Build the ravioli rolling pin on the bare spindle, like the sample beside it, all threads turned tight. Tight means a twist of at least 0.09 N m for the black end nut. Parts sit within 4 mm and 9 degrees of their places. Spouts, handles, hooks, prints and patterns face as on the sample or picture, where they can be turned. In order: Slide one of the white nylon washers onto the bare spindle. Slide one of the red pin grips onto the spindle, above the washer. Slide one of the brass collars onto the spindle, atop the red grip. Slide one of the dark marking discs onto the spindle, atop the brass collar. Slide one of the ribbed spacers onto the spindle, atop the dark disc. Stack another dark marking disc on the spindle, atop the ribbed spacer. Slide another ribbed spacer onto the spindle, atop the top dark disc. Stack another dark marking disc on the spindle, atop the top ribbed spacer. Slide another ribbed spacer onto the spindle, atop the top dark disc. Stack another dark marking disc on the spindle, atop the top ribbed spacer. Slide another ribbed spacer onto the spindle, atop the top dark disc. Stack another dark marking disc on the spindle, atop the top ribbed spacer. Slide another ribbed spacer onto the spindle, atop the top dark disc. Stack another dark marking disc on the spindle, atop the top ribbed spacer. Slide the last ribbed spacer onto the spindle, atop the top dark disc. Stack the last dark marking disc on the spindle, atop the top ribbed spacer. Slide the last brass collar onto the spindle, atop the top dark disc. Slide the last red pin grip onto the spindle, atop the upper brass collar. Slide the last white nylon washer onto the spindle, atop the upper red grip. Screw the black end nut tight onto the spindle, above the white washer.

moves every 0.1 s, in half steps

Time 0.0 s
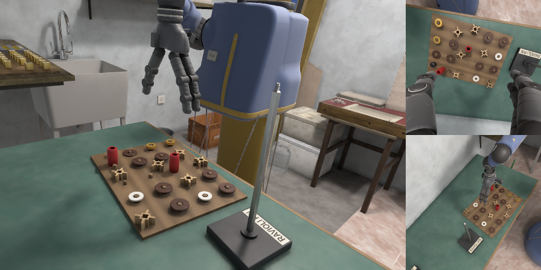C523 R479547427500600501572500431152t500408677i515590678m485590678e425437521

R503498500
R501498501
R500498503 B500501500
R499498504 B500502500
R499498504 B500503500
R497498506 B500504500
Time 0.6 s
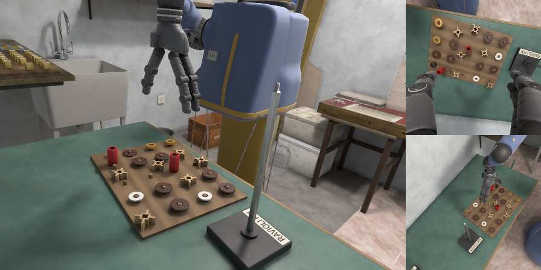C523 R479547427500600501572500431152t500408677i515590678m485590678e425437521

R496498507 B500505500
R495498509 B500506500
R493498510 B500507500
R492498512 B500508500
R491498513 B500509500
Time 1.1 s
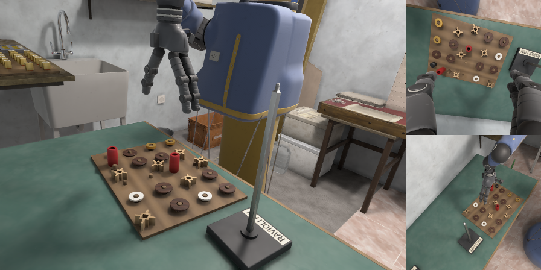C523 R479547427500600500572500431152t500408677i515590678m485590678e425437521

R489498515 B500510500
R489498515 B500511500
R486498515 B500512500
R485498516 B500512500
R482498519 B500513500
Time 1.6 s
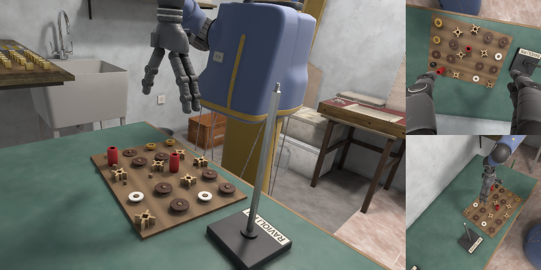C523 R479547427500600500572500431152t500408677i515590678m485590678e425437520

R484498520 B500513500
R484498520e485496516 B500514500
R481498521e485496519 B500515500
R481496521 B500516500
R481498521 B500516500
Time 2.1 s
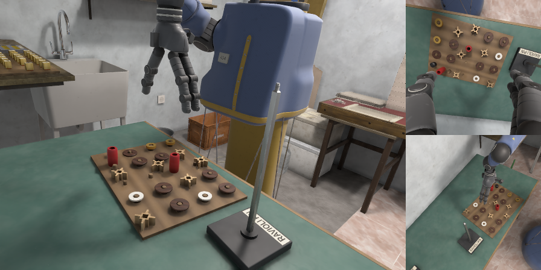C523 R479547427500600500572500431152t500408677i515590678m485590678e425436521

R480498522 B500516500
R478500524 B500516500
R478500526 B500517500
R478498526 B500518500
R478498524 B500518500
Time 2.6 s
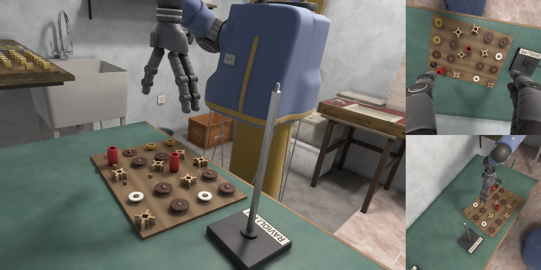C523 R478547427500600500572500431152t500408677i515590678m485590678e425436521

R478498524e483496522 B500518500
R477498525 B500517500
R477496525 B500517500
R478498526 B500518500
R478498524 B500518500
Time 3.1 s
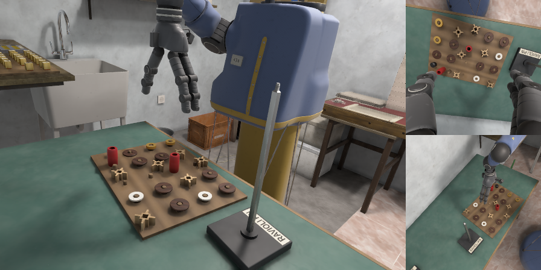C523 R478547427500600500572500431152t500408677i515590678m485590678e427435521

R480498522 B500517500
R478498524 B500517500
R478498526 B500517500
R480498522e487498526 B500517500
R480498522 B500516500
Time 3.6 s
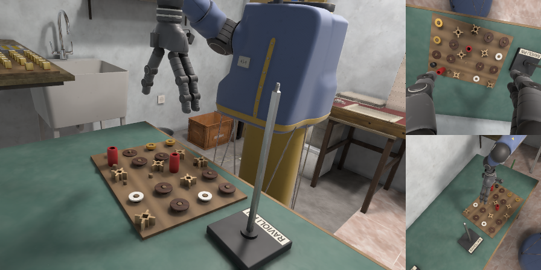C523 R478547427500600500572500431152t500408677i515590678m485590678e429436522

R483498522 B500516500
R481496521 B500515500
R481498521 B500515500
R481498521 B500514500
R485498519 B500514500
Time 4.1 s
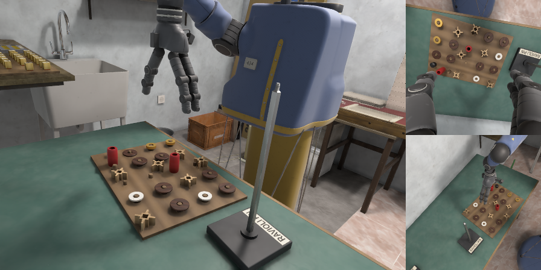C523 R478547427500600500572500431152t500408677i515590678m485590678e431436523

R487498518 B500513500
R487498518 B500512500
R485496516 B500511500
R486496515 B500511500
R491498513e493498513 B500510500
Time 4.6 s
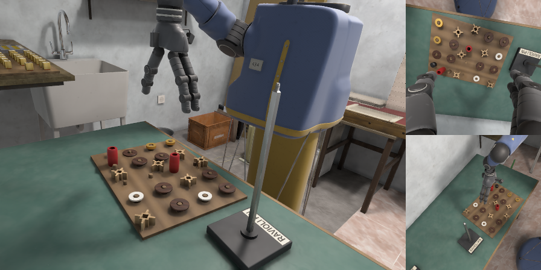C523 R478547427500600500572500431152t500408677i515590678m485590678e432436524

R492498512 B500509500
R493498510 B500508500
R493500510 B500507500
R495498509 B500506500
R496498507 B500505500
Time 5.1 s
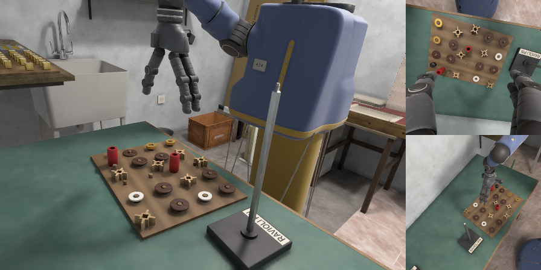C523 R479547427500600500572500431152t500408677i515590678m485590678e434436524

R497498506 B500504500
R499498504 B500503500
hold
R501498501
hold
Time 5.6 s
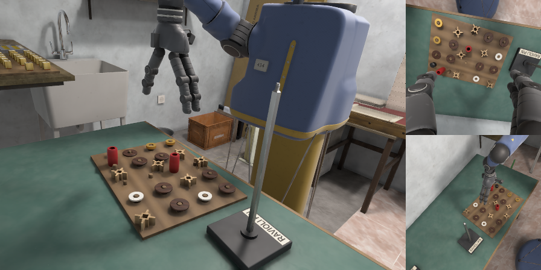C523 R479547427500600501572500431152t500408677i515590678m485590678e434436524

hold
hold
hold
R503498500
Re494502497
R503500500e493498496
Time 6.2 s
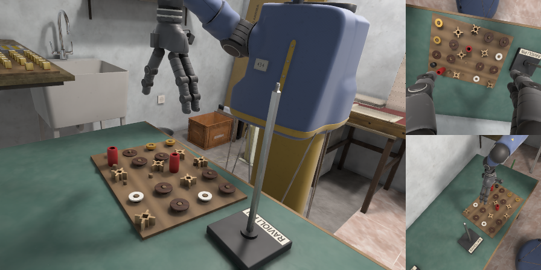C523 R479547427500600501572500431152t500408677i515590678m485590678e434436524

Re491494495
Re490492491
Re487488491
Re487486491
Re488486489
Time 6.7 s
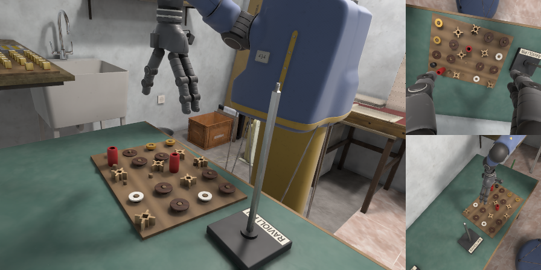C523 R479547427500600501572500431152t500408677i515590678m485590678e432432522

Re488486489
Re488486489
Re488486489
Re488488489
Re488488489
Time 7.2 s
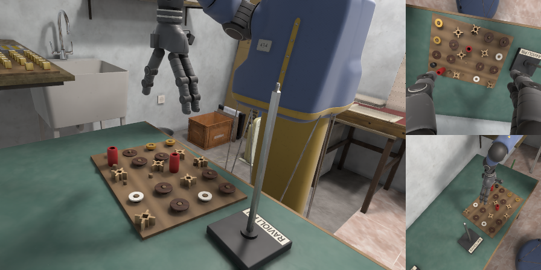C523 R479547427500600501572500431152t500408677i515590678m485590678e430427519

Re488486489
Re490486491
R503496500e491490492
Re493496496
hold
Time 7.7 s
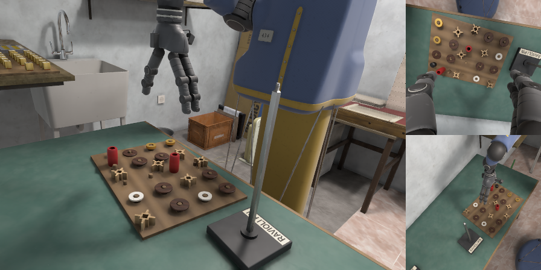C523 R479547427500600501572500431152t500408677i515590678m485590678e428424516

Re496502499
hold
hold
R504498501
hold
Rt500501500i500499500m500499500
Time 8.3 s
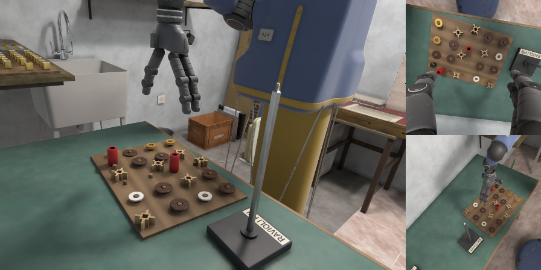C523 R479547427500600501572500431152t500408677i515590678m485590678e428423516

R510506495496496502500t500510500i500490500m500490500
R521522489490490502500t500512500i500488500m500488500
R533542482483482504500t500511499i500489499m500489499
R541554476476476505500t500508499i500490499m500490499
R548562474473474505500t500507500i500489500m500489500e485544484
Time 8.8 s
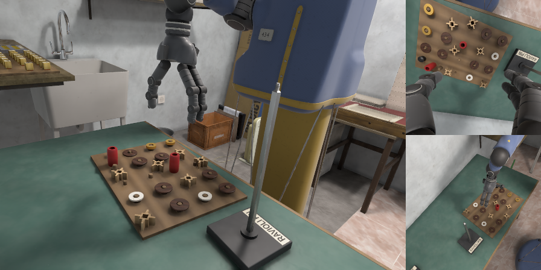C523 R484556423499599490580495440130t500422676i515575678m485575678e426429513

R548564474472474507500t500506500i500488500m500488500e484550482
R547564473471472505500t500506500i500488500m500488500e482556484
R547564473471472505500t500507500i500488500m500488500e480564487
R547564473471472505500t500508500i500488500m500488500e478572485
R547566473471472505500t500508500i500488500m500488500e477580487
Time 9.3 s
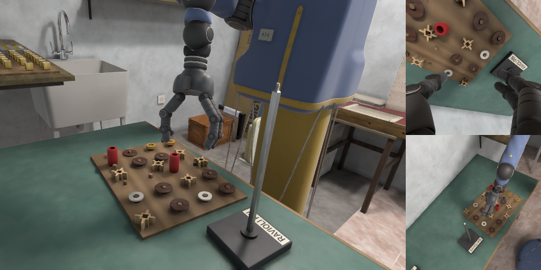C523 R496573415499594465593488464102t500433677i515557678m485557678e423442507

R547568473471472505500t500509500i500488500m500488500e474592490
R547572473472472504500t500509500i500488500m500488500e474600495
R541578476475476504500t500510500i500488500m500488500
R533582479478480504500t500510500i500488500m500488500
R523570486485486502500t500510500i500495500m500495500e479592508
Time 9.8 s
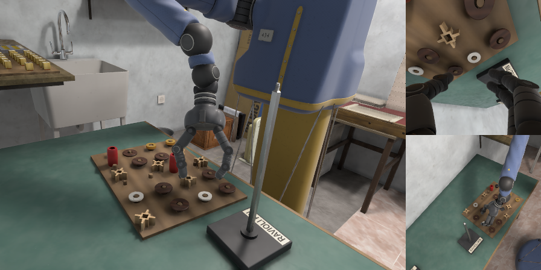C523 R507593408506584446598486489070t500447677i515540678m485540678e418467503

R511550494t500512500i500495500m500495500e486560509
R506524497496498502500t500512500i500497500m500497500
R504510501t500508500i500499500m500499500
Rt500508499i500492499m500492499
Rt500504500i500499500m500499500
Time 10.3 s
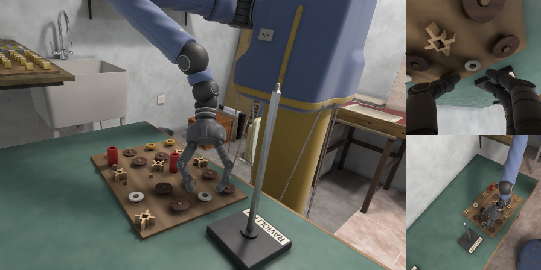C523 R508600407507582443599487493051t500461677i515535678m485535678e417475503

Rt500509498i500493499m500493499
Rt500501500i500502500m500502500
hold
hold
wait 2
R503496500
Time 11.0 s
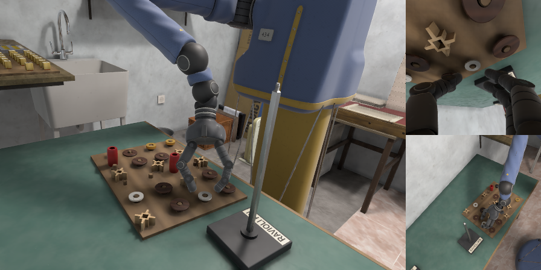C523 R508600407507582443599487493046t500465676i515534678m485534678e417475503

R506496500
R506496500
hold
hold
R501512501t500501500i500499500m500499500
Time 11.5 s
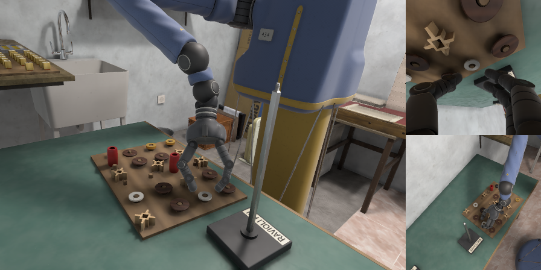C523 R509600407507582443599487493046t500465676i515534678m485534678e417475503

R501526501t500502500
R501530501t500507498i500495499m500495499
R501522501500500500500t500502500i500499500m500499500
R501512501t500506499i500495499m500495499
Rt500497501i500502501m500502501
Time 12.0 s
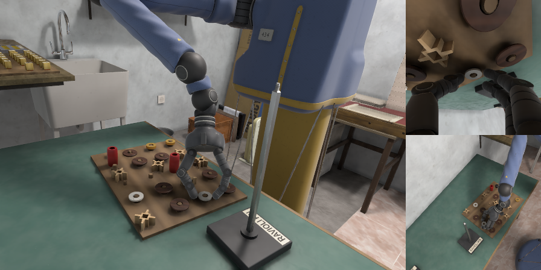C523 R508606407507582443599486493037t500470676i515530677m485530677e417481503

Rt500497501
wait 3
Rt500504500i500495500m500495500
R501496499
Rt500505500i500495500m500495500e499496504
Rt500504500i500495500m500495500
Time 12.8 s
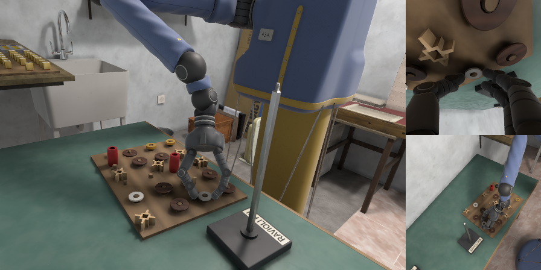C523 R508606407507582443599486493034t500471676i515528678m485528678e417480503

Rt500501500i500499500m500499500
Rt500503499i500497499m500497499
Rt500506498i500495498m500496498
R503496500t500507498i500494498m500495498
R503482500t500507498i500494498m500496499
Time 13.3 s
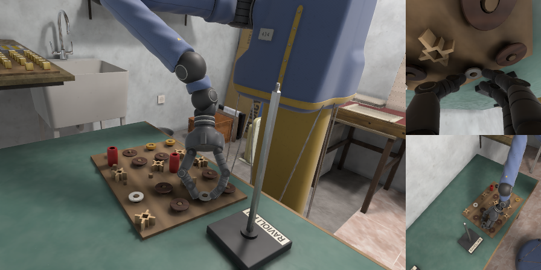C523 R508606407507582443599486493028t500474676i515527678m485523676e417480503

R504462498i500493499
R506436497500498500500i500493498e498448514
R507414495500494500500i500492498m500499500e501432514
R509398490500490500500t500505499e502424518
R515394484500486500500e505424518
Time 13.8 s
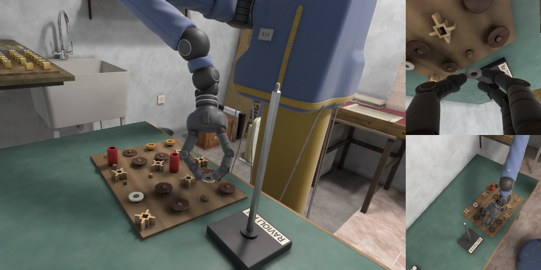C523 R509588406509582443599486497026t500475676i515527678m485520676e417466505

R515394481501484499500e507424522
R516390480501484499500e507424525
R518392481500482500500e508432527
R518392481500482500500e508436527
R516392480500482500500e510436528
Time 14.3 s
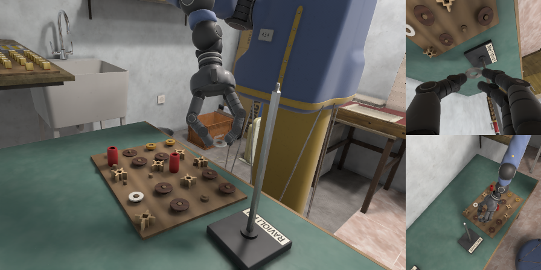C523 R513560401518582445598486512026t500475676i515527678m485520676e420445511

R516392480500484500500
R516392480500484500500
R516392480500482500500e512448525
R516392480500482500500e514448523
R517394478500484500500e516452518
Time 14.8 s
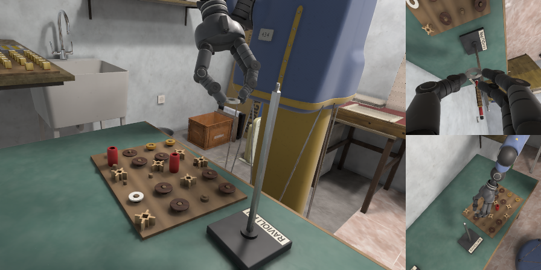C523 R517532396526582449595486527026t500475676i515527678m485520676e424429517

R526398469500484500500e520458505
R534408460500484500500e526462489
R543430447500488500500e533472467
R550456440500492500500e536486449
R551482436500494500500e534498439
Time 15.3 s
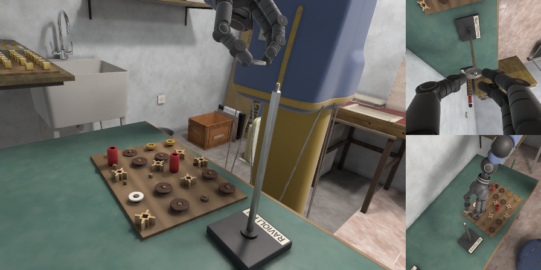C523 R526512385532582453591486538026t500475676i515527678m485520676e433419511

R548496439e533504438
R539502454e525508452
R527504471e514510470
R515500487e505508486
hold
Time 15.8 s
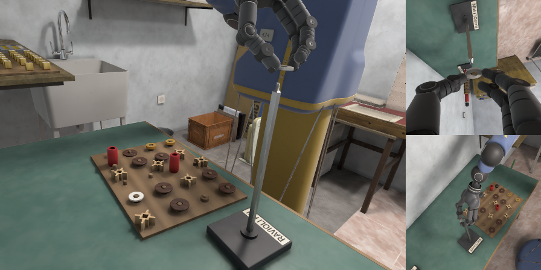C523 R534512374533582453591486539026t500475676i515527678m485520676e440419500

hold
hold
hold
hold
R501516499
R500534500500500497500
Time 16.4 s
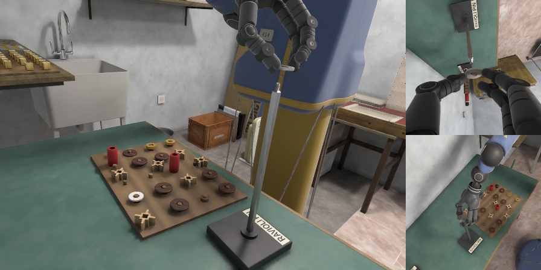C523 R534513374533582453591486540026t500475676i515527678m485520676e440420499

R497540500
R497536500
R501532501e494518492
R506528500500500500500
R506530500
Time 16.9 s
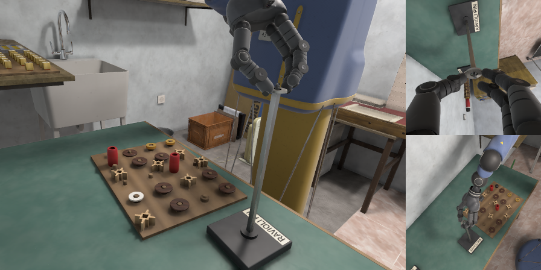C523 R533523374534581453591485539026t500475676i515527678m485520676e437426497

R504542501
R501566501e489542482
R503588500e489552476
R503598500e489562474
R503602500e489566474
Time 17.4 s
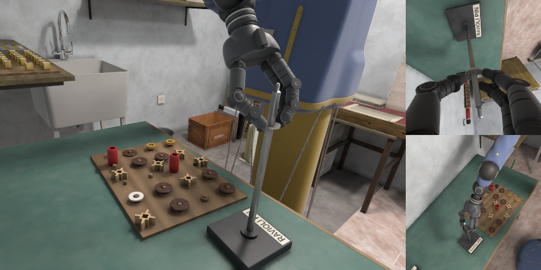C523 R533542374534581453591484540026t500475676i515527678m485520676e435437492

R503602500i500491498m500499501e489568474
R503602500e492568473
R503600500
R503600500
R501602501i500490497m500499499e493578478
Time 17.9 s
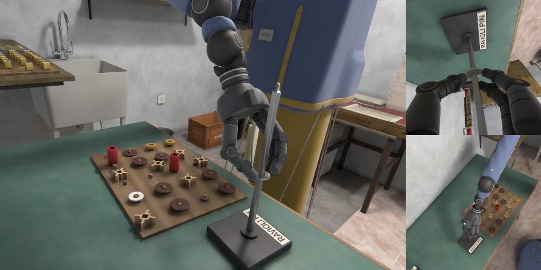C523 R533569374535581453590484540025t500475676i515527678m485519677e433455485

R501604501e498572479
R503602500i500491498e501572479
R503598500m500501500e501576482
R501582501i500490498e499568486
R501568501t500505499e502552489
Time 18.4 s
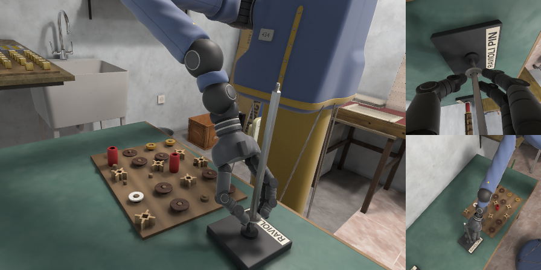C523 R533595374535581453590484540025t500475676i515527679m485519676e433473480

R501546501e502540491
R504532501
R501510499i500492498
R503504500t500504499i500493498
Rm500501501
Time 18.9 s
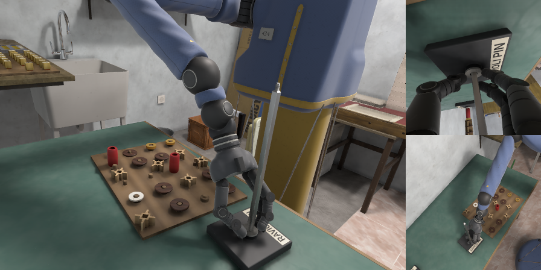C523 R533603374535581453590484540025t500475676i515526679m485519676e433479479

Rt500503499i500494498m500502501
hold
Rt500502499
Rm500501500
hold
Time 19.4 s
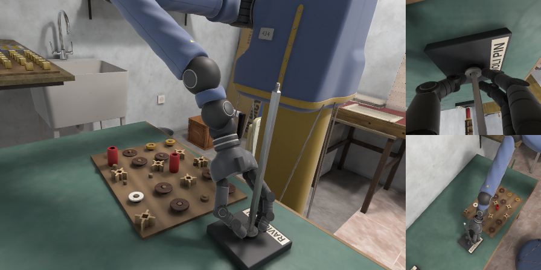C523 R533603374535581453591484540027t500474676i515526678m485521677e433479479

Ri500495499
Rt500501500i500498500
Rt500499500i500501500
Rt500498500i500502500m500502500
Rt500496500i500503500m500504500
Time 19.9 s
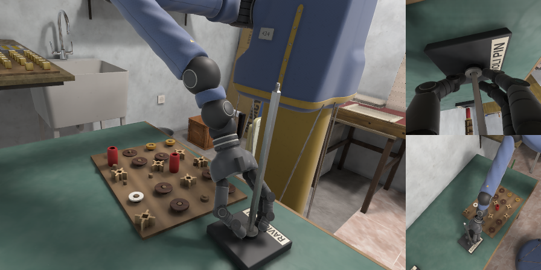C523 R533603374535581453591484539029t500473677i515528679m485522677e433479479

Rt500495500i500504500m500505500
Rt500493500i500507499m500510500
Ri500505500m500509501
Rt500496500i500503500m500507501
Rt500497500
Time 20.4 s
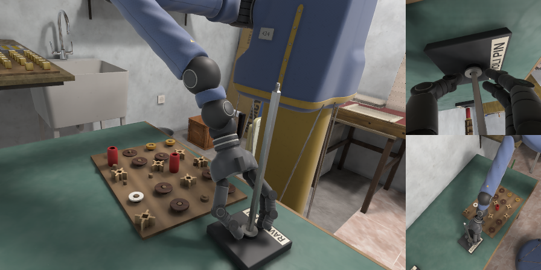C523 R533603374534581453591484540045t500466676i515534678m485532678e433479479

Rt500497500m500502500
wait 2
R500498503t500498501
R496498507
R488492519
R479486535
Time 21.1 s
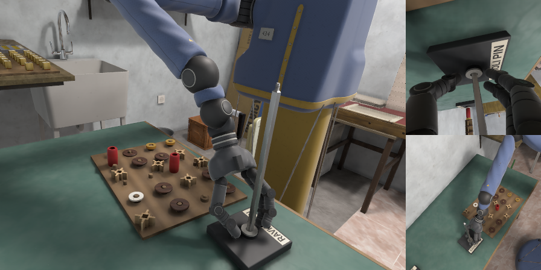C523 R532602376534581453591485540048t500463677i515534678m485534678e432478481

R463476555t500501500e463476553
R449470573e453466571
R441468585503500500500
R441468587503502500500
R440468586e446476600
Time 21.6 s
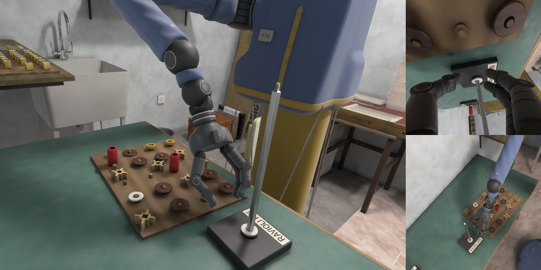C523 R518595395534581453591484538048t500464677i515534678m485534678e419471500

R440472586501500499500e451474604
R439470587e455474608
R439472587504500498500e459476609
R439470587503502500500e464478613
R439472587503502500500e469480616
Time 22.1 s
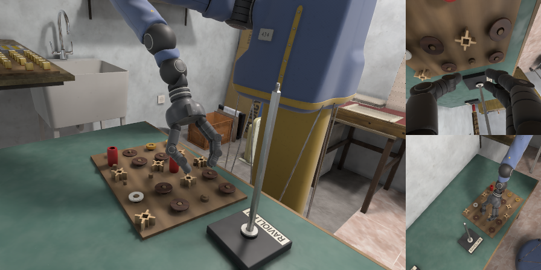C523 R501588418534581453591483537048t500464677i515534678m485534678e408464529

R440472586e474484620
R438476585503500500500
R445494577e475530624
R453512566501502499500e481548610
R471526544e489542568
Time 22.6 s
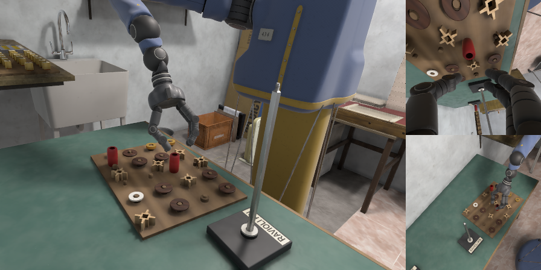C523 R486585439534582453592482536048t500464677i515534678m485534678e402466560

R487526518503500500500
R499516501
hold
R504498501
R503498503
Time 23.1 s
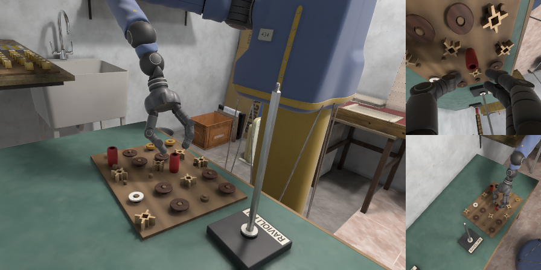C523 R484589441535582454591481536048t500464677i515534678m485534678e401469562

hold
hold
hold
hold
R503514500t500505499i500495499m500496500
R504532498t500504499i500497499m500498500
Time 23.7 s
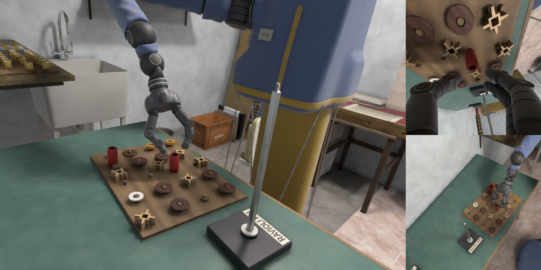C523 R484590442534582454591482536046t500465677i515534678m485534678e401470562

R506538500t500506499i500495499m500496500
R506530500t500501500i500499500m500499500
R503516500t500503500i500498500m500497500
Rt500500501m500499500
Rt500502500m500498500
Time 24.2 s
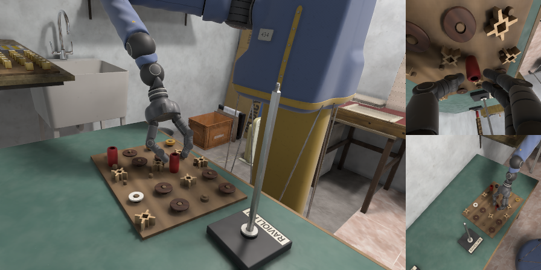C523 R484597441535582454591481536037t500469677i515529678m485530678e400475560

Rt500499500
hold
Rt500499500
hold
Rm500501500
Rt500504500i500497500m500496500
Rt500505500i500496500
R504496501m500496500
Rt500505500i500496500m500496500
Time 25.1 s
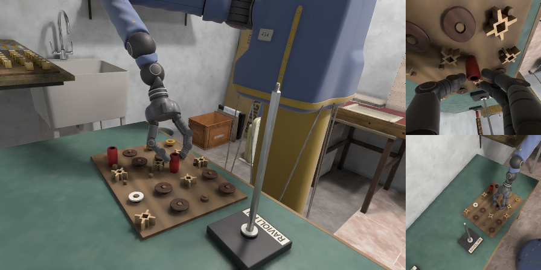C523 R484597442535582454591481536029t500473676i515526678m485525678e400475560

Rt500504500i500496500m500496500
hold
R503496500t500508497i500494498m500495498
R503486500t500516493i500488496m500489496
R503472500t500518492i500485495m500488495e500484511
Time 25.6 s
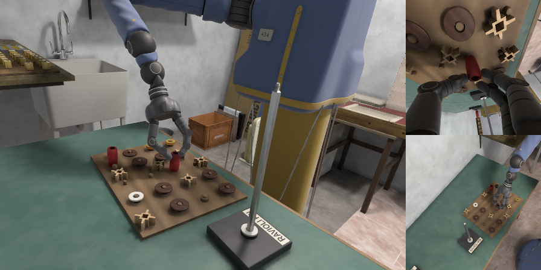C523 R484595442535582454592481536018t500479675i515525678m485516675e400474561

R503454500t500514494i500486495m500492497e501472517
R504438498t500512496i500483494m500496499e502460518
R508416491t500511497m500500501e507448510
R516404480t500510497m500501501e510442498
R528402466t500509497i500487496m500502501e512440481
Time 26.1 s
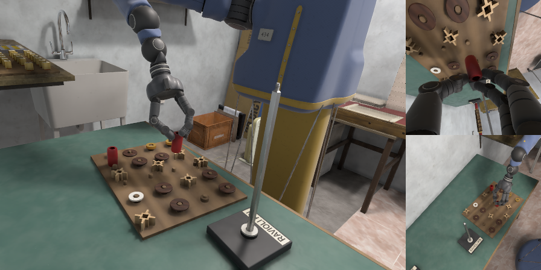C523 R486575439534582454592482536016t500480675i515526678m485512674e402462562

R538406453t500507498i500488497m500503502e515440463
R542410446t500506498i500490497m500504502e517440455
R543408444t500504498m500504501e521444451
R543410444t500503499i500491498m500503501e521446454
R542412446t500502500i500492498m500503501e524446457
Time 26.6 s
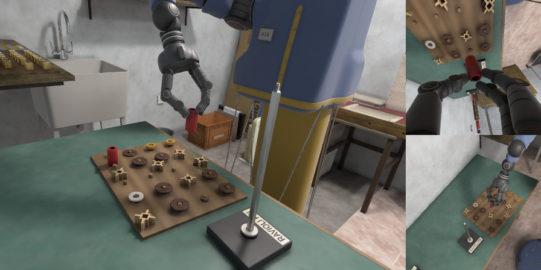C523 R496552425534582455592482536019t500479676i515525678m485516676e408446549

R542408446t500504499i500490497m500501500e527446459
R542408446e528446461
R543410447t500506498m500499500e530448462
R544410446e530452462
R544410446497498500500e532452465
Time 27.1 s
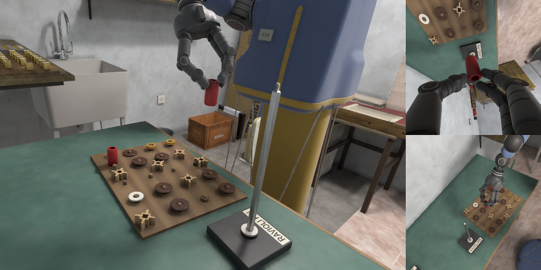C523 R507528411534582455592482536020t500478676i515524678m485516676e416430537

R542412446t500505499i500492498e532454465
R542410446i500493498m500501500e535454465
R543412444t500504499e538456462
R548420439e540462453
R554434433t500503499i500494499m500502501e541468443
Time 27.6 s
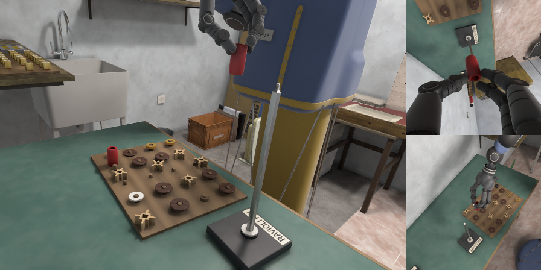C523 R518507395534582454591482537020t500478677i515524678m485517676e427417526

R555454428t500502499e543478436
R554472430i500495499e540490433
R551488433m500501500e535500432
R547498437m500501500e533504435
R539506452e526508448
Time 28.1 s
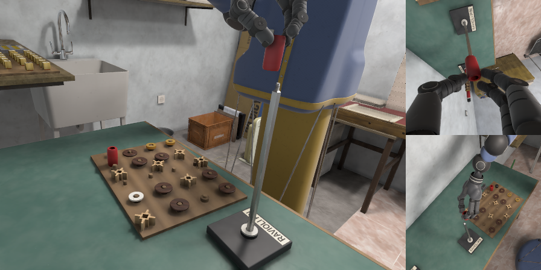C523 R531502377534582455591482537022t500477677i515524678m485519677e439412508

R528504469i500494498e516508465
R514500485t500504499m500499500e505508483
Ri500493498e500506494
Rt500505499
hold
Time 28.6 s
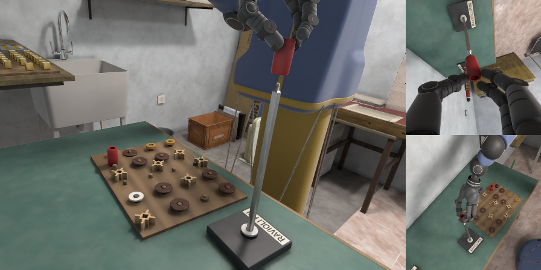C523 R533503375534582454591482537021t500477677i515524678m485518677e442413503

Rt500504499i500494499
Rt500503499i500495499m500501500
Rt500502499i500496499
Rm500502500
R504500501t500501499i500497499
R503514500503500497500t500502499i500496498
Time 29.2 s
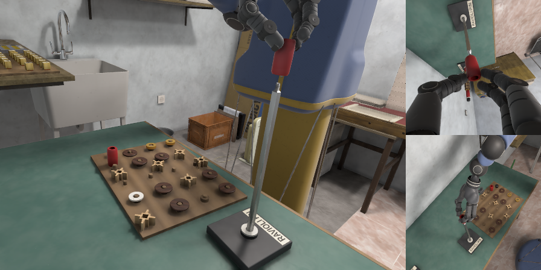C523 R533503375534582454591482537023t500476677i515524678m485520677e442413503

R501528499504500496500t500504499i500494498m500499500
R500534497503500494500t500507498i500493498m500497499
R501532499t500510497i500491498m500495499
R503530500500500500500
R504532501t500507498i500492498e497516489
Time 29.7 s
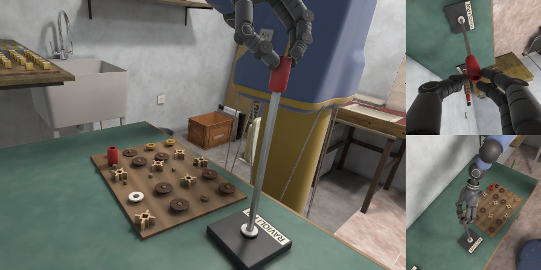C523 R533511374537582456591478536019t500479676i515525678m485516676e439419501

R506552500t500504499i500492498m500501500e495524485
R506574500t500502500i500493498m500503501e489540479
R503594500t500501500i500494498e485556472
R501602501i500495499m500503501e483562471
R503604500t500502499i500496499m500503501e485566470
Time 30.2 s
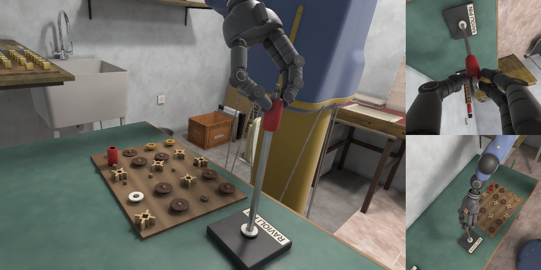C523 R533532374537582456591479536021t500477677i515524678m485518677e437429495

R504606501t500502499i500497499e487568469
R504606501e489570471
R503606500t500501499e492570471
R501606501t500502499
R501606501t500503499i500496499
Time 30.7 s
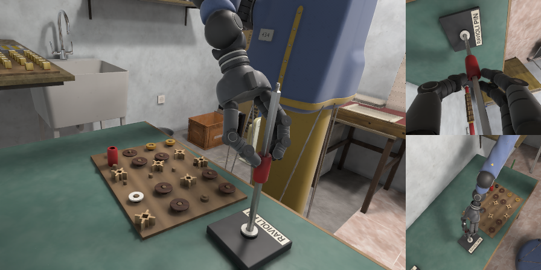C523 R533560374537582456591479536023t500476677i515524678m485520678e434447487

R503606500t500506498i500494498m500498499e495576473
R503602500i500493498m500497499e499570475
R504588501e499564480
R503572503e499554486
R501550501e497544492
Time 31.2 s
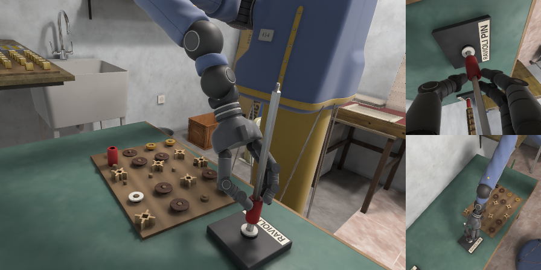C523 R533586374537582456591478536021t500477676i515524678m485518677e434464481

R501532501e497530494
R501514501
R503504500
hold
hold
hold
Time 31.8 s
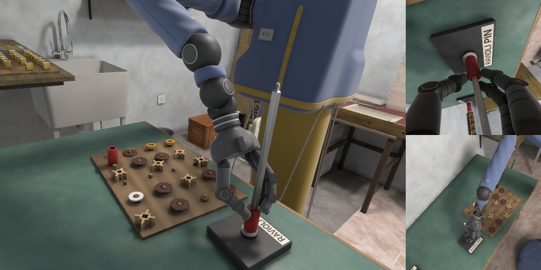C523 R533590374537582456591479536021t500477676i515524678m485517677e434467481

Rt500502500i500497499
Rt500500501i500499500
Rt500498500i500502500m500502500
Rt500497499i500503500m500503500
Rt500496499i500504500m500505500
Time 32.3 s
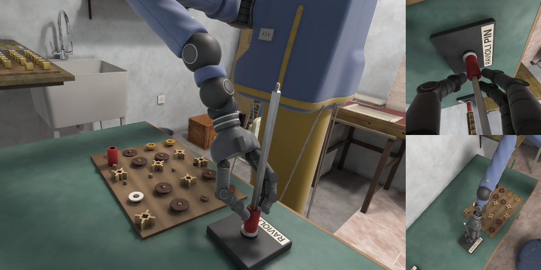C523 R533590374537582456591479536025t500475676i515526678m485519677e434467481

Rt500493500i500507500m500511501
Rt500492500m500512501
Rm500510501
Rt500496500
Rm500503500
hold
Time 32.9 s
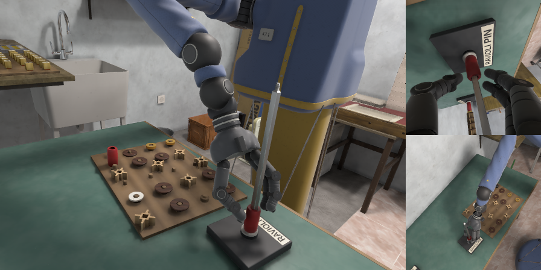C523 R533590374537582456591479536044t500466676i515533678m485533678e434467481

hold
R501498501
R500498503
R492494512
R484488523
R468482541
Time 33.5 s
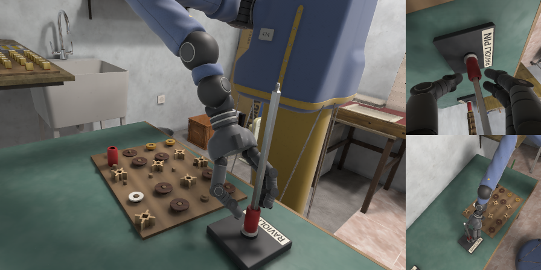C523 R531589377537582455591479536045t500466676i515533678m485533678e431467483

R454478561e459480563
R444482576e452480576
R441486582501496501500e450484584
R441494585e451488588
R443502586499496501500e453494593
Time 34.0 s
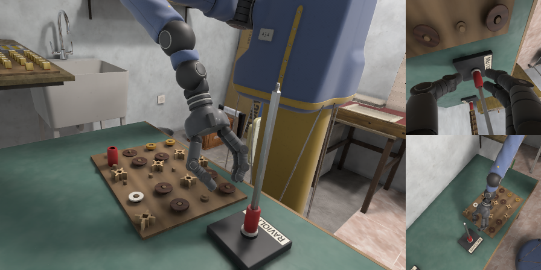C523 R516586396537582456590479538045t500466676i515533678m485533678e419461504

R443502586499494501500
R440504589500494503500
R441504590500494503500e459500604
R441504587e466498602
R443504586501496501500e469500605
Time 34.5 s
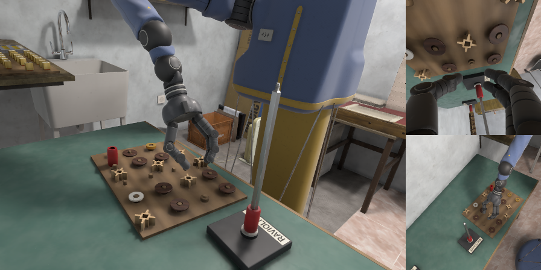C523 R500587420538582456589482542045t500466676i515533678m485533678e408461530

R443504586501494501500e473502606
R443502586499494501500e476502614
R441504587499494501500e483504613
R443504589500496503500e488506614
R441502585500496503500e492504615
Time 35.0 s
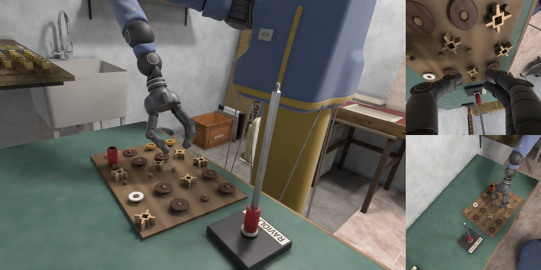C523 R483588443538581457587483546045t500466676i515533678m485533678e402461560

R441504587500494503500e496504619
R441504587e502508619
R441504587501496501500e506512620
R441510587501494501500e510514616
R447518579500494503500e513532604
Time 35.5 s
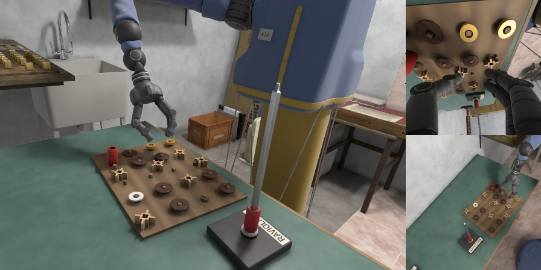C523 R467590466539582458585485550045t500466676i515533678m485533678e403463592

R456532566500496503500e511560594
R471538544e507570569
R484536523e503558541
R496522507e501536517
R501510501e500520508
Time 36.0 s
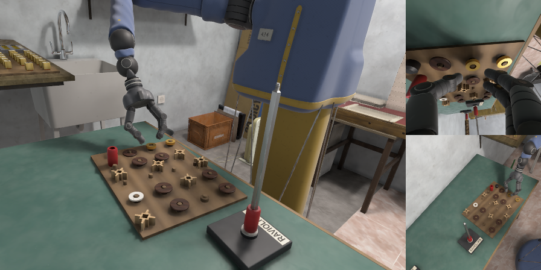C523 R460599476540582458584485552045t500466676i515533678m485533678e405477607

hold
hold
hold
hold
R504512498i500499499e500520500
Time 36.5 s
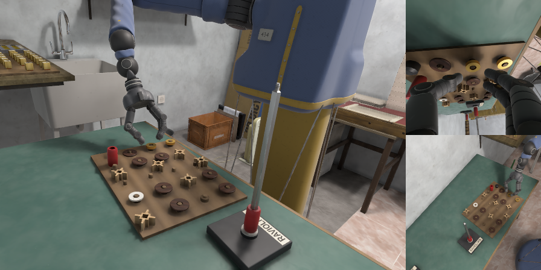C523 R460599477539582458585485551045t500466676i515533678m485533678e405478607

R507526498t500503500i500496499m500498500e499540504
R506530500t500502500i500499500e500544506
R504522501t500504499i500497499m500497499e500528506
R504512501t500500501i500501500m500499500e500514503
Rt500499500e502510504
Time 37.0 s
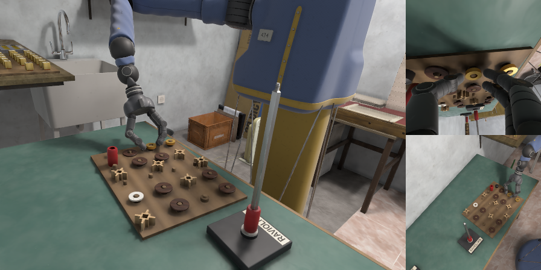C523 R460605476539582458585485551039t500469676i515530677m485531677e404485607

Rm500501501
hold
hold
R503496500500498500500
hold
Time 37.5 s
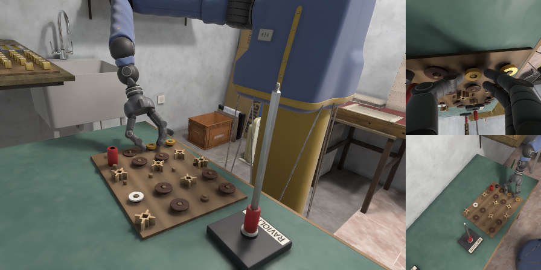C523 R460605476540582459584485552042t500467676i515531678m485532678e404485607

hold
R503498500t500503500i500497500m500495499
Rt500504500i500496500
Rm500495500
Rt500504500i500496500m500496500
Rt500504500i500496500m500496500
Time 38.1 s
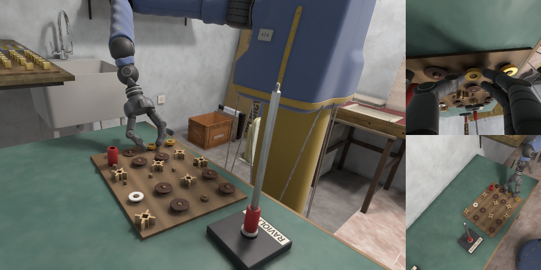C523 R460605476540582459584485552033t500471676i515527678m485527678e404485607

Rt500504500i500496500m500496500
Rt500503499m500497499
Rt500513495i500490497m500490497
Rt500523491i500482494m500484494
hold
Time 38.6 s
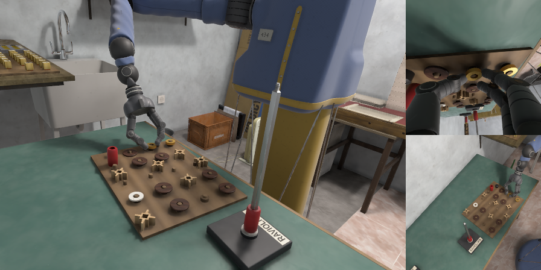C523 R460605476540582459584485552022t500476675i515526678m485516675e404485607

Ri500480493m500491497
Rt500515495i500482494m500498500
Rt500511497i500483495m500502502
Rt500508498i500485496m500505503
R503494500t500505499i500487497m500506503
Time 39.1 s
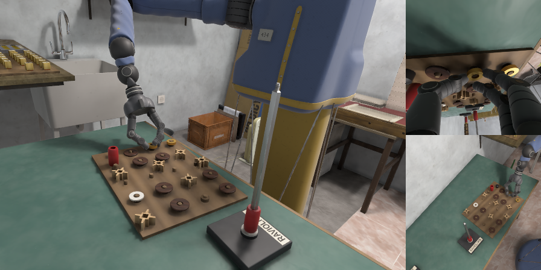C523 R460605476540582459584485552018t500478676i515528678m485510674e404485607

R501480499t500503499i500490497m500507502
R504462496t500501500i500492498m500507502
R511438488t500501499i500493498m500506501
R519420479500502500500t500501499m500504501e503470497
R531414458t500502499i500493498e495462473
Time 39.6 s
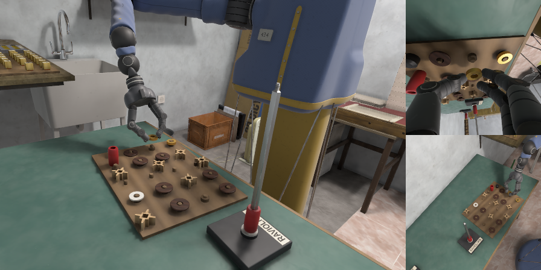C523 R462594474539582458585485551025t500475676i515526678m485519677e405481608

R544420440500504500500t500506498i500492498m500499500e491464445
R550428431t500510497i500489497m500496499e487466434
R554428430500504500500t500512496i500488496m500495498e489464430
R552428431t500511497e493462425
R552428431500502500500t500509497i500489497e493462428
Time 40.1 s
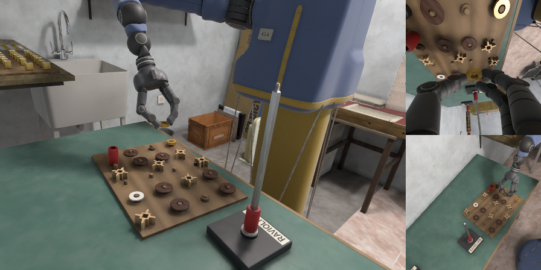C523 R474575457538582457586486549021t500476676i515526678m485515675e402470589

R552428431499504499500t500507498i500489497m500500501e498460428
R552428431t500506498i500490497m500501501
R552430431500504500500
R552428428500504500500t500505499i500491498m500501501
R554428430t500504499m500502501e512456422
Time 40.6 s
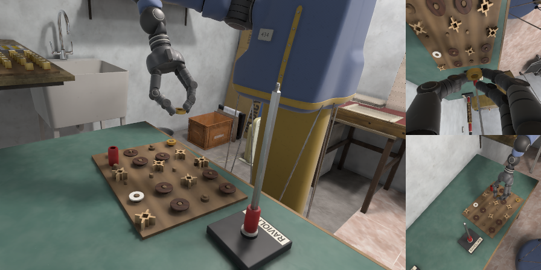C523 R487556439536582456588485546022t500476676i515526678m485516676e403458567

R552428431499504499500e517454426
R552428431t500503499i500492498m500502500e520452428
R552428431497504500500t500502499i500493498m500503500
R552428431499504501500i500494498
R552428431500504500500i500493498e529456427
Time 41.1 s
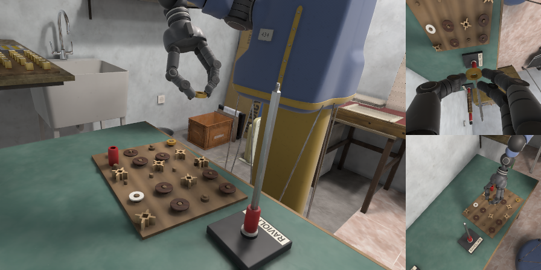C523 R500538420535582455589486543025t500474677i515526678m485519677e409444546

R554428430t500506498i500492498m500499500e532452429
R554430430499504499500t500509497i500490497m500496499e534456433
R554430430t500510497i500489497m500495499e537458436
R552432431499504501500
R554440427t500508498m500499500
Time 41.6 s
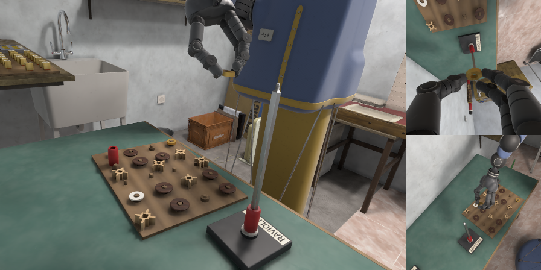C523 R514520402534582454591485540022t500476676i515526678m485515676e419431526

R556452424t500506498i500491497m500501500
R556470424499502499500t500505499m500502501e542484425
R555482428t500504499i500492498m500503501e541490429
R552494431t500503499i500493498e540498430
R548502436m500502500
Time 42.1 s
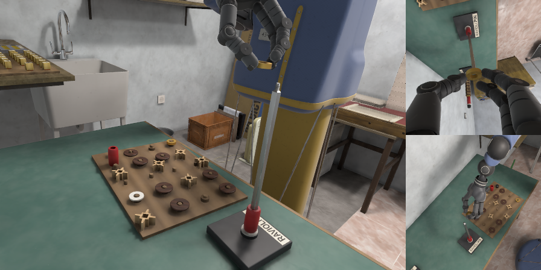C523 R528513382533582454591485539024t500475677i515526678m485517677e432426506

R538504450t500503499i500494498m500502500
R526504469i500493498
R515500487t500505499i500492498m500499500
Rt500507498i500491498
Rm500498500
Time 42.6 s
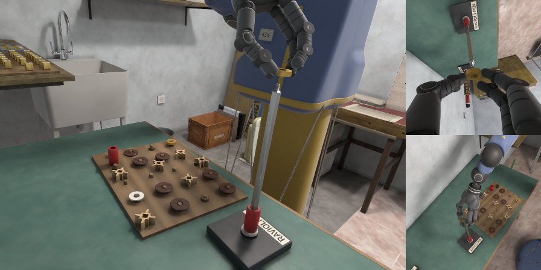C523 R533514374533582453591485539024t500475677i515525678m485518677e436426498

Ri500491497
Rt500506499i500492498
Rt500504499m500501500
R503498500i500493498
Rt500503499i500494498m500502500
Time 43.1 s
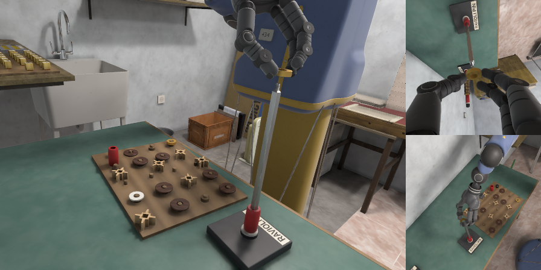C523 R533514374533582453591485539024t500475677i515526678m485518677e436427498

R501500501t500502499i500495499m500503501
R500514500500502497500i500496499
R499528501501502493500t500503499i500495499m500501501
R499532501t500505499i500494498m500499500
R501530501t500506498i500493498e490522496
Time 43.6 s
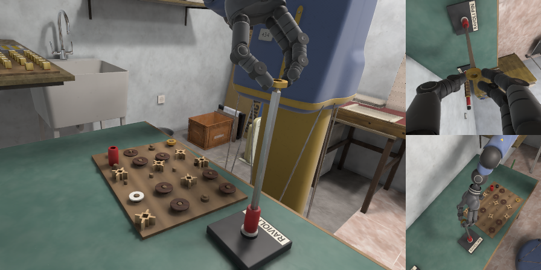C523 R532520374535581453591482538025t500474677i515526678m485520678e433432498

R504528501e494516495
R507530501t500504499e494520495
R504546501i500494498e491534489
R503566500e489544485
R501588499e488556481
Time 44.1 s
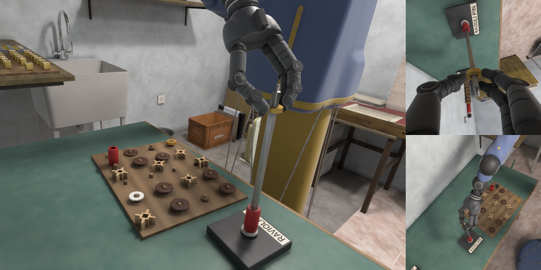C523 R533533374535581453591482538025t500475677i515526678m485519677e432438495

R503598500e486564479
R503602500t500503499i500494499e486568479
R501602501m500501500e489570479
R501604501e491572481
R503602500e492572482
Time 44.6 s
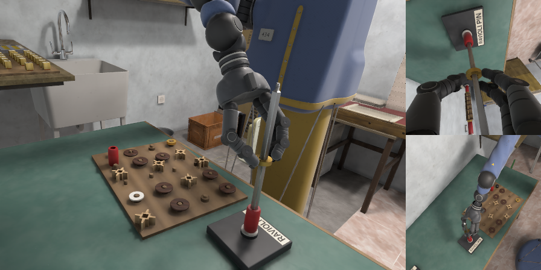C523 R533561374536581453591482538025t500475677i515526679m485520677e430455489

R503602500t500502499i500495498e495572482
R501598501e495572485
R501584501e498562487
R501568501t500505499i500493498m500499500e498552490
R503546500t500507498i500491498m500497499e498540493
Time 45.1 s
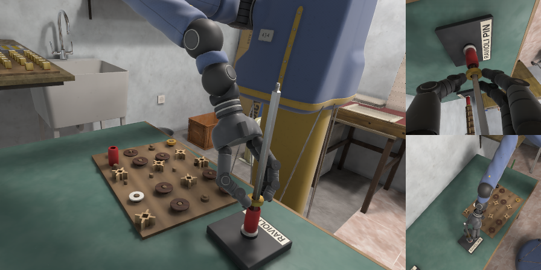C523 R533584374536581453591482538025t500475677i515526678m485520677e430471485

R501528501t500507498i500490497m500496499e498528496
R503516503i500491498m500497499e499516499
Rt500505499i500492498m500499500e500506500
Rt500504499i500493498m500501500
Rt500503499m500502500
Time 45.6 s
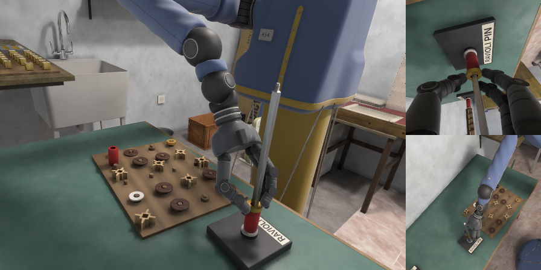C523 R533587375536581453591482538024t500475677i515526678m485517677e430474484

Rt500502499i500494498
Ri500494499m500502501
Rt500503499i500493498
Rt500506499i500492498m500499500
Rt500505498i500493498
Rt500501500i500498500m500499500
Rt500499500i500501500m500501500
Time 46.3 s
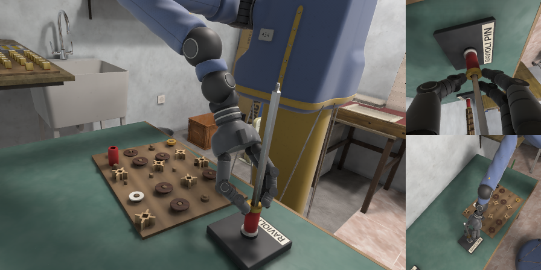C523 R533587375536581453591482538025t500475677i515526678m485518677e430474484

Rt500497500i500502500m500503500
Rt500496500i500503500m500505500
Rt500495500i500504500m500506500
Rt500489500i500511500m500515501
Rt500488500i500512500m500517501
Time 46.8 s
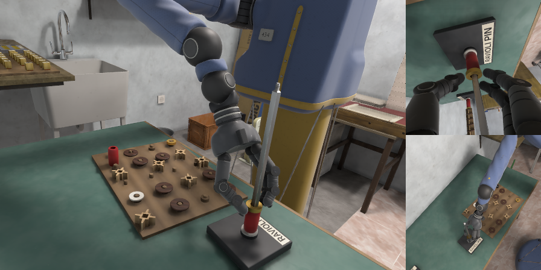C523 R533587375536581453591482538038t500468677i515532679m485526677e430474484

hold
Ri500504499m500508500
hold
hold
hold
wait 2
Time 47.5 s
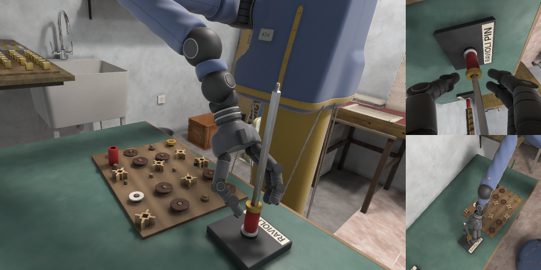C523 R533587375536581453591482538059t500459677i515540678m485540678e430474484

R500498503
R497496506
R488492519
R479486535
R467482559e463488555
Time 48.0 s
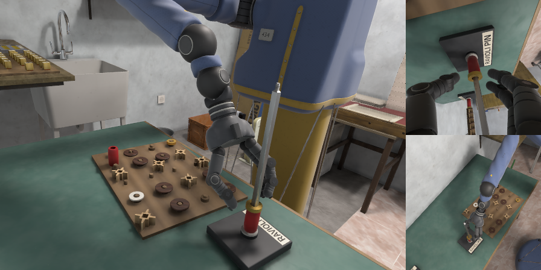C523 R529585380535581453591482538059t500459677i515540678m485540678e427473489

R464484581499498501500e456480571
R474498596499496504500
R492514604500496506500
R503526606500496506500
R508538600500496506500e474524544
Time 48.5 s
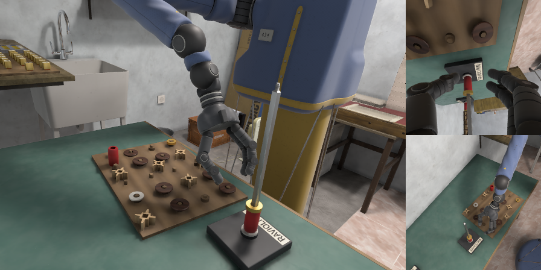C523 R524588406534581453590486541059t500459677i515540678m485540678e416472505

R509548585499496504500e480532533
R507554566499498504500
R506550541500498503500
R504534517
R503518503
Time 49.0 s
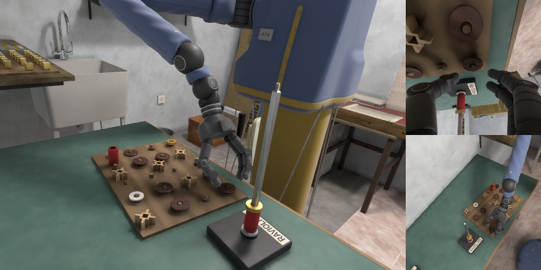C523 R525600418532582452590489542059t500459677i515540678m485540678e413481511

hold
hold
hold
hold
R501512501t500503499i500499500m500498500
R501524501t500506499i500496500m500496500
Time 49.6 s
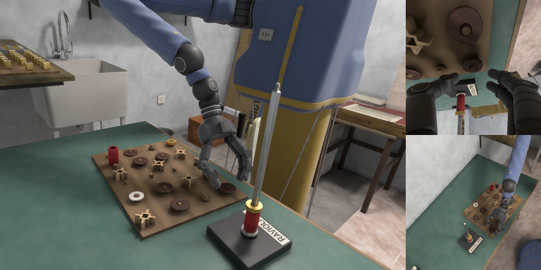C523 R525601419532582453590489542058t500459677i515540678m485540678e413482511

R501528501t500502500i500499500m500499500
R503522500t500499500e500516497
R503512500e500506497
Rt500498500e497502500
hold
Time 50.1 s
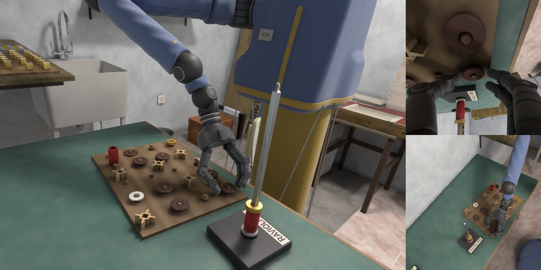C523 R525606419533582453590489542056t500460676i515539678m485539678e413485510

hold
hold
R501496499t500505500i500495500m500495500
hold
Rm500495500
Rt500504500i500495500m500495500
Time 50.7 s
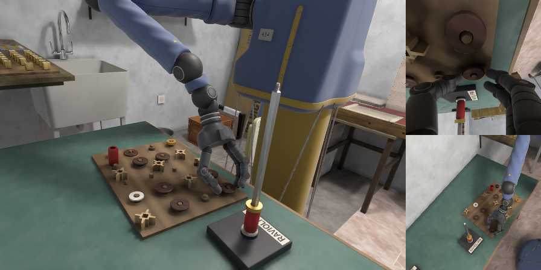C523 R525606418533582453590489542047t500465676i515534678m485534678e413485510

Rt500504500i500495500m500496500
Rt500502500i500498500m500498500
Rt500505499i500497499m500498499
R503496500t500507498i500495499m500496499
R503482500
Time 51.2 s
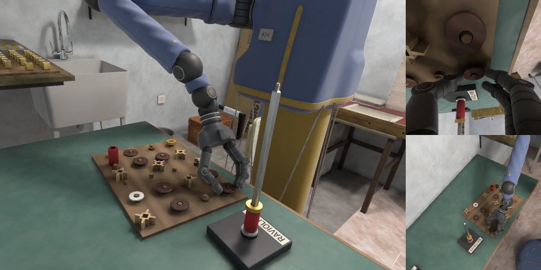C523 R525605419533582453590489542041t500468676i515533678m485529677e413485510

R503462500t500507498i500492498m500496499
R504436496
R505416494i500491498e502432507
R506402484e508416500
R508394477m500499500e513412501
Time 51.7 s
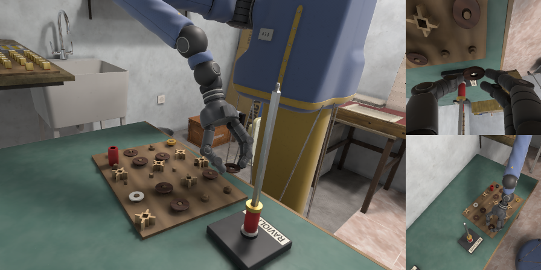C523 R525585416532582452590489542039t500468676i515533678m485526676e414471511

R509394473e513418504
R507394474e516420506
R507390471
R509394473
R510394471e517430511
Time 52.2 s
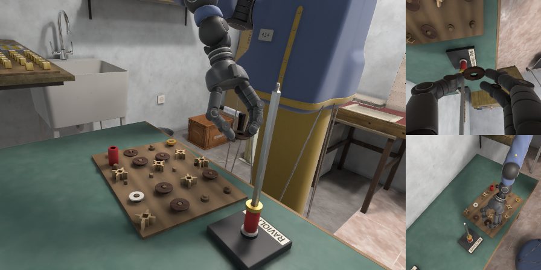C523 R527557409532582453590489542038t500468676i515533678m485525676e418449511

R509394473e518430513
R509394473e519432515
R509394473e519438515
R510394471e519444515
R509394470e520446513
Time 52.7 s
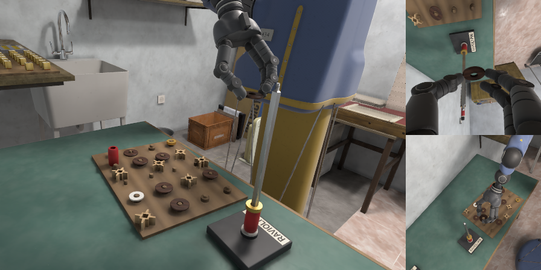C523 R528530402532582453590489542038t500468676i515533678m485525676e425430514

R510400460e526450505
R513410447e528458490
R517436434e530474470
R518458424e529488456
R518484421e529502448
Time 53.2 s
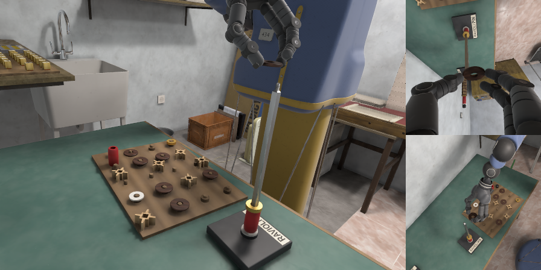C523 R531512386532582453590489542038t500468676i515533678m485525676e433420509

R515498424e526510448
R512504443e519512458
R510502463
R506500484
hold
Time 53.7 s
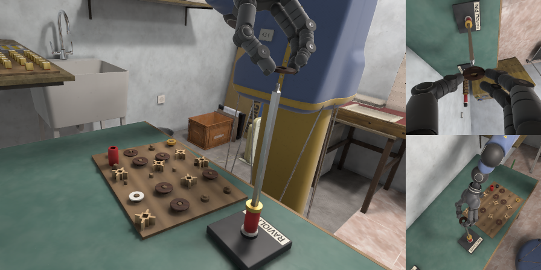C523 R533513374532582453590489542038t500468676i515533678m485525676e439421499

hold
hold
hold
hold
R504516498
R501532499500500497500
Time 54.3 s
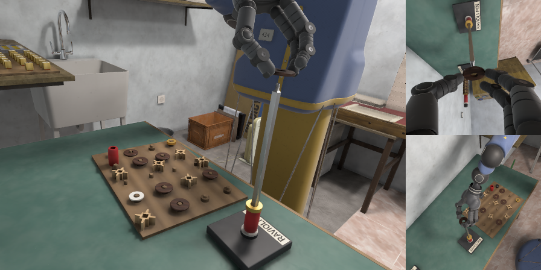C523 R534515374532582453590489542038t500468676i515533678m485525676e439422499

R501538499
R501532499500500497500
R503526500
R504530501e495516493
R504540501
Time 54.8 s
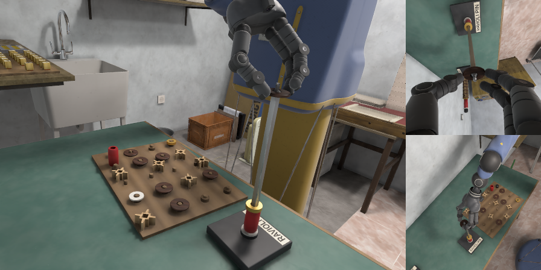C523 R533525374534581453590487542038t500468676i515533678m485525676e436428497

R504554501
R503576500
R501594499e489560474
R503602500e489564474
R504602501e492566473
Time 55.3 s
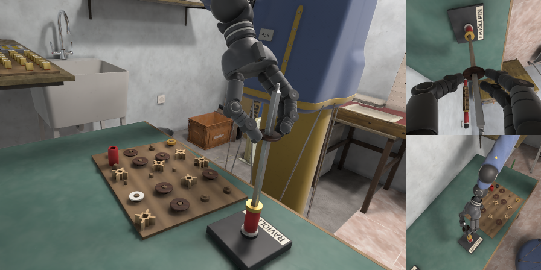C523 R533547374534581453590487542038t500468676i515533678m485525676e434440491

R504606501e492570473
R503604500e493570475
R501602501
R501598501
R503586500
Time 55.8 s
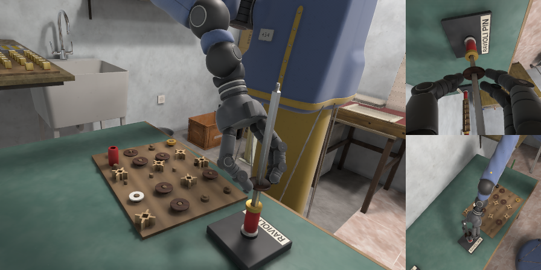C523 R533575374534581453590487542038t500468676i515533678m485525676e432459485

R503572500e502548483
R503548500e502532489
R503528500
R501514501
hold
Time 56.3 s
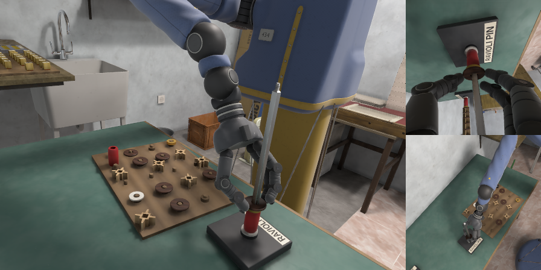C523 R533585374534581453590487542038t500468676i515533678m485525676e432467482

hold
hold
hold
Rt500503500i500495499
Rt500499500i500499500
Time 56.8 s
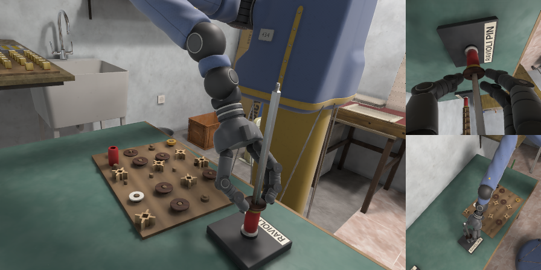C523 R533585374534581453590487542039t500468676i515533678m485525676e432467482

Rt500499500i500502500m500502500
Rt500498500i500503500m500503500
Rt500497500i500504500m500505500
Rt500493500i500507500m500511501
Ri500505500m500511501
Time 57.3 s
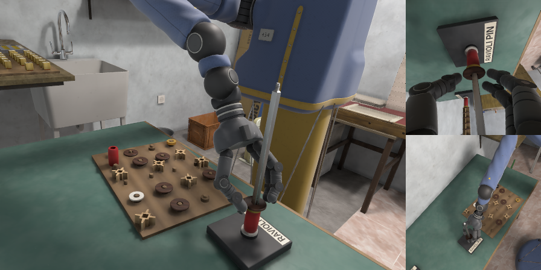C523 R533585374534581453590487542051t500462676i515539678m485533677e432467482

Rt500495500i500502500m500509501
hold
hold
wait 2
R501498501m500501501
R500498503
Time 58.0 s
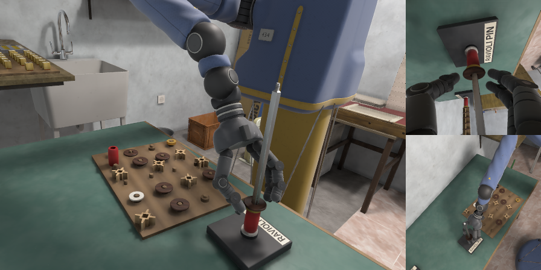C523 R533585374534581453590487542058t500459676i515540678m485540678e432467482

R493494513m500501500
R483488528
R468482549
R452480570501504501500e455480570
R441488585501510501500e450484581
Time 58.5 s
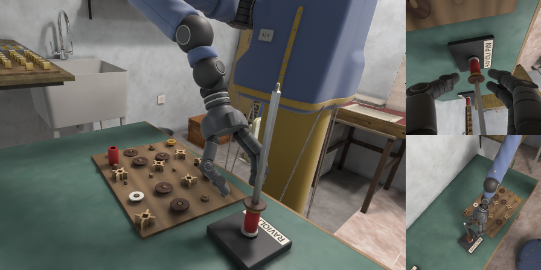C523 R524581386533581452591487540059t500459676i515540678m485540678e425464493

R439500590501518499500e447498587
R437512592501522499500e450508587
R437520592503526500500e453510590
R439524590501526501500e458516587
R439526590501526501500e461520587
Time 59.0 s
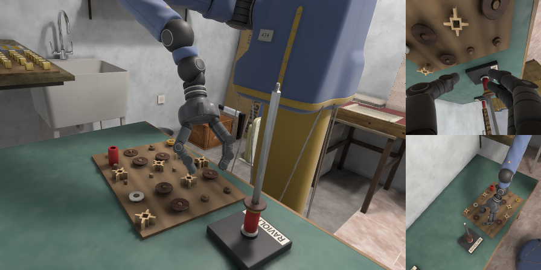C523 R506586411522581446597487520059t500459676i515540678m485540678e412465516

R444532582503524500500e465526579
R452546573503522500500e472538566
R468550549500516500500e479542549
R484544526500508500500
R495528509
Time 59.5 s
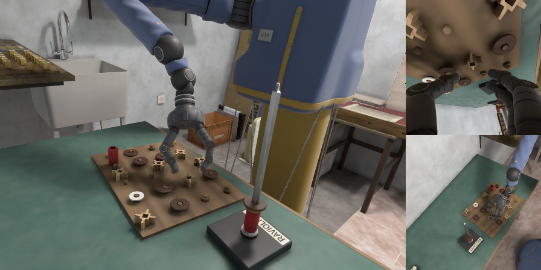C523 R496597424515582444599486506059t500459676i515540678m485540678e406474531

hold
hold
hold
hold
hold
R503514500t500501500i500499500m500499500
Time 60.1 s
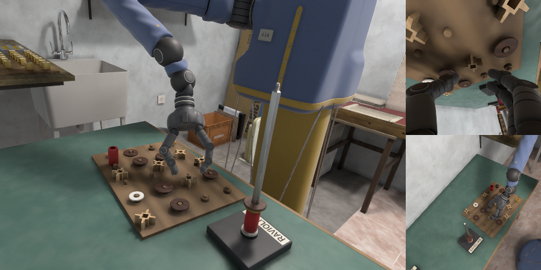C523 R496598425515582444599486506059t500459676i515540678m485540678e406475531

R503530500t500504500i500496500m500497500
R501536501t500501500i500499500m500499500
R503530503t500504500i500497500m500497500
R504516501t500500501i500499500m500499500
hold
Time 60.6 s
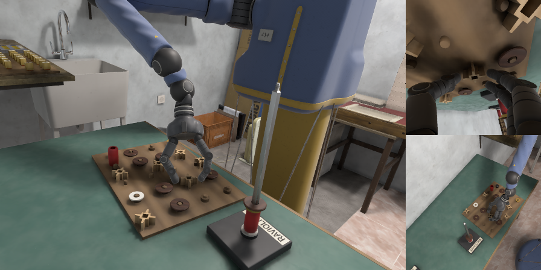C523 R496605425515582445599486506053t500462676i515537678m485538678e405482531

Rt500499500
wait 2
R503496500t500505500i500495500m500495500
R504496501501502501500
Rt500505500i500495500m500495500e501496496
R504498498t500505500i500495500m500495500
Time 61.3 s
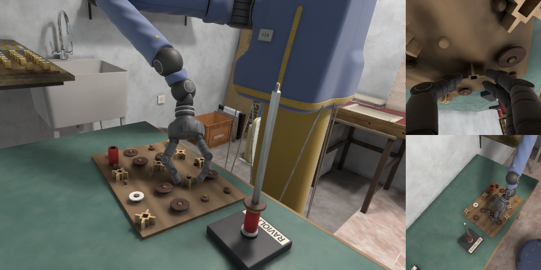C523 R497605425514582445599486505045t500466677i515533678m485534678e406481529

Rt500504499i500496499m500497499
R503496500t500514496i500489497m500490498
R503486500t500523492i500482494m500485495
R503472500t500520493i500482495m500487496e499482507
R504454501t500517495m500492498e500464508
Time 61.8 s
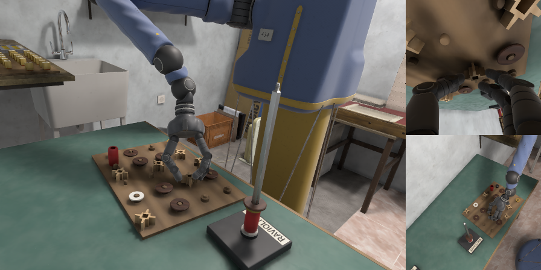C523 R496603425514582445599486505032t500472675i515534678m485519674e406479530

R506436500500498500500t500512497i500483496m500500501e502450510
R508416494t500508498i500484496m500504502e505434510
R512400484500496500500t500505499i500486497m500506502e510424504
R522396474500490500500t500503500i500489498m500507502e514420499
R527396465500488500500t500502500i500490498m500506502e519422491
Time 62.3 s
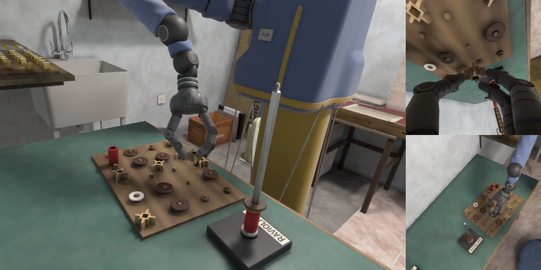C523 R499581422516582445599486509035t500471676i515534679m485522676e408461530

R531398460500486500500t500502500i500492499m500505502e522426488
R529398459501486501500t500502500m500504501e522428491
R531398458500486500500t500502499e524436492
R531398460500486500500t500502499i500494499m500502500e524438495
R531398460500486500500t500502499i500495499m500502500e524440495
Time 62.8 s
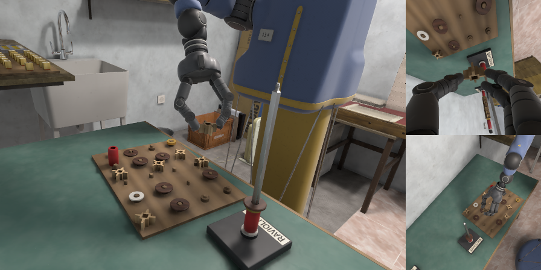C523 R506555412523582448597487521040t500468677i515533679m485528678e415441526

R532398459500486500500t500504499i500493498m500501500e524444495
R532398459500486500500t500507499i500491498m500498500e524450495
R529398459500486500500t500509498i500490498m500496499e524452495
R531400460500486500500m500496499e525454493
R534400458499486499500t500507498i500491498m500498499e528454490
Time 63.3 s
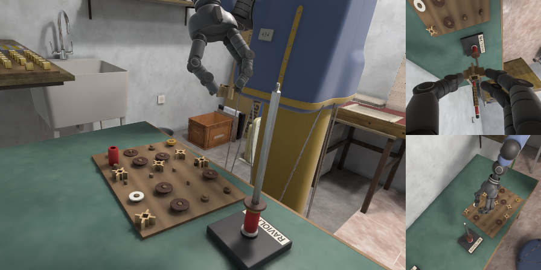C523 R514528401529582451594487533038t500469677i515533679m485526677e423426524

R539410452500488500500t500505498i500492498m500501500
R543416442500488500500t500503499i500493498m500502501
R548440436500490500500m500503501
R551462433i500492498m500501500e539488440
R551486433499498499500t500506499i500491498e538498435
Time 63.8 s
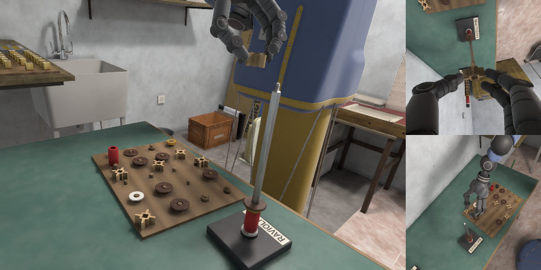C523 R525510386533582454590486541039t500468677i515533678m485528677e433417512

R551498436t500507498m500498499e537504436
R540504450i500490498
R527502468
R514500485
hold
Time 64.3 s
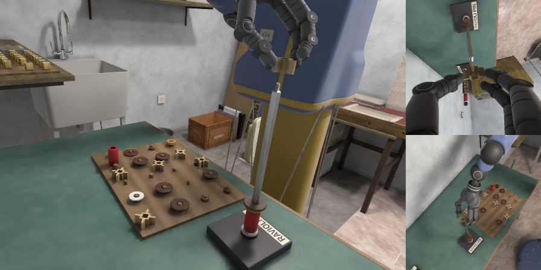C523 R533511374534582454590486542038t500469676i515533678m485526677e440417501

hold
hold
hold
hold
R501516501501500499500
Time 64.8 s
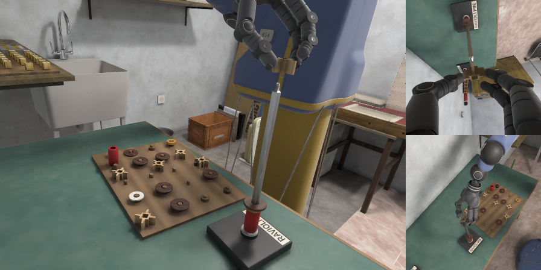C523 R534511374534582454590486542038t500469676i515533678m485526677e440417501

R499532501
R499536499500502497500
R501530499
R504526501e493518493
R504528501e494516492
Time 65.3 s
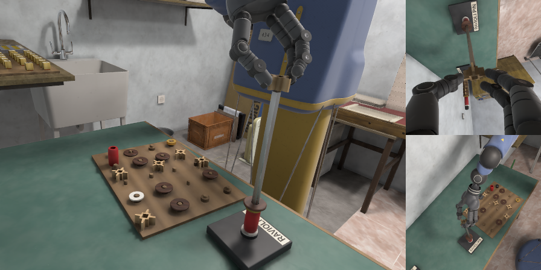C523 R533519374535581454590484541038t500469676i515533678m485526677e438423499

R504540501e492524488
R503554500e489534485
R503574500e489546479
R503592500e486558474
R503602500e485566472
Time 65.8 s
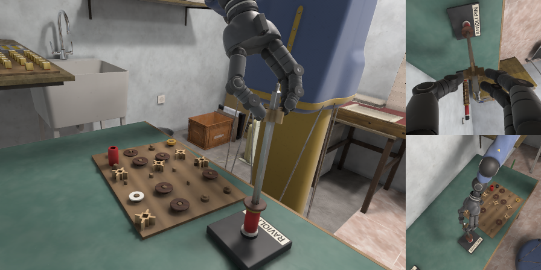C523 R533536374535582454590484541038t500469676i515533678m485526677e436432494

R503600500e488566472
R503602503e489568474
R503600500500500500500e492568473
R501600501e492570476
R501598501e495568476
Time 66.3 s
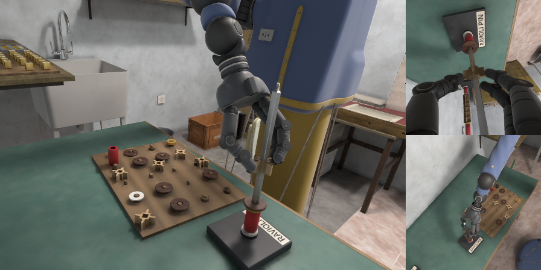C523 R533563374536581454590484541038t500469676i515533679m485526677e434449487

R503586500e495564479
R503566500
R501546501
R501530501
R503512500
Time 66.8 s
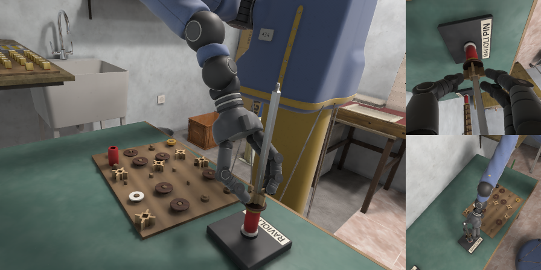C523 R533580374536581454590484541038t500469676i515533679m485526677e433461483

R503504500
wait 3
Rt500503499i500495499
Rt500499500i500499500
Rt500498500i500501500m500502500
Rt500497500i500503500m500503500
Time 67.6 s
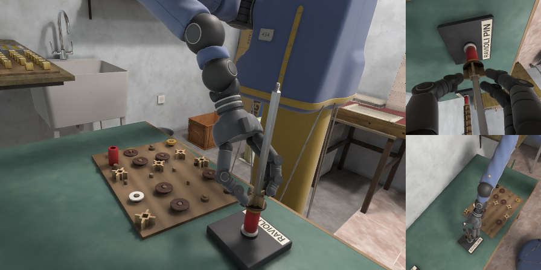C523 R533580374536581454590484541040t500468676i515534679m485526676e433461483

Rt500496500i500504500m500505500
Rt500492500i500508500m500510501
Rt500493500i500505499m500510501
Rm500509501
hold
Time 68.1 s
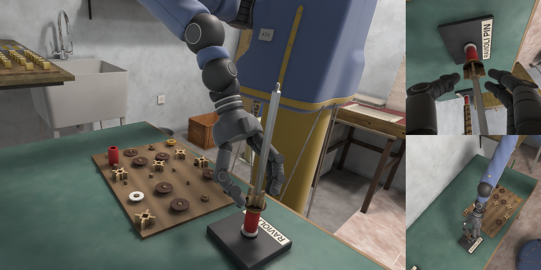C523 R533580374536581454590484541057t500459676i515541678m485537677e433461483

Rt500499500
hold
Ri500499500
R503498503
R500498506
R495494512
R487490520
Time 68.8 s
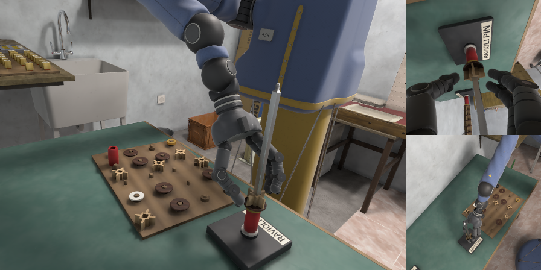C523 R532580376536581454590484541058t500459676i515540678m485540678e432461484

R472484534e477484536
R454484550
R439490558500500503500
R427506553e455502570
R421524542500498503500e457514564
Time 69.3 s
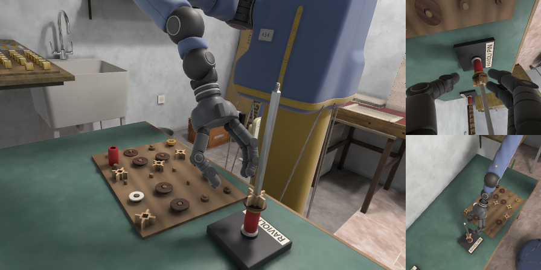C523 R518578388535582454590485541058t500459676i515540678m485540678e423458499

R418536530499498504500e460520561
R420544525e468530549
R423550524499500504500e471532547
R434552521e475532539
R450556516499500504500
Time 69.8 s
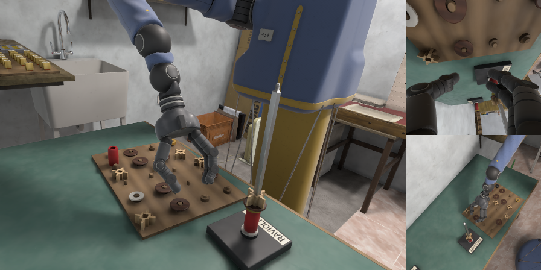C523 R497591395533582453590488542058t500459676i515540678m485540678e414464512

R468550508
R486538503
R499522501
hold
hold
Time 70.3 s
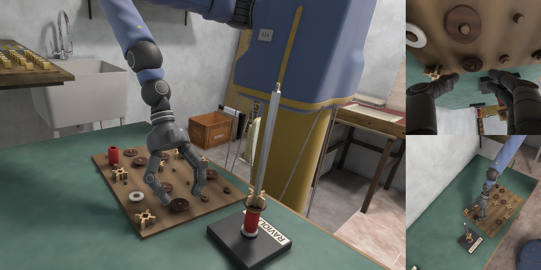C523 R493600396532582453590489542058t500459676i515540678m485540678e413471513

hold
hold
hold
R501512501t500502500i500499500m500499500
R501526501t500506500i500496500m500496500
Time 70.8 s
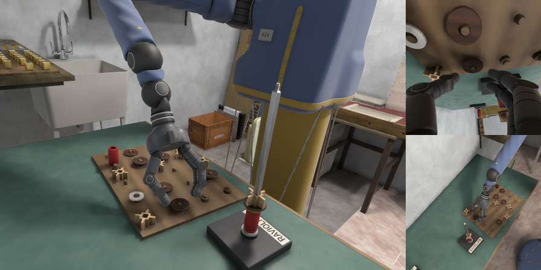C523 R492601396532582453590489542057t500459676i515540678m485539678e413471513

R501530501t500502500i500498500m500498500e498524496
R501524501t500499500i500499500m500500501e501518493
R503514503m500501500
Rm500501500
hold
R503496500
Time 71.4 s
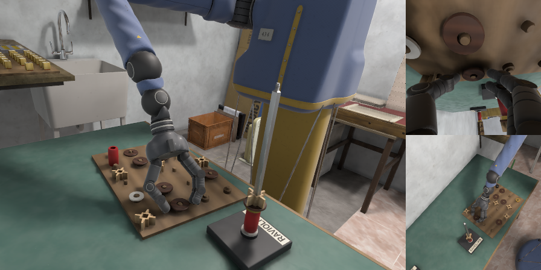C523 R492606396532582453590489542056t500460676i515538678m485539678e413475512

hold
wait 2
Rt500505500i500495500m500495500
R501496499
Ri500495500
Rt500505500i500495500m500495500
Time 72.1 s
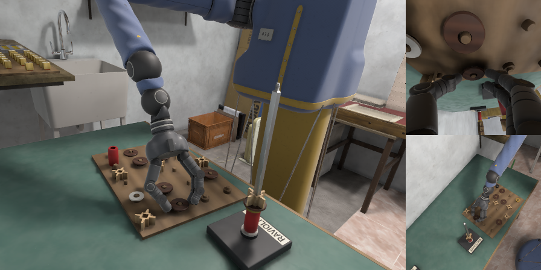C523 R492606396532582453590489542046t500464676i515533678m485534678e413475512

Rt500501500i500500501m500499500
R503498500t500503500i500498500m500498500
Rt500505499i500495499m500497499
R503496500t500507498i500493498m500495499
R503482500m500496499
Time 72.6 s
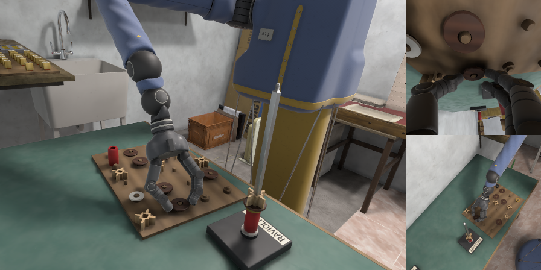C523 R492605396532582453590489542041t500468676i515533678m485529677e413475512

R503462500t500507498i500492498m500496499
R507436498t500506499i500491498e500460511
R511414497m500498500e503446511
R517400491500498500500e506434511
R525394488t500506499m500499500e512434505
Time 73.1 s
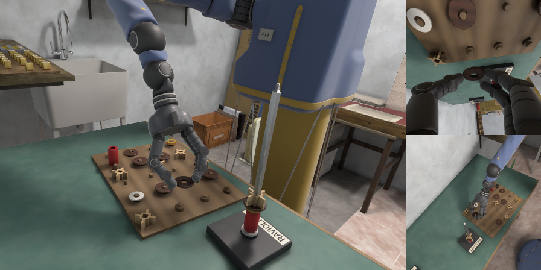C523 R495586395532582452590489543039t500468676i515533678m485526677e413463515

R529394486e514436502
R530392485e514434505
R529394486e518438501
R529392486e519440503
R529394486e519440506
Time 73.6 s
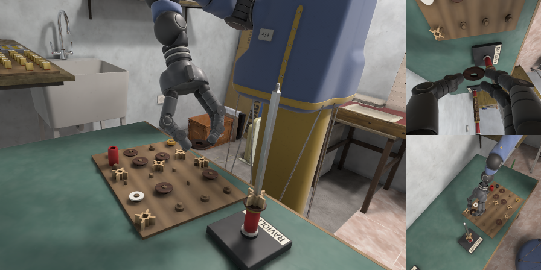C523 R502558391532582453590489543038t500468676i515533678m485526677e418444515

R529394486e521440506
R529394486e521442506
R529394486e523442508
R530394485e524444506
R532394483e526446505
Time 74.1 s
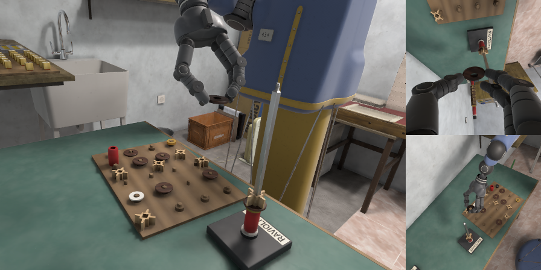C523 R509530388532582453590489543038t500468676i515533678m485526677e425428517

R540400480e530448497
R550410475e533456484
R564434469e538466467
R572458463e539478454
R575484460e537492445
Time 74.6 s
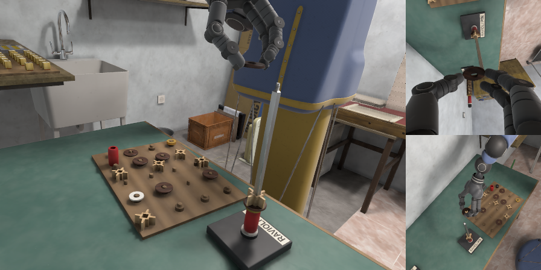C523 R523513380532582453590489543038t500468676i515533678m485526677e435416511

R572496463e533500443
R555502472e524504457
R538502483e514506473
R520500494e504506487
Re498506496
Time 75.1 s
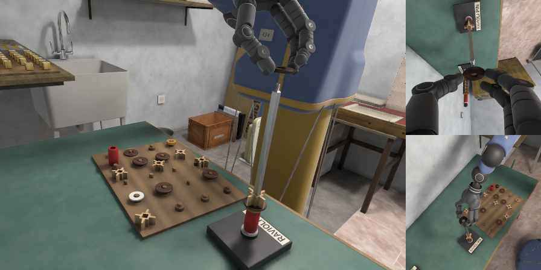C523 R533513375532582453590489543038t500468676i515533678m485526677e442415501

hold
hold
hold
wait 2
R503516500500500497500
R501530499
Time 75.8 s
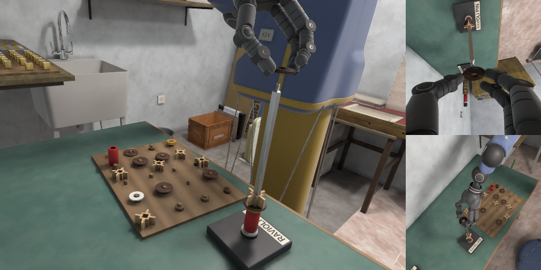C523 R534514375533582453590489543038t500468676i515533678m485526677e441416500

R500536497
R501528499501500499500e493518490
R504528501e494516492
R504528501500500500500
R504532501
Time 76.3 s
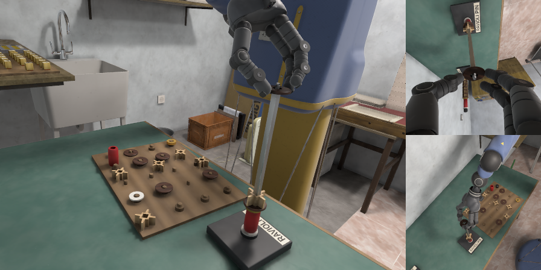C523 R533523374534582453589487543038t500468676i515533678m485526677e440421498

R503538500
R503560500e491538481
R504582498e489550474
R503594500i500490498m500499500e489558471
R503596500e488562472
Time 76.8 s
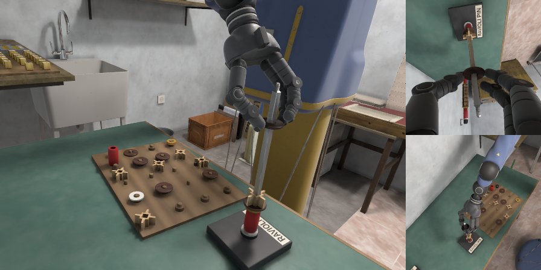C523 R533541374534582453589487543038t500468676i515533678m485526677e438431492

R503596500e489564471
R503594500e490566472
R503594500e492566473
R501594501i500491498e493568475
R501578501t500505499m500501500
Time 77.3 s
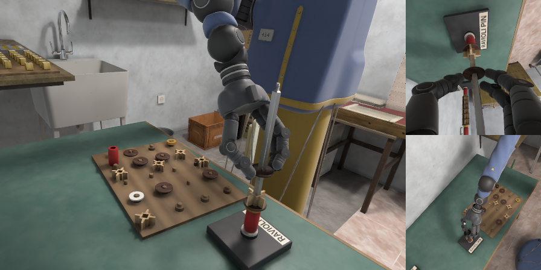C523 R533567374534582453589487543038t500468676i515533678m485525676e436447485

R503560500i500492498
R503542500
R503528500i500491498
R503512500
Ri500490498
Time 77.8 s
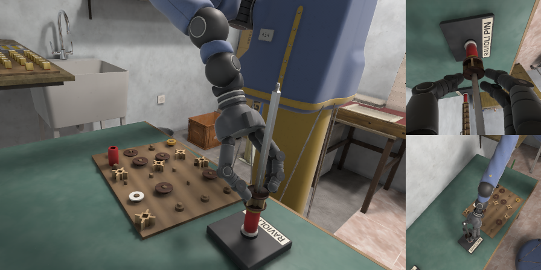C523 R533578374534581453589487543038t500468676i515533678m485526677e435456482

hold
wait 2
Rt500503499i500495499
Rt500501500i500499500
Rt500498500i500502500m500502500
Rt500497500i500503500m500503500
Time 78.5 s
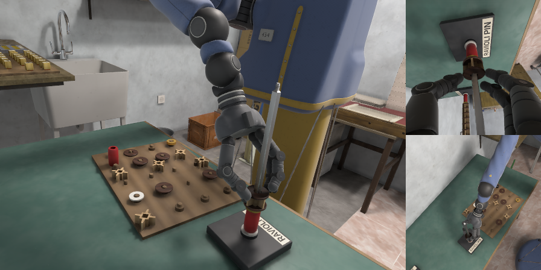C523 R533578374534581453589487543041t500467677i515534679m485527677e435456482

Rt500496500i500504500m500505500
Rt500492500i500507500m500511501
Ri500505500m500511501
hold
hold
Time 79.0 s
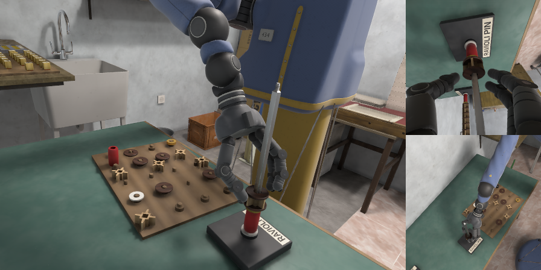C523 R533577374534581453589487543058t500459676i515540678m485539678e435456482

Rm500502500
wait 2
R501498501
R499498504
R493494513e493494510
R484488526
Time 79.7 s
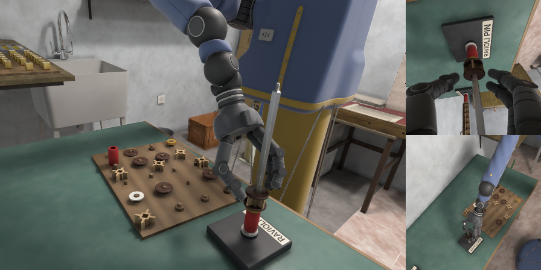C523 R532577376534581453589487543059t500458676i515541678m485540678e434455483

R471482544
R455482564e455488567
R442488577500496500500e450486581
R435500582501494501500e446496589
R431510581503492500500e446506591
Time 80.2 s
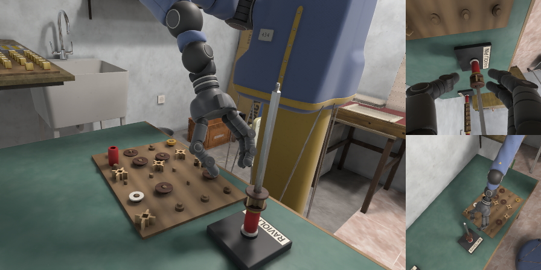C523 R517575394535582454588488545059t500458676i515541678m485540678e423451501

R428518578503492500500e447512593
R428522575500492500500e452514594
R428524578500490500500e456516595
R428522578503490500500e459514598
R428520578503490500500e466518593
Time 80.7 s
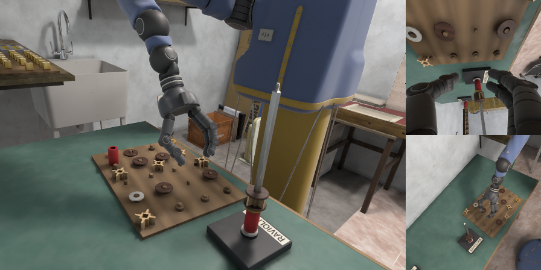C523 R498581415539582457584487552059t500458676i515541678m485540678e411454526

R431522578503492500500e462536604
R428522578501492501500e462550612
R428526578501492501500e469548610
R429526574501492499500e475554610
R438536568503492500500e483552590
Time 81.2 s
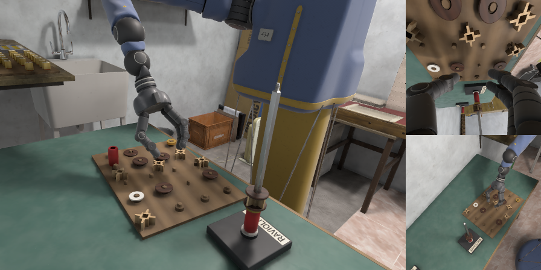C523 R478588435543581461580486558059t500458676i515541678m485540678e402465555

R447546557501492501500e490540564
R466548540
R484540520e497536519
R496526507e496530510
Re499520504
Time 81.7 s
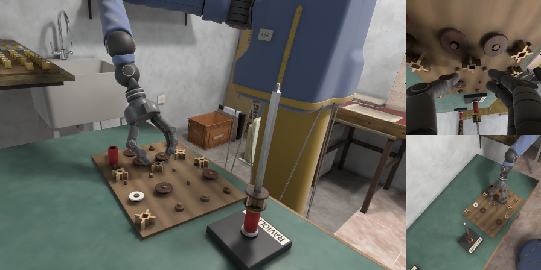C523 R471598443543582462578486560059t500458676i515541678m485540678e400474565

hold
hold
hold
hold
R495498485i500499499
R488498472500502500500t500501500
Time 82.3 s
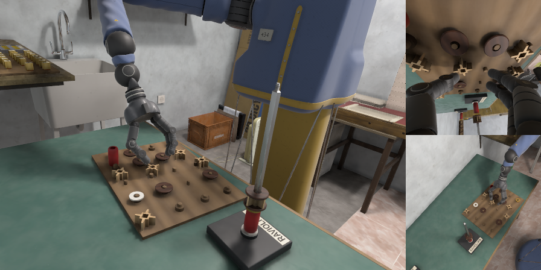C523 R471598442543582462579486560059t500458676i515540678m485540678e400475564

R487496469i500499500
R490496475500504500500
R497496486
hold
hold
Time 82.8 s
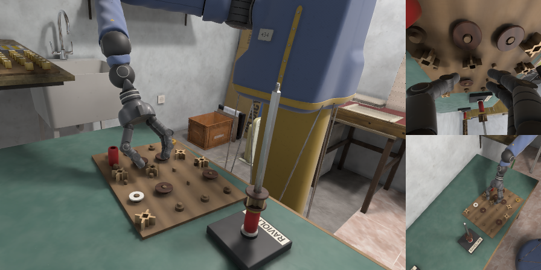C523 R468598436543582462580486559058t500459677i515540678m485540678e400475561

hold
hold
R503514500t500501500i500499500
R501530501t500505499i500496499m500497500
R501536501t500501500i500499500m500500501e500516489
R503528500t500504499i500497499m500497500e501512487
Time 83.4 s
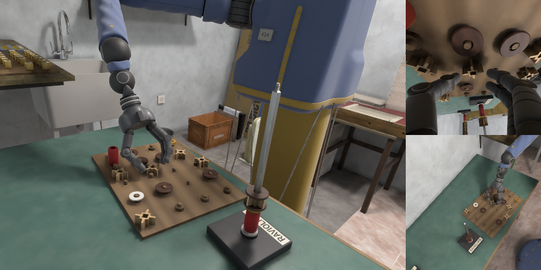C523 R468603437543582462580486559053t500462676i515537678m485538678e400478560

R504514498t500499500i500501500m500499500e500508494
Rm500499500e500508500
R501496501t500498501i500501501
hold
hold
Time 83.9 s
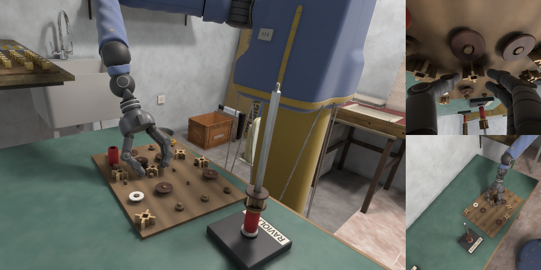C523 R468605437543582461580486559055t500460677i515538678m485538678e400479559

hold
Rt500505500i500494500m500495500
hold
Rt500505500i500494500m500495500
Rt500505500i500495500m500495500
Rt500506499i500495499
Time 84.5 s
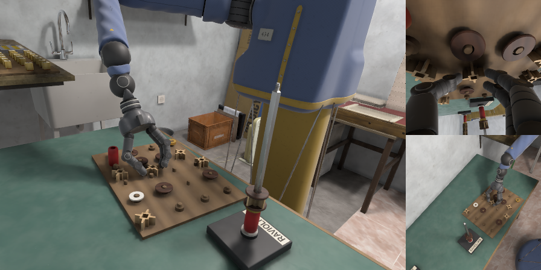C523 R468605436543582461580486559044t500466677i515532679m485532678e400479559

Rt500515495i500488496m500490497
Rt500523492i500481494m500484495
Rt500518494i500483495m500489497
Rt500515496i500482496
Rt500510498i500483496m500501501
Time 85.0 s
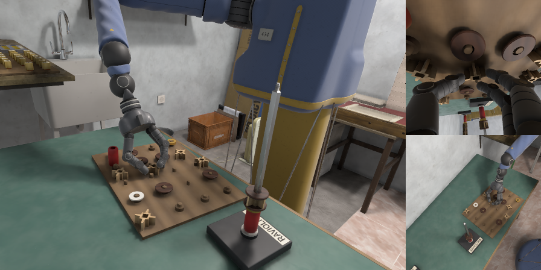C523 R468605436543582461580486559032t500472675i515535679m485518674e400479559

Rt500506499i500485497m500504502
Rt500503499i500487497m500506502
R503492500t500502500i500489498m500507502
R503480500t500501499i500491498m500506501
R503462500t500502500i500493499m500505501
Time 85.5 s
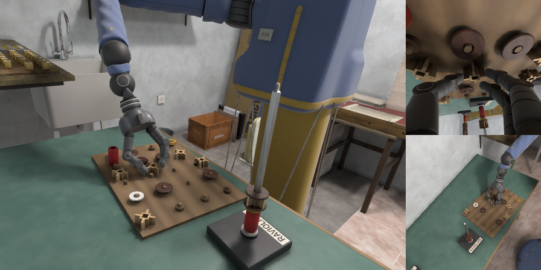C523 R468604437543582461580486559038t500469676i515533679m485525677e400478560

R503444500
R505426494t500505499i500491498m500500501
R516408485t500508498i500490498m500498500e505452507
R530400473500502500500e508446491
R544400459501504501500t500507498i500491498e509450473
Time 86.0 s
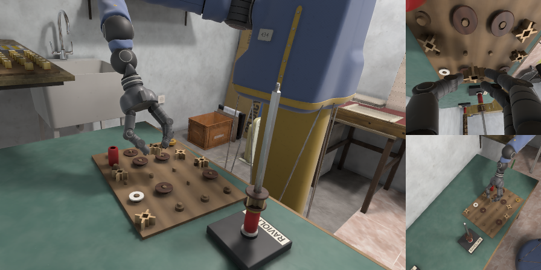C523 R471584434542582461580486558038t500468677i515532679m485526677e401467561

R553406451501506501500t500506499e511456458
R556410448500506500500t500504499i500492498m500501500e512454457
R557412449499506499500e515454457
R557410449500506497500t500504499i500493498e517454455
R557410449501506499500m500501500e519454452
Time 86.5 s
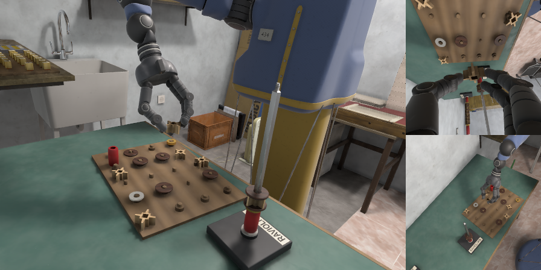C523 R485560421540582459584486553039t500468677i515532679m485527677e405454549

R557410449500506500500i500492498e522452452
R557410449499506501500t500505499i500491498e524452454
R556408448500506500500t500506499m500499500e525450455
R555410450500506500500e529450453
R556412451500504500500e531448458
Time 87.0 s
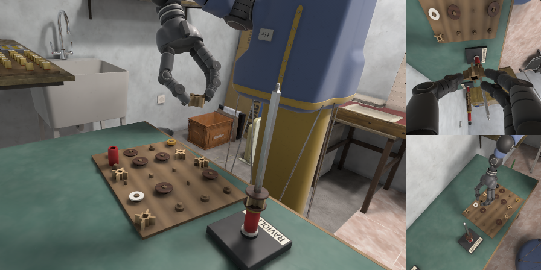C523 R499537407537582457587486548039t500468677i515532678m485527677e413439535

R557410449499506499500e534450458
R559410448499506499500t500505499i500492499
R560414447500506500500t500504499i500493499m500501500
R564424442
R568440438499504501500t500503499i500493498m500502500e547462437
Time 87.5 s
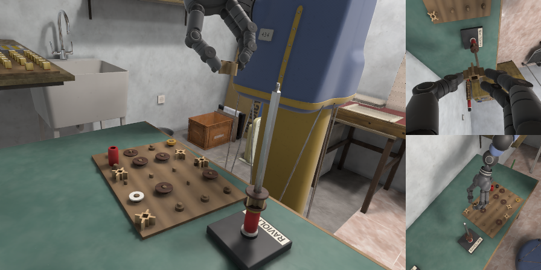C523 R514515393535582455589486544039t500468677i515533679m485527677e424426521

R570460436i500494498e545474433
R568478438499502499500e542488430
R565494441499502499500t500505499i500492498m500499500e538498432
R557502449t500508498i500490498m500497499
R541504464t500509498i500489498m500496499
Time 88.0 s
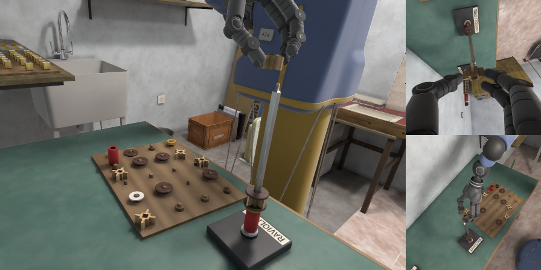C523 R531510377534582455590486542039t500468677i515532678m485527677e436421503

R526502481
R512500492i500490498m500499500
Rt500506498i500491498m500501500
Rt500504499i500492498m500502501
Rt500503499i500493498m500503501
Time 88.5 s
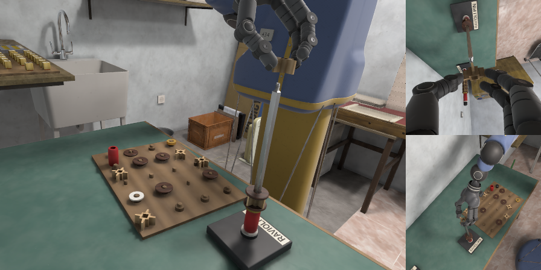C523 R534511375534582454590486542038t500468677i515533679m485525677e438421500

hold
hold
R500516500501500499500t500506499i500491498m500499500
R497532500501502496500t500507498i500490498
R497538500t500508498m500498499
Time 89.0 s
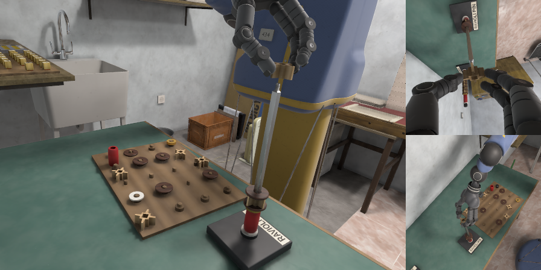C523 R533514374535582454590485542039t500468677i515532678m485527677e437424499

R500532500t500507498e493520493
R504528498t500506499i500491498e497514492
R506530500e495520490
R504544501e491532489
R503562500e489540485
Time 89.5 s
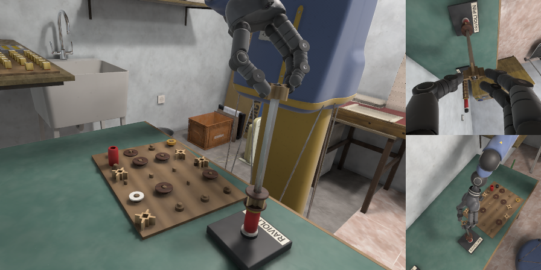C523 R533524374536581454590484541038t500468677i515532678m485525676e435429497

R503582500m500501501e488552478
R503598500t500505499i500492499e488560475
R501604501m500502501e488568475
R501606501500500500500t500504499e488572475
R504604501t500503499i500493498e492570473
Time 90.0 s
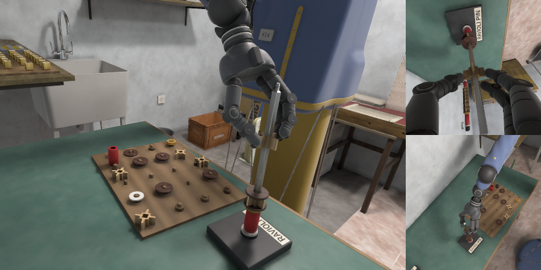C523 R533550374536582455590484541038t500469677i515533679m485527677e433444490

R504600501t500502499m500502500e492570476
R503588500i500494498e494564480
R501572501i500494499e495554485
R501552501t500506499i500491498m500498500
R503532500t500509498i500488497m500496499
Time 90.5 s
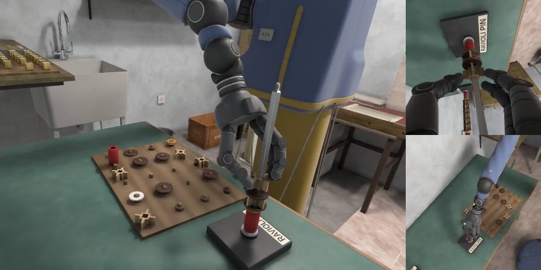C523 R533571374536581455589484542040t500468677i515532678m485528678e432459486

R503514500t500510498i500488497m500495499
Rt500509498i500489498m500497499
Rt500507498i500490498m500499500
Rt500505499i500491498m500502500
Rt500503499i500492498m500503500
Rt500502500i500493499m500504501
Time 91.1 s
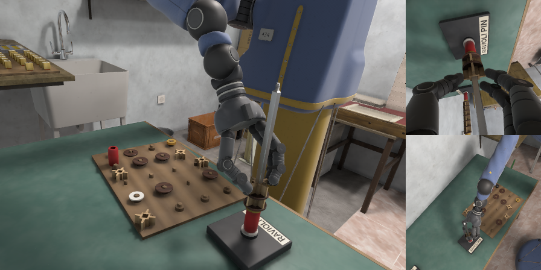C523 R533573374536581454590484541038t500469677i515533679m485525677e432460485

hold
Rt500504499i500491498m500501500
Rt500506499m500499500
Rt500504499i500494499m500499500
Rt500501500i500498500m500500501
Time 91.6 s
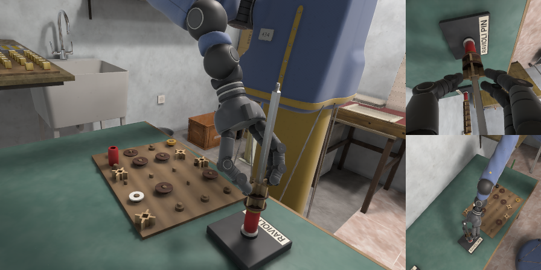C523 R533573374536581454590484541039t500468677i515532679m485527677e432460485

Rt500499500i500501500m500501500
Rt500497500i500502500m500503500
Rt500496500i500503500m500504500
Rt500495500i500504500m500506500
Rt500493499i500507499m500510500
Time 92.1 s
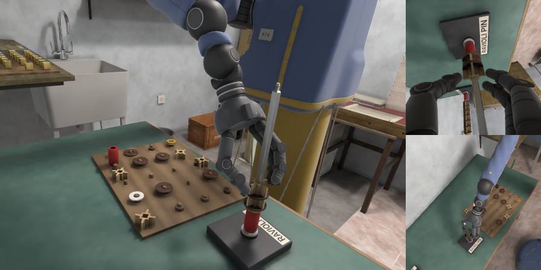C523 R533573374536581454590484541049t500463677i515536679m485532678e432460485

Ri500505499m500509500
hold
Rt500499500
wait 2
R501498501
R500498503
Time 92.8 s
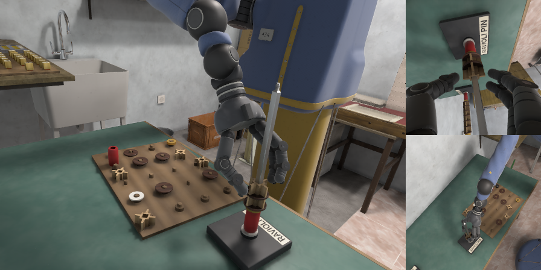C523 R533573374536581454590484541059t500458676i515540678m485540678e431460485

R497498506
R488492519
R476484535
R457480556500498500500e463484561
R441484570500494500500e452482581
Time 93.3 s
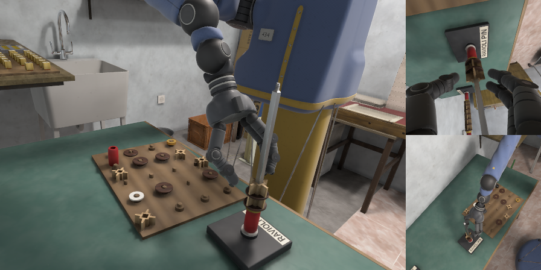C523 R527571382536581454590484542059t500458676i515540678m485540678e426458493

R430494577500488500500
R425508578501484501500
R422520575500480503500e451514591
R422524573499478501500e457510591
R421526571499478501500e463512588
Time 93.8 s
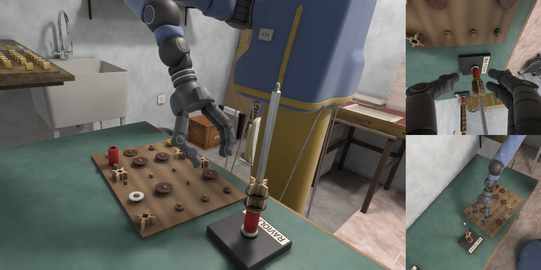C523 R507574402542581459582485555059t500458676i515540678m485540678e413458518

R420526573500478503500e467512586
R421526574501476501500e471506585
R421526574501476501500e476506579
R421524571499478501500e482508573
R421526571500478503500e484502567
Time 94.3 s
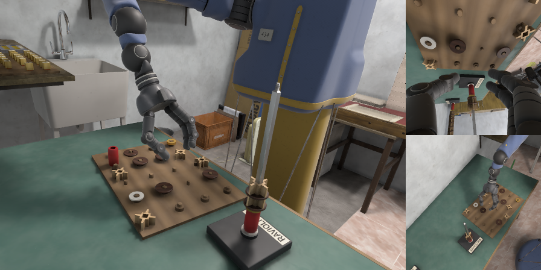C523 R485581422548581467569487571059t500458676i515540678m485540678e406460540

R421526571500478503500e484520567
R421526571500478503500e482534573
R421530574500478503500e487532564
R425534570500478503500e488536557
R435542559501482501500e492538539
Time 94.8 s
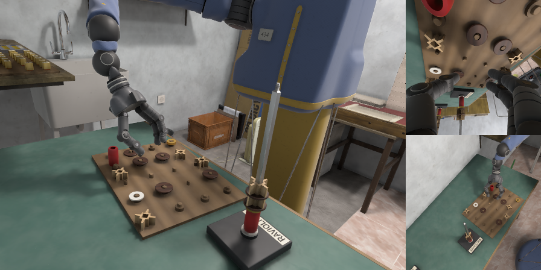C523 R463589441553582477554489583059t500458676i515540678m485540678e402467559

R448550547501486501500e494528521
R470546527500490503500
R491536513
R500518503
hold
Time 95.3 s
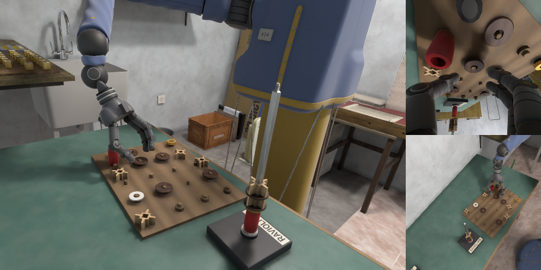C523 R456600448554582481548489587059t500458676i515540678m485540678e401472561

hold
hold
hold
R506512503t500502500i500498500m500499500e497524503
R509524505t500506499i500495499m500496500e496544507
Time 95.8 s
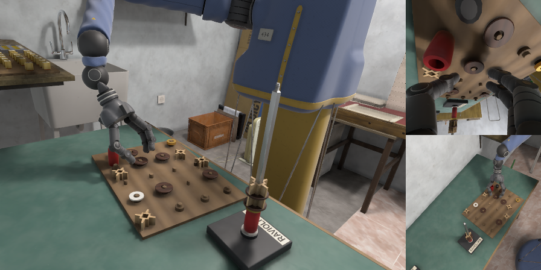C523 R456602448554582481548489587058t500459676i515540678m485539678e401473561

R509528505t500503500i500498500m500498500e497540503
R504522501t500500501m500500501e497526500
Rm500501500
R503502500t500498500i500501500m500501500
hold
hold
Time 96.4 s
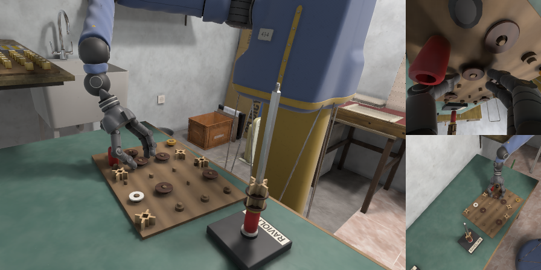C523 R457606449554582481548489587056t500460677i515539678m485539678e400479562

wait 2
Rt500505500i500495500m500495500
hold
R504498501501500499500t500505500i500495500
Rt500505500i500495500m500495500
Rt500501500i500499500m500499500
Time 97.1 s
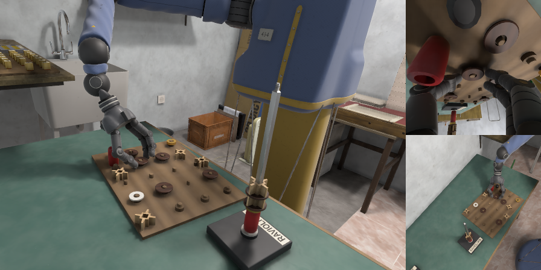C523 R457606449554582481548488587046t500464677i515533678m485533678e400479562

Rt500503499i500498499m500498499
Rt500506498i500497499m500497499
R501494501t500508498i500496499m500496499
R501480501
R503462500t500507499i500494499m500497500
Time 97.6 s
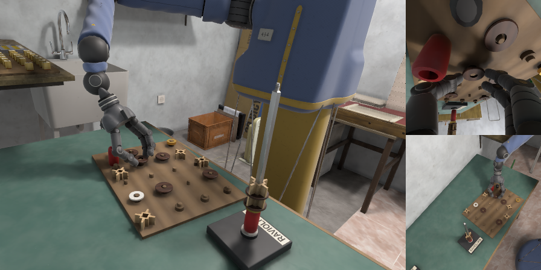C523 R457604449554582481548488587041t500468676i515533678m485529677e400478562

R510438493499502501500t500507499i500493499m500497500
R521418484500506500500i500491499
R535412467500510500500m500498500e504464498
R549416455500512500500t500506499i500490498m500498500
R557418447500514500500
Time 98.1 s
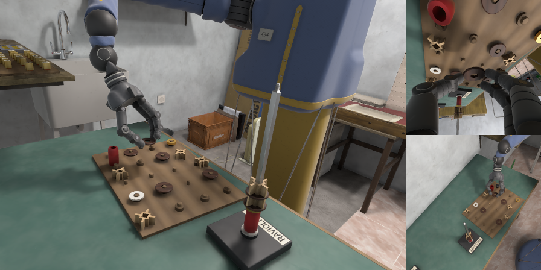C523 R465583441552582477554489583038t500468676i515533678m485526677e401470563

R557420447500516500500
R557420447500516500500i500491498
R557420447500516500500t500504499i500493498m500501500e507472469
R560420447499516499500t500502500i500495499m500503501e509468467
R560422447499516499500e509468467
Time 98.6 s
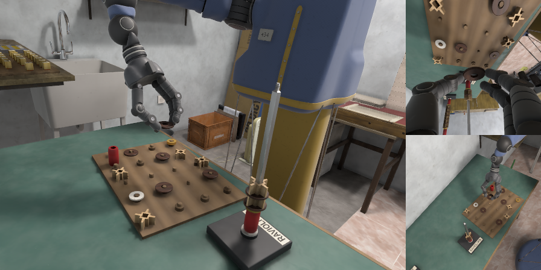C523 R479563427548582469566489574039t500468677i515534678m485526677e403462555

R559420448499516499500i500493499
R557422447500516500500
R557422447500516500500
R560420447500516500500e517460455
R559420448499518499500e522460452
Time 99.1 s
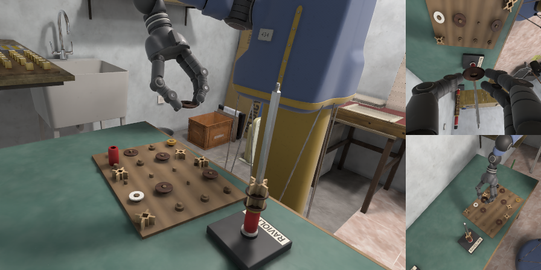C523 R494542413543582463577489563040t500467677i515533679m485528678e407452542

R559422448499516499500e523462451
R559422448500516500500e525458449
R559422448500516500500t500503499i500495499m500501500e530454446
R560422447499516499500e533454449
R561424445499516499500
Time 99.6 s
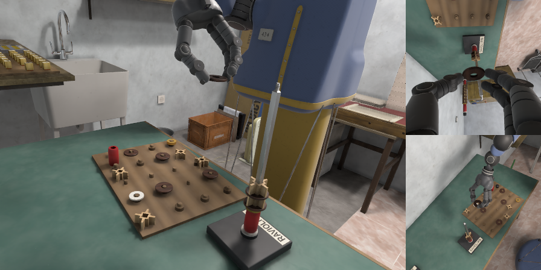C523 R508522399537582456585488551041t500467677i515533679m485528678e415439527

R564434442500514500500i500494499
R568446438499512501500
R567464436499508501500t500504499m500499499e544474429
R564480439500506500500t500505499i500493498e542484430
R561492442m500498500e540494433
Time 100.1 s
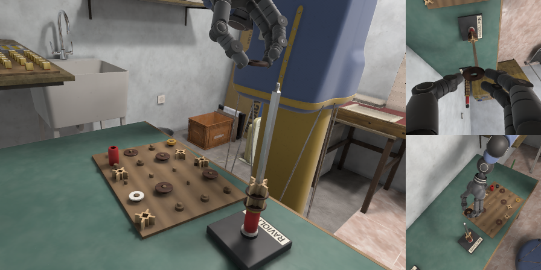C523 R525512382533583454589488543040t500467677i515533678m485527677e428430509

R560500447497502500500t500506499i500492498m500498500e537502436
R546504458t500507498i500491498e528504452
R531504475
R515500489t500505499i500494499m500501500
Rt500502500i500495499m500502501
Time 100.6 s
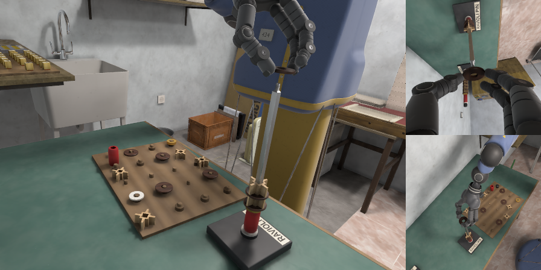C523 R533513374533582453590489543039t500468677i515533679m485526677e435429498

R503498500
Rm500501500
hold
hold
hold
hold
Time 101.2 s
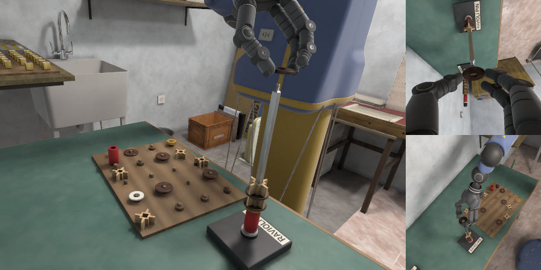C523 R533513374533582453590489543040t500467677i515533678m485528677e435429497

R501514501501500499500
R501530501503500497500
R503536500503500497500
R503530500
R504528501
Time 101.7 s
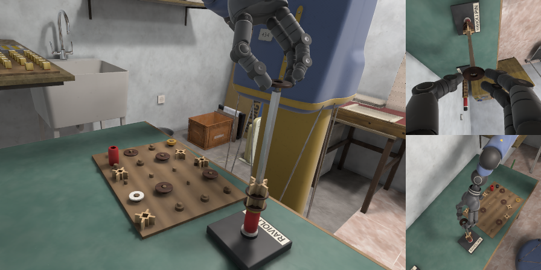C523 R533520374534582454589487543040t500467677i515533678m485528677e433434496

R504528501
R503536500e493524493
R503548500e493528490
R504568501e490542488
R503588500e488558484
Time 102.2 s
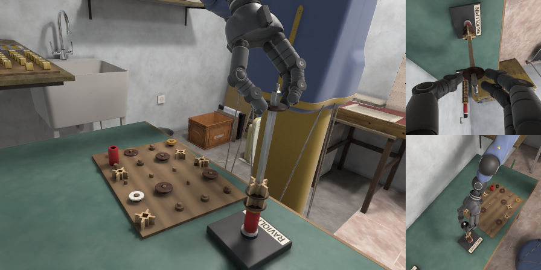C523 R533532375534582454589487543040t500467677i515533678m485528677e432441493

R503600500e488566481
R501600501e491564481
R503598503e492564482
R503594503
R504582501
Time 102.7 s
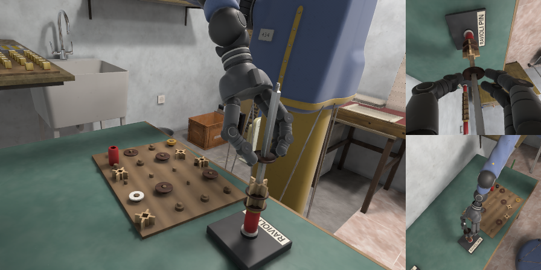C523 R533559375534582454589487543040t500467677i515533678m485528677e430457488

R504564501
R503544500
R503528500
R501512501
Re500500500
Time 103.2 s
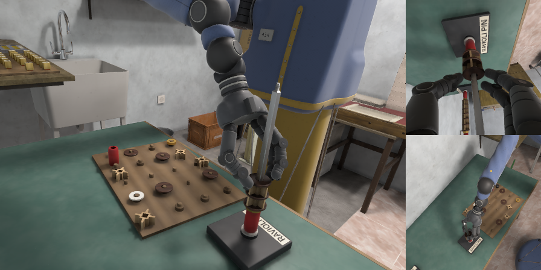C523 R533570375534582454589487543041t500467677i515533678m485528677e429466486

R503498500
hold
hold
hold
Rt500502499i500497499
Rt500499500i500499500
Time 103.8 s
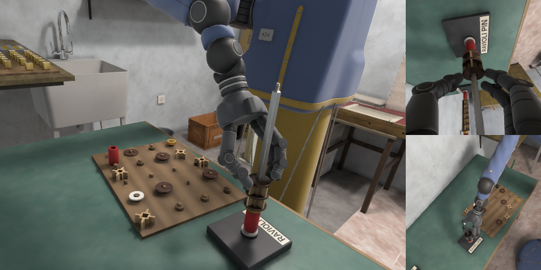C523 R533570375534582454589487543041t500467677i515533678m485528677e430465486

Rt500498500i500502500m500502500
Rt500497500i500503500m500503500
Rt500496500i500504500m500505500
Rt500493500i500508500m500510500
Ri500505500m500510501
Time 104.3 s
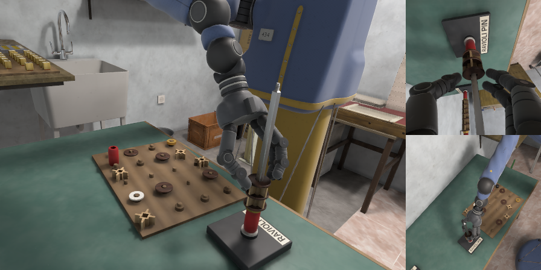C523 R533570375534582454589487543051t500462677i515537679m485533678e430465486

hold
hold
hold
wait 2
R501498501
R500498503
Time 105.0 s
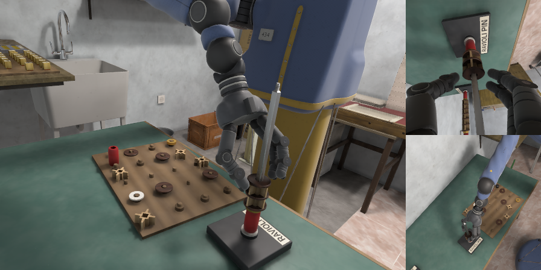C523 R533570375534582454589487543059t500458677i515540679m485540678e430465486

R493494513
R484488526
R471482547500498500500
R458480567500494500500e456486571
R454486577500486500500e452490581
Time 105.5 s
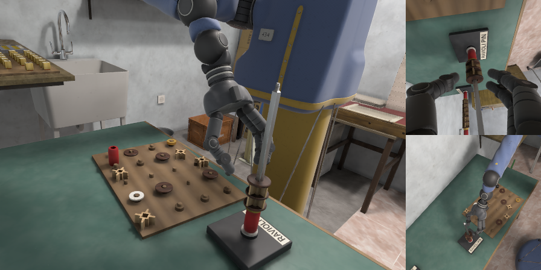C523 R525567386535582455588487545059t500458677i515540679m485540678e423463496

R457498577500474500500e455496581
R463510569503466500500e462508568
R470514562503462500500e470510556
R475516556501460499500e476508546
R477518555500460500500e483502539
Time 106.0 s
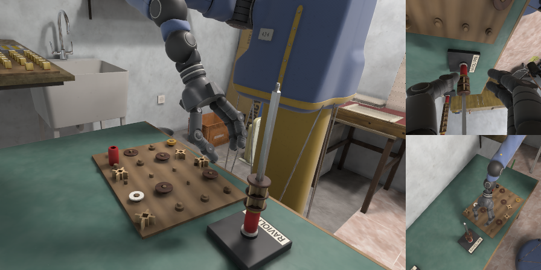C523 R516570404548582468569487571059t500458677i515540679m485540678e414463513

R474516555501462501500
R475516553501462501500
R477514552503462500500
R478516550503462500500
R478514550501462501500
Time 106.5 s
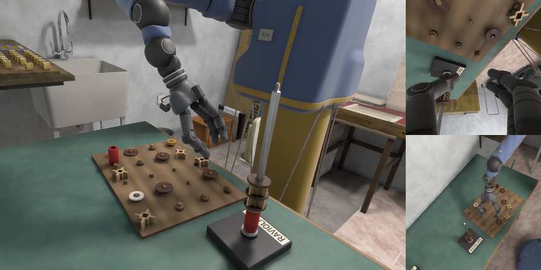C523 R509575419556582487541486590059t500458677i515540679m485540678e411462520

R478514550501462501500e503478503
R478514550501462501500e507476495
R478514550501462501500e508478491
R479514549501462501500e511476485
R481514550501462501500e513472482
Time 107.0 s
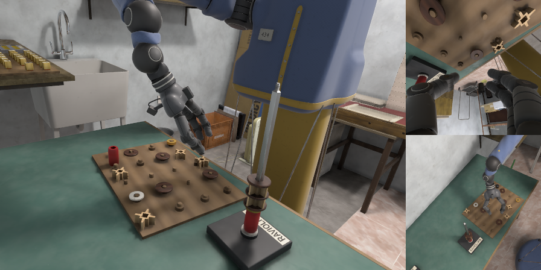C523 R503579433557582506508487599059t500458677i515540679m485540678e413456519

R481514550503462500500e516474477
R478514550501462501500e519474474
R478516553501462501500e520470472
R480516555501462501500e520474472
R480514552501462501500e512494478
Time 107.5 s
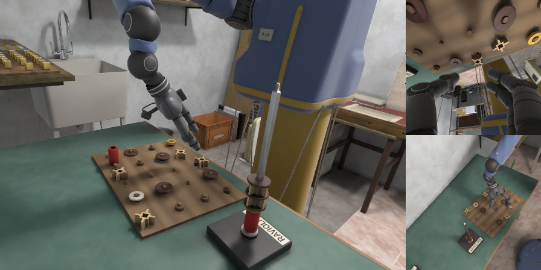C523 R496583447552582525474487596059t500458677i515540679m485540678e417448514

R480514555501462501500e508506480
R478518556501462501500e502516483
R477520558501462501500e505516480
R480530555501464501500e501528482
R482542549501468501500e498540482
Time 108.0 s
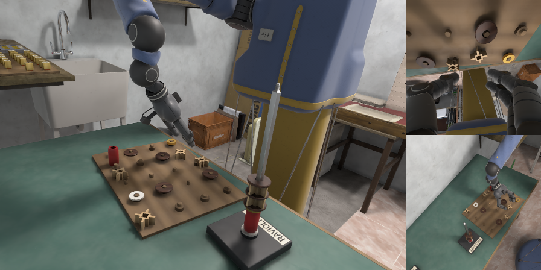C523 R489590462541582541444487582059t500458677i515540679m485540678e418452511

R489548536501478501500e492560485
R495542517501488501500e491556489
R500526506
R503512503
hold
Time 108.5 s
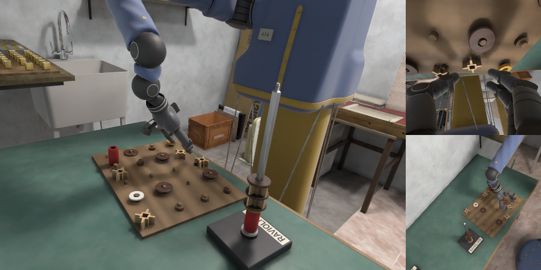C523 R488598466537581545438486577059t500458677i515540679m485540678e416462509

hold
hold
hold
R503514500t500503499i500498499m500498499
R504530501t500506499i500496499m500496499
R504536504t500502500i500498500m500498500
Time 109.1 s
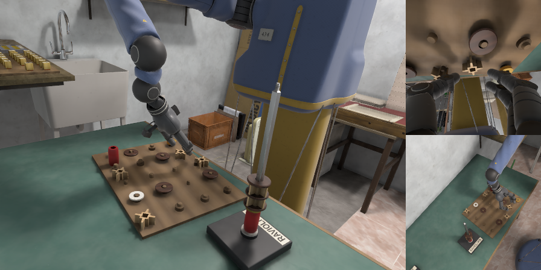C523 R488601466537581545438486577055t500460676i515539678m485538678e416464508

R503530503499500501500t500504500i500496500m500497500
R504516501t500499500i500500501m500500501
hold
Ri500501500m500501500
hold
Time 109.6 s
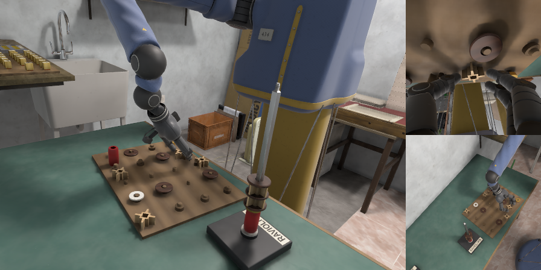C523 R488605466537582544438486577053t500461676i515537678m485537678e416467507

hold
Rt500505500i500495500m500495500
R500496500
Ri500495500m500495500
R503496500t500505500i500495500m500495500
Rt500507499i500494499m500495499
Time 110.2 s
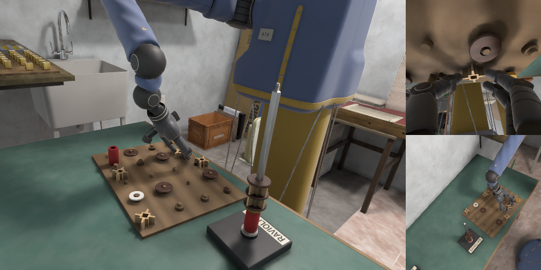C523 R488605466537582544438486577044t500466676i515532678m485532678e416467508

R503496500t500517495i500487496m500488497
R503486500t500523492i500480494m500483495
R501472501t500518494i500483495m500489497
R501454501t500515496i500483496
R503438500500502500500t500510498i500485497m500503502
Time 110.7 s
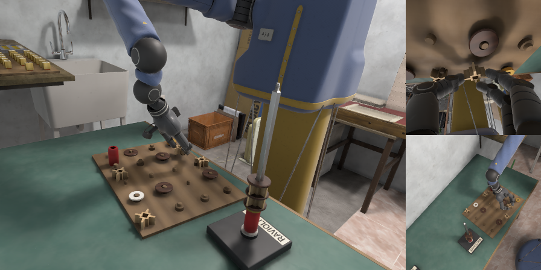C523 R488600466537582544438486577031t500471675i515534679m485517674e416464509

R508418488500508500500t500505499i500487497m500506502e501452523
R515406475500514500500t500503500i500489498m500507503
R522412461501524501500t500502500i500491498m500507502
R526426451501534499500t500501499i500492498m500506501
R527434446501538499500t500501500i500493499
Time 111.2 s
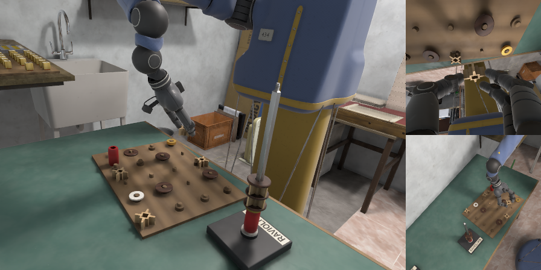C523 R492579459543582537453486587038t500469677i515533679m485525677e414454517

R527436446501538499500i500494499m500503501
R527438446501540499500t500504499i500493498m500501500
R528440449499540499500t500507498i500491498m500498499e485508537
R528440452499540499500i500492498m500498499
R528440452499538499500
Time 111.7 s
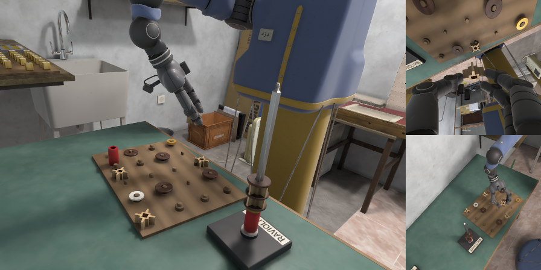C523 R499563444553582520486486598038t500468677i515532678m485526677e411455526

R526444451499538499500i500491498m500499500
R526444451499538499500
R528442452499540499500
R526440454500540497500
R526442454499538499500
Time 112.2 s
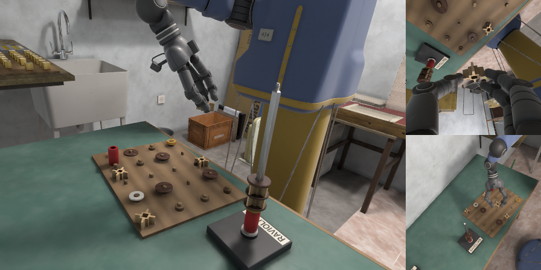C523 R505548431557582500521486597038t500468677i515532678m485525677e408458531

R528444452500538500500e498494509
R531442452500538500500
R531442452499538499500
R528440452499538499500
R528440452499538499500
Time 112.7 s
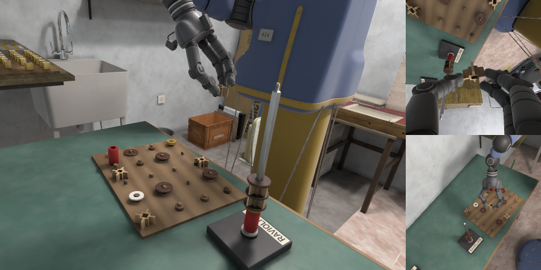C523 R512533418553582480553486584038t500468677i515532678m485525677e409455530

R529440451499538499500
R530440449500538500500
R532438448500540500500e519462474
R533438446499538501500
R538438438499536501500
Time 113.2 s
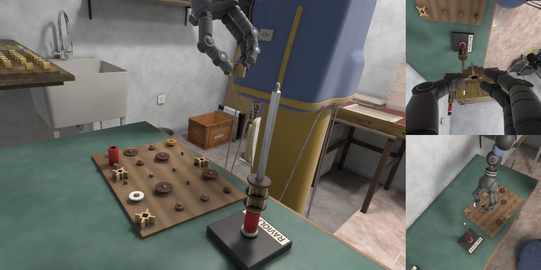C523 R519517404543582463579486560038t500468677i515532678m485525677e415446522

R541446426499534501500
R543462420499526499500
R543480420499518499500e542482430
R541496423499510501500
R538502426
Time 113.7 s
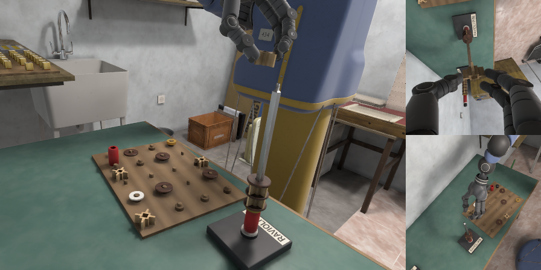C523 R529509383535582455589486543038t500468677i515532678m485525677e427438503

R532506445
R520504464
R509500484
hold
R504498501499502499500
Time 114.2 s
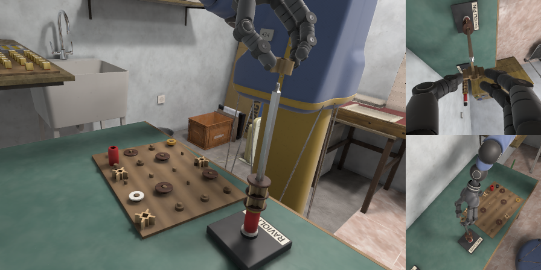C523 R533510374534582455590486542038t500468677i515532678m485525677e432439495

hold
hold
hold
hold
R503514500497498497500
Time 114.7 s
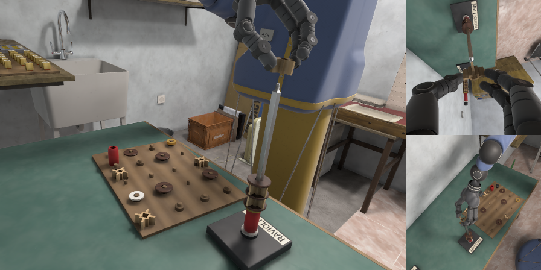C523 R534511374535582454590486542038t500468677i515532678m485525677e432440495

R500528500495496493500
R500534500495496493500
R500528500497498494500e483534506
R504528501e490524502
R504528501e494518500
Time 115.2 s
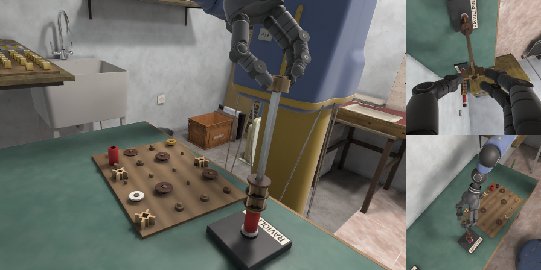C523 R533519374539579453588483544038t500468677i515532678m485525677e427448496

R504534501e494524497
R503544500
R501566499
R503586500
R503598500e491564489
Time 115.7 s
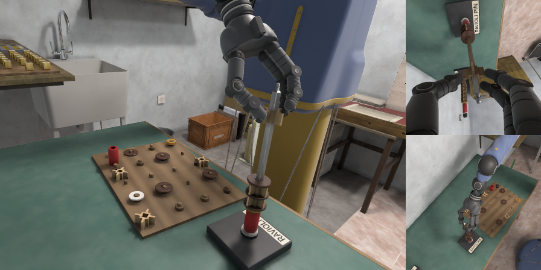C523 R533536374539579453588483544038t500468677i515532678m485525677e426458494

R503598500e493562490
R503598503i500492499e494562492
R503594503
R501580501
R503562500t500505499
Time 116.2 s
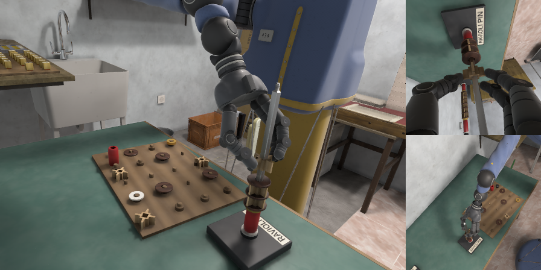C523 R533560374539579453588483544038t500468676i515533679m485525677e424473492

R503542500i500492498
R503528500m500501500
R501514501i500493498
Rt500504499
Rt500505499i500492498
hold
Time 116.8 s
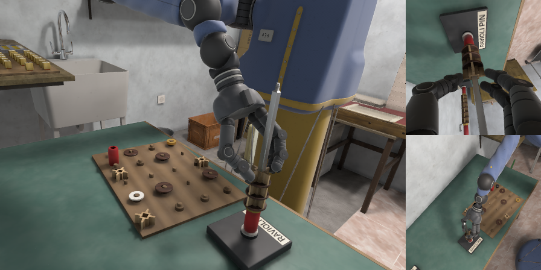C523 R533566374539579452588483544038t500468677i515532679m485526677e424479491

Rt500506499i500491498m500499500
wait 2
Rt500503499i500495499
Rt500499500i500499500m500501500
Rt500498500i500502500m500502500
Rt500497500i500503500m500504500
Rt500496500i500504500m500505500
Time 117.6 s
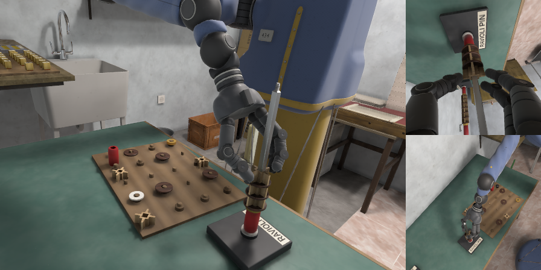C523 R533566374539579452588483544043t500465677i515535679m485528677e424479491

Rt500493500i500507500m500511501
Rt500493500m500511501
Ri500504500
Rt500498500
hold
Rm500502501
hold
R501498501i500500499m500501500
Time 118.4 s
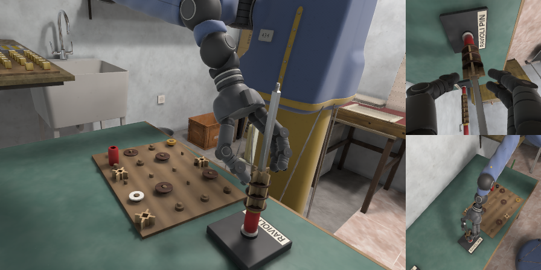C523 R533566374539579452588483544059t500458677i515541679m485540678e424479491

R500498503
R493494513
R483486525e483490528
R467482545e471484549
R450482566
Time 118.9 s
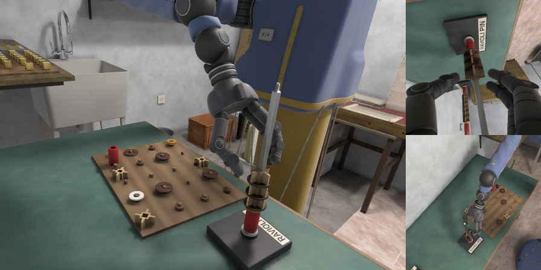C523 R529564380539579452588483544059t500458677i515541678m485540678e420476497

R441494582501498501500
R439508587500496503500e454508594
R441524587500494503500e455512600
R441532587501494501500e460516599
R443532586503496503500
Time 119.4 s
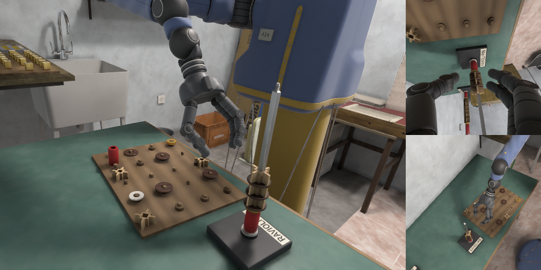C523 R512567402539579453587485547059t500458677i515541678m485540678e408478523

R441534587502496504500
R443536589500494503500e471522609
R441534587501494501500e476518609
R441534587503494503500e482516606
R441534587502494504500e485518611
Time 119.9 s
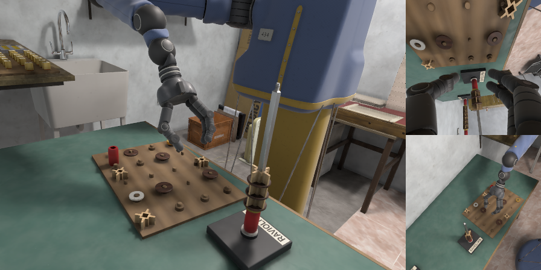C523 R496577426540580455585486551059t500458677i515541678m485540678e401482550

R441536587502496504500e488518614
R443534589502496504500e493518614
R443534586502496504500e496514611
R443542586503494503500e503520606
R448544577e505514595
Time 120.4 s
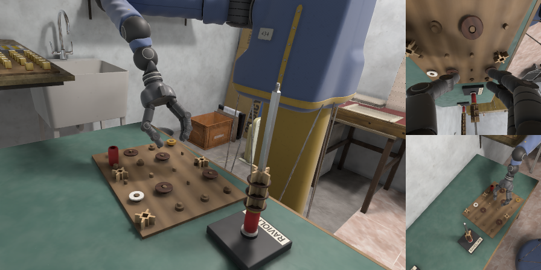C523 R479586449539582457583489554059t500458677i515541678m485540678e400487579

R459558565501496501500
R472550542
R487546523
R496526507
R501512501
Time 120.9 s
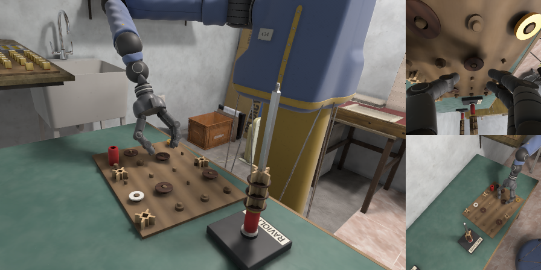C523 R472599459540582458582489556059t500458677i515541678m485540678e401492590

hold
R503496500
hold
hold
hold
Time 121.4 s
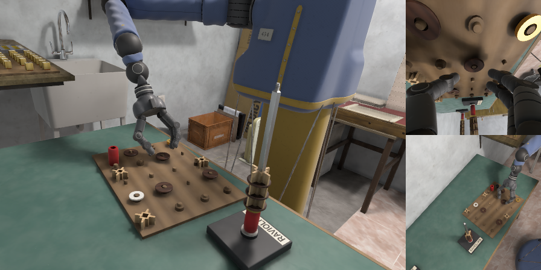C523 R472599459539582458582489556059t500458677i515541678m485540678e401492590

R504512501t500502500i500499500m500499500
R507524504t500506499i500496500m500496500
R507528504t500502499i500499500m500498500
R504524501t500499500i500499500m500499500
hold
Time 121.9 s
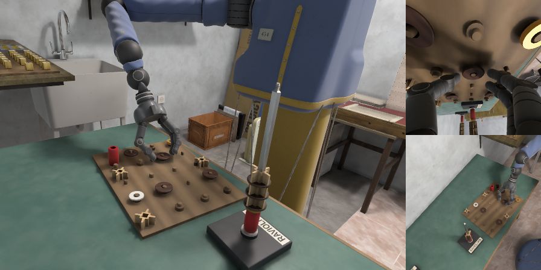C523 R473605460540582458582489556055t500461676i515539678m485538678e401496590

R503502500
R503498500
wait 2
Rt500505500i500495500m500495500
R503500500500498503500
Rt500505500m500495500
R503498500500500500500t500505500i500496500m500495500
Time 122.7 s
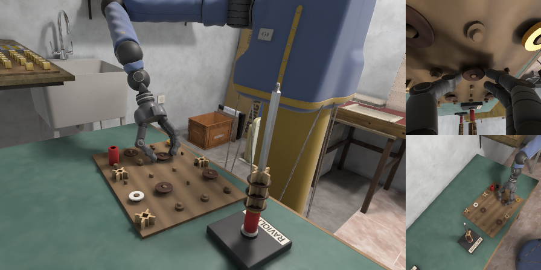C523 R473606459539582459582490556047t500464677i515535678m485534678e401496589

Rt500505500i500496500
Rt500503500i500498500m500498500
Rt500505498i500496499m500497499
R503494500t500507498i500494499m500496499
R503480500t500506498e500486503
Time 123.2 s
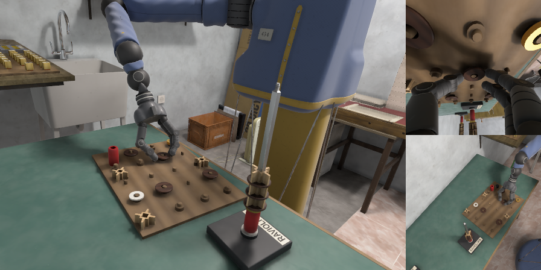C523 R473606459539582458582489556040t500468676i515534678m485529677e401496589

R504462498t500507498i500492498m500496499
R511436491i500491498
R519414479500502500500t500506499
R531406458e496456466
R544410443500502500500m500499500e495452438
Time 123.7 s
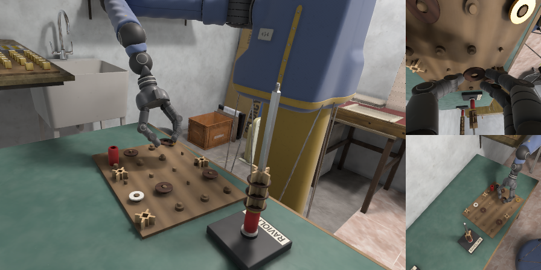C523 R476589455539582458583489555038t500469676i515534678m485525676e400487586

R550412434500504500500
R551414433500504500500
R551416436500504500500
R551414436500504500500e505448423
R550414434500504500500
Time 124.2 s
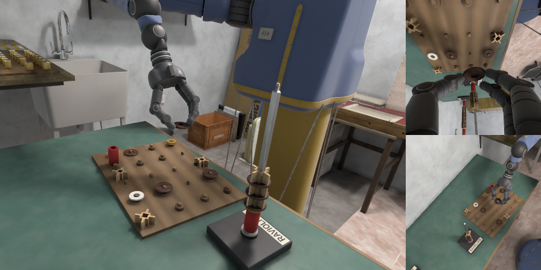C523 R489567438537582457585489552037t500469676i515534678m485525676e400474565

R550414434500504500500t500505499
R550414434499504499500
R551416436499504499500e518448430
R548416436500504500500e522444428
R550414434500504500500t500505499m500501500e527442430
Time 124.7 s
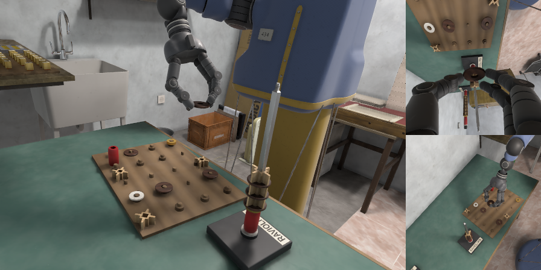C523 R501545421535582455587489549038t500469676i515534678m485525676e405459543

R551414433500504500500
R550414434497504500500
R551416436497504500500
R551416433500504500500e538446435
R552422428500504500500e545446430
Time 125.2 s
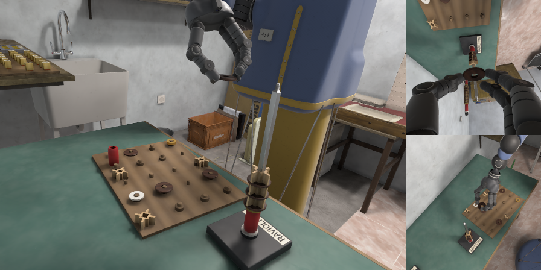C523 R514522403534582454588489545038t500469676i515533678m485526677e415444524

R558436425500504500500e545458427
R559454424497504500500e545474425
R556472424e545484425
R554488427e542494427
R551498433
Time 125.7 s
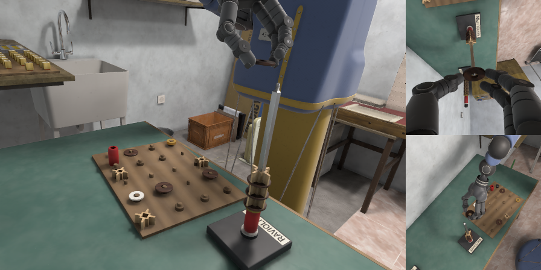C523 R528512383533582453589489543038t500469676i515533678m485526677e428435504

R542504449
R528504466
R515502484
hold
hold
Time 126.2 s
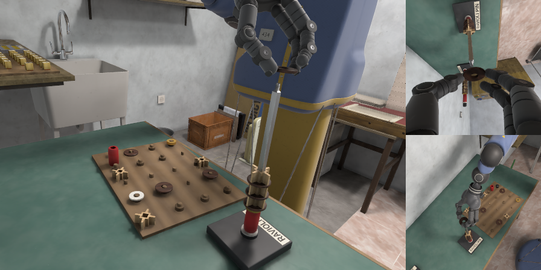C523 R534513375533582453589489543038t500469676i515533678m485526677e433436495

hold
hold
hold
R499516499504500498500
R494532497507500495500
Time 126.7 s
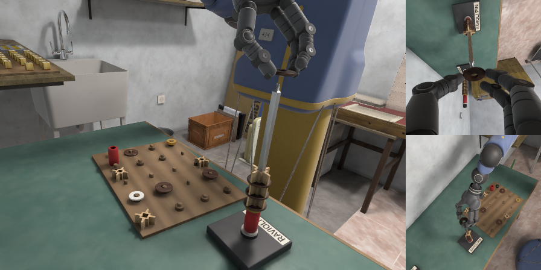C523 R534516375533582454589488543038t500469676i515533678m485526677e433437495

R497536497
R500530500e491522498
R504528501e494518497
R504530501500502500500e493524496
R503542500e493530493
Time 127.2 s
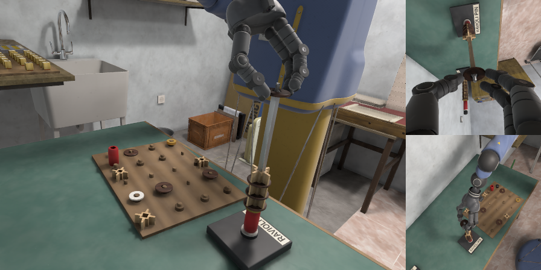C523 R533525374534582455589486542038t500469676i515533678m485526677e431443494

R503556500500500500500e491536492
R503578500e490552488
R503596500e488564486
R500604500e488570486
R501600501e491568486
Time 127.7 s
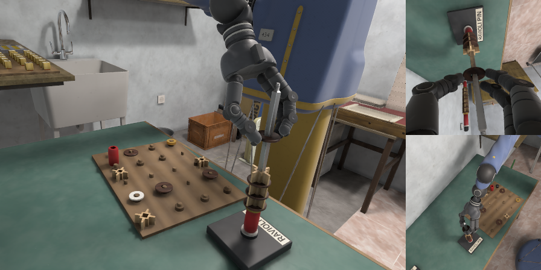C523 R533548374535582455589486543038t500469676i515534678m485526677e429456490

R503588503e494558489
R504570501
R503548500
R503532500
R503514500
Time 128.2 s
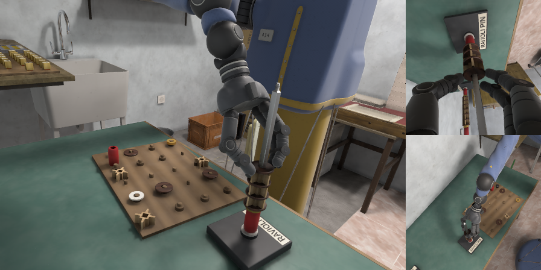C523 R533563374535582455589486543038t500469676i515533678m485526677e428467488

hold
R501498501
hold
R503498500
hold
hold
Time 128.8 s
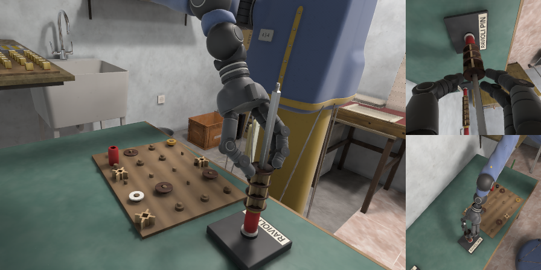C523 R533563374535582455589486543038t500469676i515533678m485526677e428468488

Rt500504499i500493498
Rt500501500i500498500
Rt500499500i500501500m500501500
Rt500498500i500502500m500502500
Rt500497500i500503500m500504500
Rt500496500i500504500m500505500
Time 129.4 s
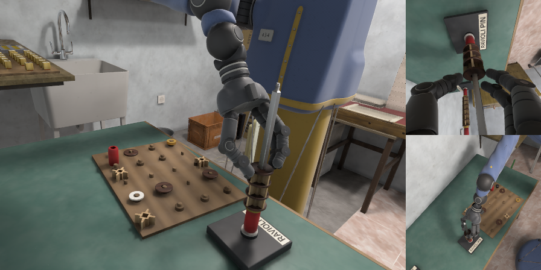C523 R533563374535582455589486543044t500466677i515536678m485528677e428468488

Rt500492500i500507500m500511501
Ri500504500m500510501
Ri500502500m500508501
Rm500505501
hold
hold
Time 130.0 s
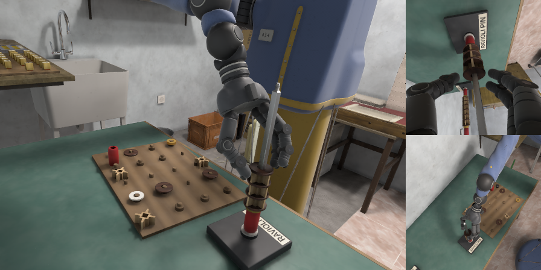C523 R533563374535582455589486543059t500459677i515541678m485540678e428468488

hold
R500498503
R497498506
R489492517
R480486533
R467482557500498500500e463490558
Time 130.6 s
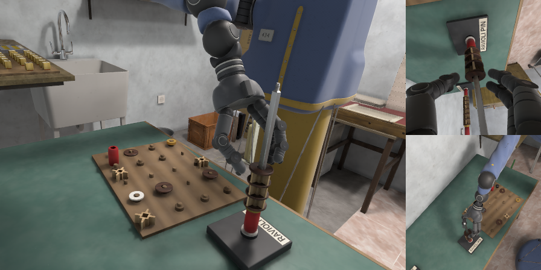C523 R530562378534582455589486543059t500459677i515541678m485540678e425467492

R458486575500494500500e454492577
R457502588500486500500e451504586
R464520595500480500500e453518587
R471532593503476500500e455526581
R477540593503474500500e462526577
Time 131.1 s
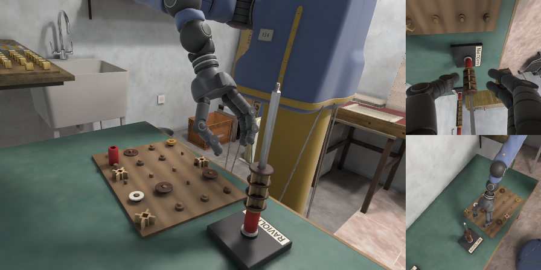C523 R519564401540582459583486554059t500459677i515541678m485540678e413468513

R478544594500472500500e466528578
R478544594500472500500e469528578
R478542594503472500500
R478542594503472500500
R478542594500474500500
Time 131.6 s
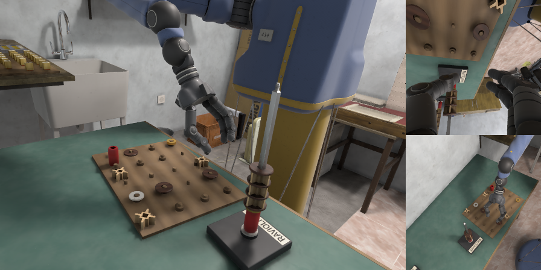C523 R513576426549582471567486573059t500459677i515541678m485540678e405475533

R478542594500474500500e483520571
R478548591501474501500e486516563
R481550586501474501500e488516554
R485556573503478500500e493526540
R488558554503484500500e495528526
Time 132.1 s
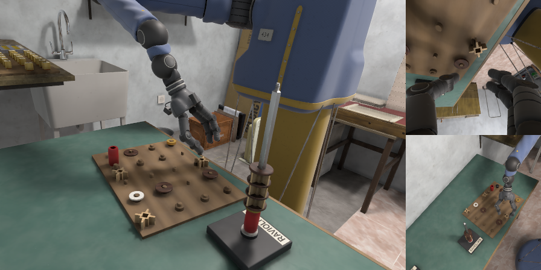C523 R507589450555582482549486586059t500459677i515541678m485540678e401480549

R493550531501490501500e496526513
R498534514e497520506
R503516503e500512500
R503504500e499504501
Re499496501
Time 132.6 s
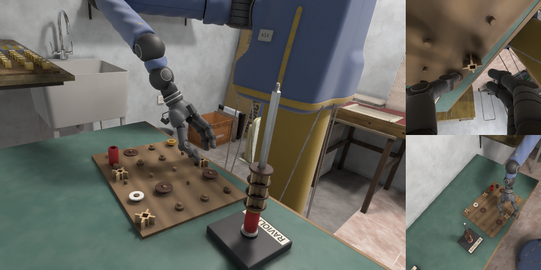C523 R506598454555582485545486588059t500459677i515541678m485540678e401484550

hold
hold
hold
hold
R504516501t500501500i500499500m500499500
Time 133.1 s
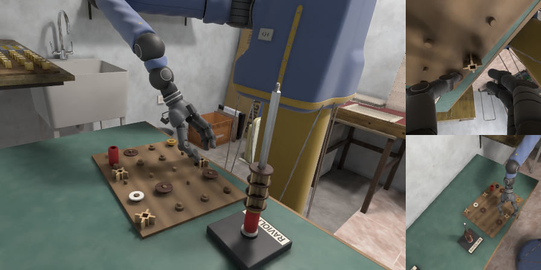C523 R506598454555582485545486588059t500459677i515541678m485540678e401484550

R504532501t500505499i500496499m500496499
R504536501t500501500i500499500m500499500
R503528500t500504500i500497500m500496500
R503516500t500500501i500499500m500499500
Ri500499500
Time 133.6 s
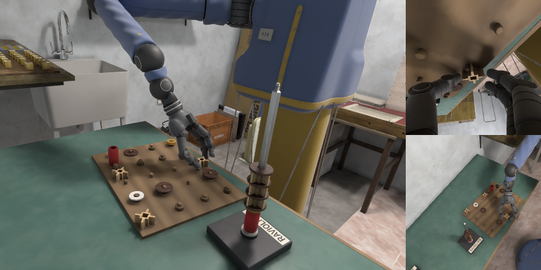C523 R506605454555582485545486588053t500462677i515538678m485537678e401489548

Rm500501500
R501498501500500500500t500499500
hold
R503498500
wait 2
R503496500t500505500i500496500m500496500
Ri500495500m500495500
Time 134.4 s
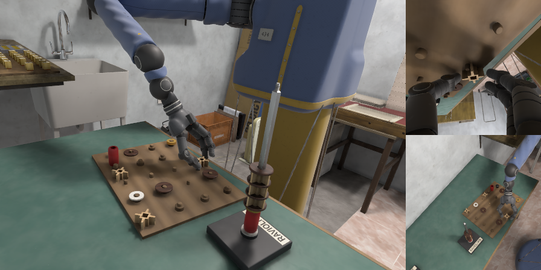C523 R506605454555582485545486588050t500463677i515536678m485536678e401489548

Rt500505500
Rt500505500i500495500m500495500
Rt500503499i500498500m500498500
R503496500t500512496i500491498m500492498
R503486500t500520493i500484496m500486496
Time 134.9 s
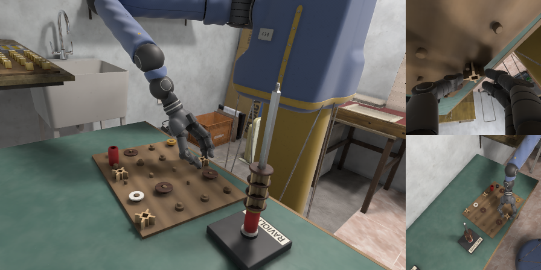C523 R506605454555582485545486588039t500469676i515533678m485528677e401489548

R503472500t500520493i500483495m500486496
R503454500t500517495i500481495e496472513
R504438498t500512497i500482496m500498500e496458513
R507416490500502500500t500508499i500484497m500503502e499452513
R510402477500506500500t500505499i500486497m500505502e502448507
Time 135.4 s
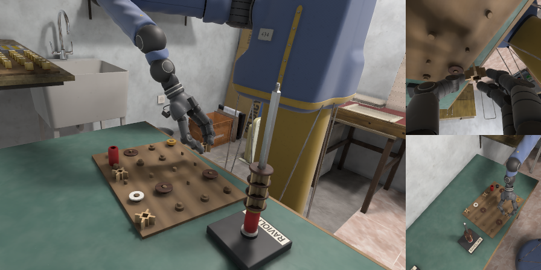C523 R507589453555582484547486587032t500472676i515535679m485519675e401481550

R517402458500514500500t500503500i500489498m500507502e504452496
R522406444500518500500t500502499i500491498m500506501e506454481
R524410438500520500500t500501500i500492499m500506502e510458471
R526408437500520500500t500501500i500493499m500505501e510458471
R526410437499520499500i500492498m500502500e513458471
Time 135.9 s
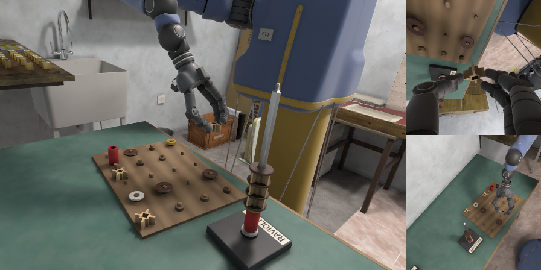C523 R512565438551582475561486578039t500469677i515534679m485527677e403467544

R526408437499520499500t500504499m500501500e514456470
R524408438499520499500e517452470
R526408437500522500500t500505498m500499500e517452467
R526410437500522500500t500506499e520454464
R526410437499520499500i500492499e524448465
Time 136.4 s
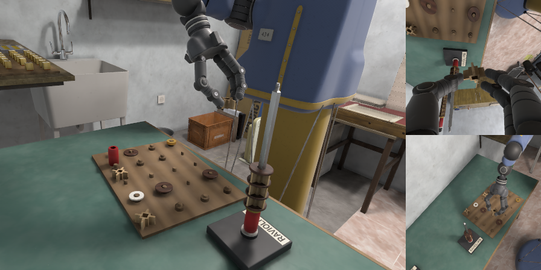C523 R518541421545582466575486565039t500469677i515533678m485527677e409453534

R526410437499520499500t500507498i500491498m500498499
R526410437500522500500i500492498m500499500
R526410437500522500500t500505498i500493498
R527412435500520500500t500504499m500501500e534448460
R528420428497518500500t500503499m500501500e539448454
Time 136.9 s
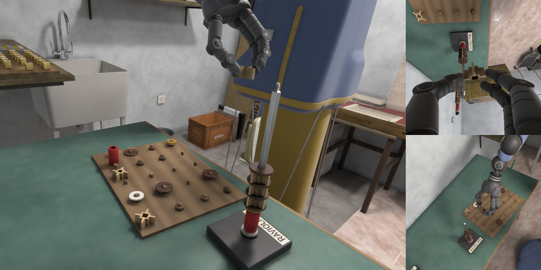C523 R524518403539582458585485550038t500469676i515534678m485526677e418438522

R531432422499516501500t500505499i500491498e542456446
R532452418500512500500t500506499i500490498m500499500e541474437
R530470417500510500500t500508498m500498500e540484436
R529490418i500490498e537496436
R528500425i500491498e533504441
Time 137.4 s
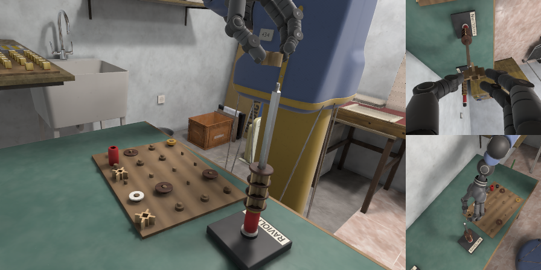C523 R531510382535582455589485542037t500469676i515533678m485525677e430430505

R523504442497502500500t500506499e524508454
R515502463t500505499i500492498m500501500
R509502484t500504499
Ri500493499m500502500
Rt500504499
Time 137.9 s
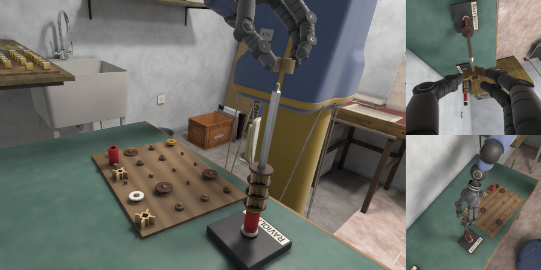C523 R533510375534582454590486542038t500469677i515533678m485526677e434431498

hold
R504498498i500492498
Rt500505499i500491498
Rm500499500
hold
R503500500
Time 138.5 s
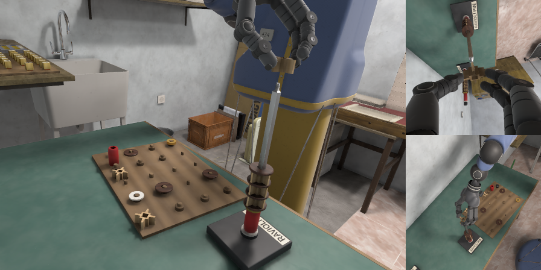C523 R533510375535582454590486542038t500469677i515533678m485526677e434431498

R501516499501500499500i500492498
R500530500503500497500
R500534500i500493499m500501501
R501532499t500504499
R503530500m500501500
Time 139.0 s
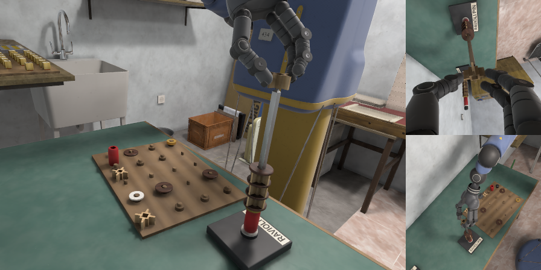C523 R533518374536582455589484542039t500469677i515533678m485527678e432436496

R504530501
R504538501i500494499e494522495
R503554500t500503499m500501500e493532490
R503574500i500493498e488550486
R501592499t500504499i500492498e488560484
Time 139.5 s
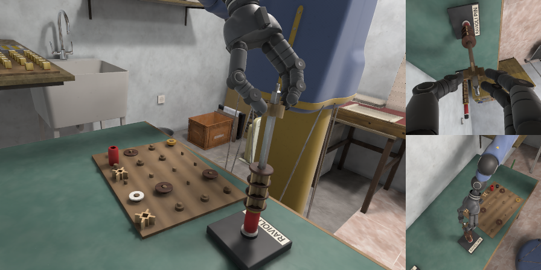C523 R533533374536582455589484542039t500468677i515533678m485527677e431443494

R503602500t500505499m500499500e491564481
R503598500t500507499i500491498m500498500e488568484
R501584501e491560486
R501570501e493548490
R504546501t500505498i500492498
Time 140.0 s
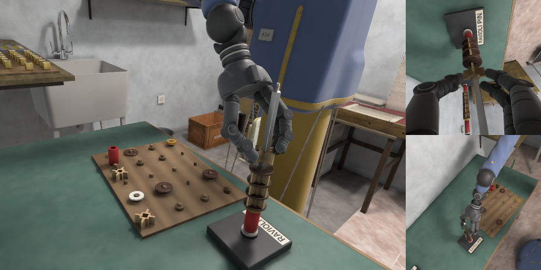C523 R533556374536582455589484542038t500469677i515533678m485526677e429458489

R504530501t500503499i500493499m500501500
R501514501i500494499m500502500
Rt500503499i500495499m500503500
Ri500494499m500502500
Rt500504499i500492498m500499500
Rt500507499i500491498m500497500
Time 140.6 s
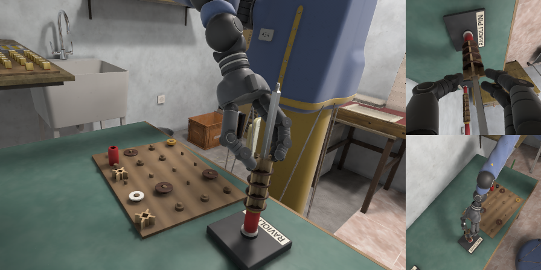C523 R533559374536582455589484542039t500468677i515533678m485527677e429461489

Rt500508498i500490498
hold
Rt500506498i500492498
Rt500504499i500494499m500501500
Rt500501500i500498500
Rt500499500i500501500
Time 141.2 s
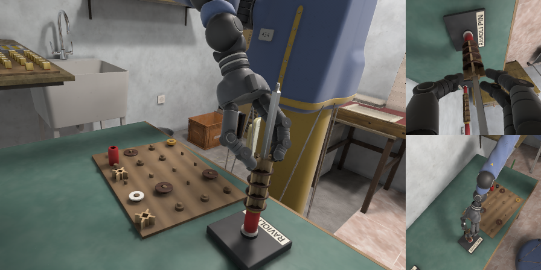C523 R533559374536582455589484542038t500469677i515534679m485526677e429461489

Rt500498500i500502500m500502500
Rt500497500i500503500m500504500
Rt500496500i500504500m500505500
Rt500491500i500507500m500512501
Ri500504500
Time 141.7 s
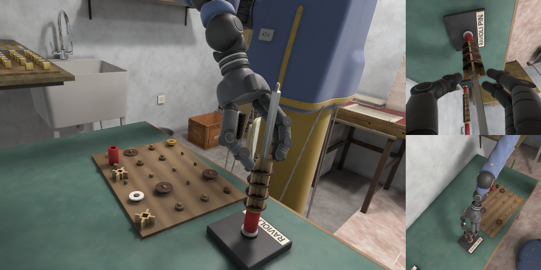C523 R533559374536582455589484542049t500463677i515539679m485532677e429461489

hold
Ri500500499m500504500
hold
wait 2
R501498501
R499496507
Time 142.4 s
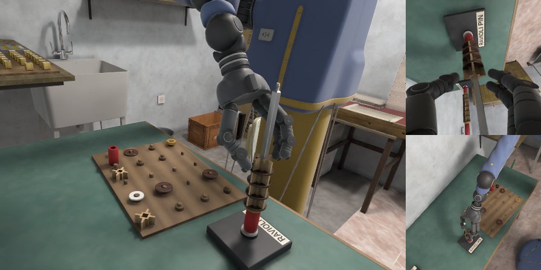C523 R533559374536582455589484542059t500458677i515541678m485540678e429461489

R489492517
R477486531
R461486551e464494557
R445492563500502500500e456494574
R435512565500504500500e454506580
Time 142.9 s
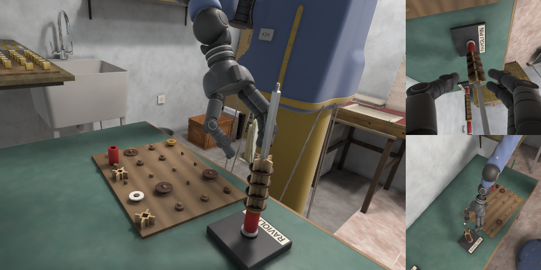C523 R524557385535582454590484541059t500458677i515541678m485540678e421459501

R432534559500506503500
R430550552500506503500
R430558547500506503500
R431562545500508503500e465544565
R430562547500508503500e467540568
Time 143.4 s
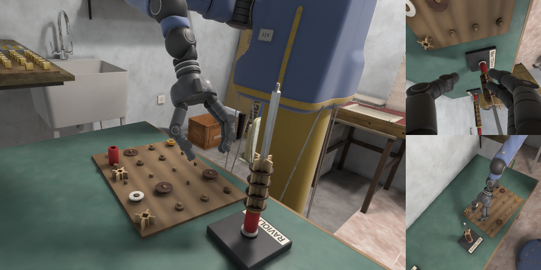C523 R504570398531582452592486536059t500458677i515541678m485540678e411467519

R433562547499508501500e469540572
R431564545497508503500
R432564544499508504500
R438566541500506503500
R450570533500506503500e485546549
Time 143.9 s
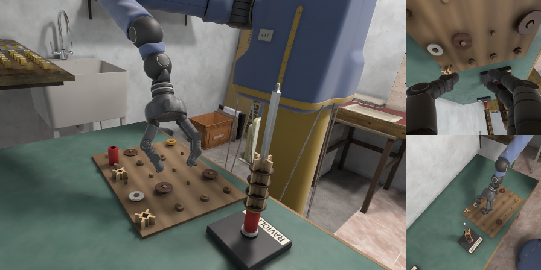C523 R486587410526582449595488530059t500458677i515541678m485540678e404478537

R463568526e490542534
R482550513
R493534505
R500516500
R503504500
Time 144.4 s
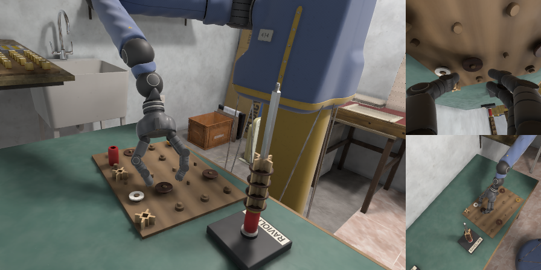C523 R480600413525582448595489528059t500458677i515541678m485540678e403486541

hold
hold
hold
R501510501t500502500i500499500m500499500
R501524501t500506499i500496500m500496500
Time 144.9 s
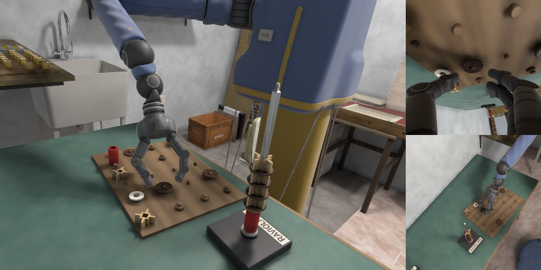C523 R480601414525582448595489528058t500459677i515540678m485540678e403487541

R503528503t500503499i500499500m500498500
R503524503t500499500i500499500m500499500
R503512503t500498500
hold
hold
R503498500500502500500
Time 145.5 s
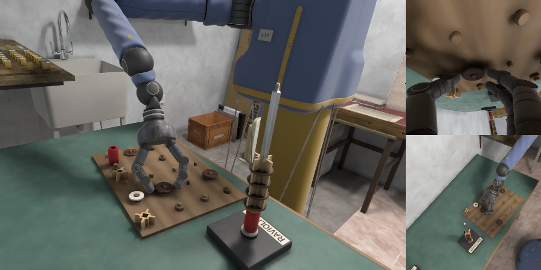C523 R480606414525582448595489528055t500460676i515539678m485538678e403491541

hold
hold
hold
Rt500504500i500495500m500495500
R503498497
Rt500504500m500495500
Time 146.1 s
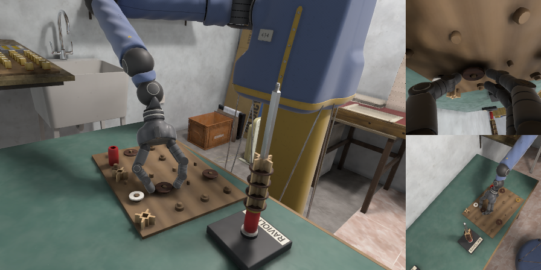C523 R480606414524582448596489527049t500463676i515535678m485534678e403491541

Rt500504500i500495500m500495500
Rt500504500i500495500
Rt500500501i500500501m500499500
Rt500502499i500498499m500499499
R503494500t500505499i500496499m500497499e500494500
R503482500t500508498i500494498m500496499e499484501
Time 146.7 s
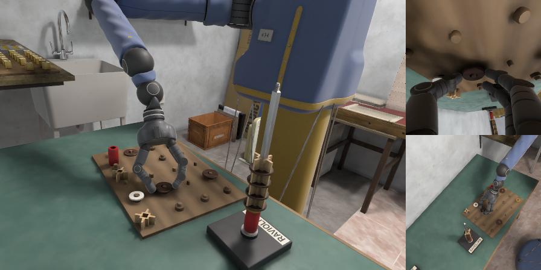C523 R480606414525582448596489527043t500466676i515533678m485530677e403490540

R503462500
R507438498499498501500t500507498i500492498m500496499
R514416491t500506499
R525404482500496500500i500491498e505440488
R536402476e510434474
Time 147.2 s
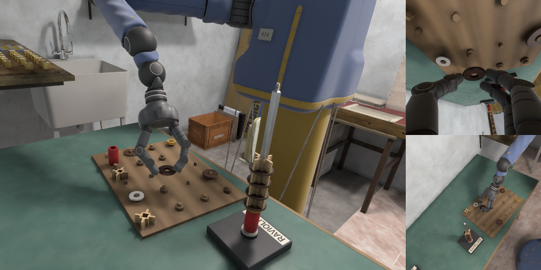C523 R482589412525581448595489529039t500468676i515534678m485525676e403480540

R540402471501494501500i500490498m500499500e514438467
R541402470501494501500e513440471
R543404471500494500500e517442470
R541402470500494500500e517442472
R544402470e519446471
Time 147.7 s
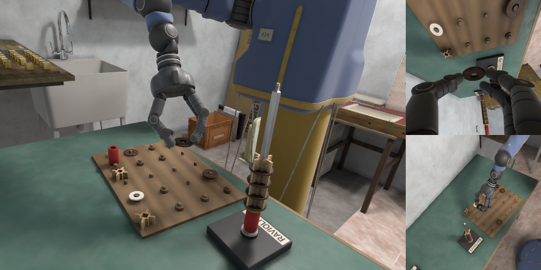C523 R493564404527582449594490533039t500468676i515534678m485524676e407462532

R543404471501496499500e520442475
R543404471500494500500e523442475
R541402470500494500500e523442478
R543402468500494500500e523446478
R541404470500494500500e526448478
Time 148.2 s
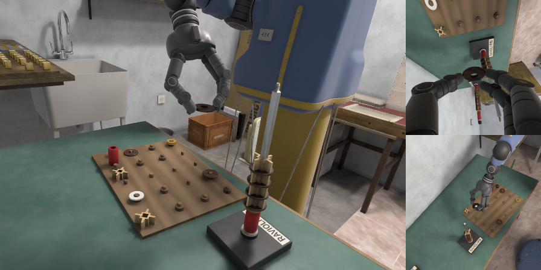C523 R503538397529582451592489537039t500468676i515534678m485524676e414446524

R544404470500494500500e527450476
R545406468500494500500e529450475
R552414464e532454465
R561428458500496500500e536462455
R567450453e540472445
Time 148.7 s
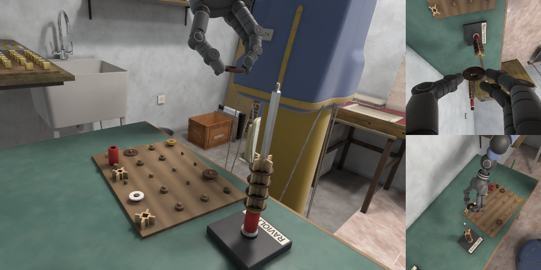C523 R516516388532582453590489542039t500468676i515534678m485524676e424432515

R569470452500498500500e539484440
R569488452e537494439
R563498455e536500440
R550504467e525506455
R533502479e516506471
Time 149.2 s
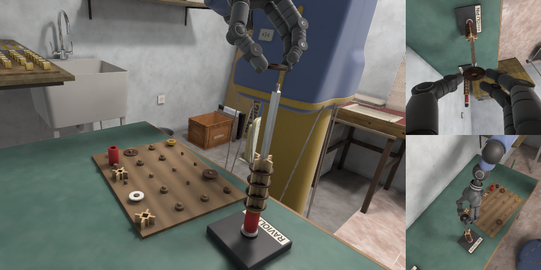C523 R532513376532582453590489542039t500468676i515534678m485524676e434429499

R517500491
hold
hold
hold
hold
hold
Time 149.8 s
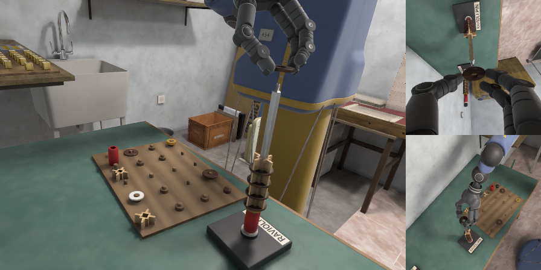C523 R533513375532582453590489542039t500468676i515534678m485524676e435429497

R503514497500500497500
R501530496
R500538497500500497500
R503532500
R504528501501500499500
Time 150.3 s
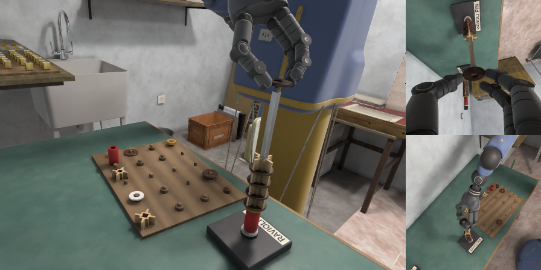C523 R533520374534581453590487542039t500468676i515534678m485524676e433435496

R506526500
R504530498e495518493
R503540500e493524493
R501560501e491538489
R503580500e489550485
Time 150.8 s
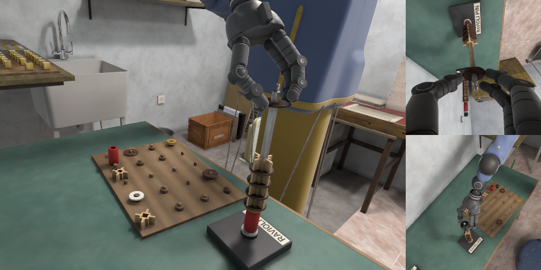C523 R533531374534582453590487542039t500468676i515534678m485524676e432440494

R503590500e489558482
R503590500e488562484
R503578500e492552485
R503560500e494542489
R501540501
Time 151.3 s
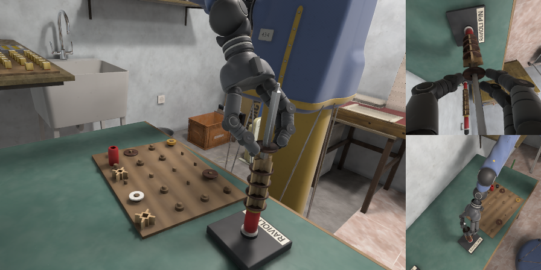C523 R533552374534582454590486542038t500468676i515534678m485524676e430453489

R503528500
R503512500
R504504501
hold
hold
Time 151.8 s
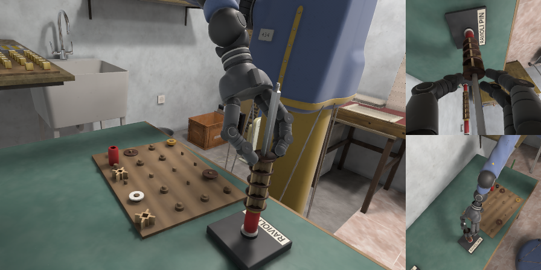C523 R533556374534582453590486542038t500468676i515534678m485524676e430456489

R503498500
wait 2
Rt500503499i500495499
Rt500501500i500499500
Rt500498500i500502500m500502500
Rt500497500i500503500m500503500
Rt500496500i500504500m500505500
Rt500493500i500507500m500512501
Ri500504500m500512501
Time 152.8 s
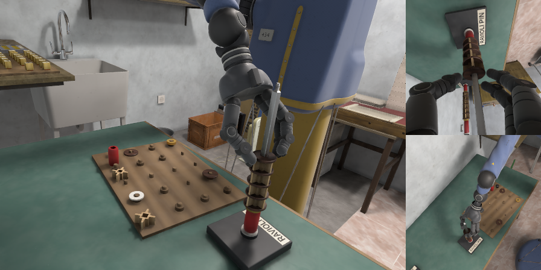C523 R533556374534582453590486542048t500463676i515539678m485530677e430456489

Ri500502500m500510501
Rt500498500
hold
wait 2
R501498501m500501501
R500498503
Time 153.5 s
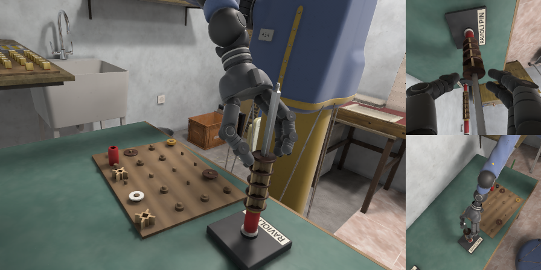C523 R533556374534582453590486542059t500459676i515541678m485540678e430456489

R495494512
R485488525
R469486540500502500500
R448488553500506500500e460494564
R431504548500512500500e459500568
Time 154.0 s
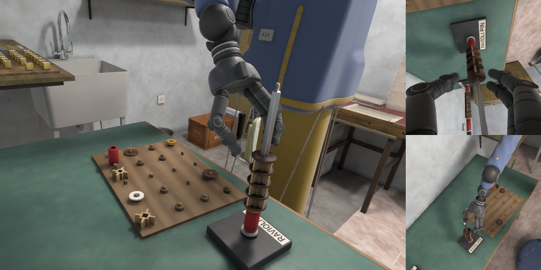C523 R526554382533581453590487540059t500459676i515541678m485540678e424455498

R420526527500522500500
R417548508500530500500
R419558496501534501500
R420564492501534501500
R423560489500534500500e485540513
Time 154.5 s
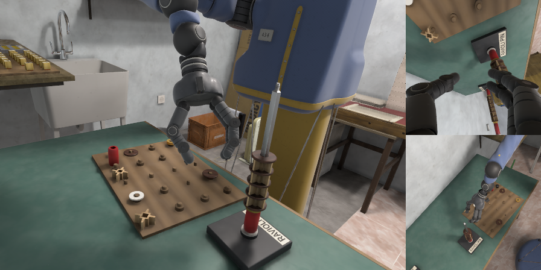C523 R504566384521582446598486516059t500459676i515541678m485540678e417463508

R420560489500536500500e488538510
R419560491501536501500e489536509
R423564492501534501500e492544503
R425566490500534503500e493546502
R437570491499528501500e494550500
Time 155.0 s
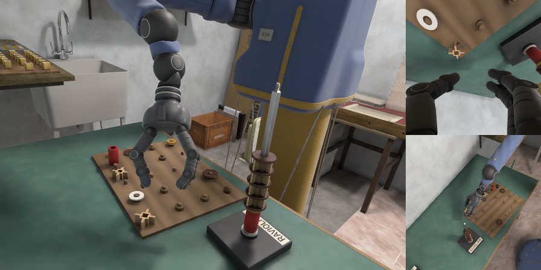C523 R482584381503582443598486485059t500459676i515541678m485540678e414473509

R450568492499522501500e497548497
R470558497500514503500
R486542498500508503500
R499524499500504500500
R503508500
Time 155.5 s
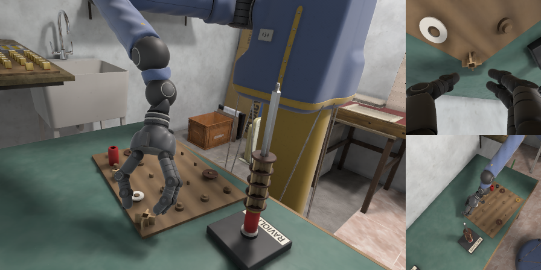C523 R473598380496582443595486473059t500459676i515541678m485540678e414482508

hold
R503498500
hold
hold
hold
R502514504t500501500i500499500m500498500
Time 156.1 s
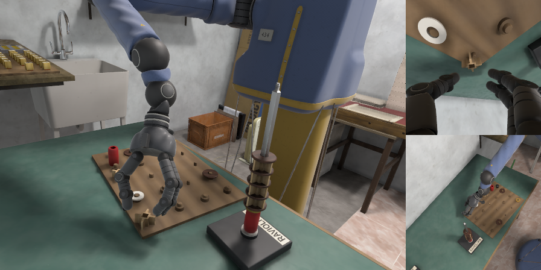C523 R473598380496582443595486473059t500459676i515541678m485540678e414482508

R500532506t500504499i500496499m500496499
R499538504t500501500i500499500m500499500
R500528500t500504500i500497500m500497500e500518497
R503516500t500500501i500499500m500499500e500512497
Rt500504500i500497500m500496500e499508499
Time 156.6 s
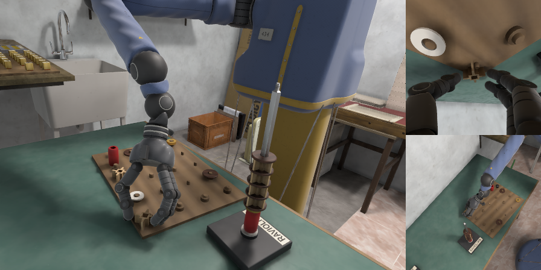C523 R473606381496582443595486473053t500462676i515538678m485537678e414487508

Rt500499500i500499500m500501500
Rm500501500
Ri500501500
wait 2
Rt500505500i500495500m500495500
R501496501i500495500
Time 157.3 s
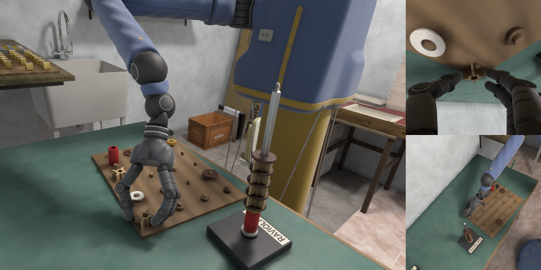C523 R473606381496582443595486473049t500463676i515536678m485536678e414488508

Ri500495500m500495500
R503496500t500504500i500495500m500495500
Rt500507499i500494499m500494499
Rt500518495i500487497m500487497
Rt500525491i500480494m500482494
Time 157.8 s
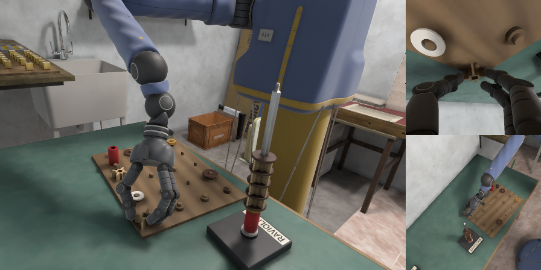C523 R473605381496582443595486473036t500470676i515533678m485524676e414487508

Rt500519493i500482495m500489496
Rt500516496i500482496m500495499
Rt500510498i500484497m500503502
Rt500506499i500486497m500505502
Rt500503499i500488497m500507502
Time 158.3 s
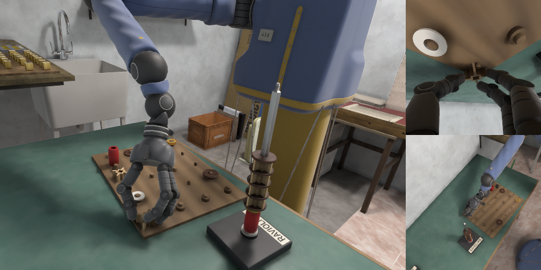C523 R473605381496582443595486473033t500472676i515535679m485519675e414487508

R503492500t500502500i500490498m500507502
R503480500t500501500i500491498m500506502
R501462501t500501500i500493499m500505502
R501446501m500503501e497466506
R506426500500496500500e499452504
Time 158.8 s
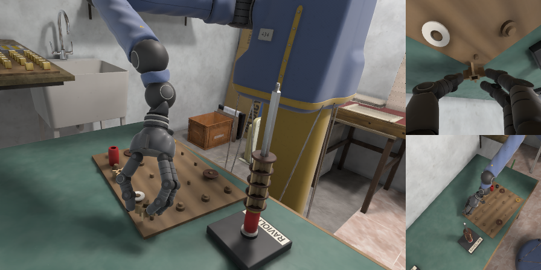C523 R473597381496582443595486474039t500468677i515533678m485527678e414483509

R514406497500494500500m500501500e499444510
R525398499501488501500e500442511
R537394496501482501500e505436507
R544398494500476500500i500493499e505440510
R549396494500474500500t500504499m500499500e507442507
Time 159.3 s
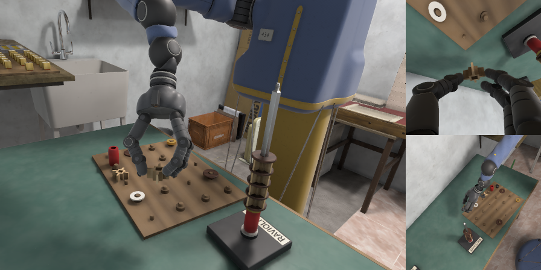C523 R481571380505582442598486489039t500468677i515533679m485527678e414466511

R548398495500474500500e507442510
R549398494500474500500i500494499
R548400495501474499500
R549398494501474499500t500503499m500501500e513448504
R548398492500474500500i500495499e516448501
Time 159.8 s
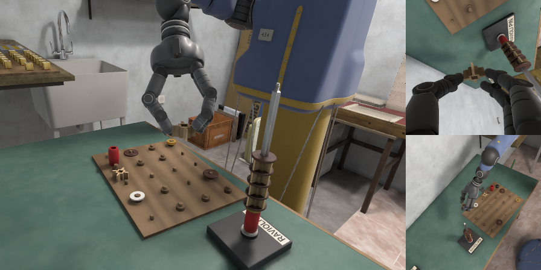C523 R493544379518582445598486512039t500468677i515533679m485527678e417451513

R549398494500474500500e517446502
R549398494500474500500i500494499
R549398494500476500500t500504499i500493498m500499500
R555402493500476500500t500505499
R565412492501478499500e526458483
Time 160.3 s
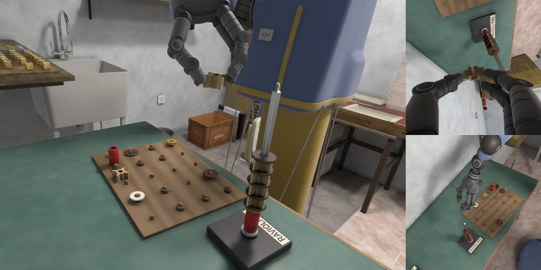C523 R507518378529582451593487533039t500468677i515532678m485527678e423436512

R575428490501480499500e531462475
R585452491500486500500
R587474491500490500500
R585492491
R572502493t500504499i500494499
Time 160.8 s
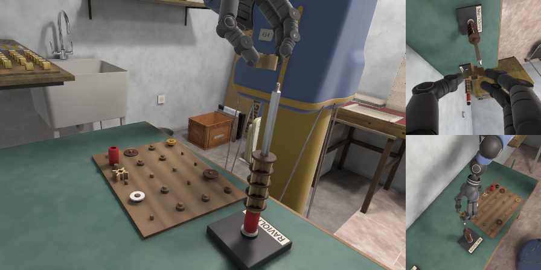C523 R528510375534582454590486542039t500468677i515533678m485526678e432429502

R554504495
R534502499e511498485
Re504498496
hold
R503498500
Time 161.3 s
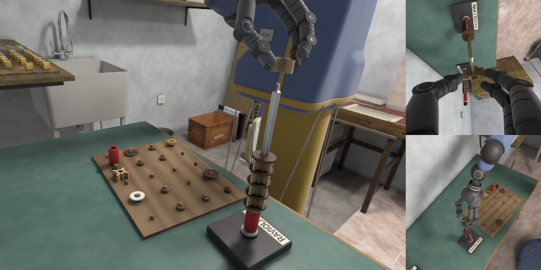C523 R533510375534582454590486542039t500468677i515533679m485526678e435428499

hold
hold
hold
R503514500
R501528499500502497500
R500534497
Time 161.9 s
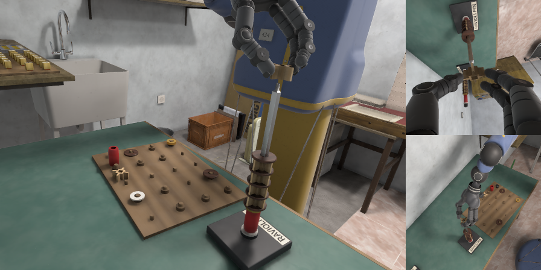C523 R533515375535582454590485541039t500468677i515533679m485526678e434431498

R500528497500502497500
R504524498
R504526501
R504530501
R503538500
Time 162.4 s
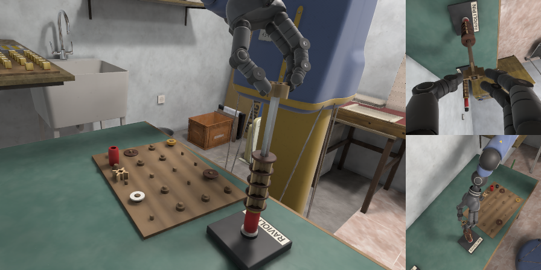C523 R533522374535581454590484541039t500468677i515533679m485526678e432436496

R503558500e494534486
R503578500e492542485
R503586500
R501586501
R501574501
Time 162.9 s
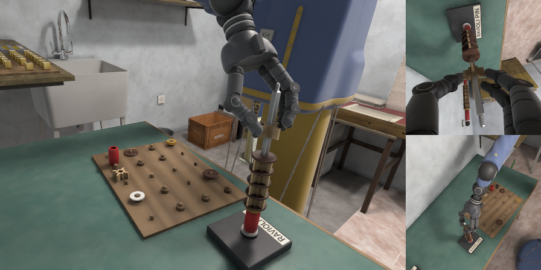C523 R533543374536581454590484541039t500468677i515533679m485526678e430448492

R504558501
R504538501e500520492
R503526500e500514494
R503510500
R503502500
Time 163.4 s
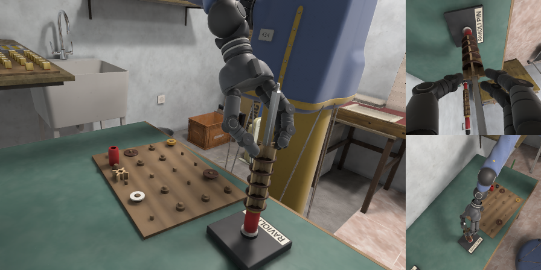C523 R533552374536581454590484541039t500468677i515533679m485526678e430454490

hold
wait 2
Rt500502500i500497499
Rt500499500i500499500
Rt500498500i500502500m500502500
Rt500497500i500503500m500503500
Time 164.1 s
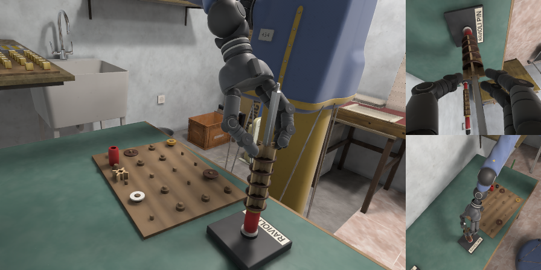C523 R533552374536581454590484541042t500466677i515534679m485527678e430454490

Rt500496500i500504500m500505500
Rt500493500i500507500m500511500
Rt500493500i500505500m500511501
Rm500508500
Rm500504500
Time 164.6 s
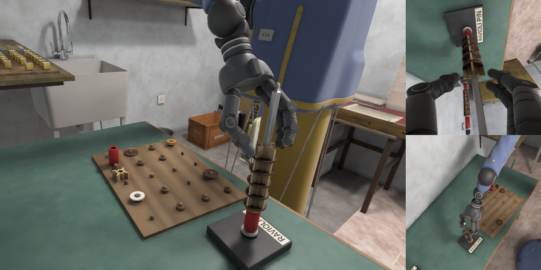C523 R533552374536581454590484541059t500458677i515540679m485539678e430454490

hold
Rm500501500
hold
R501498501
R500498506
R493494513
R484488526
R472486545
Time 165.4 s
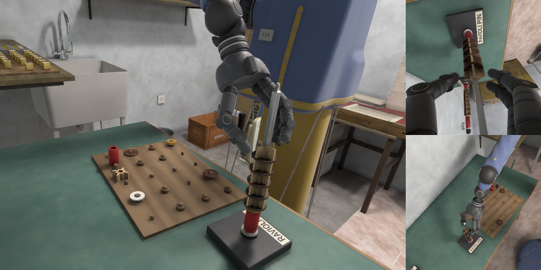C523 R531551377535581453590484541059t500458677i515540679m485540678e428453493

R459490568501498501500e459494568
R457508582501494501500e454504577
R465534588501488501500e454522574
R478558586500486503500e457538564
R482570581500484503500e460548558
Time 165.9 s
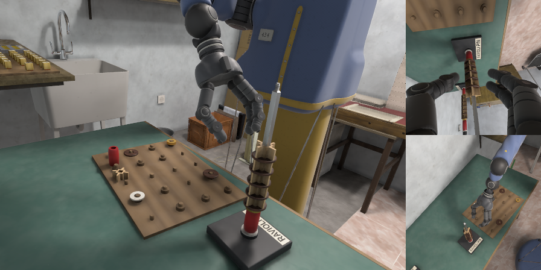C523 R521556398537581456587486547059t500458677i515540679m485540678e416456511

R486572580499484501500e463550558
R486574583499484501500
R486572583500484503500
R485570581500484503500
R485574578500484503500e474548558
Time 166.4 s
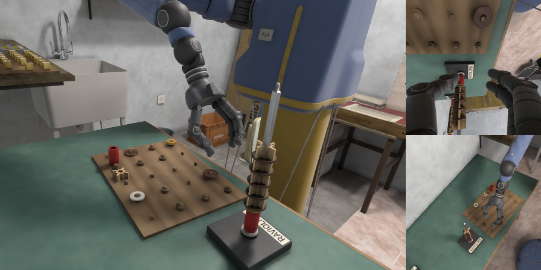C523 R516576420542582460580488559059t500458677i515540679m485540678e408469526

R486576577500484503500e477550558
R490578567500486503500e481550548
R491578554501490501500e487552535
R494566536501494501500e490548526
R499550518e494540516
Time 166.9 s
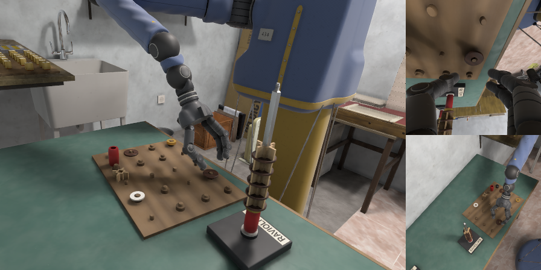C523 R513596436545582465573489568059t500458677i515540679m485540678e404482536

R502526507500498500500e499518504
R501508501e496504502
hold
hold
hold
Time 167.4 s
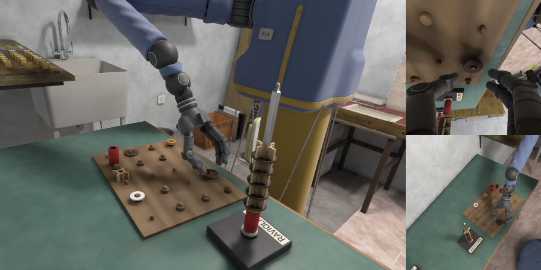C523 R513600437546582465572489568059t500458677i515540679m485540678e404485537

hold
hold
R504512498t500503499i500497499m500498500
R506524500t500506499i500495499m500496500
R506528500t500502500i500498500m500499500
R504520498t500499500
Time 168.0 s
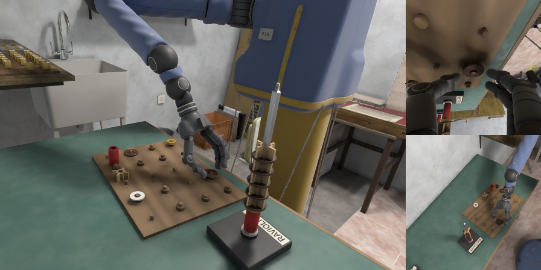C523 R513604436546582465572489568053t500462676i515537678m485538678e404488536

R504512501i500502500
Ri500501500
hold
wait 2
Rt500504500i500495500m500495500
R503496500
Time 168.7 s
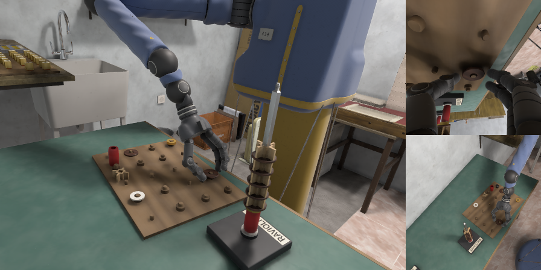C523 R513606437545582465572489568055t500460676i515538678m485538678e404489536

Rt500504500i500495500m500495500
Rt500504500i500495500m500495500
Rt500504500i500496500m500496500
Rt500504500
Rt500501500m500499500
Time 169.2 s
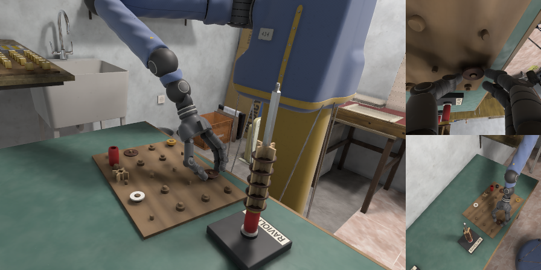C523 R514605437545582465572489568043t500466677i515532678m485531678e404489536

R503496500t500504499i500496499m500498499
R503482500t500507498i500493498m500496499
R503462500
R505434494500502500500t500507498i500492498m500496499e499454507
R508412486500504500500e503434500
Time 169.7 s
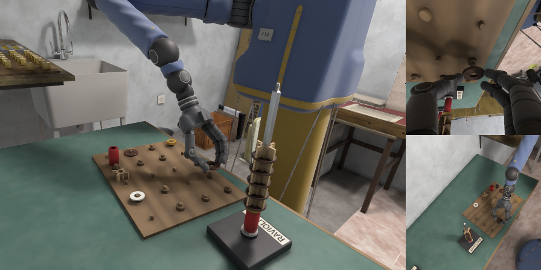C523 R514596436545582464573489567039t500467676i515532678m485526677e404484536

R513396468500506500500m500497500
R518394457501508501500i500491498
R518396451501510501500e516432471
R519396450500512500500e517428475
R519394450500512500500e519430477
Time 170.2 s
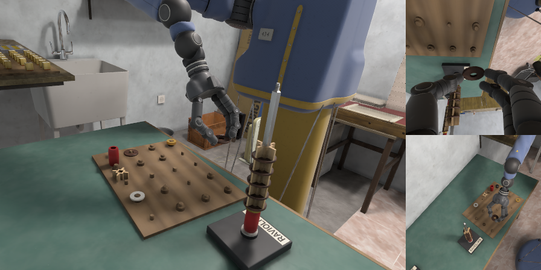C523 R517568424541582461579489560038t500467676i515532678m485524677e407464530

R521396451500510500500e520436478
R519392450500510500500e523430481
R521394451500510500500e526430481
R521396451499510501500e526436481
R521394451499510501500e528436482
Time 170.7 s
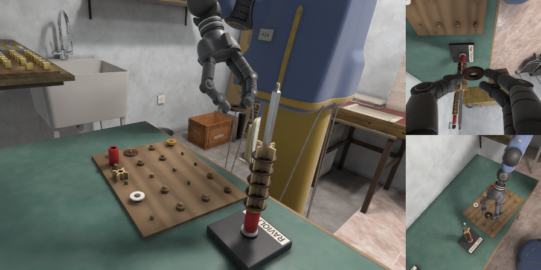C523 R522541411537582457584489553038t500467676i515532678m485524677e415445523

R519396450500512500500e529438483
R520396448499512499500e532440483
R522400441499510499500e537442477
R524412435500508500500
R528434425500508500500
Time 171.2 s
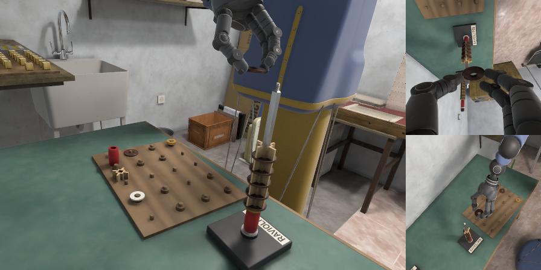C523 R527516395533582454589489545038t500467676i515532678m485524677e425428516

R530458417
R529480415499504501500e540492436
R526494421e537498439
R523502440e526506451
R517504461e514510467
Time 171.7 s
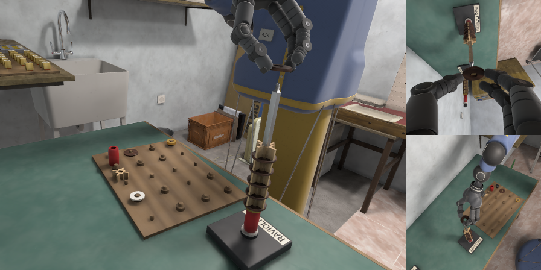C523 R533513376532582453590489543038t500467676i515532678m485524677e436425500

R509502481e504510484
Re498508496
hold
hold
hold
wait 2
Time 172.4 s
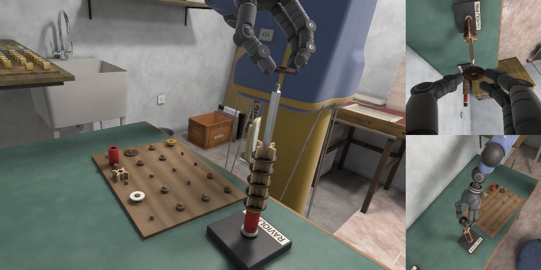C523 R534513374532582453590490543038t500467676i515532678m485524677e437426498

R501514501500500497500
R500530500501500496500
R500536500
R503530500
R506528500
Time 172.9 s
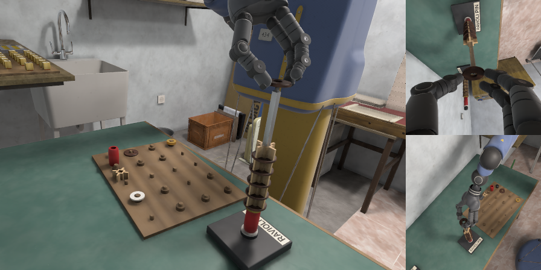C523 R533520374534582453590487542038t500467676i515532678m485524677e434431497

R504528501e494518495
R504536501e494518495
R503548500
R503568500
R503584500
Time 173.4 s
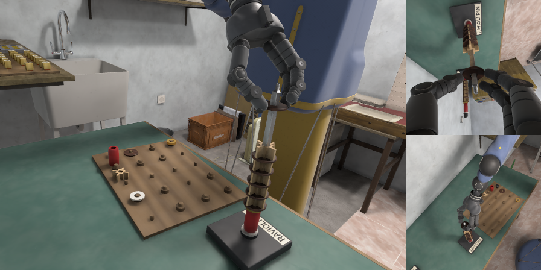C523 R533532374534582453590487543038t500467676i515532678m485524677e433438494

R503580500e488552484
R501566501e494540486
R501546501
R504528501
R503512500
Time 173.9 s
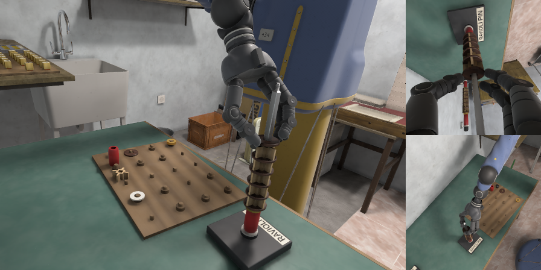C523 R533548374534582453590487543038t500468676i515532678m485524677e432447490

R503504500
hold
hold
hold
Rt500503500i500495499
Rt500499500i500499500
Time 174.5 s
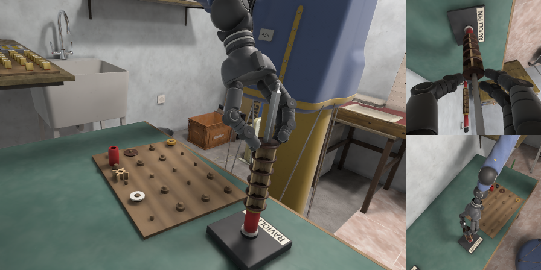C523 R533549374534582453590487543038t500467676i515532678m485524677e432448490

Rt500499500i500502500m500502500
Rt500498500i500503500m500503500
Rt500497500i500504500m500505500
Rt500492500i500507500m500513501
Rt500494500i500505500m500513501
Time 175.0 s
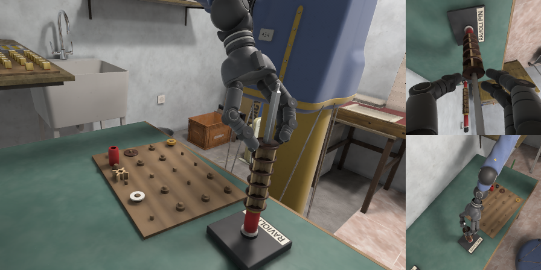C523 R533549374534582453590487543048t500463676i515537678m485530677e432448490

hold
Rm500505500
Rt500499501
hold
Rm500501500
R501498501
R502498504
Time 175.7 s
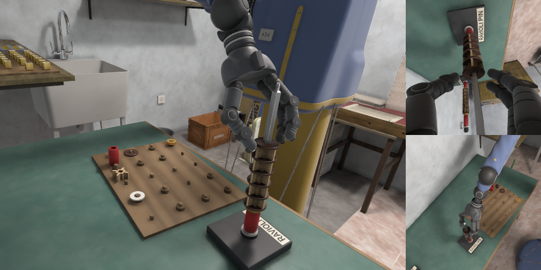C523 R533548374534582453590487543059t500458677i515540678m485540678e432448490

R493494513
R485488525
R469484542e469494548
R453486560e458494570
R436496566501500499500e450502584
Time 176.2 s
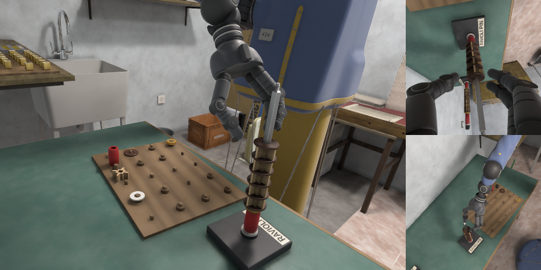C523 R526546383534582453590488542059t500458677i515540678m485540678e426446500

R425516561e447520584
R419532553e450530581
R417544546501500499500e454538577
R420548543504502498500e458540573
R418548542e462540571
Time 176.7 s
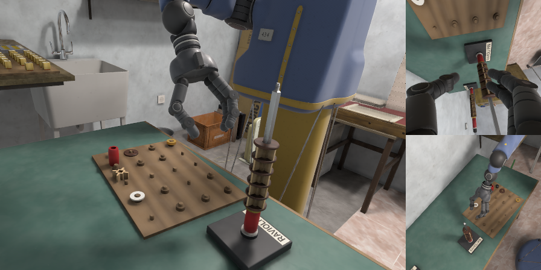C523 R504555397535582454590486542059t500458677i515540678m485540678e413453521

R417548543e465538574
R417548543501500499500e468536576
R417548543e473538570
R418546542501500499500e476536570
R418548542503502500500e479532567
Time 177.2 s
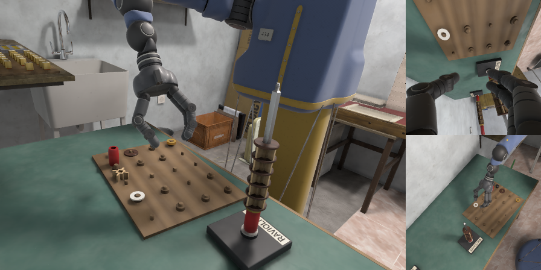C523 R481568408536582455590484542059t500458677i515540678m485540678e405462540

R418548542503502500500e483532563
R417548543e484530564
R417548543501500499500e487530561
R418550542e490530556
R421554542503502500500e491534549
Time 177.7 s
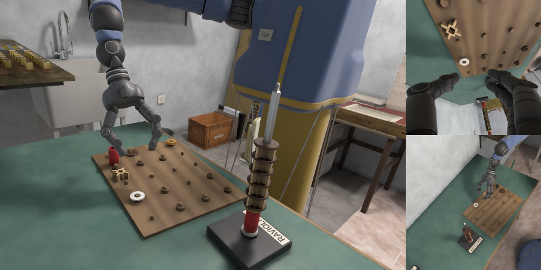C523 R459582420537582455589482541059t500458677i515540678m485540678e401470556

R429558536e493534537
R445560528e495532523
R465556520500500500500e496532513
R483540509
R496526504
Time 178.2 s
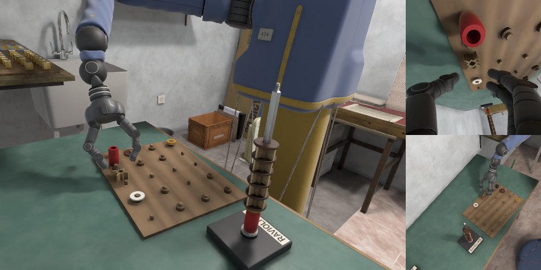C523 R446596426537582456590481540059t500458677i515540678m485540678e400477562

hold
hold
R503496500
hold
hold
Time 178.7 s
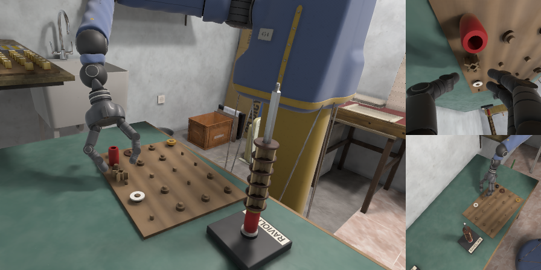C523 R445598426537582456590481540059t500458677i515540678m485540678e400478562

R506514500t500509500i500491500m500492501
R507530501t500512500i500488500m500488501
R507534501t500503500i500498500m500498500
R504526501t500505499i500496499m500496499
R504514501i500497500m500496500
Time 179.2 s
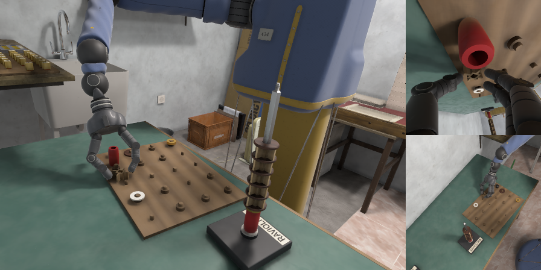C523 R446605426537582456590481540043t500467677i515532678m485533678e400482561

Rt500505499i500496499m500495499
Rt500506499i500495499m500494499
Rt500508498i500494498m500494498
Rt500500501i500499500m500499500
Rt500497501i500501501
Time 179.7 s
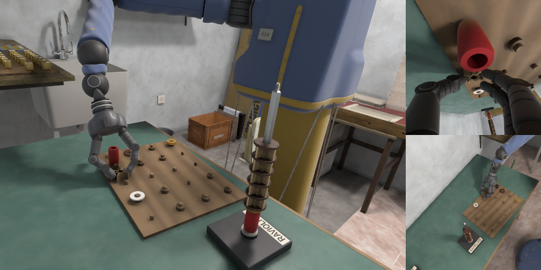C523 R446605426537582456590481540030t500474676i515526677m485526677e400483561

hold
Rm500502501
Rt500504500i500497500m500497500
R503498500i500496500m500496500
R503498500503498500500t500505500i500495500
Rt500504500i500496500m500496500
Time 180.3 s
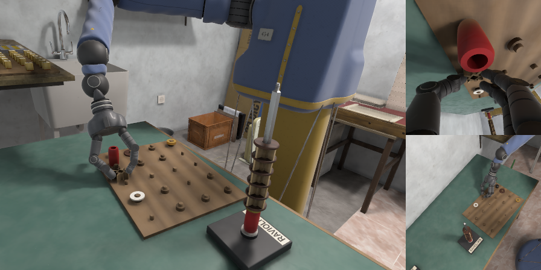C523 R446605426537582457590481540026t500475676i515524678m485524678e400482560

R503498500500500500500t500504500i500496500m500496500
Rt500504498i500497499m500497499
R503496503t500514494i500489496m500491497
R503486500t500522490i500482493m500485494e500490500
R503472500t500519492m500487495
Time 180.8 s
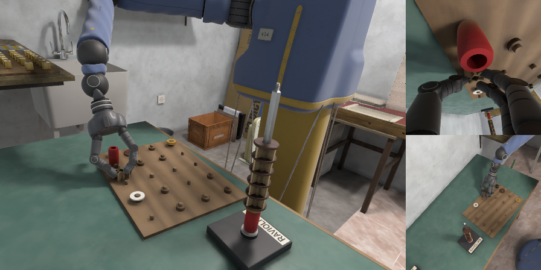C523 R446605427537582456590481540016t500481675i515524678m485514675e400482560

R503454500i500479492
R504436498t500514495i500476492m500499500
R514418494500504500500t500512496i500479493e502460513
R526404486500508500500t500511496i500482494m500502501
R546404474500514500500t500510497i500483495m500503502
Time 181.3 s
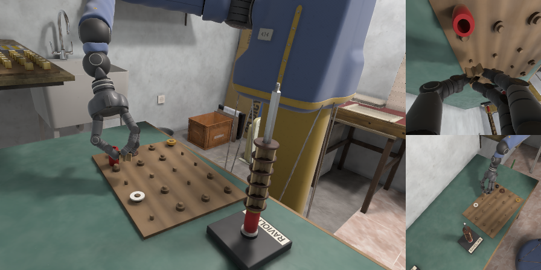C523 R449587425536582455591481537012t500482675i515526678m485508673e400472563

R562412465500520500500t500508497i500484495m500504502
R569416460500522500500t500507498i500485496e507462471
R570418459500522500500t500506498i500486496m500503501e511456458
R572418460500524500500t500505498i500487496e514454453
R569418460500524500500t500504498i500488496m500504501
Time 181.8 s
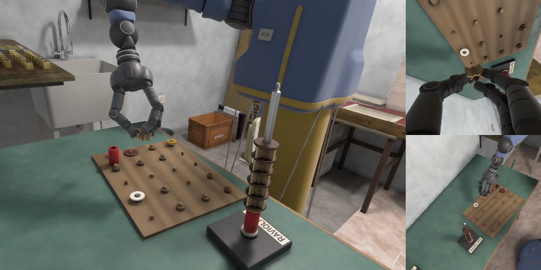C523 R465565415526582449596481518015t500481676i515525679m485512675e403461555

R569416460500524500500
R572416460500524500500i500486496m500502501
R572418460500522500500t500509497i500485496m500498500e528442434
R572418460500522500500t500512496i500484495m500496499e534434433
R572416460500524500500e541430429
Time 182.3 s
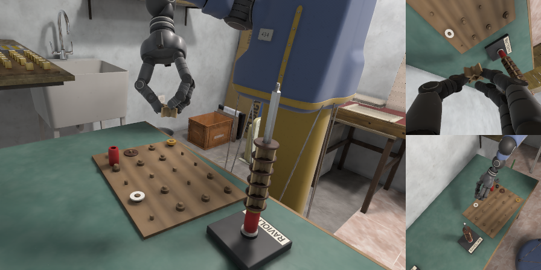C523 R483544405514582445598481497016t500480676i515524678m485513675e410445538

R571418462500524500500t500511497e547428429
R570418459500524500500t500509497i500487496m500501500e554426427
R572418460500524500500t500507498i500488496m500502501e561426428
R573418459500524500500t500506498i500489496m500503501e568426429
R573420459500524500500t500505499i500490497m500504502e573428429
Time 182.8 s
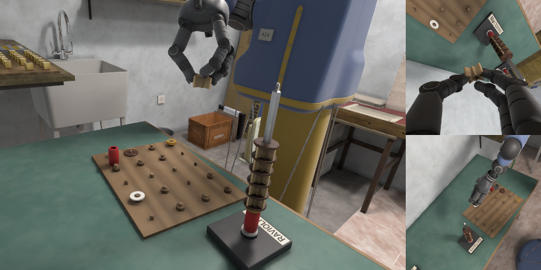C523 R501523394502582443595481475016t500479676i515524678m485513675e426424518

R579430456500522500500t500504498e579434426
R582440453500518500500t500504499e582444426
R582460453500512500500t500504499i500491498m500502501e578460427
R579476456499508501500i500491497
R575492457499506501500i500492498
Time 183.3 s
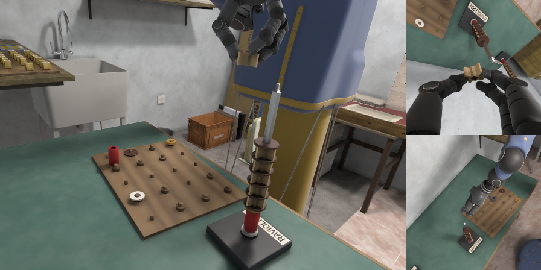C523 R521510382493582444590481461019t500478677i515523678m485517677e448410498

R570502459t500504499i500493498m500501500
R557504468m500502500e540500453
R539502479t500503499i500494498
R519500491
hold
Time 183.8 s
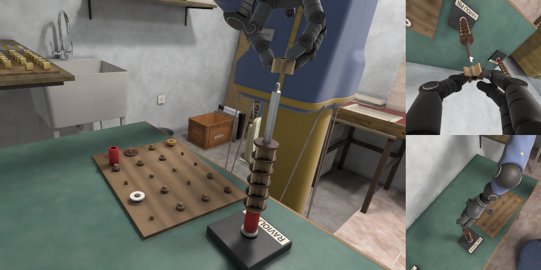C523 R533511375492582444590481460021t500477677i515523678m485518677e458409487

R501498501t500505498i500493498m500499500
Rt500506498
Ri500492498
Rt500506498m500498500
hold
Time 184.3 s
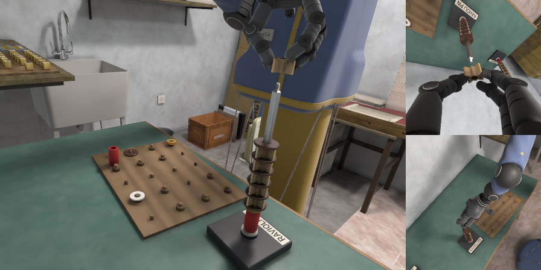C523 R533511375492582443590481460019t500478677i515523678m485517677e458409487

hold
R503514503499504499500t500505499i500493498m500501500
R503530503497506497500t500504499
R503534503499506499500m500502500
R503528503t500503499i500494498
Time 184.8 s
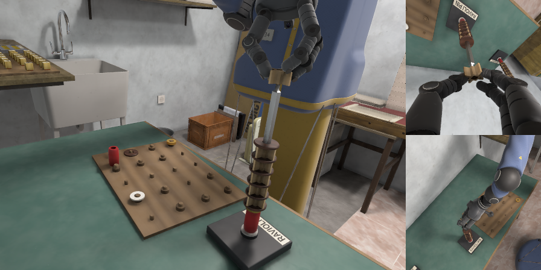C523 R533516375491581443588479457020t500478677i515523678m485518677e457412485

R504526501
R504528501e495516490
R503534500t500505498i500493498e497520489
R504544501m500499500e492528485
R503564500t500504499m500501500e490542475
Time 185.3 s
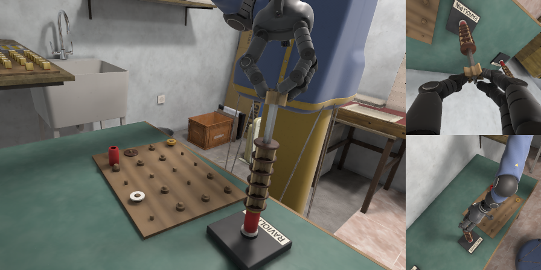C523 R533526375491581443588479457020t500478677i515523678m485518677e457417482

R503580500t500503499i500494498e490550469
R503578500e490550472
R504560501e492542479
R506540503e494530486
R504528501t500504499e494522489
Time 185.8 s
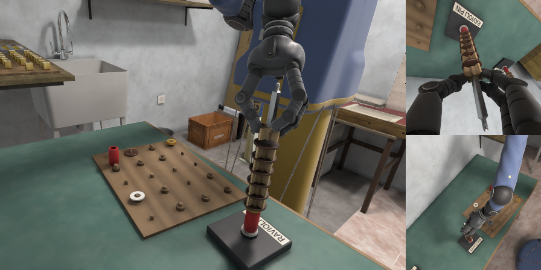C523 R533543375491581443588479457021t500477677i515523678m485519677e456427475

R503514500e494514495
Rm500499500
hold
hold
hold
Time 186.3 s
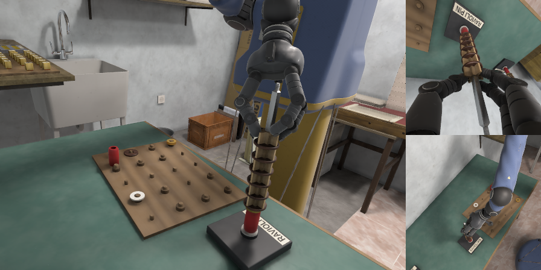C523 R533545375491581443588479457021t500477677i515523678m485518677e456428475

Ri500495499m500501500
Rt500495502i500505502m500511503
Rt500472507i500522506m500533507
Rt500448505i500543506m500548506
Rt500444499i500556499m500550500
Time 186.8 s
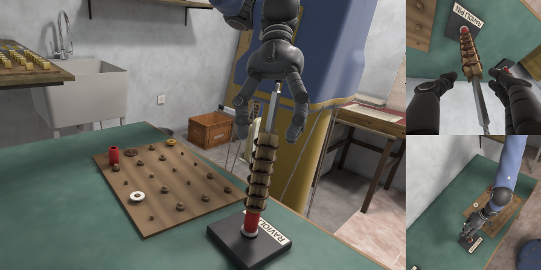C523 R533544375491581443588479457090t500441684i515552685m485555685e456428475

Rt500457493i500538497m500539496
Ri500527493m500527493
Rt500490496i500514495
Rm500507498
R504496504t500502499i500499498m500498499
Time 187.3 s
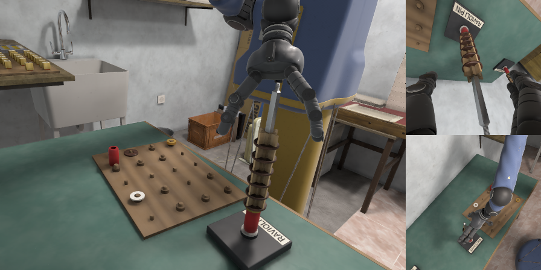C523 R533544375491581443588479457152t500409677i515589678m485590678e456428475

R507490522t500511500i500489500m500488500
R509486546t500512500i500488500
R503484573503498500500t500511500i500488500m500489500e479480532
R491490590506498500500t500507500i500489500m500489500e467480545
R464508589508496500500t500506500i500489500m500489500e447496557
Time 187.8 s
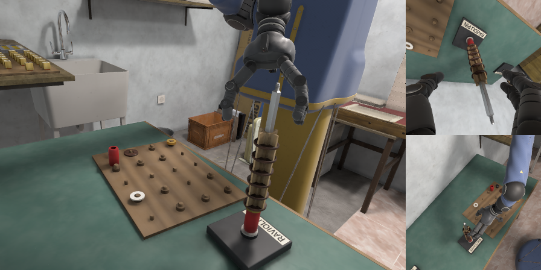C523 R532542392492582444589480458124t500425677i515571678m485571678e452423481

R441528582513494501500t500505500i500488500m500489500e430516564
R427540574517492499500t500506499i500488500m500489500e424530568
R423542565517492499500t500507499i500488500m500489500e425534570
R423544563518492501500t500508500i500488500m500489500e431534569
R425544564517492502500t500509500i500488500m500488500e432538571
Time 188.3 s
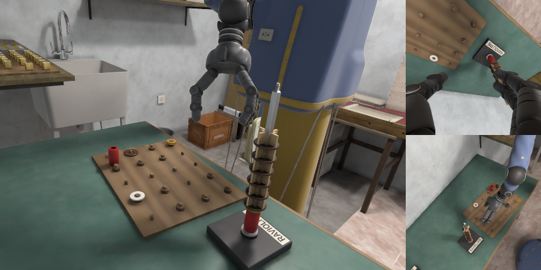C523 R512553411496589455592486462097t500435677i515553678m485555678e434429499

R425544564517492502500t500509500i500488495m500488498e436538572
R423542565517492499500t500510500i500488489m500488492e442532577
R423542565517492499500t500510500i500487483m500488486
R425542564516492501500t500509500i500496493m500489485
R423544563517492502500t500511494i500497493m500496493
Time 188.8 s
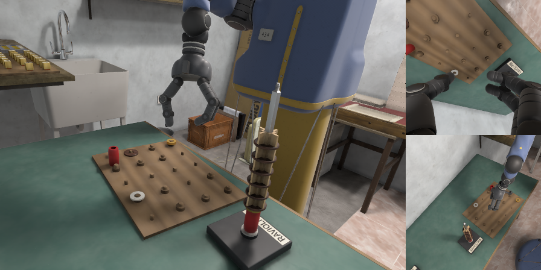C523 R491565428499595468594491468064t500449677i515536664m485535663e419438519

R425542561517492502500t500512489i500499497m500498495e463528567
R425544564517492502500t500512485i500498496e467526565
R423542563517494502500t500510491i500498498m500498497e470524565
R423542563516494501500t500509500i500493497m500493497e474526563
R425542564516492501500t500499502i500500499m500500499e477524560
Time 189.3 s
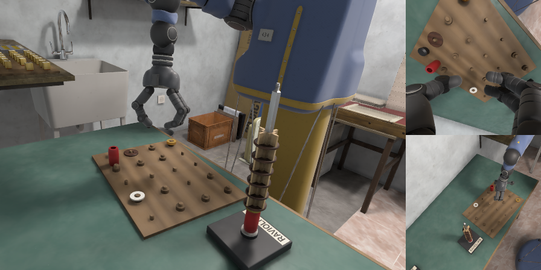C523 R470577445500598482596495474042t500466664i515531659m485531659e411445536

R423542565517492502500t500499496i500501500m500501500e478522556
R422544564517492502500t500497495e482524549
R425546561517492502500t500499496i500502501m500502501e483524545
R429550560516492501500t500500498e487528535
R441556552513494501500e483552530
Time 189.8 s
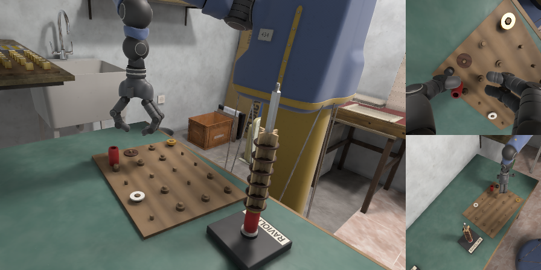C523 R449590462501600496598498481047t500464659i515534660m485534660e406451549

R455558540510496501500e479572529
R476552524506498503500
R489536509503500503500
R501516501
hold
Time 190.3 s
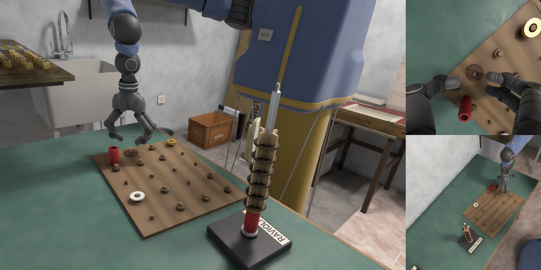C523 R444601466501600500598499482047t500465659i515534660m485534660e403462552

hold
hold
hold
R503516500
R504532498
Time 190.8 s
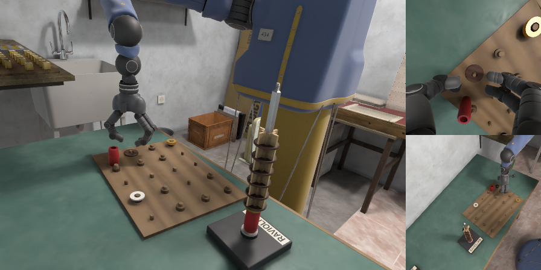C523 R444603467500600500598500482047t500465659i515534660m485534660e403463551

R506540500e494548495
R506536500e490560507
R504532501e492550509
R503522500e497530500
R503510500
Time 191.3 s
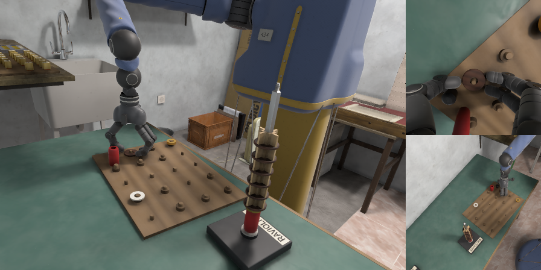C523 R445612466500600500598500482047t500465659i515534660m485534660e402473551

hold
hold
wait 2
Rt500504500i500495500m500495500
hold
hold
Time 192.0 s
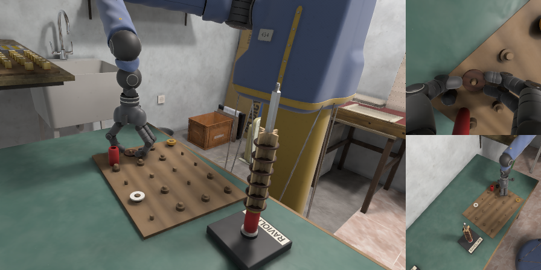C523 R445612466500600500598500482040t500467659i515530660m485530660e402473551

Rt500502500i500499500m500499500
Rt500504498i500498499m500499499
hold
Rt500504499m500498499
Ri500497499m500497499
Rt500504499
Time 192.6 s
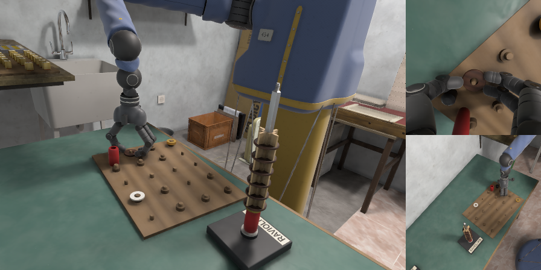C523 R445612466500600500598500482038t500469658i515530660m485531660e402473551

Ri500496499m500496499
R503494500t500505499
R503486500t500505498i500495498m500495498
R503476500t500506498
R503466500i500494498m500494498
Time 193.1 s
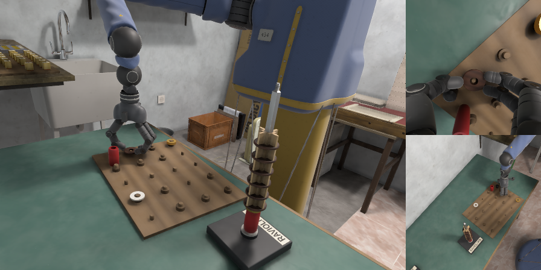C523 R445609466500600500598500482038t500469659i515530660m485530660e402472551

R507448495
R516426485i500495498m500495498
R530412468e512448475
R546416450e518448448
R560420435t500505498e521452433
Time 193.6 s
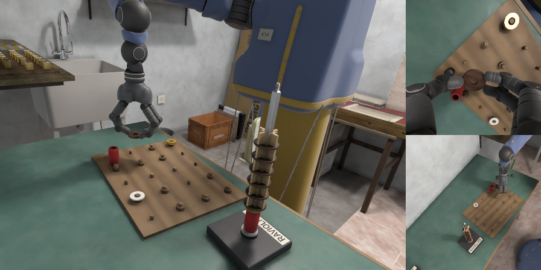C523 R452590458500600499598500482038t500469659i515530660m485530660e404461547

R562426435501502501500e523458431
R562424432e525458431
R561426434501502499500m500496499e528456434
R561426434
R562424432500502500500e535452435
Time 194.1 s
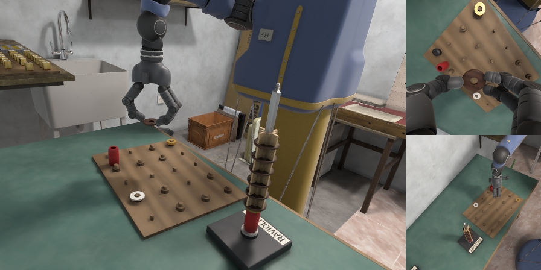C523 R467570441500600500598500481038t500469659i515530660m485530660e412448528

R562426432e550426434
R562426432e554422438
R562424432500502500500i500496498e550442443
R561426434e544458446
R560428435e543466447
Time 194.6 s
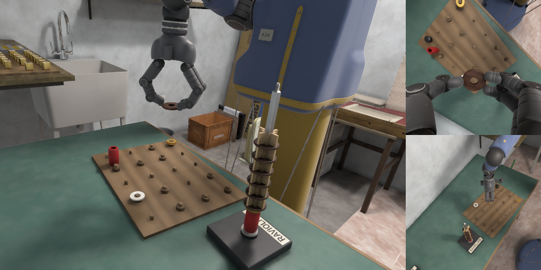C523 R483551423499600500598501479038t500469659i515530660m485530660e426431511

R561424434i500496499e547462448
R564424434499502499500e564442451
R564424434e575428454
R564424434500502500500e575438454
R561426434e565460453
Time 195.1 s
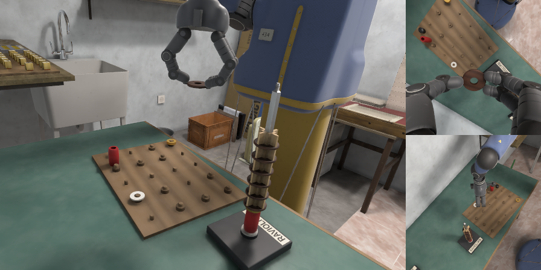C523 R499532406500600501597500477038t500469659i515530660m485530660e444415497

R559428432e562470454
R559428432e568466456
R564432431499502501500e589446459
R569438428e596452455
R571452429e586476448
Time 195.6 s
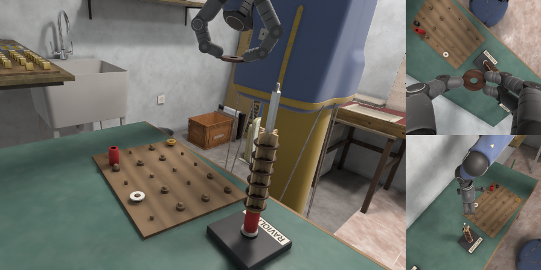C523 R516514387499600500597501477038t500469659i515530660m485530660e466403486

R565472429e573498445
R561488431499502499500e567508445
R558498434
R553504445
R541504461
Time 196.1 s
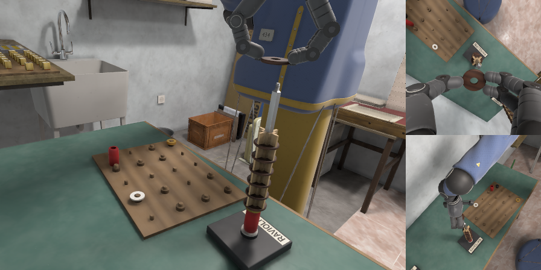C523 R530513370500600501597500476038t500469659i515530660m485530660e484405472

R523502478
hold
R501498501
hold
hold
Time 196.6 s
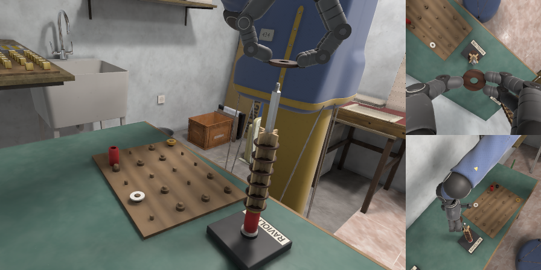C523 R532513369500600500597500476038t500469659i515530660m485530660e487406469

hold
R505512518497500503500
R509526535496500504500
R510536536
R507538528496500502500
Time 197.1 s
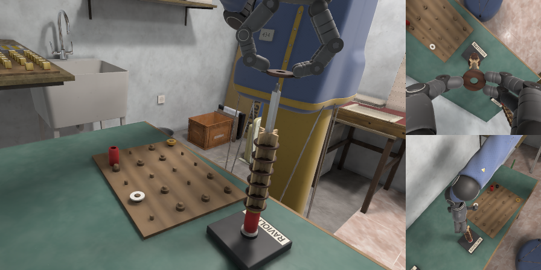C523 R533519374498600498597502476038t500469659i515530660m485530660e483407471

R505536515
R503530506e494514492
R503528500
R503528500
R503542500
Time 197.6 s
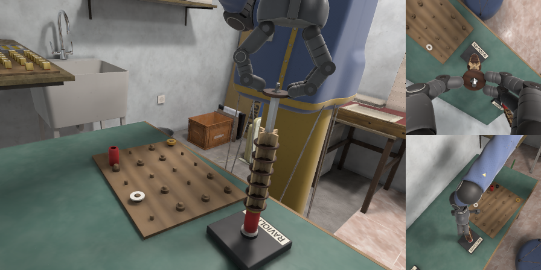C523 R533528375498600497597502476038t500469659i515530660m485530660e480411469

R501558501
R501566501
R501564501
R503550503e498528482
R501530501
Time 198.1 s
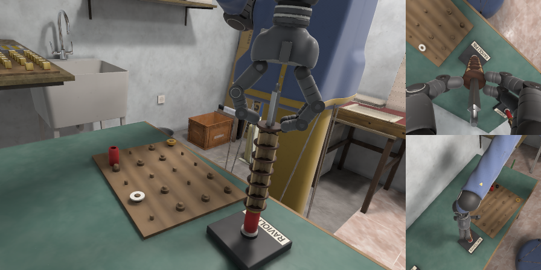C523 R533544375497600497597502476038t500469659i515530660m485530660e477420464

R501512501
R501502501500500500500
hold
R501498501
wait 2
Rt500504499
Rt500497505i500500503m500500503
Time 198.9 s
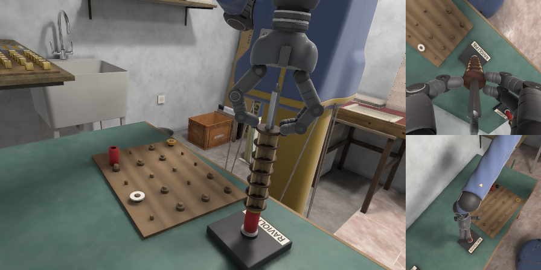C523 R533545375498600497597502476038t500469659i515530660m485530660e477420464

Rt500480517i500523517m500523517
Rt500454520i500547520m500547520
Rt500450513i500555512m500555512
Rt500460502
hold
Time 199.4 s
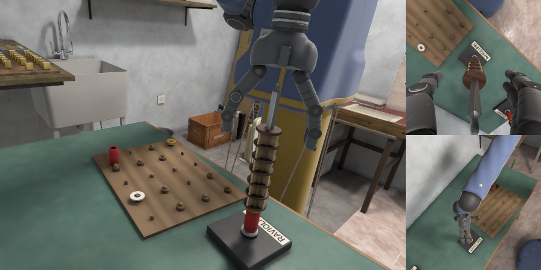C523 R533545375498600497597502476145t500417679i515585679m485585679e477420464

Rt500491498i500506499m500506499
hold
R504496504t500503499i500496500m500496500
R508490521t500512499i500488500m500488500
R510486545
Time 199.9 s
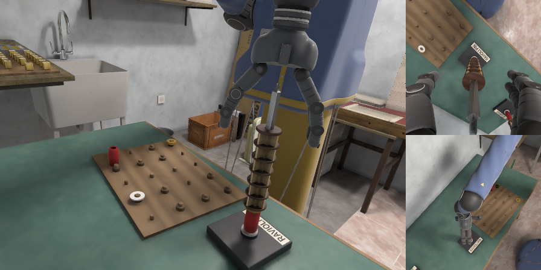C523 R534544378498600497597502476142t500417677i515582679m485582679e476420465

R512484573500496500500t500510499i500490499m500490499
R507486593497492497500t500507499i500490499m500490499
R487502600494486495500t500507500i500489500m500489500e423492563
R467520598493478493500t500506500i500488500m500488500e408504573
R454534594491472492500t500506500i500488500m500488500e397518579
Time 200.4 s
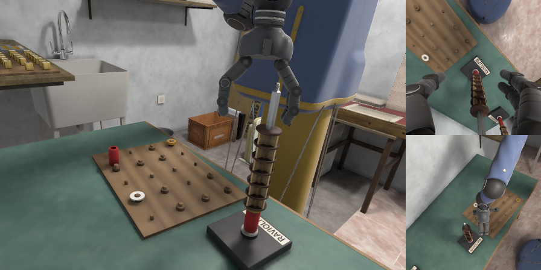C523 R530545402501600491599498488114t500428677i515565678m485566678e460417479

R450540590490470491500t500507500i500488500m500488500e392530585
R448540588490470491500t500508500i500488500m500488500e393536589
R448542588490470491500t500508500i500488500m500488500e396542595
R450540587488470489500t500509500i500488500m500488500e401544605
R450542587488470489500t500509500i500488500m500488500
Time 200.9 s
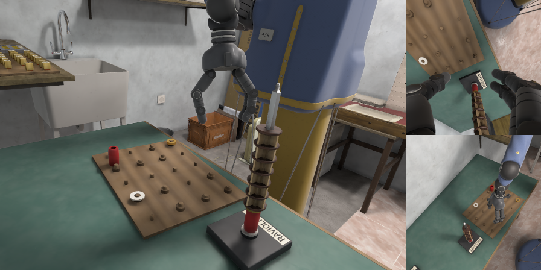C523 R516557425514597482598489517085t500440676i515548678m485548678e433425503

R450542587488470489500t500510500i500488500m500488500
R447542587490470491500t500509500i500488500m500488500e415564622
R448542586490468491500t500511500i500495500m500495500e423562631
R448542586488468489500t500512500i500495500m500495500e432566639
R447542587488468489500t500512500i500497500m500497500
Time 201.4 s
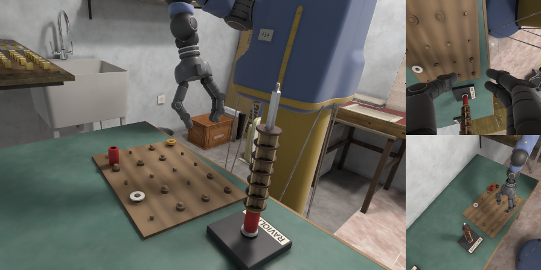C523 R502568448529593478587483546057t500456677i515536678m485536678e412441536

R446540586488470492500t500507500i500499500m500499500
R448542586488470492500t500506499i500493499m500493499e464566643
R448544586488470492500t500503500i500499500m500499500e473562644
R450542584488470492500t500506499i500496499m500496499e483558639
R450542584490470491500t500514497i500491498m500490498e493554629
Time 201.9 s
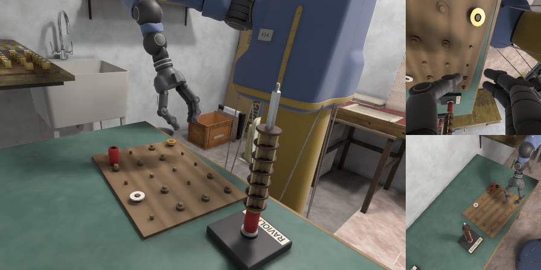C523 R488580471543587478570483570043t500465676i515531677m485531678e403458574

R450544581490470491500t500501500i500501500m500501500e497570628
R451550577488472492500e504594620
R459558568491476495500t500494502e504594599
R470558554496482496500i500503501e504562561
R484548529499490499500e501534525
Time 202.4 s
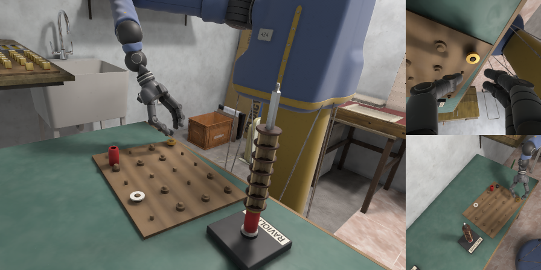C523 R477594488554582481552485584044t500465676i515533678m485532678e403478600

R495536512500496500500e500516503
R501518501
hold
hold
hold
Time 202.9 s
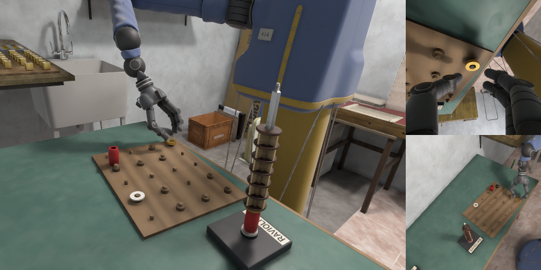C523 R476597489554582481552485584045t500465677i515533678m485532678e403479600

hold
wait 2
R508514500t500502500i500498500m500499500
R513532498t500506499i500495499m500496500
R510538498t500502500i500498500m500499500
R504532498
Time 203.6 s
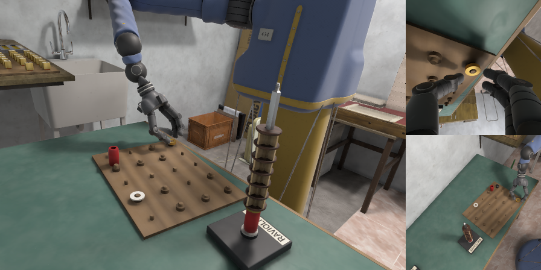C523 R478603488554582482552485584038t500469676i515530678m485530678e402482597

R501516501i500501500
R503504503t500499500i500501500
Rt500499500
R503498500
hold
hold
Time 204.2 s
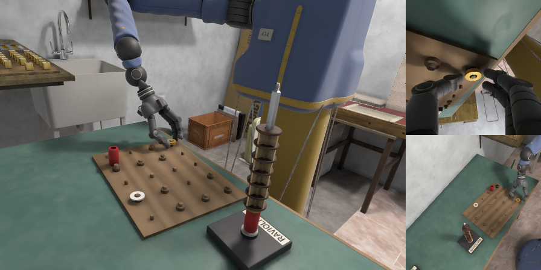C523 R478606488554582481552485584041t500467676i515531678m485531678e402484597

Rt500505500i500495500m500496500
hold
R504496498i500495500m500496500
Rt500504500i500495500m500496500
R503498500t500504500m500496500
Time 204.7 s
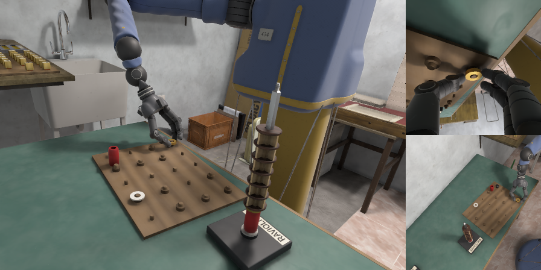C523 R478605488554582481552485584031t500472677i515526678m485526678e402484597

Rt500499500i500501500m500496500
Rt500509497i500492498m500494499
R503496500t500519493i500484495m500488496
R503482500t500524490i500480493m500486494
R504462498t500519492i500481493m500490496
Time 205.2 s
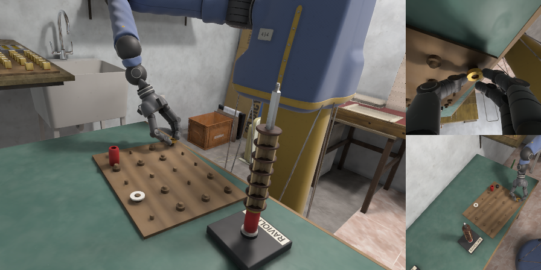C523 R477603488554582481552485584019t500478675i515528679m485512673e402483597

R509436490499502499500t500516494i500481494m500496499e505472515
R516418477499504499500t500511497i500481494m500501501e503464508
R526414454500508500500t500509498i500481495m500503502e499468483
R534422433500512500500t500508498i500482495e496472461
R539428422500514500500t500506498i500484495m500504501e493470445
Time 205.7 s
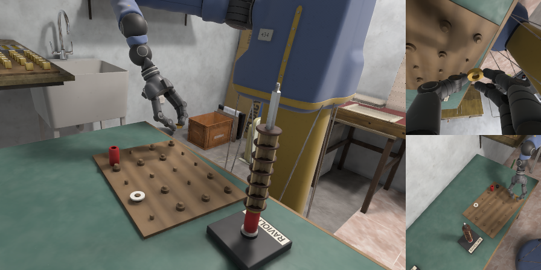C523 R483584477552582477558486580020t500478675i515528679m485513674e402475594

R542428422500514500500t500505498i500486496m500505501e495470441
R541428423500514500500t500503499i500488497m500505502e495470444
R541428423499514499500m500504502e499470442
R541428423499516499500t500506499i500486496m500501501e499468445
R541428423499516499500t500507498e503466440
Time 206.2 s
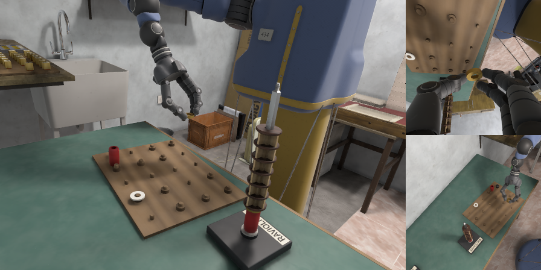C523 R493565457549582470568485572024t500475676i515527679m485518676e401465576

R541428423499514499500e506464437
R541428423499514499500t500507498i500489497e510464433
R541428423499516501500t500506498m500501500e509460437
R542430425499516501500i500490497e513462433
R542428425499514499500t500505498e518462433
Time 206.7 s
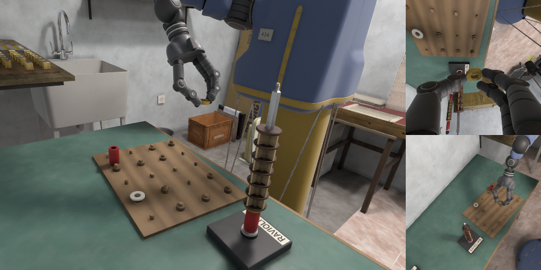C523 R503547436544582464577486562024t500475676i515527679m485519676e404454556

R541428423499514499500m500501500e520456437
R541430423499516499500i500489497e524456435
R542428425500516500500t500507498i500488496m500499500e526458434
R542430425499514501500t500509498i500487496m500498500e528460434
R541428423497514500500m500498499e533456438
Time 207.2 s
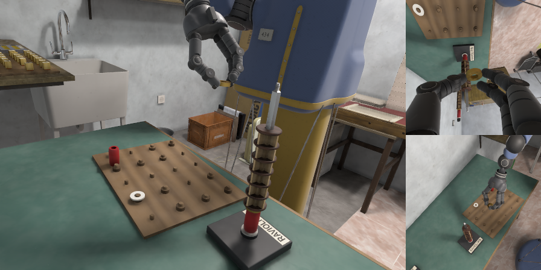C523 R514529415539582458585486551024t500475676i515526679m485518676e412441537

R541430423499516499500e537454439
R542432422500514500500t500508498i500489497
R545442419499512501500t500506498i500490497m500502501
R546450415497510500500t500505498e544470429
R543468418497508500500i500491497m500503501
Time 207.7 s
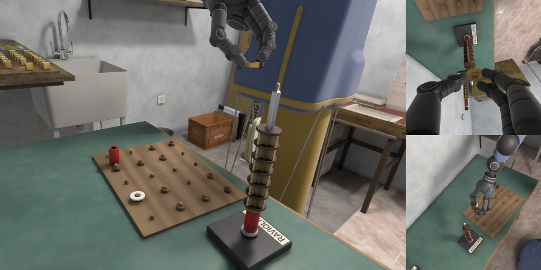C523 R524514394534582454590485541025t500475677i515526679m485518676e424429517

R541480420500506500500t500504499
R539494425500504500500i500490497
R538502429t500507498i500489497m500499500e534504436
R530506446497502500500
R521504465
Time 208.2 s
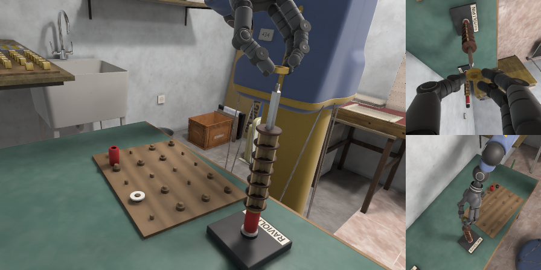C523 R533514376533582454591485538025t500474677i515526678m485519677e435427500

R511500485
hold
Rt500506498i500491497m500501500
hold
hold
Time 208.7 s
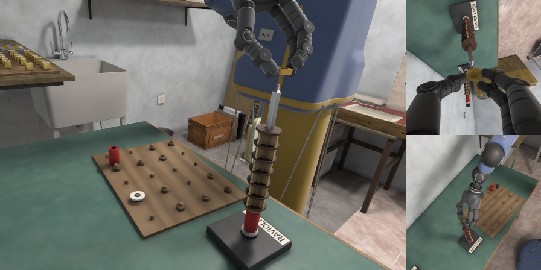C523 R533514375533582453591485538025t500475677i515526678m485519677e436428498

Ri500490497
R503502500t500507498i500489497m500499500
R500514500501500499500
R499526499504500498500
R499530499
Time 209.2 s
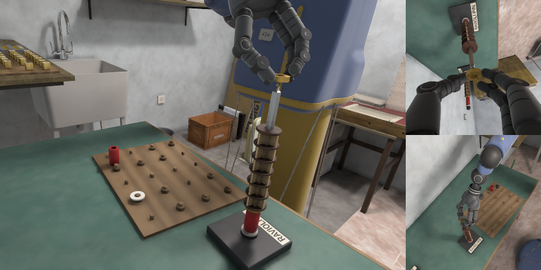C523 R533518374534582454591484538025t500475677i515526678m485519677e435430497

R501530499501500499500
R503528500e494518495
R504528501i500490497
R504536501t500506498m500501500
R503550500
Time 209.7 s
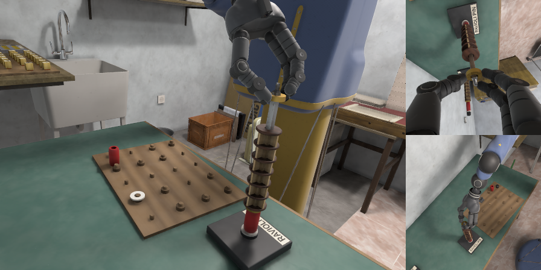C523 R533527374534582454591483538025t500475677i515526678m485519677e434435495

R503556500
R503554500
R501544501e495528490
R504528501t500507498i500489497m500499500e500512494
R504512501e500508497
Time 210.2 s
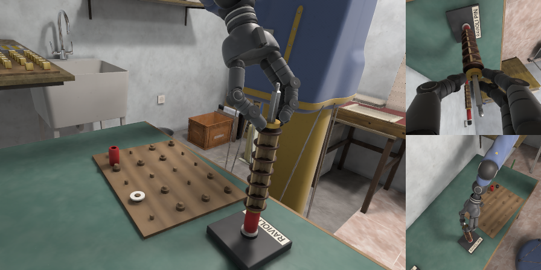C523 R533539374534582454591483538025t500475677i515526678m485519677e433442492

Rt500506498i500490497m500501500e499508499
Rm500501500
hold
R503498500
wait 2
Rt500503499i500495499
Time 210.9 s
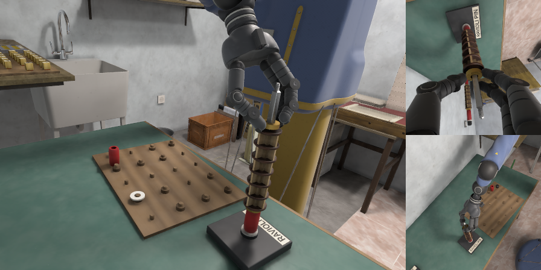C523 R533539374534582454591483538025t500475677i515526678m485520677e432442492

Rt500501500i500499500
Rt500499500i500502500m500502500
Rt500497500i500503500m500503500
Rt500496500i500504500m500505500
Rt500492500i500507500m500510501
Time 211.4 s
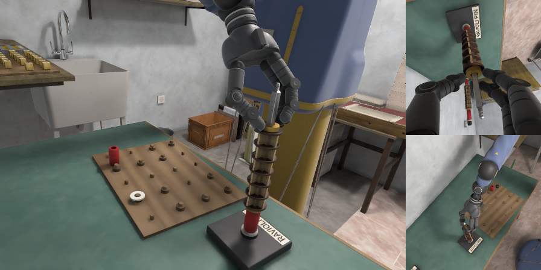C523 R533539374534582454591483538031t500472677i515529679m485522677e432442492

Ri500504499m500510501
hold
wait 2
Rm500501500
hold
R501498501
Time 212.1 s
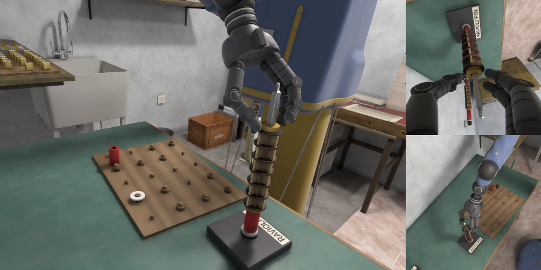C523 R533539374534582454591483538045t500465677i515533678m485532678e432442492

R500498503
R495494512
R484488526
R468484544
R450484563
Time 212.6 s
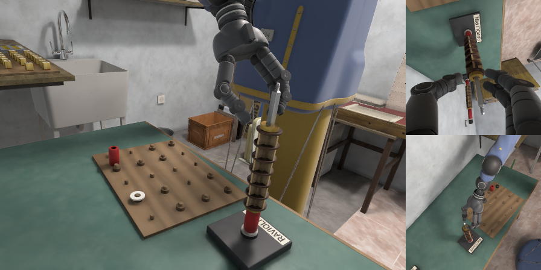C523 R527537381534582454591484538045t500465677i515533678m485532678e428442498

R435494571e451502586
R425512570e450510590
R421528563e450524587
R417538557e453534584
R417542554
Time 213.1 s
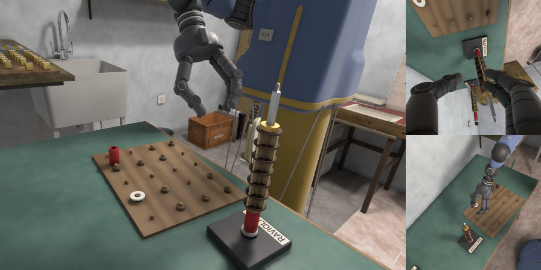C523 R506543399534582454591483538045t500465677i515533678m485532678e415445521

R419544556
R419544556e464540584
R417542557503502500500e470534583
R417540557e472532586
R417544557e475536586
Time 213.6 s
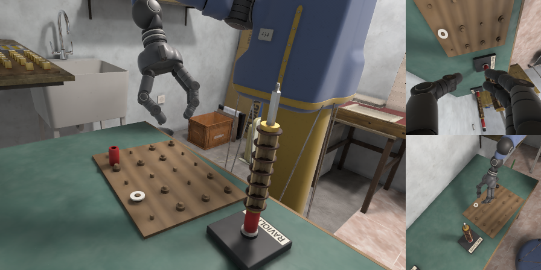C523 R483555414534582454591483537045t500465677i515533678m485532678e406454544

R417544554e478538586
R416544556e484534583
R417540554e486530583
R416542556500502500500e491530581
R419542556e493532578
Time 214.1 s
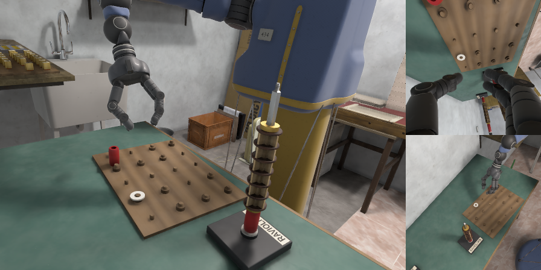C523 R460567428535582454591482537045t500465677i515533678m485532678e402463566

R419542556e495532577
R419544556e499532567
R419548556e500528562
R428552548e501528550
R442558539e500530535
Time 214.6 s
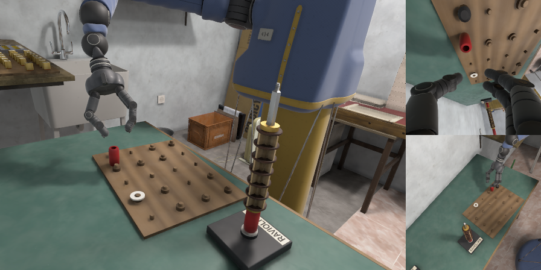C523 R439580442535582454591482537045t500465677i515533678m485532678e401470584

R461556527e499530518
R481542515e499524507
R496526504e499516499
hold
R503498500
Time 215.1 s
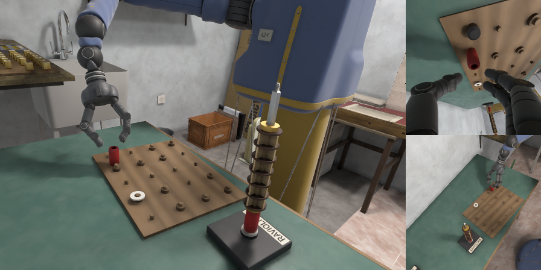C523 R435589445535582454591482537045t500465677i515533678m485532678e401475586

hold
hold
hold
R507516501t500503499i500499500m500499500
R510532504500502500500t500511497i500492499m500493499
R509538505t500503499i500498500m500499500
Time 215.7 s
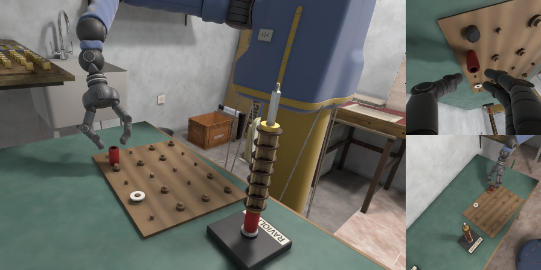C523 R436592445534582454591482536040t500469676i515532678m485531677e401477585

R506532503t500511497i500491498m500491498
R503518500500500500500t500497502i500501501m500501501
Rt500504499i500495499m500496499
Rt500495502i500503501m500503501
Rm500502501
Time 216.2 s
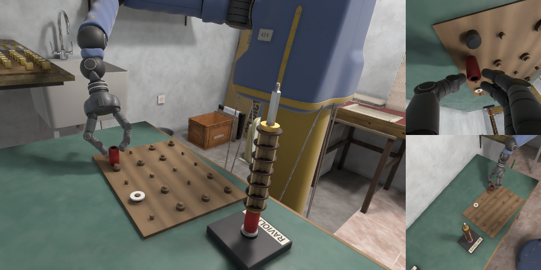C523 R436597445534582454592482536030t500473675i515526677m485527677e400479585

hold
hold
R504496501t500504500i500496500m500495500
hold
Rt500505500i500495500m500495500
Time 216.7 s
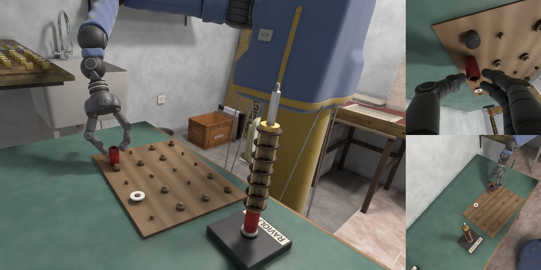C523 R436597445534582454592482536029t500474676i515526678m485525678e401479585

Rt500504500i500496500m500496500
Ri500498500m500498500
R503496500t500511496i500492497m500492497
R503486500t500519492i500485495m500486495
R503472500i500484494e501482501
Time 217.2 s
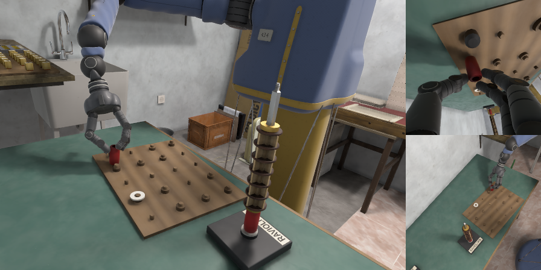C523 R436595445534582454592482536017t500480675i515526678m485514675e401479585

R503452500t500514495i500483495e503474506
R506436497t500511496i500484495m500498500
R517420491t500510497i500485496m500502501
R530406479t500508498i500486496m500504502
R549410464t500506498i500488496m500505502e502460477
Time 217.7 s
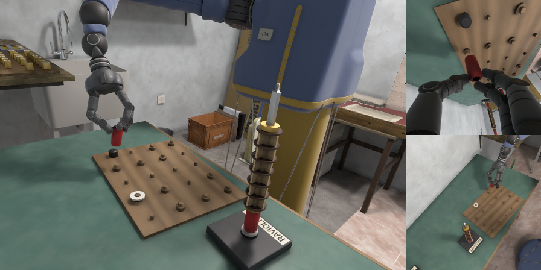C523 R440576443534582454592482536016t500480675i515526679m485513675e401471587

R563418452t500505498m500505502e502456456
R573424447t500503499i500490497
R573426447t500503499
R574426449i500489497
R571428449m500499500e506462443
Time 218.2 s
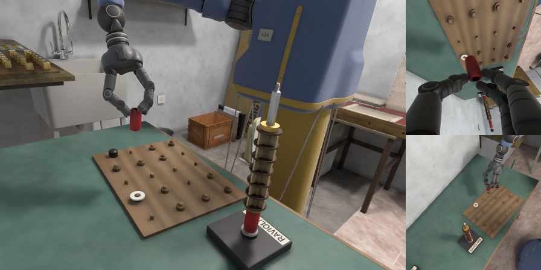C523 R458557429534582454592482536020t500478676i515525678m485516676e402460573

R573426447t500505499e509458440
R574426446e512460437
R576428447e513462439
R573426447t500505498i500492498m500501500e516460438
R573426450t500504499i500493498e519460438
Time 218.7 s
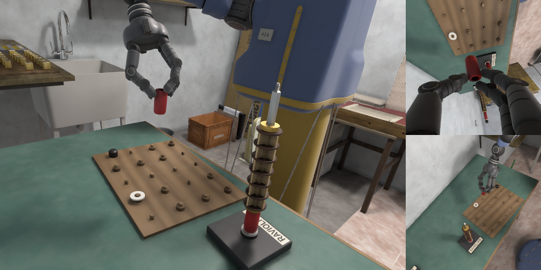C523 R477538415534582454592482536020t500478676i515525678m485516676e406448556

R574424449499498499500t500503499m500502501e523456440
R574426449i500493498m500502501
R573426447
R573426447500500500500t500503499i500494498
R573428447e534456436
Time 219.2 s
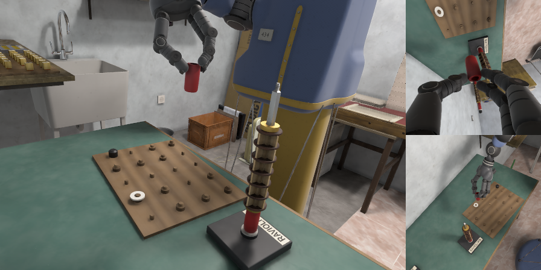C523 R496519402534582455591482536021t500477676i515525678m485518677e414436538

R574426449m500501500e537456439
R576428447i500493498e540458439
R578438444e541464435
R580450443t500504499m500499500e544470429
R580466443i500492498e541480429
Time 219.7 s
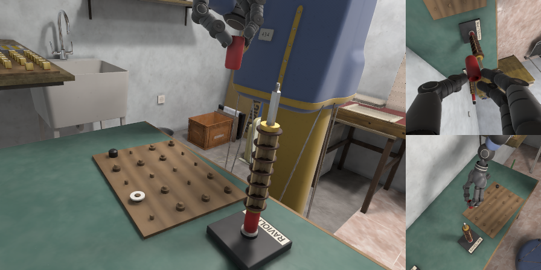C523 R516503387534582455591482536021t500477677i515524678m485518677e426423520

R577480446t500505499e541488432
R574492449e540496433
R567500453i500494499e536502438
R552504464t500503499m500501500e526504451
R536504476t500502499i500495498
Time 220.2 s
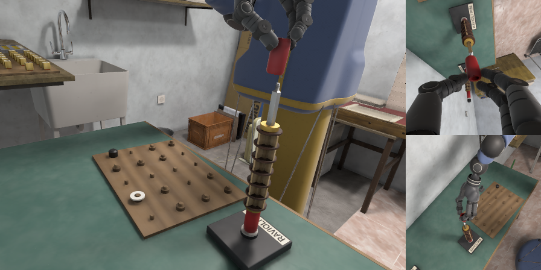C523 R532503375534582455591482536021t500477677i515525679m485518677e437421503

R519500488t500501500i500495499m500502501
Ri500496499
Rt500502499i500496499
Rm500501500
Rt500502499i500497499
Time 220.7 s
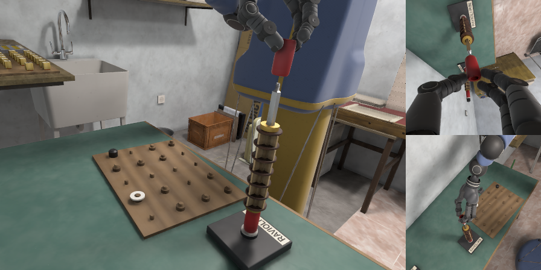C523 R533503374535582454591482536023t500476677i515524678m485519678e438421501

Rm500501500
Rt500503499i500495499m500499500
Rt500504498i500494498
R503500503t500505498m500498499
R500512503498500496500t500504499
R497524503500500492500t500505499i500493498
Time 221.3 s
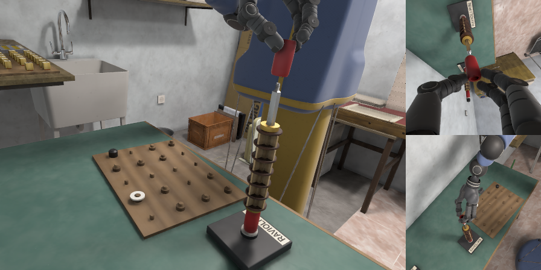C523 R533504374535582454591481536021t500477676i515524678m485518677e437422501

R499530501500500492500t500506499i500492498m500498500
R501526501
R504526501i500493498m500499500
R504526501t500504499i500494498m500501500
R504536501t500502499i500495498m500502500e494520492
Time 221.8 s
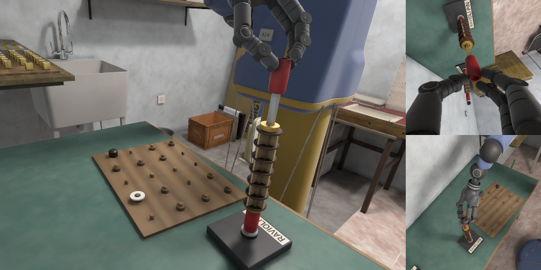C523 R533512375538580454590478536020t500477677i515524678m485517677e433429500

R503546500t500501499m500503500e493524490
R503552500i500496499m500502501
R503550500i500495499
R503538500t500506499i500493499m500498500
R503526500t500508498i500491498m500496499
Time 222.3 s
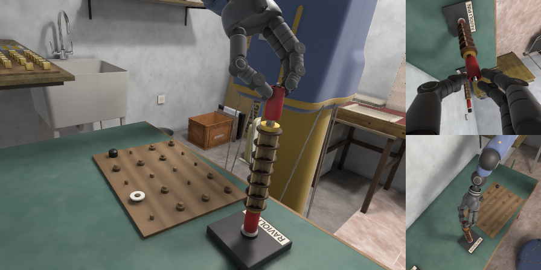C523 R533524375538580454590477536022t500477676i515524678m485519678e431436497

R504512501t500507498
R504502501t500505499i500492498m500499500
Rt500503499i500494498m500501500
Rt500502499m500502500
Rt500502499i500495498m500502500
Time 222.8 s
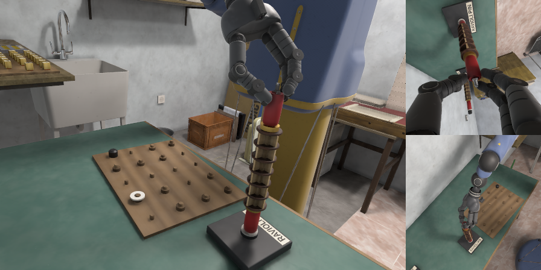C523 R533526375538580454590478536021t500477677i515524679m485517677e431437497

Ri500496499m500502501
Rt500502500
Rt500503499m500501500
Rt500502500
Rt500501500i500499500
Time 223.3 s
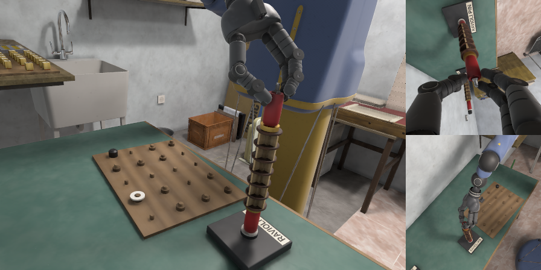C523 R533526375538580454590478536023t500476677i515524679m485519677e431437497

Rt500499500i500501500
Rt500498500i500502500m500502501
Rt500496499i500503499m500504500
Rt500495499i500504499m500505500
Rt500490500i500510500m500513500
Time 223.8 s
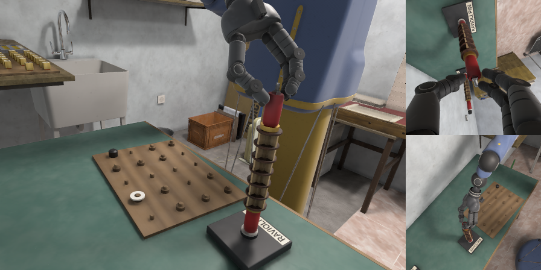C523 R533526375538580454590478536031t500471676i515528678m485523677e431437497

Rt500492500i500507500
Rm500509500
Rm500504500
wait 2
R501498501
R500498503
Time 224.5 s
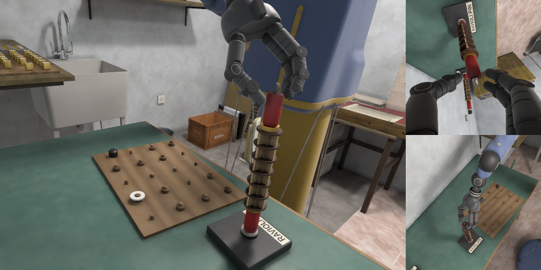C523 R533526375538580454590478536046t500465677i515534678m485533678e431437497

R497498506
R489492517
R476486532e479492541
R454488553e466494564
R437500562e455506578
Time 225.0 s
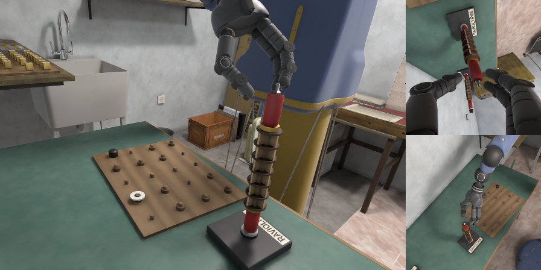C523 R526524381538580454591478536046t500465677i515534678m485533678e427436506

R427532553500498503500
R426562536
R430578523500500503500
R431584518500500503500e466552537
R431584518499500504500e472546534
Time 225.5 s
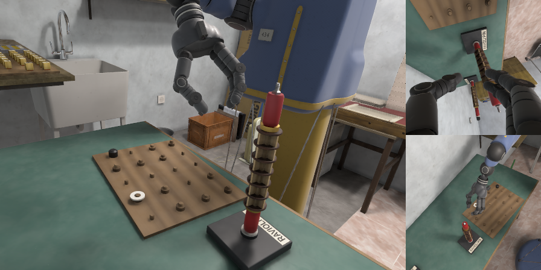C523 R507540391537580454591480537046t500465677i515534678m485533678e416446520

R432584521500500506500
R433582520
R431584518500500503500
R431584518499500504500e477554531
R431582518e481546529
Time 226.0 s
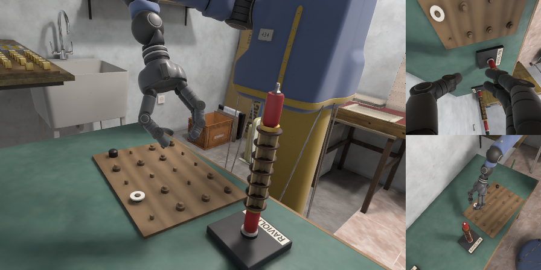C523 R487563396535581453591482538046t500465677i515534678m485533678e409459528

R433580517499500504500e483548528
R431584518499500504500e484554526
R436584520e487552523
R438586517500500503500e487550523
R451584515499500504500e492552512
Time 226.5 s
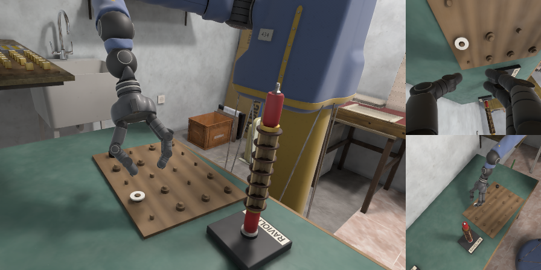C523 R469586400534582453591485539046t500465677i515534678m485533678e405472535

R464578510e493548507
R480560506
R492538503
R500518500
hold
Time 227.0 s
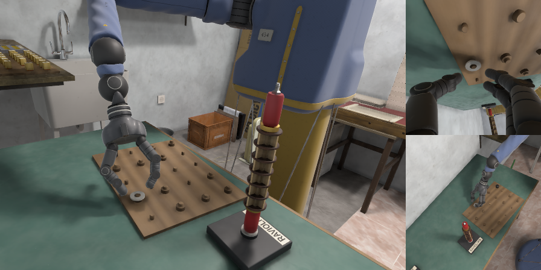C523 R464600402533582453591486539047t500465677i515534678m485533678e404480535

hold
hold
hold
R504510504t500502500i500498500m500499500
R506522505t500506499i500495499m500496500
R504526504t500503500i500498500m500499500
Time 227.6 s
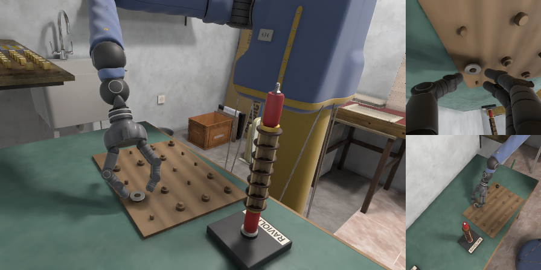C523 R464603402532582453591486539041t500468676i515532678m485532678e404482535

R501520501t500499500
R503512500
R503502500t500498500
hold
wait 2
Rt500504500i500495500m500496500
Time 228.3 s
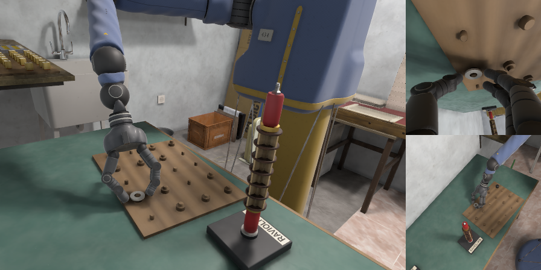C523 R464606402532582453591486538043t500466676i515532678m485532678e404484535

R504496498501498501500
Rt500504500i500495500m500496500
R503498500500500500500t500504500i500495500m500496500
Rt500504500m500496500
Rt500501500i500499500m500496500
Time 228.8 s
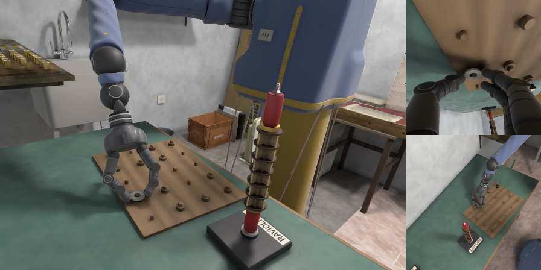C523 R464606402533582453591486539032t500471676i515526678m485527678e404484535

Rt500502499i500497499m500499500
R503494500t500504498i500495498m500499499
R503480500t500507498i500493498m500498499
R504462498e500476503
R511436497i500493498m500497500e500462506
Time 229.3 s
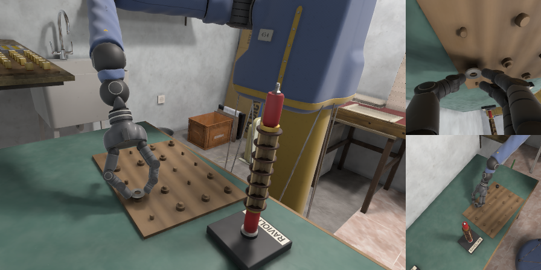C523 R464602402533582453591486539029t500473676i515526678m485524677e404481535

R520414494m500499500e503452503
R533404487t500502500i500495499m500501501e506448497
R546402480t500501500e511450483
R556406478m500502500e513452477
R557404476i500496499e515452475
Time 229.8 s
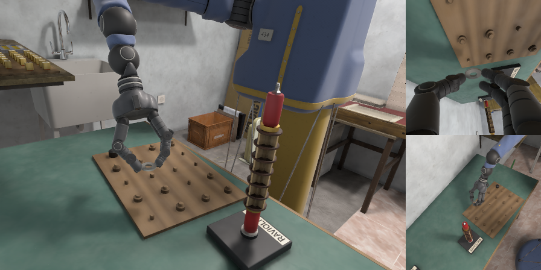C523 R473579399532582453591486539030t500472676i515526678m485524677e406467533

R557406479m500501500e516450477
R556404478e516448480
R557404476e519448477
R559406478e520450475
R557406479500498500500e522450476
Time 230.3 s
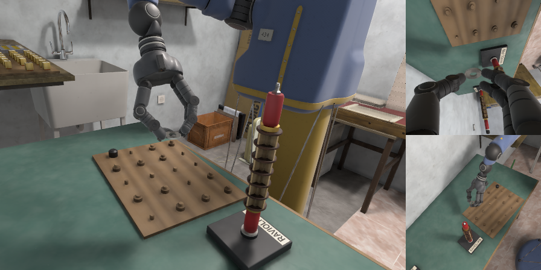C523 R488554393532582453591486539030t500472676i515526678m485525677e411452526

R556406478e524448476
R556406478e526448478
R559406478e527450476
R557404476e529450475
R560406476e531448475
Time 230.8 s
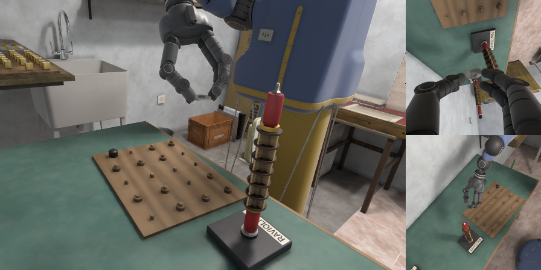C523 R502530387532582453591487539030t500472676i515526678m485525677e419437520

R567414475e535454467
R575430471e538462459
R581450468e538472450
R581470468e537482447
R581488468e536492443
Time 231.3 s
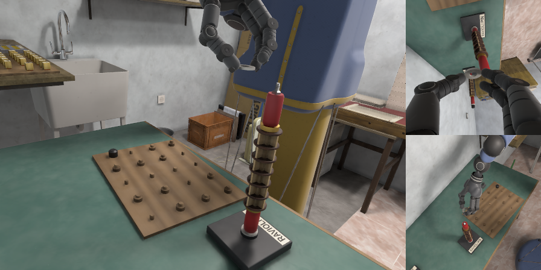C523 R521514380532582453591487539030t500472676i515526678m485525677e430426508

R577498470e533498446
R561502478e525502458
R540504486e514506473
R520500494e504506487
R508500500e497506497
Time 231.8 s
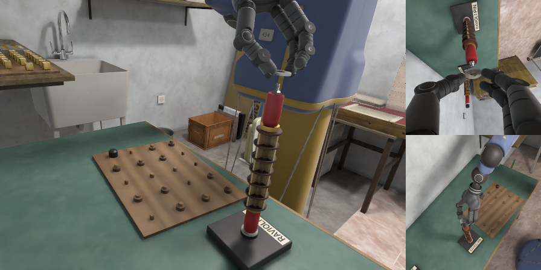C523 R534514375532582453591487539030t500472676i515526678m485525677e437425498

hold
hold
hold
R503512500499500499500
R500526500500500497500
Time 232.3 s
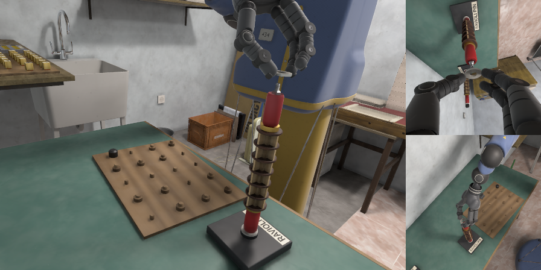C523 R534515375533582453591486539030t500472676i515526678m485525677e436426498

R499530501
R501524501
R504522501
R506520500
hold
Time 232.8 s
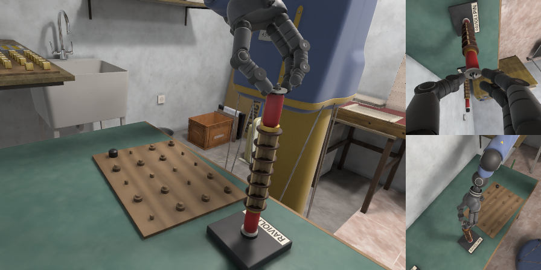C523 R533522375534582453591485539030t500472676i515526678m485525677e434432496

R503502500
hold
hold
hold
Rt500502500i500498500
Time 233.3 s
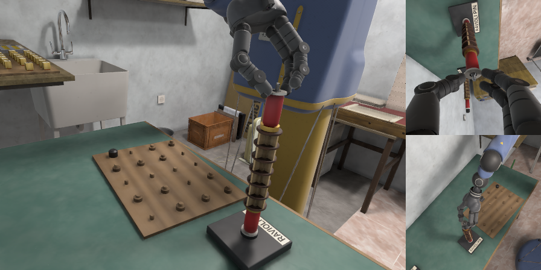C523 R533523375534582453591485539030t500472676i515526678m485525677e434432496

Rt500499500i500499500
Rt500498500i500501500m500502500
Rt500497500i500503500m500503500
Rt500496500i500504500m500505500
Rt500495500i500507500m500507500
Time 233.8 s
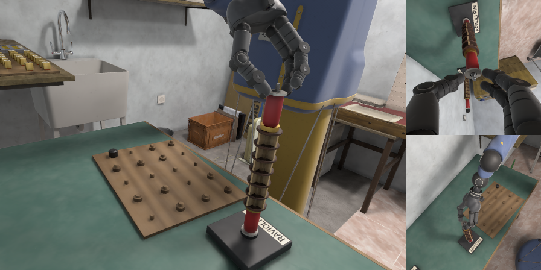C523 R533523375534582453591485539036t500469677i515529679m485527677e434432496

Rm500506500
Rt500497500m500505500
hold
hold
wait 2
R503498503
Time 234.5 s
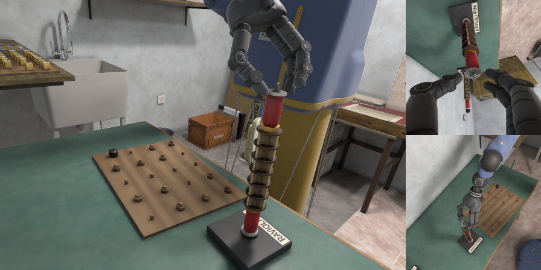C523 R533523375534582453591485539047t500465677i515534679m485534678e434432496

R502498504
R495494512e492496514
R485488525e484492529
R469484545e472492551
R450486566501502501500
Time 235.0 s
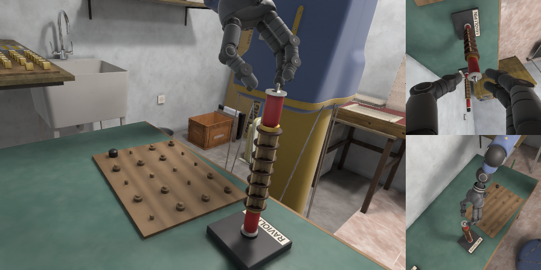C523 R528521382533582453591485539047t500465677i515534679m485534678e431430503

R438500573506504503500
R432522571510508504500e463504567
R428542564513510504500e470508556
R430550558514510505500
R429554557516512506500
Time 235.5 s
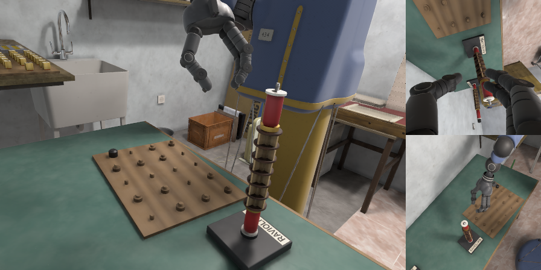C523 R508530400527587458594485531047t500465677i515534679m485534678e422431520

R429556557516512506500
R427556558514512505500e478516542
R427556558514512505500e481512542
R429554557516512506500
R432554557516512506500
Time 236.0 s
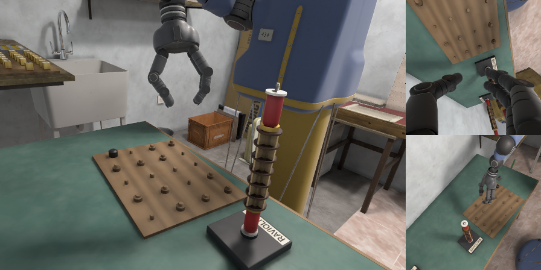C523 R488545415519592467597486518047t500465677i515534679m485534678e416435531

R429554557516512506500e482518535
R427556558514512508500e484516532
R429554557514512508500e484518532
R429556557516512506500e486522527
R427556555516514506500e486522527
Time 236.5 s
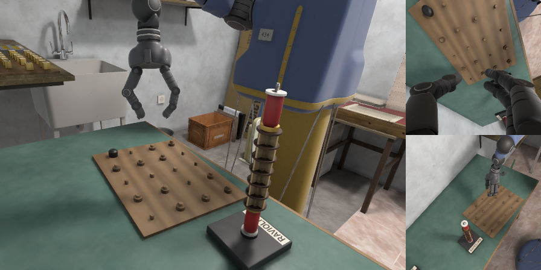C523 R468560430512597478599489505047t500465677i515534679m485534678e411440540

R429556557514514505500e487524526
R429554557513512507500e488524525
R427554555514512508500e488522522
R427554555514512508500e490522520
R429554557514512505500e490524520
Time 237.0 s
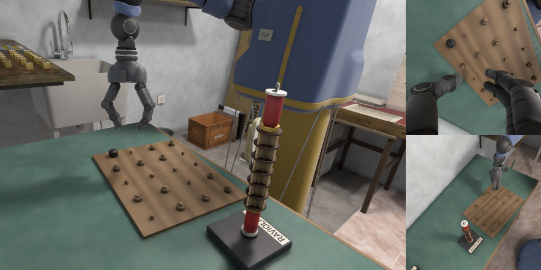C523 R448576446505599489600494493047t500465677i515534679m485534678e408446547

R430556555514512505500e488526519
R430560555513512507500e489528515
R438564549513510507500
R451566539510508507500
R469560525507506504500e483564506
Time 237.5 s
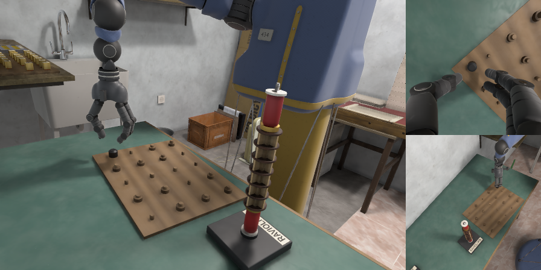C523 R431593458501600499599499484047t500465677i515534679m485534678e405453551

R486544515e485566508
R496526507
R501508501500500503500
hold
hold
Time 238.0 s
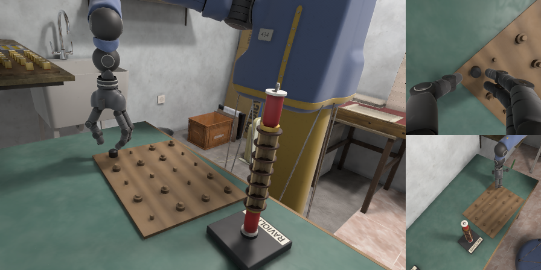C523 R430598459500600500599500483047t500465677i515534679m485534678e403461551

hold
hold
R506510503t500505500i500494499m500496500
R510522504
R509530502t500505500i500494500
R506530500t500505500i500495500m500496501
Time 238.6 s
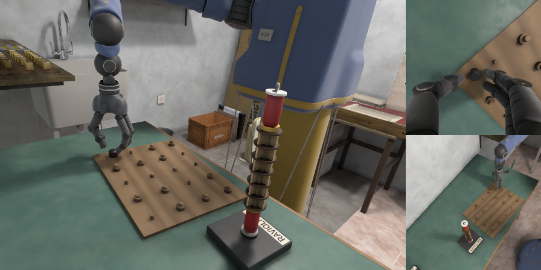C523 R431602460500600500599500483038t500469676i515529678m485531678e403464550

R503524500
R504518501m500496500
R503508500t500503499i500497499m500498499
Rt500501500i500499500m500498500
Rt500500501
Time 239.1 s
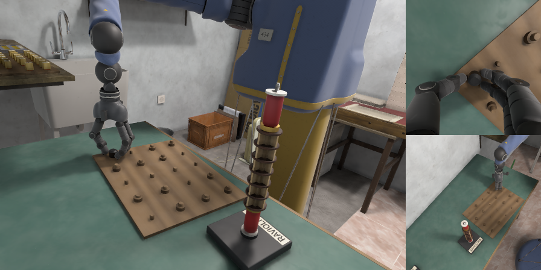C523 R431607460500600500599500483030t500473677i515525678m485526678e403467549

Rt500499500
Rt500499500
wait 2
R503496500t500504500i500496500m500495500
Rt500505500i500495500
Ri500495500m500494500
R503496500t500502499i500498499m500497499
Rt500509497i500493498m500493498
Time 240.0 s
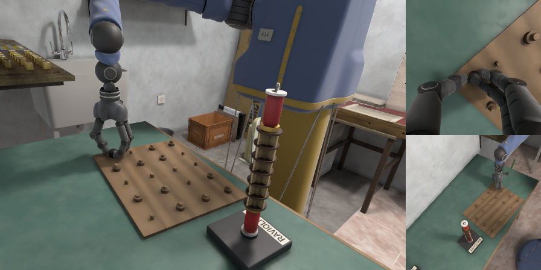C523 R431607460500600500599500483022t500476676i515521678m485521678e403467550

R503494500t500515494i500489496m500489496
R503486500
R503472500i500489496m500489496e500486508
R503452500t500512496i500490497m500490497e502476513
R504436498e505464513
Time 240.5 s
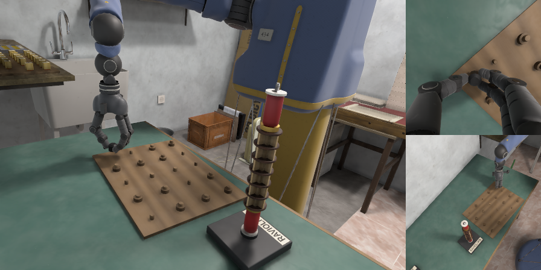C523 R431600460500600500599500483018t500479676i515520677m485520678e403464551

R515418489500494500500e509454505
R530406476500486500500t500511496i500491497m500491497e512448492
R551408460500476500500e518448465
R564420448503468500500t500512496i500490497m500490497e522450444
R573426442503464500500e526454434
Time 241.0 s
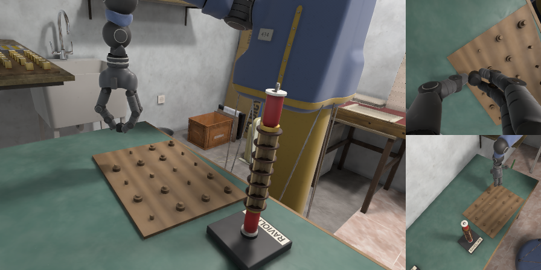C523 R442578451500600500600500503019t500478676i515520678m485520678e407450545

R574426437500462500500e528454437
R573428442500462500500e531452439
R571428443500462500500t500511496i500492497m500492497e534452439
R573428442501460499500e536454440
R573428442501460499500t500510496e537458442
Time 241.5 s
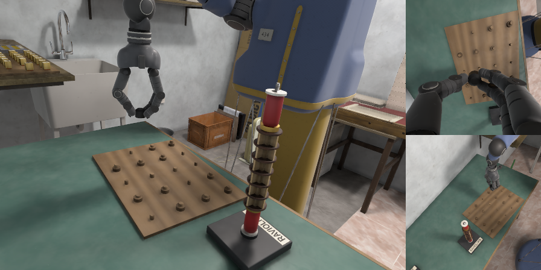C523 R460559435500600500593500538019t500478676i515520678m485520678e416436529

R571430443500460500500e540456445
R568430443500462500500e543454447
R568430443500462500500e546454447
R571430443500460500500e549456450
R571430443500460500500t500512496e550456451
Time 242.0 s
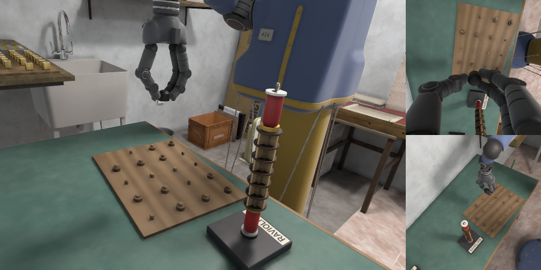C523 R478541420499600500573500568019t500478676i515520677m485520678e429422513

R570430445499462499500e552460453
R571428443499462499500e556456454
R571430443500460500500
R573428442500460500500
R573428442500462500500
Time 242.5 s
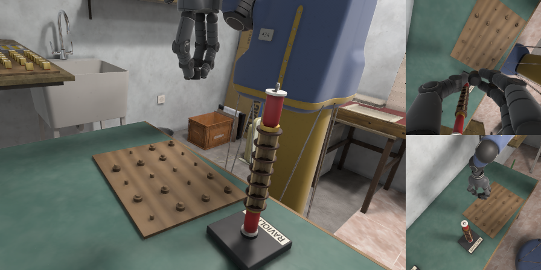C523 R497523405500600500544500590019t500479676i515520677m485520678e446410501

R573428442500462500500
R574430440500464500500e577458457
R577436437500468500500e582462456
R579444437500472500500e582472453
R577458437497478500500e576484450
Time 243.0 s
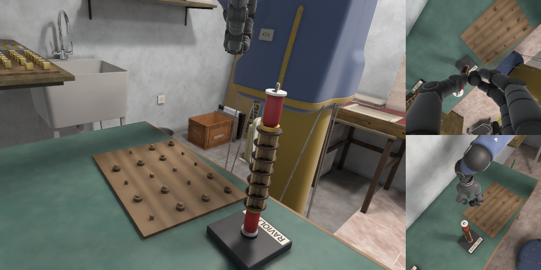C523 R516507389500600501516499599019t500479676i515520677m485520678e468399489

R574470440497486500500
R570482445500492500500
R567490448500496500500
R555496458
R537498472
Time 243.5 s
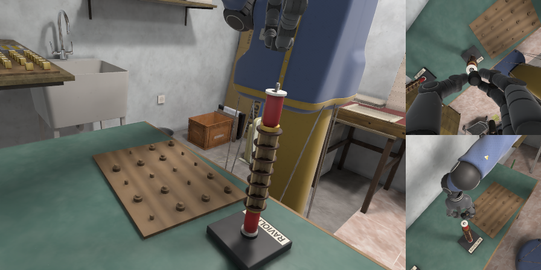C523 R532504375500600501510499599019t500479676i515520677m485520678e485399476

R518498487
hold
hold
Rt500510496
hold
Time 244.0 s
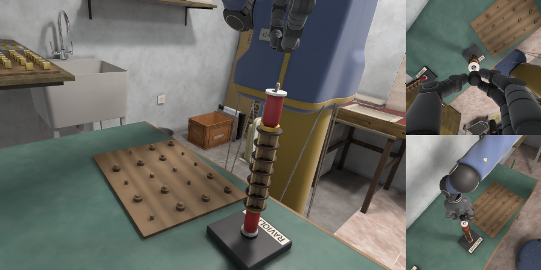C523 R534504374500600500510500599019t500478676i515520677m485520678e487399475

hold
hold
R503498500500494500500
R504496501500460500500
R506496503499422501500t500512496i500491497m500491497
R507496504499404501500e530468514
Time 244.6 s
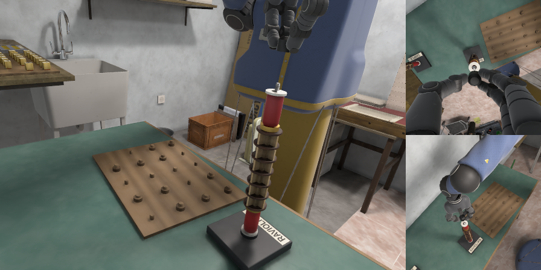C523 R534504374500600500473500596019t500478676i515520677m485520678e489397476

R507498504500402500500e535466516
R507498504500400500500
R504498504500400500500
R504496504500402500500
R504496504500402500500t500511496i500492497m500492497
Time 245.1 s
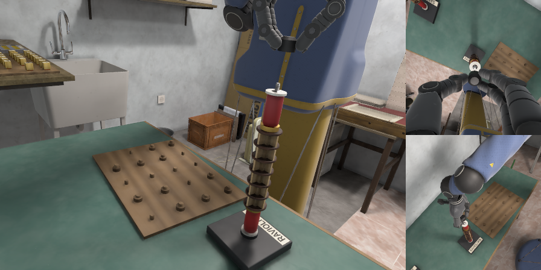C523 R535504375500600500408500538019t500479676i515520677m485520678e499387481

R503498506500400500500
R502498507497402500500
R502498507499402499500
R500496506500400500500
R500496503499400501500
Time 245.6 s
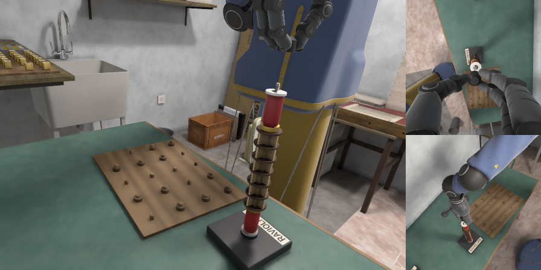C523 R535504376500600500413500450019t500479676i515520677m485520678e509380486

R500496503499408501500
R500498503500442500500
hold
hold
R501498501
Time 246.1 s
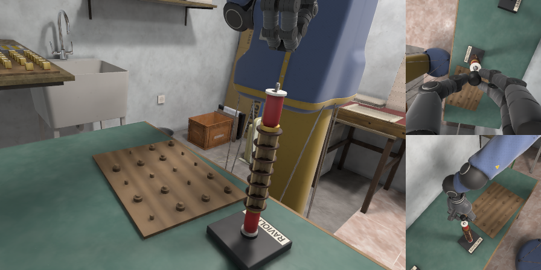C523 R534504376500600500436500423019t500479676i515520677m485520678e515377488

hold
hold
hold
hold
hold
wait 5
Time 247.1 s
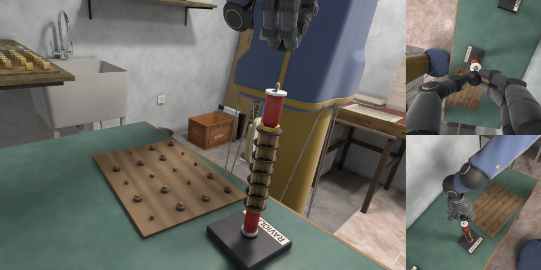C523 R535504376500600500435500424019t500479676i515520677m485520678e515377488

R500516500
R499534499e481524477
R500548497e469534469
R500548497e473532470
R501542499e485524475
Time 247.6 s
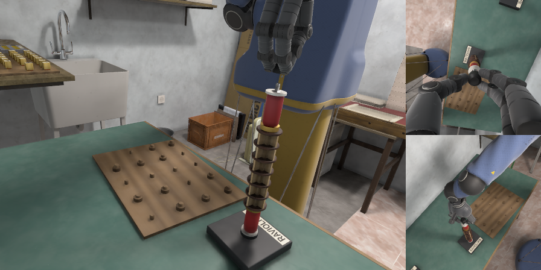C523 R534514376500600500435500424019t500479676i515520677m485520678e510382483

R501528501e492516482
R503512503e497510489
Re498506493
hold
hold
hold
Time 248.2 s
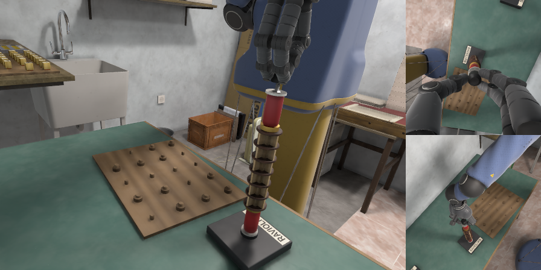C523 R534517376500600500435500424019t500479676i515520677m485520678e509384481

hold
R501498501
R501502501
R501506501
R503508500
R503506500
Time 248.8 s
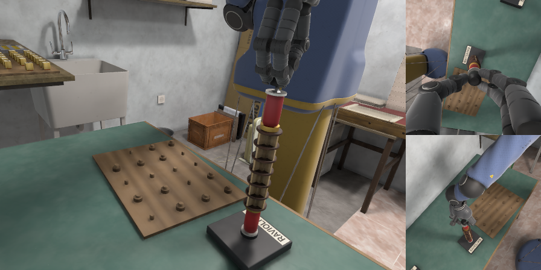C523 R534519375500600500435500424019t500479676i515520677m485520678e509384481

R501506501
R501506501
R501506501
R501498501
Rt500512495i500491497m500491497
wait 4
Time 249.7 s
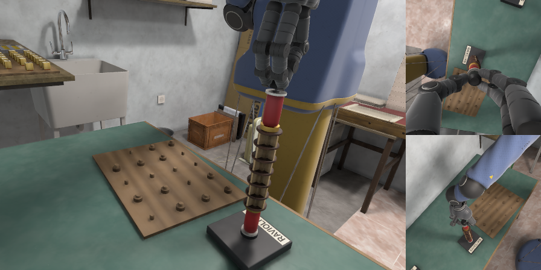C523 R534520375500600500435500424018t500479676i515520677m485520677e509385480

R503498500500544500500t500513495i500490497m500490497
R504498498500590500500t500512496i500491497m500491497
R503498497500608500500t500510497m500492498
R501498499500612500500i500492498
R501498499500612500500t500510497i500493498m500493498
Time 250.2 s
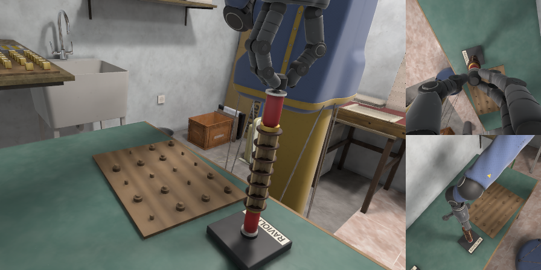C523 R534520375500600500401500485019t500478676i515520677m485520678e499391477

R501498499500612500500
R500500497500610500500t500510497m500494498
R500500497500610500500
R499500499500610500500i500494498
R499500499500610500500e471540481
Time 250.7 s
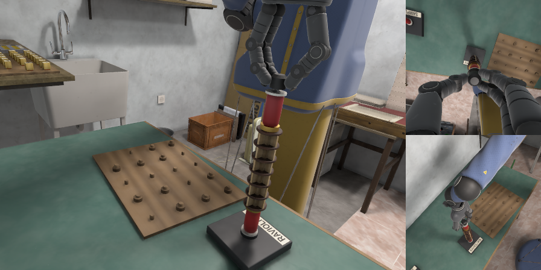C523 R534520374500600500435500576019t500478676i515520677m485520678e487401473

R497500500501610501500t500509496
R497500500501608501500t500509497
R497500500500606500500
R497500503500604500500
R497500503500602500500e478536485
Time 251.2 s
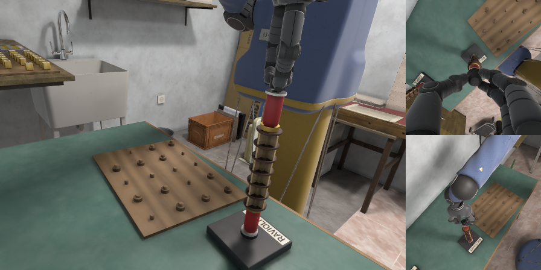C523 R533520374500600500527500596019t500479676i515520677m485521678e479412469

R497500503500602500500
R499500504500602500500
R499500504500600500500
R499500504501600501500e487530488
R500500506501600501500
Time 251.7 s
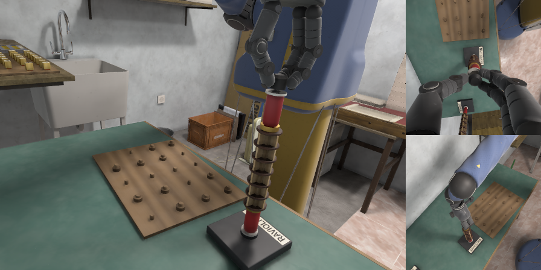C523 R533520375500600500593500536019t500479676i515521678m485521678e474420466

R502500504500600500500e493518493
R502500504500594500500e500500500
R503500506500590500500
R503500506500588500500e495514493
R503500503500588500500e504496501
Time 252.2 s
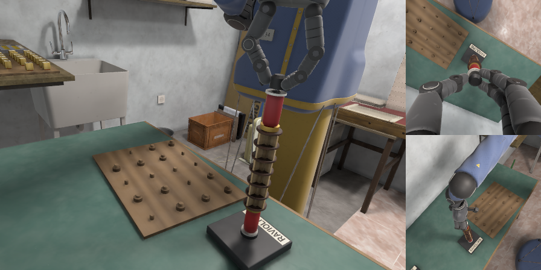C523 R533520375500600500588500452019t500480676i515521678m485521678e472423466

R504500504500588500500e506494500
R504500504500588500500
R503500503500588500500e500504497
R504500501500592500500e506496500
R504500501500598500500
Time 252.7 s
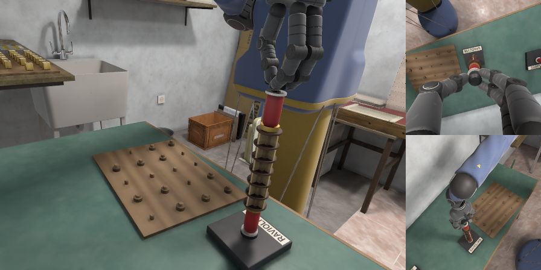C523 R533520376500600500525500403019t500479676i515521678m485521678e473421466

R504500501500598500500e493524490
R503500500500592500500e503500497
R503500500500584500500e507492501
R503498500499552501500
R501500501500520500500
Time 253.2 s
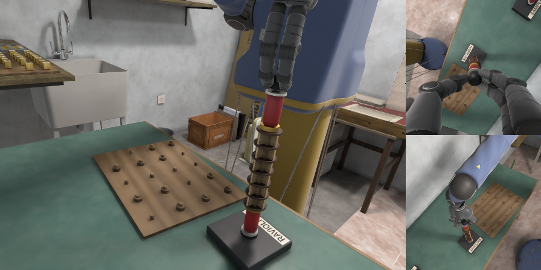C523 R534520376500600500453500412019t500479676i515520677m485520678e473423465

hold
hold
R501498501500500500500
hold
hold
hold
R501498501500500500500
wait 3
Rt500508497
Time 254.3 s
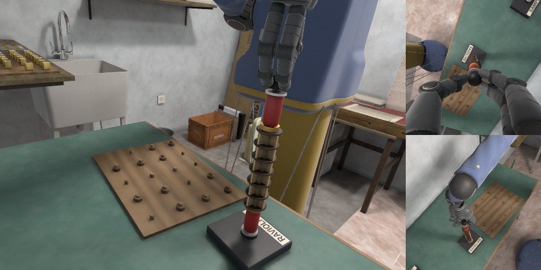C523 R534520376500600500450501413019t500479676i515520677m485520678e473423465

R501498501499498501500t500504498i500497499m500497499e503494503
Rt500499500i500501500m500501500e506486505
Rt500499500i500502500m500502500
R501498501500492500500t500498500i500503500m500503500e504490504
R501500501500460500500t500497500i500504500m500504500e512474511
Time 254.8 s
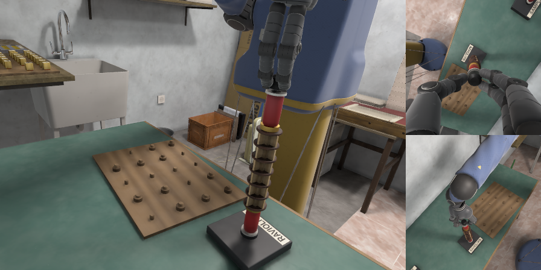C523 R534520375500600500456500410024t500476676i515523677m485522678e474420466

R500498503499426501500t500497500i500503500m500503500
R500496503499406501500
R500496503500400500500t500498500m500501500e517470511
R499498501501398501500
R500498500500396500500i500501500m500501500e525466512
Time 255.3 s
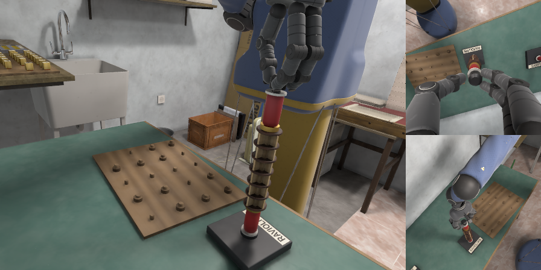C523 R533520376500600500540500408029t500473676i515525678m485525678e479411470

R500498500500398500500
R500496500500404500500
R501498499499410501500e516484504
R501498499499408501500
R501498499500400500500
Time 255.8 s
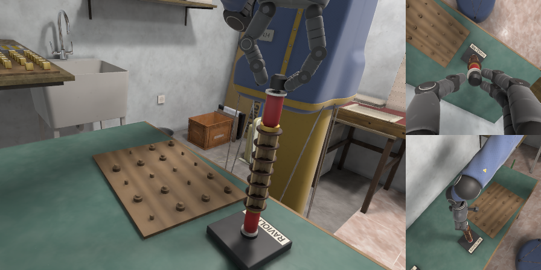C523 R533520375500600500596500473030t500473676i515526678m485526678e484403473

R501498499501394501500e536468508
R503498500500392503500
R504496498499392501500e542466511
R504496498500392500500
R503496497500392500500
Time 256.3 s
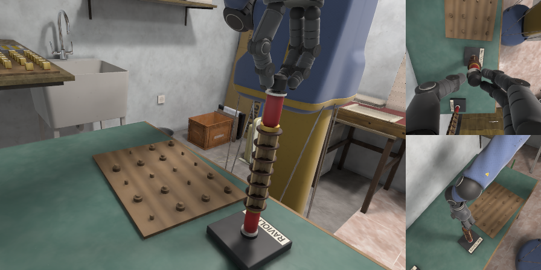C523 R533520375500600500575500566030t500473676i515526678m485526678e495394476

R503498497500388500500e547468511
R504498498499386501500
R506496500499388501500
R506496503500392500500
R503498503500402500500e527488503
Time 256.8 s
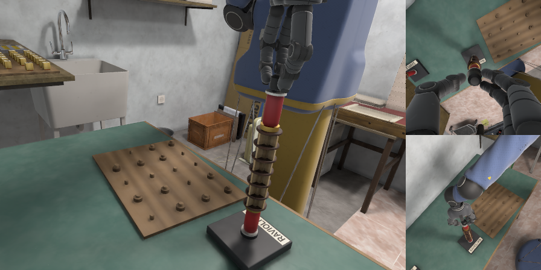C523 R533520374500600500484500599030t500473676i515526678m485526678e509386479

R501498501500408500500e506498500
R504500501500412500500e490508496
R504500501500414500500e494506497
R503498503499412501500e497502497
R504496504499412501500e491504498
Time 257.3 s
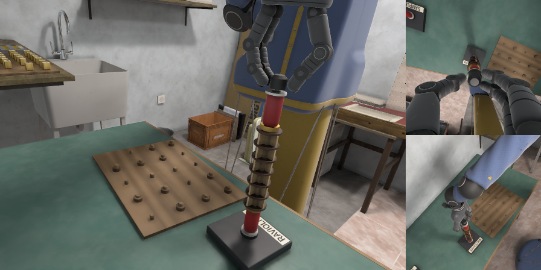C523 R534520374500600500417500556030t500473676i515526678m485526678e510385479

R504496504500414500500e497504497
R503498503500412500500e498504496
R503498503499412501500e500502497
R502498504499414501500e500502497
R502498504501414501500e500504497
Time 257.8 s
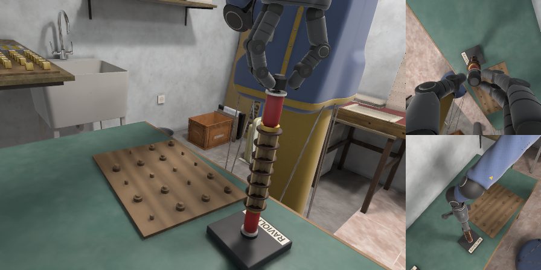C523 R534520375500600499402500480030t500473676i515526678m485526678e510385480

R502496504501412501500e503502497
R502498504500412500500e500502497
R502498504500414500500e491504498
R500498503499414501500e496504496
R500498503499438501500
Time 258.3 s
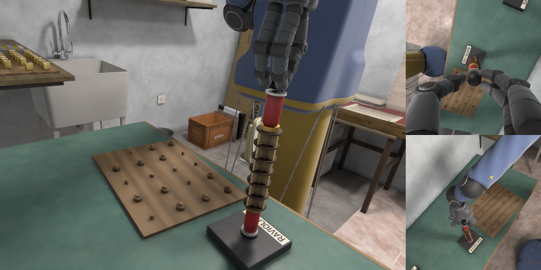C523 R534520375500600499445499417030t500473676i515526678m485526678e509384480

R503498503501472501500
hold
R501498501500500500500
hold
hold
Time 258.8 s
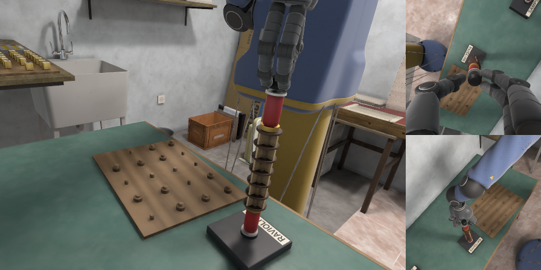C523 R534520376500600500450500413030t500473676i515526678m485526678e511384481

hold
hold
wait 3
R500494503500502500500t500505500i500496500m500496500
R500492503500504500500
R503494503500506500500m500496500
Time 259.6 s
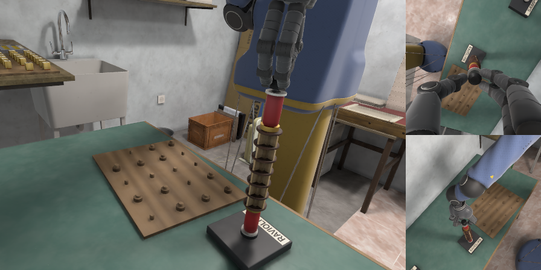C523 R534519376500600500449500414024t500477676i515524678m485523678e510384481

R503496503500506500500t500504500i500501500m500496500
R501496501500510500500t500502500i500499500m500499500
R503498500500522500500t500503499i500497499m500498499
R503498500500556500500i500496499
R503498500500590500500t500504498i500495499m500497499
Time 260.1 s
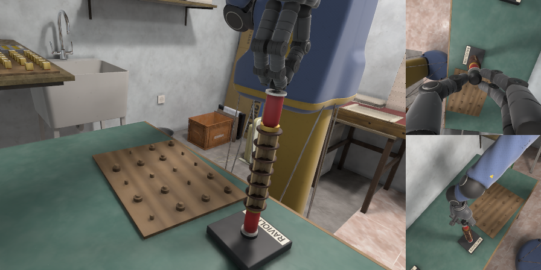C523 R534519376500600500425500434021t500478676i515523678m485522678e507385480

R501498499500608500500t500505498i500495499m500496499
R503498497500612500500t500507498i500495499m500496499
R501498499500612500500t500508498i500495499m500496499
R501498499500612500500t500509497m500496499
R500498497500612500500t500510496i500494498
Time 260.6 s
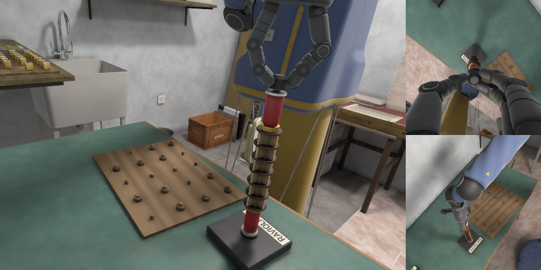C523 R534519375500600500404500529020t500478677i515522678m485520677e494394476

R499498499500612500500m500495499
R497498500500610500500
R497498500500608500500
R497498500500606500500
R496498502500606500500e471538484
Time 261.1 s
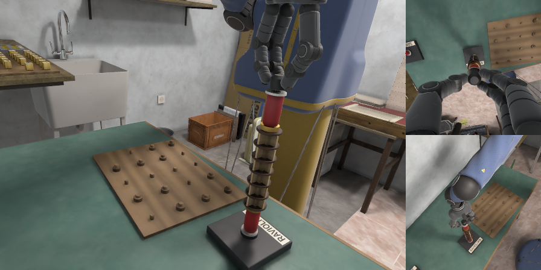C523 R534519374500600500473500596019t500478676i515521678m485520678e484405471

R496498502500606500500
R494498503500606500500
R496500504500606500500
R495500506500604500500e481534488
R495498506500602500500
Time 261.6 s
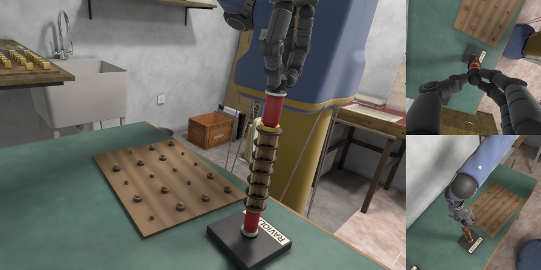C523 R533519374500600499563500577019t500479676i515521677m485520678e476415468

R496498507500602500500
R497500506500602500500
R499500507501600501500
R500500508501600501500e494518492
R502500507500596500500e503494500
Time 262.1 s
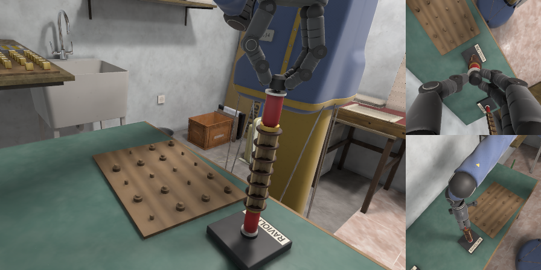C523 R533519375500600499600500496019t500480676i515522678m485521678e472423466

R502498507500590500500i500493498m500493497
R503498508500588500500e496514496
R502500507500588500500e503498500
R503498506500590500500e504494501
R505498507500590500500e500504497
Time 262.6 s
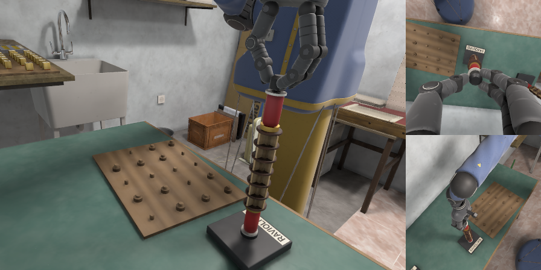C523 R533519376500600499565500424019t500480675i515523678m485522677e472422467

R504500504501590499500e506496500
R504498504501590499500e504498498
R506498503500596500500
R504500501500598500500e494522492
R504498501500594500500e506496500
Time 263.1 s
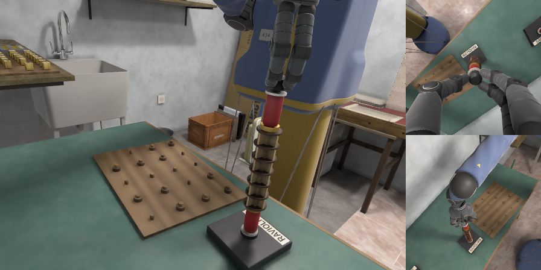C523 R534520376500600500484500401019t500480675i515522678m485521677e472424466

R504498501500588500500e506494500
R503498500500556500500
R501498501500522500500
hold
hold
R501498501500500500500
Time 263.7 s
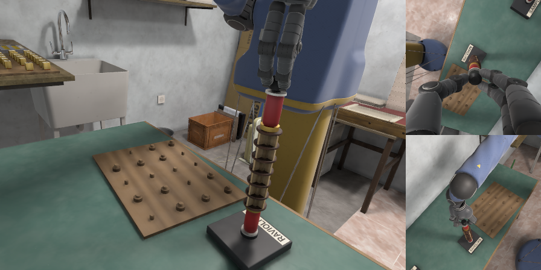C523 R534519376500600500452500412019t500480676i515522678m485521677e472423466

hold
hold
hold
Rt500507498m500494499e503494503
Rt500503499i500497499m500497499
Rt500499500i500501500m500501500e504490504
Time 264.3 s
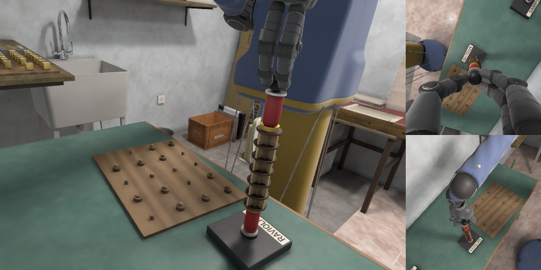C523 R534519376500600500451500413019t500479676i515522678m485521677e473422466

R500498503500492500500t500498500i500502500m500502500e506486505
R500498503499458501500t500497500i500503500m500503500e512470511
R500498503499424501500
R500498503500406500500e519466512
R500498503500400500500
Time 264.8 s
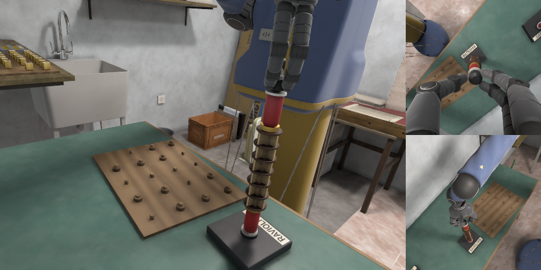C523 R533520376500600500495500400026t500476676i515526678m485524677e476415469

R501496501500398500500
R500496500499396501500e523468510
R500498500499398501500
R500496500500404500500i500499500
R500498500501410501500
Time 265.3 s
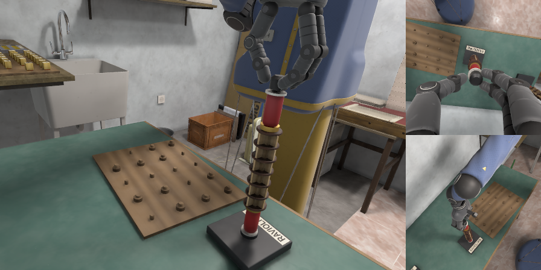C523 R533519376500600500577500436027t500475676i515526678m485525678e482406472

R501498499499408501500
R503498500500398500500m500498499
R500498500500394500500
R503498500499392501500
R501496499499392501500e542464511
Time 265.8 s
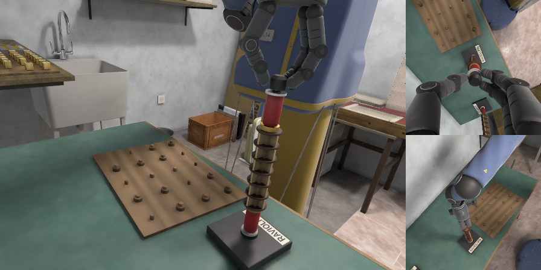C523 R532520375500600500597500523026t500476676i515525678m485524677e489398475

R503496500499392501500
R504496498499392501500
R504498498500388500500e550470508
R501498499500388500500
R504498501499388501500
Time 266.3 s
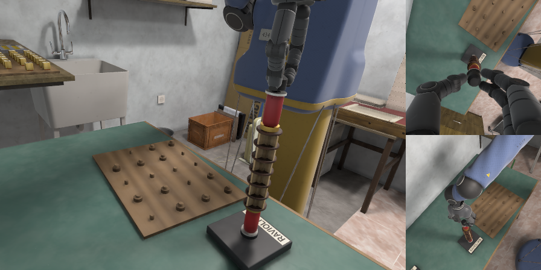C523 R533520375500600500532500595026t500475676i515525678m485523677e502389478

R504496501499390501500m500500501
R504496501499400501500
R504498501500410500500e514496499
R504498501500414500500e493506496
R503498503500414500500e491506495
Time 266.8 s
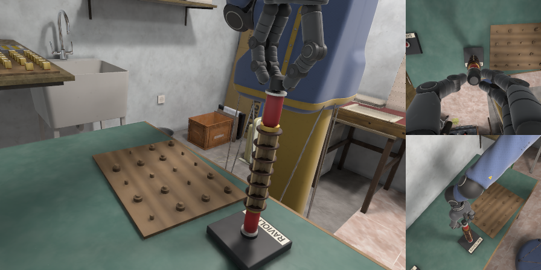C523 R534519375500600500445500584026t500475676i515525678m485524678e510385480

R503498503499414501500e494504497
R504498504499412501500e501502499
R504498504500412500500e500504497
R504496504500414500500e493506496
R503498503500412500500e496504496
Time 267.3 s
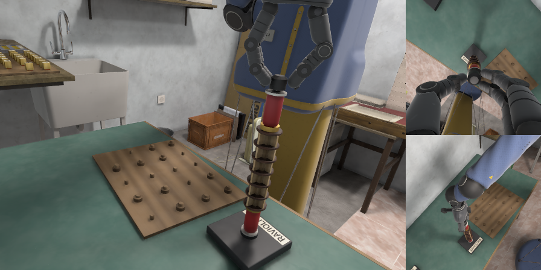C523 R534519375500600500402500519026t500475676i515525678m485524678e509385480

R500498503499412501500t500499500m500501500e496504496
R502498504499414501500i500501500m500502500e503502497
R502498504501414501500t500498500e500502497
R502498504501412501500e501502496
R503498503500412500500e501502499
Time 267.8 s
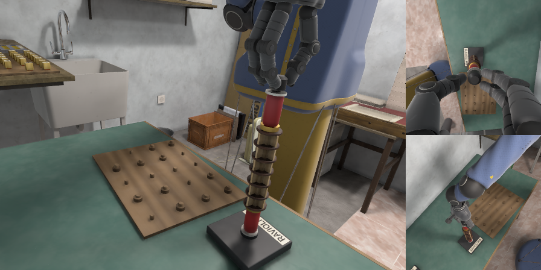C523 R534519376500600500418500442029t500473676i515526678m485525678e510384480

R502498504499414501500e506500500
R500496503499438501500
hold
hold
Ri500499500m500499500
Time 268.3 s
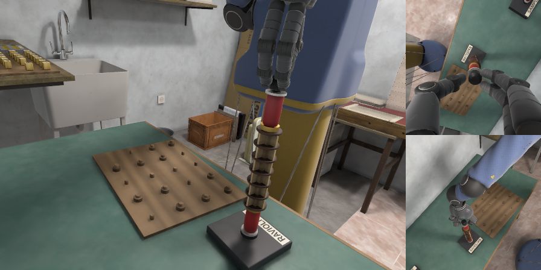C523 R534519376500600499450499413030t500473676i515526678m485525678e511383481

R501498501500504500500t500504500i500495500m500496500
R501498501500506500500
R501498501500506500500i500495500m500496500
R501498501500510500500t500504500i500501500m500496500
R501498501500522500500t500501500i500498499m500499500
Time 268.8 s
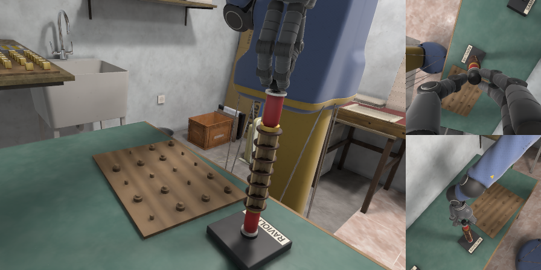C523 R534519376500600499446499416022t500477676i515523678m485521678e510383481

R503498500500556500500t500503499i500496499m500498499
R504498498500590500500t500505498i500494498m500497498
R503498497501608499500m500496499
R501498499501612499500t500506498m500496499
R501498499500612500500t500507497i500494498
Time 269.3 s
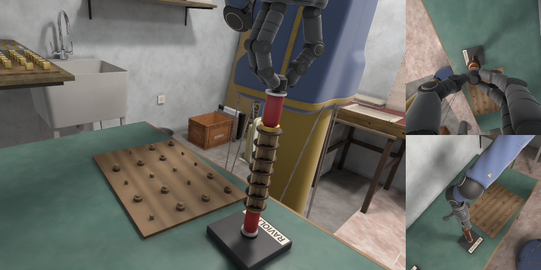C523 R534519375500600500402500478020t500477676i515521677m485520677e500390478

R501498499500612500500t500508497m500496499
R500498497500612500500t500510497i500494499m500496499
R500498497500610500500t500509497
R499498499500610500500
R496498499500608500500i500494498m500495498
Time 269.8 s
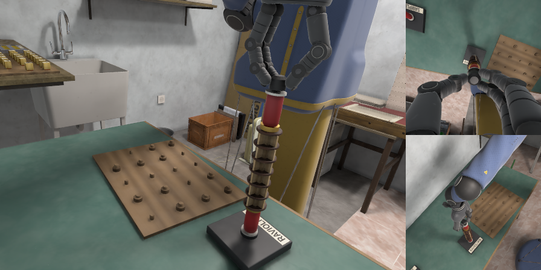C523 R534519375501600500430501572020t500477676i515520678m485519677e488400474

R496498499500608500500
R496498499500606500500e474538484
R494498500500606500500
R496498502500606500500
R494498503500604500500
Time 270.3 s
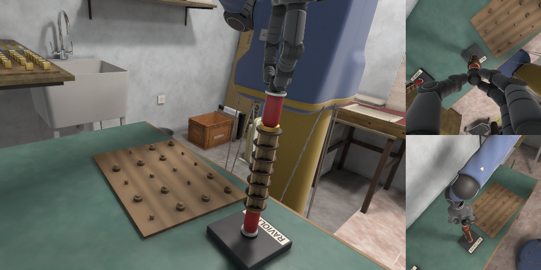C523 R533519374501600499520501598019t500478676i515520678m485520677e479411470

R494498503501602501500e481534485
R496498504501602501500
R496498504500602500500
R496498507500602500500e480532492
R496498507500602500500e484530491
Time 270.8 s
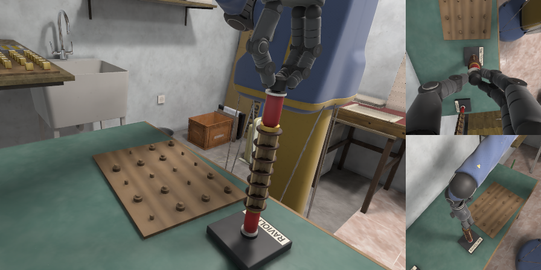C523 R533519375500600499591500541019t500479676i515521678m485521677e474420467

R499498507500600500500e487528491
R500498506500594500500e499504499
R499500507500590500500e503496500
R502498507500590500500
R502498507500590500500e498506496
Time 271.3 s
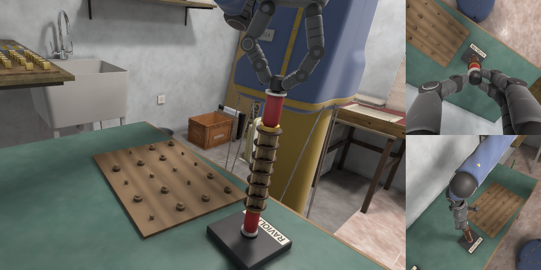C523 R533519375500600499590500457019t500480675i515522678m485521678e472423466

R502500504501588499500e506494500
R503498506500588500500
R503498506500588500500t500506498i500491497m500492498e497512494
R503500503500590500500e506496500
R503498503500590500500e506496500
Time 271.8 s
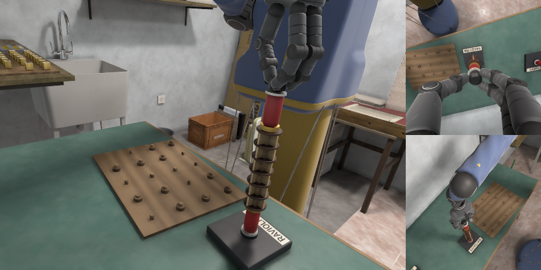C523 R533520376500600500530500405019t500480675i515522678m485521677e472422466

R503498503500588500500
R501500501501588499500e493522490
R503498500500588500500e504498498
R503498503500568500500e509488502
R503498503500532500500
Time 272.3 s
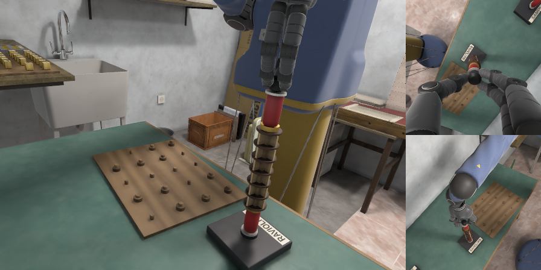C523 R534520376500600500456500410019t500478676i515521678m485520677e473422466

hold
hold
Rt500505499i500495499m500496499e504492501
Rt500502500i500498500m500499500
Rt500499500i500501500m500501500e506490503
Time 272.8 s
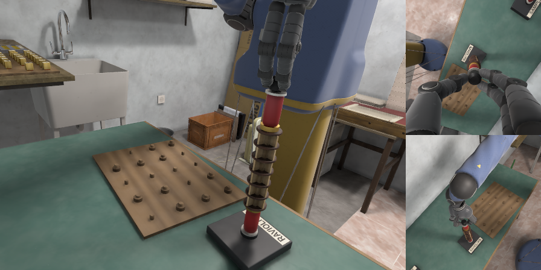C523 R534520376500600500453500412020t500478676i515522678m485520678e473421466

R500498503499492501500t500498500i500502500m500502500
R500498503499460501500t500497500i500503500m500503500e516472509
R500498503500426500500
R500498503500406500500e522464512
R500498503500398500500i500500499
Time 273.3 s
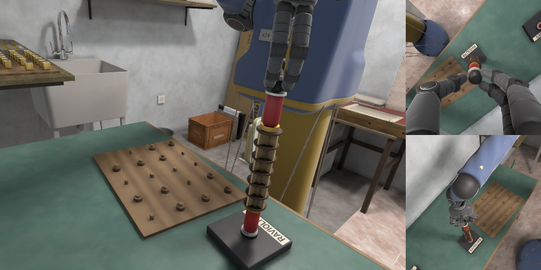C523 R533520376500600500496500400027t500475676i515525678m485523678e477414469

R500496500499396501500
R500498500500396500500e524468509
R500498500501398501500
R501496501500406500500
R503498500499410501500e513486504
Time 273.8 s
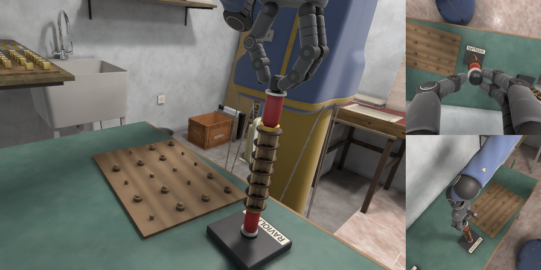C523 R533520376500600500577500437027t500475676i515526677m485524678e483405472

R500498500499408501500i500499500m500499499
R500498500500400500500e529472507
R501496499500394500500
R503496500500392500500
R501498499499392501500e543468510
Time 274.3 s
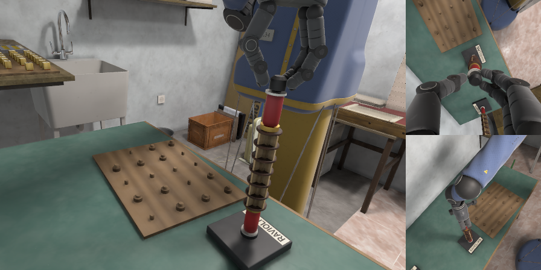C523 R532520375500600500597500523027t500475676i515525677m485524677e490397475

R501498499499392501500
R504496498499390501500
R504496498500390500500e550470508
R503498500500388500500m500498500
R504498501499386501500
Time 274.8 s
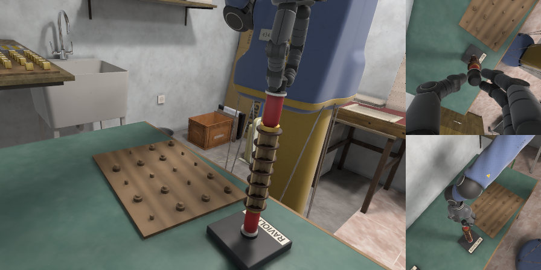C523 R533520374500600500532500595027t500475676i515525677m485524677e504388478

R504496501499390501500
R504496501500400500500e521494501
R504496501500408500500e506502497
R501500501500414500500m500501500e496506496
R503498503500414500500e491506495
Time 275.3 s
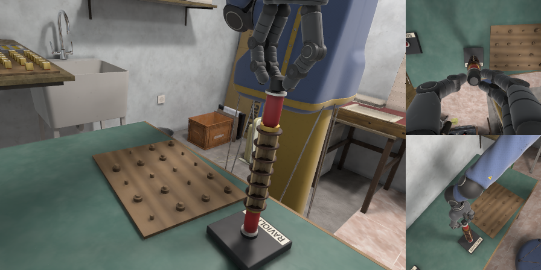C523 R533520374500600500445500583026t500475676i515525677m485523677e510385480

R504498504500414500500e496504496
R504498504499412501500e497504497
R504498504499412501500t500500499e503502497
R503498503500412500500e498502496
R503496503500414500500e491506495
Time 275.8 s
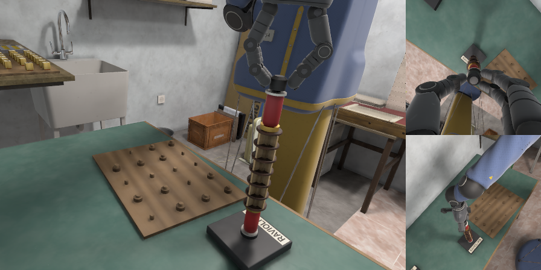C523 R534520375500600500402500518027t500475676i515525677m485523677e510385480

R503498503500414500500e496504496
R502498504499414501500t500499501m500502501e498504496
R502498504500412503500i500501501e501502499
R502498504501412501500t500499501e500504497
R502496504500414500500t500499500m500501500e500502497
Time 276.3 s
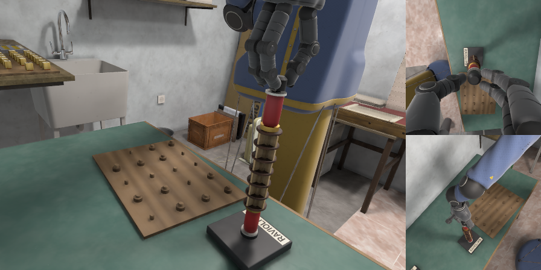C523 R534520376500600500419500442029t500474676i515526678m485525678e510385480

R500496503500414500500t500499500e503500500
R500498503500438500500
R501498501500472500500
hold
hold
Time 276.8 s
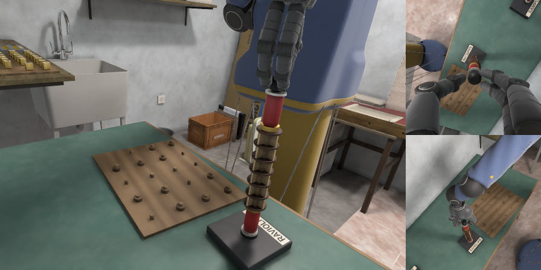C523 R534520376500600500451500413030t500473676i515526678m485525678e511384481

R503500503500502500500t500501500i500498500m500498500
R503500503500504500500t500504500i500494500m500495500
R503498503500506500500
R501496501500506500500t500504500i500495500m500495500
R501498501500510500500t500501500i500498499m500499500
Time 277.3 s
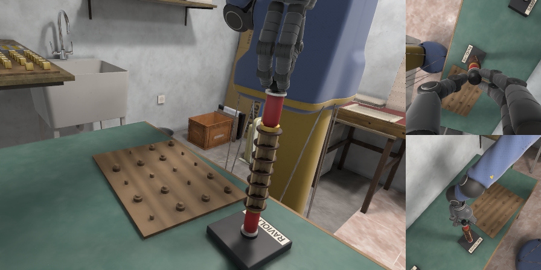C523 R534520376500600500447500415022t500477676i515522679m485521678e510384481

R501498501500522500500t500502499i500496498m500498499
R503498500500558500500t500505498i500494498m500496498
R503498500500592500500t500506498m500495498
R503498500500608500500i500494498
R503498500500610500500t500507498i500494498m500495499
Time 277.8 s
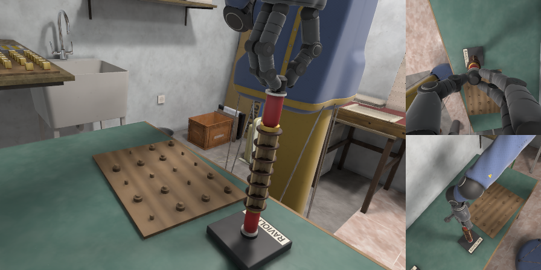C523 R534520375500600500405500468020t500477676i515521678m485520677e502389479

R501498499500612500500i500493498
R501498499500612500500t500508497
R501498499500612500500t500509497i500493498m500495498
R500498497500610500500
R499498499500608500500
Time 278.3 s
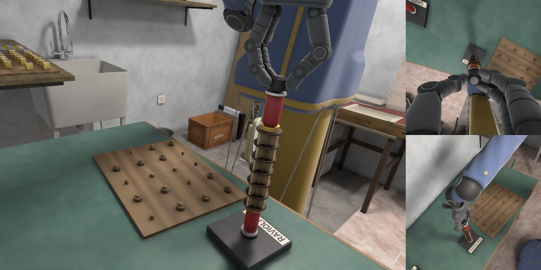C523 R534520375500600500423500564019t500477676i515520678m485519677e490399474

R497498500500606500500
R497498500500608500500
R497498500500608500500e475536483
R496498502500606500500
R496498502500606500500
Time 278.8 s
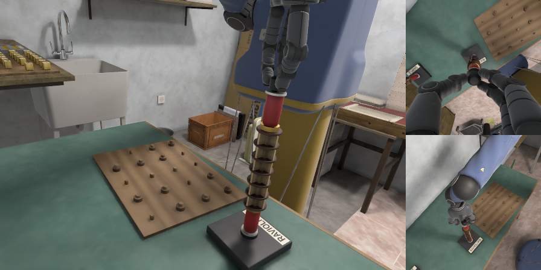C523 R534520374500600499511501599019t500477676i515520678m485519677e481409470

R494498503500606500500
R494498503501604501500
R496498504501602501500e485532486
R497498506500600500500
R497498506500602500500
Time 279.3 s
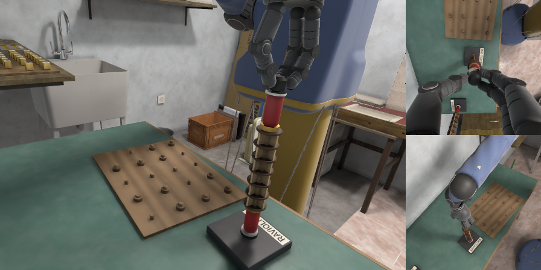C523 R533520375500600500587500550019t500478676i515520678m485520678e475418467

R496498507500602500500e484532491
R499498507500600500500e487528491
R499498507500594500500m500492498e497502500
R502500507500590500500e501494501
R502498507500582500500e509484505
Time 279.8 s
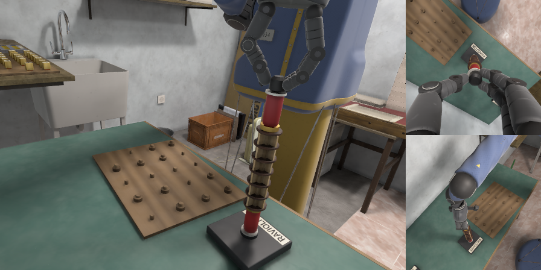C523 R533520375500600500594500465019t500480675i515521678m485521678e472422466

R502498507500572500500i500490497m500491497e517468511
R503498506500566500500e529450516
R503498506500564500500e533446517
R502498504500564500500e523464513
R502498504500564500500e514478508
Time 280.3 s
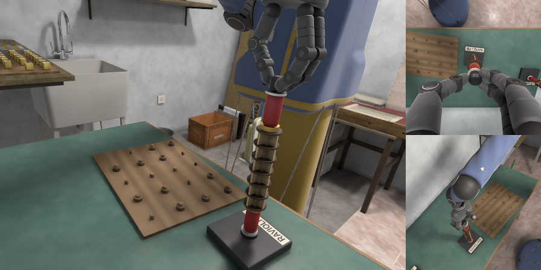C523 R533520376499600500556500417019t500479675i515521678m485521678e478411470

R502498504499564499500e507488504
R503498503500564500500
R503498503500562500500e503500500
R503498503500564500500e506494503
R503496503500564500500
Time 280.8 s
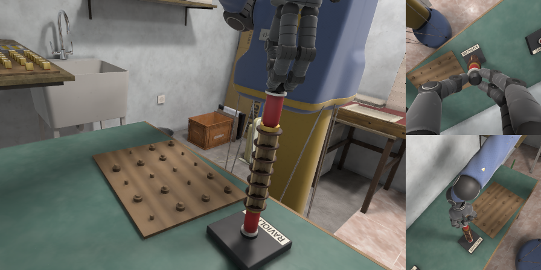C523 R533520376500600500501500400019t500479676i515521678m485520678e480409471

R503498503500564500500e488520492
R501498501499562499500
R503498503500562500500
R503498503500548500500
hold
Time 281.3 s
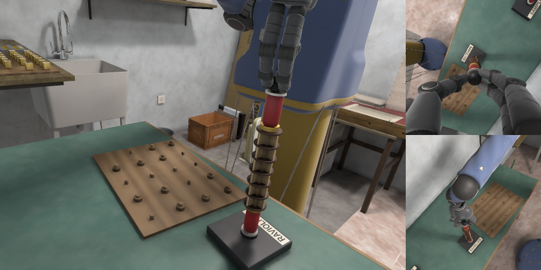C523 R534520376500600500452500412019t500478676i515521678m485520677e477415468

hold
Ri500493498m500494499
Rt500504499i500496499m500497499
Rt500499500i500501500m500500499
R500498503500500500500t500498500i500501500m500501500
R500498503500492500500t500497500i500503500m500503500e504494501
R500498503500458500500t500497500m500503500e512482505
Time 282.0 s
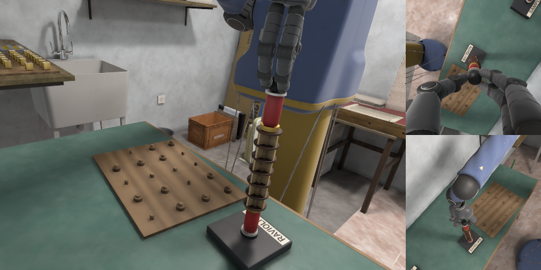C523 R533520376500600500453500412023t500476676i515523679m485521678e477414469

R500498503500420500500i500502500
R500496503500400500500t500499500e522470509
R501498501500398500500t500501500i500500499
R501496501499398501500t500501500e527466512
R500498500500398500500
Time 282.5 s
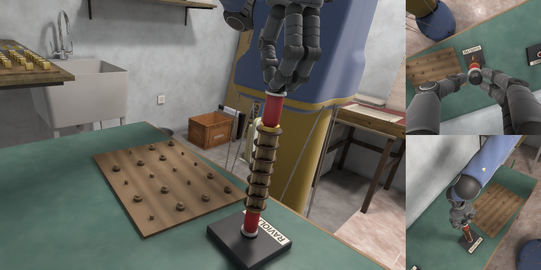C523 R533520376500600500535500406027t500475676i515526678m485524678e482406472

R500496500500398500500e533466511
R500498500500398500500
R501498501499398501500
R501498499499398501500e537468510
R501498499500400500500
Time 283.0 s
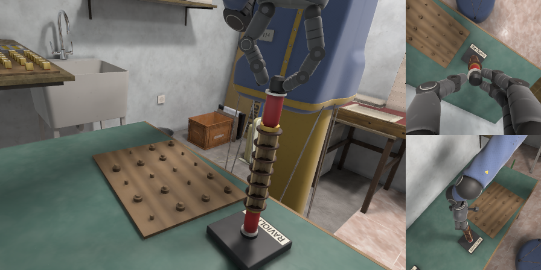C523 R532520375500600500596500473027t500475676i515525678m485524678e491396476

R501496499500400500500
R501498499500398500500e543472510
R501498499499406501500
R504496501499440501500
R501496501500476500500
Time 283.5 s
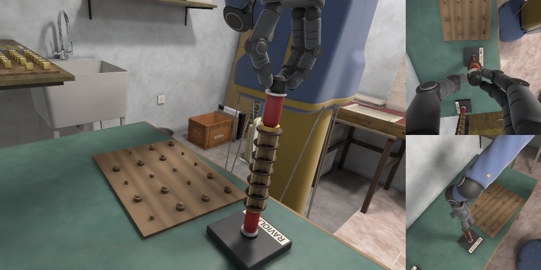C523 R533520375500600500586500551027t500475676i515525678m485524678e502389478

Ri500501500
Rt500499500m500501500
hold
R503498503
Rt500503501i500496500m500501500
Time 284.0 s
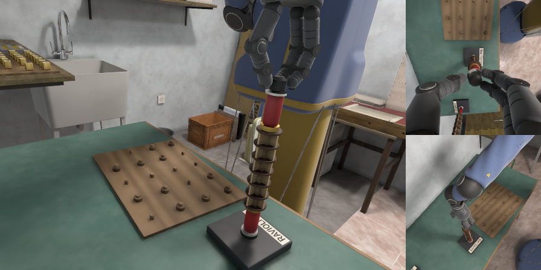C523 R532520375500600500585500552029t500474676i515526678m485526678e502389478

R504498501500502500500i500495500
R504498501500504500500t500504500
R503498500500506500500t500503500i500495500
R503498500500506500500t500503499i500499500m500498500
R503498503500510500500t500506498i500497499m500495499
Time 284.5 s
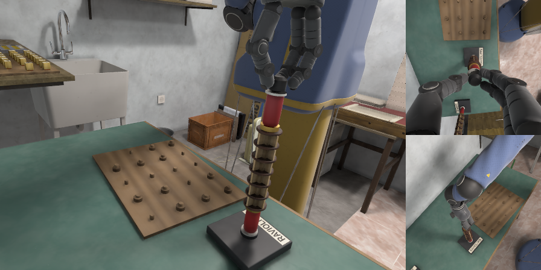C523 R533520375500600500587500549023t500478677i515521678m485526678e501390478

R503498503499518501500t500505498
R503498503500538500500
R503498503500556500500i500497499e477518490
R503498503500564500500t500506498m500497499
R503498503500566500500t500507498i500495498m500496499
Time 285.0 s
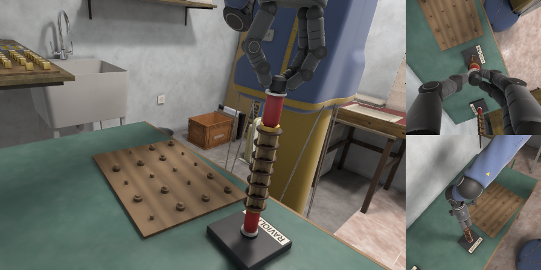C523 R533520375500600500599500513021t500479676i515521678m485524677e496392477

R503498503500566500500
R503498503500566500500t500508497i500494498m500495499e477524490
R503498503500566500500t500509497i500493498m500494499
R504498501500566500500
R503498503500566500500
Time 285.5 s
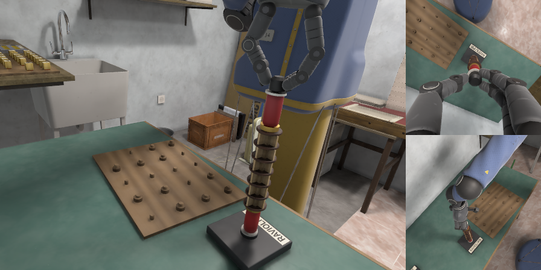C523 R533520376500600500589500454019t500480676i515520678m485523678e489399475

R504498501500566500500m500494498e481524488
R504498501500566500500
R504498501500566500500
R503498500500566500500e482526487
R501498501500564500500
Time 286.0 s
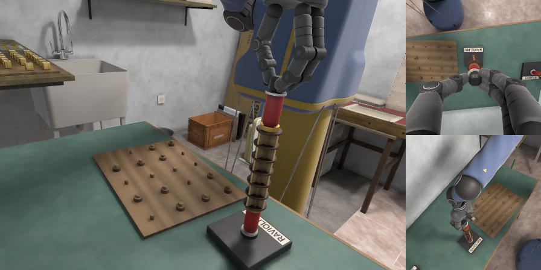C523 R533520376500600500546500411019t500480676i515520678m485523677e483405472

R504498501500566500500
R501498501500566500500e487526488
R501498501500566500500
R503498500500564500500
R501498501500566500500e488524486
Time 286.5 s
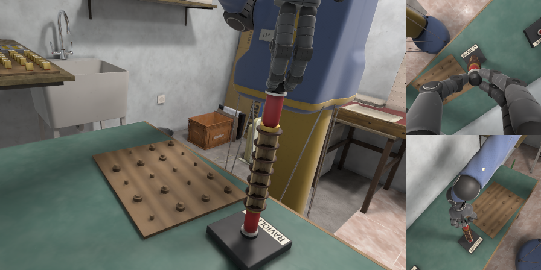C523 R534520376500600500488500401019t500480676i515520678m485523677e479411470

R501498501500562500500
R501498501500540500500
hold
hold
hold
R501498501500500500500
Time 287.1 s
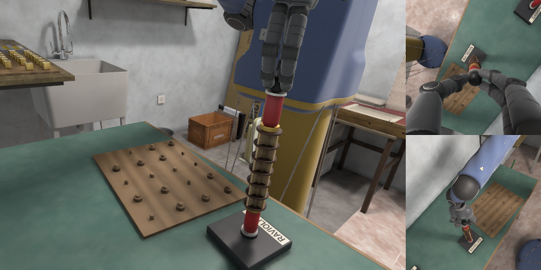C523 R534520376500600500459500409019t500480676i515520678m485523677e477414468

hold
hold
hold
R501498501500500500500
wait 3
Rt500506498i500495498m500496499
R500498503499498501500t500502500i500499500m500499500
Rt500499500i500501500m500501500
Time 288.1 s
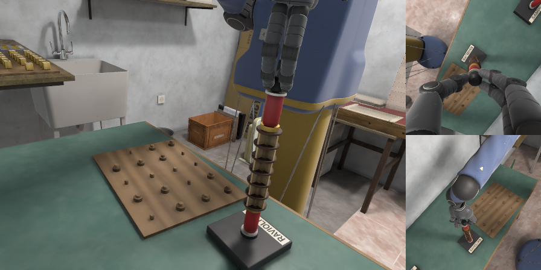C523 R534520376500600500459500409020t500479676i515521678m485523678e477414468

R499498501501492501500t500498500i500502500m500502500
R499498501501458501500t500496500i500503500m500503500
R499498501500420500500i500503500m500503500e516476509
R499496504500400500500i500503500m500501500
R502496504500396500500t500498500m500499500
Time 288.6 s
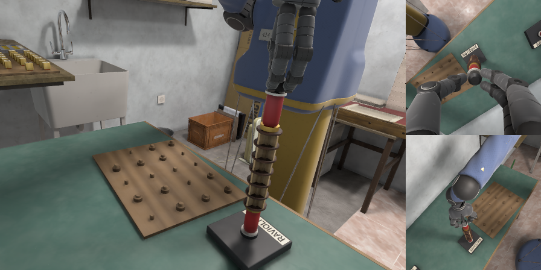C523 R533520376500600500506500400028t500475677i515525678m485526678e480409470

R501496501500396500500e526466510
R500500500500394500500t500498500m500499500
R500498497499392501500e533464511
R499498499499392501500
R500496500500392500500e539466511
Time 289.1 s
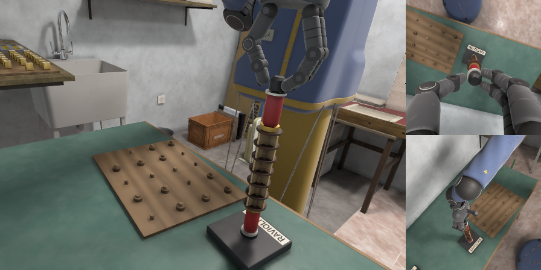C523 R533520376500600500586500449030t500473677i515525678m485525678e488400474

R501496499500392500500m500501500
R503496497500392500500
R503498497500390500500e547468508
R501498499499388501500
R504496498499388501500
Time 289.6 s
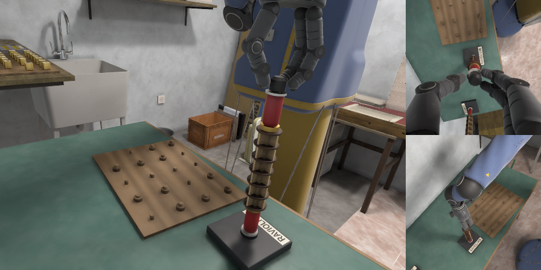C523 R533520375500600500589500546030t500473677i515526678m485526678e500390477

R506498500500392500500e551476506
R503498500500402500500
R503498500500410500500e526490502
R503496500499414501500e503502497
R503498500500414500500e496506496
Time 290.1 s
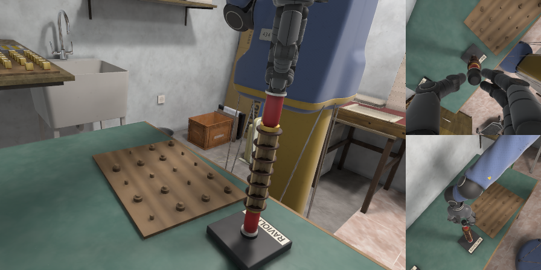C523 R533520374499600500520500598030t500473677i515526678m485526678e509385479

R504498501500412500500e496506496
R504498501500412500500e494506495
R506498503500414500500e496504496
R506498503500414500500e496504496
R504498504499414501500e503502497
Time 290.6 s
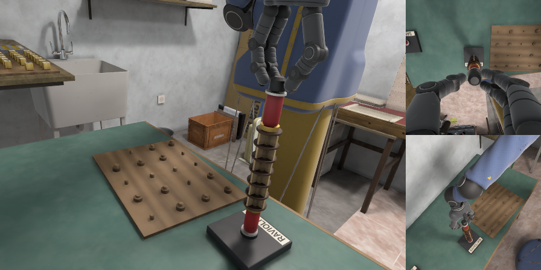C523 R534520374500600500443500582030t500473677i515526678m485526678e509385479

R503498503499414501500e500504497
R503496503500414500500e493506496
R503496503500414500500e497504494
R503498503500412500500e497504494
R504498504500414500500e503502497
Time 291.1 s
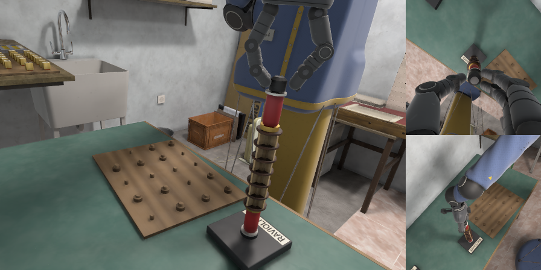C523 R534520375500600500401500517030t500473677i515526678m485526678e509385479

R503498503500414500500e500504497
R502498504499414501500e500502497
R502498504499414501500e500502497
R502498504501414501500e498504496
R502498504501412501500e503502497
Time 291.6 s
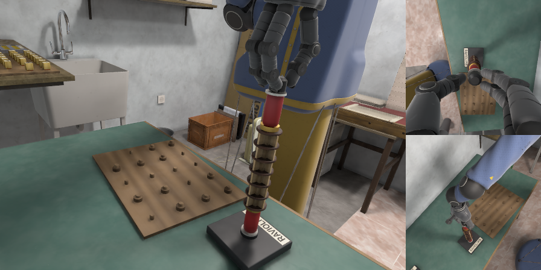C523 R534520375500600500419500441030t500473677i515526678m485526678e509385480

R500498503500412500500e500502497
R500496503500432500500e499502499
R500498503500466500500
hold
hold
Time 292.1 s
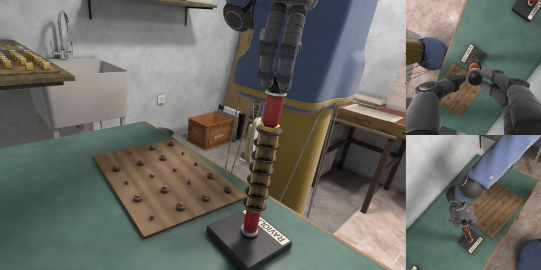C523 R534520376500600500455500411030t500473677i515526678m485526678e510384480

hold
R501498501500502500500t500505500i500495500m500496500
R499498501500504500500
R499498501500506500500t500505500i500495500m500496500
R501498501500506500500t500504500i500500499m500496500
R501498501500510500500t500501499i500499499m500501500
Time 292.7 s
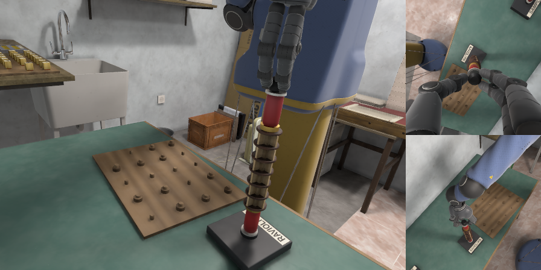C523 R534520376500600500452500413022t500477677i515522678m485522678e509384480

R501498501500520500500t500505498i500496499m500498499
R501498501500540500500t500507497i500493498m500496498
R503498500500558500500t500504498i500496499m500498499
R503498500500570500500t500505499i500495499m500498500
R503498500500570500500t500506498m500498500
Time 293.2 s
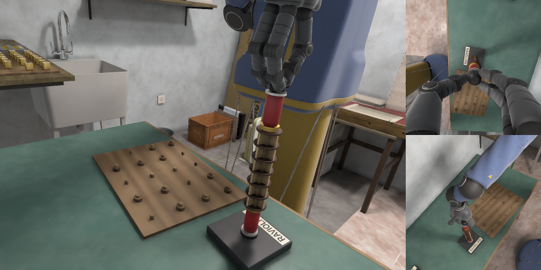C523 R534520375500600500421500439021t500478676i515521678m485521677e503388479

R501498499500570500500t500507498i500494499m500497500
R501498499500570500500t500508497i500494498m500496499
R501498499500570500500t500510497i500494498
R500500500500570500500m500496499
R500498500501570501500i500494498
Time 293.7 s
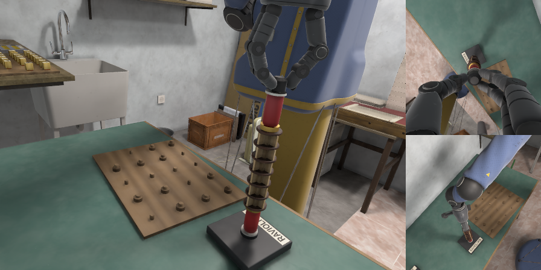C523 R534520375500600500400500499019t500478677i515520678m485520677e495394476

R499498499501570501500
R499500499499570501500t500510496
R499498499499570501500
R497498500500572500500
R499500501500568500500
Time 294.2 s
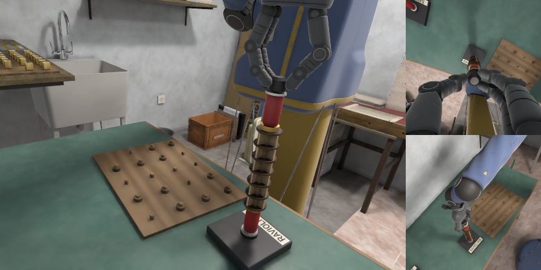C523 R534520374500600500419500559019t500478676i515519677m485521678e488400473

R503498503500484500500i500497499m500494498
hold
hold
hold
hold
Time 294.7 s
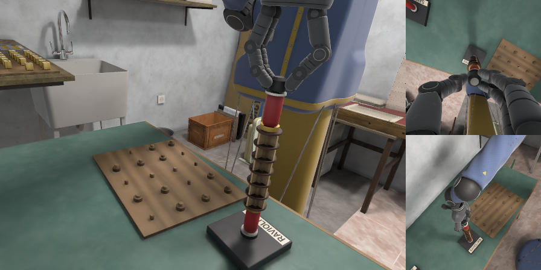C523 R534520374500600500416500554019t500478676i515519677m485521678e489400473

R502496504500508500500t500511496i500496499m500492497
R502496504500518500500t500513495i500494498m500491496
R502496504500522500500
R502496504500520500500
R502496504500512500500m500490497
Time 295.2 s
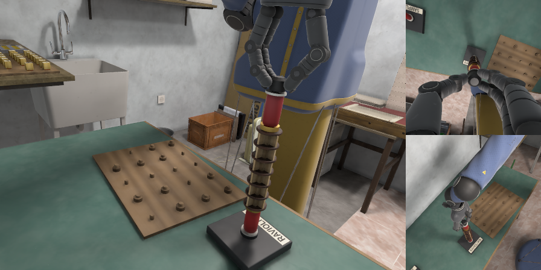C523 R534520374500600500425500566018t500479676i515518677m485522677e487402473

hold
hold
R503496503501508501500t500514495m500489496
R503496503501514501500t500515494
R503496503500510500500m500488496
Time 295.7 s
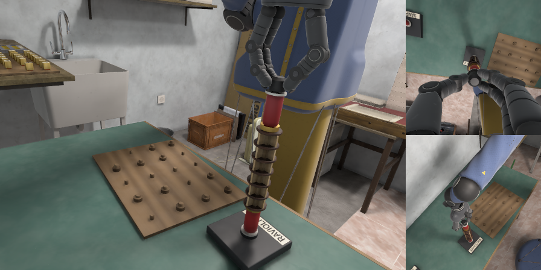C523 R534520374500600500430500571018t500479676i515518677m485522677e487402472

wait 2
Rt500511496i500496499m500491497
Rt500504499i500499500m500497499
Rt500499500i500501500m500501500
Rt500498500i500502500m500502500
Rt500497500i500504500m500503500
Rt500496500i500505500m500504500
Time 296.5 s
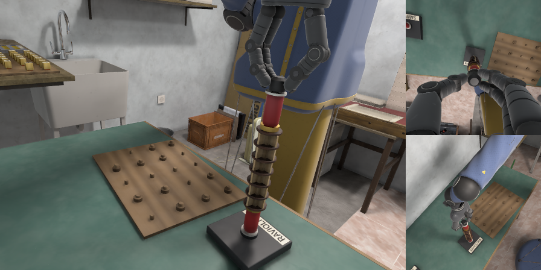C523 R534520374500600500431500572023t500476676i515519677m485524678e486403472

R503498503t500494500i500510500m500505500
Ri500509501m500503500
Ri500506501
hold
R501494501
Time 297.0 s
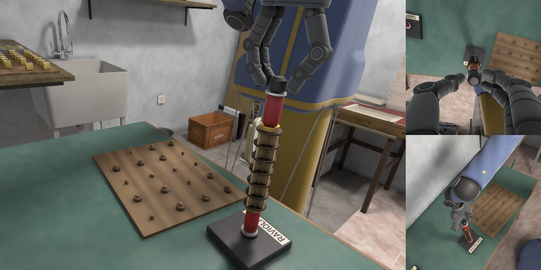C523 R534520374500600500431500572036t500470676i515529678m485528678e486403472

R503476503500498500500
R502456504500494500500
R498442517500488500500
R492438536500482500500
R483458560500478500500
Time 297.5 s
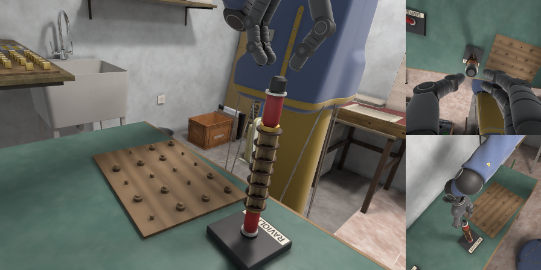C523 R533510378500600500425500566036t500470676i515529678m485528678e487396478

R475482577500474500500e463466561
R470498586501472501500e456472563
R471498588501474501500e453476563
R477498582500474500500e454482559
R480496572501478499500e461486554
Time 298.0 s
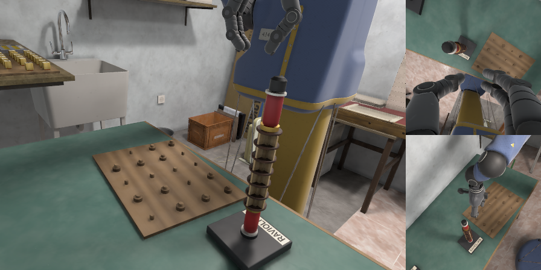C523 R525508399500600499411500546036t500470676i515529678m485528678e475388496

R485498554503484500500
R493500534503490500500
R499500516501494501500
hold
hold
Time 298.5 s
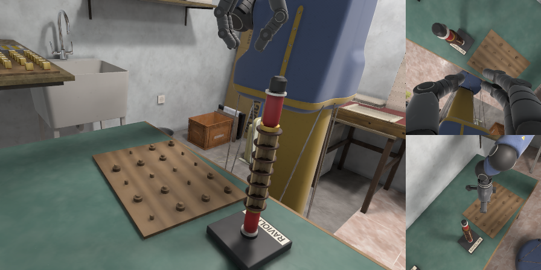C523 R522508408500600499408500538036t500470676i515529678m485528678e471386502

hold
hold
hold
hold
hold
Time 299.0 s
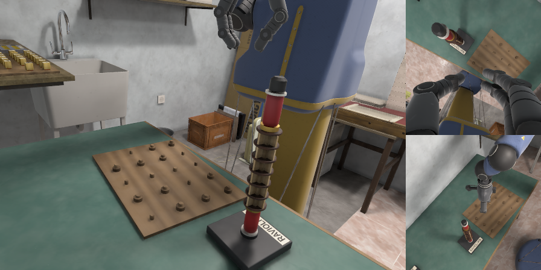C523 R522508408500600500408500538036t500470676i515529678m485528678e471386502

hold
hold
hold
hold
hold
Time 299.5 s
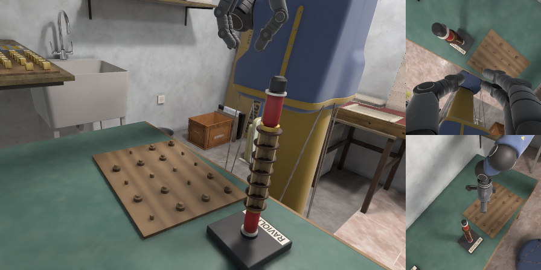C523 R522508408500600500408500538036t500470676i515529678m485528678e471386502

done
